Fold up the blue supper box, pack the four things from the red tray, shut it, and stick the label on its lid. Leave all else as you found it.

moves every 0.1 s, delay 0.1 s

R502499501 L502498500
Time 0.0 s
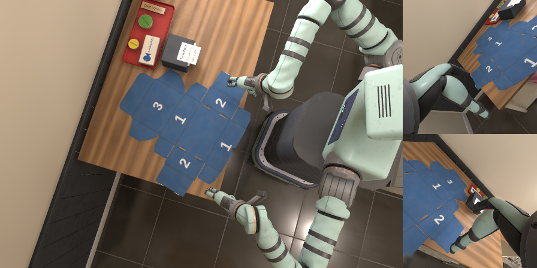C583 R538776324500600500409500542081t513490603i518589604m503590605e596714378 L519773230500600500591500458080t513510603i518411604m503411605e583756166

B500503499
R501498500 B501512497
B502525494
R499499496 B502537491
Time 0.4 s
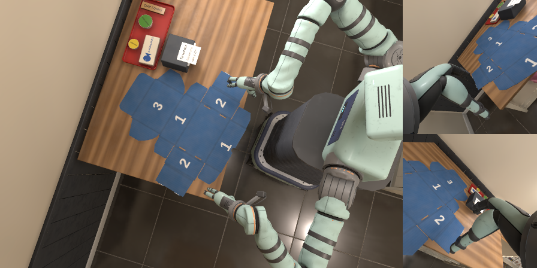C583 R537776322500600499410500543081t513490603i518589604m503590605e594714374 L517773228500600499590500457080t513510603i518411604m503411605e580756161

L497502494 B502546489
B503554487
B504560486
B505562485
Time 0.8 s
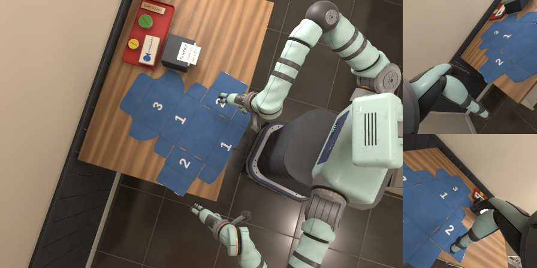C583 R527776304500600500411500546081t513490603i518589604m503590605e586714356 L503773211500600500589500454080t513510603i518411604m503411605e564756144

B504562485
B504560486
B504555487
B503548488
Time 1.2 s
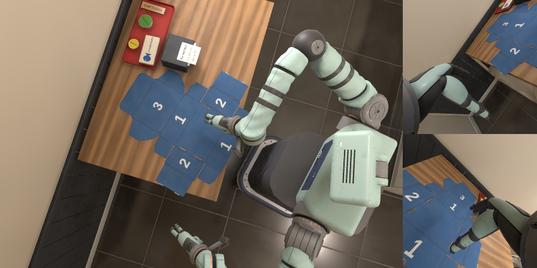C583 R513776284500600500414500550081t513490603i518589604m503590605e577714336 L485774192500600500586500450080t513510603i518411604m503411605e545756125

B502540490
B502529493
B501516496
hold
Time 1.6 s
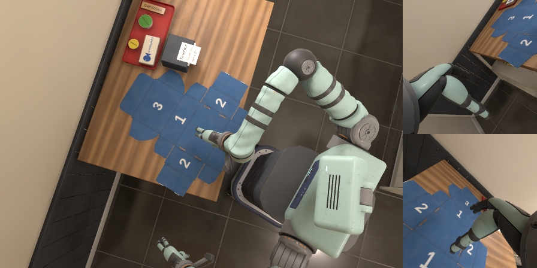C583 R508776277501600500414500552081t513490603i518589604m503590605e572714326 L478774186500600500585500448080t513510603i518411604m503411605e535756116

hold
hold
hold
hold
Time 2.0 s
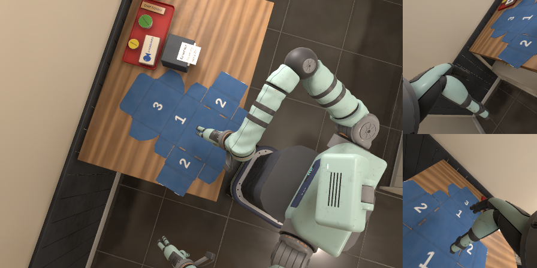C583 R509776279500600500415500552081t513490603i518589604m503590605e572714326 L479773187500600500585500448080t513510603i518411604m503411605e535756116

hold
hold
hold
hold
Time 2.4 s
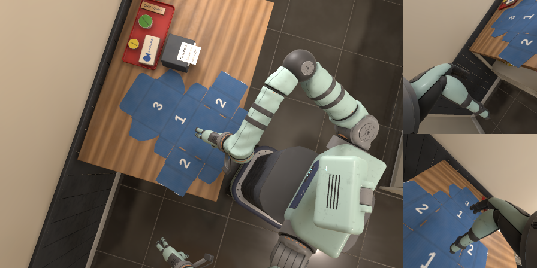C583 R508776278500600500415500552081t513490603i518589604m503590605e572714325 L478774186500600500585500448080t513510603i518411604m503411605e535756116

R502499500499500500500
R503501496497500499500
R506504493494500497500e499504502
R509506489489500495500e500506505
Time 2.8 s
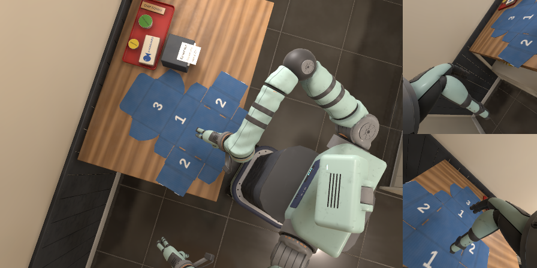C583 R510778276504600493415507552081t513490603i518589604m503590605e572715326 L478774186500600500585500448080t513510603i518411604m503411605e535756116

R512507485484501493500e500510508
R515507481480502491500e500512509
R517506477476503489500e501514511
R519502472472504488500e502516513
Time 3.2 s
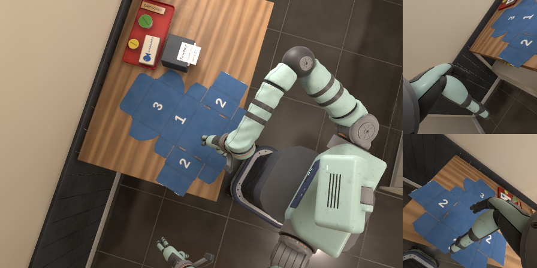C583 R516781267515593467418530549081t513490603i518589604m503590605e572719330 L479774187500600500585500448080t513510603i518411604m503411605e535756116

R520497469468505487500e502520516
R520489467464507485500e505522518
R519480467460510483500e506524518
R515469470457513482500e508526519
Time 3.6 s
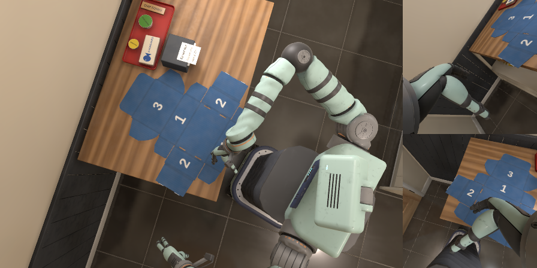C583 R524776251525559423434569531081t513490603i518589604m503590605e574728337 L479774186500600500585500448080t513510603i518411604m503411605e535756116

R509459475455516480500e509526518
R501451485453519478500e511530519
R493445497451522476500e514530519
R484443512450524473500e516532519
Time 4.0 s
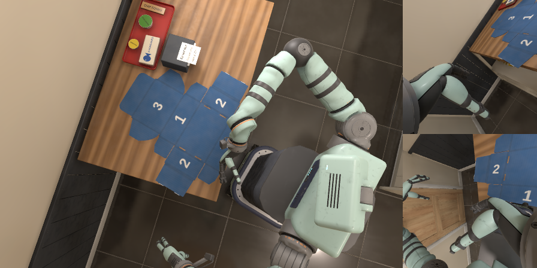C583 R522750244501479402467592480081t513490603i518589604m503590605e579739345 L479773186500600500585500448080t513510603i518411604m503411605e535756116

R476446529450526470500e518533518
R469454545451527468500e520533517
R465466559452528466500e522531515
R465483570453529463500e524531514
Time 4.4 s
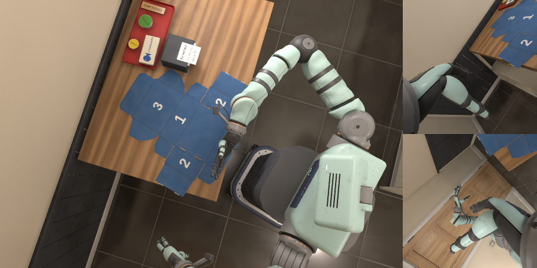C583 R509732262452437439488573433081t513490603i518589604m503590605e588751352 L479774187500600500585500448080t513510603i518411604m503411605e535756116

R469502578454528461500
R476519580456527460500e528528511
R484535577458525458500e528524509
R495548569461523457500e528523507
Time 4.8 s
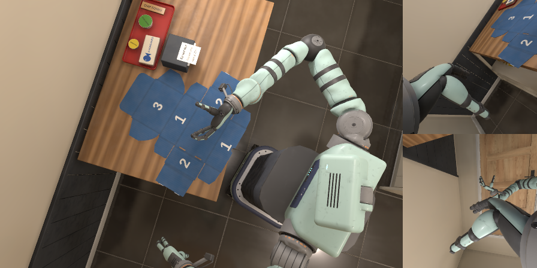C583 R496740298407464506485524404081t513490603i518589604m503590605e600761357 L479773187500600500585500448080t513510603i518411604m503411605e535756116

R508557559464521458500e528521506
R519561548466518458500e528518505
R528561537468515459500e527515504
R536557525471512461500e525512502
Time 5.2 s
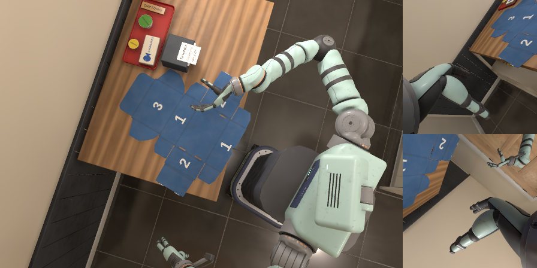C583 R503769320412535532463491408081t513490603i518589604m503590605e613769360 L479774187500600500585500448080t513510603i518411604m503411605e535756116

R542551515474510463500e525510502
R546543508477507465500e524507501
R547535501479505468500e522506500
R546527497481503471500e519504500
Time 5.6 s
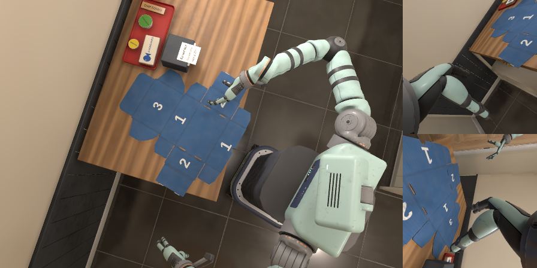C583 R523790324446582519445483418081t513490603i518589604m503590605e624773360 L479773187500600500585500448080t513510603i518411604m503411605e535756116

R543521495483502474500e517503500
R539514494485500478500e514502500
R535509493488499481500e513501500
R530506494490499484500e509501499
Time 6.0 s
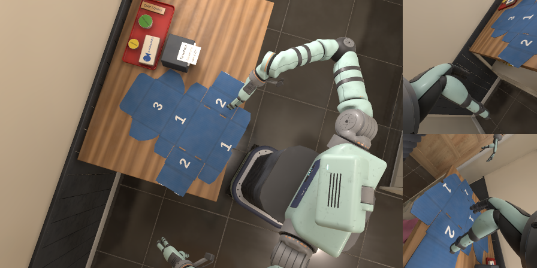C583 R540798321477597499439484422081t513490603i518589604m503590605e631774360 L479774187500600500585500448080t513510603i518411604m503411605e535756116

R524503495492499488500e507501499
R518501496494499491500e506500500
R511499497496499494500e502500500
R506499499e500502499
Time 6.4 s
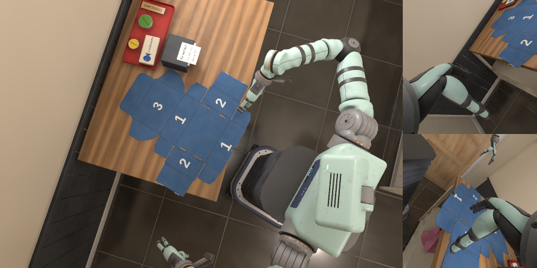C583 R549799318491599489438486423081t513490603i518589604m503590605e634774360 L479773187500600500585500448080t513510603i518411604m503411605e535756116

Re500500500
hold
hold
hold
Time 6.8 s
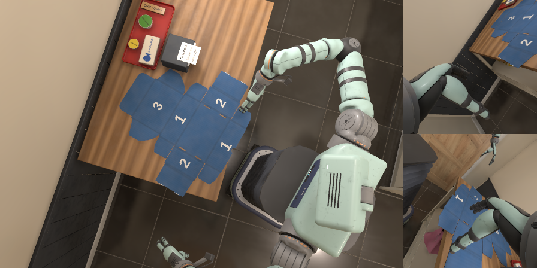C583 R549799318491599489438486423081t513490603i518589604m503590605e635774360 L479773187500600500585500448080t513510603i518411604m503411605e535756116

hold
hold
R501497499
R502497499
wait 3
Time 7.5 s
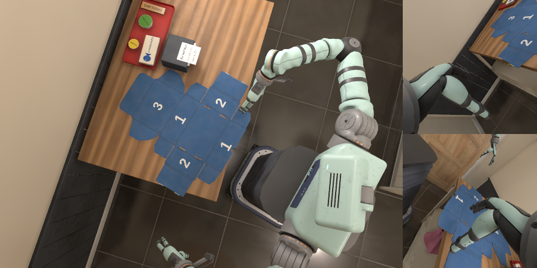C583 R549799318491599489438486423081t513490603i518589604m503590605e635773360 L479773187500600500585500448080t513510603i518411604m503411605e535756116

Lm500501500
Li498500500m500513500
Li497500500m500540488
Li496500500m501546471
Li497500500m502536460
Lm502516469
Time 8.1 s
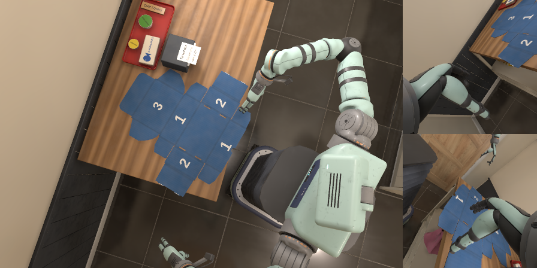C583 R549799318491599489438486423081t513490603i518589604m503590605e635773360 L479773187500600500585500448065t513510603i514411604m504454586e535756116

Li499500500
hold
Lm500500498
Rm500499500
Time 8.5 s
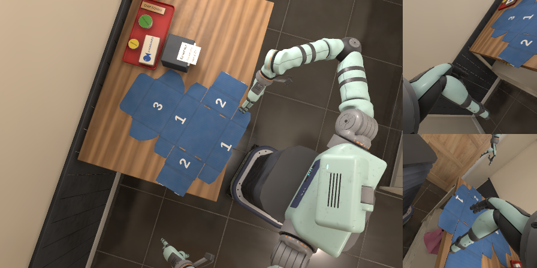C583 R549799318491599489438486423081t513490603i518589604m503590605e635773360 L479773187500600500585500448060t513511603i513411604m505463563e535756116

Ri498500500m500487500
Ri497500500m500460488
Ri496500500m501453471
Ri497500500m502464460
Rm502484469
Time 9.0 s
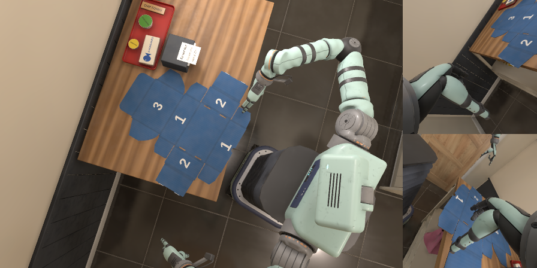C583 R549799318491599489438486423065t513490603i514589604m504545586e635773360 L479773187500600500585500448061t513511603i513411604m505463562e535756116

Ri499500500
hold
Rm500500498
Le498502502
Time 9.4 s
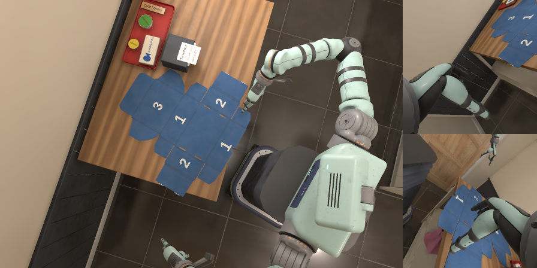C583 R549799318491599489438486423060t513490603i513589604m505536563e635773360 L479773187500600500585500448061t513511603i513411604m505463562e535756116

Le495511503
Le494514504
hold
hold
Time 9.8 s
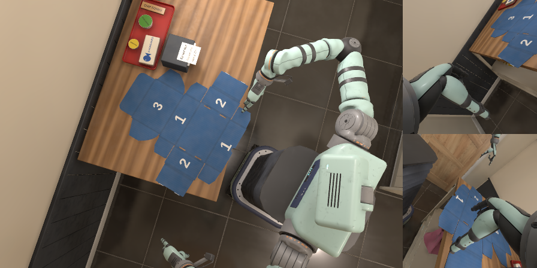C583 R549799318491599489438486423061t513489603i513589604m505537562e635773360 L479773187500600500585500448061t513511603i513411604m505463562e533760117

hold
hold
hold
R499503498t500503501i500497501 L506508524500510500500t500498501i500503501e489499506
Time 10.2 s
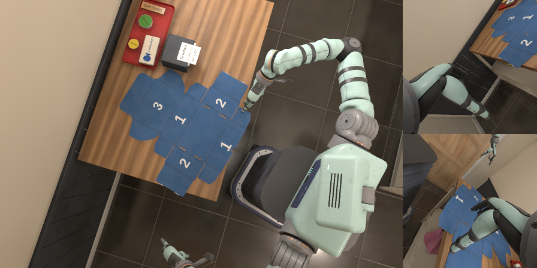C583 R549799318491599489438486423061t513489603i513589604m505537562e635773360 L479773187500600500585500448061t513511603i513411604m505463562e533760117

R498506495t500508501i500492501 L511517548500520500500t500492501i500508501e477493514
R498507495t500510498i500489496 L513519557500523500500t500489498i500511496
R498507496t500511493i500488491 L513519557501524500500t500488494i500512491
R499507496t500511488i500489487e499504499 L514519556501524500500i500511487e468490525
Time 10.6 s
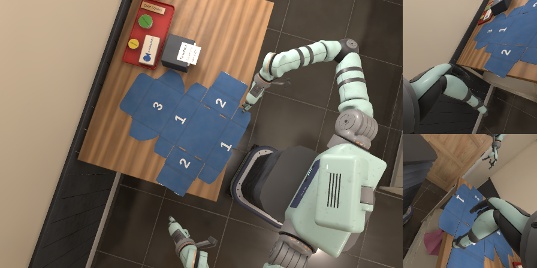C583 R548802316491599489438486423043t513500602i513576601m505537562e633776359 L483782209500600499564499424044t512500602i513424601m505463562e523753124

R499507495t500510488i500491490e496508497 L514520555501524500500t501496495i500509490e462516534
R498507494t500505493i500497495e495510497 L513520556502524500500t497503492i500503495e460538543
R498507494t500504496i500497498e495509497 L513520558502524500500i500503499e463545550
R498507495t499500500 L514519558501524500500t498501488i500501500e469542555
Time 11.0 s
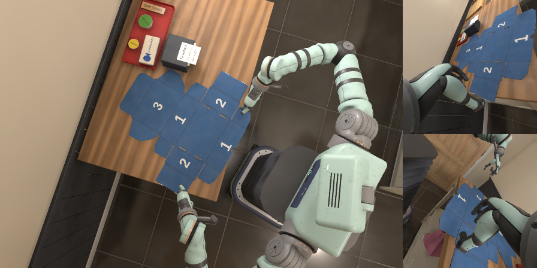C583 R547806314491599489438486423030t513510591i513568591m505537562e632779358 L489792234501600499534499406033t514493599i513432592m505463562e506765141

R499508496t500504501i501493499m500500498 L514519558501525500500t499498493e476537558
R499508497t500502499i500499500m500499500 L515520558501525500500t500496495e482533560
R499507497i500501500m500500501 L514520557501524501500t500496497e487529561
R500508497t500500499m500500501 L514519557501523501500t500499500i500502499e493525561
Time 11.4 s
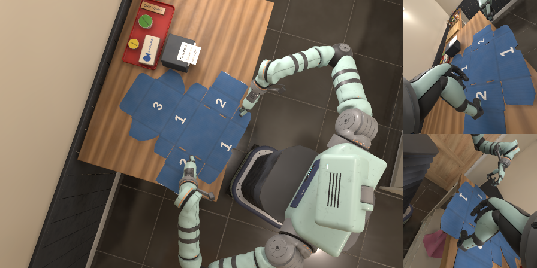C583 R546810313491599489438486423025t513512591i513565591m505536562e631782357 L494801259500600499498499400029t513490591i513433592m505463562e498779167

R500508496 L513519556501523500500t500496500i501506498m500500498e498520562
R500508497 L513519552501522500500t500498500i500500499m500501500e502515558
R501509499 L512519546501520501500t500499499i500498500m500500501e506513552
R501509499 L509522534501514501500i499497501m500500501
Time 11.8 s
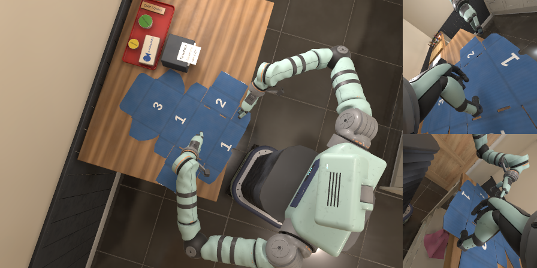C583 R546815312491599489438486423026t513512591i513566591m505537562e631785356 L500811283500600499463499407026t513488591i513434591m505464562e498786191

R501508499 L506526521501509500500
L503525509
L501522501501501501500
L501520499
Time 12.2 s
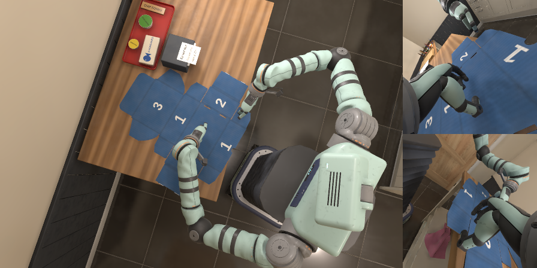C583 R546817312491599489438486423026t513512591i513566591m505537562e632786355 L501821287500600499458500409027t513488591i513434591m505463562e502791197

R500499499 L500517499
L500509499
hold
L500505499i500500501
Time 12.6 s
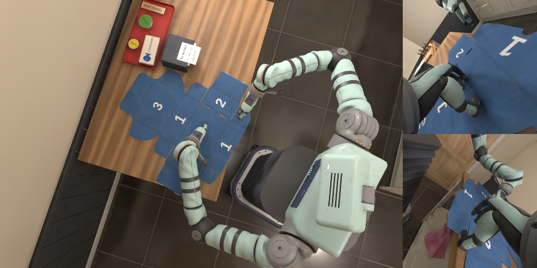C583 R546817312491599489438486423026t513512591i513566591m505537562e631787355 L501825287499600500458500409026t513488590i513434591m505463562e503793197

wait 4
R499498499 Lt501500501i500500502
hold
hold
R500499500
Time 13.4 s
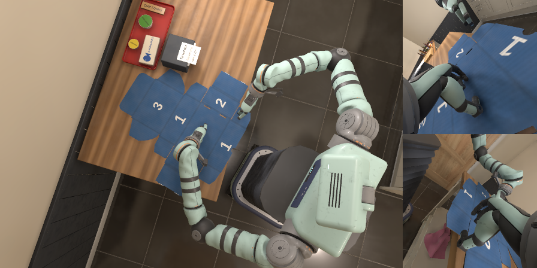C583 R545817312491599489438486423026t513512591i513566591m505537562e631787355 L501825287499600500458500409026t513488591i513434591m505463562e503793197

hold
R500502500 L501506499
R501508500 L501508499i499499502
R501514500 L500509499
R500517499
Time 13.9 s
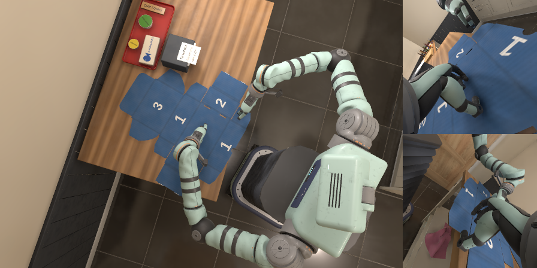C583 R546821312491599489438486423026t513512591i513566591m505537562e632789354 L501825287499600500458500409026t513488590i513434591m505463562e503793197

R498513496
R495505492
R494498492
R497493496
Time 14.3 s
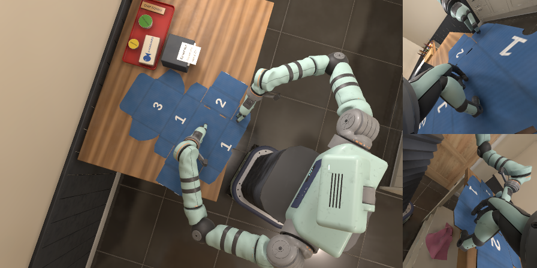C583 R544824309491599489438486423028t513511591i513566591m505537562e630791353 L501825287499600500458500409026t513488591i513434591m505463562e503793197

R498488497
R497482496t500502499 Lt500499500
R495478492
R493476488t500503499 Li499498503
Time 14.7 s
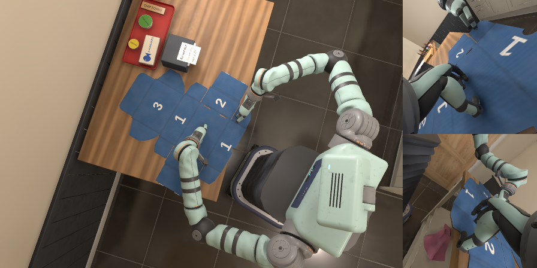C583 R544818308491599489438486423028t513510591i513566591m505537562e628788355 L501825287499600500458500409026t513488591i513434591m505463562e503793197

R490477483
R487480479t501504499 L500509498
R485486474t500504499
R483493470 Lt500500501i499497503
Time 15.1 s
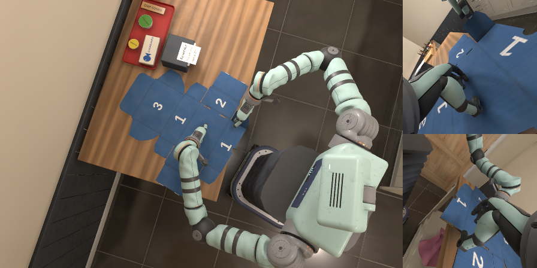C583 R539809300491599490438486423026t513513590i513566591m505537562e618784356 L501825287499600501458500409026t513487590i513434591m505463562e503794197

R482502470e471512488
R482511472e475517485 Li499497503
R485519477t500498501e482519484
R489525482t500496501e490521484
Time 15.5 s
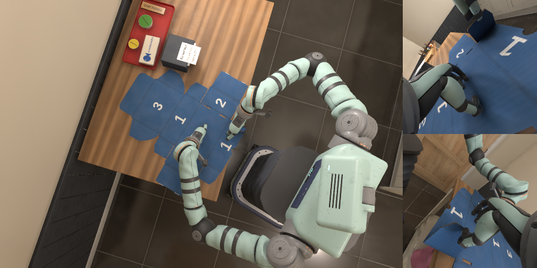C583 R532813288492599489438486423023t513515590i513566591m505537562e607790350 L501825287500600501458501409025t513487590i513434591m505463562e503794197

R493525487 Lt500501501i499497503
R496523492t500498501
R499517496500500500500t500498500
R499508499 Lt500502501
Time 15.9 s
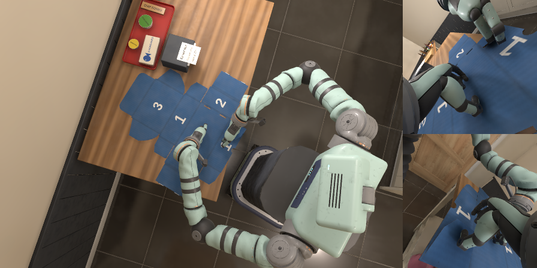C583 R530822284491599489438486423026t513513590i513566591m505537562e606797346 L501825287500600501458501409025t513487590i513434591m505463562e503794197

R496494507
R489479520t501498501
R484473533
R483482542
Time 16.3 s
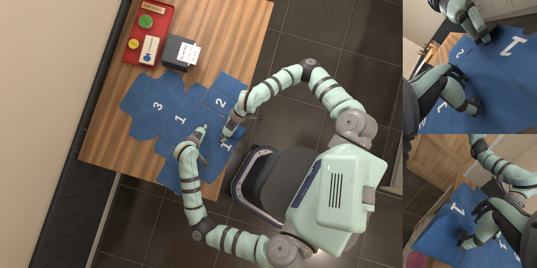C583 R526816292491599489438486423027t514511591i513566591m505537562e605791349 L501825287500600501458501409026t513487590i513434591m505463562e503794197

R481492547t500501500 Lt500502501i499496503
R479498547e495495501
R477501546
R476503545t499501500 Li499495504
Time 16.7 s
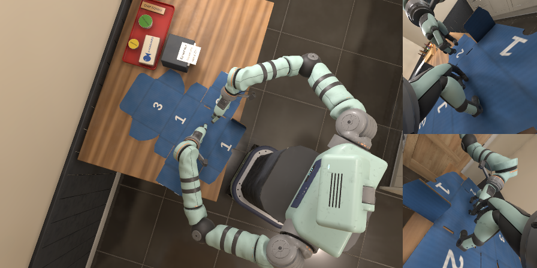C583 R517814313492599488438486423027t514512591i513566591m505537562e603787350 L501825287500600501458501409026t513487590i513434591m505463562e503794197

R475504545 Lt501503502
R475504545
R473507543
R470513538
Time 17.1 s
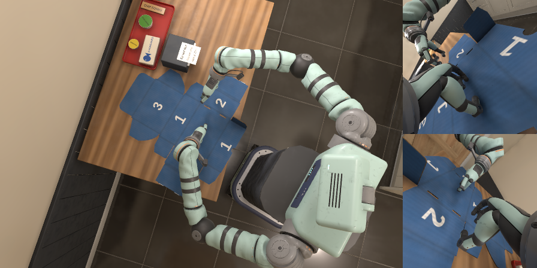C583 R506817332492599488438485423026t513512591i513566591m505537562e593783347 L501825287500600501458501409026t513487591i513434591m505463562e503794197

R475517526 Li499494503
R488519510
R496515498
R495506491 Li499494503
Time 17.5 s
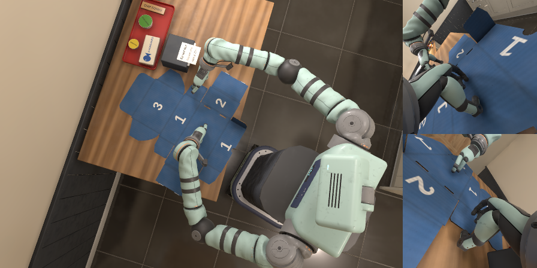C583 R499824339491599488438486423026t513512591i513566591m505537562e584782342 L501825287500600501458501409026t513487591i513434591m505463562e503794197

R495499491
R497494495 Lt501503501
R498488496 Li499493503
R497481495
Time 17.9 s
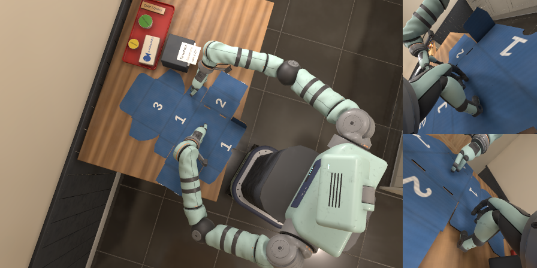C583 R498822337491599489438486423028t513511591i513566591m505537562e583782342 L501825287500600501458501409026t513487591i513434591m505463562e503794197

R495478492t501502499
R493477488
R490477483t501503498 Lt501504501
R487480477 Li499492503
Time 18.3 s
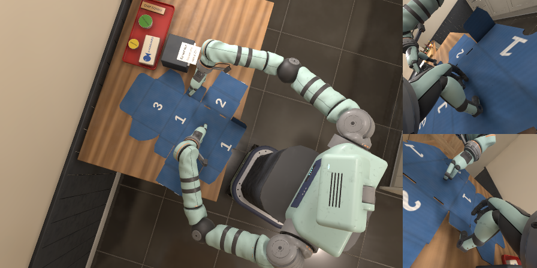C583 R495811332491599490438486423027t513512590i513566591m505537562e582778342 L501825287500600501458501409026t513487591i513434591m505463562e503793197

R485486473
R483493470
R482502470
R484511472
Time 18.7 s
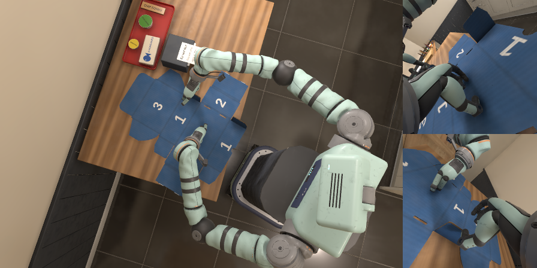C583 R487809319491599490438486423023t513515589i513566591m505537562e576776337 L501825287500600501458501409025t513487591i513434591m505463562e503793197

R486520476 Li499492503
R489527482t501496501 Lt501505500
R493526487
R496524493 Lt501506500
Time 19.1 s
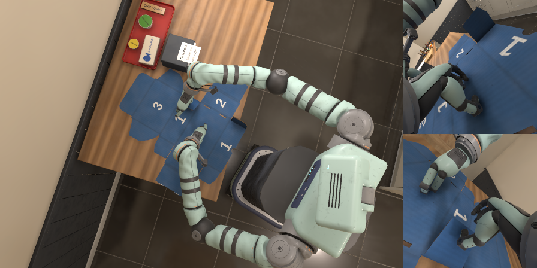C583 R483818312492599489438486423026t514513590i513566591m505537562e571780330 L501825287500600501458501409025t513487591i513434591m505463562e503793197

R498517496t500499501
R500508499t500499501 Lt502506500
R509494500
R523479501 Lt502506500
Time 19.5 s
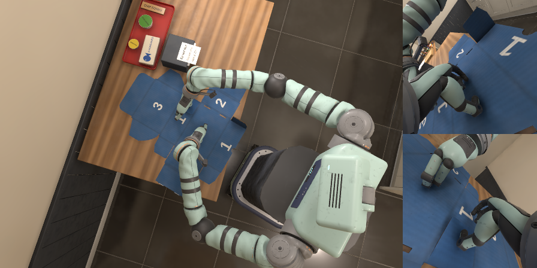C583 R486820312491599490438486423027t514512591i513566591m505537562e572782330 L501825287500600501458501409026t513487591i513434591m505463562e503793197

R525474501t500499500e524500528
R515485500e512497515 Lt502506500
hold
hold
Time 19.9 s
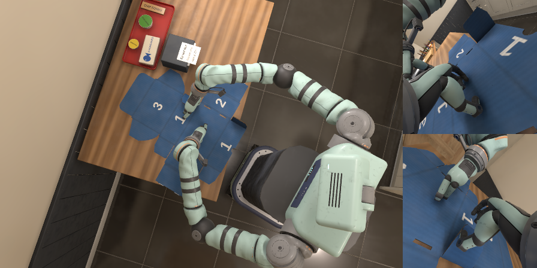C583 R491815312491599489438486423027t514511591i513566591m505537562e579782338 L501825287499600501458500409026t513488591i513434591m505463562e503793197

Rt499501500
R512498503 Lt503506500
R533496508
R545497516 Li498491502
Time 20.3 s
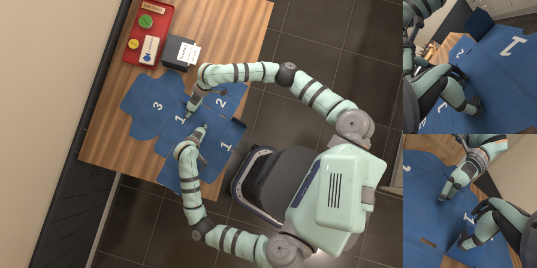C583 R500814314491599490438486423026t513512591i513566591m505537562e586783343 L501825287499600501458500409026t513488591i513434591m505463562e503793197

R546500525
R542503532499498499500
R539504536
R537505537500498499500 Lt501501500i500500501
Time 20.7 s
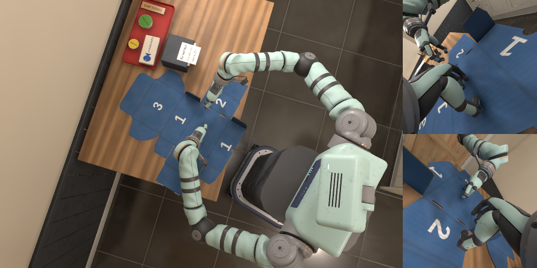C583 R516815326491599489439486422026t513512591i513566591m505537562e604785352 L501825287499600501458500409027t513488591i513433591m505463562e503793197

R538505537 Lt500497499i501505499m500500498
R536507538 Lt500494499i501508498m500500497
R533512539500499500500 Li501508499
R524512530 Li500504500m500500497
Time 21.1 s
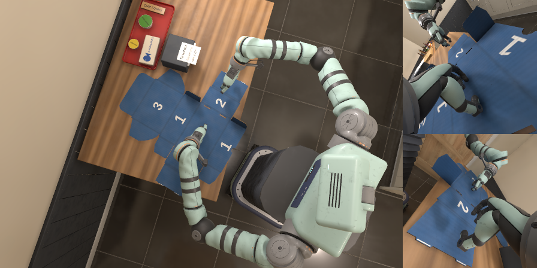C583 R534820344491599489441486421026t513512591i513566591m505537562e619784356 L500825287499600500458499409021t513485589i514440590m505463560e503793197

R511506515500499499500 Lt501498501i500499501
Lt500499501i499497501m500500497
Lt500501501i499496502
R500499499
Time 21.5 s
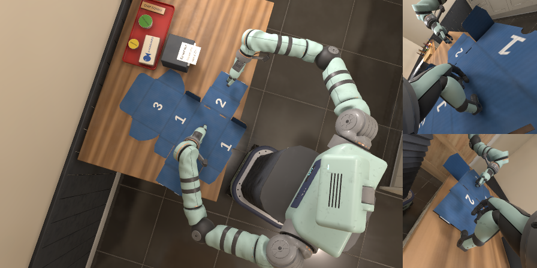C583 R535820346492599489441486420026t513512591i513566591m505537562e621784356 L500825287499600500458499409020t513484589i514440589m505463557e503793197

R500504500 Lt500502501i499495502m500500501
R500512500 Lm500500502
R498513497 Lt500502501m500500503
R495506492 Lt500502501
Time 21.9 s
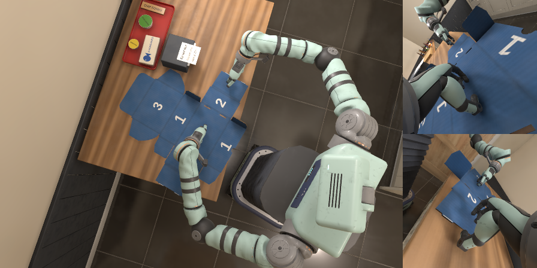C583 R535825345492599489441486421026t513512591i513566591m505537562e620786355 L500825287499600500458499409021t513485590i514438590m505463559e503793197

R495498491499500501500 Lm500500502
R497491496496500503500
R498485498493500505500 Lt500502501i499496502m500500501
R498480497491500506500
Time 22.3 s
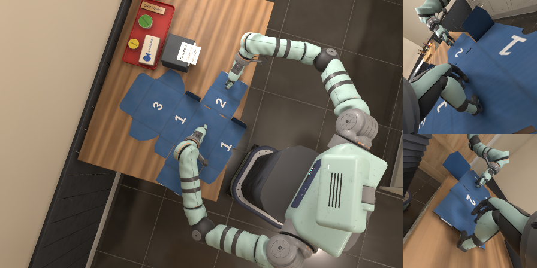C583 R534821344488598484442480421028t513511591i513566591m505537562e620787355 L501825287499600500458499409022t513486590i514438590m505463560e503793197

R497477495489500508500t500502499 Lm500500501
R495475492488500508500
R493476487490500507500t501503498
R490478483492500506500t501504498
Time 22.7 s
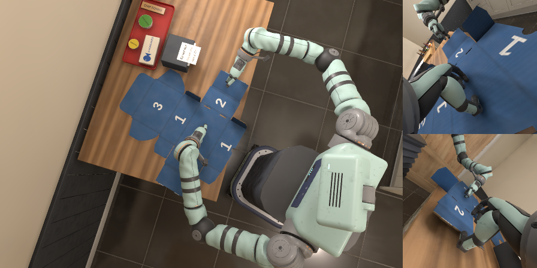C583 R532811341477592469445462426028t513511591i513566591m505537562e622787355 L501825287499600500458499409022t513486590i514438590m505463561e503793197

R492482487495500504500
R499489499498500501500
R505499510501500499500t500499500
R508513514504500497500t500498501
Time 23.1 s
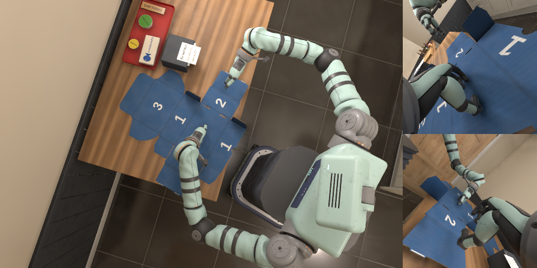C583 R531807340475591467446458427024t514514589i513566591m505537562e622787355 L501825287499600500458500409022t513485590i514437590m505463561e503793197

R509523515506500495500
R509526515507500495500
R507521512505500496500
hold
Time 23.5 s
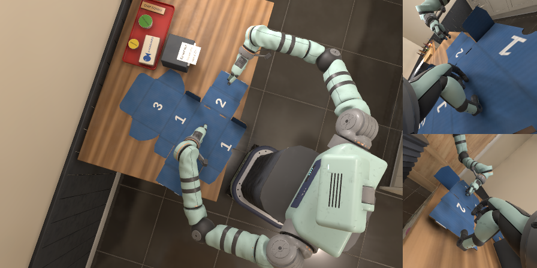C583 R535817346481595474443468424026t514512590i513566591m505537562e623787355 L501825287499600500458500409022t513485590i514437590m505463561e503793197

R500501501501500499500
hold
hold
R499513499504500497500
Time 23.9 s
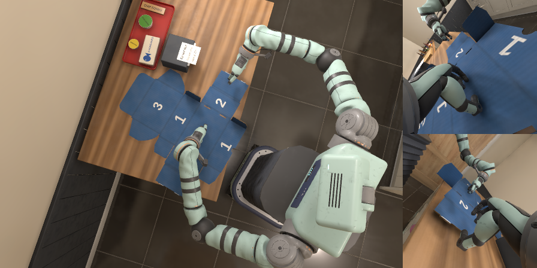C583 R535817346482595475443469424026t514512590i513566591m505537562e623787355 L501825287499600500458500409022t513485590i514437590m505463561e503793197

R498524497507500495500
R495516492
R493502488500500500500
R494490490496500503500
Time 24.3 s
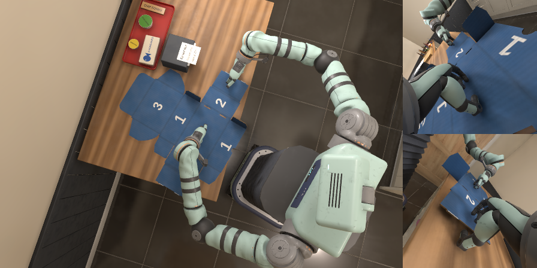C583 R534824344486597480442476422026t514512590i513566591m505537562e621789354 L501825287499600500458500409022t513485590i514437590m505463561e503793197

R496480494492500506500
R496473494489500508500
R495472491488500509500
R493481488492500506500t499500500
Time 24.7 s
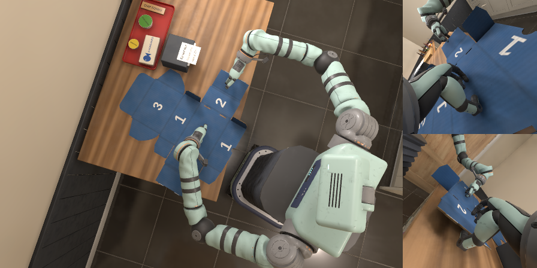C583 R531813340475591467446458427026t514512590i513566591m505537562e622790353 L501825287499600500458500409022t513485590i514437590m505463561e503793197

R492491487496500503500
R493498488
R494499489
R492486487
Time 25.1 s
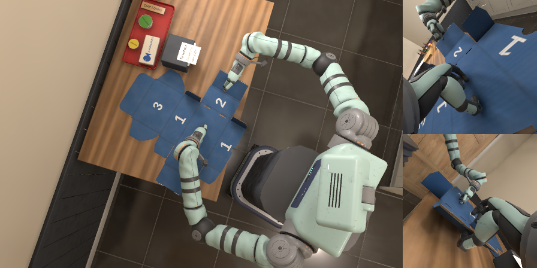C583 R528811335473589464447454429027t513512591i513566591m505537562e620791352 L501825287499600500458500409022t513485590i514437590m505463561e503793197

R489471482
R485466475501500499500
R482467470
R480472466502500498500
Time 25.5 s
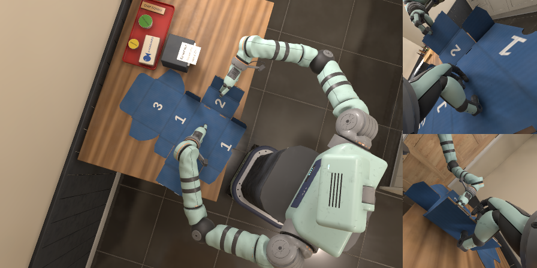C583 R522798325474590465446456428027t513512591i513566591m505537562e614786354 L501825287499600500458500409022t513486590i514437590m505463561e503793197

R478479463503500497500
R476487460504500497500
R480494460505500497500
R502497467t501502500
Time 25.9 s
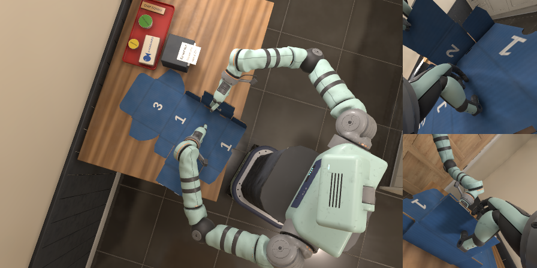C583 R513792308479593471444464425028t512511591i513566591m505538563e601781352 L501825287499600500458500409022t513486590i514437590m505463561e503793197

R527497474
R539495478m500498500
R541493480
R539487484t502503499
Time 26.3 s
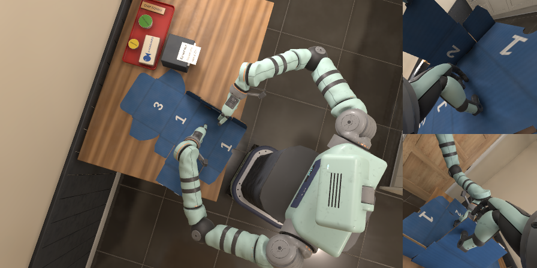C583 R527790298478593472444464425027t513512591i513566591m505536563e610781356 L501825287499600500458500409023t514486590i514437590m505463561e503793197

R535481489
R521487495t500499500
R507495499m500501500
hold
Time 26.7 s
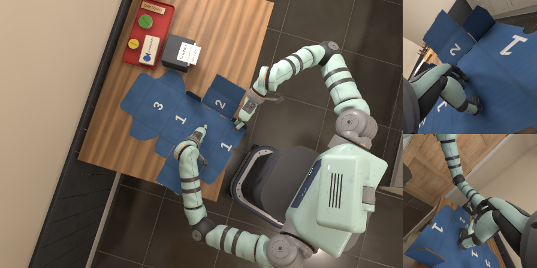C583 R537785295478593472444464425025t513513590i513566591m505536563e617777358 L501825287499600500458500409022t514486590i514437590m505463561e503794197

hold
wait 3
R499500501
hold
R500500500
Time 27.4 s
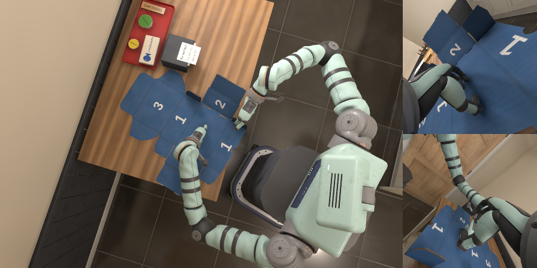C583 R537785295478593471444464425026t513512591i513566591m505537563e617777358 L501825287499600500458500409022t514486590i514437590m505463561e503793197

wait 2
Rt500500501i500501502
Rt501497506i500506508m500501509
Rt501489512i501514513m499511528
Rt500482512i503518511m498536540
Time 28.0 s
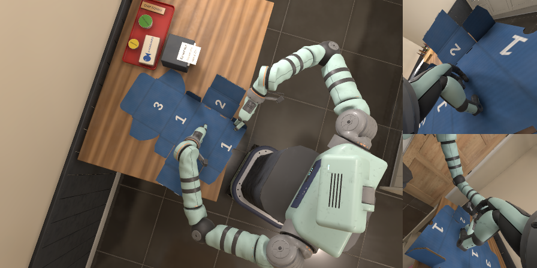C583 R537785295478593471444464425034t514509597i513574600m505537574e617777358 L501825287499600500458500409022t514486590i514437590m505463561e503793197

Rt500481506i504513505m499548532
Rt499488501i504505501m500537515
Ri502503499m500523502
Rm500510499
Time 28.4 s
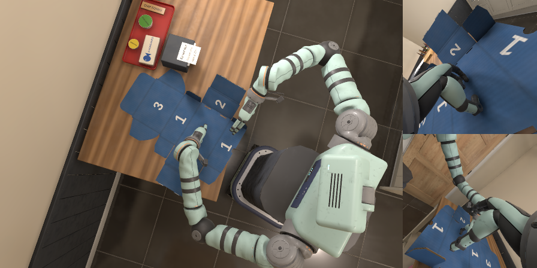C583 R537785295478593471444464425081t513490603i518587605m504586606e617777358 L501825287499600500458500409022t514486590i514437590m505463561e503793197

Rm500506499
R491503500503500498500t500499500 L497502493
R469513500509502493500 L490487477500500499500
R450521498514504489500 L488474460502500499500
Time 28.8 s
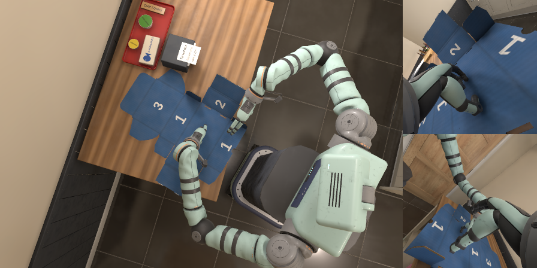C583 R531788296483596477442471424081t513489603i518589604m504589605e610776357 L499823283499600500458499409025t513486591i513434591m505463561e502793193

R445524496516505487500 L496475447504499498500t500501500m500500501
R451527496515504489500 L506483440505499497500t500501500
R461534500512503493500 L513488439506499497500m500500501e514503438
R472540504507502496500 L517496443506499497500e522506440
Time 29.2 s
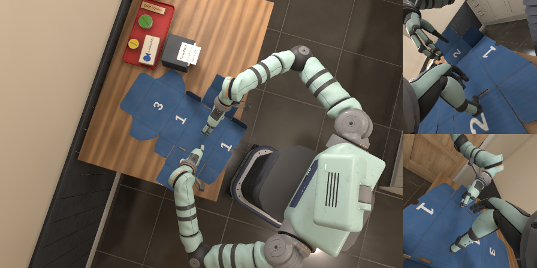C583 R509801296499600497435497424081t513489603i518589604m504589605e587772349 L499816259502600508460508409026t513487591i513434592m505463562e503791168

R483541507 L520510451504499497500e527509447
R492538506 L519517463502500498500
R497532503501501501500 L511510481
R500525501 L504502495500500499500
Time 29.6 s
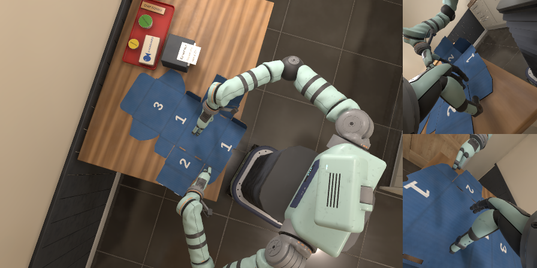C583 R504819298500600500434500425081t513489603i518589604m504589605e585780344 L506820244504599513461514409026t513488591i513434592m505463562e513794150

R501519501
R501514500
R502511500
R501512501
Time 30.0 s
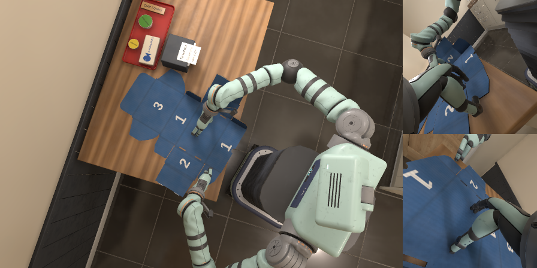C583 R504822298498600499434498425081t513489603i518589604m503590604e586783343 L506820244505599513461514409026t513488591i513434592m505463562e513794150

R500512501m500500502
hold
Rm500500503
Rt500502500
Rt500502501m499501503
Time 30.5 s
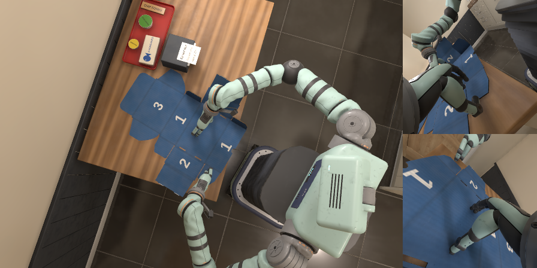C583 R504822298497600499434497425081t513488603i518589604m504589604e586784343 L506820244505599513461514409026t513488591i513434592m505463562e513795150

Rt500503501m499501503
R501512500 L499499500
Rt499503501
L498499500
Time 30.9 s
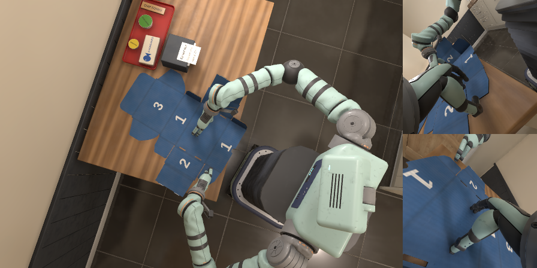C583 R504822298497600498434496425081t513489603i518589604m504590605e587784343 L506820244505599513461514409026t513488591i513434592m505463562e513795150

hold
Rt500503501 L499499500
Rm499501502
L499506500
Rt500503501 L499513501
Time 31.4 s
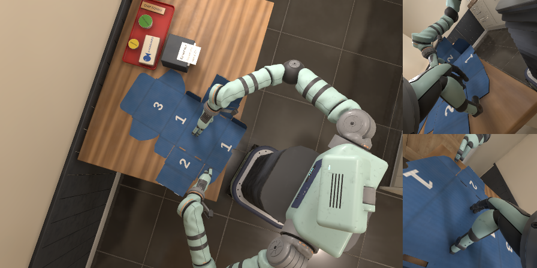C583 R504822298497600498434496425081t513489603i518589604m504590605e587784343 L506821244505599513461514409026t513488591i513434592m505463562e513795150

L501511504
L504504509
L504497508
Rt500504501 L502491504
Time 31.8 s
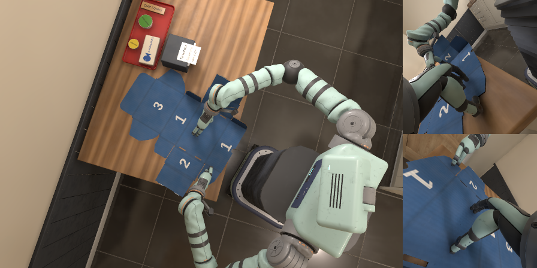C583 R504822298497600498434496425081t513489603i518589604m504589605e587784343 L507824246505599512461513409028t513490591i513434592m505463562e514797152

Rm498502502 L502486504
L503481506t500497499
L505477510t501496498
Rm499503501 L507477514t501495498
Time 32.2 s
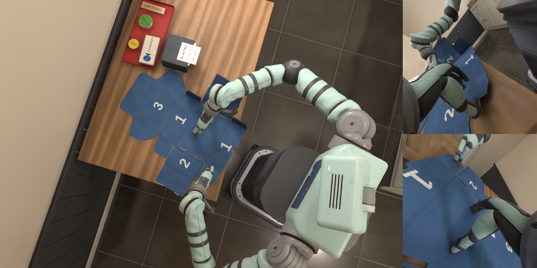C583 R504822298496600498434496425081t512489603i518589604m503589606e587784343 L508816248505599513461513409029t512491592i513434592m505463562e510793154

Rm499503501 L510479519t501495498e489496518
L513483523t501495498
Rt501505502m499503501 L515490528
Rm499503501 L517496530
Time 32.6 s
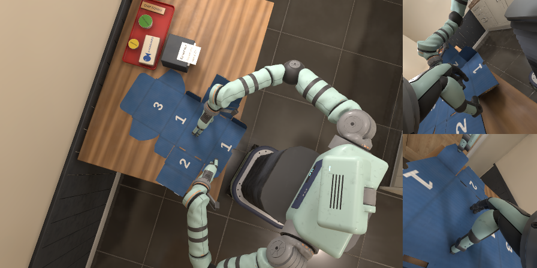C583 R504822298497600498434496425081t512489603i518589604m503589606e587784343 L513809255504599512461513409024t513486589i513434592m505463562e505791163

L516504529t501500500
L515512526t501502501
Rt501504501m499502501 L512521521t501503501
L509527516t501504501e513522514
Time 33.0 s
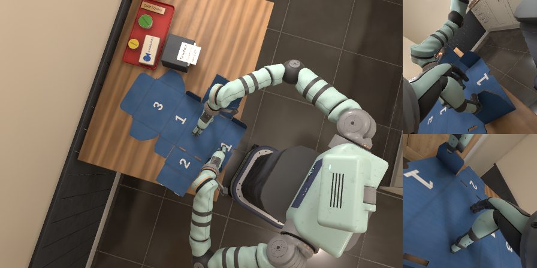C583 R504822298497600498434497425081t513490603i518589604m503590605e586784343 L520812267505599512461513409023t514484589i513434592m505463562e505796174

L505525510t500503501e513521509
L502522506e511515503
Rt501504501 L501514502t500502501e507509501
L499504500t499501501
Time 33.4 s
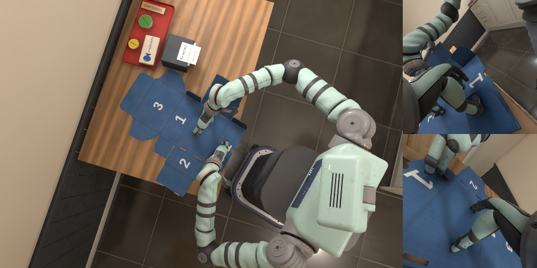C583 R504822298497600498434497425081t513490603i518589604m504590605e586784343 L523822271505599512461513409026t514488590i513434592m505463562e509802176

L487490500
L471476499t499501500
Rm499501501 L459476497
Rt501505501 L452486494
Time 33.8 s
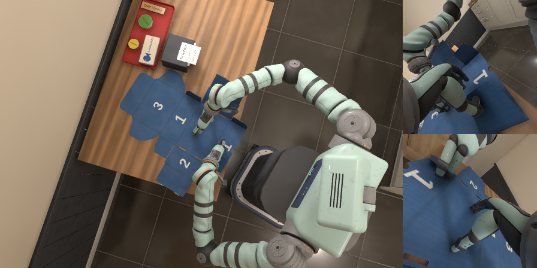C583 R504822298497600498434497425081t513490603i518589604m504590605e586784343 L515816271505599512461513409027t513488591i513434592m505463562e504796176

L448494493t500499500
Rt501506501 L447499495e495492506
L448502498
L448504499
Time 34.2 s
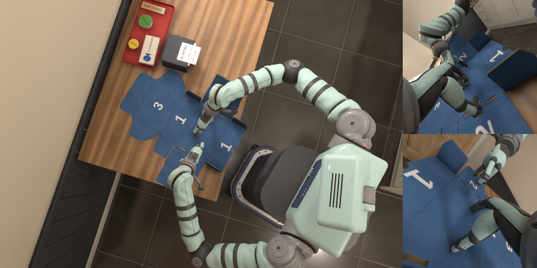C583 R504822298497600499434497425081t513490603i518589604m504591605e586784343 L492814269506599513461514409026t513488591i513434592m505463562e501791178

Rt501504500 L447504500
Rm498500502 L447505501
Rm498499502 L449510504
L453515508
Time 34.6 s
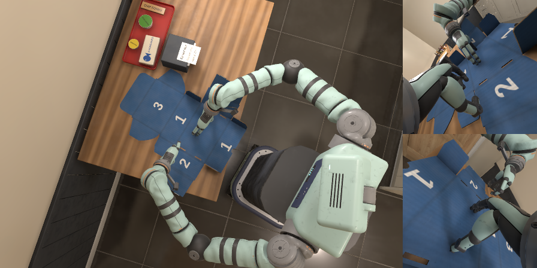C583 R504822298497600499435497424081t513490603i518589604m504591605e586784343 L470816269506599513461514409026t513488591i513434592m505463562e498786189

L471518507
L490519504
Rm498499502 L500513505
L504505509
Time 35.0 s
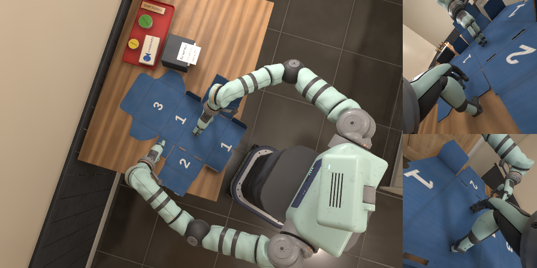C583 R504822298497600499435497424081t513490602i518589604m503591605e586784343 L460824273506599513461514409026t513488591i513434592m505463562e499785198

L503498507
L502492505
L502486505
L504481506
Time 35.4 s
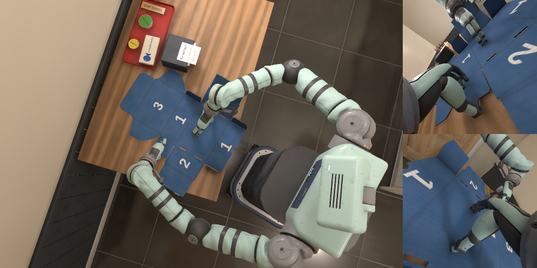C583 R504822298497600498435497424081t513490602i518589604m503589605e587784343 L461822274505599512461513409029t513490592i513434592m505463562e498784198

L506479510t500496498
L508478514
L511479520t501495498
Rt501504501 L513484524t501496498
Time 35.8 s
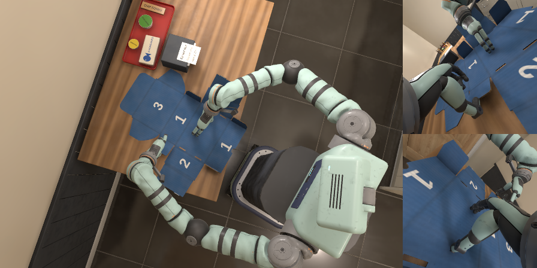C583 R504822298497600499435497424081t513490602i518589604m503589605e586784343 L464811279504599513461513409027t513488590i513434592m505463562e497780200

L516490527
L517496529
L517505529t501500500
L516513527t501501500
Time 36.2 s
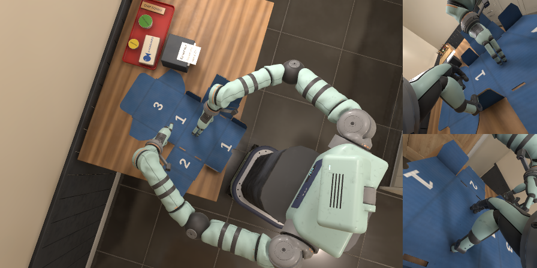C583 R504822298497600498435497424081t513491602i518589604m503590605e586784343 L470808290505599512461513409023t513485589i513434592m505463562e498779207

L512521522t501502501
L508527516t501503501
L505527510t501503501
Rm499499501 L503523505t500502501
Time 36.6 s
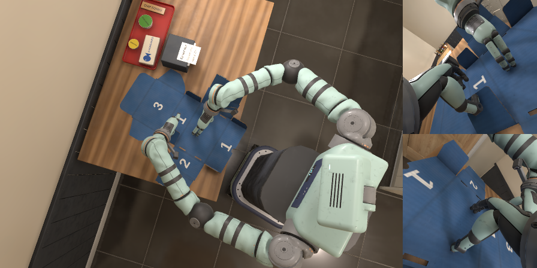C583 R504822298497600499435497424081t513491603i518589604m503590605e586784343 L476818298505599512461513409025t514486590i513434592m505463562e502783213

L501515502t500502501
L500505500t499501501
Rm499499502 L505490489t498501500
L511475475
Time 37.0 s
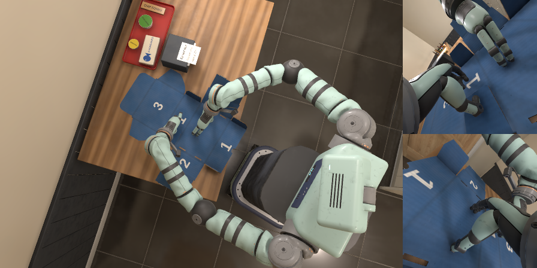C583 R504822298498600499435498424081t513491603i518589604m503590605e586783343 L477822299505599512461513409026t514488591i513434592m505463562e503785211

L515475461t499501500
L515486453
L509495466t500499500
L503499486
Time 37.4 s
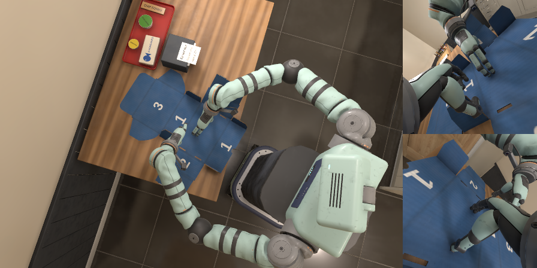C583 R504822298498600499435497424081t513491603i518589604m503590605e586784343 L483814282504599513462513409027t512489591i513434592m505463562e500789192

Lt501499500
hold
L499499499
L497500484500501499500
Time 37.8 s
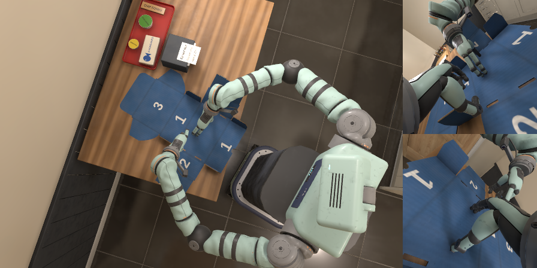C583 R504822298498600499435497424081t513491603i518589604m504590605e586783343 L483814281505599513461514409026t513488591i513434592m505463562e500789191

L493502463
L488503450500501500500
L486505447500502500500
L485506448
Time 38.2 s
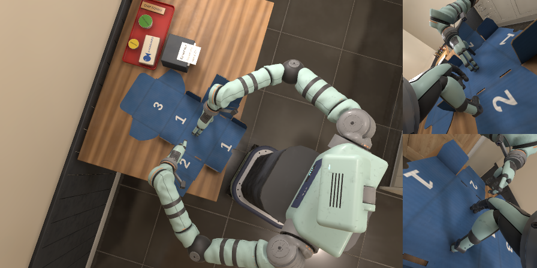C583 R504822298497600499435497424081t513491603i518589604m503590605e586784343 L480815265505599513460514409026t513488591i513434592m505463562e501789175

Rm499499502 L484506449499501499500
L482508451499502499500
L481512453
L486511468
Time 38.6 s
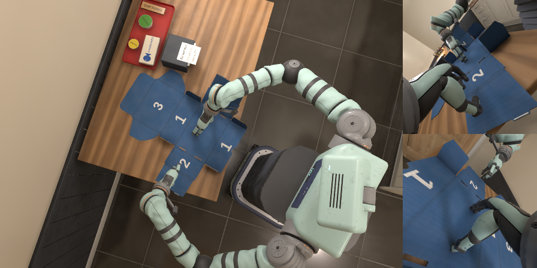C583 R504822298497600499434497425081t513491603i518589604m503590605e586784343 L473818243506599513458514410026t513488591i513434592m505463562e504788161

L493504487
hold
hold
L500500501
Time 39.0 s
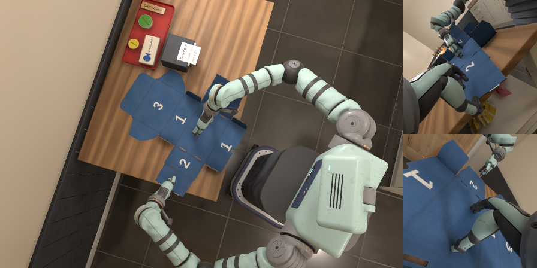C583 R504822298497600499434497425081t513491603i518589604m503590605e586784343 L470820237506599512458514410026t513488591i513434592m505463562e504788160

hold
L499507500
L498516501
L500515504
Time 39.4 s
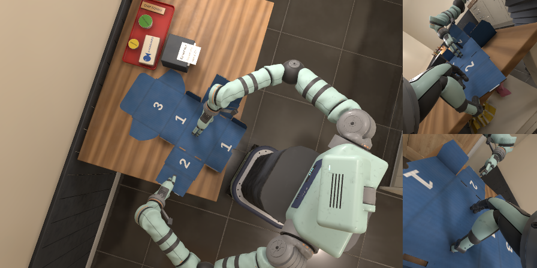C583 R504822298497600499434497425081t513491603i518589604m503590605e586784343 L470822237506599512458514410026t513488591i513434592m505463562e505789160

L504506509
L504497508502500500500
L501491504505500498500
L501485503508500496500
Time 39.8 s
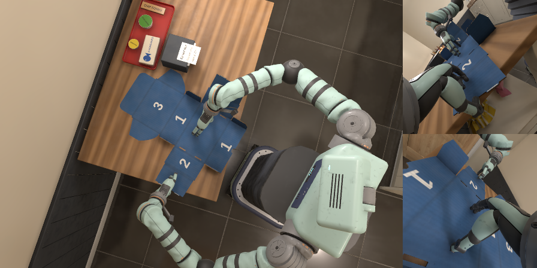C583 R504822298497600499434497425081t513490603i518589604m503589605e586784343 L471823239507599516458517411028t513489591i513434592m505463562e505791161

L502479504511500495500
L503477506512500494500t500497499
Rm499500502 L505476509512500494500
L507477513511500494500t500497499
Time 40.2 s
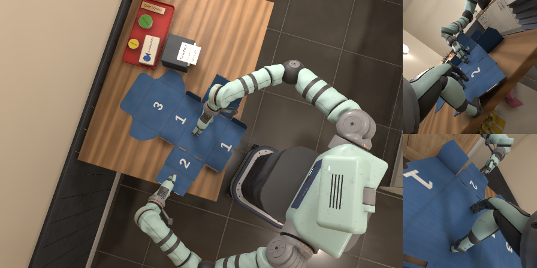C583 R504822298497600498434497425081t513490602i518589604m503589605e586784343 L472815241513595529460532414028t513489591i513434592m505463562e506791160

Rt500504500 L509479517509500495500t500496499
L506484511
L499490500501500500500t500497499
Rm499500502 L492502490497500501500
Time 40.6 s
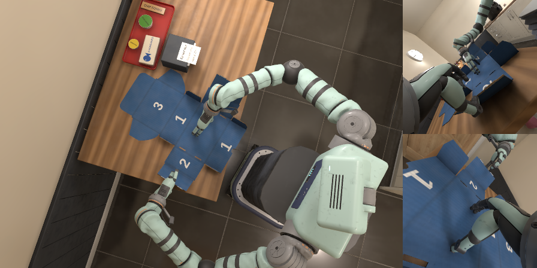C583 R504822298497600498434497425081t513491602i518589604m504590605e586784343 L475807245518591538461542418025t513487590i513434592m505463562e505790160

L490517486495500502500
Rt500503501 L490525485493500503500
L490526485493500503500t500501500
L493518489495500502500t500502501
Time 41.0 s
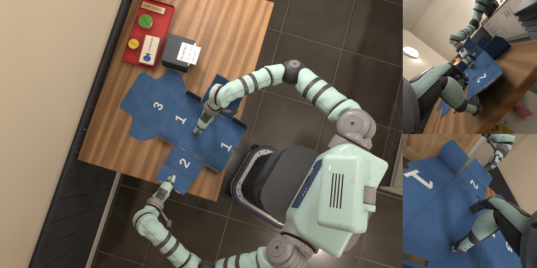C583 R504822298497600498434497425081t513491602i518589604m504590606e586784343 L471816238514594530460533415024t513486590i513434592m505463562e506790159

L497508495
hold
hold
Rm499500501
hold
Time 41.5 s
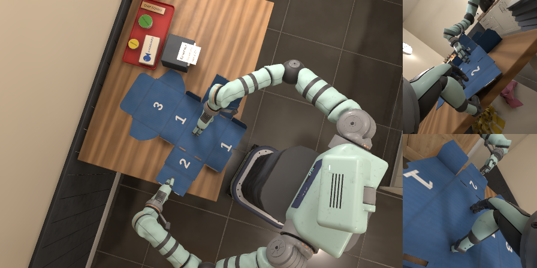C583 R504822298497600499434497425081t513491602i518589604m504590605e586784343 L470818237513595528460531414026t513487591i513434592m505463562e506791159

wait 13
Rm498500501
hold
hold
hold
Rm499500502
hold
L499501500499500501500
L499511501496500502500
L501520503493500503500
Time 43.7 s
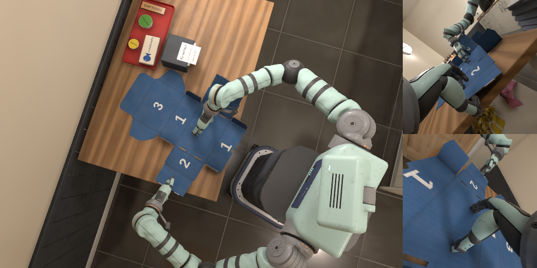C583 R504822298498600499434497425081t513491602i518589604m503590605e586784343 L470819237512596527459529413026t513487591i513434592m505463562e506791159

Rm499500502 L504516508495500502500
L506505513499500500500
L505492510504500498500
L503483505509500496500
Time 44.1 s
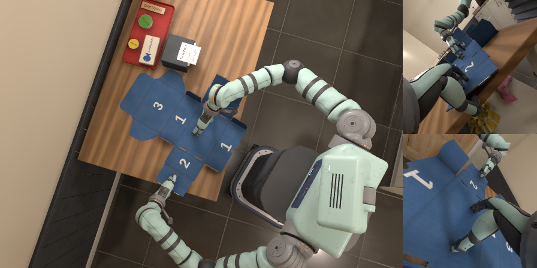C583 R504822298497600499434497425081t513491602i518589604m503590605e586784343 L472823240511597522459525412026t513487591i513434592m505463562e506792161

Rm499500502 L503476506512500494500
L505473509513500494500
L506480512510500496500
L507490514505500497500
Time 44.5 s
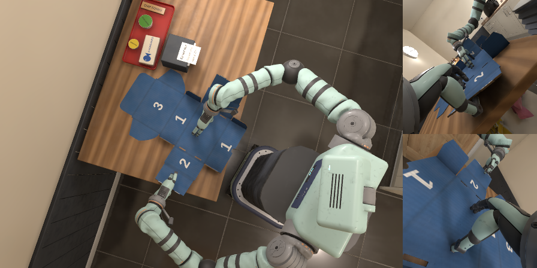C583 R504822298497600499434497425081t513491602i518589604m503590605e586784343 L474813244517591538461542418026t513488591i513434592m505463562e507794161

L506498512
Rm499500502 L505501510
L507489513
L510473518
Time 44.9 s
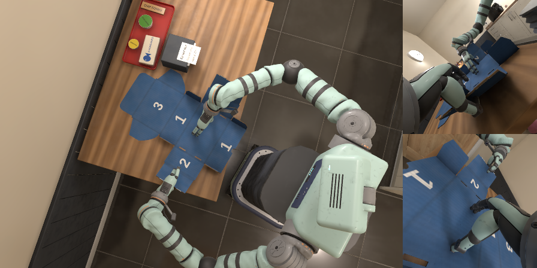C583 R504822298497600499434497425081t513491602i518589604m503590605e586784343 L478811249519589541462545419026t513488591i513434592m505463562e507794163

L513466524
L516467529499500501500
L519473534497500501500
L521479537496500501500
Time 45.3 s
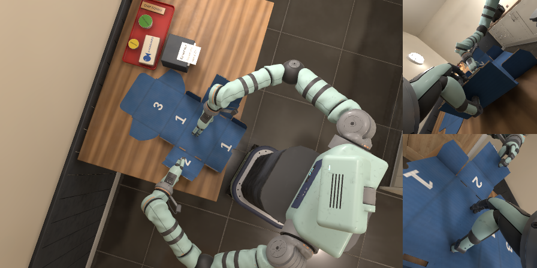C583 R504822298497600499434497425081t513491602i518589604m503590605e586784343 L484797260518590539462543418027t513488591i513434592m505463562e502789169

L522488540496500502500
L524495538495500502500
Rt501503500 L529498517t500499499e499502510
L534497491m500502500e505508485
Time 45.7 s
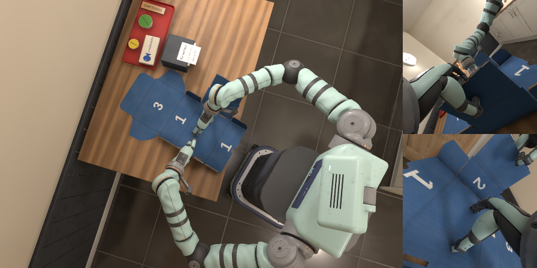C583 R504822298497600498434497425081t513491602i518589604m504590605e586784343 L495793275515594532460535415028t512489591i513434592m505462562e499786178

L537495477501499500500t502498499e507506473
L537493474e507502472
Rm497499502 L533487474t503498499e506496473
Rt500503501 L526482475e503490476
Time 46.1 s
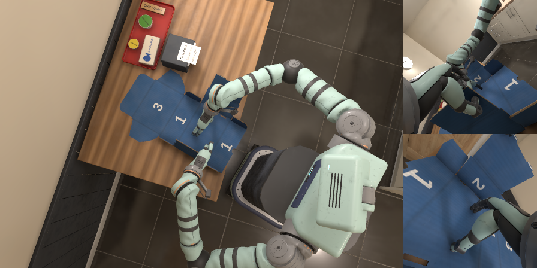C583 R504822298497600498435497424081t513491602i518589604m504591605e586784343 L511790266514594532461535415025t513487590i513434592m505464562e501786166

Rm497498502 L514486484t500501500
L504495494m500499500
hold
hold
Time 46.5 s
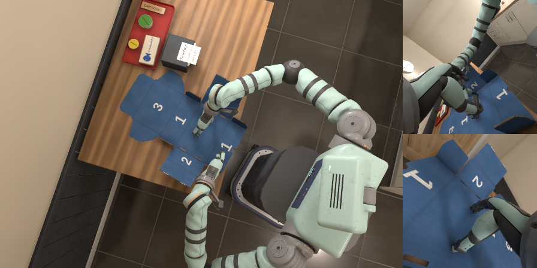C583 R504822298497600498435497424081t513491602i518589604m504590606e586784343 L517785260514593533461536415026t514488590i513434592m505464562e501784162

hold
Rm498498501
Rt501503500
L498500500
hold
Rm497497502
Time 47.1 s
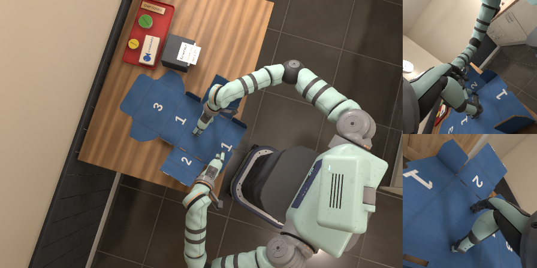C583 R504822298498600499435497424081t513491602i518589604m504590605e586784343 L516785260515593532461536415026t514488590i513434592m505463562e501784162

hold
hold
hold
hold
Rm497496502
hold
hold
hold
hold
hold
Rm497495503
hold
hold
hold
hold
hold
Rt501503501
hold
Rm497495502
Rm497495502
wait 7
Rt502503500
hold
hold
hold
hold
hold
hold
Rt502504501
hold
hold
Rm498494502
hold
hold
hold
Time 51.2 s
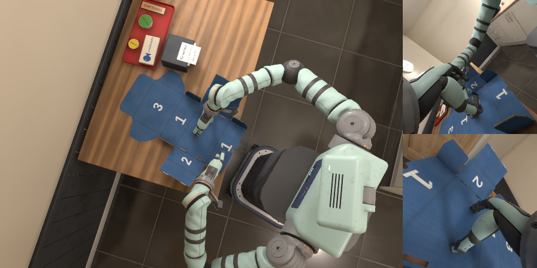C583 R504822298497600498435497424081t513490602i518589604m504590605e586784343 L516785260515593532461536415026t514488590i513434592m505463562e501784162

hold
Lt499500500
Lt500501503i500497504m500500503
Rm497494502 Lt501505509i500491510m499497517
Lt501513513i502483512m498479536
Lt498519510i503482508m499458537
Lt500516505i505490504m499451525
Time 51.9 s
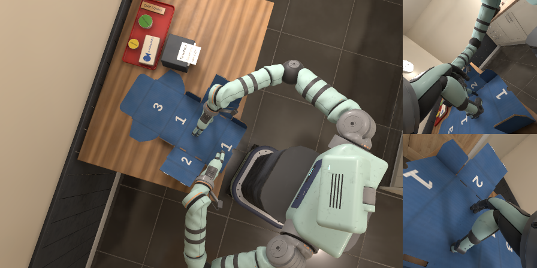C583 R504822298498600499435497424081t513490602i518589604m503590605e586784343 L516785260515593532461536415047t514497601i514420603m504455590e501784162

Lt499510500i503496500m500469508
Rm497494503 Li502498499m500483500
Rt501503500 Li501498499
Lt499496501i500502501m500501500
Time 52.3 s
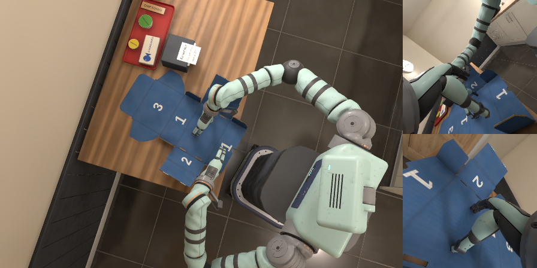C583 R504822298498600499435497424081t513490602i518589604m503590605e586784343 L516785260515593532461536415080t513510603i517412604m503413605e501784162

L499505498497501504500t500489501i500511501m500509500
L500512494495502510500t500484501i500516501m500512500
Rt502504501 L501515492494501513500i500512500m500512500
L501516492493501513500t500489500i500510500m500512500
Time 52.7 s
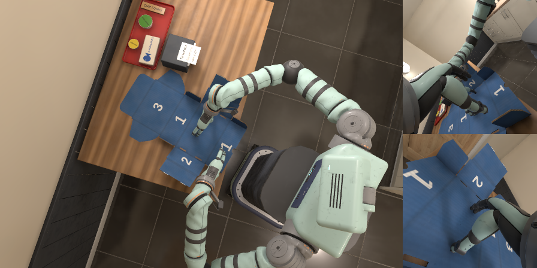C583 R504822298497600498435497424081t513490602i518589604m503590605e586784343 L516790258503596527456525414058t513496605i518426605m504423605e501782161

L501516493493501513500t500488500i500512500m500512500
Rm498493503 L501516493493502513500t500489500i500512500m500512500
L501520492493502512500t500493499i500503499m500502499
Rt502504501 L501524493494501511500t500501500i500501500m500501500
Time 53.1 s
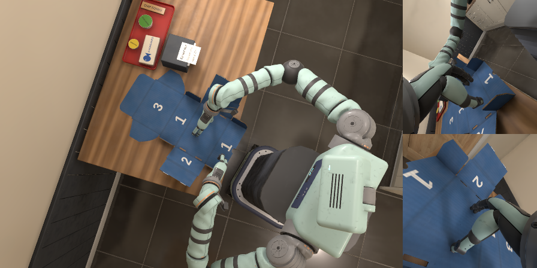C583 R504822298497600498435497424081t513491602i518589604m504590605e586784343 L517798254485597517450507413034t513484605i518438605m504436605e500780160

L501526495496501508500t500498500i500502500m500503500e506513499
L500526498498500504500t501488498i500510499m500506500e509518499
L499523499499500501500t500499500i500501500m500501500
L499519500t500498500i500502500m500501500
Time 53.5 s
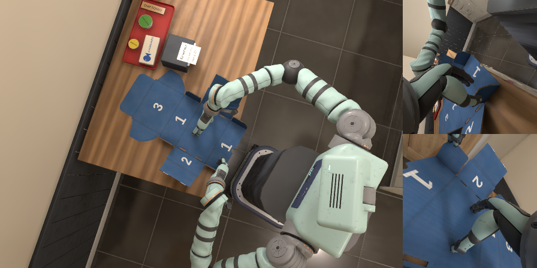C583 R504822298497600498435497424081t513490602i518589604m504590605e586784343 L517809252477597513450500414024t513478604i518442605m504439605e504787159

L499512500t499504501i500497501
hold
hold
Rm497493502
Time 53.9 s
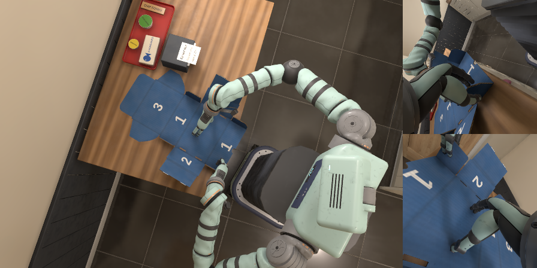C583 R504822298497600498435497424081t513490602i518589604m503590605e586784343 L517812252477597513450500414029t513481605i518440606m504439605e505789159

hold
Rt501503500
Lt500494500i500506500m500504500
Li500507500m500505500
Lt500494500i500507500m500505500
Lt500495499i500507499m500505500
Rt502504501 Lt500495500i500507500m500505500
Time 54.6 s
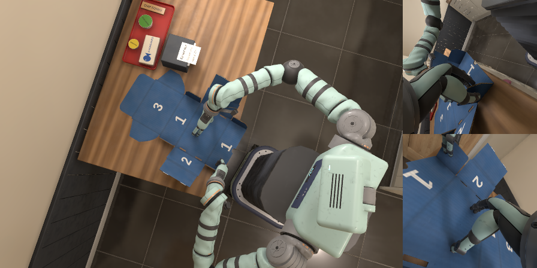C583 R504822297497600498435497424081t513490602i518589604m503590605e586784343 L517812252477597513450500414016t513475605i518448606m504445605e505788159

Lt500496500i500506500m500505500
Lt500497500i500506500m500505500
Rt502505501m498493503 Lt500495500i500507499m500505500
Lm500505500
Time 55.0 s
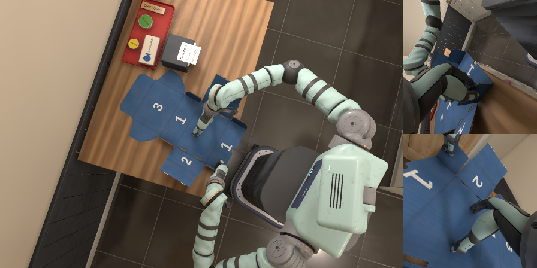C583 R504822297497600498435497424081t513490602i518589604m503590605e586784343 L517812252477597513450500414007t513471605i518454606m504450605e505788159

Lt500495500m500505500
Lt500501500i500501500m500505500
Rt502504501 Lt500497499i500502500m500500499
Lt501492497i499506498m500500499
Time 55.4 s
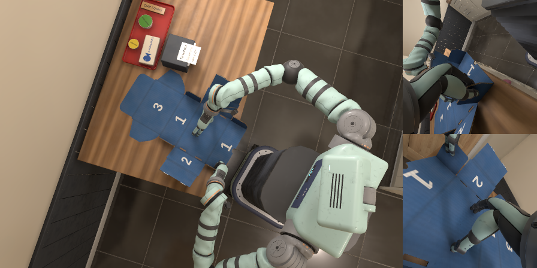C583 R504822298497600498435497424081t513491602i518589604m503590605e586784343 L517812252477597513450500414001t513470605i518456606m504456605e505788159

Lt501486495i499509496m500502498
Lt501485495i499510496
hold
Li499508496
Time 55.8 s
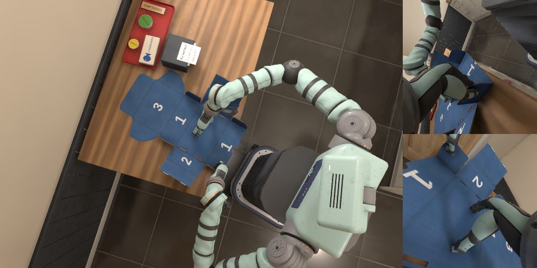C583 R504822298497600498435497424081t513490602i518589604m503590605e586784343 L517812252477597513450500414000t513469605i518458605m504457604e505788159

Rt502504500
Rt502503500 L497498502499500498500
L494495505497500495500
Rm498492502 L489492507495500493500
L485490509494500490500
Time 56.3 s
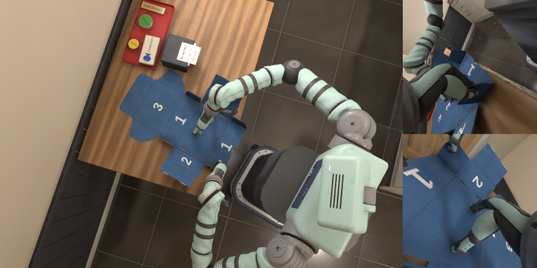C583 R504822298497600498435497424081t513491602i518589604m503590605e586784343 L515811254483598509450499414000t513469605i517458605m504457604e502786162

L481491511493500488500
Rt503503501 L478494513493500487500
L476498513493500487500
L475503513492500487500
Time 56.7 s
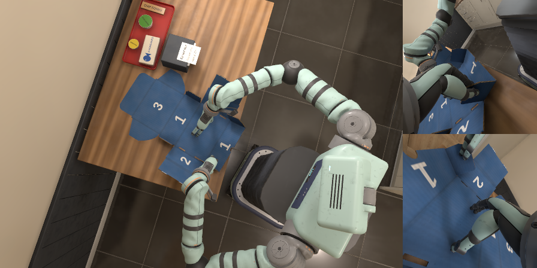C583 R504822297497600499435497424081t513491602i518589604m502590605e586784342 L508808258503600498449500414000t515469605i517459605m504457604e498780170

Rm500492503 L476507513492500488500
L477511513493500488500
L479514512493500488500t498485495i500507497
Rm501492503 L482516510494500490500
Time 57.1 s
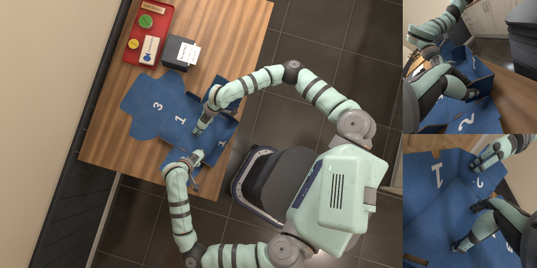C583 R504822298497600499435497424081t513492602i518589604m502590605e586784343 L499810263522597487449500414000t514469605i517459605m504457604e495778181

L485515507494499491500
R501512501m500491503 L489513505495500493500
R502496501502505497500t502502500 L494510503497500496500
R502475501501511497500
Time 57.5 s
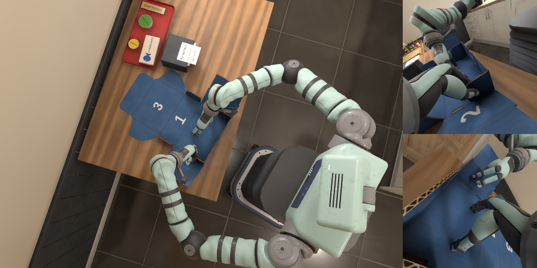C583 R504821298498600499433498426081t515493603i518589604m503588607e586783343 L495814266532593481450500414000t514469605i519459605m504457604e495778189

R501456499501515498500t499498501m500494501 L499503499500500500500
R503450498501515499500t498496501m500504498
R507462496500516500500m501507497 Lt497485494i498506497
R512477493500517500500t498499500
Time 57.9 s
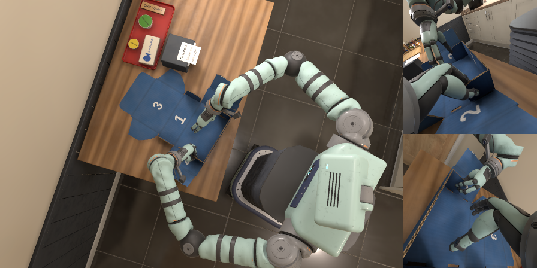C583 R506803297499600500417500444081t514489603i518589604m503586606e586771348 L495814266532593481450500414000t514469605i518459605m504457604e495778189

R515487491500517499500t499500500
R516492491500518499500m500502500
R517496491500518499500
R517496490499517500500
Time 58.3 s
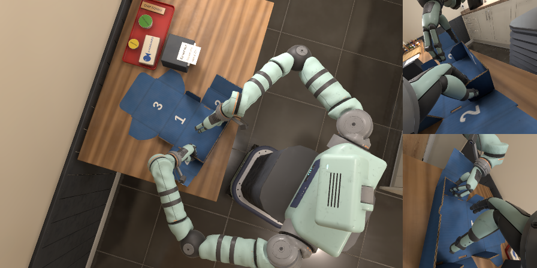C583 R512800293500600501405500468081t513489603i518589604m504590605e588767351 L495814266532593481450500414000t513469605i517459605m504457604e495778189

R517500490499517500500e500500500
R516507491500517499500
R511522493500512499500
R505537497500506500500
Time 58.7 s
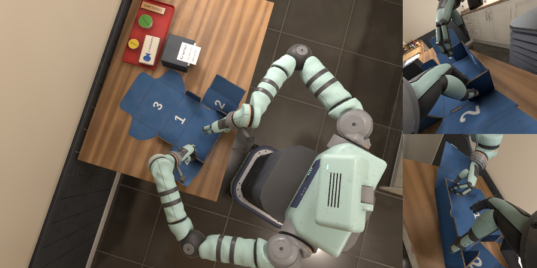C583 R519806290500600500400500491081t513489603i518589604m504590605e588768350 L495814266532593481450500414000t513469605i517459605m504457604e495778189

R502542499 L501503499
R501538500
R501531500
R501524500
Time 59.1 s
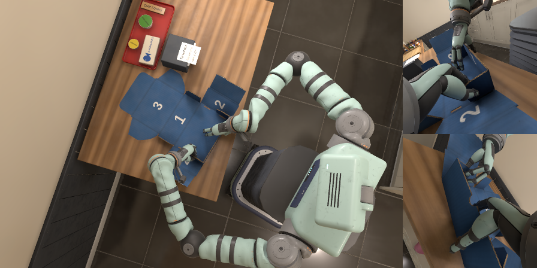C583 R519821290500600500400500492081t513489603i518589604m504590605e591779348 L495814266532593481450500414000t513469605i517459605m504457604e495778189

R501514500
R501510500
hold
Rm500498502
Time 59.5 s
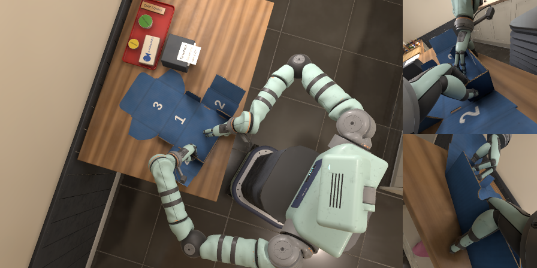C583 R519822289497600500400497492081t513489603i518589604m503591604e592782348 L495814266532593481450500414000t512469605i517459605m504456604e495778189

hold
Rm500498503 L500502499t500492498i500504499
L500500499t500499500i500501500m500501500
Rm500498503 L500498499t500501500i500499500m500499500
Rm500498503 L499495499t500501500i500498501m500498500
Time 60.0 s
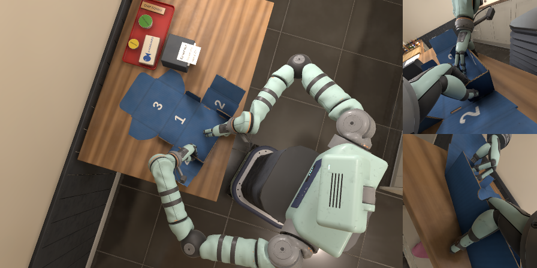C583 R519822289496600500400496492081t513489603i518589604m503590604e592782348 L495813266532593481450500414001t512470605i517458605m503456604e495778189

L498485500t500501500i500498501m500497500
L495468502500500501500t500502499i500496501m500496500
L489462506502500504500t500507499i499488500m500491501
L479473512506501509500t500508499i500485500m500490501
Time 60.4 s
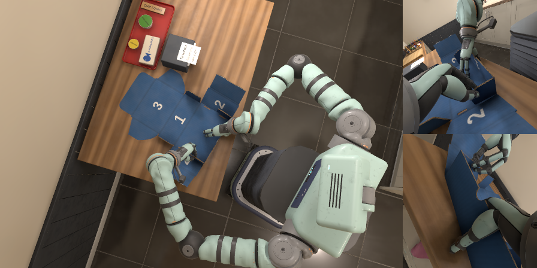C583 R519822289495600501400495492081t513489603i518589604m503590605e593782348 L491801268527595483450499414012t512475605i517451606m503449604e493772190

L471485517508501512500t500505500i500489499
Rt499501500 L468493518508500514500
L467497518509500515500t501500500
L467497519509501515500i501500500
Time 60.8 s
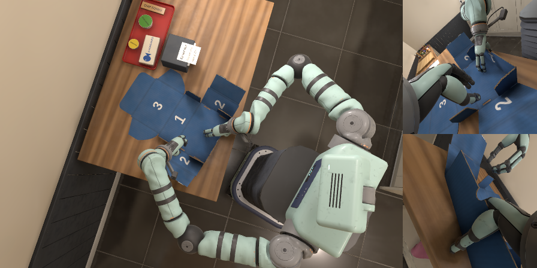C583 R519822289495600501400495492081t512490603i518589604m503590605e593782348 L477798276508600496449500414022t512478604i517443605m503444605e493769196

Rm501498502 L468499519509501516500
L468501518509501516500
Rm501498502 L472508515508501514500
Rm501498503 L482523510505500509500
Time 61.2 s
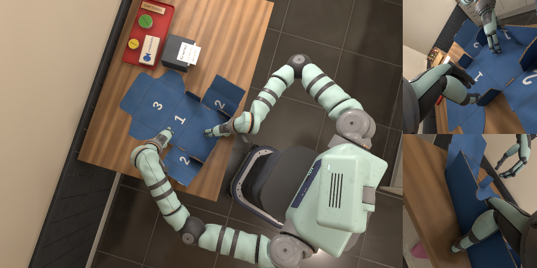C583 R519822289495600501400495492081t512490603i518589604m503590605e592782348 L465799283489599506447500415022t513478604i518443605m503444605e494769203

Rt501500500 L491532504503500504500
L497531501
L499523500
L499511500
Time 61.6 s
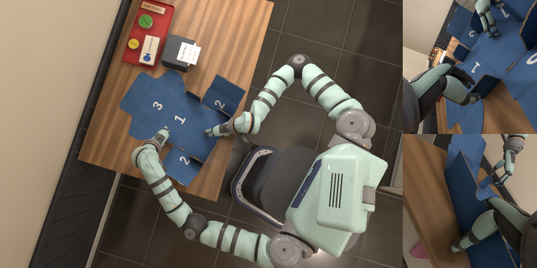C583 R519822289495600501400495492081t513490603i518589604m504590606e593782348 L463812284486599509447500415022t513478604i518443605m503444605e496776204

hold
Rt500501499
Rm501498501
hold
Rt499502501 L500500500
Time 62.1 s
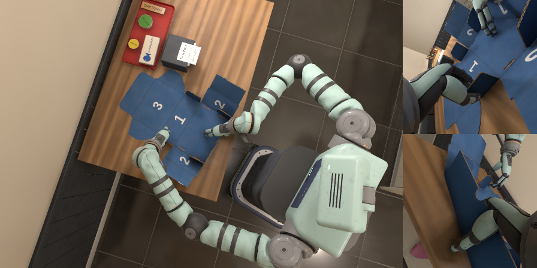C583 R519822289495600501400495492081t513491602i518589604m504590605e593782348 L463812284485598509447500415022t513478604i518443605m503444605e496776204

Rt499503501
Rt500505502 L500500499
Rt500505501
Rm500498502
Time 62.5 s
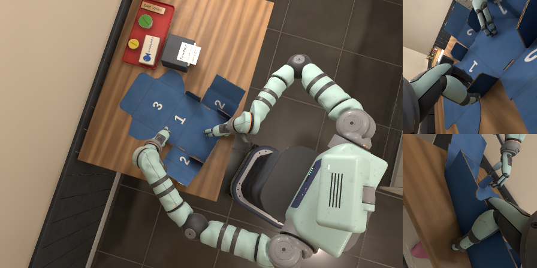C583 R519822289496600501400496492081t513495603i518589604m503590605e592782348 L463812284485598509447500415022t513478604i518443605m503444605e496776203

Rt501502500
hold
hold
hold
hold
hold
Rt501500500m501497502
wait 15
Lt500497500i500503500m500503500
Rm500497503 Lt500495500i500505500m500504500
Li500505500m500504500
Lt500496500i500505500m500505500
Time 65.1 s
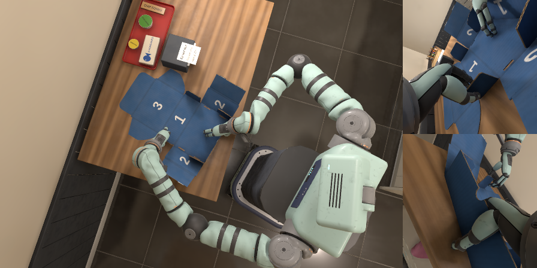C583 R519822289495600501400495492081t514494603i518589604m503590605e592782348 L463812284485598509447500415014t513474604i518447605m503447605e496776203

Lt500496500i500505500m500505500
Lt500496500i500505500m500505500
Lt500496500i500505500m500505500
Lt500496500i500506500m500505500
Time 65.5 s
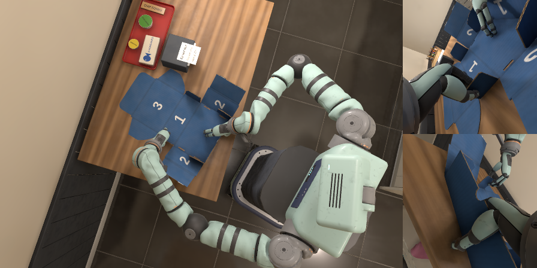C583 R519822289495600501400495492081t514494603i518589604m503590606e593782348 L463812284485598509447500415003t513470604i518454606m503454605e496776203

Lt500496500i500505500m500505500
Lm500504500
Rt499501500m501497501 Lt500494498i499505498m500501499
Lt501488495i499508496m500502498
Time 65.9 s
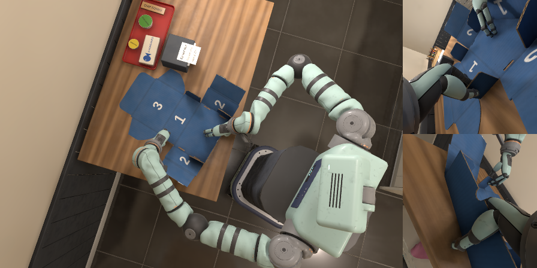C583 R519822289495600501400495492081t514494603i518589604m503590605e593782348 L463812284485598509447500415000t513469605i518457606m503456605e496776203

Lt502483493i499510495m500504497
hold
Li498511496m501505498
hold
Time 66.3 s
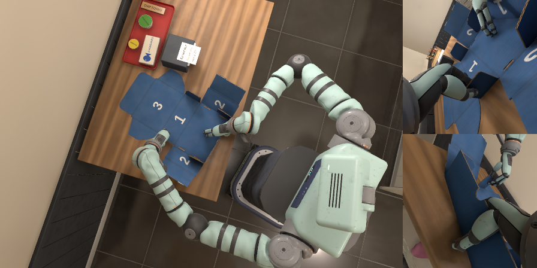C583 R519822289496600501400496492081t514494603i518589604m503590605e592782348 L463812284485599509447500415000t513467604i518457605m503456605e496776203

hold
hold
L502497499501500502500
Rm501497503 L505494497502500504500
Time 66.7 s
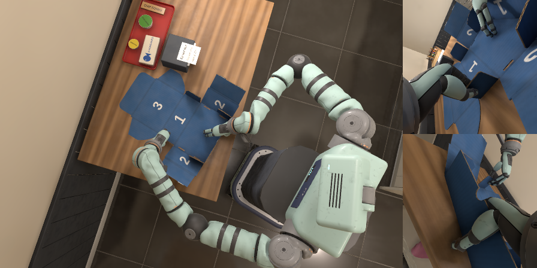C583 R519822289496600501400496492081t514494603i518589604m503590605e592782348 L464812284484598510447500415000t513467604i516457606m504456605e496777202

L510491494504500506500
L514490491505500508500
L517492489505500509500
L519495488506500509500
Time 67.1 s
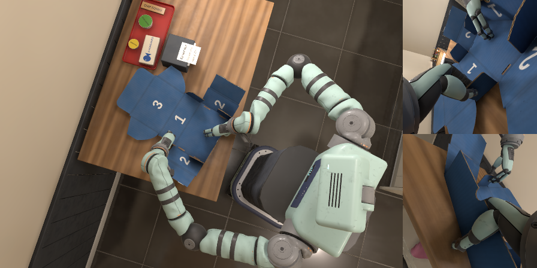C583 R519822289495600501400495492081t513495603i518589604m504589605e593782348 L468809281472595516448499415000t511467604i516457606m504456605e496780191

Rm500498502 L521499487506500509500
L521504487506500508500
L521509487505500508500
L519512488505500508500
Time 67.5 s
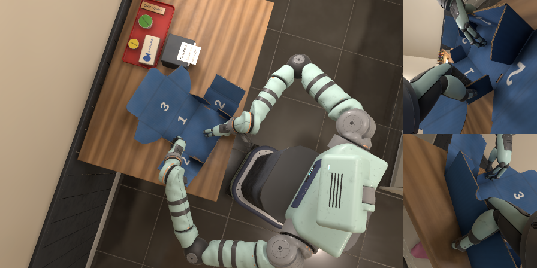C583 R519822289495600501400495492081t513495603i518589604m503590605e593782348 L477809276459588525448500415000t510467604i515457606m504456605e498786179

L517514489505501508500t506485494i501512495
L514516491504501507500
L510515493503500506500
L507512494503500505500
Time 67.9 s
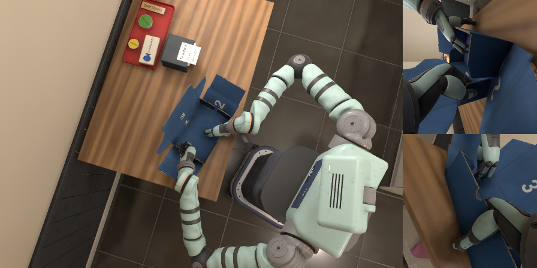C583 R519822289495600501400495492081t513495603i518589604m503590605e592782348 L483813272449580531448500415000t512467604i517457606m504457605e504793170

L504508497
hold
Lt507484494i499510495
hold
Rm501497502
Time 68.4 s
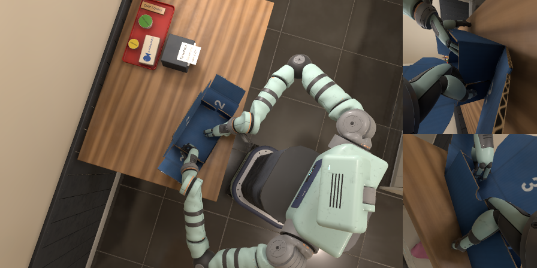C583 R519822289495600501400495492081t513495603i518589604m503590605e592782348 L484814271447578533447500415000t510468604i517457605m504457605e505794169

Lt509484494
hold
hold
hold
Rt501500500
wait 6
Lt508483493
hold
hold
hold
Rt500501500
hold
hold
hold
Rt499500500
hold
Le495492497
Rm500497501 Le487476493
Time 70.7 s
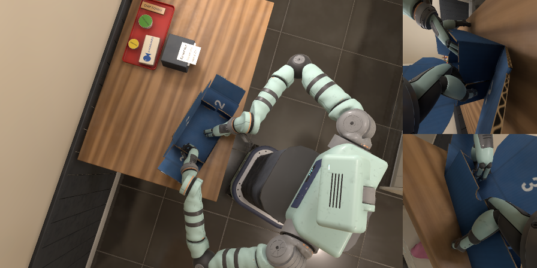C583 R519822289495600501400495492081t513495603i518589604m504590605e592782348 L484814271447578533447500415000t512468604i516457605m504457605e504793168

Le484465493
Le484462495
Rm500497502 Le486463498
Le488465501
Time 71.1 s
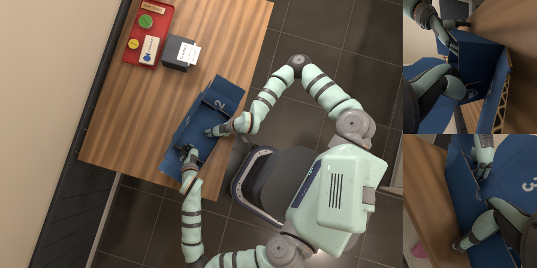C583 R519822289496600501400496492081t513494603i518589604m503590604e592782348 L484814271447578533447500415000t512468604i516457605m504457605e497777166

Le492475502
Rm501497503
hold
hold
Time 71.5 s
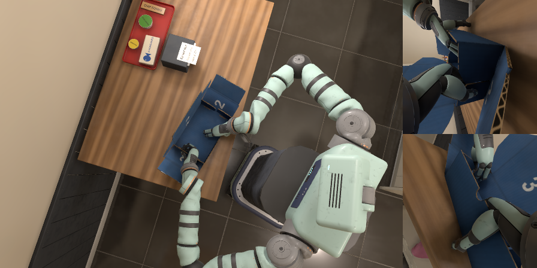C583 R519822289496600501400496492081t513495603i518589604m503590605e592782348 L484814271447578533447500415000t512468604i516457605m504457605e495770166

L501505499503499506500
Rt500500501 L501505499507499512500
L501504498507500512500
L501504499506500510500
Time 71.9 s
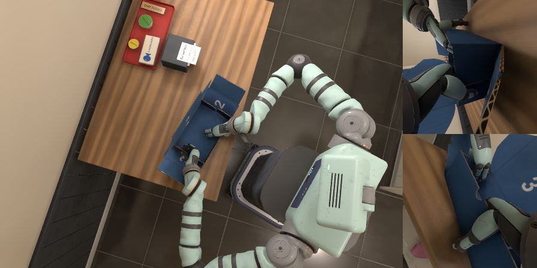C583 R519822289496600501400496492081t513495603i518589604m503590605e592782348 L484814271439569538448500415000t512468604i516457605m504456605e498776163

Rt501500500 L501504499506499509500
L501503499506499510500
L501503501506500511500
L502504501507500512500
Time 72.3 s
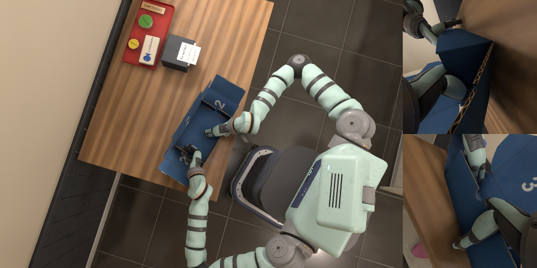C583 R519822289496600501400496492081t513495604i518589604m504590605e592782348 L485814271429556543448500415000t514468604i516457605m504456605e502785161

Rt501499499 L501504500505500509500t500484494i500511496
hold
hold
hold
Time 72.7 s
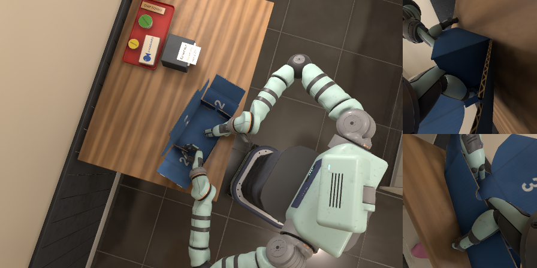C583 R519822289496600501400496492081t514494603i518589604m504590605e592782348 L485813272426550545448499415000t514468604i517457606m504457605e503787161

Rt499500500
hold
hold
hold
hold
hold
Rm500496502
hold
hold
hold
hold
Rm499496503
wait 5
Rm500497502
hold
hold
R500487501500498495500t499502502i500498501m500496501
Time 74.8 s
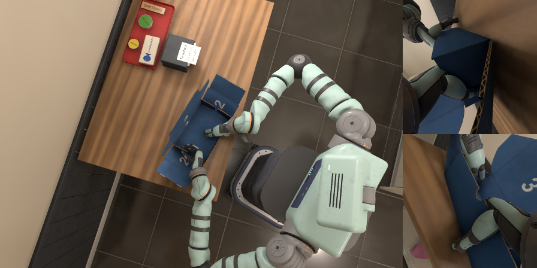C583 R519822289495600500400495492081t513494603i518589604m503590606e592782348 L485813272426550545448499415000t514468604i517457606m504457605e503787161

R500465501500495496500t499506502i500492501m500494500
R500450500500494498500t499505501i500492501m500496499
R502448502501493499500t500501500m500498499
R504457513502490500500m500497499
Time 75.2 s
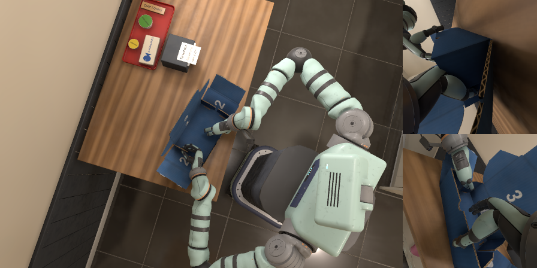C583 R519804290497600501401498483071t513499605i518581605m503584606e590769351 L485813272426551545448499415000t514468604i517457606m504457605e503787160

R507467526502486502500t500499500m500497500
R509477535502483503500 L500506499
R510484539502483503500
R509486539502483503500
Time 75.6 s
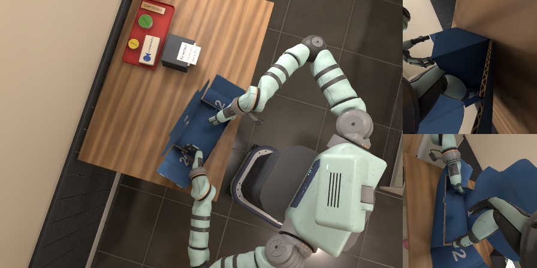C583 R523793304493600503408494461071t513497604i518581605m503581606e603762358 L485813272426551545448499415000t514468604i517457606m504457605e503787160

R509487539502483503500
R509487539503483503500
R510487540503483504500e523501504
R513491542501484506500
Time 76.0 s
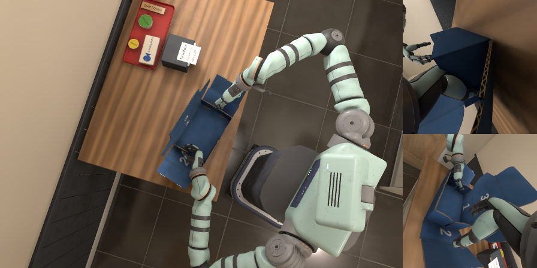C583 R527788322486599504422491438071t513498604i518581605m503581606e616760362 L485813272426551545448499415000t514468604i517457606m504457605e503786160

R517496544500486508500
R522502544498489510500
R525509542496492512500
R525516538494494514500
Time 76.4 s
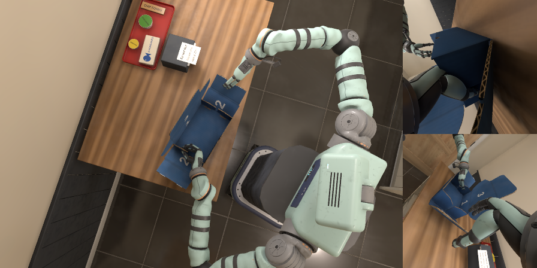C583 R537789344468595495437475426071t513498604i518581605m503581606e632765362 L485813272426551545448499415000t514468604i517457606m504457605e503786160

R521522532493495514500
R511534518491496512500
R499543500491496510500
R486530478495498505500
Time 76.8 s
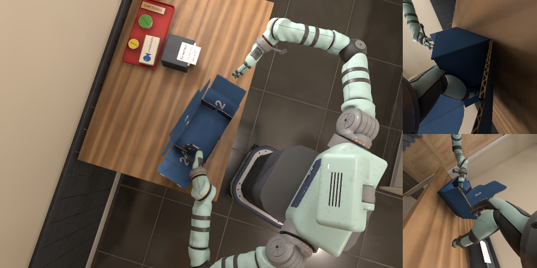C583 R540802350454587481447456427071t513498604i518581605m503581606e640780357 L485813272426550545448499415000t514468604i517457606m504457605e503786160

R477510462499499501500
R475496458499497497500
R477491462498495495500
R479491468498494494500
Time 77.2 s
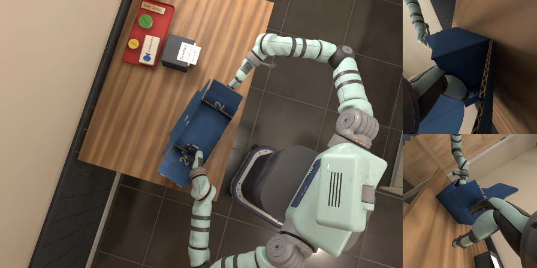C583 R529803332458588476449456426070t513498604i518581605m503581606e630784357 L485813272426551545448499415000t514468604i517457606m504457605e503786160

R481493472498494494500
R484498475499495494500
R486503478500496495500m500500499
R488506481501496495500
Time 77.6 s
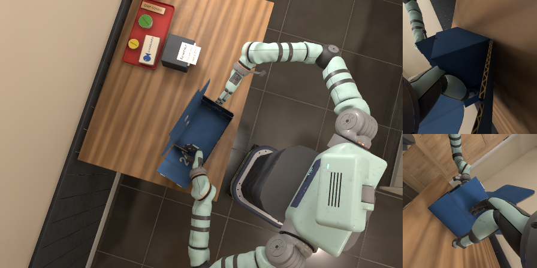C583 R523803323467590472451459423070t513498604i518580605m503581605e618783356 L485813272426551545448499415000t514468604i517457606m504457605e503786160

R489507483502497494500
R490508484503499494500
R490508483503500494500i501504500
R489506482504500494500i501502500
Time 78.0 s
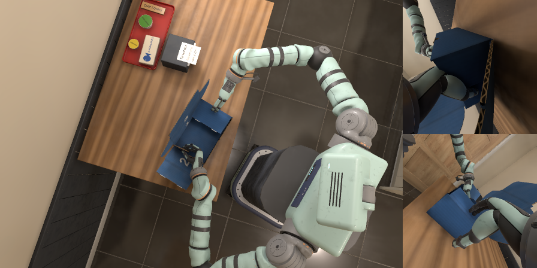C583 R519806316475593474450464421071t513498604i517581605m503581604e610782355 L485813272426550545448499415000t514468604i517457606m504457605e503787160

R489505482504500493500m500500501
R490505483504500493500
R491504486505500494500m500499501
R495501491503500496500i501500501
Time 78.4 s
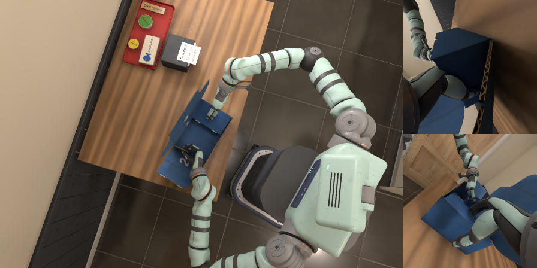C583 R515808310485597479447474419071t513498604i518582605m503581605e602780353 L485813272426550545448499415000t514468604i517457606m504457605e503787160

Ri501499501
Ri500499500
hold
R500500499t500501500i499501499
R500502497503500498500t500505500
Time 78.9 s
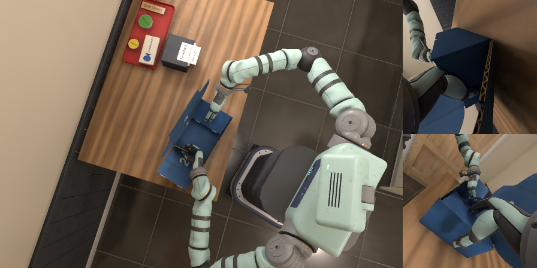C583 R514808309486597480447475419071t513498604i518581605m503581605e601779353 L485813272426550545448499415000t514468604i517457606m504457605e503787160

R500505495506500496500i500502500m501500500
R499506495506500496500t500505500e491491500
R499506497505500496500t500505500e493493499
R500505499504501497500t500505500
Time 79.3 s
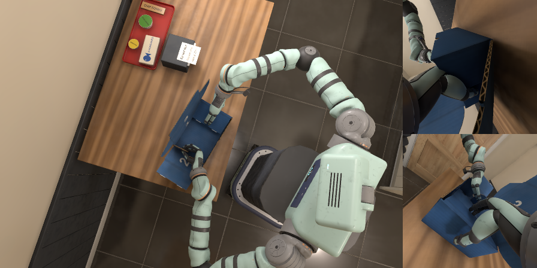C583 R514811308492599488446485417066t513504605i518584605m504581605e598776353 L485813272426550545448499415000t514468604i517457606m504457605e503787160

R501505501504500498500t500505500m499500500
R501505501503500498500t500504500
R501505501502500498500t500504500
R501505502502500498500t500504500
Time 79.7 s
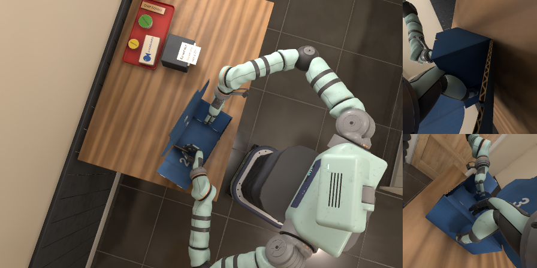C583 R515814308495600492445490417061t513509605i518584605m503582605e597776353 L485813272426550545448499415000t514468604i517457606m504457605e504787160

R501504502503500498500t500504500
R501504502t500504500
R502504502502500499500
R502503502502500498500t500503500m500499500
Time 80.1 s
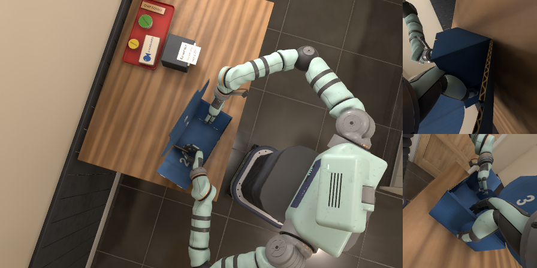C583 R515816310496600495445494417057t513513605i518584605m503582605e597776353 L485813272426550545448499415000t514468604i517457606m504457605e504787160

R501502502502500498500
R501502502502500499500t499502500
R501501502503500499500t499502500
R502501502503500498500
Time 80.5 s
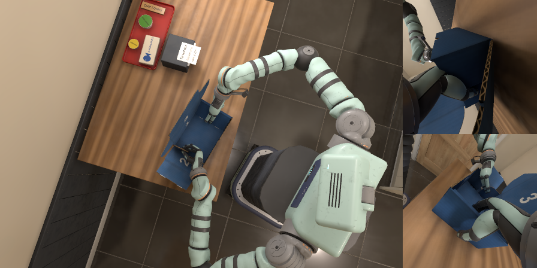C583 R516817311498600498445497417055t513515605i518584605m503582605e597775353 L485813272426550545448499415000t514468604i517457606m504457605e504787160

R502500502t500502500
R501500502501500499500t500502500
R501500502t500502500
R502500503t500502500
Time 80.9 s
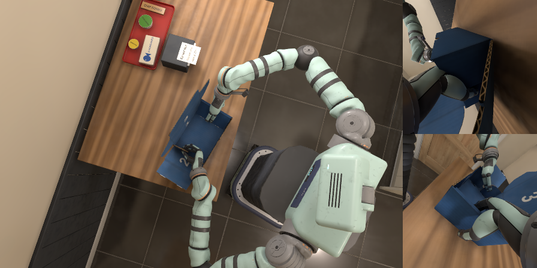C583 R517817312500600500445500417053t513517605i518584605m503583605e597774353 L485813272426550545448499415000t514468604i517457606m504457605e504787160

R502500503t500502500
R501500502t500502500m500499500
R501500501t500502500
R501501502t500502500
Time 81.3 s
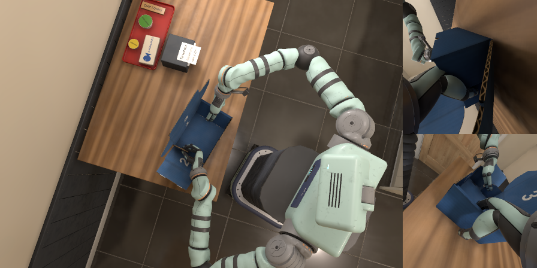C583 R517817313500600500445500417052t513519605i518584605m503584605e597774353 L485813272426550545448499415000t514468604i517457606m504457605e504787160

R501503504500499500500t500502500
R501502505t500502500
R502501504501499500500t500502500
R502500503t500502500
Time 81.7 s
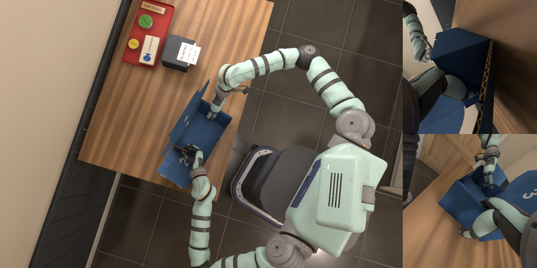C583 R518818314500600500446500416050t513522605i518584605m503584605e598775353 L485813272426550545448499415000t514468604i517457606m504457605e504787160

R501499502t500502500
Rt500502500
R500500499t500502500
Rt500502500
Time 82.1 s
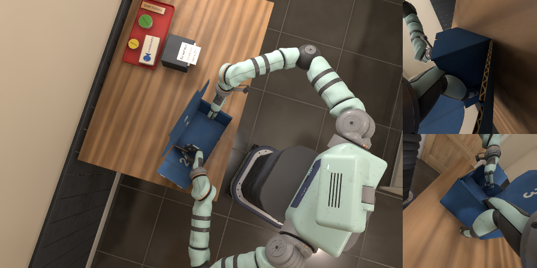C583 R518819315500600500446500416047t513524605i518584605m503584605e598775353 L485813272426550545448499415000t514468604i517457606m504457605e504787160

R499501498t499502500
hold
hold
Rt501503498i499494501m500496500
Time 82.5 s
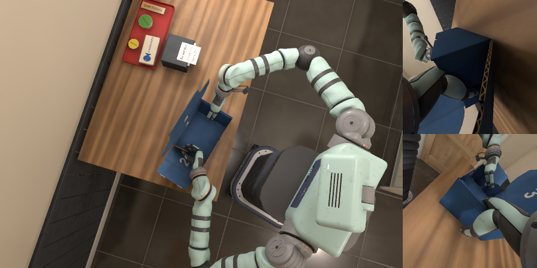C583 R517819314500600500446500416046t512526605i518584605m503584605e598775353 L485813272426550545448499415000t514468604i517457606m504457605e504787160

R500499499t502515494i499485502m500492501
R499499497t503526487i499476501m500487500
Rt503527486i499475500m500487500
R500498501i499478498m500489499
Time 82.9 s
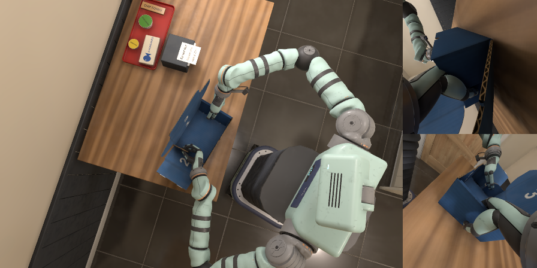C583 R517819314500600500446500416024t514538600i517574607m503574605e598775353 L485813272426550545448499415000t514468604i517457606m504457605e504787160

R501498502t503520489i500479497
R502498502t503520489i500478497m500491499
R501498502t503520489i500480496m500491499
R501498501t503521488i499480495m500491498
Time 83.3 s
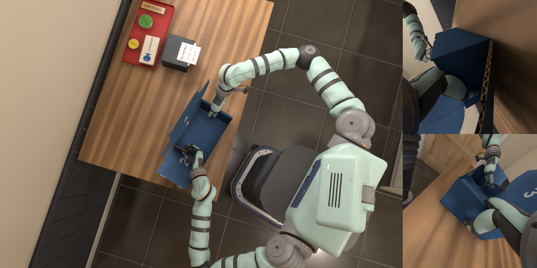C583 R518819315500600500446500416012t514543599i518567606m503568605e598775353 L485813272426550545448500415000t514468604i517457606m504457605e504787160

Rt503521488i499480495m500491498
Rt503521488m500492498
Rt503522487i500485496
R499499498t503523486i500484495m500494499
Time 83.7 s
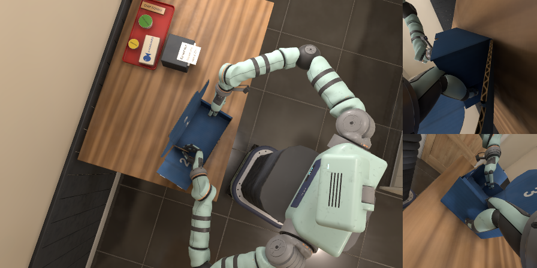C583 R518818315500600501446501416004t514546600i517561605m503563604e598775354 L485813272426550545448500415000t514468604i517457606m504457605e504787160

R499500498t504524485i500483495
R499501497t504524484
R498501496m500493498
hold
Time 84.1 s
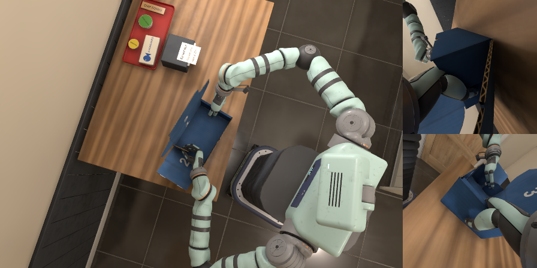C583 R518819315500600500446500416003t514546601i518561605m503563604e598775353 L485813272426550545448499415000t514468604i517457606m504457605e504787160

hold
R499502496t503521486i499485496m501494499
R498506495t502516491i499490498m501497500
R498509495t502512494i500493499m500499500
R499513497t501509496m500498500
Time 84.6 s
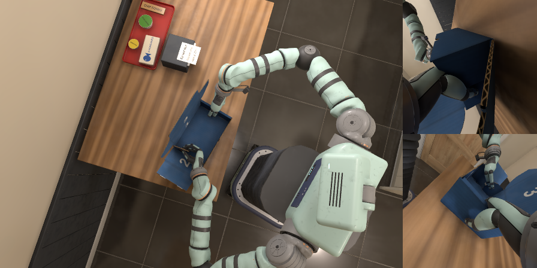C583 R518819315499600500446500416004t514545601i517561605m504563604e598776353 L486813272426550545448499415000t514468604i517457606m504457605e504787160

R500515498t501508496i500495499m500499500
R500516499t501507497i500497500
R500517499t501507497i500498500m500501500
R501518500t501507497i500499500
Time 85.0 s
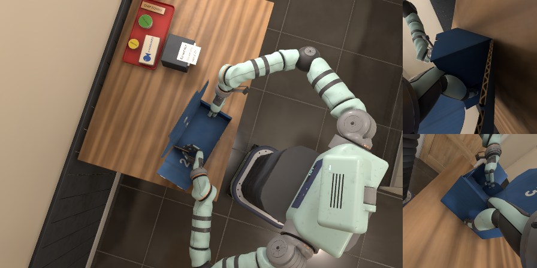C583 R517820314499600499446499416006t513543602i517560605m504562604e598777353 L485813272426550545448499415000t514468604i517457606m504457605e504787160

R501518500t501506497
hold
Rt501505498
Rt501507498i500498499m500499500
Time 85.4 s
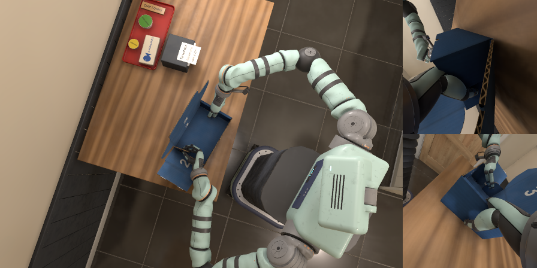C583 R517820314499600499446498416007t513542602i517561605m504563604e598777353 L486813271426550545448500415000t514468604i517457606m504457605e504787160

hold
Le508515498
Le515525499
Le521534500
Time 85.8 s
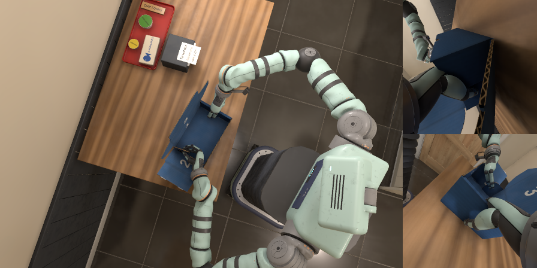C583 R517820314498600499446498416006t513543603i517561604m504562604e598777353 L486813271426549545448500415000t514468604i517457606m504457605e505790160

Le526538502
Le525535503
hold
hold
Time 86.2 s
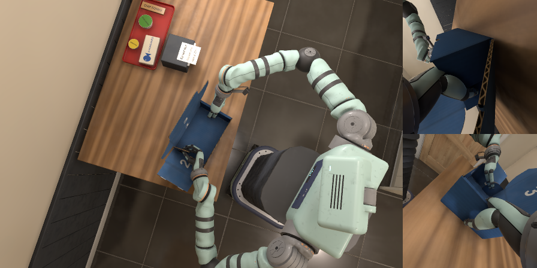C583 R517820314499600499446498416006t513543603i517561604m504562605e598777353 L486813271426549545448500415000t514468604i517457606m504457605e512801161

hold
R499511499501499498500t500504499i500499500 L496503502t500490497i500507498m500502499
R498505497501498498500t500501500i500499500 L497499502t500498500i500501500m500501500
R497500496t500499500i500501500m500501500 L497494501t500501500i500499500m500499500
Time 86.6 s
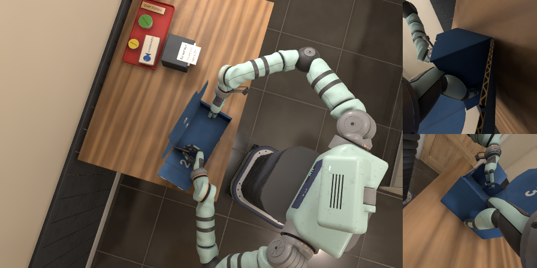C583 R517820314500600499447499415007t513541604i517561604m504562605e597777353 L486813272425549545448499415000t514468605i517456606m504457605e512801161

R497496496t500499499i500502500m500502500 L497485500t500501500i499499500m500498500
R499496496t500499499i500503500m500503500 L499467499500499497500t499501499i500496500m500497499
R502497497t500498499i500503500m500504500 L501454497497499492500t499501499i500496500m500497500
Rt500487500i500508500m500508500 L500458490495499488500t499506499i500487499m500492500
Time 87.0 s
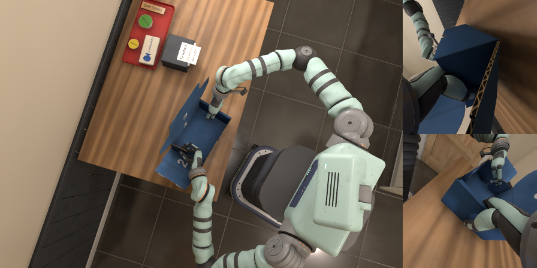C583 R516819312500600500448500415013t513539603i518564605m504566605e596776353 L484799271429555543449501414004t514472604i517456606m504454605e506793162

Rt500476502i500513501m500513501 L497470484494498485500t499513499i500483499m500487500e483464493
Rt500470502i500518501m500516501 L494482479493498483500t499516500i500482499m500486500e490468489
Rt500474501i500515501m500514500 L493489477493499483500t499518501i501481500m499484501
Rm500508500 L494491476493499483500t499518500i501482500m499482501
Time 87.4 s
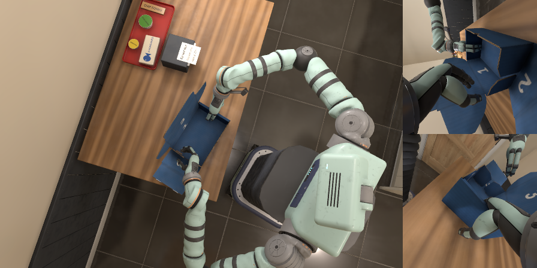C583 R516819312500600500447500415058t513512605i518582606m503582606e596775352 L482792263442573536451504413036t513487605i517436606m504439605e501778157

Rm500502500 L495492476493498483500t500517500i501483500m499480500
Ri500499500m500498500 L494491476494498483500t500510500
R501499499501500500500t500498500i500497500m500496500 L493492475494498483500
R500497498505500497500i500497500m500495500 L490494471495499483500
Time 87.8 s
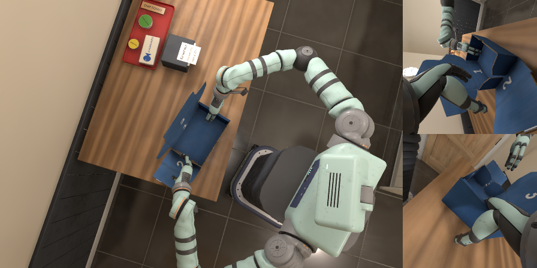C583 R516819312500600500447501415066t513504605i518583606m503582605e596775352 L480789251462588527455508411070t513502605i518420606m503420605e501767151

R500496496509500494500i500497500m500495500 L486497465498499483500
R500496495512500493500i500497500m500495500 L481502460503499485500
R500497495511500494500i500497500 L477508456508500488500
R501501497507500496500i500496500 L476514457511501489500
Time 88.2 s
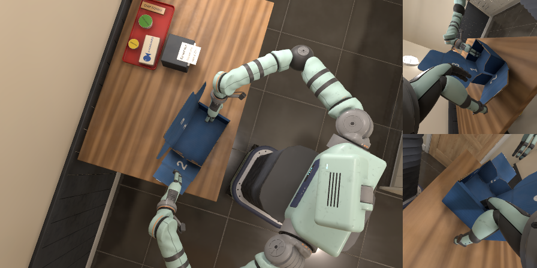C583 R516818311510598517448520417062t513503605i518579606m504576605e590769351 L471791232484593533459524412070t513502605i518420606m503419605e507765141

R501506499i500496500 L479521464513501491500
R501508501 L489535481513502493500
R502508501 L500543500512503494500
R502508502 L512529523507502497500
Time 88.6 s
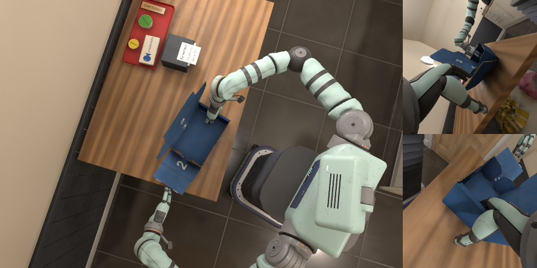C583 R516820310510598517448520417059t513503605i517574606m504575605e589770350 L467803225495587549460543419069t513502605i517422606m503419605e512779140

R502508502 L523510541501501499500
Ri501502500 L527495549498502498500i501497499
Ri501503500m500502500 L527488548496505496500
Rm500502500 L522489541495506495500
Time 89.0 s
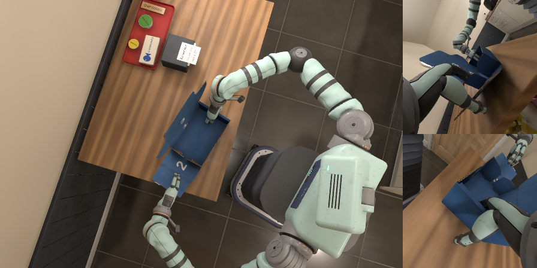C583 R516820311510598516448519417059t513503605i518574605m504575605e589770350 L477804244500588548458544420070t513502605i518419605m503419605e508783148

L517492533496506495500
Ri500503500 L514498527496505496500
L513503524495504498500t500499499
L511505521495504499500i500501500
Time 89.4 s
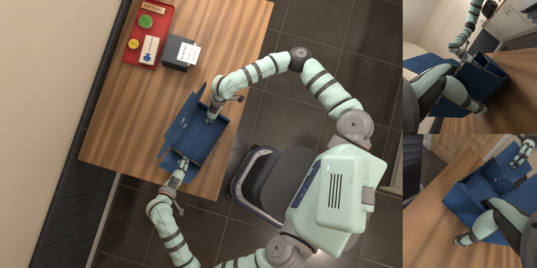C583 R516820311510598516448519417059t513503605i518574605m504575605e589771350 L484804256509591542455541421070t513502605i518419605m503419605e502782158

Rm499502501 L509507518494503499500
Ri501504500m499502501 L508507516494501499500
L509508516494501499500t500498501
L511509519494500499500t500496501
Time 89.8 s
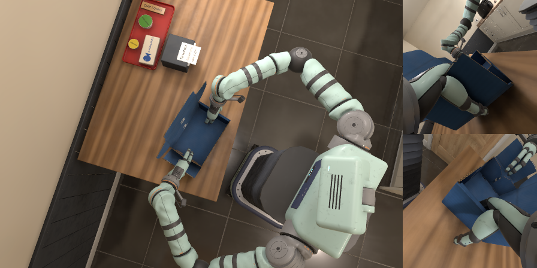C583 R516820310510598517448519417058t513503605i517574605m503574605e589771350 L487805262511594532453533418075t513508603i518420605m503419605e499780165

Rm500504501 L513510521494500500500t500493501
Ri501506500 L513512522494500500500t500488502
Ri502506500 L512515521495500499500t501485503
Ri502506500m500504501 L508517515t502483503
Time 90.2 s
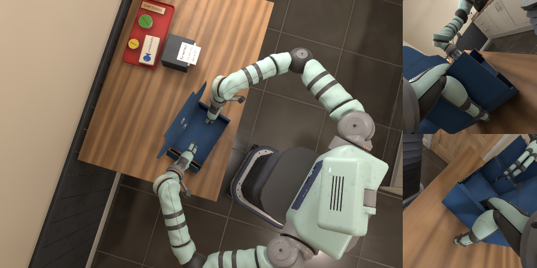C583 R516820310510598517448520417059t513503605i517574605m503575605e589771350 L491804268507598520453521414080t510512602i518420605m503419605e495776173

Ri502506500 L504518509502500496500t503481503
R498501502500500500500m501504501 L497501502500500500500t504480503i500499500
Ri502503500 L497501501t504478503
Rm501503500 L499504503503500497500t504482502
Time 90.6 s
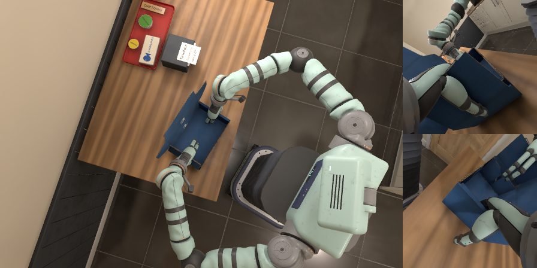C583 R516820311509598516447518417062t513503605i519579606m504576606e590771350 L491803269504599516452516414071t512503604i518419605m503419605e494774174

Ri500500499
hold
Ri499498500m500502500
Ri499497500m500501500 Lt503489501
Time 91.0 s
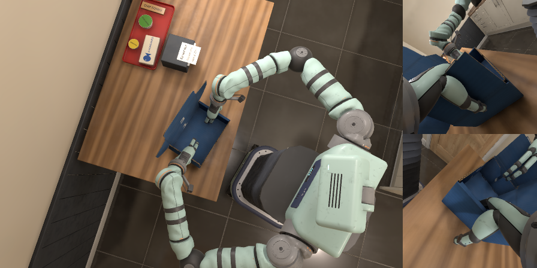C583 R516820311509598517448519417062t513503605i519578605m504577605e589771350 L491803269505598517453518414067t513499605i518419605m503419605e494774174

R500501500500500499500 Lt503491501
hold
R501503500 L500500500t503492501
R501505500m499501501 L498490499t503493500
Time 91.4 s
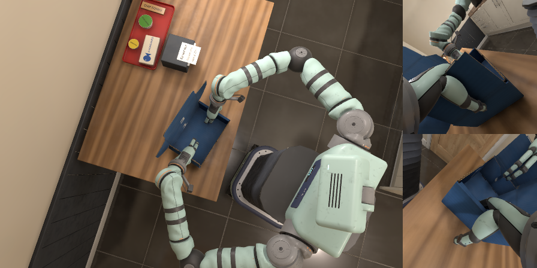C583 R516820311509598516448519417061t513503605i518576605m504576605e589771350 L491802269506598517453518414066t513498605i518419605m503419605e494774174

R501506501m499501501 L492486492505501497500t502495500
Ri499500501 L485490480512503496500t500499500
Ri499501501 L480491470514502497500t499502500
L478484464511499500500t499504500
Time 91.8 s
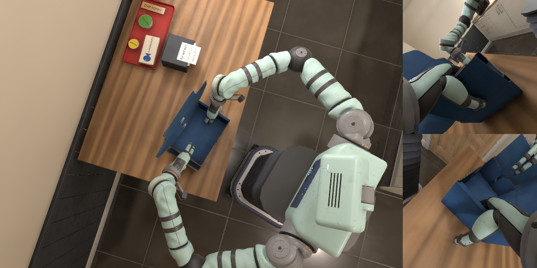C583 R515820311509598515448518417060t513503605i518575605m503575605e590771350 L485797262510595530451531418063t515495605i518419605m503419605e497775166

L477478462507496504500t498506499
L478476462504493507500t498507499
L479479461502492507500
L477484459502493506500
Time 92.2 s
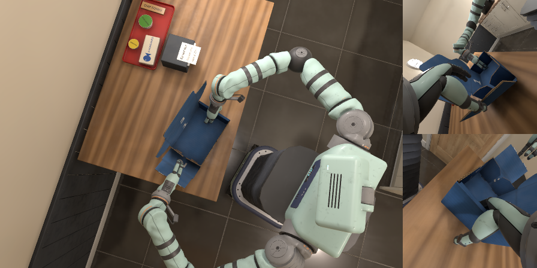C583 R515820311509598515448518417059t513503605i518575606m503575605e590771350 L475788245499592538456534417070t513501605i518419605m503419605e501770151

Ri499502500 L475493458502495504500
L474502458502497502500
L480506467
Ri500503500 L491504485
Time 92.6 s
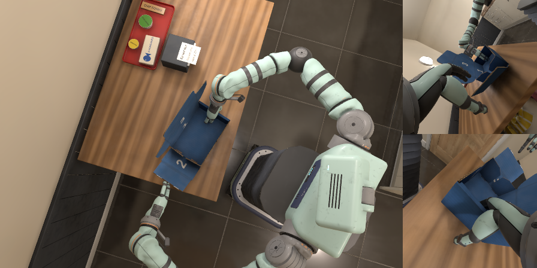C583 R515820311509598515448518417059t513503605i518574606m503575605e590771350 L464787227493591541459535416071t513502604i518419605m503419605e506769142

L498501498
Rm500503501
hold
Ri499504499m500503500
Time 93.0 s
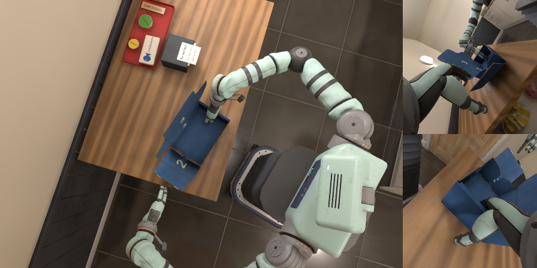C583 R515820311509598515448518417060t513503605i518575605m504575605e589771350 L463788226493591541459535416071t513502604i518419605m503419605e507769142

hold
L502499502
hold
Rm499503501
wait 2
L496515496503501500500i500501500e502509501
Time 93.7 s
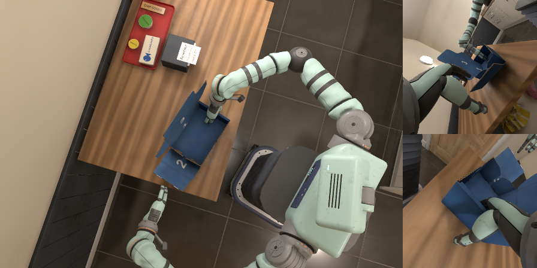C583 R516820311509598515448518417060t513503605i518575605m503576605e590771350 L464788227493591541459535416071t513502604i518419605m503419605e507769142

L492532492506502499500e504521503
L494540495507502498500e506533508
L499540501507502498500e507538512
L505527509504501499500e505527510
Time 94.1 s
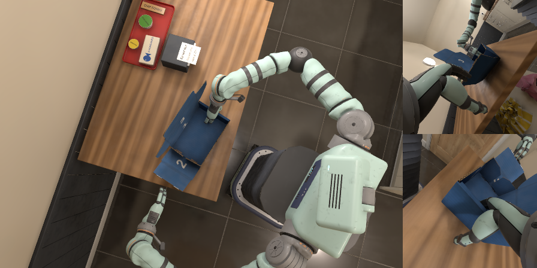C583 R515820311509598515448518417060t513503605i518575605m503575605e590771350 L462804225497586550457544421070t513502604i518420605m503419605e509781145

Ri500504501m500503502 L511511517
L517498526500500500500
L521492533
Ri499505500 L523490538498503498500
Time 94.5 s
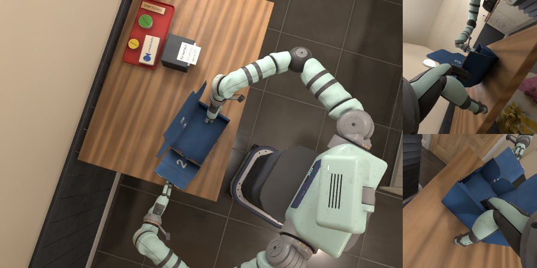C583 R515820311509598515448518417060t513503605i518575606m504576606e590771350 L468805236497586551457545422070t513502604i518420605m503419605e510786147

Ri499505499 L524490540496505496500
L521491536495506495500
L517493531496506495500
Rm499504501 L514498526496505496500
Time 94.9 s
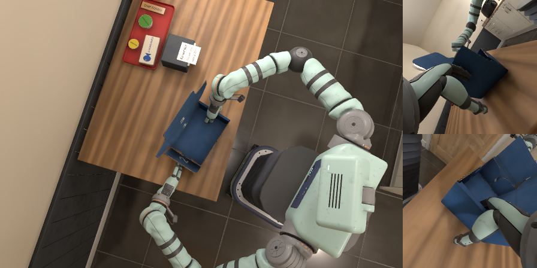C583 R515820311509598515448517417060t513503605i518576606m504575606e590771350 L478802251507589545454543423070t513502604i518420605m503419605e504784157

Rm499504500 L512503522495504497500m501500500
Ri500504499 L511506519495504498500
L510507517495503499500i500499500
L510508516494502500500i500496500
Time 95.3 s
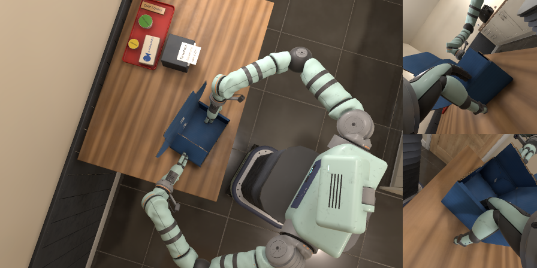C583 R515820311509598515448518417060t513503605i517576605m504575605e590771350 L482804259513591538451539422068t513502604i517423605m504419605e501784165

L510508517493501501500m499500500
Ri500503500 L510506517492500501500i501497500
L511504517492499501500
L511504516492499501500
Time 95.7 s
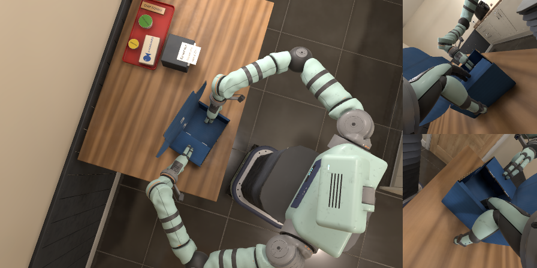C583 R515820311509598515448517417061t513503605i517577605m504576605e590771350 L487807266512595528450530419071t513502604i518418605m503419605e498782171

L509504514493500501500i500501501m500501501
Ri501501500 L505502509496500500500i500502500
hold
Rm499503501
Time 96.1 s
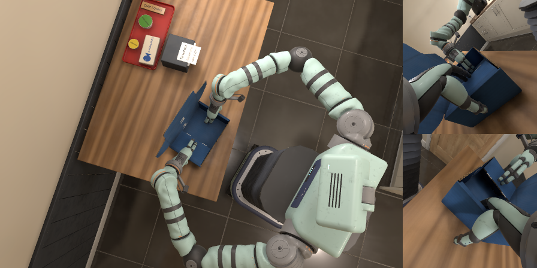C583 R515820311509598515448517417061t513503605i518577605m504576605e590771350 L490808270512597522450525417070t513502604i518419605m503419606e497781176

Ri501500500
Lm501501500
hold
Ri501500501
L500499499
Ri501499501
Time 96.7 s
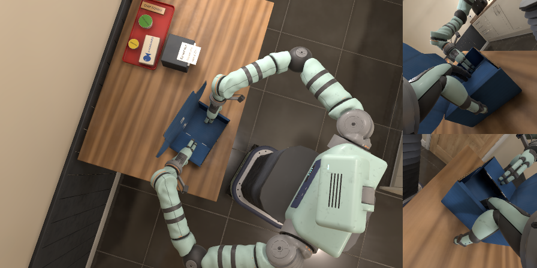C583 R515820311509598515447517417061t513503605i518577605m503576605e590771350 L489808269512597522450525417071t513502604i518419605m504419606e497781175

hold
Ri500499500
hold
Ri500499500 L501501501497500501500t500495500i500506500m500505500
R502506501m499502501 L502504502494500503500
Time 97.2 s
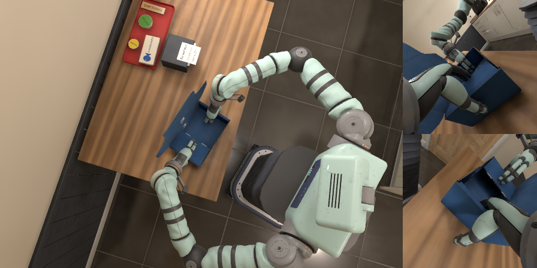C583 R515820311509598515447517417061t513503605i518576605m503576605e590771350 L489808269512597520450523416069t513502605i518420605m504420605e497781176

L502506503493500503500t500495500i500506500
Ri500499500 L501506502494500503500t500495500i500502500m500498500
Rm500502501 L500506501496500503500t500495500m500497500
L500505500496500503500t500495500
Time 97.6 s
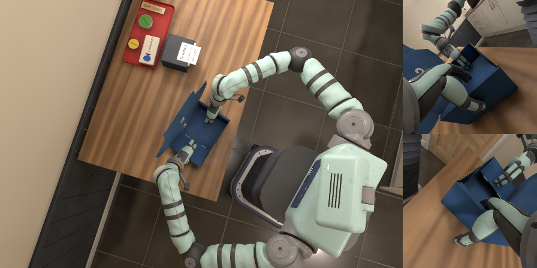C583 R515820311509598515447517417061t513503605i518576605m503576605e590771350 L490811270507599512450514415059t513495605i518425605m504421605e496779178

L499505498496500502500t500496500
Ri500499500 L499506498497500501500t500496500
L499505498498500501500t500496500
L499505498498500502500t500496500
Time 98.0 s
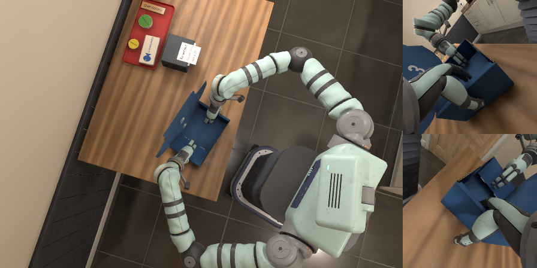C583 R515820311509598515447517417060t513503605i518576605m503576605e590771350 L489814269505600508449509414055t513490605i518424605m504420605e496779178

L499504498498500502500t500496500
L499504498498500501500
Ri500498501 L499503498497500501500t500497500
Rm501502502 L499502498497500501500t500497500
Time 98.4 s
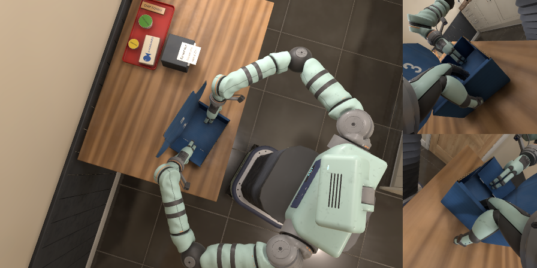C583 R515820311509598515447517417060t513503605i518576605m503576605e590771350 L488816268503600505449506414052t513487605i518424605m504420605e496779178

L499502498498500502500
Rm501502501 L499501498498500502500t500497500
L499501498498500501500
L498501498498500501500t499497500
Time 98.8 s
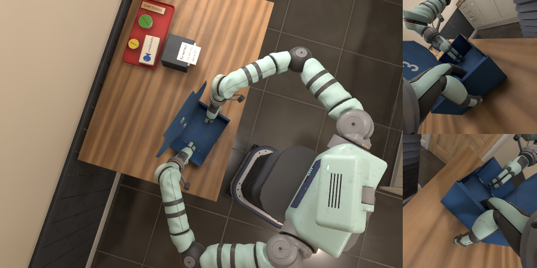C583 R515820311508599515447517417060t513503605i518576606m503576606e590771350 L488816267501600502449502414049t513484605i518424605m504420605e495778178

L498500498498500501500
L499500498t500498500
Ri499498500 L499500498t500497500
L499500498
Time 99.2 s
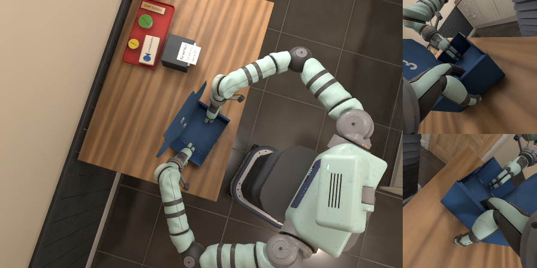C583 R515820311509599515447517417060t513503605i518576606m503576605e590771350 L487817266500600500449500414047t513481605i518423605m504420605e495777178

L499500498t500497500
L499500499t500497500
Ri499498500 L498501499
L497502498500501500500t500497500
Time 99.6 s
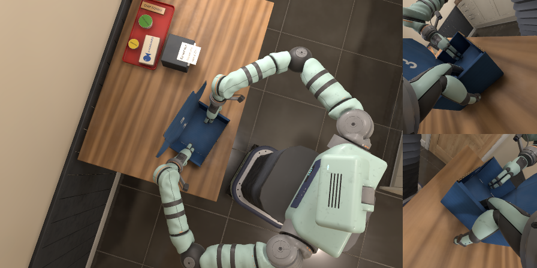C583 R515820311509599515447517417060t513503605i518576606m503576605e590771350 L486817265500600500449500414044t513478605i519423605m504420605e495778178

L497502497500502500500t500497500
Ri499498500 L497501497
L497500497t500498500
Lt500498500
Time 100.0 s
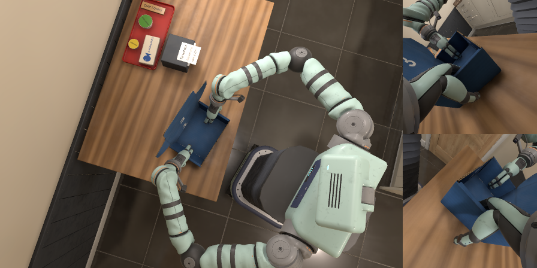C583 R515820311509598515447517417060t513503605i518576605m503576605e590771350 L485818264500600500447501415041t513475605i519423605m504420605e495778177

hold
L500500500t500498500
L501501501t500497500
Ri500498500 L501501502
L501501502t499497500
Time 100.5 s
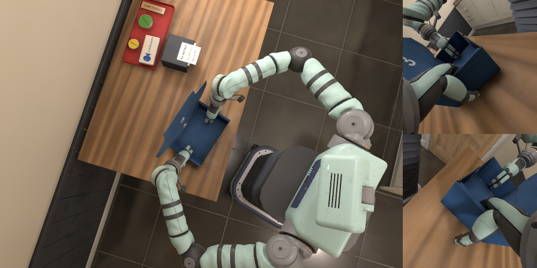C583 R515820311509598515447517417060t513503605i517575605m503576605e590771350 L485819264500600500448500415037t513472605i518423605m504420605e495778178

Lt499497500
Rm501502501
Lt500497500
Lt500497500
L501499501t500496500
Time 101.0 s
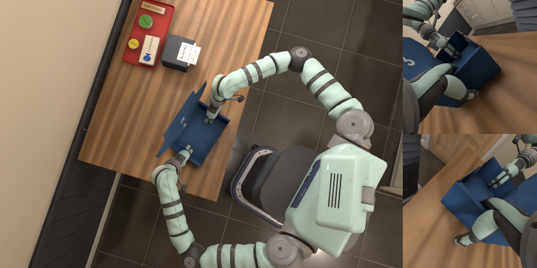C583 R515820311509598515447517417060t513503605i518575605m503576605e590771350 L485819264500600500448500415034t513468605i518423605m504420605e496778178

Ri500499500 L502499502t500496500
L502498502t500498500i499503501
L501498500t501489495i499511501m500505500
Rm501502501 L499498498t503476487i499520499m500510499
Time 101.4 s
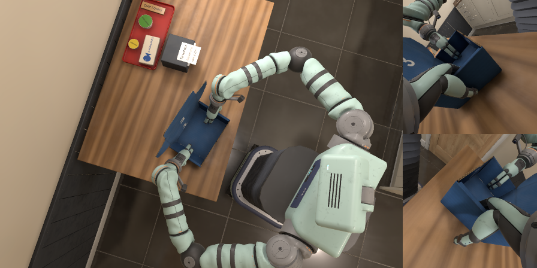C583 R515820311509598515447517417060t513503605i518575605m504576605e590771350 L485819264500600500448500415031t513466605i518424605m504420605e495778178

L499498498t505468479i499527496m500514499
L499497498t505471481m500510499
Ri499499500 Li499527495m500510499
L500498499t504473483m500509499
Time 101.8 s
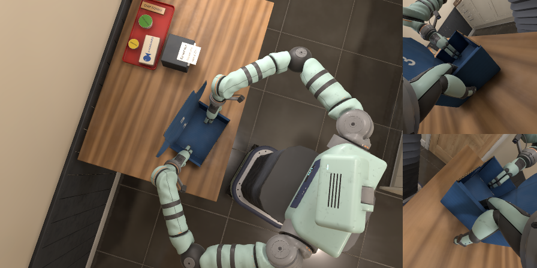C583 R515820311509598515447517417060t513503605i518575605m504576605e590771350 L485818263500600500448501415016t513458602i517431605m504429605e495778177

Lt504473484i500523495m500507499
Rm501503501 Lt504473484m500505499
Ri499500501 L502498503t504472484i500517495m500505499
L503499503t505471483i499518495m500505499
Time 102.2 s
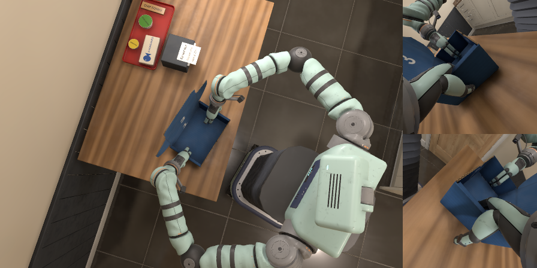C583 R515820311509598515447517417059t513503605i518575605m504575605e590771350 L484819263500600500448500415004t513455602i518439605m504437604e495778177

L503500504
Rm500504501 Li500519494
Ri500503500 Lt505471481i500520494
Ri500504500
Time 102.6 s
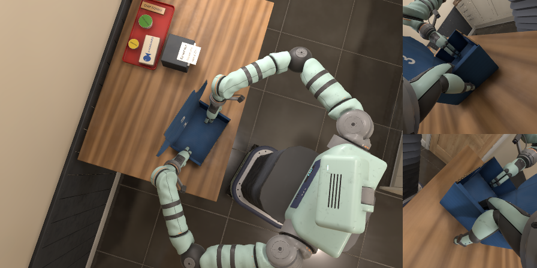C583 R515820311509598515447518417058t513503605i517572606m504575605e590771350 L485819263500600500448500415003t513454602i518438605m504437604e496778177

Ri500505500 L502499502
Ri501506500m500505501
L502500502t504476485i500518495m500504499
Ri501506499m499505501 L503502503t503481490i500514497m500502500
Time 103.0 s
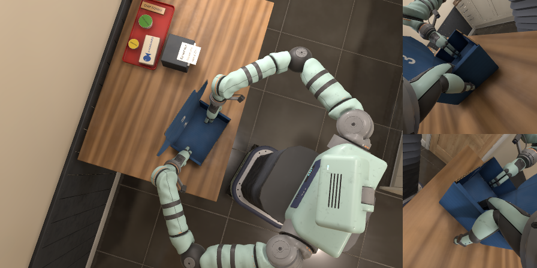C583 R515820311509598515447518417059t513503605i518573606m504575605e590771350 L485819264500600500448500415003t513454602i518438605m504437604e496778178

Ri500506499 L503505504t502485493i500511498m500500499
Ri500506499 L502509503t501488495i499508498m500499500
L502513501t501489495i499506498m500498500
L501514500t502488495i499505499m500498501
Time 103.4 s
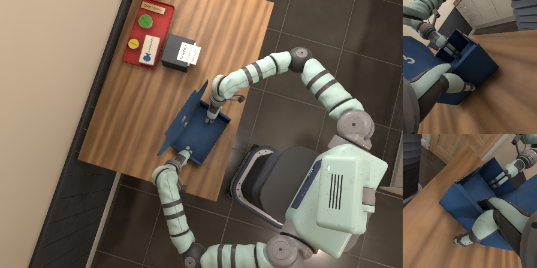C583 R516820311509598515447518417061t513503605i518578605m503575605e590771350 L485820264500600501448501415006t512456603i517440604m504436604e496779178

L500516500t502488495i500504500m500498501
Ri500501500 L500517500t502489496
L500517499i500503500m500498500
Ri500499500m500505500 Lt502490496
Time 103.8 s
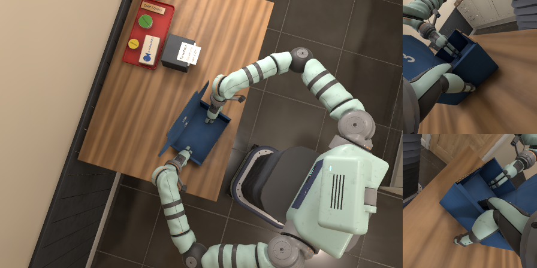C583 R516820311508598515447518417062t513503605i518578605m503576605e589771350 L485820264501600502448502415008t512457604i517439605m504434605e496780178

hold
hold
R500504501t500496500i500503501m500509501 L501510502498501501500t501493497i500502499
R500501501t500490500i500509500m500516500 L503504505t500498499i500501500
R500496501t500487498i500511499m501522498 L503500506t500501500i500499500
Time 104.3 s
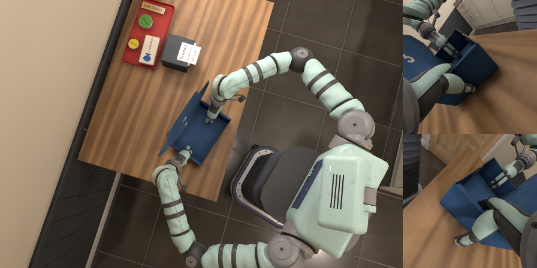C583 R516820311509598516447518417068t513499605i518580606m503578606e589771350 L485820265500600501447501415010t512459604i517440605m504433605e496780179

R500488501501500500500i500512497m500523497 L504496505499501500500i500498501m500498500
R501467500497500504500t500495499i500505499m500517497 L504490504t500500499i500497500m500497500
R504446501493501509500i500501500m500498501 L505481502t500501500i500497500m500497500
R510440504492505510500i500498501m500491502 L505463501t500508500i500494500m500494500
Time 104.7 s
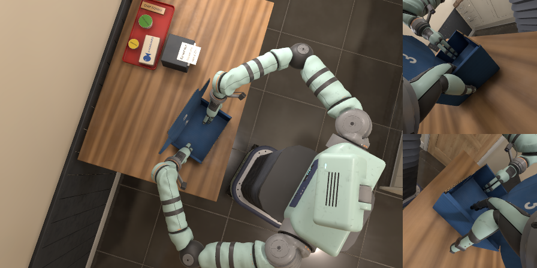C583 R515807311503599511446511417081t513489603i518591604m504600603e593765353 L486816267501600500447501415013t512460604i517437605m503430605e495777179

R516445510493510508500m500490502 L503448500t500520500i500488500m500489500
R526460520495519505500 L501443498t501526501i500484501m500484501
R533475529497526502500 L500446491500499501500t501530500i500482500m500485500
R531483529498529500500m500499500 L497459473501497502500t500527500i500485499
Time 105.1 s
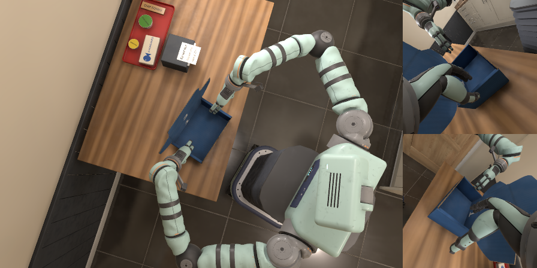C583 R525789319496600504425500434081t513489603i518589604m504590605e610756361 L486793265499600501447500415055t513484605i518419606m503415605e492764178

R525486526499530499500 L494472455502496502500t500524499m500496500
R518488521499530499500 L492480445503495503500t500518498
R513489518499529499500 L490482443503495503500
R509490518499529499500 L491483443502495503500
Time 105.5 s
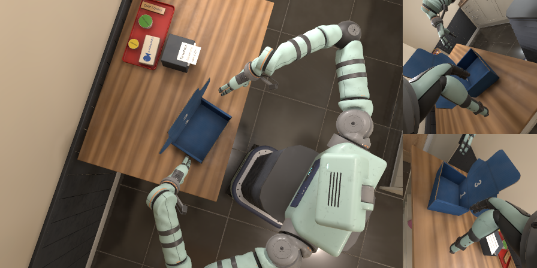C583 R534783330498600504404499473081t513489603i518589604m504590605e625747363 L483783244494600505453502412080t513509604i518413605m503411605e497757156

R506492518499530500500 L491483444502495503500
R505492517499530500500 L492483445502495503500e530474455
R504492516499530500500 L493484449502496503500e531470462
R503492515499530500500 L495490468
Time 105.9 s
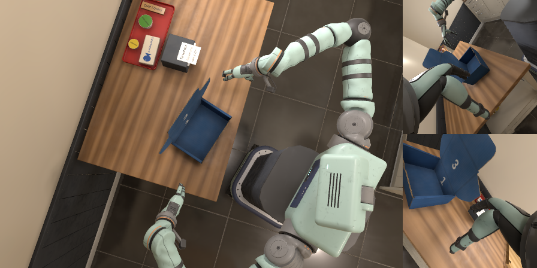C583 R536779338500600502403499524081t513489603i518589604m504590605e627741362 L478774219488599508460503408080t513511603i518413605m503411605e510745136

R503493515499530500500 L499496488
R502494516499530499500
R501493515499527500500
R502495508499517500500
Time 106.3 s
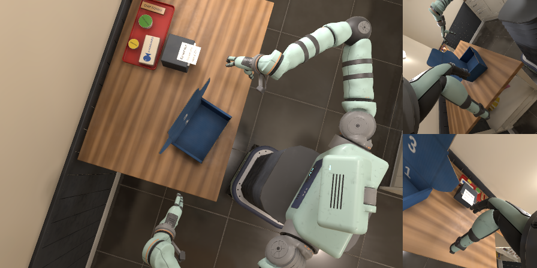C583 R537777344501600500419500559081t513489603i518589604m504590605e624737362 L478774218489599508460503408080t513511603i518413605m503411605e511743135

R502497502500506500500
hold
hold
hold
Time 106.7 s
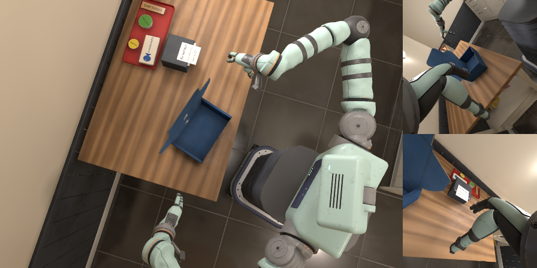C583 R537777344501600500422500563081t513489603i518589604m504590605e623737361 L478774218489599508460503408080t513511603i518413605m503411605e511743135

hold
R502500500
L501499499
R502499499
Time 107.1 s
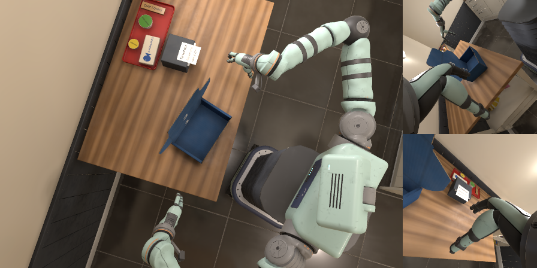C583 R537777345501600500422501563081t513489603i518589604m504590605e623737361 L478774218489599508460503408080t513511603i518413605m503411605e511743135

hold
hold
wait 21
B500499501
B501495505
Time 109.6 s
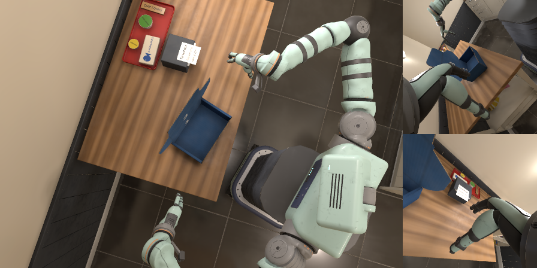C583 R537777344501600500422501563081t513489603i518589604m504590605e623737362 L478775218489599508460503408080t513511603i518413605m503411605e512743135

B502486512
L502498502 B502476520
B504467528
B505459534
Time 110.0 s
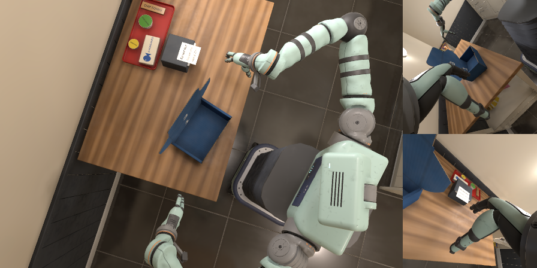C583 R534777347501600501419501559081t513489603i518589604m504590605e620737371 L481775217489599508464503407080t513511603i518413605m503411605e521743138

B506451540
B508445546
B509440551
B509437554
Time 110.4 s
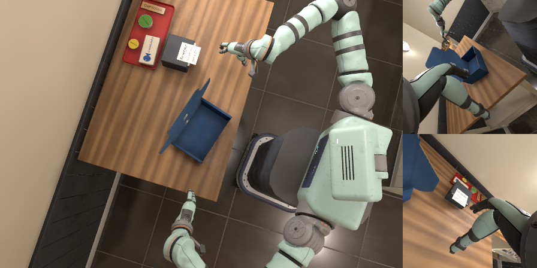C583 R528777357501600501412500548081t513489603i518589604m504590605e608737392 L493774222487599506477503403080t513511603i518413605m503411605e543744148

B510434556
B510432557
B510433557
B510435556
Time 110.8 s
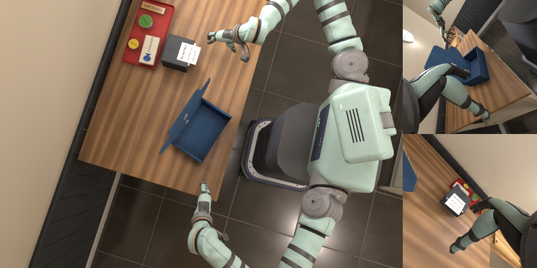C583 R518777368501600501405501532081t513489603i518589604m504590605e590737417 L506774229487599504494503400080t513511603i518413605m503411605e568744165

B509437553
B508441549
B507447544
B506454539
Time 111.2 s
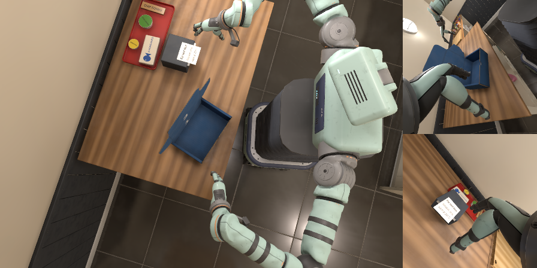C583 R506777378501600501401501517081t513489603i518589604m504590605e571737436 L516774238486599501510503400080t513511603i518413605m503411605e588743183

B505462533
B504470526
B503479518
B502488509
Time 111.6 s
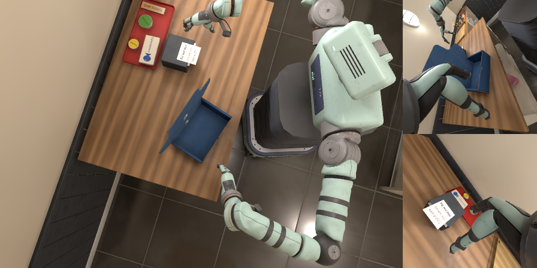C583 R498777382501600500400501507081t513489603i518589604m504590605e559737444 L522774244486599500519502402080t513511603i518413605m503411605e597743194

hold
hold
hold
hold
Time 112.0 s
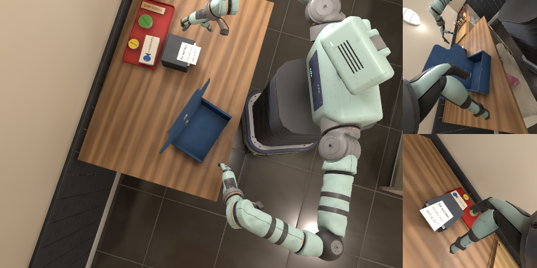C583 R498777382501600501400501507081t513489603i518589604m504590605e559737445 L522775244486599500520503402080t513511603i518413605m503411605e597743195

hold
hold
R501501501 L501500501
R501507500e497510500 L501507500e496513499
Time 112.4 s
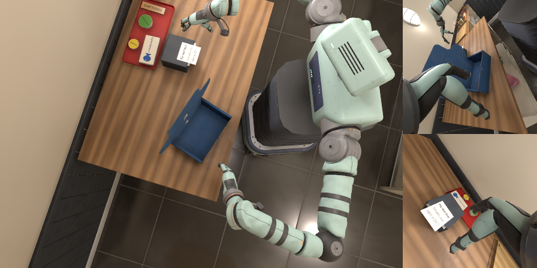C583 R498777382501600501400501507081t513489603i518589604m504590605e559737445 L522775244486599500520503402080t513511603i518413605m503411605e597743195

R500516500500500499500e494520500 L500516500500500499500e494524499
R499524500e493526501 L499524500e494528499
R499526500e494527502 L499526500e497527498
R500521501e495523502 L501521501e499522498
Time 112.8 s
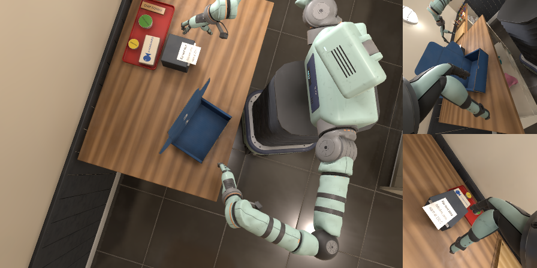C583 R497787381502600501400502507081t513489603i518589604m504590605e557747446 L522784244487599500520502402080t513511603i518413605m503411605e596754194

R502517501e495521502 L503517501e499519499
R503516501e495523502 L504517501e498520499
R503513500e495520502 L503513500e499519499
R502505501500500501500e496515501 L502505500500500501500e499515499
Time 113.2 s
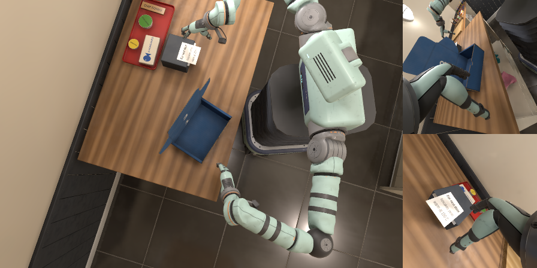C583 R498795382501600501400501507081t513489603i518589604m504590605e555756447 L522793244487599500520502402080t513511603i518413605m503411605e596762194

R502499500 Le498508500
L503497500
hold
hold
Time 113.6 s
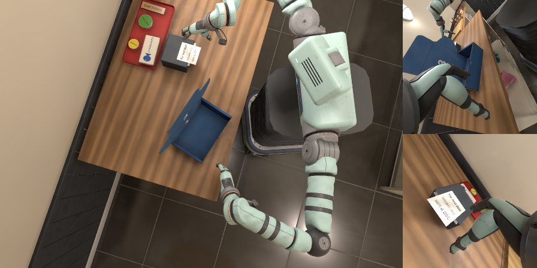C583 R498796382500600501400500507081t513489603i518589604m504590605e555758447 L522793244486599500520502402080t513511603i518413605m503411605e596763194

hold
R479501511501494500500
R458501522503489501500
R451501527503487501500 L501499501
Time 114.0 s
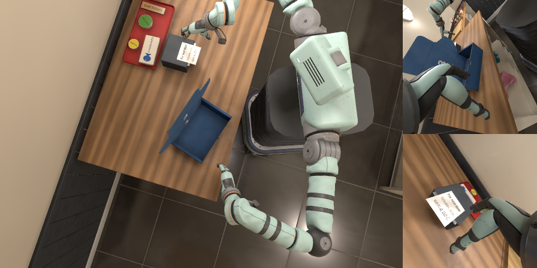C583 R492796385501600502400501501081t513489603i518589604m504590605e554760447 L522793244486599500520503402080t513511603i518413605m503411605e596763194

R451501527503486501500
R451501526504486502500
R451501526504487502500
R451501526503487502500
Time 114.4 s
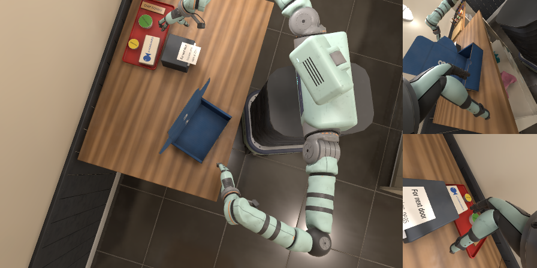C583 R470797396499600507402501480081t513489603i518589604m504590605e549766444 L522793244486599500520502402080t513511603i518413605m503411605e596763194

R451501525503486502500
R453503525504487502500
R457506522503488503500
R469516516503491502500
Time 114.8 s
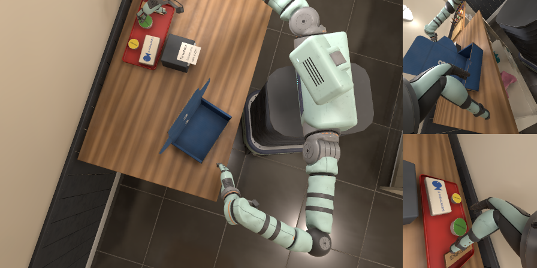C583 R449798407496599510408501461081t513489603i518589604m504590605e538771433 L522793244486599500520502402080t513511603i518413605m503411605e596763194

R482524510502495502500
R493526505
R499524502
R501514501
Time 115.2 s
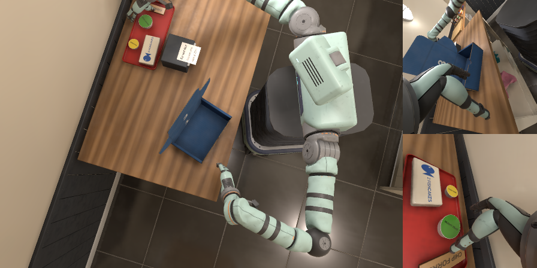C583 R441809411494599512411500455081t513489603i518589604m504590605e535777430 L522793244486599500520503402080t513511603i518413605m503411605e596763194

hold
hold
hold
hold
hold
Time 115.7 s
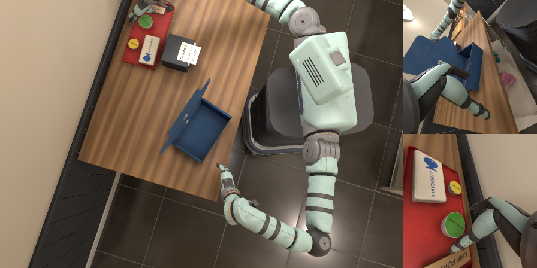C583 R441811411494599512411500455081t513489603i518589604m504590605e536777430 L522793244486599500520503402080t513511603i518413605m503411605e596763194

R502498500
hold
hold
R501498500
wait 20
R506508499t500506501i500498500m500498500
R509518497500499500500t500509501i500495501m500495500
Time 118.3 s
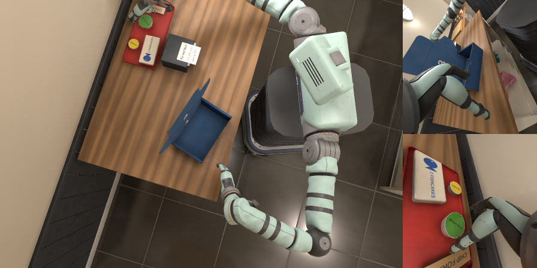C583 R441811411494599512411500455081t513490603i518589604m504590605e536778431 L522793244486599500520503402080t513511603i518413605m503411605e596763194

R506518499t500508501i500494501m500495500
R503513500t500506500i500493500m500495500
R501506500t500505500i500494500m500495500
R501501500t500505500i500495500m500495500
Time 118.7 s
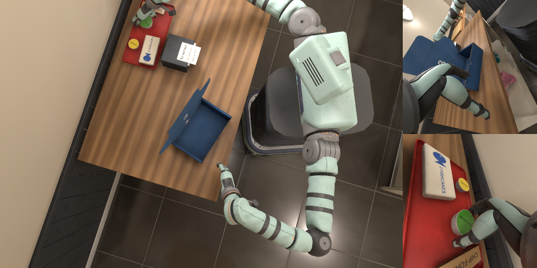C583 R443819410494599512411500455070t513499604i518581605m504584605e537781432 L522793244486599500520502402080t513511603i518413605m503411605e596763194

Rt500506500i500494500m500495500
Rt500506500i500494500m500495500
Rt500506500i500494500m500495500
Rt500505500i500494500m500495500
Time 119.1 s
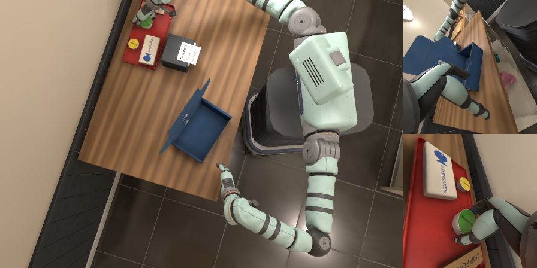C583 R443819410494599512411500455057t513506604i518574605m504578605e537781432 L522793244486599500520503402080t513511603i518413605m503411605e596763194

Rt499500500i500499500m500495500
Rt500499500m500495500
Rm500495500
Rm500495500
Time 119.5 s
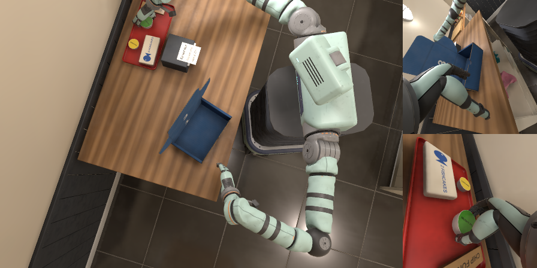C583 R443819410494599512411500455054t513506604i518573605m504572605e537781432 L522793244486599500520503402080t513511603i518413605m503411605e596763194

Rt500503500i500497500m499500500
Rt500509500i500494500m500499500
Rt500514499i500492500m500498499
Rt500514499i500492500m500497499
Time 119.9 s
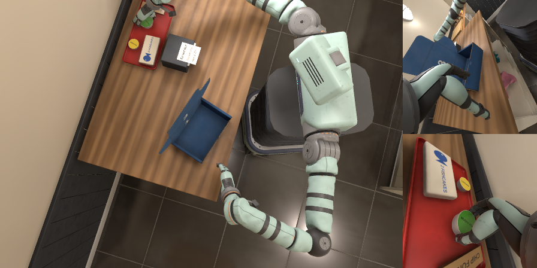C583 R443819410494599512411500455051t513507604i518571605m503571605e537781432 L522793244486599500520502402080t513511603i518413605m503411605e596763194

R502496500t500514499i500491500m500495500
R502477500t501513499
R503452499e496476498
R513444489500499500500m500495499
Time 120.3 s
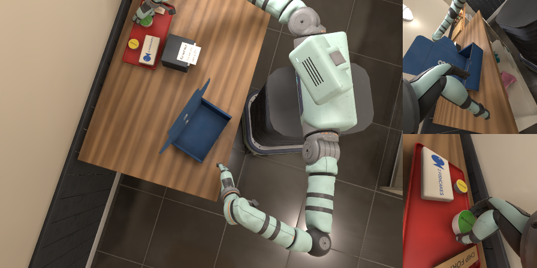C583 R443809410494599512411500455050t512508604i518571605m503571606e537776432 L522793244486599500520502402080t513511603i518413605m503411605e596763194

R526451477500498500500
R536462468500498500500
R541471464500497499500
R544475462500497499500
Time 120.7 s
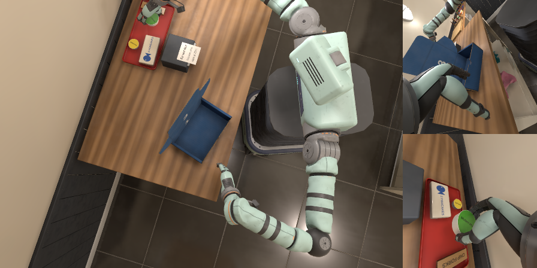C583 R457792397493599513412500452050t513508604i518571605m503571605e542768438 L522793244486599500520503402080t513511603i518413605m503411605e596763194

R544475461499497499500
R544476460499497499500
R544476460500496499500
R544475460500496499500
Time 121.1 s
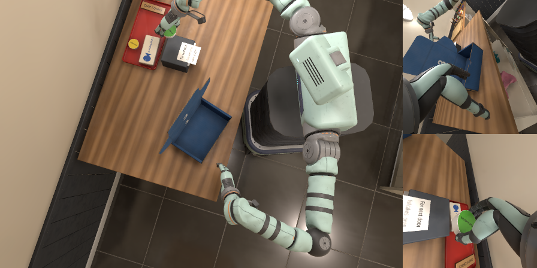C583 R478781378492599513415500447050t513508604i518571605m503571605e545761440 L522793244486599500520502402080t513511603i518413605m503411605e596763194

R544475461499497499500
R545476461499497500500
R545477460499496500500
R545479459499495499500
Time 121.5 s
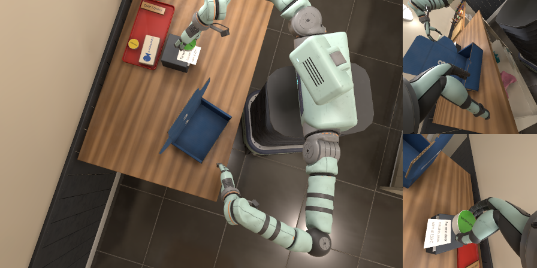C583 R494772363491599512417499444050t513508604i518571605m503571605e544753436 L522793244486599500520502402080t513511603i518413605m503411605e596763194

R545482458500494499500
R546487457500493499500
R546493457499492499500
R545498456499491499500
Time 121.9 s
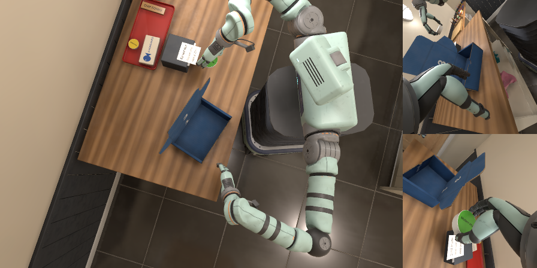C583 R514767344490599511423500436050t513508604i518571605m503571605e539743426 L522793244486599500520502402080t513511603i518413605m503411605e596763194

R544503455499490499500
R532511452499489499500
R517520448500489499500
R499527449499491500500
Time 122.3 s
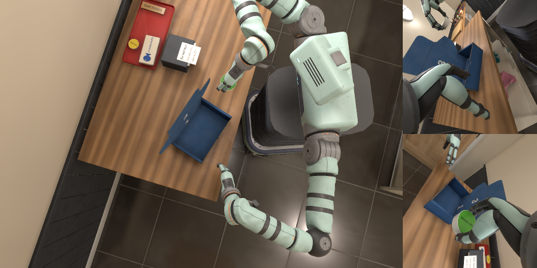C583 R526774320489599510435501424050t513508604i518571605m503571605e531740408 L522793244486599500520502402080t513511603i518413605m503411605e596763194

R484531453499492500500
R476534456499492500500e480542461
R474535458499493500500e484546463
R479541467499494500500
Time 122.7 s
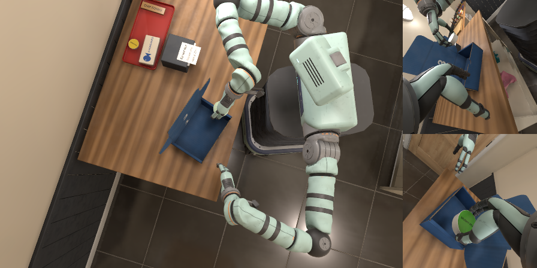C583 R517787303489599509442501418050t513508604i518571605m503571605e522755391 L522793244486599500520502402080t513511603i518413605m503411605e596763194

R487549478
R494550489498498501500
R499546497
R501539500
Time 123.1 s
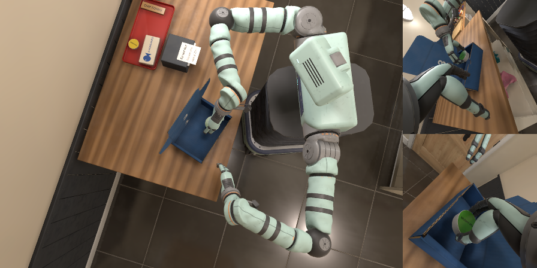C583 R513808297488599508445500416050t513508604i518571605m503571605e521772387 L522793244486599500520503402080t513511603i518413605m503411605e596763194

R502530501
R502522500
R502514500
R501507501t500513499i499491499m501495499
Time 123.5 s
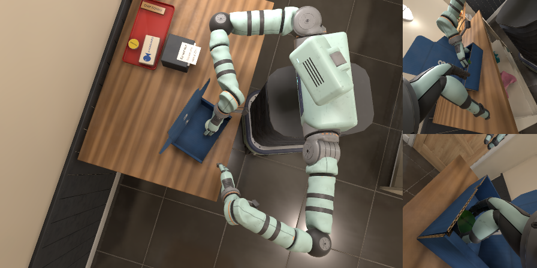C583 R513819297488599507446500416050t513508604i518571605m503571605e521780387 L522793244486599500520503402080t513511603i518413605m503411605e596763194

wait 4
Rt500511500i499493500m500497500
Rt500504500i500497500m500499500
Rt500499500i500501500m500501500
Rt500499500i500501500m500501500
Rt500498500i500502500m500502500
Rt500498500i500502500m500502500
Rt500495500i500505500m500505500
Rt500491500i500510500m500510500
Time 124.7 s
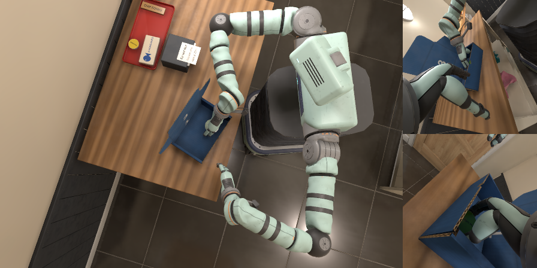C583 R513820297488599507445500416056t512505605i518574605m504573605e521780387 L522793244486599500520503402080t513511603i518413605m503411605e596763194

Rt500490500i500510500m500510500
Ri500506500
Rt500497500
hold
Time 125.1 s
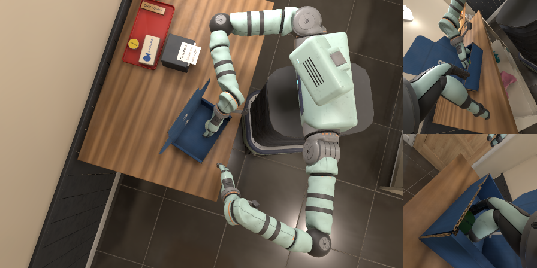C583 R513820297488599507445500416077t512494605i518584605m504584605e521780387 L522793244486599500520503402080t513511603i518413605m503411605e596763194

R501498501
R501496501
R501492501
R499471499
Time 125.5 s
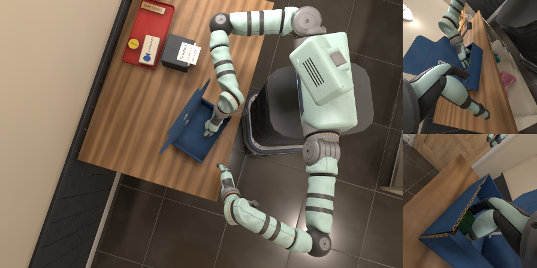C583 R513818297488599507445500416077t512494605i518584605m504584605e521779387 L522793244486599500520503402080t513511603i518413605m503411605e596763194

R498447497
R501437500500502500500
R506438507500504500500
R516448523500508500500
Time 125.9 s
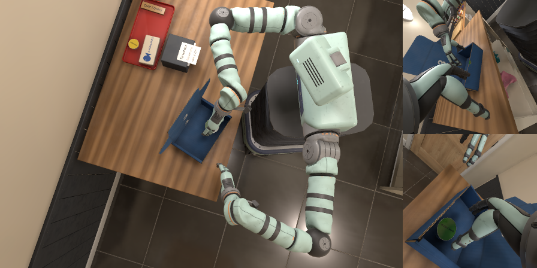C583 R513794297488599508443500418077t512494605i518584605m504584605e521761386 L522793244486599500520503402080t513511603i518413605m503411605e596763194

R525458538500513500500
R529462545500515500500
R529463547501516499500
R520466550501519499500
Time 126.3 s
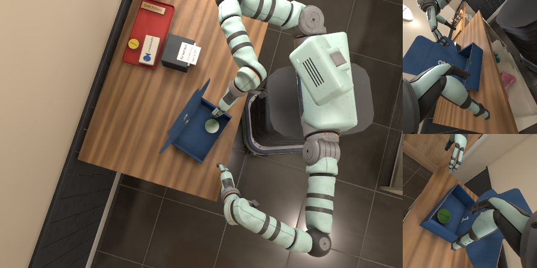C583 R524777315490599509427499432077t512494605i518584605m504584605e528741399 L522793244486599500520503402080t513511603i518413605m503411605e596763194

R507470553501522499500e527468539
R488478553501524499500e523483538
R469486551501525500500e518495534
R457494548501525500500
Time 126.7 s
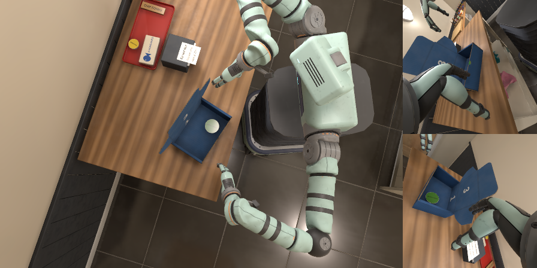C583 R518767340495599512406500465077t512494605i518584605m504584605e539731416 L522793244486599500520503402080t513511603i518413605m503411605e596763194

R452500545501524500500
R449506540501521500500
R448512537500518500500
R447518534500515501500
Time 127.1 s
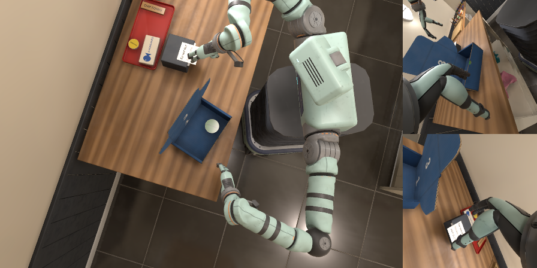C583 R499770354500599513400501491077t512494605i518584605m504584605e541736423 L522793244486599500520503402080t513511603i518413605m503411605e596763194

R446522531501512501500
R445525528501511501500
R445526527501511501500
R446526527501510501500
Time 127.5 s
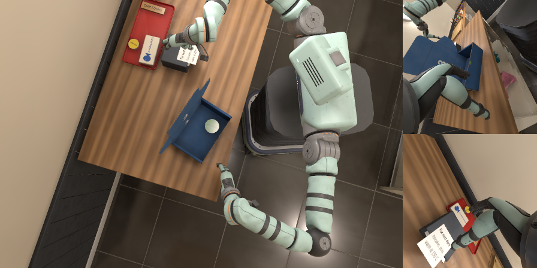C583 R475780367502599513400501509077t512494605i518584605m504584605e536745423 L522793244486599500520503402080t513511603i518413605m503411605e596763194

R447527527501510501500
R449530526500510502500
R454534524500509502500
R469539518501506501500
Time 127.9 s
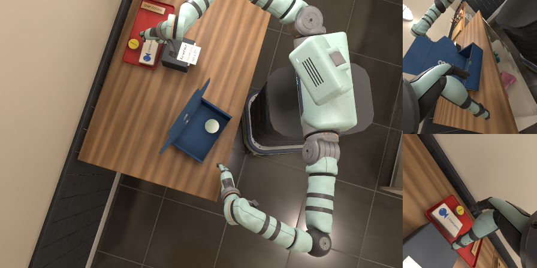C583 R453792377504599512403501523077t512494605i518584605m504584605e529755417 L522793244486599500520503402080t513511603i518413605m503411605e596763194

R484543510501503501500
R494540505
R500533502
R502519501
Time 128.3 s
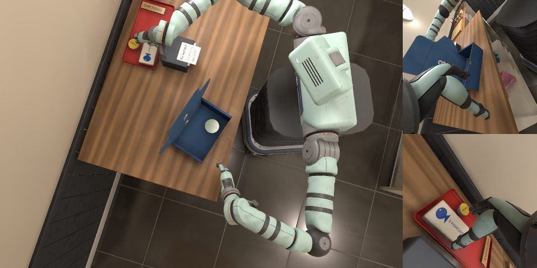C583 R448810379504599513403501525077t512494605i518584605m504584605e528764416 L522793244486599500520503402080t513511603i518413605m503411605e596763194

hold
R501500501
hold
hold
hold
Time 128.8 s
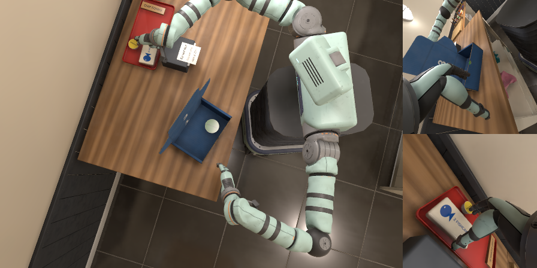C583 R448811380504599513403500525077t512494605i518584605m504584605e528765416 L522793244486599500520503402080t513511603i518413605m503411605e596763194

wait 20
R501508499500499500500t500501500i500498500m500498500
R501518497500497500500t500504500i500495500m500495500
R501518498t500504500
R501513500t500504500i500496500m500495500
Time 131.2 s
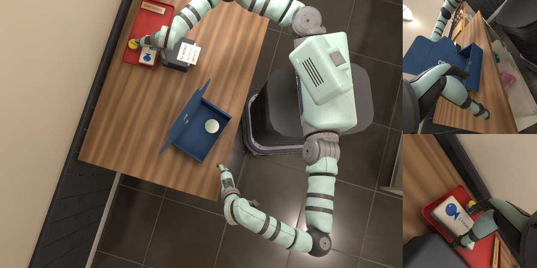C583 R448817379504599514403500523070t512498605i518580605m504580605e527768416 L522793244486599500520503402080t513511603i518413605m503411605e596763194

R501506500t500504500i500501500m500495500
Rt500504500i500501500m500495500
R502499501m500495500
Rt500503500m499500500
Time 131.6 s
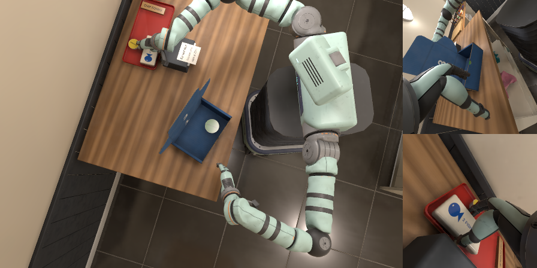C583 R448819378503599513403500523064t513501605i518580605m504576605e527769416 L522793244486599500520503402080t513511603i518413605m503411605e596763194

Rt500502500i500498500m500499500
Rt500507501i500495501m500498500
Rt500512501i500492501m500495500
hold
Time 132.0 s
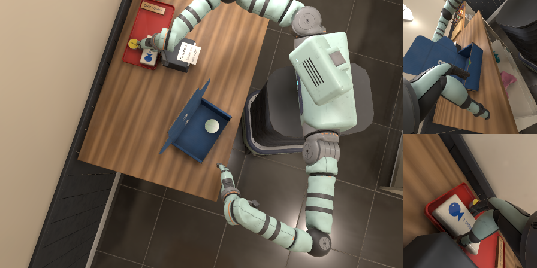C583 R448819378504599513403500523061t513503605i518576606m503576605e527769416 L522793244486599500520503402080t513511603i518413605m503411605e596763194

Rt500511500
R500482501
R501456501
R506439499500499501500m500495499
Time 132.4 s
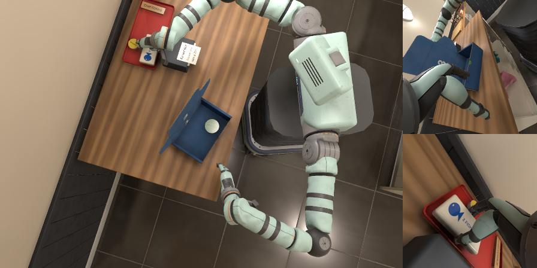C583 R448810379504599513403501523060t513504605i518576606m503576606e528765416 L522793244487599500520503402080t513511603i518413605m503411605e596763194

R513436496500498501500
R526445490500496500500
R542458484500493500500
R552467481500491500500
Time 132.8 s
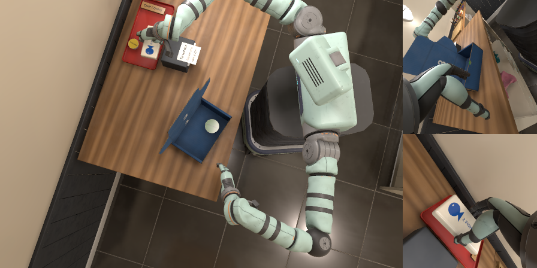C583 R462786373501599514401499515060t513503605i518576606m503576605e531754420 L522793244486599500520503402080t513511603i518413605m503411605e596763194

R555471480500490499500e515476514
R556472479500490499500
R556472478500491499500
R556473477500490498500
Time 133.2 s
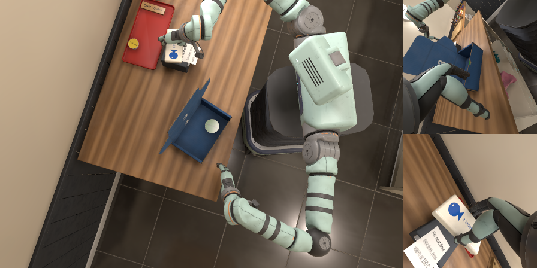C583 R483776365499599514400499502060t513503605i518576606m503576605e538743426 L522793244486599500520503402080t513511603i518413605m503411605e596763194

R556474477500489498500
R556477474500487499500
R555482470500485499500
R554488465499482499500
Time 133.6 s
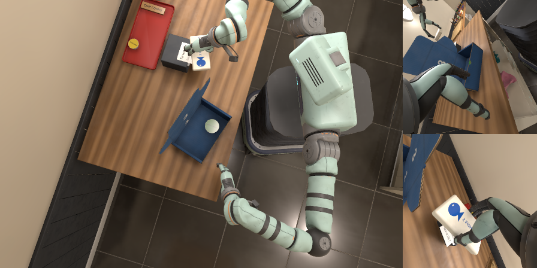C583 R506766353496599514402499482060t513503605i518576606m503576605e543734424 L522793244486599500520503402080t513511603i518413605m503411605e596763194

R552493461499480499500
R548499457500478499500t499510500m501495500
R542505453500476499500e481501467
R525511449500477499500
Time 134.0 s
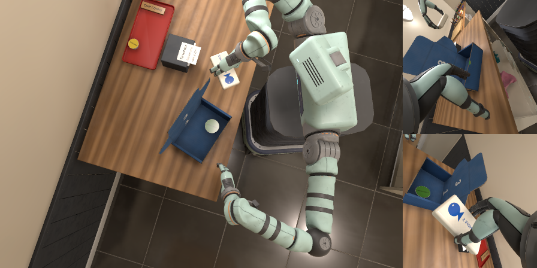C583 R526766334492599513412499452060t512504605i518576606m504576605e539730414 L522793244486599500520503402080t513511603i518413605m503411605e596763194

R503518447499480499500
R483523448499483499500
R470525452499486499500
R465525455499488499500
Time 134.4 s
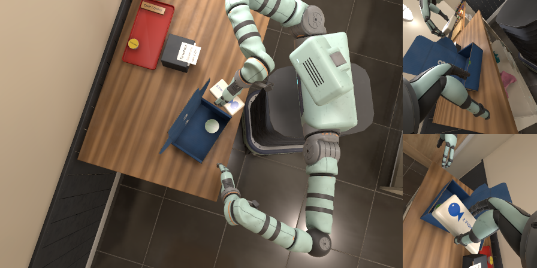C583 R518777309491599511429501429060t512504605i518576606m504576605e527741396 L522793244486599500520502402080t513511603i518413605m503411605e596763194

R464525456499489500500
R464525456498489501500
R463526456498489501500
R468532462499491501500
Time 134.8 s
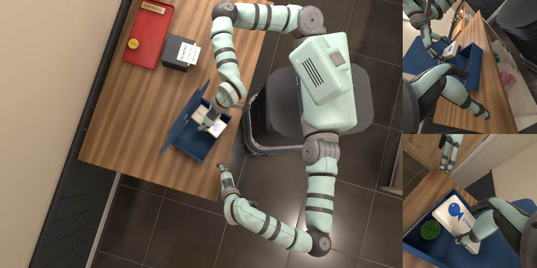C583 R502788290490599509441501419060t512504605i518576606m504576605e522757380 L522793244486599500520502402080t513511603i518413605m503411605e596763194

R475542472499493501500
R485547484498495501500
R494548495
R499542501
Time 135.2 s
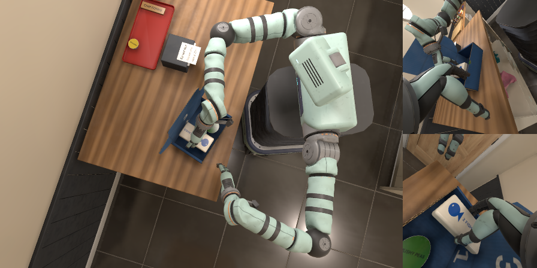C583 R496809284489599508446500416060t512504605i518576606m504576605e522772373 L522793244486599500520503402080t513511603i518413605m503411605e596763194

R500534502
R500528502
R497501500500500500500 L498501499
hold
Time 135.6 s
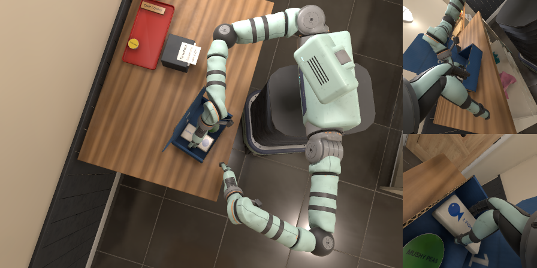C583 R497812284487599507446499416060t512504605i518576606m504576605e522777374 L524793244486599500520503402080t513511603i518413605m503411605e596763194

R495500499500500499500t501510500i499495500m500494500
hold
hold
hold
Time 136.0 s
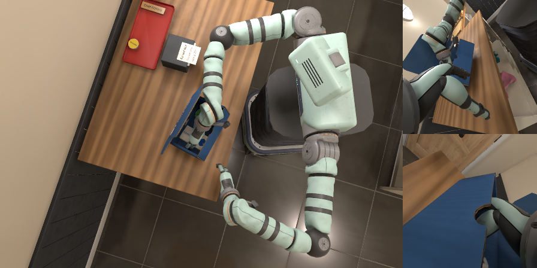C583 R495813284488599507446499416060t512503605i517575606m504575606e522777374 L522793244487599500520503402080t513511603i518413605m503411605e596763194

hold
hold
hold
hold
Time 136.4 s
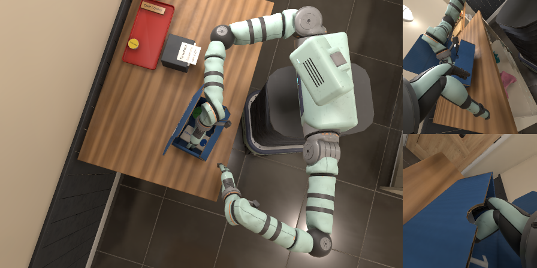C583 R496813284488599507446499416060t513503605i517575606m504575606e522777374 L522793244486599500520503402080t513511603i518413605m503411605e596763194

hold
hold
hold
hold
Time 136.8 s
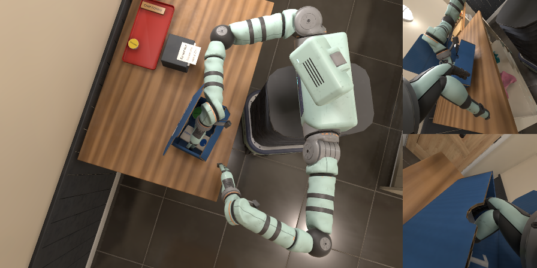C583 R496812284488599507446499416060t513503605i517575606m504575606e522777374 L522793244486599500520503402080t513511603i518413605m503411605e596763194

hold
hold
hold
hold
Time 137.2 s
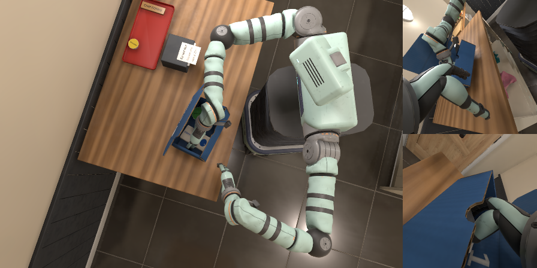C583 R496813284488599507446499416060t513503605i517575606m504575606e522777374 L522793244486599500520503402080t513511603i518413605m503411605e596763194

hold
hold
hold
hold
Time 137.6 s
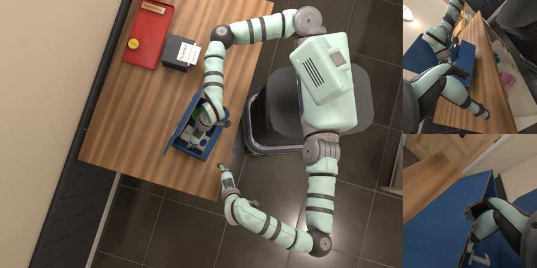C583 R496813284488599507446499416060t513503605i517575606m504575606e522777374 L522793244486599500520503402080t513511603i518413605m503411605e596763194

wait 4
Re500494499
R501499501e499475500
R501498501e500458500
Re503452497
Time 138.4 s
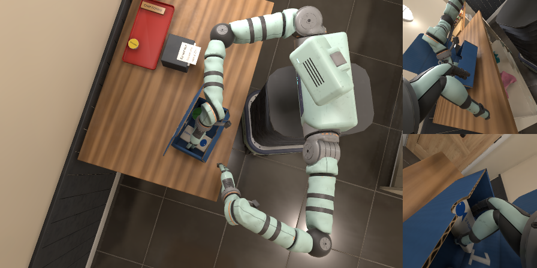C583 R496813284488599507446499416060t513503605i517575606m504575606e522767374 L522793244486599500520503402080t513511603i518413605m503411605e596763194

Re507453493
R501497501500500500500e511455489
Re514458486
R502498501e516461481
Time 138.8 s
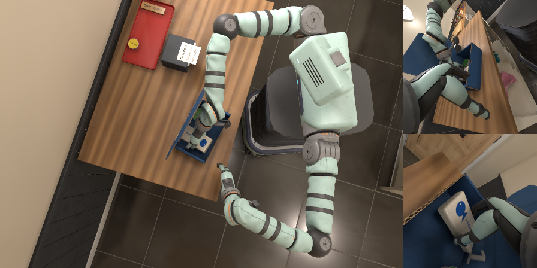C583 R496813284488599507446499416060t513503605i517575606m504575606e526746370 L522793244486599500520503402080t513511603i518413605m503411605e596762194

Re519465479
R501498502e518473479
R500497502e511486486
hold
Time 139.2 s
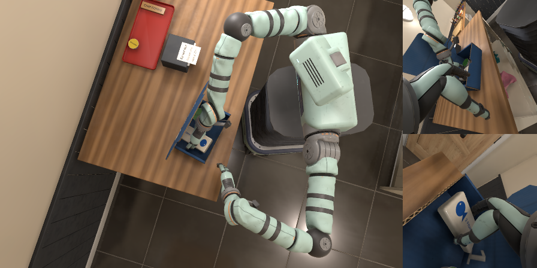C583 R496812284488599507446499416060t513503605i517575606m504575606e533734363 L522793244486599500520503402080t513511603i518413605m503411605e596762194

hold
hold
hold
hold
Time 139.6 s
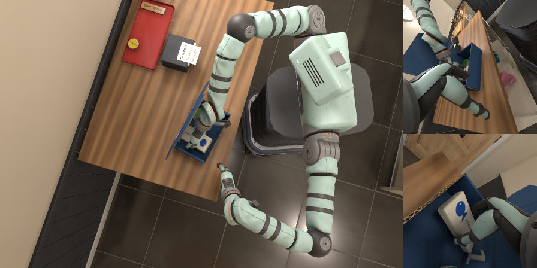C583 R496813284488599507446499416060t513503605i517575606m504575606e534733363 L522793244486599500520503402080t513511603i518413605m503411605e596762194

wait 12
Rt499511500i501496500m499496499
hold
hold
Rt500512500i500494500m500494499
hold
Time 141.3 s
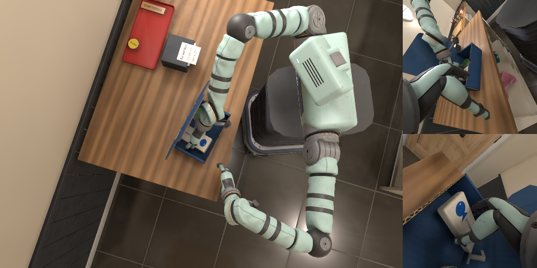C583 R496813284488599507446499416060t512503605i518576606m503576605e533734363 L522793244486599500520503402080t513511603i518413605m503411605e596762194

hold
R502501501502499504500
R504505500505498508500
R505506499506497509500
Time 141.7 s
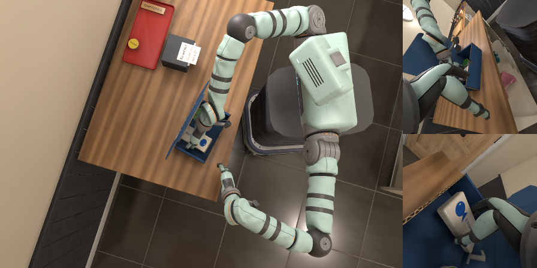C583 R496814284484598509447499415059t512503605i518575606m503575605e535732360 L522793244486599500520503402080t513511603i518413605m503411605e596762194

R504506500506497509500
R504507500505497509500
R503506500505497509500
R502506501
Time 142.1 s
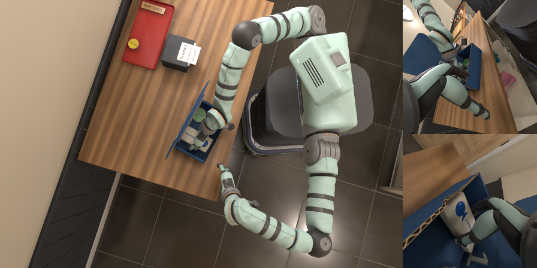C583 R496817283470594516451500413059t512503605i518575606m503575605e538732354 L522793244486599500520503402080t513511603i518413605m503411605e596762194

R503507501
R502504502
hold
hold
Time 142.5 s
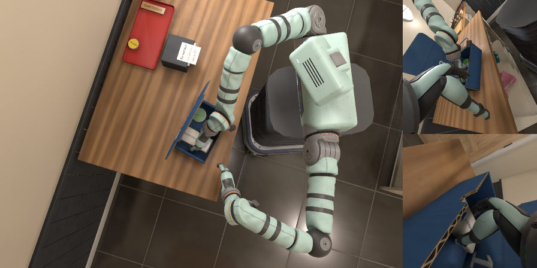C583 R497820283468593518452500412059t512503605i518575606m503575605e538733353 L522793244486599500520503402080t513511603i518413605m503411605e596762194

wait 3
R500499502
R500499502500500501500
hold
R501498502500500500500
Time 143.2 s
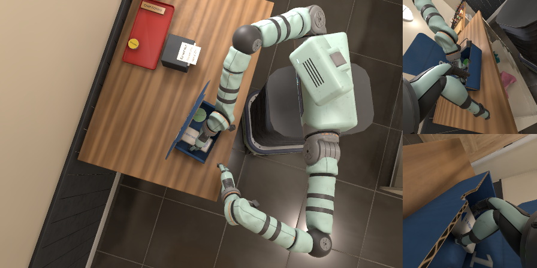C583 R496820283467593518452500412059t512503605i518575606m503575605e538733353 L522793244486599500520503402080t513511603i518413605m503411605e596763194

hold
hold
hold
hold
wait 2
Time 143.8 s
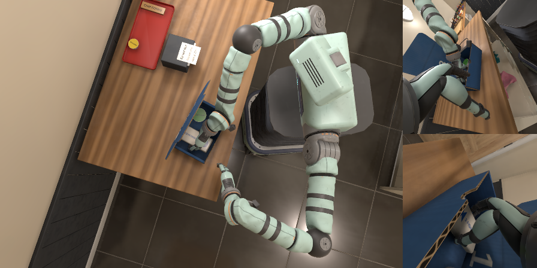C583 R496820284467593518452500412059t512503605i518575606m503575605e538733353 L522793244486599500520503402080t513511603i518413605m503411605e596762194

hold
hold
hold
Rt502512500i499495500
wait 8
Rt500512500
hold
hold
hold
R501499501e495506503
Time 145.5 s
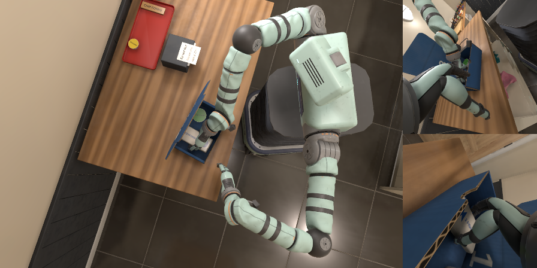C583 R496820284467593518452500412059t512503605i517576606m503575605e538733353 L522793244486599500520503402080t513511603i518413605m503411605e596762194

R502499501e484517514
Re476528521
Re477533521
Re480535519
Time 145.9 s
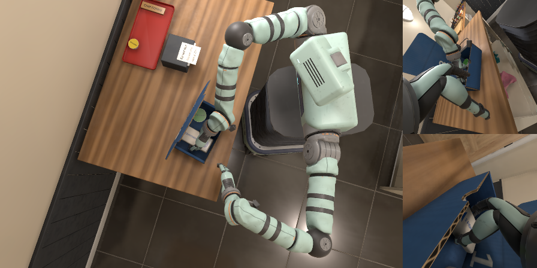C583 R497820284467593518452500412059t512503605i517576605m503575605e530742361 L522793244486599500520503402080t513511603i518413605m503411605e596762194

Re484534515
R500498501e491522509
Re496511504
hold
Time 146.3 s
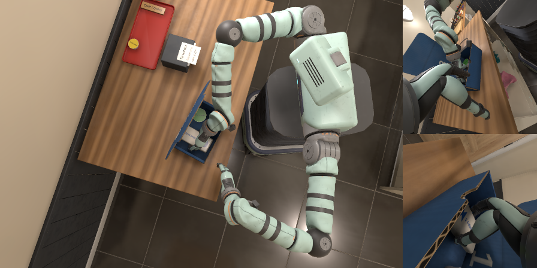C583 R496820284467593518452500412059t512503605i517576605m503575605e526751366 L522793244486599500520503402080t513511603i518413605m503411605e596762194

hold
hold
R501499502t499509500i500496500m501495500
R501498502500499500500t500503500i500499500m500498500
R500496502t500499500i500501500m500501500
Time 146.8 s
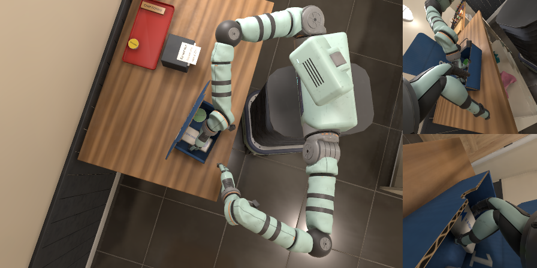C583 R496820284467593518452500412060t512503605i517576605m504575605e525751366 L522793244486599500520503402080t513511603i518413605m503411605e596762194

R501490502t500499500i500501500
R502469504t500498500i500502500m500502500
R504447507t500498500i500503500m500503500
R509439511500501500500t500496500i500505500m500506500
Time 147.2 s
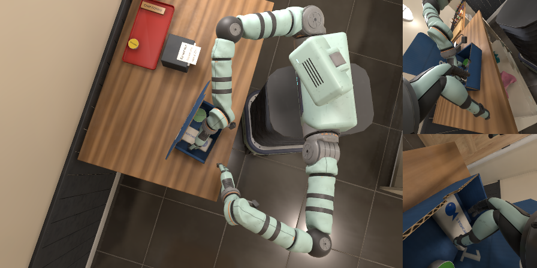C583 R497807285467593518453500412065t512500605i517578605m503578605e527744369 L522793244486599500520503402080t513511603i518413605m503411605e596762194

R513442517500502500500t500496500e513462518
R521454530499504499500
R529465541499506499500
R533470546500506499500
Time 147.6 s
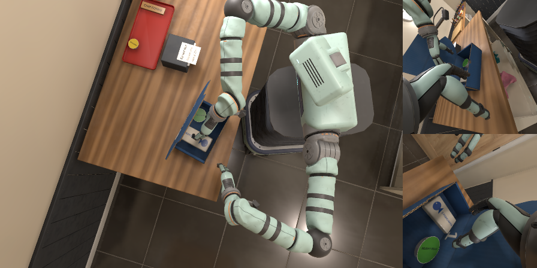C583 R505787297468593518448499415073t512496605i517582605m503582605e533728382 L522793244486599500520503402080t513511603i518413605m503411605e596762194

R534472547500506499500
R534472547500507498500
R532472548500508498500
R523473551499509498500
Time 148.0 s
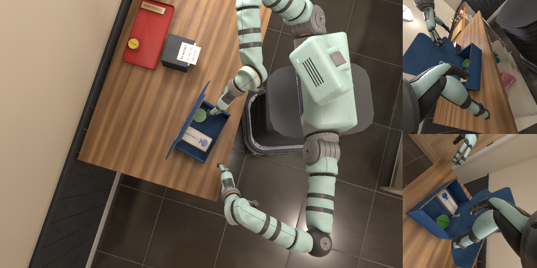C583 R520775317471594520440498420073t512496605i517582605m503582605e544717400 L522793244486599500520503402080t513511603i518413605m503411605e596762194

R510476554499511498500
R487482553499513497500
R467488549499514497500
R455495543499514498500
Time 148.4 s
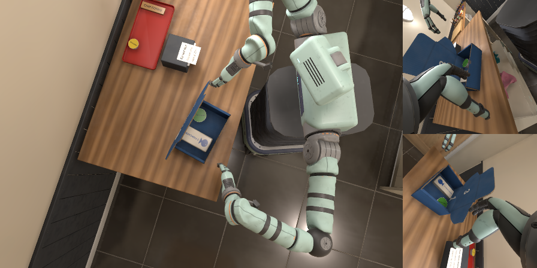C583 R516767339478595521427498432073t512496605i517582605m503582605e552718420 L522793244486599500520503402080t513511603i518413605m503411605e596763194

R451500539499513498500
R449506537499511498500
R448511535499509499500e492516508
R447516532499508500500
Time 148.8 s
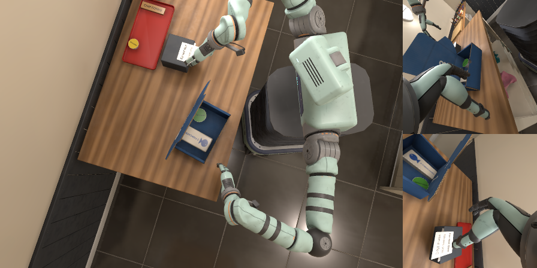C583 R494770355485596522417500445073t512496605i517582605m503582605e551726426 L522793244486599500520503402080t513511603i518413605m503411605e596762194

R447519529500507500500
R447523527500506500500
R447524526500505501500
R447524527500504501500
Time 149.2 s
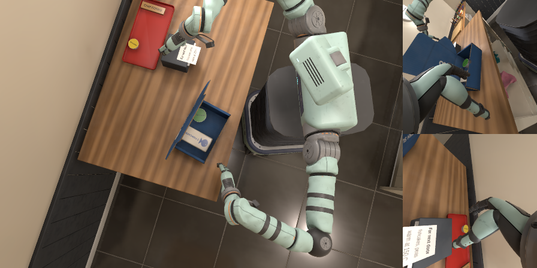C583 R468780368488597523412500453073t512496605i517582605m503582605e544734426 L522793244486599500520503402080t513511603i518413605m503411605e596762194

R447524527499504501500
R448524526499505501500
R448525526500505500500
R449525525500505501500e476527474
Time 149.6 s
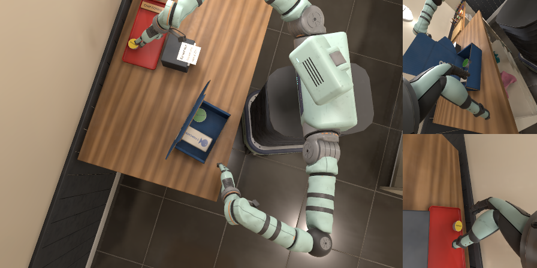C583 R448789378491597522409501458073t512496605i517582605m503582605e534744420 L522793244486599500520502402080t513511603i518413605m503411605e597762194

R452526524500505501500e477529469
R464530519500503501500
R477535513500502501500
R489534507
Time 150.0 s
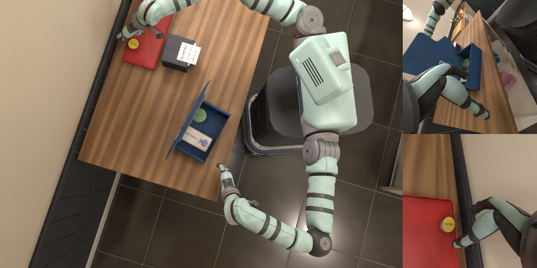C583 R431802385492597522407501463073t512496605i517582605m503582605e526756409 L522793244486599500520503402080t513511603i518413605m503411605e597762194

R498530503
R501517501
R502505501
hold
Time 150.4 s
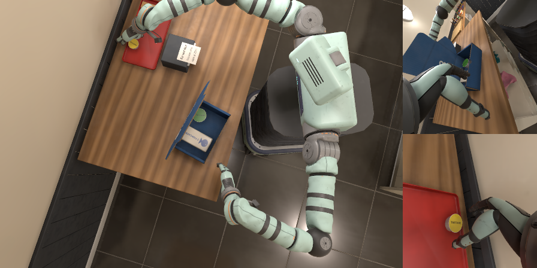C583 R430811386491597522407500463073t512496605i517582605m503582605e525760409 L522793244486599500520502402080t513511603i518413605m503411605e597762194

hold
hold
hold
R502499500
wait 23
R502509501t500502500i500498500m500497501
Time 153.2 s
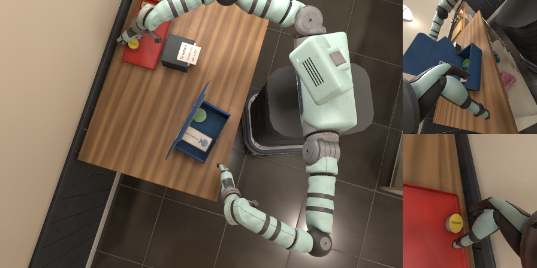C583 R430811386491597522407500463073t512496605i517582605m503582605e525760409 L522793244486599500520503402080t513511603i518413605m503411605e597762194

R502518501t501504500i500495500m500494501
R501518500m500495500
R501513500t500504500i500496500m500495500
R502506501t500504500i500496500m500495500
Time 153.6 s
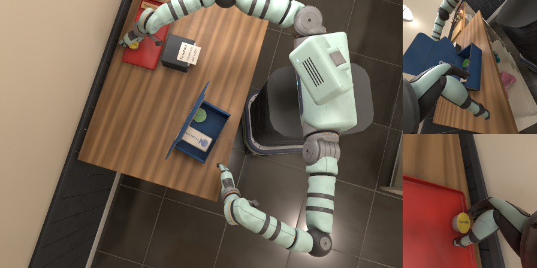C583 R430818386491597522407500463064t513501605i517577605m503577605e525764408 L522793244486599500520503402080t513511603i518413605m503411605e597762194

Rt500504500i501495500m500495500
Rt500504500i501495500m500495500
Rt500504500i501494500m500495500
Rt500504500i501494500m500495500
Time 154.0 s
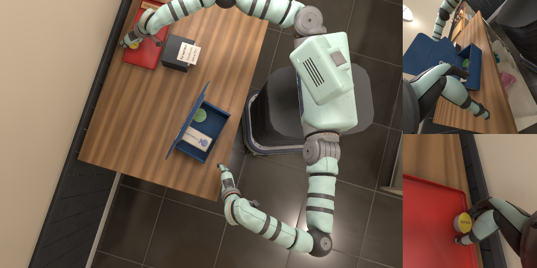C583 R430818386490597522407499463056t513505605i517576605m503571605e525764408 L522793244486599500520503402080t513511603i518413605m503411605e596762194

Rt500504500i501494501m500495500
Rt500504500i501493501m500495500
Rt500504500m500495500
Rt500504500i500495500m500495500
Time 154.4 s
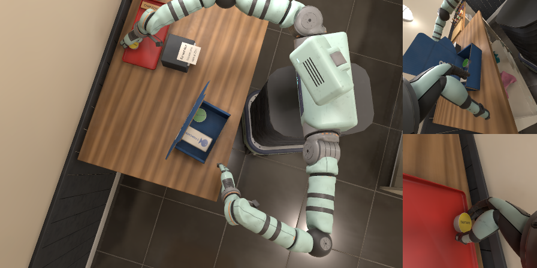C583 R430819386491597522407500463044t513510605i518570606m504564605e525765409 L522793244486599500520503402080t513511603i518413605m503411605e596762194

Rt500504500i500496500m500495500
Rt500504500i500496500m500495500
Rt500499500i500495500m500499500
Ri500495500
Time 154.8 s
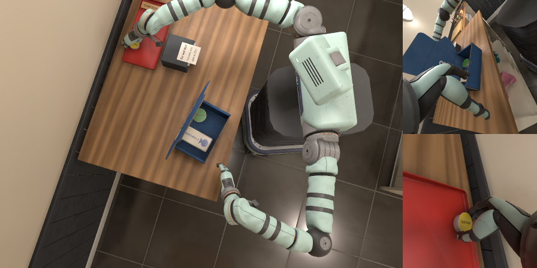C583 R430819386491597522407500463039t513511605i518566606m503561606e525765409 L522793244486599500520503402080t513511603i518413605m503411605e597762194

Ri500494500
R502499501i500494500
Rt500503499i500498499m500498499
Rt500509499i500497499m500497499
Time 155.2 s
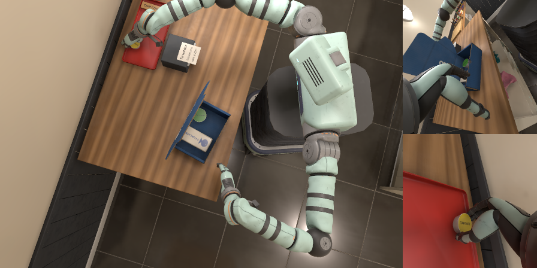C583 R430819386491597522407500463039t513509605i518562606m504561605e525765409 L522793244486599500520503402080t513511603i518413605m503411605e597762194

Rt501514499i500494499m500496499
Rt501514499i500492499m500496499
Rt501513498i499491498m500494498
Ri499490498m500494499
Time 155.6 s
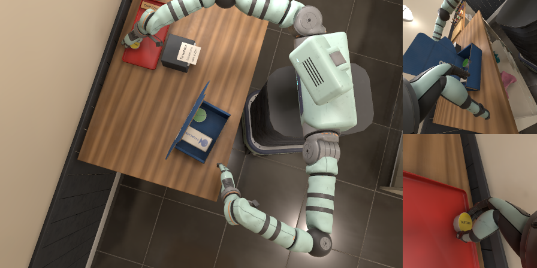C583 R430819386491597522407500463036t513512605i518562606m503560605e525765409 L522793244486599500520503402080t513511603i518413605m503411605e597762194

hold
R502484500t501513498
R503458500e501480497
R513444496500499500500
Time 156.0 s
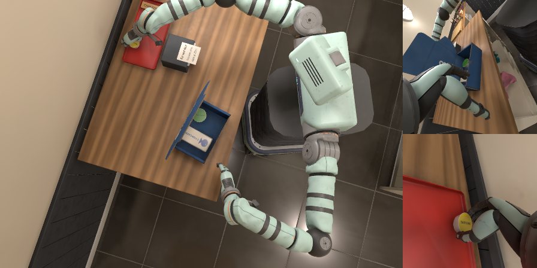C583 R430811386491597522407500463036t513512604i518562605m503559605e525760409 L522793244487599500520502402080t513511603i518413605m503411605e597762194

R529447488500498500500
R542457482500497500500
R550466478500496500500
R553472476500495499500
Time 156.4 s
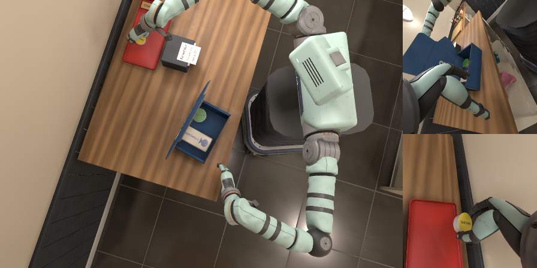C583 R446792378489597522409499459036t513512604i518562605m503559605e534745419 L522793244486599500520503402080t513511603i518413605m503411605e597762194

R554473476500495499500e520475515
R555473476500495499500e520476512
R556473475500495499500e519478509
R555474475500496499500
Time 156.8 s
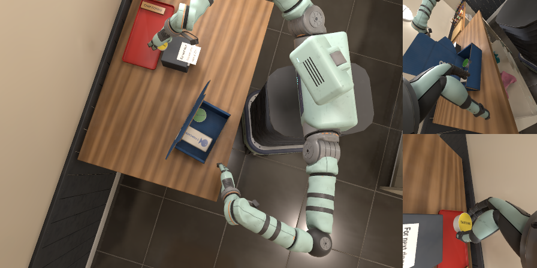C583 R470781367487597521412499452036t513512604i518562605m503559605e544734426 L522793244486599500520503402080t513511603i518413605m503411605e596762194

R554473475500496499500
R555475474500495498500
R555477473499493498500t499514498i500492498
R555481470499492499500
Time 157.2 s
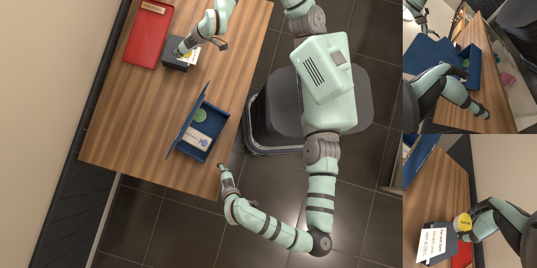C583 R493771356486597520416499446036t513512604i518562605m503559605e550727427 L522793244487599500520503402080t513511603i518413605m503411605e596762194

R555486467500491499500
R554492464500489499500
R552498461500487499500e501483480
R545506457500486499500
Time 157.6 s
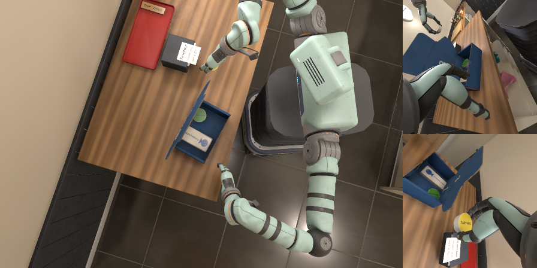C583 R515767340483597518426500433036t512512604i518562605m503559605e553719421 L522793244486599500520503402080t513511603i518413605m503411605e596762194

R534514451500485499500
R517522449499486499500
R497530450499488499500t502513498
R484535451499489499500
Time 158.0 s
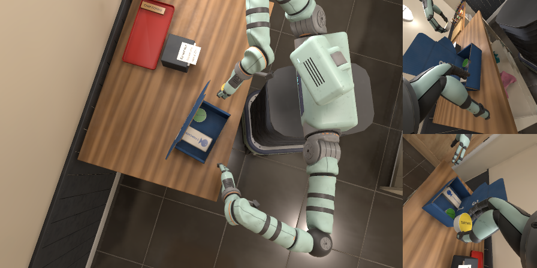C583 R523777318481597515440501420036t512512604i518562605m503559605e543718404 L522793244486599500520503402080t513511603i518413605m503411605e596762194

R479537453499489500500
R481540460499491501500
R486547470498493501500
R492550482498496500500
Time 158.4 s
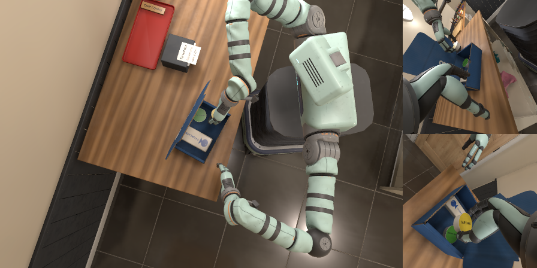C583 R514795301479597513451501413036t513512604i518562605m503559605e531731387 L522793244486599500520503402080t513511603i518413605m503411605e596762194

R497549493499498500500
R500543499
R501535501
R502525500e494517495
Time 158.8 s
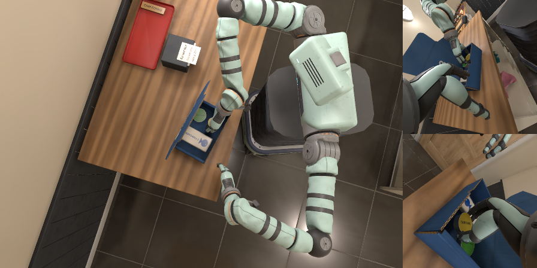C583 R513814299479597512452501412036t513512604i518562605m503559605e525744383 L522793244486599500520503402080t513511603i518413605m503411605e596762194

R502518500
R501510501
hold
R501499501
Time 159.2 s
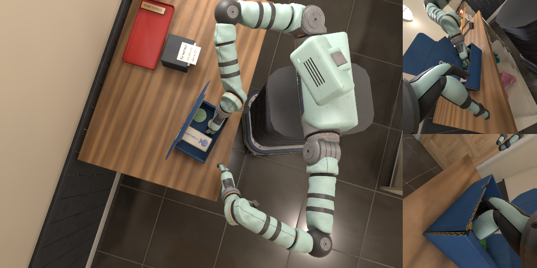C583 R513820299479597512453500412036t513512604i518562605m503559605e524747382 L522793244486599500520503402080t513511603i518413605m503411605e596762194

hold
hold
R501499501t500514499m501495498
hold
hold
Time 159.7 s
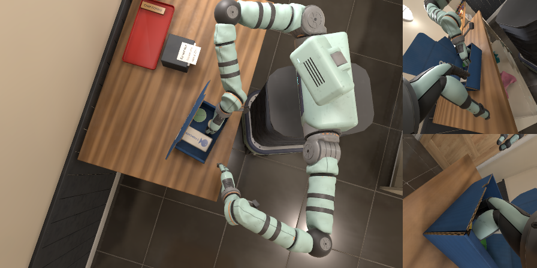C583 R513820299479597512453500412036t513512605i518561605m504559605e524747382 L522793244486599500520503402080t513511603i518413605m503411605e596762194

hold
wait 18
R500498500t500511498i499494499
R499498500t500504500i500498500m500498500
Rt500499500i500501500m500501500
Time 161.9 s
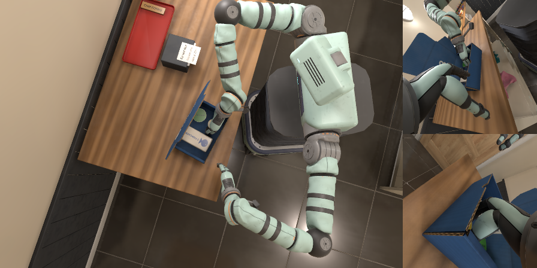C583 R513820298479597512453500412036t513511605i518562605m504559605e524747382 L522793244486599500520503402080t513511603i518413605m503411605e596762194

Rt500499500i500501500
R501496501t500499500i500502500m500502500
R500490500t500498500i500502500m500503500
R499469498500501500500t500496500i500505500m500506500
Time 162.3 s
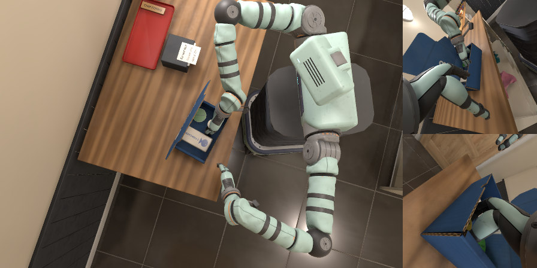C583 R512818298479597512453500412041t513509605i518564605m504561605e525746382 L522793244486599500520503402080t513511603i518413605m503411605e596762194

R498448496t500493500i500509500m500512500
R500439499t500496500
R505440506500499501500t500499500
R513449522500498501500
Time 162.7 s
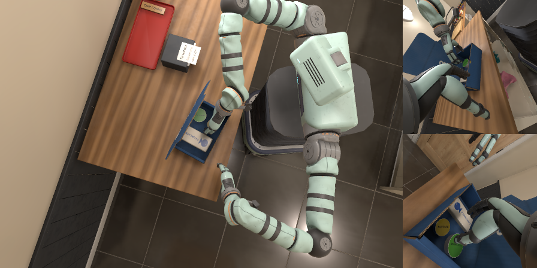C583 R512794298478597512452500412056t513504605i518572605m504572605e531732386 L522793244486599500520503402080t513511603i518413605m503411605e596762194

R521459538500498501500
R525463546500498501500
R524465548500498501500
R518467550501498501500
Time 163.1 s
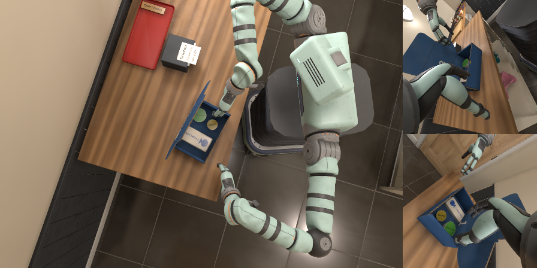C583 R522778316476596510455498411055t513505605i518573605m504573605e540723406 L522793244486599500520503402080t513511603i518413605m503411605e596762194

R507470551501497501500
R488477550501497501500
R471485549501497501500
R460493547501496502500e513522534
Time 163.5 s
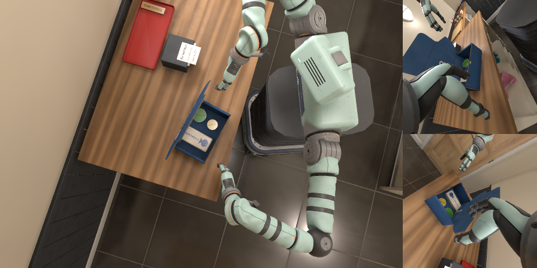C583 R517767337473596509460498408055t513505605i518573605m504573605e550727427 L522793244486599500520503402080t513511603i518413605m503411605e596762194

R456499544501497502500
R457503544501498502500
R460506545501498502500
R463512547500498502500
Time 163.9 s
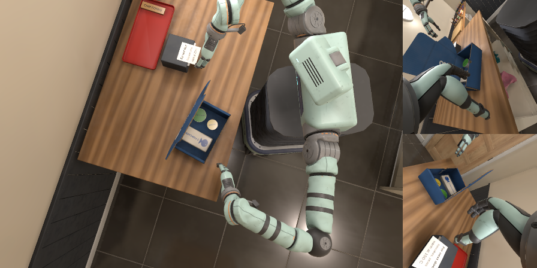C583 R498769357471595508464497407055t513505605i518573605m504573605e554737438 L522793244486599500520503402080t513511603i518413605m503411605e596762194

R464516548500498502500
R466518548
R467519547501499501500e503512508
R467520548
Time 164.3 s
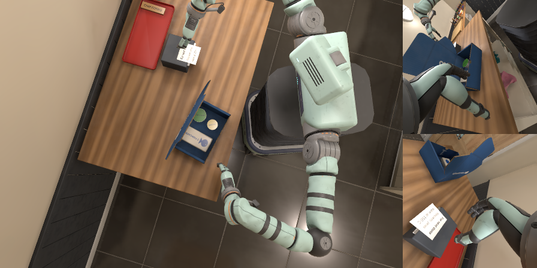C583 R483777378469595507466496406055t513505605i518573605m504573605e557744444 L522793244486599500520503402080t513511603i518413605m503411605e596762194

R468519547501499501500
R468520547501499502500
R467520547
R467519547501499501500
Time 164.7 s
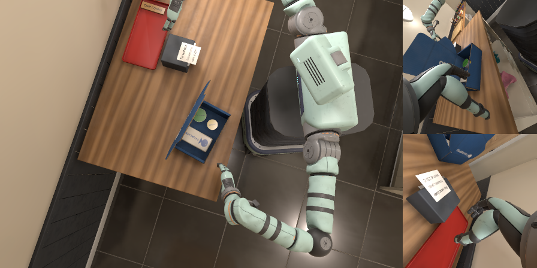C583 R468787399468594507468496405055t513505605i518573605m504573605e555750445 L522793244486599500520503402080t513511603i518413605m503411605e596762194

R468519547500499501500
R468520545500499502500
R470521542
R478526531e475529482
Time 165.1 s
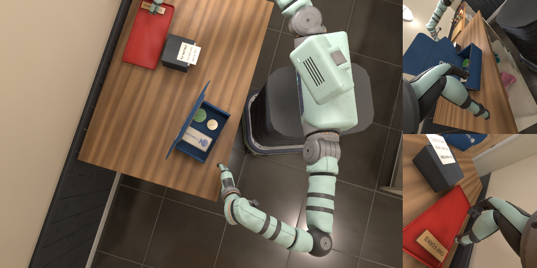C583 R454796419467594506470495405055t513505605i518573605m504573605e545759440 L522793244486599500520502402080t513511603i518413605m503411605e596762194

R486531520e481532485
R494532509e490528492
R499527502e495523496
R501515500
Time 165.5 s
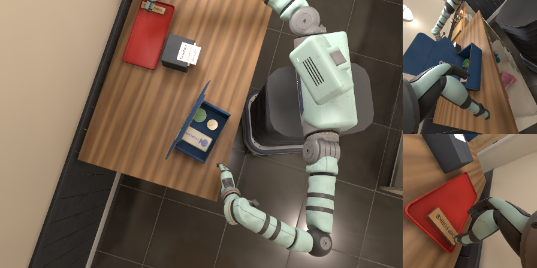C583 R449810425467594507469496405055t513505605i518573605m504573605e541771437 L522793244486599500520502402080t513511603i518413605m503411605e597762194

hold
hold
hold
hold
hold
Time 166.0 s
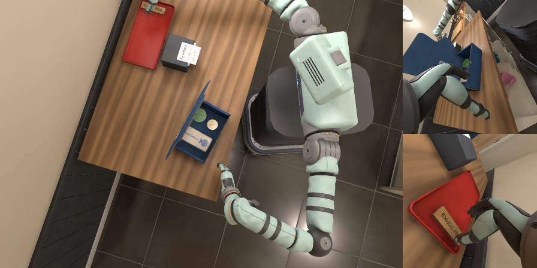C583 R449811425467594507469496405055t513505605i518573605m504573605e541772437 L522793244486599500520502402080t513511603i518413605m503411605e597762194

R501498499
R501498498
hold
hold
R502498500
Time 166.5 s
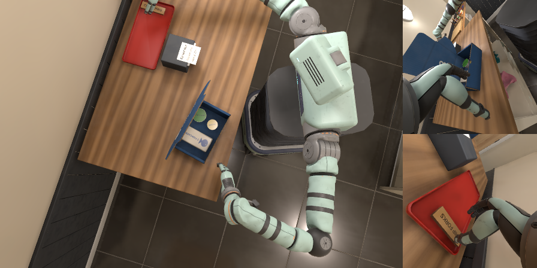C583 R449811424467594507469496405055t513505605i518573605m504573605e541772437 L522793244486599500520502402080t513511603i518413605m503411605e597762194

hold
hold
R502498500500499500500
hold
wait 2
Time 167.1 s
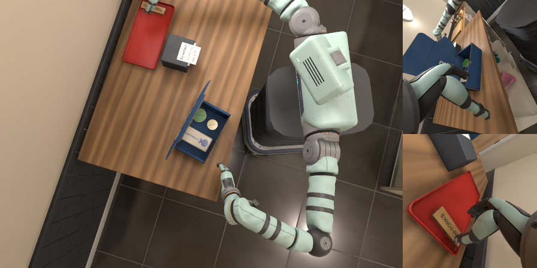C583 R449811424467594507470496405055t513505605i518573605m504573605e541772437 L522793244486599500520502402080t513511603i518413605m503411605e597762194

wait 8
R501499499
hold
hold
R502498500
hold
hold
hold
R501508501
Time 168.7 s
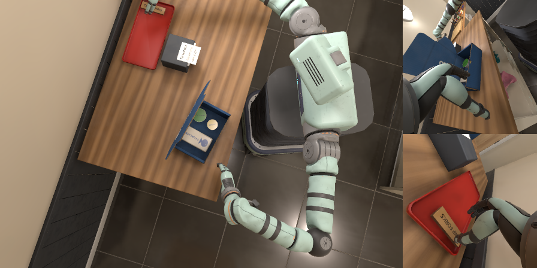C583 R449811424467594507470496405055t513505605i518573605m504573605e541772436 L522793244486599500520502402080t513511603i518413605m503411605e597762194

R501517501
R501518501
R501514500
R502510500
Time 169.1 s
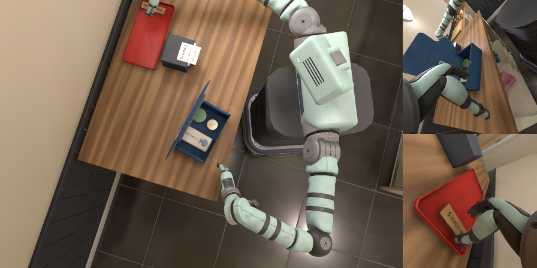C583 R449819425467594507470496405055t513505605i518573605m504573605e540776436 L522793244486599500520502402080t513511603i518413605m503411605e597762194

R502507500
R502503500
hold
hold
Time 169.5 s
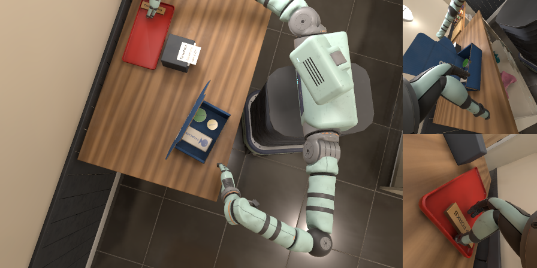C583 R449821425466594507470496405055t512505605i518573605m504573605e540777436 L522793244486599500520503402080t513511603i518413605m503411605e597762194

Rt501501500i500497500m500498500
Rt501503500i500494500m500495500
R502500502
R502499503t501503500i500495500m500495500
R502499503t501504500i500495500m500495500
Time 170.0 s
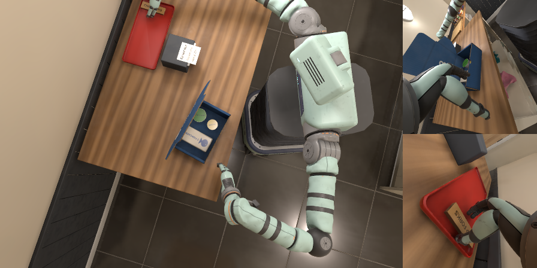C583 R449821425467594507470496405048t512507605i518568605m504569605e540777436 L522793244486599500520503402080t513511603i518413605m503411605e596762194

R502500503t501504500i500495500m500495500
R502500503t500504500i500495500m500495500
R502499503t501504500i500495500m500495500
R502500503t501504500i500495500m500495500
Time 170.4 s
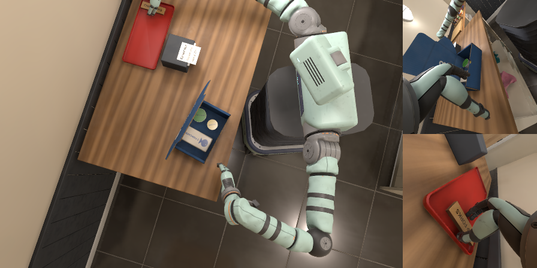C583 R450821426467594507470496405038t512512605i518562605m504563605e541777436 L522793244486599500520503402080t513511603i518413605m503411605e596762194

Rt501505500i500495500m500495500
Rt500505500i500495500m500495500
Rt500505500i500495500m500495500
Rt500505500i500495500m500495500
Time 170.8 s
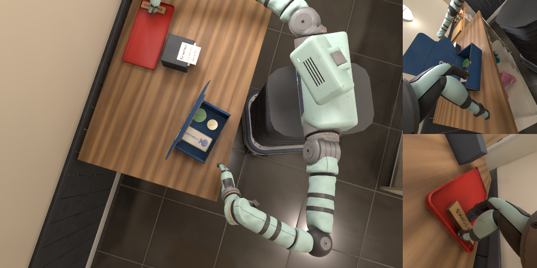C583 R450821427466594507470496405028t512516605i518557605m504557606e541777436 L522793244486599500520503402080t513511603i518413605m503411605e596762194

Rt501500500i500496500m500500499
Rt501506499i500497499m500498499
Rt501511498i500494498m500497499
Rt501515497i500492498m500495499
Ri500492498
Rt501514497i500491498m500494498
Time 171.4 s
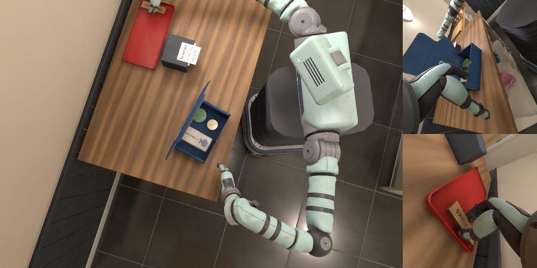C583 R450821427466594506470496405025t512518605i518556606m504556606e541777436 L522793244486599500520503402080t513511603i518413605m503411605e596762194

hold
hold
R502473501
R503447498
R511442486500501500500t501509498i499493498m500498499
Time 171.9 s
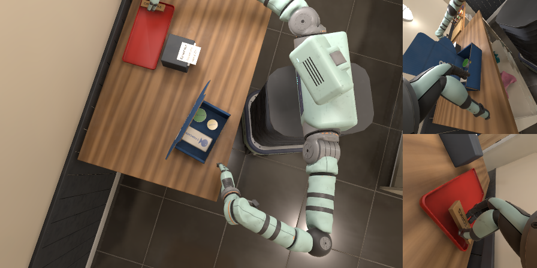C583 R450810427467594507470496405024t512519605i518556606m504554605e541772437 L522793244487599500520502402080t513511603i518413605m503411605e596762194

R521450473500502500500
R528461462500502500500t501510498
R533471454500502500500t501512498i499492498
R535476451500502500500t501513497i500491497m500497499
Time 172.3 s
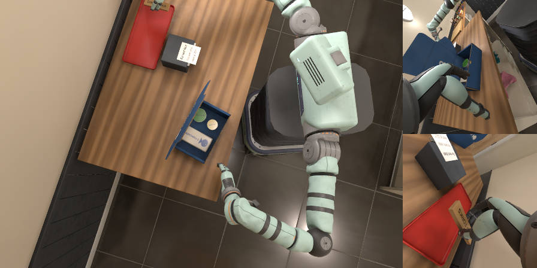C583 R461793411466594509467497406024t512518604i518556606m504554605e551763445 L522793244486599500520502402080t513511603i518413605m503411605e597762194

R535477450499502500500i500490497e513483507
R534477450t501513497e508483503
R535476451499501499500
R535476451499502499500
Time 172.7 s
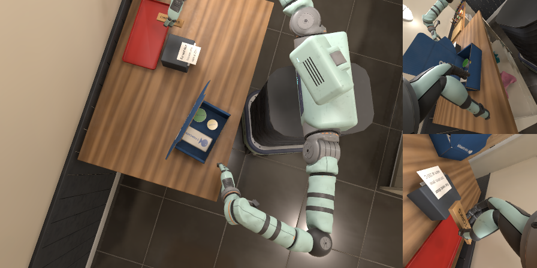C583 R477782387467594510463497407024t512519604i518556606m504554605e556755447 L522793244486599500520502402080t513511603i518413605m503411605e596762194

R535477450499502500500
R535477450499502500500
R535477451499502499500
R536478451499503499500
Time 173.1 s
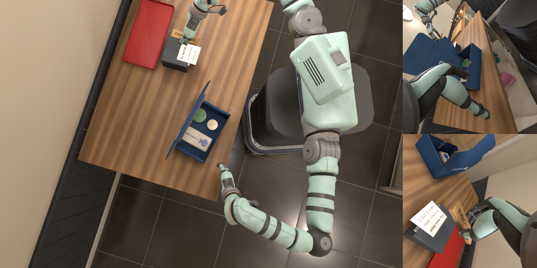C583 R492772365467594511460497409024t512519604i518556606m504554605e553749443 L522793244486599500520502402080t513511603i518413605m503411605e596762194

R538481452500503500500
R541486454500504500500
R543490455499506500500
R546496456499507499500e486473469
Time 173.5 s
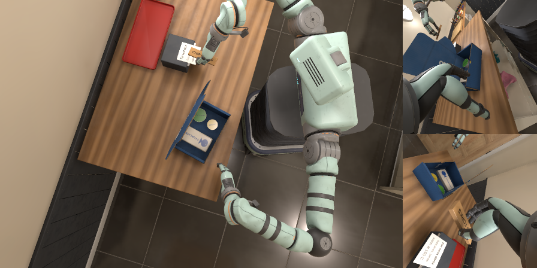C583 R507767347467594513454497411024t512519604i518556606m504554605e546741433 L522793244486599500520502402080t513511603i518413605m503411605e596762194

R546501457499507499500
R538507454499507499500
R525512450499508500500
R503519448499507500500
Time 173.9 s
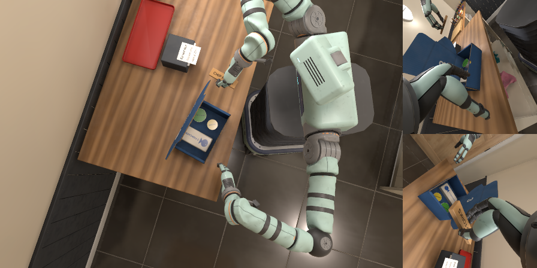C583 R523770327469594517444497417024t512519604i518556606m504554605e539728412 L522793244486599500520502402080t513511603i518413605m503411605e596762194

R484523449499505499500
R473526452499504499500
R468526455499504500500
R467526455499504501500
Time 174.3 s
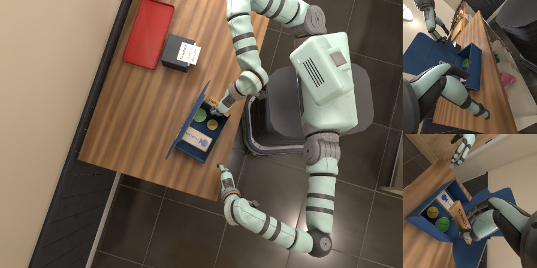C583 R513782305472594520438498422024t512519604i518556606m504554605e530733388 L522793244487599500520502402080t513511603i518413605m503411605e596762194

R468526455498504501500 L502498501
R470530458498503500500
R473534465499502500500
R482539481499502501500
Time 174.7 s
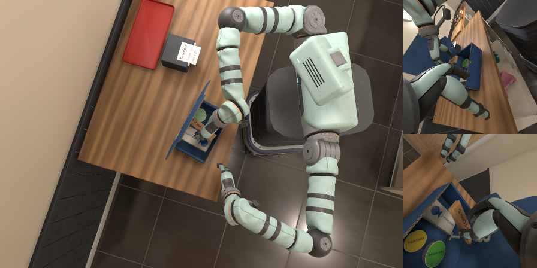C583 R500795286473594521434498425024t512519604i518556606m504554605e527745369 L522793244486599500520502402080t513511603i518413605m503411605e596762194

R492541495
R497536502
R498529503t501511498i499491497m500498500
R499521502t501509498i499492498
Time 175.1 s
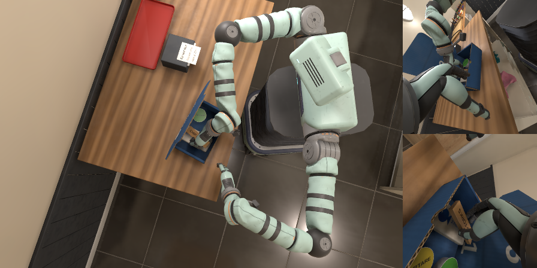C583 R498812284472594521433497425024t512519604i518556605m503554605e525755366 L522793244486599500520502402080t513511603i518413605m503411605e596762194

R500514502
R500506502m500499500
hold
Rt502511498
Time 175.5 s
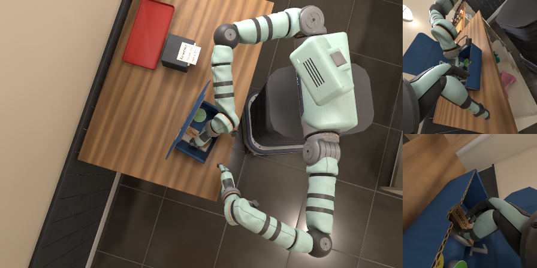C583 R498815284472594520434496425024t512518604i518556606m503554605e524758366 L522793244486599500520503402080t513511603i518413605m503411605e596762194

Rt502512498i499491497m500499500
Rt502513497m500498500
Rt502514497i499490497
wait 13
Rt501514497
hold
hold
hold
hold
hold
R499499501t500507499i500495499m500499500
Rt501500500i500499500m500499500
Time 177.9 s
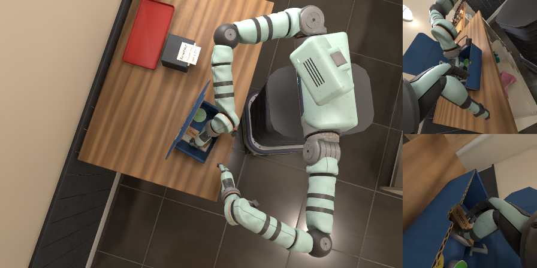C583 R497815284472594520434496425024t512518604i517555605m503554605e524758366 L522793244486599500520503402080t513511603i518413605m503411605e596762194

R499497502t500499500i500501500m500501500
R500492502t500499500i500502500m500502500
R501478501t500498500i500502500m500503500
R503465500t500497500i500503500m500504500
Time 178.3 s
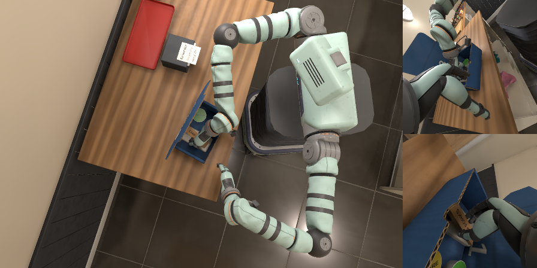C583 R497813284472594520433496425028t512516605i517558606m503555605e524756367 L522793244486599500520503402080t513511603i518413605m503411605e596762194

R504459500t500493500i500509500m500511501
R503462501t500488500i500514500m500516501
R502476501t501485500i500517500m500519500
R501491501t501487500i500515500m500515500
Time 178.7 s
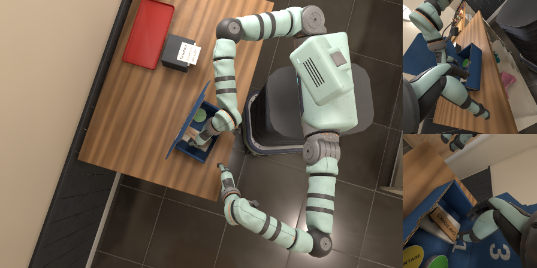C583 R498798284472594520433496425048t512507605i517569606m503568606e526748367 L522793244486599500520503402080t513511603i518413605m503411605e596762194

Rt501493499i500509499
Rt500497500
hold
hold
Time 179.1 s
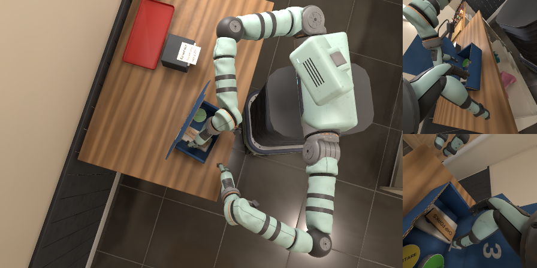C583 R498797284472594520433497425070t512497605i517580605m503580606e526748367 L522793244486599500520503402080t513511603i518413605m503411605e596762194

hold
R501499502
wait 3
R501494501 L502495501
R502486501e503495500 L503487501500500501500e498501499
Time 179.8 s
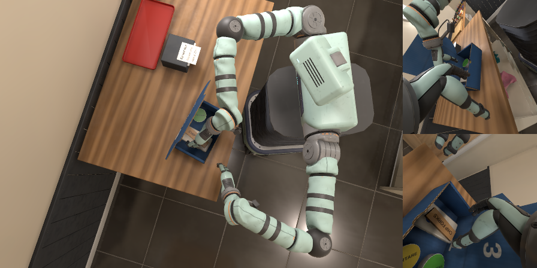C583 R498796284472594520433497425070t512497605i517580605m503580606e526748367 L522792244486599500520503402080t513511603i518413605m503411605e596762194

R503478502500500501500e506489500 L504479501e498497499
R503473502e508485500 L504473501e497490501
R503473501e507487499 L503472501e496487502
R500475501e506489499 L501475500e495487502
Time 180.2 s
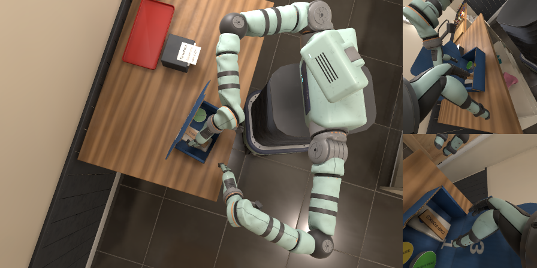C583 R499785284471594521434496425070t512497605i517580605m503580606e529741368 L523782244485599500520503402080t513511603i518413605m503411605e596757194

R498481501e505493499 L499481501e496490502
R498486501e505495499 L498485501e497490502
R500491501e505498499 L500490501e498490502
R501498502e502504499 L501497501
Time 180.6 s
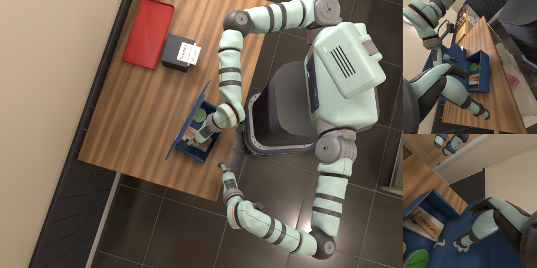C583 R498779284472594521433496425070t512497605i517581605m503580606e532738368 L522775244486599500519503402080t513511603i518413605m503411605e595752195

R501500501499500499500
L500499501500500499500
R500497501500500500500
hold
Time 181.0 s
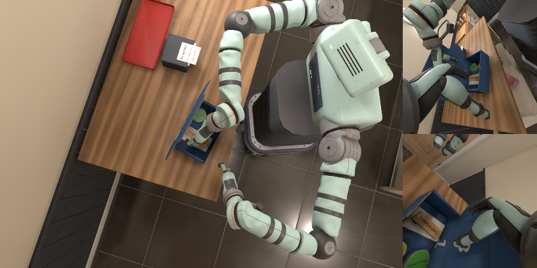C583 R497780284473594520433497426070t512497605i517581605m503580606e532739368 L522776244487599500519503402080t513511603i518413605m503411605e595752195

B500501499
B499507494
B499517487
B498527480
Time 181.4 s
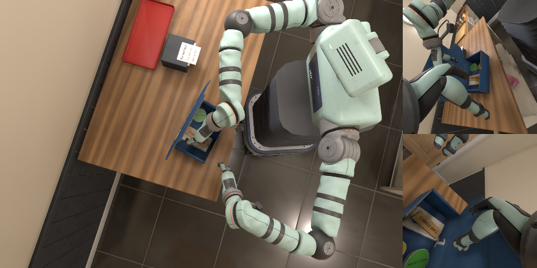C583 R497779284473594520431496427070t512497605i517581605m503580606e533739366 L521775243487599500517502401080t513511603i518413605m503411605e593752192

B497537472
B496546466
B496553460
B497558456
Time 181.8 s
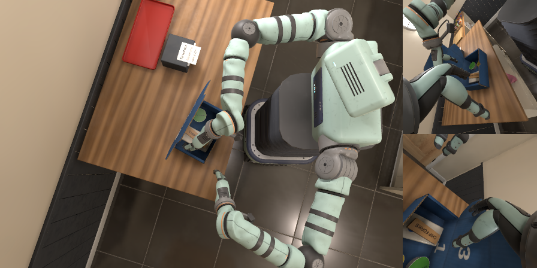C583 R496779278475594523425496434070t512497605i517581605m503580606e539739356 L515776235487599502508503400080t513511603i518413605m503411605e582752177

B497562453
B496564452
B496565451
B497564452
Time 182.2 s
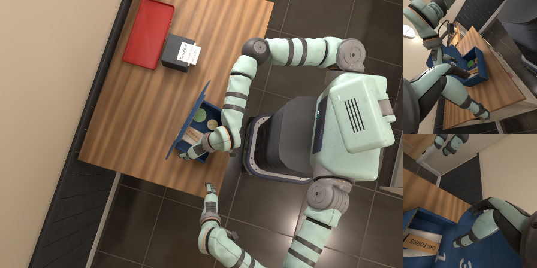C583 R492780269479594527416497446070t512497605i517581605m503580606e547739341 L505776224487599504493503400080t513511603i518413605m503411605e562752158

L502498501 B497561454
B496555458
B496549463
B497541469
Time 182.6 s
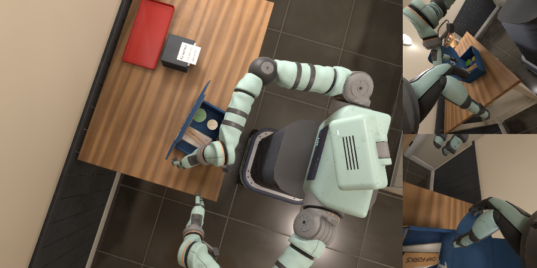C583 R488780263483594529410497457070t512497605i517581605m503580606e552739327 L495776216488599505480503402080t513511603i518413605m503411605e543752143

B498532476
B498522484
B499512491
hold
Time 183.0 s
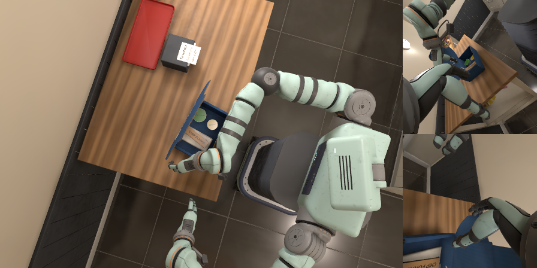C583 R486780260484594530408497462070t512497605i517581605m503580606e553739321 L490776213488599506475503403080t513511603i518413605m503411605e534752138

hold
hold
hold
hold
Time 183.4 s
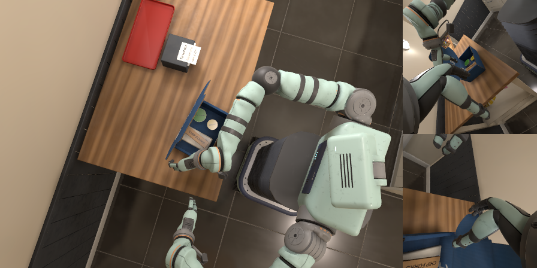C583 R486779261484594530407496462070t512497605i517581605m503580606e553738321 L491776214488599506475503403080t513511603i518413605m503411605e534752137

hold
hold
hold
hold
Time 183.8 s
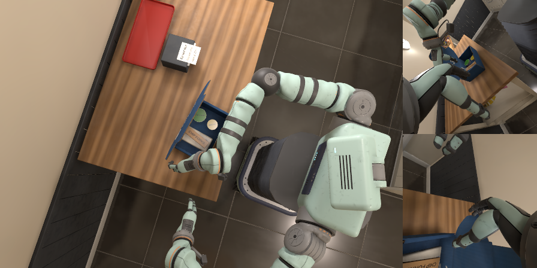C583 R486780260484594530408497462070t512497605i517581605m503580606e553738321 L490776213488599506475503403080t513511603i518413605m503411605e534752137

hold
hold
hold
hold
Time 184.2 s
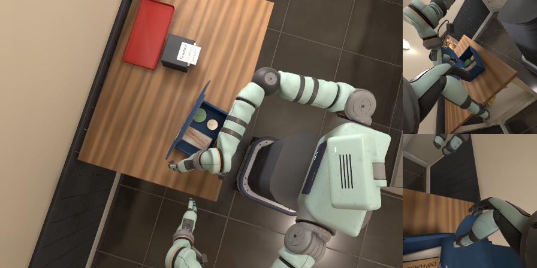C583 R486780260484594530407497462070t512497605i517581605m503580606e553738321 L490776213488599506475503403080t513511603i518413605m503411605e534752137

hold
hold
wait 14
R506504506500493500500 L496492517507500498500
R511510512501485500500 L491486533514499496500
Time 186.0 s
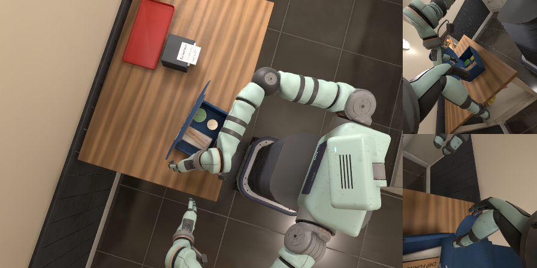C583 R487780261483594530409497458070t512497605i517581605m503580606e553739323 L490775216489599510475507404080t513511603i518413605m503411605e533753139

R511512516501483499500 L489484541517499495500
R511512517500483499500 L490483541517499495500
R512512515500483499500 L490483540518499495500
R512511514501483500500 L490484539518499496500
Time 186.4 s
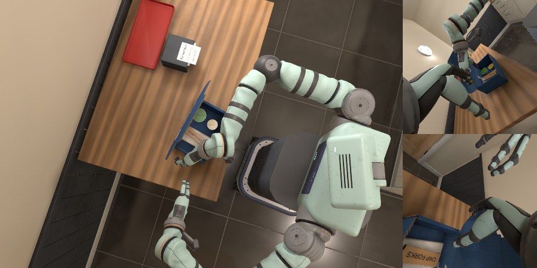C583 R491786268476594525423498436070t512497605i517581605m503580606e557746335 L485768234497594535478533408080t513511603i518413605m503411605e524762149

R512511514501483499500 L490484538517499496500
R512512515500483499500 L490484539517499495500
R511514515500483499500 L490484540518499495500
R510516515500484499500 L490485540518499496500
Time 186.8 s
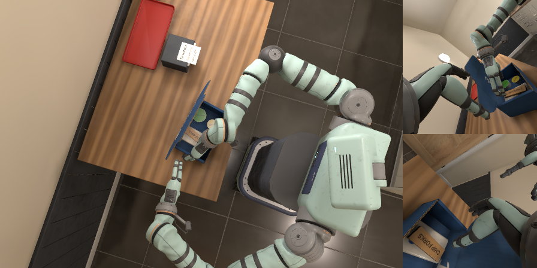C583 R496794274471594518445499416070t512497605i517581605m503580606e562753345 L479760255505580560483560422080t513511603i517413605m503411605e517771163

R508519511500489499500 L492489541517499496500
R505522506 L496495542515498496500
R502519502501499500500 L504506538510498498500
R501513501 L511517532505499499500
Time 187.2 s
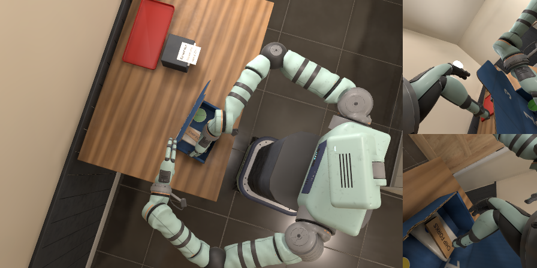C583 R497802277470594517451500413070t512497605i517581605m503580606e565759348 L478759271508568573487574433080t513511603i517413605m503411605e514779177

R502506501500500500500 L513520525
L511517518
R499505501 L505511510
L501503503
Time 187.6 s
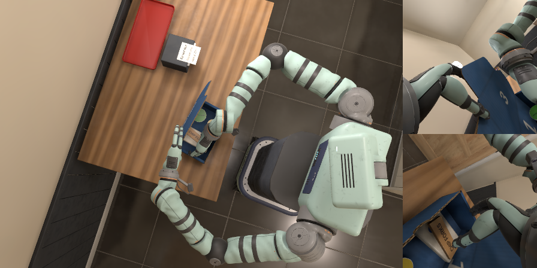C583 R498802277469594515451498413071t512497605i515582604m503580606e565760349 L482767279508566574488575435080t513511603i517413605m503411605e516785181

Ri503498502
hold
Ri504498501
R499505500
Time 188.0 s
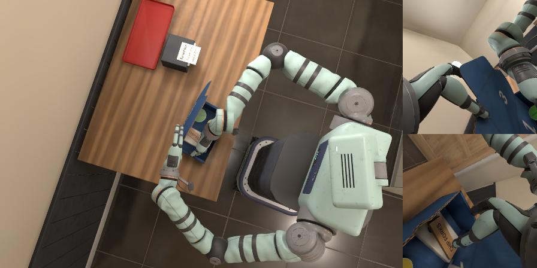C583 R498802277469594514452497413071t512497605i515581606m503580606e566761349 L482767279508566574488575435080t513511603i517413605m503411605e516785181

Ri504498500
Ri505497501 L500498499
L500498499
hold
Ri505497500
hold
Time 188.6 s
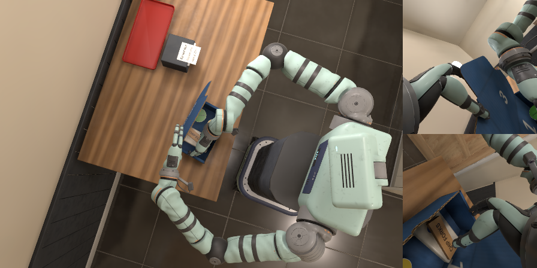C583 R497802277469594514451497413070t512497605i517581606m503580606e566761349 L482767279508566574487575435080t513511603i517413605m503411605e516785181

Ri505497500
hold
Ri505497501
hold
hold
hold
Ri505496501
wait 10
Ri505495502
hold
hold
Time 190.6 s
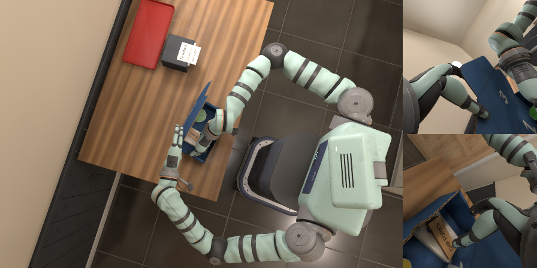C583 R497802277469594514451497413070t512497605i518581606m503580606e566760349 L482767279508566574487575435080t513511603i517413605m503411605e516785181

L501500499502505503500
L503502498504511506500
Ri505496500 L503503497505513507500
L503503497505512507500
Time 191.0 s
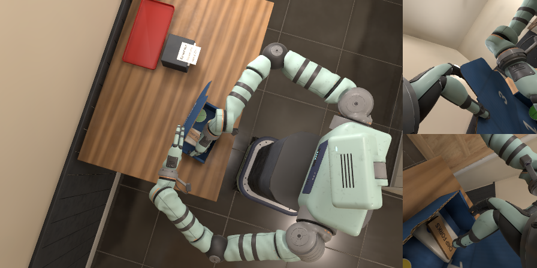C583 R497802277469594514451497413070t512497605i518581606m503580606e566760349 L483767278513563576474576441080t514511603i517413605m503411605e516786185

L502501499505508508500i501498499
L501500500505504510500i501497499
L501500500506503512500t496499500
L502501499507503514500t494499500
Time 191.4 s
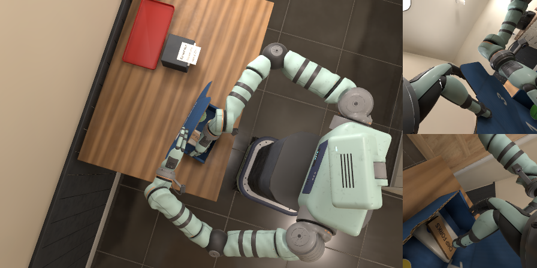C583 R497802277469594515451497413070t512497605i518581605m503580606e566761349 L484768278511560579460576448080t517511603i517412604m503411605e516788188

L502503499507503515500t492499500i501498499
L502505500507503515500t490499500e503506504
L503507499508504516500t488499500e504507503
L505510498508504517500t487499499i501499500
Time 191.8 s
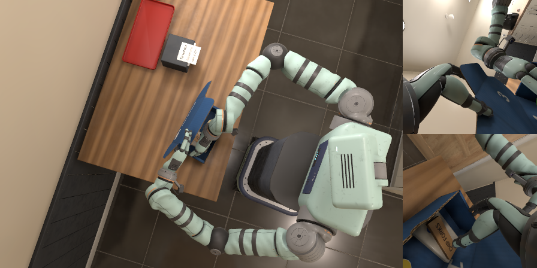C583 R497802277469594515451497413070t512497605i518581605m503580606e565761349 L485769277503553585443570457080t519511603i517411604m503411605e518791189

L505512498508503517500t487499499
L504513498507503516500t487499499
L503514499507502513500t488500498i503499500
L503512500506500511500
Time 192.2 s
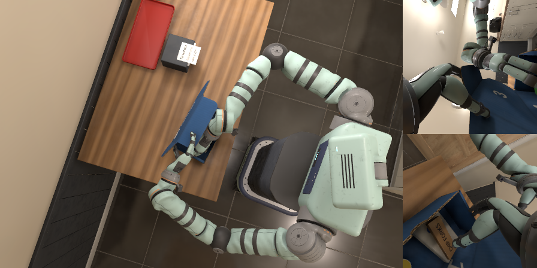C583 R497802277468594515451497413070t512497605i517581605m503580606e566761349 L486773276494544590427560466080t513508604i514409603m503411605e521796189

Ri506496501 L500509501498501508500t491502498i506502502
L497504503490503504500t492503497i508503502
Ri507496501 L496501503487503502500t493505497i509504502
R501502502 L496499502486503502500
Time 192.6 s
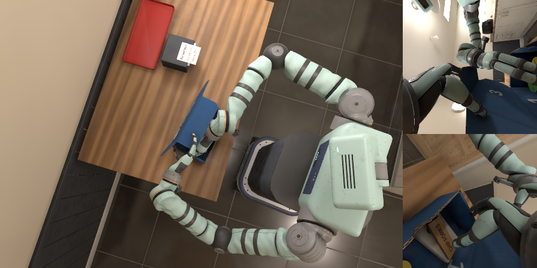C583 R497802277467593515450496413070t512497605i518581605m503580606e566761349 L486775276493552585424553462080t510507603i513407602m503411605e518792188

R507486507 L496498502484502503500t495505497i509506503
R514470513 L497497502483501503500t495505497i509507503
R523464523i498500500 L500496501484500504500
R532469531i495503500 L502496500485500506500t499502498i507508503
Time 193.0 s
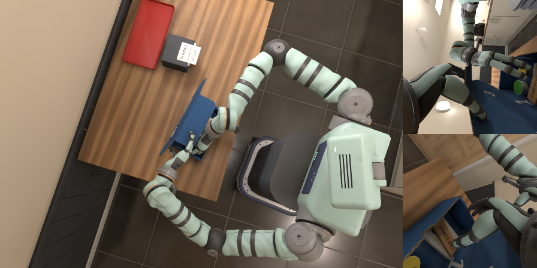C583 R501795281468593516451498413068t512497605i524577606m503580606e570754355 L484774276494568573423543454080t507511601i519408603m503411605e513782188

R535472534i495503499 L501495501485499506500t501501499i503507502
R533473535500500498500i497502499 L501495501485499506500t503501500
R528469535498500498500 L500496501485499506500t505500500
R523465534497500498500 L500497501485499506500t502498501i500505502
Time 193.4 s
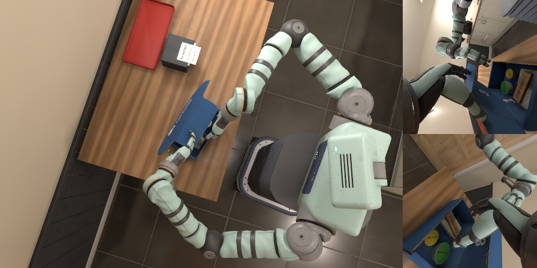C583 R515783296469594516451499413070t512497605i518580605m503580606e585745368 L484773276487581557420526445080t509513601i524412604m503411605e510772189

R516460533496500497500 L500497501485499506500t503498503i498505502
R508457531495500497500 L500497502486500506500
R495459532492500496500m500500499 L500497503486502505500i498504501
R483466533490500496500 L500496503486503505500i497502501
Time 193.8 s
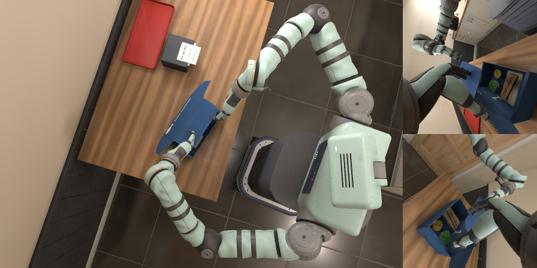C583 R519764311473596507451493413070t512497605i518580605m503580606e596738374 L484772276480591536418505442080t513511603i522414605m503411605e507762194

R469480531488500496500 L499497504487505505500i497501500
R458493527487500495500 L498498505488507504500i497499500
R454504524488500495500 L496499506490510503500i497500500
R457512519489501496500 L495500507493512500500i497500500
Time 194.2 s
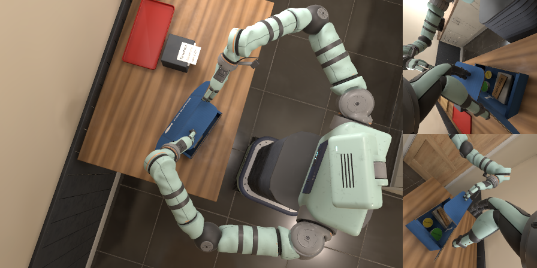C583 R506759322480597490451481415070t512497605i518580605m504580605e587743370 L483771277477595523414491450080t513511603i519412605m503411605e507753203

R471525508493501498500 L494503506499510496500
R487536498497500499500 L494507504505508494500i498500500
R497535492499500500500 L496509501509504492500i499500500
R500528492e500514500 L497509499511499491500
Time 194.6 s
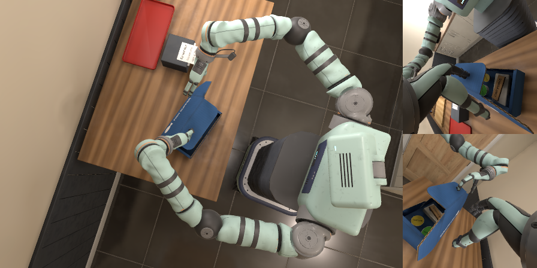C583 R495771325484597480450475417070t512497605i518580605m504580605e582752366 L480773280488596527407498463080t513511603i516412605m504409605e508753210

R501515494 L497508498511496491500m500502500
L498507498510495492500i501500500
L499504499506496495500
L500502500
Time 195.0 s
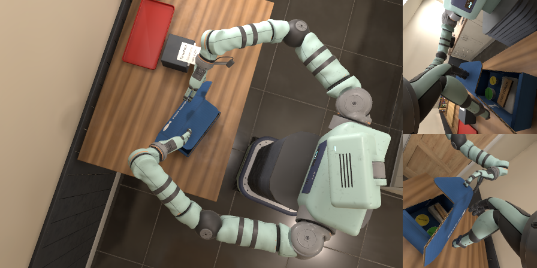C583 R495777323483597481450475417070t512497605i518580605m504580605e582754367 L479776280499592540410516460080t513511603i517410604m503410605e507758207

Li500502501
hold
Li500503501
hold
R500499499
R500499498 Li499504502m500500501
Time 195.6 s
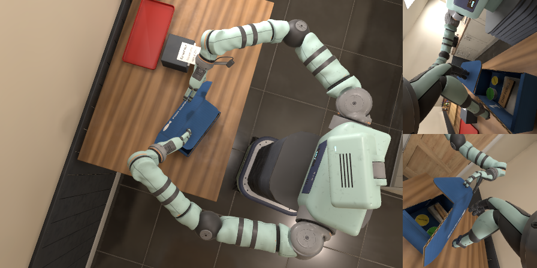C583 R495777323483597481450475417070t512497605i518580605m504580605e582754367 L479776280499591541410517460080t513511603i518409604m503411605e507759207

hold
Li499505502
R501499500
hold
R500488500500506499500t500495499i500506500m500506500 L500489495500497501500t500492502i500506502m500505500
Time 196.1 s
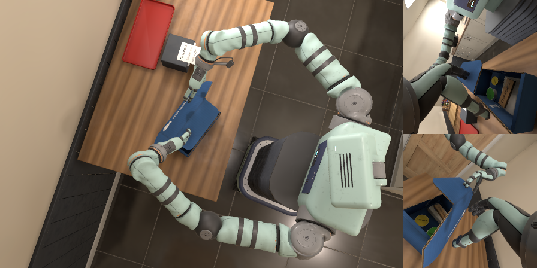C583 R495777323483597481450475417070t512497605i518580605m504580605e582754366 L479776280499591541410517460080t513511603i518410604m503411606e507759207

R498467501500517496500t500492498m500509500 L499469488499494501500t500492501i500505501
R498455500501523495500i500507499 L498461476497488503500t500493501i500505501
R498455496501525495500 L497471464495481505500i500504500m500504500
R496464491501526495500 L493494460494477506500i500503500
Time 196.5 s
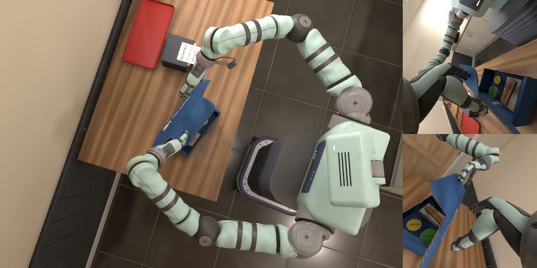C583 R493764324484598485429479433081t512491603i518588605m504589605e584740367 L478765273491593537416513447074t513503605i517416605m504415606e506754195

R493476486500526495500 L488519464493476505500i501500500m500499500
R490487483500525494500 L487537477494480504500t500494501i500503501m500500499
R490495481500525494500 L491547493496487503500t500488501i500506501m500502500
R490497480501526495500 L497548506498492501500t500501500i500501500m500501500
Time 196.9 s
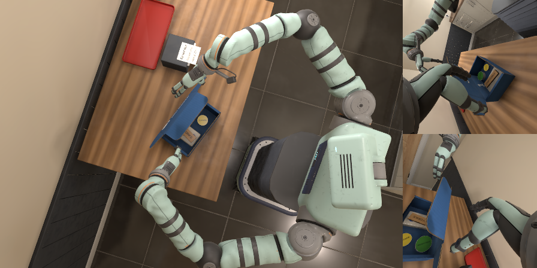C583 R490755317489599491407486465081t512490603i518589604m504589605e580728361 L472775260474594522437501423069t513500605i518419606m504417605e509762181

R491497479501526495500e483475473 L503542514t500501500m500501500
R492497477500526495500e482476469 L505534515t500507499m500501500
R491497477500526495500 L505528511500500501500
R491498478501525495500 L503523506
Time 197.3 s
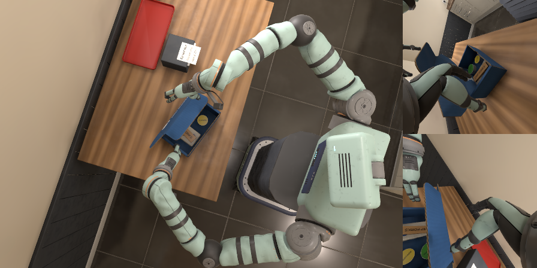C583 R485755308495600496400495503081t512490603i518589604m504589605e573718348 L472793265473594520440500420068t513500605i518419606m504419605e510772183

R491498478501525495500 L502518502
R490498478500526495500 L501514500
R490498478500526494500 L499513499
R493498483501520496500 L498510499
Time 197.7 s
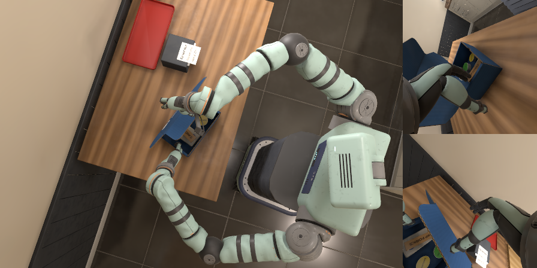C583 R481754299502600497409503541081t512490603i518589604m504589605e564713328 L472802266473594520440500420070t513502605i518419606m504419606e512776184

R498498492
R501499499500502500500
Li502504500m500501500
hold
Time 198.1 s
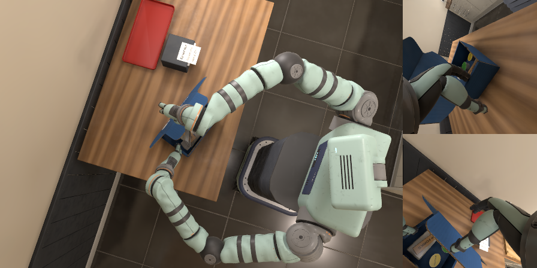C583 R480754295504600497415505553081t512490603i518589604m504589605e562713323 L472803265473594521440501420071t513502605i516417605m503419605e512776184

hold
Li502504501
hold
hold
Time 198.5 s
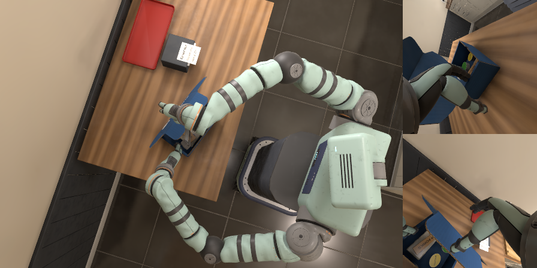C583 R479754295504600497415505553081t512490603i518589604m504589605e562713323 L472803266473594521440501420071t513502605i517418605m503419605e512777184

L501503500
R501499501 Li502505501
Lm501500500
Li502505502
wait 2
Li503506501
hold
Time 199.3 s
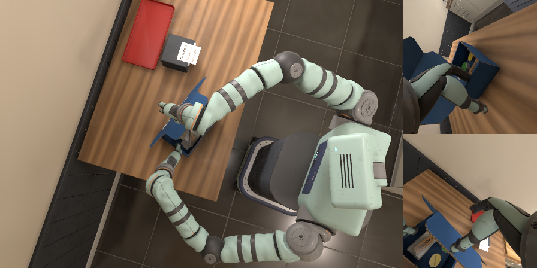C583 R479754295504600497415505553081t512490603i518589604m504589605e562713323 L472802266473594522440501420070t513502605i517419605m503420605e512777184

Lm499500500
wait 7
Li503506501
hold
R500505501t500510501i500496501m500495500
R500520501t500516501i500490501m500489500 L499505499
R504530498t500517501i500488500m500487500 L499506498
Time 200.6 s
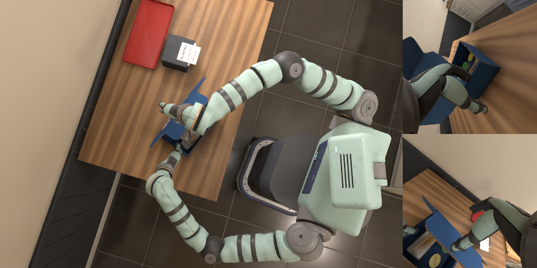C583 R479758295504600497415505553074t512498604i518584605m504584605e562714324 L472803266473594522441501420070t513502605i518419605m503420605e512777184

R514529491t500515501i500488500m500487501
R521526485t500513500i500488500m500488500
R522526484t500511500i500487500m500488500
R517526488t500510500i500488500m500488500
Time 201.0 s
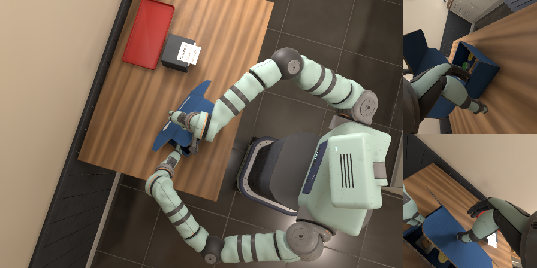C583 R488772289504600498415504553038t512515604i518566605m504567605e562715327 L472803265473594522441502420070t513502605i518418605m503420605e512777184

R509523494t500509500i500488500m500488500e497505499 Li503508501
R501518500t501500500i500497500m500497500
R494511505t501507499i500495499m500498499
R489506509t501515496i500491497m500496498
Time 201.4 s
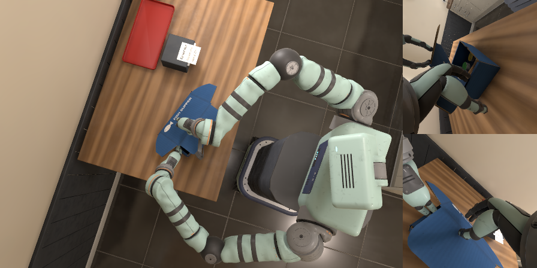C583 R488779289504600497415505553029t513518605i518559605m504560605e561717327 L472803265473594522441502420070t513502605i518419605m503420605e512777184

R486502511t502524493i499486496m500492498
R485499511
R486497510i500493498m500495499 Li503508502
R489498510t500504499i500495499m500496499 Lm501499500
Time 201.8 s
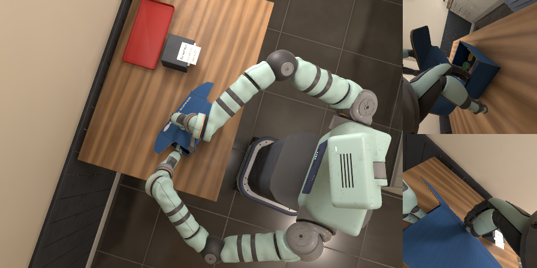C583 R481779294505600497415505553000t514539599i517547602m504552603e559721327 L472803266473594522441502420070t513502605i518418605m503420605e512777184

R494498508t500499502i500498501m500499501
R497498506t499484506i500507503m500503503 Li502509501
R498499504t499481506
R498499503t498481504m500503501 Lm499500500
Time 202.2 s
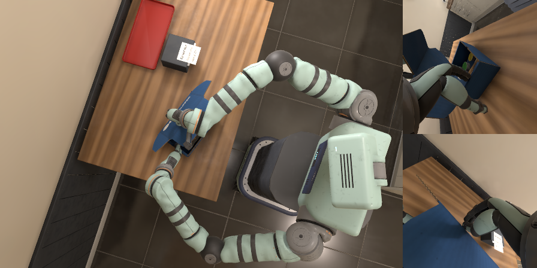C583 R479779297504600497415505553011t513529604i517552605m504553605e559722327 L472803266473594522441502420070t513502605i518419605m504419605e512777184

R498500502t499486502
R498500501t499491501
R498500501
R498501501t499498500 Li503509502
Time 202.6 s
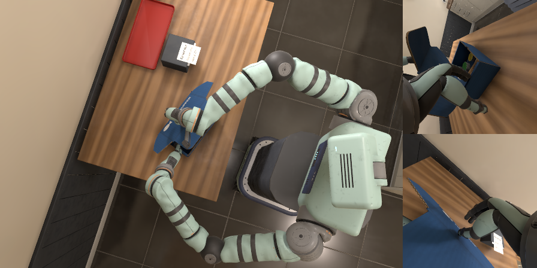C583 R478779297504600497415505553025t512517606i517554605m504555605e559723327 L472803266473594522440502420070t513502605i518419605m503419605e512777184

R498501502t500500499
R498500502t500502499
R497500501t500503499
R498500501t500504500
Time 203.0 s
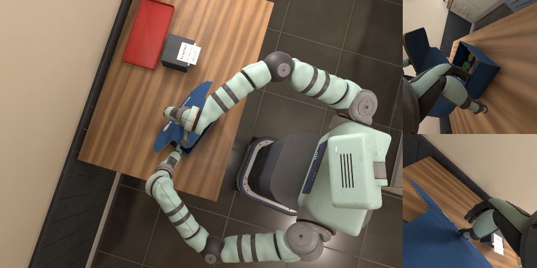C583 R477780298504600497415505553023t512519605i517554605m504555605e558724327 L472803266473594522441502420070t513502605i518419606m503419605e512777184

R499500501t500504500
Rt500504500
Li503509501
Rt501502500
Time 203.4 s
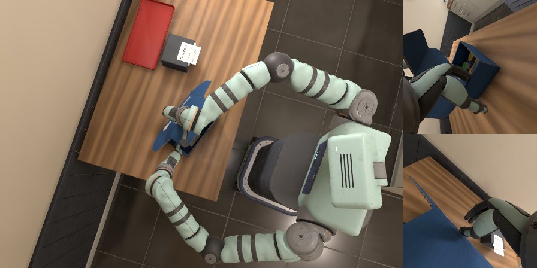C583 R477780298504600497415505553018t512524605i517554605m504555605e558724327 L472803266473594522440502420070t513502605i518419606m503419605e512777184

hold
hold
R501476504502495501500t500496499i500505500m500504500 L502481491501500501500t500505500i503504502m500496500
R504454508504490502500t500488499i500511500m500510500 L507459481505500500500t500508499i503502502m500491500
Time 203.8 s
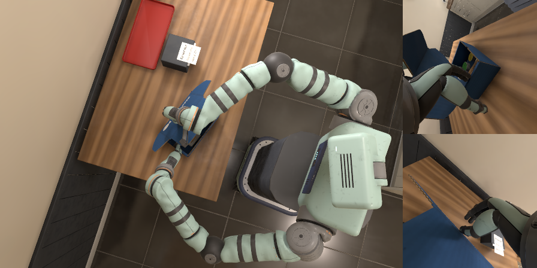C583 R476776299504600499414504550018t513524605i518555605m504555605e559723328 L472800264473594523441503420070t513503605i520423606m503418605e512776182

R514445506506485503500t500484500i500515500m500515500 L516452467514500499500i500493499
R524447502508480503500t500482500i500517500m500517500 L524457458521500498500t500504499i498490498
R531457496510477503500t500482500i500517500m500517500e522478520 L528460467527499497500i497491497
R534471492511475504500t500488500e522481520 L528462484530499496500i498494498
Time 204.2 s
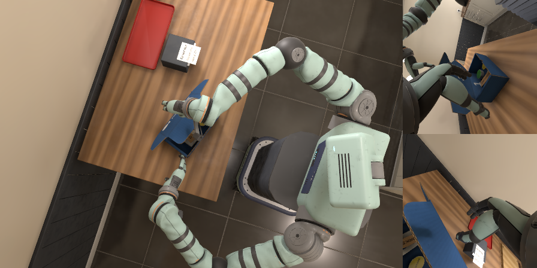C583 R487753299496599513402494519062t513502604i518577605m504577605e568711336 L482779250476581554443532425080t513510603i518413605m503410605e519777162

R535485488511474504500e520489521 L526464500531500495500
R536496485511475503500e516497520 L526465511531500495500
R537502483511475503500e514500518 L526465514532499495500
R538503482510474503500 L525467513530499496500
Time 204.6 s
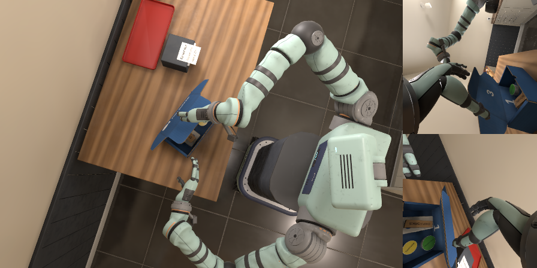C583 R499752294484596525402488484069t513498604i518580605m504580605e577708345 L492765254479555581446563444080t513511603i518411604m503410605e528792161

R536507481510474503500 L517479507519500497500
R533514482511474503500 L507491503
R527525483511475503500 L502497501502500500500
R521536483510475503500
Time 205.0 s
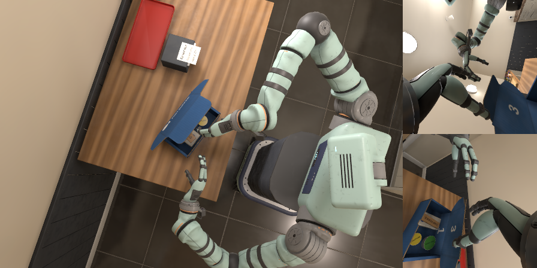C583 R513758286468589531417488446070t513498604i518580605m504580605e580711351 L496759256480541589448573455080t513511603i518411604m503410605e531799164

R515546484510474503500
R511552486511474503500
R510555486511475503500
R510551487509477503500
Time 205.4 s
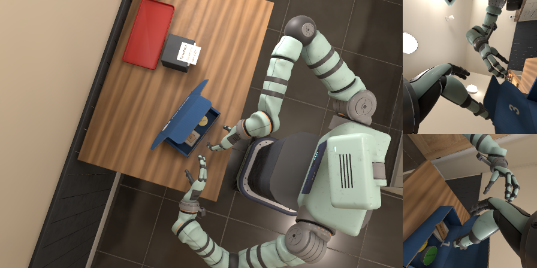C583 R517780279451582530444497417070t513498604i518580605m504580605e574726354 L495759256480541589448573455080t513511603i518411604m503410605e531799164

R507532492505485502500
R504510498
hold
hold
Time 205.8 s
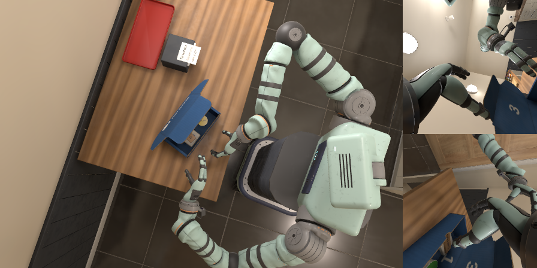C583 R519788277446580527455500411070t513498604i518580605m504580605e572732355 L496759256480540589448573455080t513511603i518411604m503410605e531799164

hold
hold
L502499501
R501498501 L503499502
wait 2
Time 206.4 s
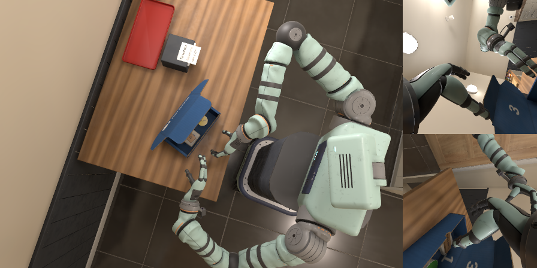C583 R518788277446580527455500411070t513498604i518580605m504580605e572732355 L496760256480540589448573455080t513511603i518411604m503410605e531799164

hold
L501498500 B502504496
B509513485
B519526470
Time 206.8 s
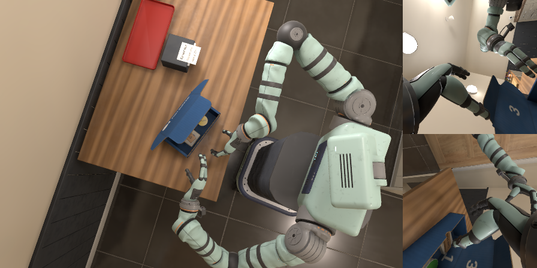C583 R518787279446580527453499412070t513498604i518580605m504580605e572732354 L495759258481541589447572456080t513511603i518411604m503410605e527799164

R496501498 B526536458
B529540453
B527538456
B522530465
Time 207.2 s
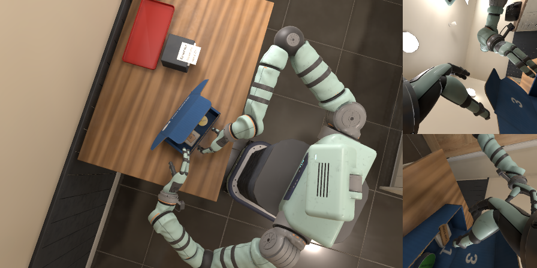C583 R503788281452580535442500418070t513498604i518580605m504580605e570733350 L478760263494540591442573464080t513511603i518411604m503410605e500799168

B513518479
hold
R507497502500500501500
hold
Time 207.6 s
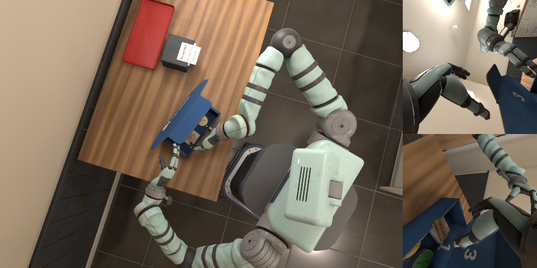C583 R502788283452580536439499421070t513498604i518580605m504580605e569732349 L477759266497541591440572466080t513511603i518411604m503410605e492799169

hold
hold
hold
hold
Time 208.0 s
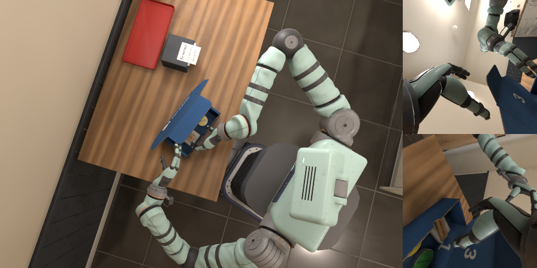C583 R501788283452580536439500421070t513498604i518580605m504580605e569732349 L475760266497540591441573466080t513511603i518411604m503410605e493799169

hold
R488505497 L505506510
R472513493 L505514519501499501500
R468515493 L504515520
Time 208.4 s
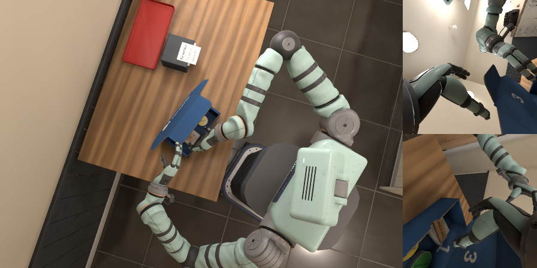C583 R495791281452580536439500421070t513498604i518580605m504580605e564735346 L476763270496540592440573466080t513511603i518411604m503410605e494801172

R473514495 L504513518
R482513497500499501500 L505510516
R490513499 L506507514
R495512501 L506506512
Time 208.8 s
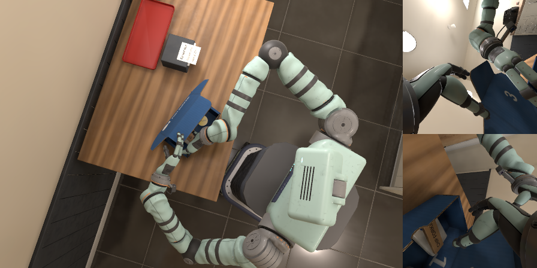C583 R486798280452580536440500420070t513498604i518580605m504580605e559741342 L478768277496540592440573466080t513511603i518411604m503410605e495804177

R498510502 L505505510
R500511503 L503503506
R501511503
R502507502
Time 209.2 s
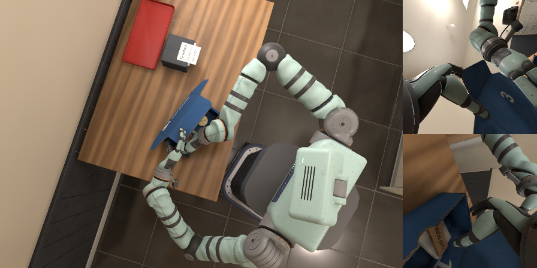C583 R485802281451580536440499420071t513498604i515582605m504580605e559745343 L479770280496540592440573466080t513511603i518411604m503410605e496806179

hold
Ri502497501
hold
Ri503496501
hold
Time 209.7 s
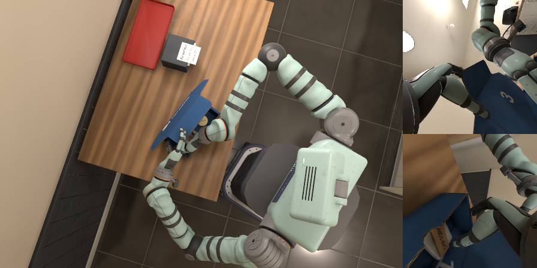C583 R485803281450580535440498420071t513498604i515583605m504580605e559746343 L479770280496540592440573466080t513511603i518411604m503410605e496806179

Ri504495501 L500498500
L499498500
R500503502i504494502
Ri505494502
hold
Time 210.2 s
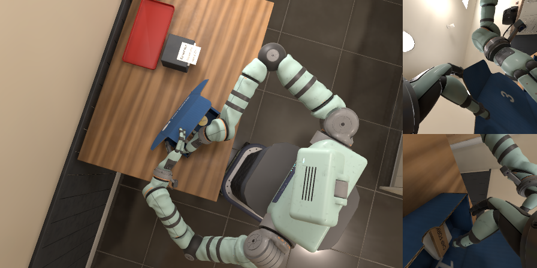C583 R485802281450580535440498420071t513498604i516583605m504580605e559746343 L478770280496540592440573466080t513511603i518411604m503410605e496805179

Ri505493501
Ri505493501 L499500502501503503500
Ri505492501 L497501504501508509500
Ri505492501 L493499507499510507500
Ri506492501 L490495509494508499500
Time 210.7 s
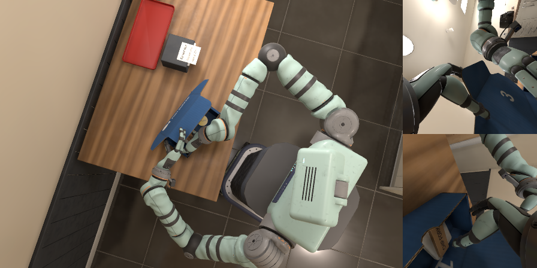C583 R485802281450579535440497420070t513498604i517582605m504580605e559747343 L477770281500539592432568471080t513511603i518411604m503410605e493803184

L488494510491506495500
L487495510491507496500
Ri505492502 L489498509493507499500t498500500
L493503506497505503500
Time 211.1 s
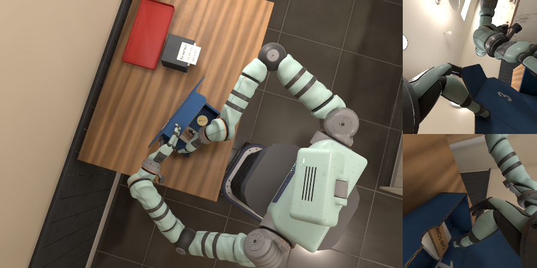C583 R485802281450579535440497420070t513498604i517582605m504580605e559747343 L472769285512549586433568471080t515510603i518411604m503410605e485793189

Ri505491502 L498506503501504506500t497500500
L500508501504502508500
R501505501 L500510501504501508500t496501499
L501511501502502506500i502502501
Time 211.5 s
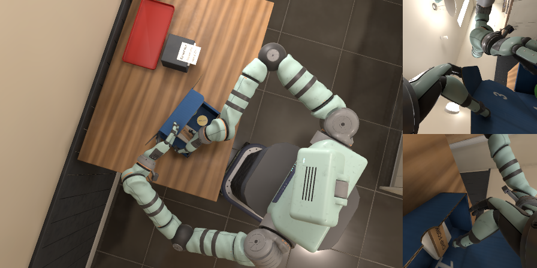C583 R485802281450579535440497420070t513498604i517581606m504580605e559747343 L471772286512548587426563475080t515509604i517409603m503410605e486794191

L501508501498502506500t495502499i502503501
Ri506491501 L500502501491502507500i502504501
L499498500486501508500t495503499i502505501
L498497500485501509500t495503498i502506502
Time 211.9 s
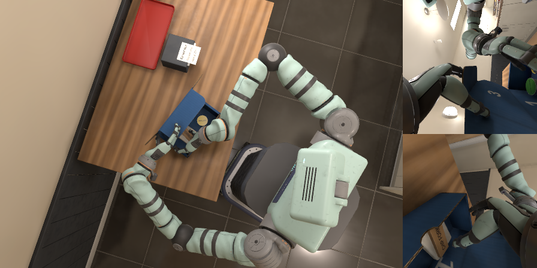C583 R485802281450579535440497420070t513498604i518581605m504580605e560747343 L471774285509558581420552471080t514509604i517408603m503410605e483789191

L499496500485500509500t495503498i502508502
L499496500485499509500i502510503
L500496500486499508500i502511503
Ri505490501 L500496500486499508500t497502499i501513504
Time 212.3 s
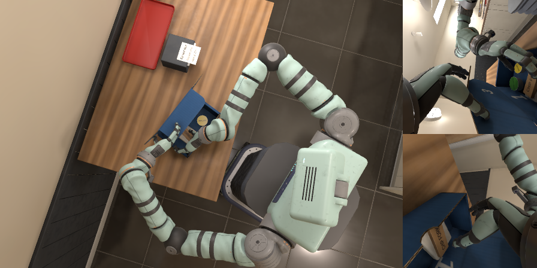C583 R485802281450579535440497420070t513498604i518581605m504580605e559747343 L470774285502573568415537463080t512511603i518411603m503410605e478779191

L500497500487499508500i501514504
L500497501488499507500i500513503
L500497501489499507500t497501499
L500497501489498507500
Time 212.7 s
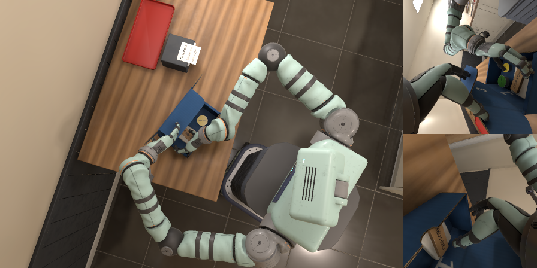C583 R485802281450579535440497420070t513498604i518581605m504580605e559747343 L470773284493584554413521456080t511512602i518418606m503410605e476770193

Ri505489501 L500497501489499507500t497500499
L499497502489501506500t500499501
L499497503490501506500t503499502
L500498503490501506500t504499501
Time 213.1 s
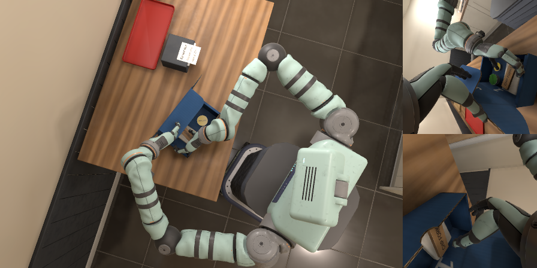C583 R485802281450579535440497420070t513498604i518581605m504580605e559747343 L470772284485591540411506454080t509512602i518419606m503410605e474761197

L500498504489504506500
L499497506487508506500t502500500i499506501
L498498508488511505500
L497499509492512503500i499504500
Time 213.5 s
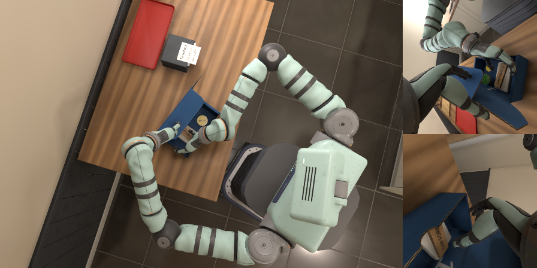C583 R485802281450579535440497420070t513498604i518581605m504580605e559747343 L469771286480595526408491462080t512511603i518420606m503410605e475753206

L495502508497511499500
L494505506501508495500
Ri505488502 L495507504505505493500i500504501
L496508502508502491500
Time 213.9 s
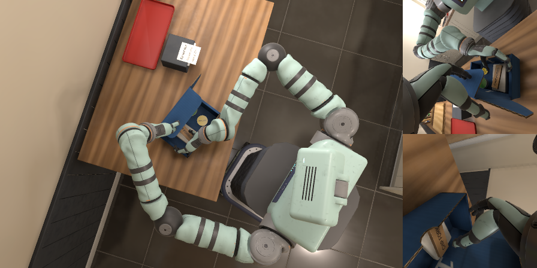C583 R485802281450579535440497420070t513498604i518581605m504580605e559747343 L467772288488596525403494477080t513511603i517421606m503410605e476752213

L497509500510498489500
L496510499511495487500i499502500
L497508500509492488500i499501500
L501505503504489492500i499500500
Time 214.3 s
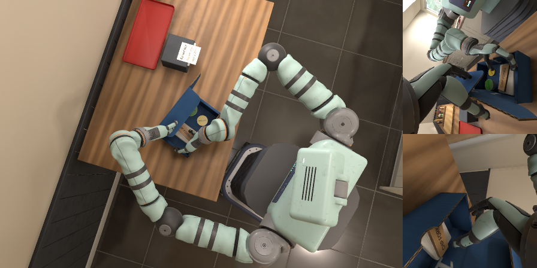C583 R485802281450579535440497420070t513498604i518581606m504580605e559747343 L466776289505592540405517473080t513511603i517422606m503410605e476760209

L504503504501488494500i500501500
L505502504500488495500i500501500
L504501504499491497500i499501500
L502501503500495498500t501498501
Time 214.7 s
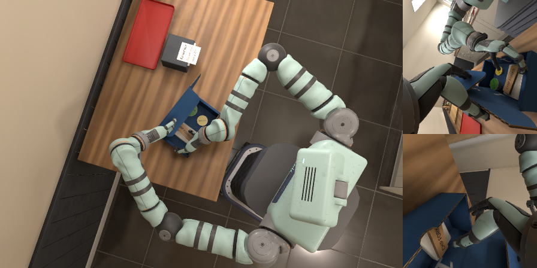C583 R485802281450579535440497420069t513498604i518580606m504580605e559747343 L467776289505591541411523460080t512512602i519421606m503410605e476764205

Lt502498501m500501500
Ri506490501 Lt502497501
L502501503500499500500t503496501i498501500
Ri506490500 Lt503495501
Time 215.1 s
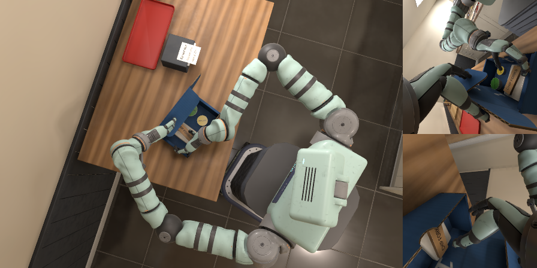C583 R485802281450579535440497420069t513498604i518580606m504580605e559747343 L467776289505591541412524458080t511513602i518420606m504410605e476764205

Li498501500
hold
Ri505490501 Lm500502501
Lt502498501i498502501
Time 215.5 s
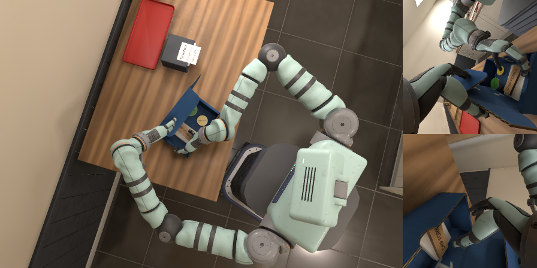C583 R485802281450579535440497420070t513498604i518580605m504580605e559747343 L467776289505591540412524458080t512509603i518420606m504410605e476764205

Lt503497501
Ri505490502 Li498502500m499502501
Li498501500
Lt502498500i499500499
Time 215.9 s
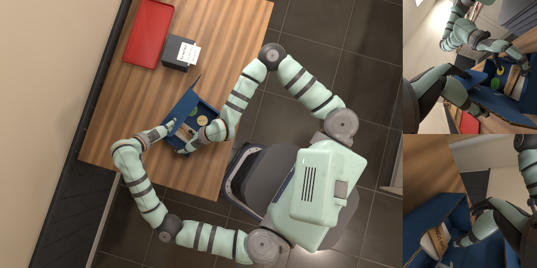C583 R485802281450579535440497420070t513498604i518580605m504580605e560747343 L467776289505591541412524458080t514508603i517420606m504410606e476764205

hold
Li499499500
Lt501499500m498502500
L501500502i500501500
Li501501500
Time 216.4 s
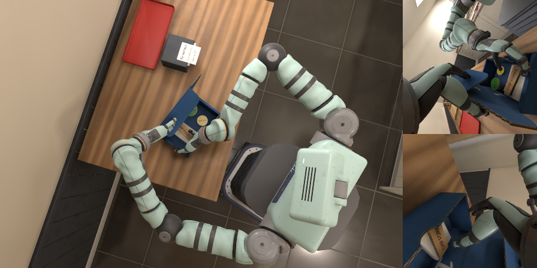C583 R485802281450579535440497420070t513498604i518581605m504580605e560747343 L467776289505591541412524458080t514507603i516418606m504410605e476764205

Lm498503500
hold
hold
Lt501500500
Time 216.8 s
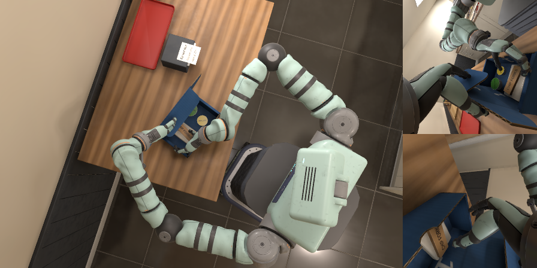C583 R485802281450579535440497420070t513498604i518581605m504580605e560747343 L467776290505591541412524458080t514507603i517419606m504410605e476764205

Li501502500
hold
Lm498504501
L498500503499499498500t501499500i500503501
R502504501 L495500504497499496500i500504501
R502496502 L496500504497499496500m498504501
R503486502i504490501 L498500503498498497500t501500500i500503501
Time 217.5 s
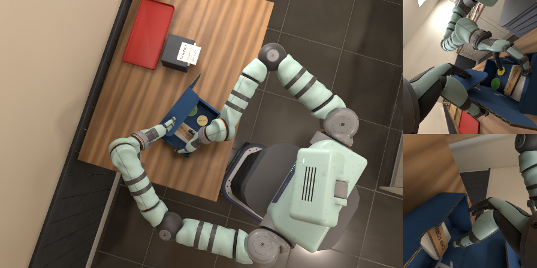C583 R485802281450579535440497420070t513498604i519580606m504580605e559746343 L466776290509592538413526458079t513506603i518419606m503409605e476762208

R515477513500500496500 L499500501
R530470527496500495500i499500500 Lt499502500
R539468534494500494500i497507499e545466526 Lt499502500m500504501
R540468536494501493500i496509499 Lt499503500i499502500
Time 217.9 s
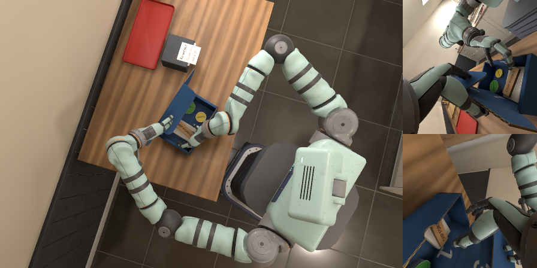C583 R493792289455583532440498420066t513498604i522572607m504580605e572734352 L465776291510592537414527456080t514507603i518420606m502410605e476762208

R536466537493501492500 Li499501500m501503501
R530462537492501492500 Lt500502500
R521456537492501492500 Li500500499
R513453536492501491500
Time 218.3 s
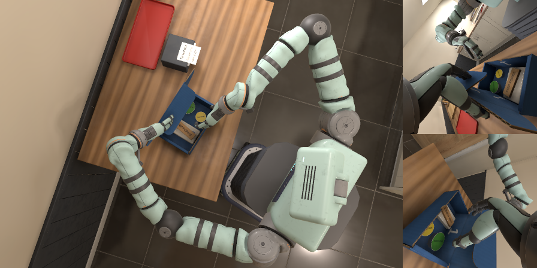C583 R508777305464590523438496421070t513498604i518580606m504580605e595721358 L466776291510592537414527456080t513511603i517420606m502411606e476762208

R500455537490501490500 Lt500499500m501503500
R485460539489500490500 Lt500498500i500502501
R469474539489500490500 Li500503501
R457489536490501490500 Lt500500501i500504501m501502500
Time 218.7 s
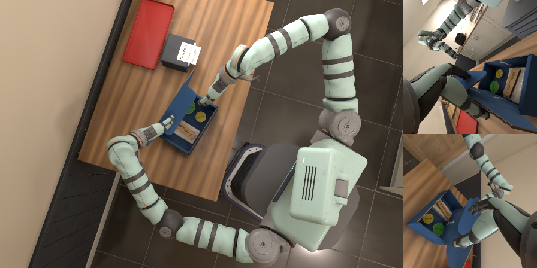C583 R506760321478597509437493422070t513498604i518580606m504580605e595722358 L466776291510592537414527456080t513510603i518420606m503411605e476762208

R454504529491501491500e447526491 Li499503501
R457517521492501493500e449538489 Li499502500
R472529509495501495500e465539492 Lt501500500
R488535497e484528497
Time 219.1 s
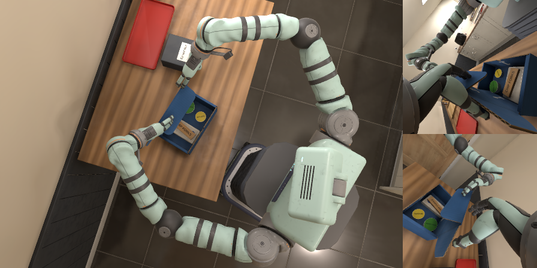C583 R487766333492600495436491424070t513498604i518580606m504580605e576735354 L465776291510592537414527456080t512511603i517420606m504411605e476762208

R498534491 Li500504501
R501529490 Li500505502m500501501
R500519493 L501499499500500500500
R499510497 Li500502500m500499500
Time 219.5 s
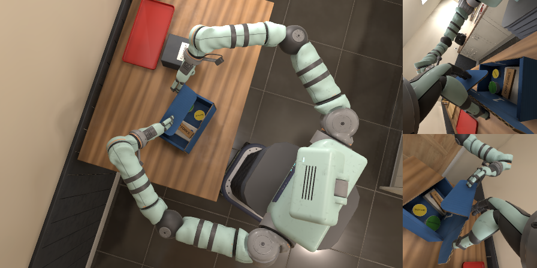C583 R486777330492600496435492424074t513494604i517580606m504580605e575741354 L466776291510592537414527456080t513511603i517421607m504412606e476762208

R499504499499500500500t500506501 Li500500499
Li500498499m499499499
Rt500507502 L501499499i500497499
Rt500508502
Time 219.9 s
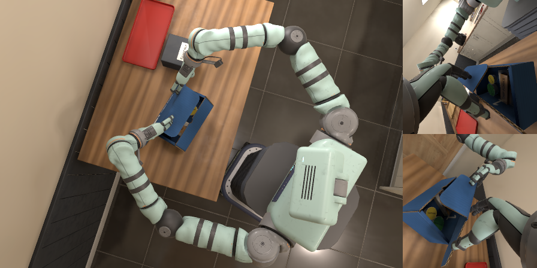C583 R486778330492600495435491424074t513494604i517580606m504580605e575741355 L466776291510592537414527456080t513511603i518421606m504411605e476762208

Rt500509502 Li499500500m500499500
R500501498t500506501i501501499 L501500498i499500500
Rt500507501i500498500m500499500
Rt500511502i500495501m500497500 L501499499i500501500
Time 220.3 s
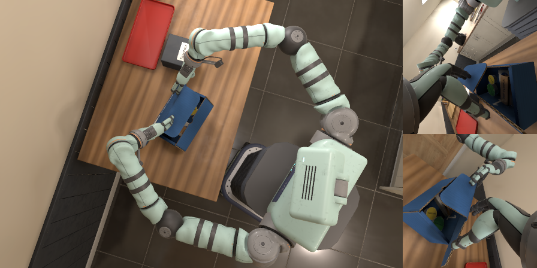C583 R486778330492600496435491424073t513494604i518580605m504580605e575741355 L466777291510592537414527456080t513511603i517419606m503410605e476762207

Rt500513502i500494501
Rt500511502i500496501
Ri500498500
Rt500506500i500501500m500501500 Li500501500
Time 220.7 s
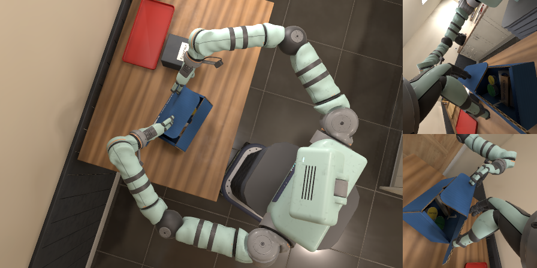C583 R486778329492600496435491424066t513498605i517576606m504578605e575741355 L466777291510592537414527456080t513511603i517420606m503410605e476762207

Rt500505500
Rt500504500 Li501502501
Rt500503501i501502500m500501500
Rm500501500
Rt499502500
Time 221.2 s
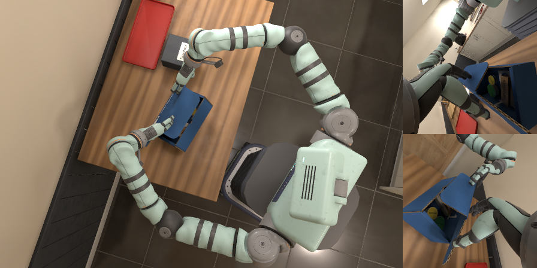C583 R486778329492600495435491424069t513497605i518578606m504579605e575741355 L466776291510592537414527456080t513511603i518421607m503410605e476762207

Rt499504500
Rt499508501i500498500m500499500
Li500501500
Rt500506501i500499500
Rt500505501i500501500m500501500 Li499500500
Rt500503500
Ri500501500 Li499500500
hold
Li500499499
hold
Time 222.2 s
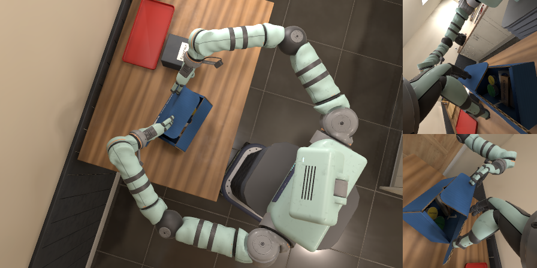C583 R486778329492600495435491424069t513497604i517578606m504579605e575741355 L466777291510592537414527456080t513511603i517420606m503410605e476762207

Rt500503501i500501500 Li500499500
hold
Rm500501500 Li500501500
hold
R497499502502496499500t499503500i500501499m500501500 L500498499500498501500i501501500
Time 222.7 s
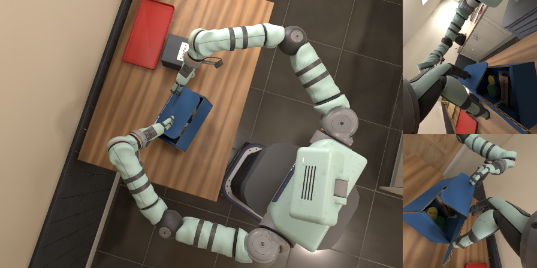C583 R486778330492600496436492424070t513497605i517579606m504580605e575741355 L466776291510592537414527456080t513511603i517420606m503410605e476762207

R493497505505491497500t499498500i500505499m500505500 L499495497502495501500
R493497503505490497500t499494499i500509499m500508500 L500494495504496500500i501502501
R497500500503493499500t499492499i501508499m500508500e487507492 L503495494504498500500
R502502498t499494499i501506499 L507496494504500500500
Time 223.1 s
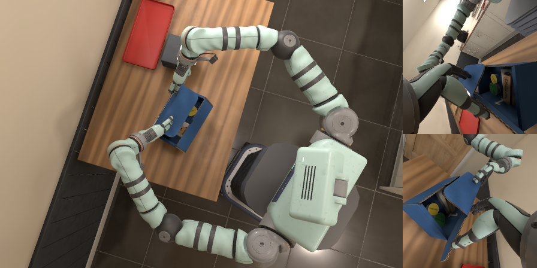C583 R483778331496600501445498417081t514490603i517588604m504588605e568741350 L466775289507590542416529453080t513511603i518420606m503410605e475764203

R505502496501499501500t498496499 L509496494504501501500i500502500
R506499494m500501500 L510497494504501501500
R508499492500501501500t499500500i500499500 L511498493504502502500e500504490
R508499491500501501500t500502501 L511499492
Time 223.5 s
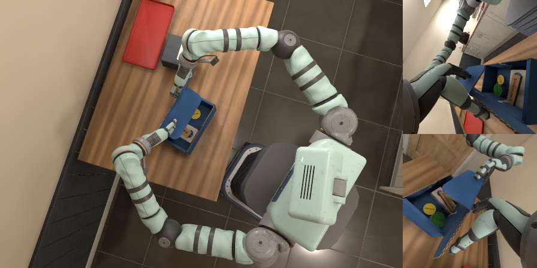C583 R485779329494600501445498417081t512488603i518589604m504589605e571742352 L470774287507588547415530456080t513511603i518420606m503410605e475767198

R508500492502501501500 L511500493501501500500
R508500493 L509500494501502501500i499503501
R508500493501500500500 L509500495502502502500
R508500494 L509500495504502501500i499503501
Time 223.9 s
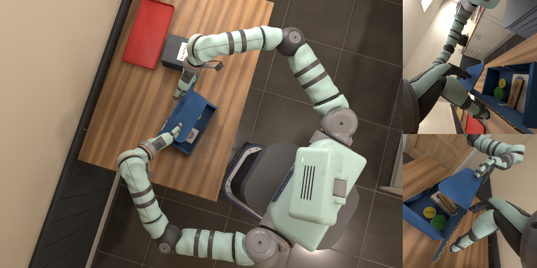C583 R488779325494600504444499417081t513490603i518585605m504589605e574741354 L474774284506587549414529459080t513511603i517420606m503410605e475769194

R509499495 L509500494506502500500
L508499495509503499500
L505496498514504498500i500501500
L502495500516505497500i501492498
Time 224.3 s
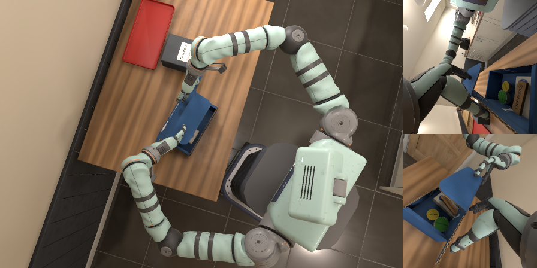C583 R490779324494600504444500417081t513490603i518585605m504589605e576741355 L477773283509579561412536467080t513511603i517423607m503410605e477775190

L502495500517505496500i501489497
L502497500513504497500i501490498
L502498500
hold
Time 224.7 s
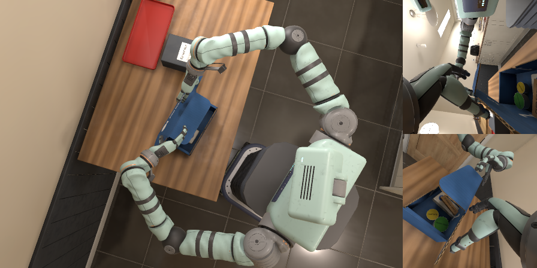C583 R490779324494600504444500417081t513490603i518585605m504589605e576741355 L477772284516567573413544479080t513511603i518411604m503410605e479781191

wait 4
R501499499 L502498500
R501499498
hold
hold
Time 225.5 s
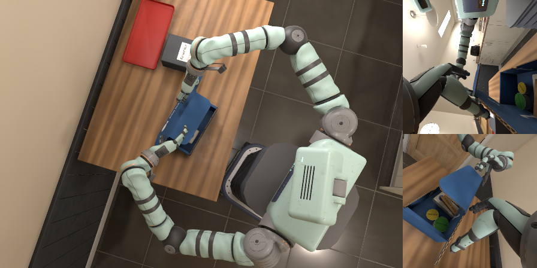C583 R490779324494600504444500417081t513490603i518585605m504589605e576741355 L477772284516567573413544479080t513511603i518411604m503410605e479781191

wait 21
Li500499500
Lt500504499i500495498m500498499
Lt500511495i500487493m500491496
Lt498516490i500483489m500487492
Lt497516488i500484488m500486490
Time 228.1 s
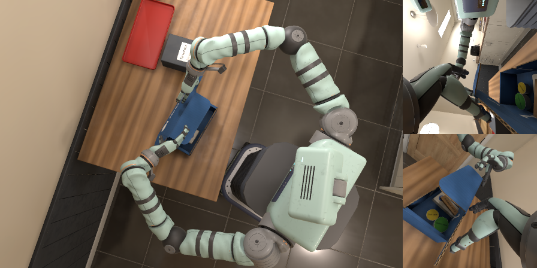C583 R490779324494600504444500417081t513490603i518585605m504589605e576741355 L477772284516567573413544479080t512523597i518399599m503400600e479781191

Lt499510491i500488490m500487490
Lt501505495i500492492m500491493
Lt502502497i500497496
hold
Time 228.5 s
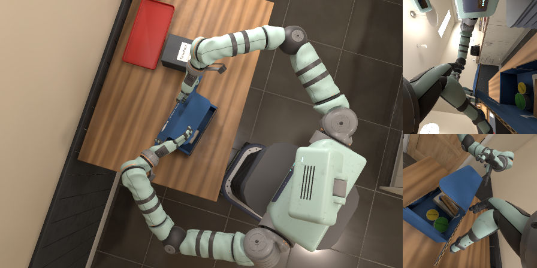C583 R490779324494600504444500417081t513490603i518585605m504589605e576741355 L477772284516567573413544479080t512531590i518389590m503390591e479781191

R501498500 L501500499502501501500
R501498502499500501500 L502503495507504505500
R500499504 L503506491511507509500
R500499505498500501500 L504507490513508510500
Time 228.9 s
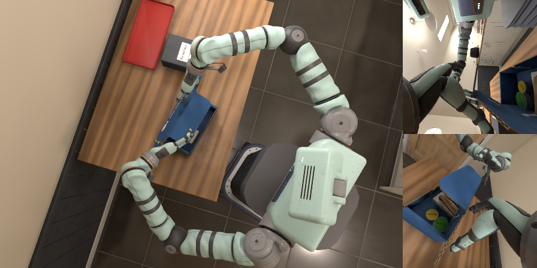C583 R490779325493600503444498417081t513490603i518585605m504589605e576742355 L478774282516561578409539488080t513531589i518390589m503389591e480784190

R500499504498500501500 L503507490513508510500
R500499504498500501500 L503507491513509510500
R501499504 L504507492510508510500
R501499502499500501500 L503505496500505510500
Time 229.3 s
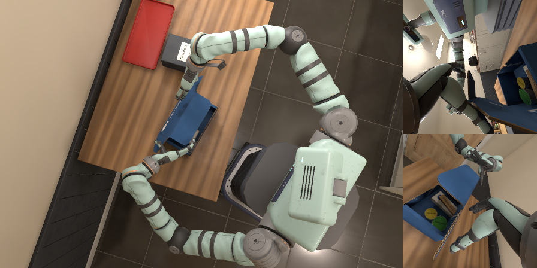C583 R489779327492600500444495417081t513490603i518585605m504589605e576743356 L479777278518548586403525506080t513531589i518390589m503389591e483790189

L503504499490502510500
R502499499500501500500 L503504500486501510500
L503504500485501509500
L503503501484499508500
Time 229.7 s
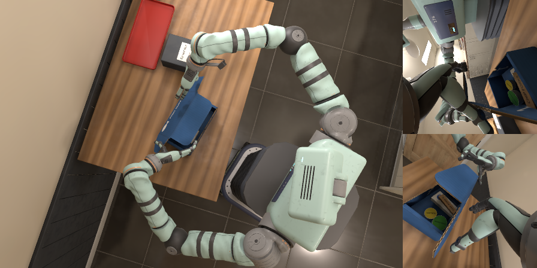C583 R490780327492600499443495418081t513490603i518585605m504589605e577743356 L479780278512565575401512506080t513531589i518390589m503389591e480782190

R501498500499501501500 L502502502484497508500
L502502502484497507500
R501498500500501500500 L501501503485496505500
R500498500500501500500 L498497506489494501500
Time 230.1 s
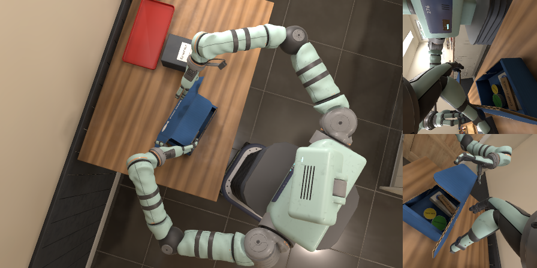C583 R489779327491600499442494419081t513490603i518585605m504589605e577743356 L479782279501581558400502499080t513531589i518390589m503389591e476773193

R497498501500502500500 L495494508495492497500
R495498503500503500500 L493493508502491493500
R494498504500505500500 L492492507506491491500
R494498505499507500500 L492492506507491490500
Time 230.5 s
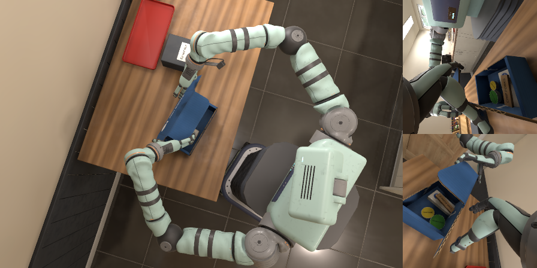C583 R487779329491600499438494422081t513490603i518585605m504589605e576743355 L476780282502582558402511487080t512531589i518390589m504389591e476773195

R495498505499508500500 L493493506506491491500
R498498502500505500500 L497496503503495495500
hold
R501499500 Lm498502501
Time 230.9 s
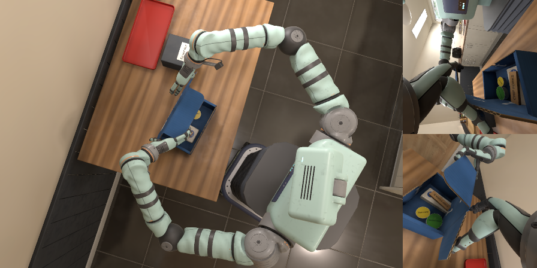C583 R486779330491600499433493426081t512490603i518585605m504589605e576743355 L474778284504578562404520480080t512531589i518390589m505388590e477775194

Rt501499500 Lt502500501
R502499499500501501500 L501499499500497499500t501498502i500502502
R505500497499505502500 L503498496498492497500t501494505i500505504m499504502
R507500496498510503500 L506497494496488495500t501490507i500508505m499505503
R508500495498514503500 L507497493497489495500m499506503
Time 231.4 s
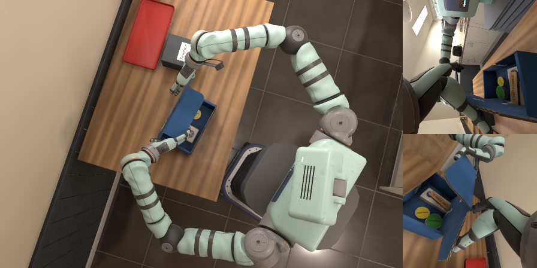C583 R487780329489599498427490432081t512489603i518585605m504589605e579743357 L475778283501580560407523471080t511528592i518394592m505389591e477776191

R507500494498516502500 L508497494499490494500t503492505m498507503
R505500492497516502500 L509497496499491494500m497508504
R504500490497515503500t504501501 L509497498500492494500t504497502i500503502
R503500489498513502500t505502501 L509497500501493494500m496506504
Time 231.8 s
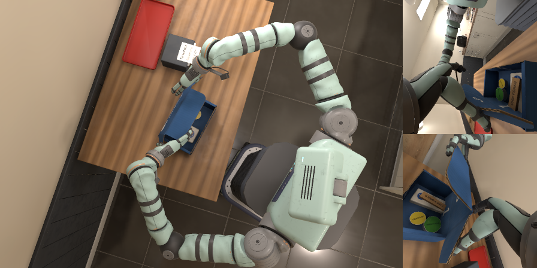C583 R488780327485599498415486449081t510488602i518585605m504589605e585740359 L478777281500581559413529460080t511523595i518398594m506393592e478778186

R501499489499512502500 L509498502502494494500t501499501i500499500m497502502
R499499488500510502500t506503502e496488496 L509498504504496496500t501501500m498500501
R498499487500508501500 L509498506504498497500t501500501
R497498487501505501500t506504502 L509499509502499497500t501498501m498501501
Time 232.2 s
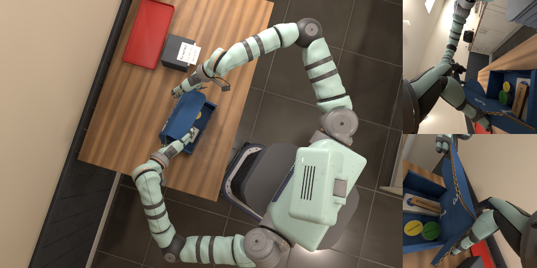C583 R488781323482598499409483463081t511487602i518585605m504589605e585735358 L481776282501578562418536456080t512525595i518398595m505394594e480781184

R497498489501503501500t505505502 L508499510500499498500t500496502i500501501m499502502
R498499493501502501500 L506499507
Rt503505502 L503499503
hold
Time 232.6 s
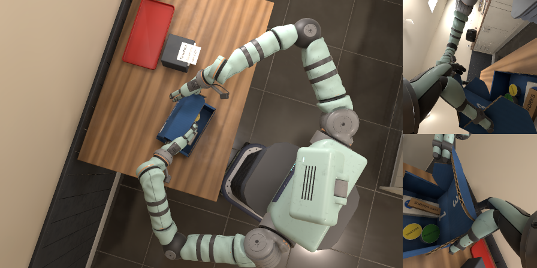C583 R487781320481598501407482467081t514488603i518585605m504589605e584734358 L484776285502578563419538455080t514524595i518398596m504396596e480781186

Lt499497502
R499498498 Lm499501500
Rt501504502 L501498500500500500500t499497502i500501500
R497498499499500498500 L499496502499500498500t499496502i500501501m499501501
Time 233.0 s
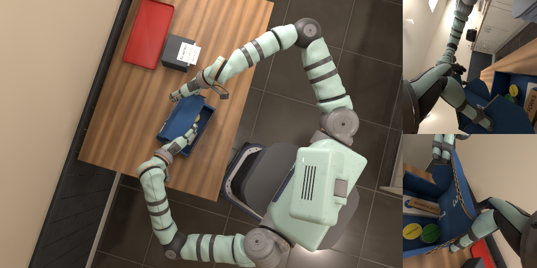C583 R487781319481598501407482467081t515489603i518586605m504589605e584734358 L484776285502578563419539455080t513524595i518398596m504397596e480781186

R494497499498500495500 L496494503498500496500i500501501
R493497497498500495500t501504502 L496495503498500495500i500501501m500501501
R493498494499500496500 L497496503498500496500
R496498494 Lt499498501i500499500
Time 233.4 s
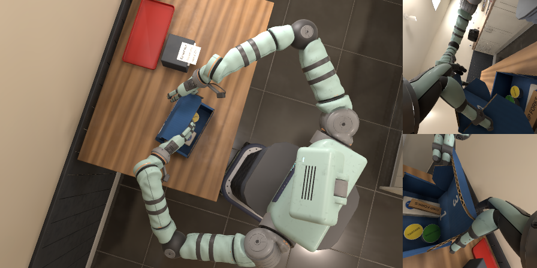C583 R485780319487599498407486467081t513490603i518586605m504589605e580734356 L482775286506579560422542453080t513523596i518400597m504397597e479780188

L501498501m499500500
R500499497500501500500 L502498501t499499501i500498499m499499500
hold
Lt499500500
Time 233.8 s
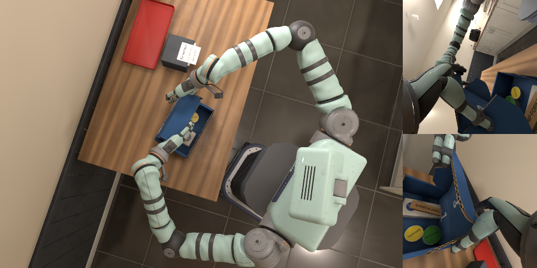C583 R484780318487599496407487467081t512490603i518586605m504589605e579734356 L481775286507580560423542453080t514524596i518398596m505397597e479779188

R500498497497499502500
R499497495493498505500t504503501
R499497495491497506500 Lt499500500
R500497495490497505500
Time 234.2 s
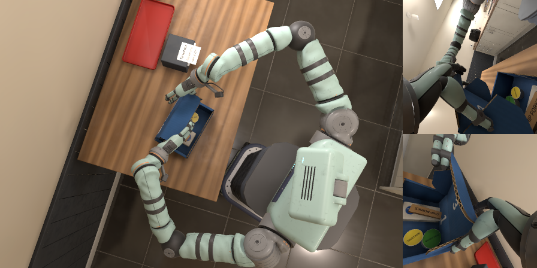C583 R484779317483598489408480466081t512490603i518586605m504589605e581738357 L481775286507580560423542453080t514524595i518398596m505397597e479779188

R500498496494499504500
R500499498498500502500
R500499498
hold
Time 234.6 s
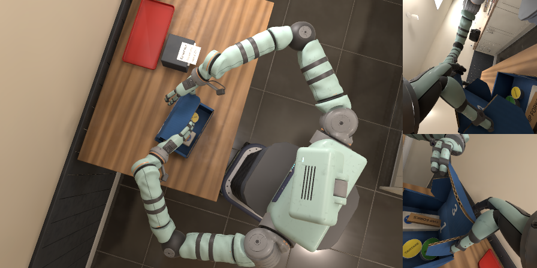C583 R483779316479596480410473466081t513490603i518586605m504589605e582741358 L481775286507580560423542453080t514525595i518398596m505397597e479779188

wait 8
Rt503504501
hold
Rt503504501
Rt503504501
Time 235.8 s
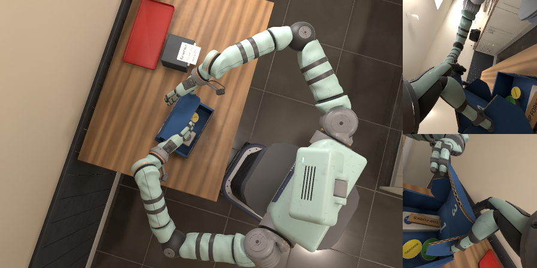C583 R483779316479596480410473466081t513490603i518587605m504589605e582741358 L481775286507580560423542453080t514525595i518398596m505397597e479779188

hold
Rt503505501
hold
Rt502503500
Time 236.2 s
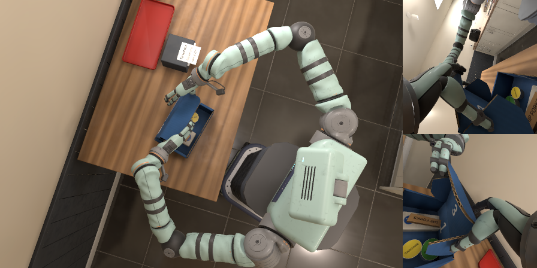C583 R483779316479596480410473466081t514491603i518587605m504589605e582741358 L481775286507580560423542453080t514525595i518398596m505397597e479779188

hold
hold
Rt503502500
Rt503502500
Rt502502500
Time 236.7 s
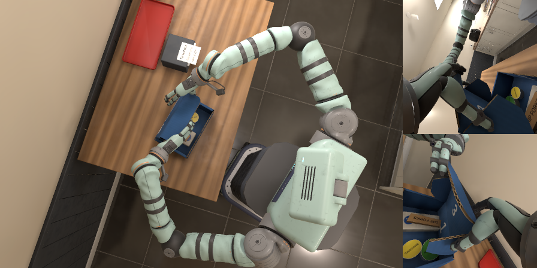C583 R483779316479596480410474466081t514492603i518587605m504589605e582741358 L481775286507580560423542453080t514525595i518398596m505397597e479779188

R503500497502500503500 L505501499501501503500
R508502495505500508500t501501500 L510505496504501508500
R513504493508501512500 L515510494507500512500
R516506490509501515500 L518514492508500515500
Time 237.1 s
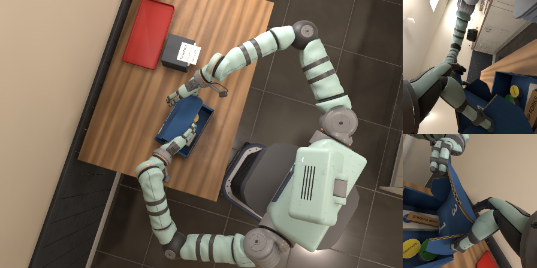C583 R486780315470594487413467464081t514492603i518588605m504589605e586740360 L484777284499576565418537455080t514525595i518398596m505397597e480783185

R517508489509500517500t500502500 L518517492509501517500
R516509489510499517500 L517518493509501517500
R515511490510500517500 L516519493509501517500
R514512491510501518500 L515521494510501517500
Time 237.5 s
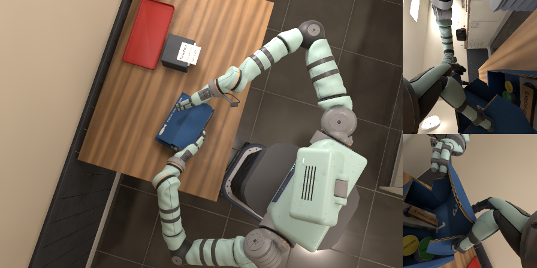C583 R492784311447585499423452457081t513492602i518588605m504589605e594751363 L490785280481564574411521460080t514525595i518398596m505397597e487793177

R510509493508501515500 L511516496507500513500
L506507498503500506500
R501501499
hold
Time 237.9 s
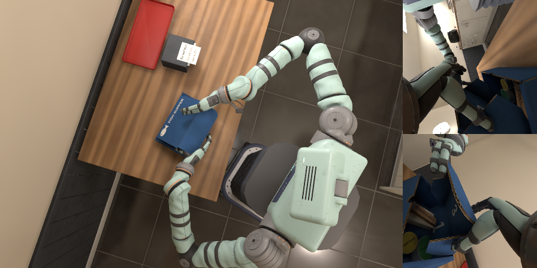C583 R495786310437578504430446454081t513492602i518588605m504589605e597761363 L493790279474556579409513461080t514525595i518398596m504397597e492799174

hold
hold
hold
Rt502501500
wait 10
Rt503502501
hold
hold
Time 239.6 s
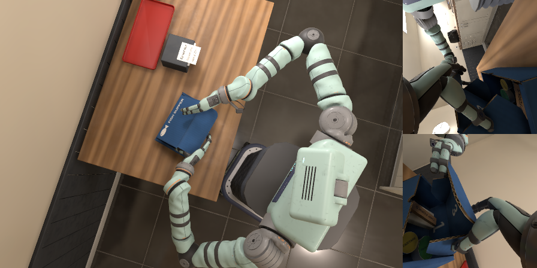C583 R495786310437578504430446454081t513492602i518588605m504589605e597761363 L493790279474556579409513461080t514525595i518398596m504397597e492799174

Rt503502500
hold
hold
hold
R502499504 L504498495
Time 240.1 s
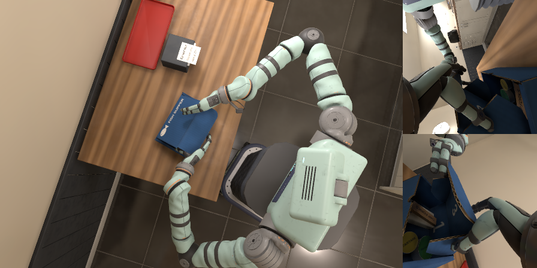C583 R495786310437578504430446454081t513492602i518588605m504589605e597761363 L493790279474556579409513461080t514525595i518398596m504397597e492799174

R503499508501500500500 L507498488499500500500
R500498508503497495500 L508494487495495498500
R495497505504493489500t500500501 L506490490491490495500t499501499i500499499m500499499
R492497504505491486500t498497502 L503488493489489494500
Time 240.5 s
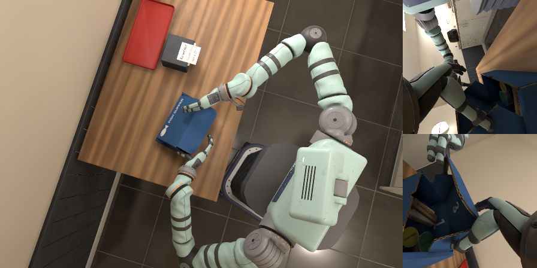C583 R495786312441581504429451450081t516493602i518588605m504589605e596752364 L495788275471561574412513455080t513524595i518398596m504397597e490795169

R493497503505493489500t497497501 L501490495491491495500
hold
R501498500500499498500t499499500 L502498499499499500500
R502498499500500499500
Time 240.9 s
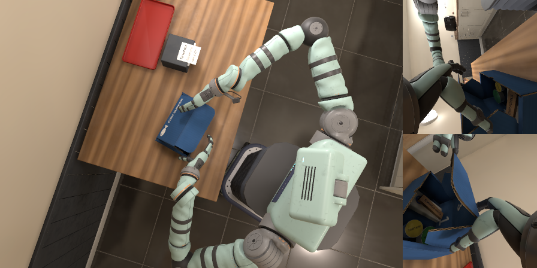C583 R492786314452587504428463442081t513490603i518588605m504589605e592739362 L495786273468569564418513445080t512526594i518397595m504396596e487790169

L502498500500500500500
R501499499
hold
R499499499501498497500 L501497499498498499500
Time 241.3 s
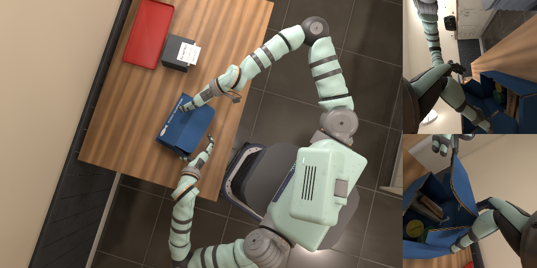C583 R493786314452588504427463442081t513489603i518588605m504589605e592739362 L495786273468570564418513444080t512526594i518397595m504396596e487790169

R497498500502496494500 L502495498495495498500
R495497501503495493500 L502493498493493497500
R494497502504495492500 L502493498493492496500
R493498502504495490500 L502493498492491495500
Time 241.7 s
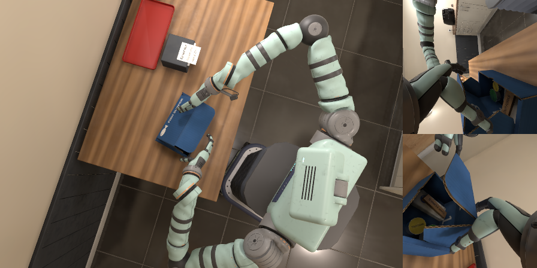C583 R490786314461592505428473436081t513489603i518588605m504589605e586727357 L496784272465576554424511436080t512526594i518397595m504396596e483783171

R493499500505493488500 L502493500490489494500
R493500499505491487500 L502493501489488494500
R493500500505490486500 L502493502489488494500
R493501499505491486500 L501494502489488494500
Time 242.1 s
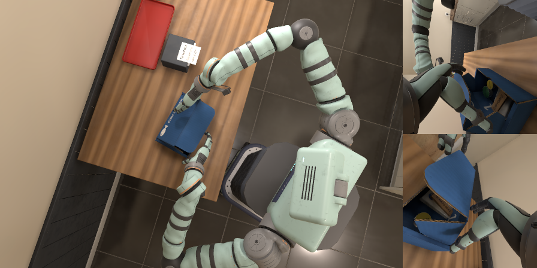C583 R487787315479597508434492425081t513489603i518588605m504589605e578730354 L496782272464587535438506422080t512526594i518397595m504396596e478773176

R492502497505491486500 L501495502489488494500
R492502497505491487500 L502496503489488494500
R492502497505492487500 L502496504489489494500
R495502498504494491500 L501497503492492495500
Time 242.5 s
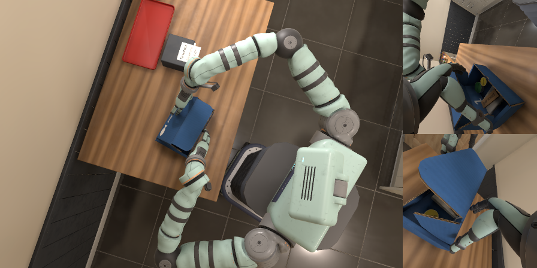C583 R483788314500599514446512417081t513489603i517588605m504589605e565732346 L496781273469594511454495411080t512526594i518397595m505396596e475762183

R500500499502498496500
R502500499i502502499 Lm498500500
hold
Ri503503499
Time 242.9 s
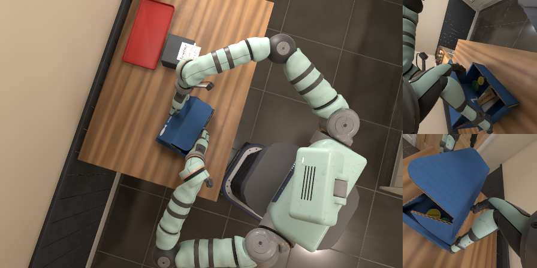C583 R483788314501599515447513416081t513489603i516587605m504589605e563732344 L496781273470595510455495411080t512526594i518397595m505396596e474761184

L506499497m497500500
L512499494
Ri503504499 L512490494
L507477497m501500500
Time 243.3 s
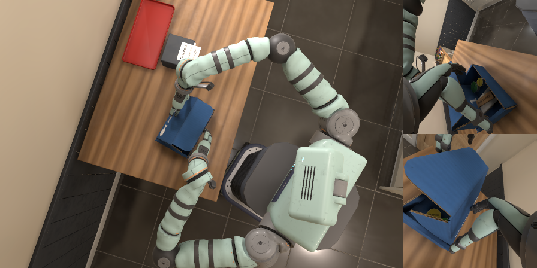C583 R483789314501599515447513416081t513490603i518588604m504589605e563732344 L500780271470595510455495411080t512526594i518397595m502396596e474759183

L495473504500499500500e498486508
L483478511e499492511
L480489512500499500500e500499511
L483501510
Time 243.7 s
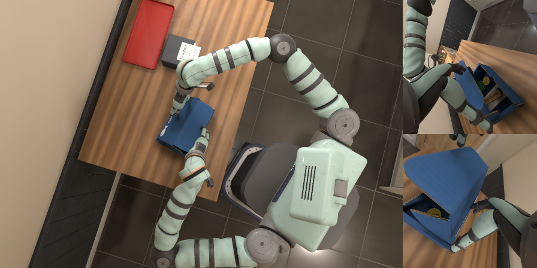C583 R483789314501599515447514416081t513490603i519591604m504589605e563732344 L493772275470595509456495410080t512526594i518397595m503396596e474755187

R500499499500499500500 L491511505
R499500499500498500500 L498515501
Ri500499500 L502517499
R503500499i499499501 L504517498501500502500
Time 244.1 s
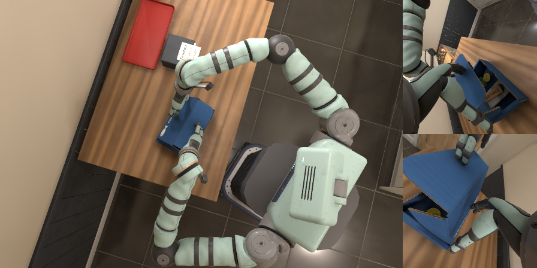C583 R483789314501599515448514416081t513490603i519591604m504589605e563733344 L491778276470595509457495410080t512526594i518397595m503396596e474760187

R506501498 L504518498501500503500
R507502497 L504519498501500503500
R506503498i499499500 L504518499501500503500m500501501
R505503498 L502517500501500503500
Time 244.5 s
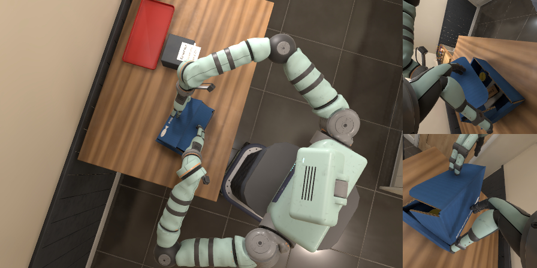C583 R485790313501599515448514416081t513490603i518588605m504589605e564733345 L493786275466593511457495410080t512526594i518397595m504396596e475766185

R504502498 L499516501501500503500
R503502499 L498514501502500504500
R503502499i501504499e499499499 L497511502502499504500
R504501499 L496510503501499503500
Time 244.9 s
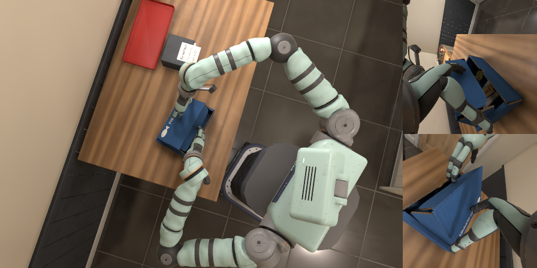C583 R486792312501599515448513416081t513490603i517587605m504589605e564733345 L492792276461591514457496410080t512526594i518397595m505395596e477772183

R503501499 L496507502500500502500
Ri502504499 Lm498502501
hold
hold
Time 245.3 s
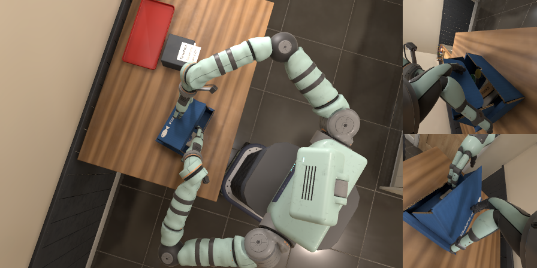C583 R486792312501599515448513416081t513490603i516589604m504589605e565733346 L491795276460590515456495410080t512526594i518397595m505395596e477773183

R503502497i503503499 L502503498m497502501
R504503495i503502499 L504507496m497502501e503510498
R505504495 L504508496m497502502
R504504496 L504507497500499500500m497502502
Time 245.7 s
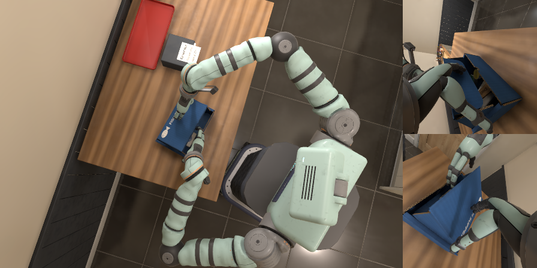C583 R487793311501599515448513416081t513490603i516591603m504589605e565733346 L492797275460590515456495410080t512526594i518397595m504395596e478776182

R504504497i504500500 L504506498
R504504497 L504505498m497503501
R503504498 L504504498
R503505498i505499501 L504503497500499499500
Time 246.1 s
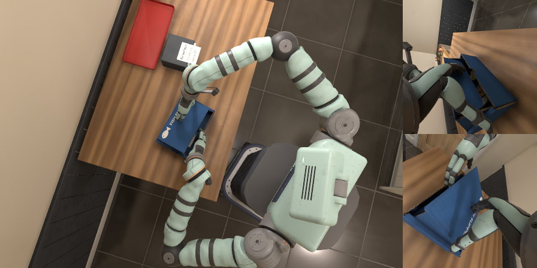C583 R488795311501599514447513416081t513490603i517591603m504589605e566733347 L493800274460590514457495410080t512526594i518397595m504396597e479778181

R504505498 L507500495m497502500
R503505498i505498501 L511494494
R503506497 L511483492
R504508497i504497501 L507472491499500499500m498499499
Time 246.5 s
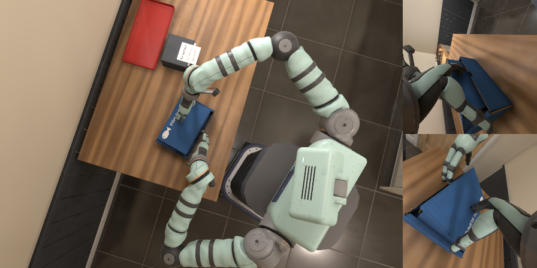C583 R488797310501599514447513416081t513490603i518590604m504589605e566734347 L497798272460591514457495410080t512526594i518397595m502398597e478776180

R504509498 L493462490497500494500
R504508499 L479455491496500488500m501498499
R503507499i502497501 L469460495496501486500m502498499e496475495
R502507499i500497501 L464471500496501486500m502499500e497487503
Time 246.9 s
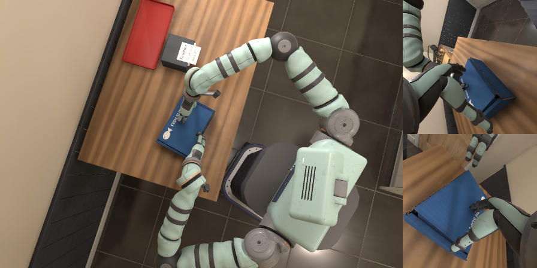C583 R489800310501599515448513416081t513490603i521589604m503590605e566736347 L489782268474596510456497410080t512526594i518397595m502397596e475763177

R502506500i499498501 L464482503496500486500
R501504500i497501500 L469490503497500488500
L483495502498501493500
Rm501500500
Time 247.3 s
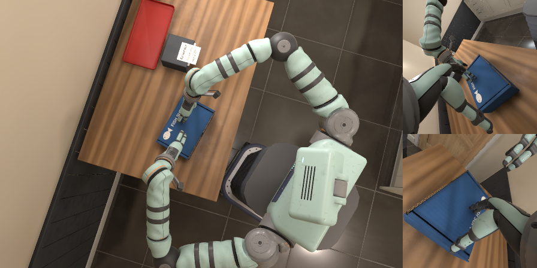C583 R489801310500599514448512416081t513490603i518588604m503589605e566736347 L477777269492600505454501411080t512526594i518397595m503396596e475760181

Ri499501500
hold
R502500500t500502501i500497501m501496501 L501499501t500497502i500502502m500503502
R502492500t500508501i500492501m501490501 L499499505500499501500t500493505i500507506m500508506
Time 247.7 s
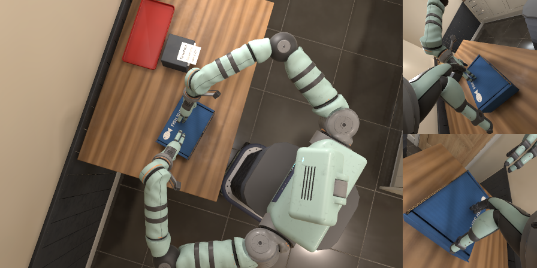C583 R489801310501599514448512416081t513490603i518587605m503589604e566736348 L477777270491599505454500411080t512525594i518397595m503397597e474760181

R502482501502498500500t500512501i500488500m501486501 L499498508t500488507i500511508m500512508
R504470507508492502500t500512501m500488500e503482497 L500498506i500514508m500512507
R508465515514486504500m500488500e508475498 Lt501493504i500516506m500513504
R510471520518481506500t500505499i500494499m500488500 Li500515503m500513501
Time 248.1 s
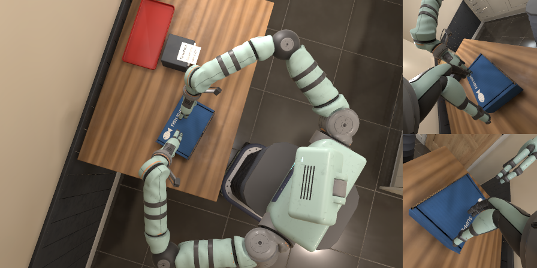C583 R490790314495597525457521412058t513503606i518575605m504574605e568729347 L476777272491599505455500411080t512514601i518411604m503411605e474760183

R511481524521478507500t500503498i500489500m500488500 Lt500496502i500510501m500512500
R511486526522477507500t500507499i500487500m500493500 L501498500t500492502i500510500m500512500
R512489527522476507500t500510500i500490500m500495500 Lt500488502i500511500m500512500
R512491528522476507500t500511500i500495500m500496500 Li500511500m500512500
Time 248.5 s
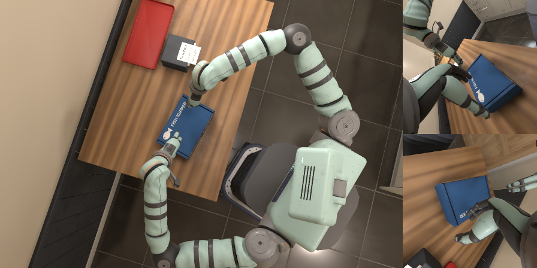C583 R494783325472583549485547413040t513510605i518562605m504563605e575724350 L476777272491599505455500411066t513506604i518427606m503426605e474760183

R512494528522477507500t500501500i500499500m500498500 Lt500490500i500511500m500512500
R512498528522477507500t500505499i500495499m500496499 Lt500488500i500511500m500512500
R513502529522477507500t500503500i500499500m500499500e521505512 Lt500489500i500512500m500512500
R513505530522477507500i500499500m500499500e525506513 Lt500488500i500506500m500507500
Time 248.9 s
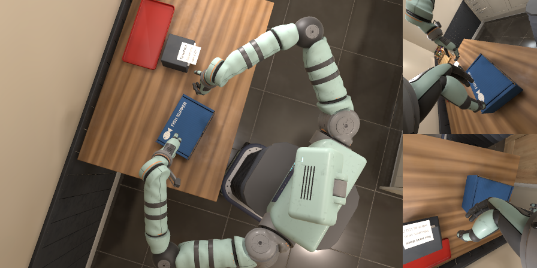C583 R498782339444559558507573432029t513516604i518558605m504559605e585725355 L476777272491599505455500411039t513492605i518440606m503441605e474760183

R513509531522477507500t500508499i500496500m500498500 Lt500489500i500507500m500505500
R513512531522477508500t500501500i500501500m500501500 Lt500489500m500503500
R512514532522477508500t500501500 Lt500489500
R512516533522477507500t500498500 Lt500497499i500504499m500503499
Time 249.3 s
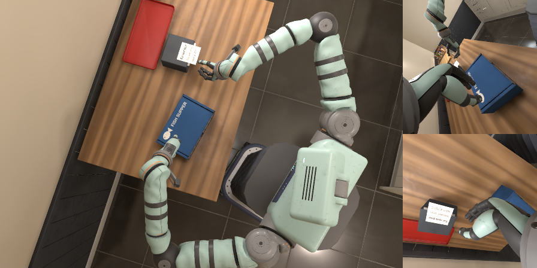C583 R503787352419533549516592464026t513520604i518558605m504559605e598731361 L476777272491599505455500411020t513480605i518447606m503446605e474760183

R512519532521477507500 Lt500494498i500505498m500503499
R510526527517481506500 Lt500497500i500499500m500501500
R507532519513487505500 Lt500496500i500501500
R503533510507493503500 Lt500493499i500503499m500501500
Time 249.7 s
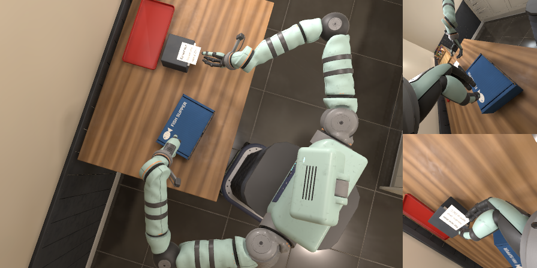C583 R506798364406515530514599494028t513519604i518560605m504560605e608740365 L477777272490599505455500411014t513475604i518449605m503448605e474760183

R500528502 Lt499500500i500498500m500499500
R500516499 Lt500501501
Li500496501
hold
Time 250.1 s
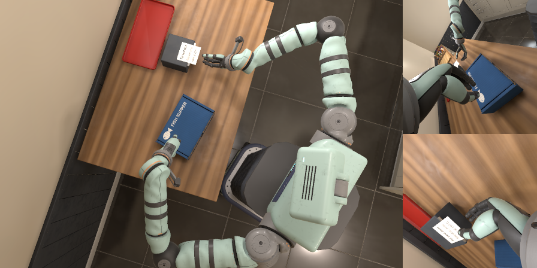C583 R506806364405514528513599496028t513519604i518560605m504560605e608745365 L476777272491599505455500411014t513474605i518447605m503447605e474760183

hold
hold
hold
L500499499
hold
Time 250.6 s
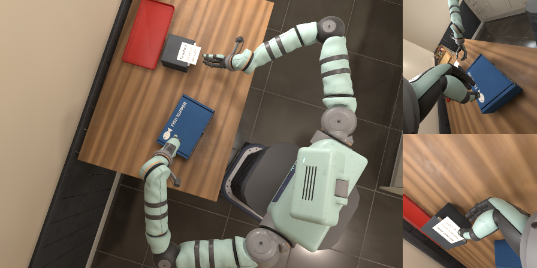C583 R506806364405514529513599496028t513519604i518560605m504560605e608745365 L476777272491599505455500411014t513474605i518447605m503447605e474760183

hold
hold
R492498502t500504500i500496500m500495500
R483498505
R480499505t500504500i500496500m500495500
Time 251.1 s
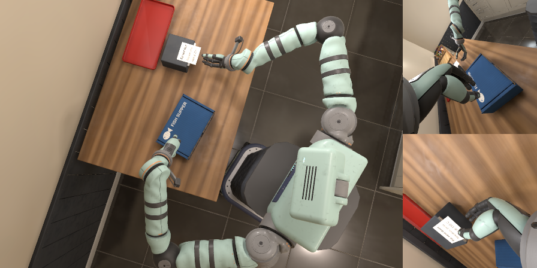C583 R503806365405514528513599495025t513520604i518558605m504558605e604745365 L476777272490599505455500411014t513474605i518447605m503447605e474760183

R482499505t500503500i500496500m500495500
R489498502t500503500i500496500m500495500
Rt500503500i500496500m500495500
Rt500503500i500496500m500495500
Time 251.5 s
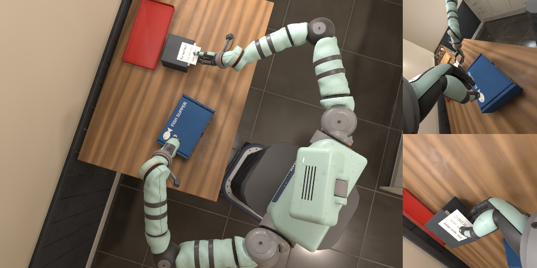C583 R497806367405514529513599495014t513525604i518552605m504551605e600746364 L476777272491599505455500411014t513474605i518447605m503447605e474760183

Rt500503500i500496500m500495500
Rt499503500i500496500m500495500
Rt499504500i500496500m500495500
Rt500504500i500495500m500495500
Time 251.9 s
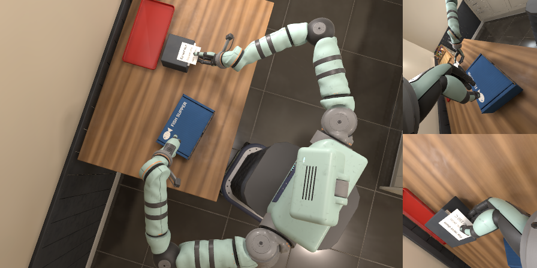C583 R497806367405514529513599496007t513528604i518548605m504546606e600746364 L476777272491599505455500411014t513474605i518447605m503447605e474760183

Rt500504500i500495500
Rt500504500i500495500
Rt500499500i500498500
Rt500504498i500498498m500497498
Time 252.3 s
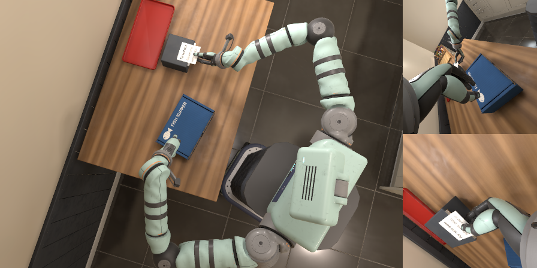C583 R497806367405514529513599496000t513531605i518543606m504543606e600746364 L476777272491599505455500411014t513474605i518447605m503447605e474760183

Rt501509496i499495497m500496497
Rt501512496i499495497m500495497
Rt501510497
Ri500495498
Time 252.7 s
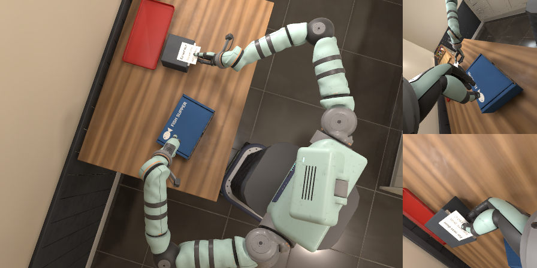C583 R497806367405514529513599496000t513533603i517542604m503542605e600746364 L476777272491599505455500411014t513474605i518447605m503447605e474760183

hold
Ri500494498
R502498499
R506495498
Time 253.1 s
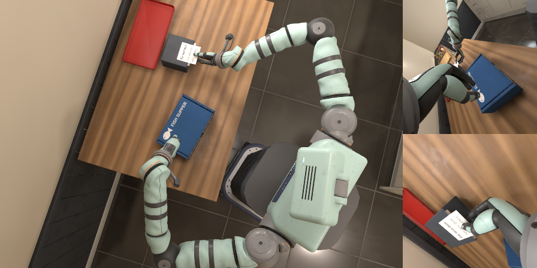C583 R497806367405514528513599496000t513533604i518542605m503542605e600746364 L476777272491599505455500411014t513474605i518447605m503447605e474760183

R511490496
R514472489500501499500
R513458480500501498500
R506463463499502496500
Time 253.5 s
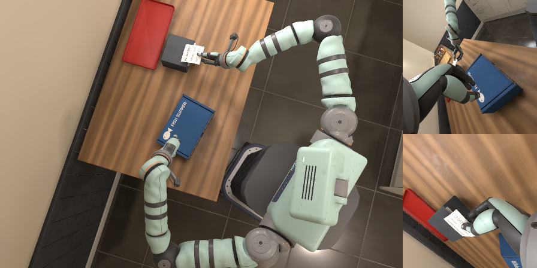C583 R502795363406515529514599495000t513533604i518542605m503542605e605739364 L476777272491599505455500411014t513474605i518447605m503447605e474760183

R498475449497504494500e476480493
R494482442497505493500
R493485440497504493500
R493489439497504493500
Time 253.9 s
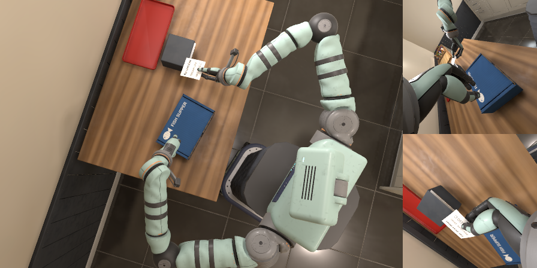C583 R500787339409525534523597490000t513533604i518542605m503542605e592731360 L476777272491599505455500411014t513474605i518447605m503447605e474760183

R493493439497505492500
R492498440497505492500
R491504441497505492500
R491508443497504493500
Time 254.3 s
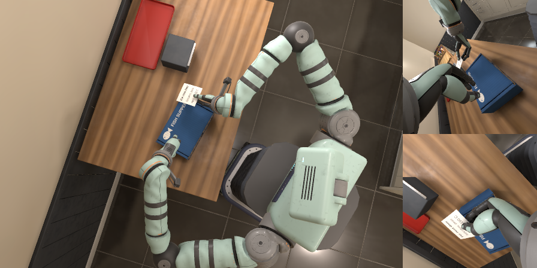C583 R496788313416537540533593484000t513533604i518542605m503542605e570725347 L476777272491599505455500411014t513474605i518447605m503447605e474760183

R491510447496504493500 L501499502
R493512455496504493500 L504503515499501498500
R495514465496503493500 L508507529498501497500
R498515481494501489500 L509508536498501497500
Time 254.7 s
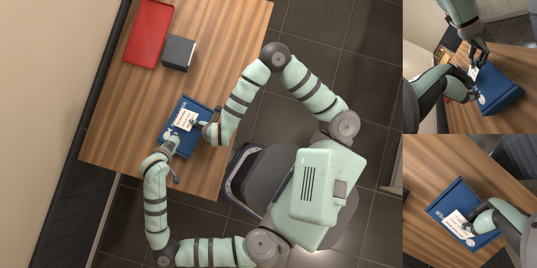C583 R492795292425550542544586476000t513533604i518542605m503542605e555726332 L478780280494600503454500411014t513474605i518447605m503447605e474761190

R501516494491500484500 L509510537498501497500
R503514500490500483500 L510513541498502496500
R503508500491500486500 L510516542499502496500
R502503500494499492500 L507521527
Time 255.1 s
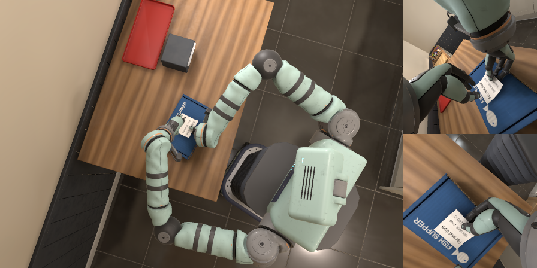C583 R493801291438570535561572466000t513533604i518542605m503541605e552732331 L481785295500600500452500412014t513474605i518447605m503447605e476763207

R501500500498499497500 L504525509500500500500
L504527498
L505527496
L503523498
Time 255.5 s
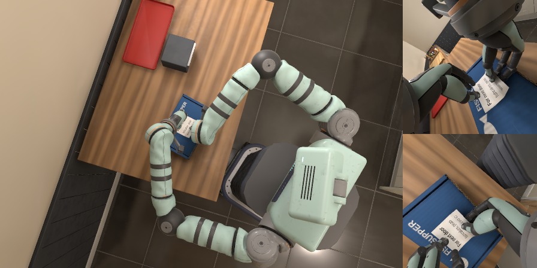C583 R493801291439572533563569465000t513533604i518542605m503541605e552733332 L483797297500600500452500412014t513474605i518447605m503447605e478770208

L501517500
L501511500
L502506500
Lt499500500
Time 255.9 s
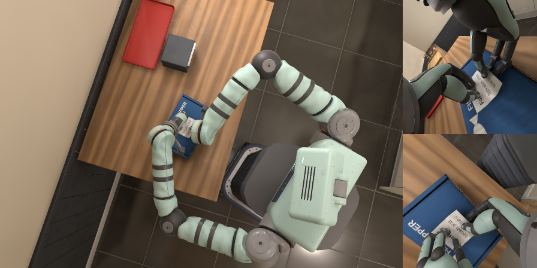C583 R493801291439572533563569465000t513533604i518541605m503542605e552733332 L483802297500600500452500412014t513474605i517447605m503447605e478773208

L501505500
hold
hold
hold
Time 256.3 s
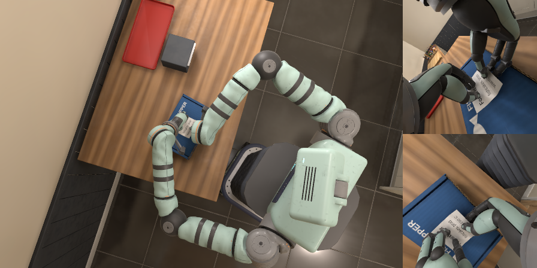C583 R493801291439572533563569465000t513533604i518541604m503542605e552733332 L483802297500600500452500412014t513475605i517447605m503447605e478773208

Li501500500
R501498501
hold
Lt499499499
Rt500509497m500496498 Li500500501
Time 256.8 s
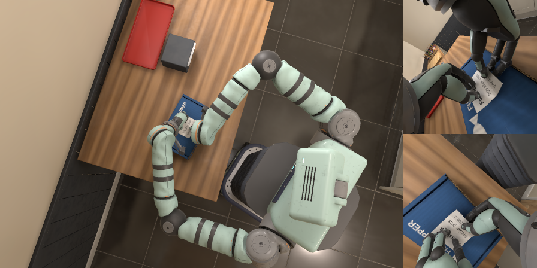C583 R493801291439572533563569465000t513533604i518541605m503542605e552733332 L483802297500600500452500412014t513475605i518447605m503447605e478773208

hold
Rt500507498i500496498m500497499
R501497501t500502499i500498499m500499499 Lt501496499i500501499m500501500
Rt501500500i500501500m501500500 Lt500500501i500498500m500500501
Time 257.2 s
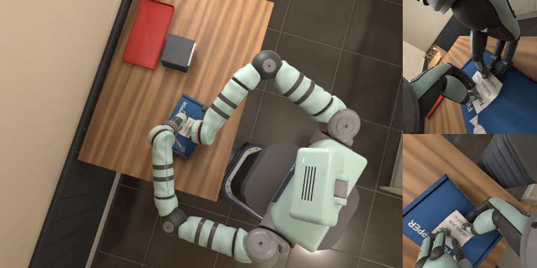C583 R493801291439572533563569465000t512532604i518542604m503542605e552733332 L483802297500600501452501412012t512473604i518449605m503448605e479774208

R501496501t501499500i500501500m500501500
R502496501t501498500i500502500m500502500 Lt500502501
Rt500497500i500503500m500503500 Lt500503501i500498501
R501497500t500494500i500508500m500508500 Lt500504501i500498501m500499500
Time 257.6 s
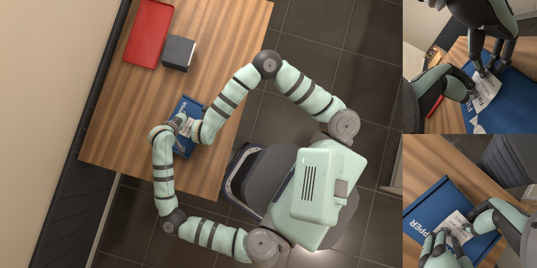C583 R493800291439572533563569465000t513531604i518543605m503544606e552732332 L483802297500600500452501412011t513472604i518448605m503448605e479774208

R503497499i500511500m500509499 Li500497501m500498500
R505498498i500511500 Lt499505501
R507498497i500509500m500504500 Li500497501
R508497496i500507500 Lt498506501
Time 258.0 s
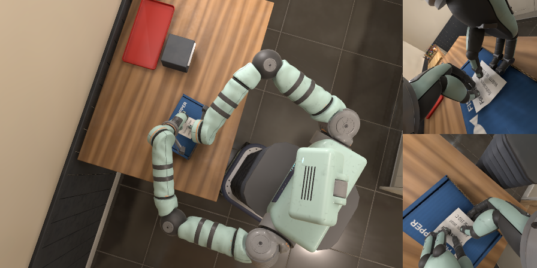C583 R494800291439572534563570465014t512526604i518552605m503553605e553732332 L483802297500600500452500412011t515471604i518448605m503448605e478773208

R510497495 Lt497507501m500498501
R511498494i500498501 Lt496507501
R512498494i500496501
R514498494 L500503499i501497501
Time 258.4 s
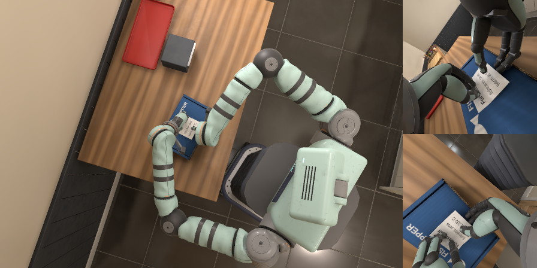C583 R498800289439572533563570465017t513525604i518557605m503554605e553730332 L483802297500600500452500412013t514473604i517448605m503448605e479774208

R526491495499500499500e508486504 L502496498t496506501
R538483500499500497500 L506489496
R541477514498500496500i500499500 L512490494t499501501i500499501
R538474527497500495500 L516497492t502497500i500502500m500501500
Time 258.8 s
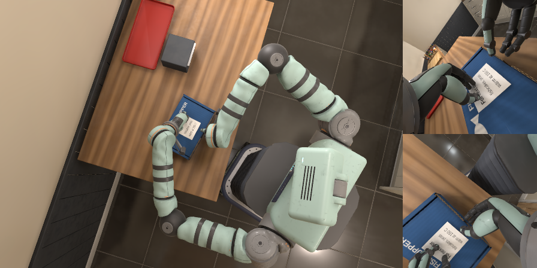C583 R510795289441574532565568465016t513525604i518554606m503554605e561723338 L484800296500600500452500412020t510479605i518445606m503446606e478772206

R536473535497500494500 L512506495t502496499
R533475534497501493500 L505512498
R520484521 L501509500
L500503499t501499500i499500499
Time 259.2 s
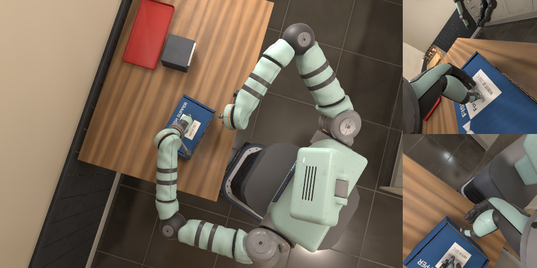C583 R525785302446579529569561461016t513525604i518553606m503554605e577718348 L488802295500600500452500412015t512475604i518448606m503448605e478774204

R499499500500500499500 L502496497
L505489495t501498500
L511489493
L516497492e500505495
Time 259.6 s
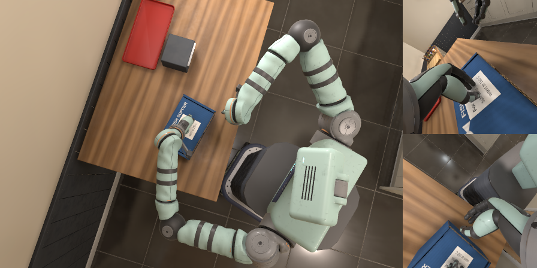C583 R524785303447580529570560461016t513525604i518553606m503554605e577718348 L489800293500600500452500412014t513474604i517448605m503447605e477773203

R503498499 L512506494t500501500
L505512497
L501508500
L500503500
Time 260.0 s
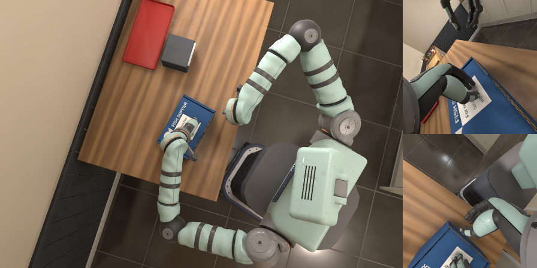C583 R525784303447580529570560461016t513525604i518553606m503554605e577718348 L493802291500600500452500412014t513474604i517448605m503448605e478776202

hold
Lt500499500
hold
hold
Lm500499501
hold
R500499500
hold
Lt500499501m500498501
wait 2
R500499500t500497501i500504500m500503500 Lt500502500i500497501m500495501
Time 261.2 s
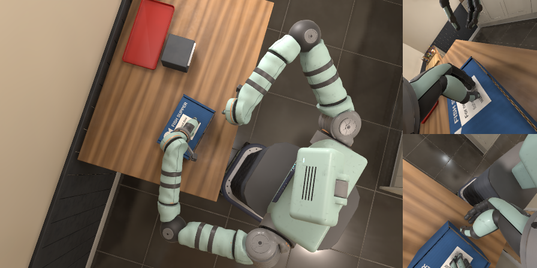C583 R525784302447580529570560461016t513525604i518553606m503554605e577718348 L493802291500600500452500412013t513474605i517448605m504447605e478775202

Rt500491501i500509500m500509500 Lt499510500i500491501m500489501
Rt500486501i500514500m500514500 Lt499518499i500486500m500481500
Rt500483500i500517500m500517500 Lt499523499i501484499m500478499
Rt500485500i500514500m500514500 Lt500521498i501485499m500480499
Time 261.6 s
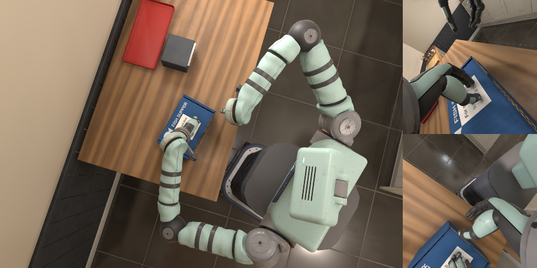C583 R525785303447580529570560461042t513513605i518567606m503567606e577718348 L493803292500600500452500412038t512486604i517436605m504434604e478776202

Lt500516499i501489500m500486500
Lt500510499i500493500
Lt500497501i500502501m500499501
Lt501486501i499508500m500505501
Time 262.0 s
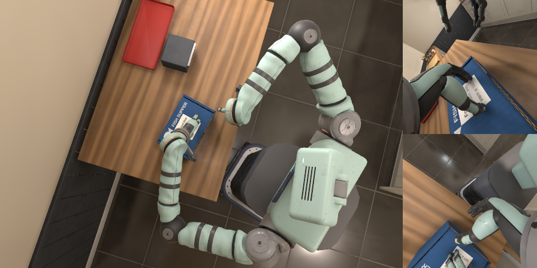C583 R525785302447580529570560461060t512503605i518575606m503576605e577718348 L493803291500600501452501412059t512498604i518428605m503424604e478776201

Lt501480500i499512500m500507501
hold
Lt501485499m500506500
Lt500490499i500501500m500507500
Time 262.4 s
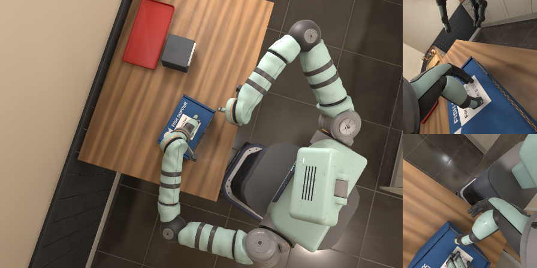C583 R525785303447580529570560461060t512503605i518575606m503576605e577718348 L493803292500600500452500412037t513483604i517439605m503428604e478776202

L500501499t500498500i500498500
L498494500t500503500i500496500m500504500
L495487501t500505501i500495501m500501501
L491489504500501500500t499510501i500493501m500498501
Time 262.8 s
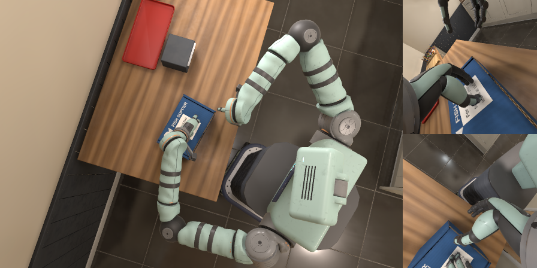C583 R525785303447580529570560461060t512503605i518575606m503576605e577718348 L492800292500600500452500412036t513483604i517436605m503433605e478774202

L488498507
L492507505
L498511501t500502500
L500508499
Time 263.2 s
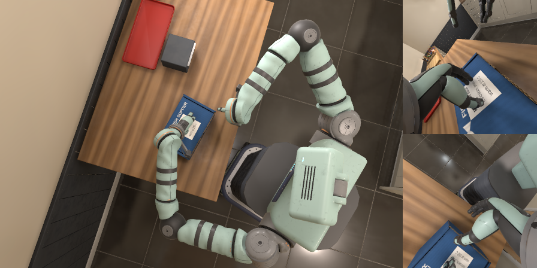C583 R525785303447580529570560461060t512503605i518575606m503576605e577718348 L488802294501600500451501413046t512490605i517431606m503432605e478775204

L500503499
L498495501i501500499
L494488503i501501499
L489490506
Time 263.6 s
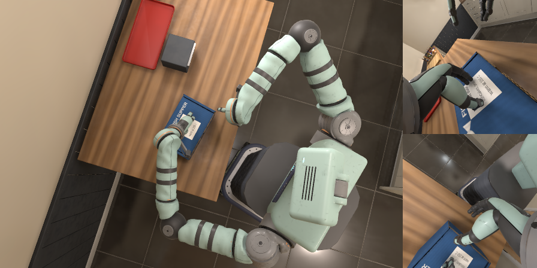C583 R525785303447580529570560461060t512503605i518575606m503576605e577718348 L487800295500600500451500413046t512490605i518431605m503431605e478773205

L487498507
L492507504
L498511501
L501508499
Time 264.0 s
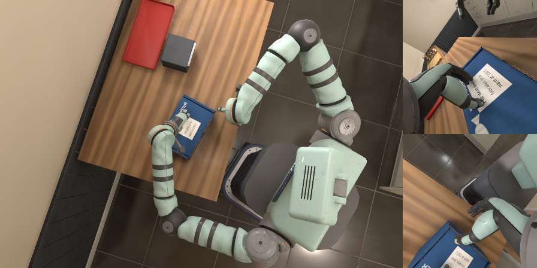C583 R525784303447580529570560461060t512503605i518575606m503576605e577718348 L483802297500600500451501413046t512491605i518432605m504432605e479774208

L501502498
L500485496t501500500
L498467490
L497464475
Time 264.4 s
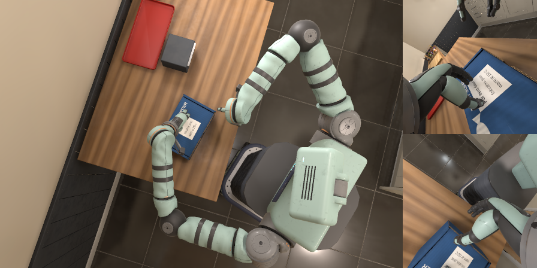C583 R525785303447580529570560461060t512503605i518575606m503576605e577718348 L482796295500600500451500413046t512490604i518432605m503431605e477770206

R502498498 L497471461
L496478454
L494482453
L493484453
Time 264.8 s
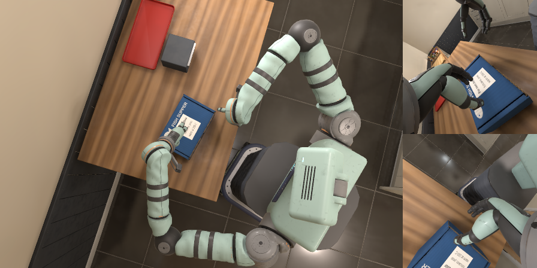C583 R525784302447580529570560461060t512503605i518575606m503576605e577718348 L480786277500600501451500413046t513490604i518432605m503431605e474764189

L494485453
L494484453
L495485456
L498490472
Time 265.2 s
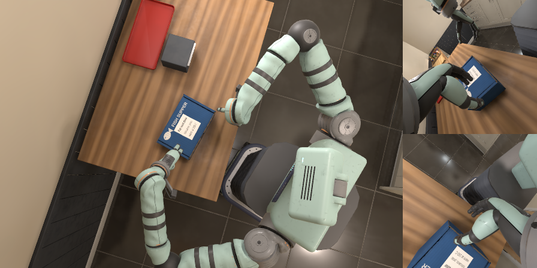C583 R525785302447580529570560461060t512503605i518575606m503576605e577718348 L477779257500600501451501413046t513490604i518432605m503431605e477759171

L500496490
hold
hold
hold
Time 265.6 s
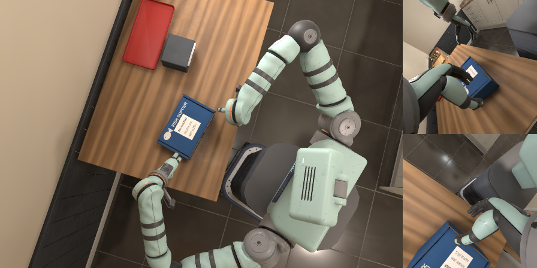C583 R525785303447580529570560461060t512503605i518575606m503576605e577718348 L476779255500600500451500413046t513490604i518432605m503431605e477758169

hold
R502498499 L502498499
R503498499
L502498500
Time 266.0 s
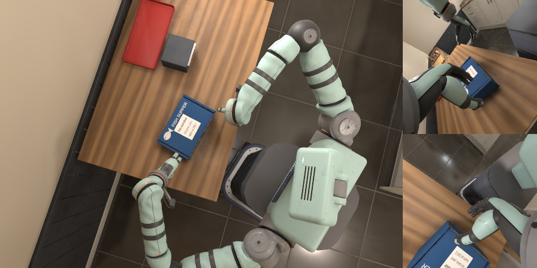C583 R525784302447580529570560461060t512503605i518575606m503576605e577718348 L477779255500600500451500413046t513490604i518432605m503431605e477758168

hold
hold
hold
hold
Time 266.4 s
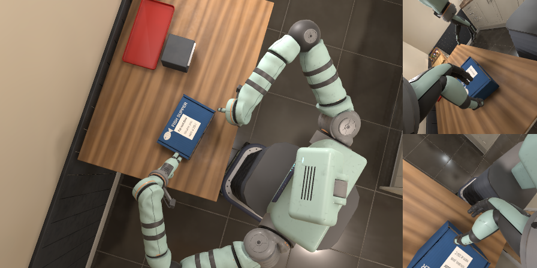C583 R525784302447580529570560461060t512503605i518575606m503576605e577718348 L477779255500600500451500413046t513490604i518432605m503431605e477758168

hold
hold
hold
hold
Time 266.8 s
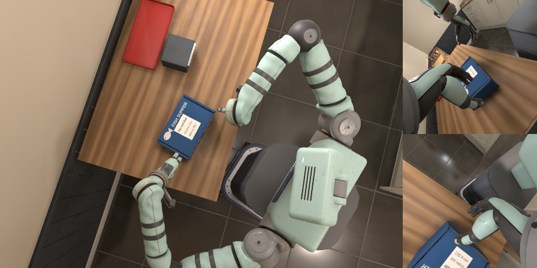C583 R525784302447580529570560461060t512503605i518575606m503576605e577718348 L477779255500600500451500413046t513490604i518432605m503431605e477758168

done
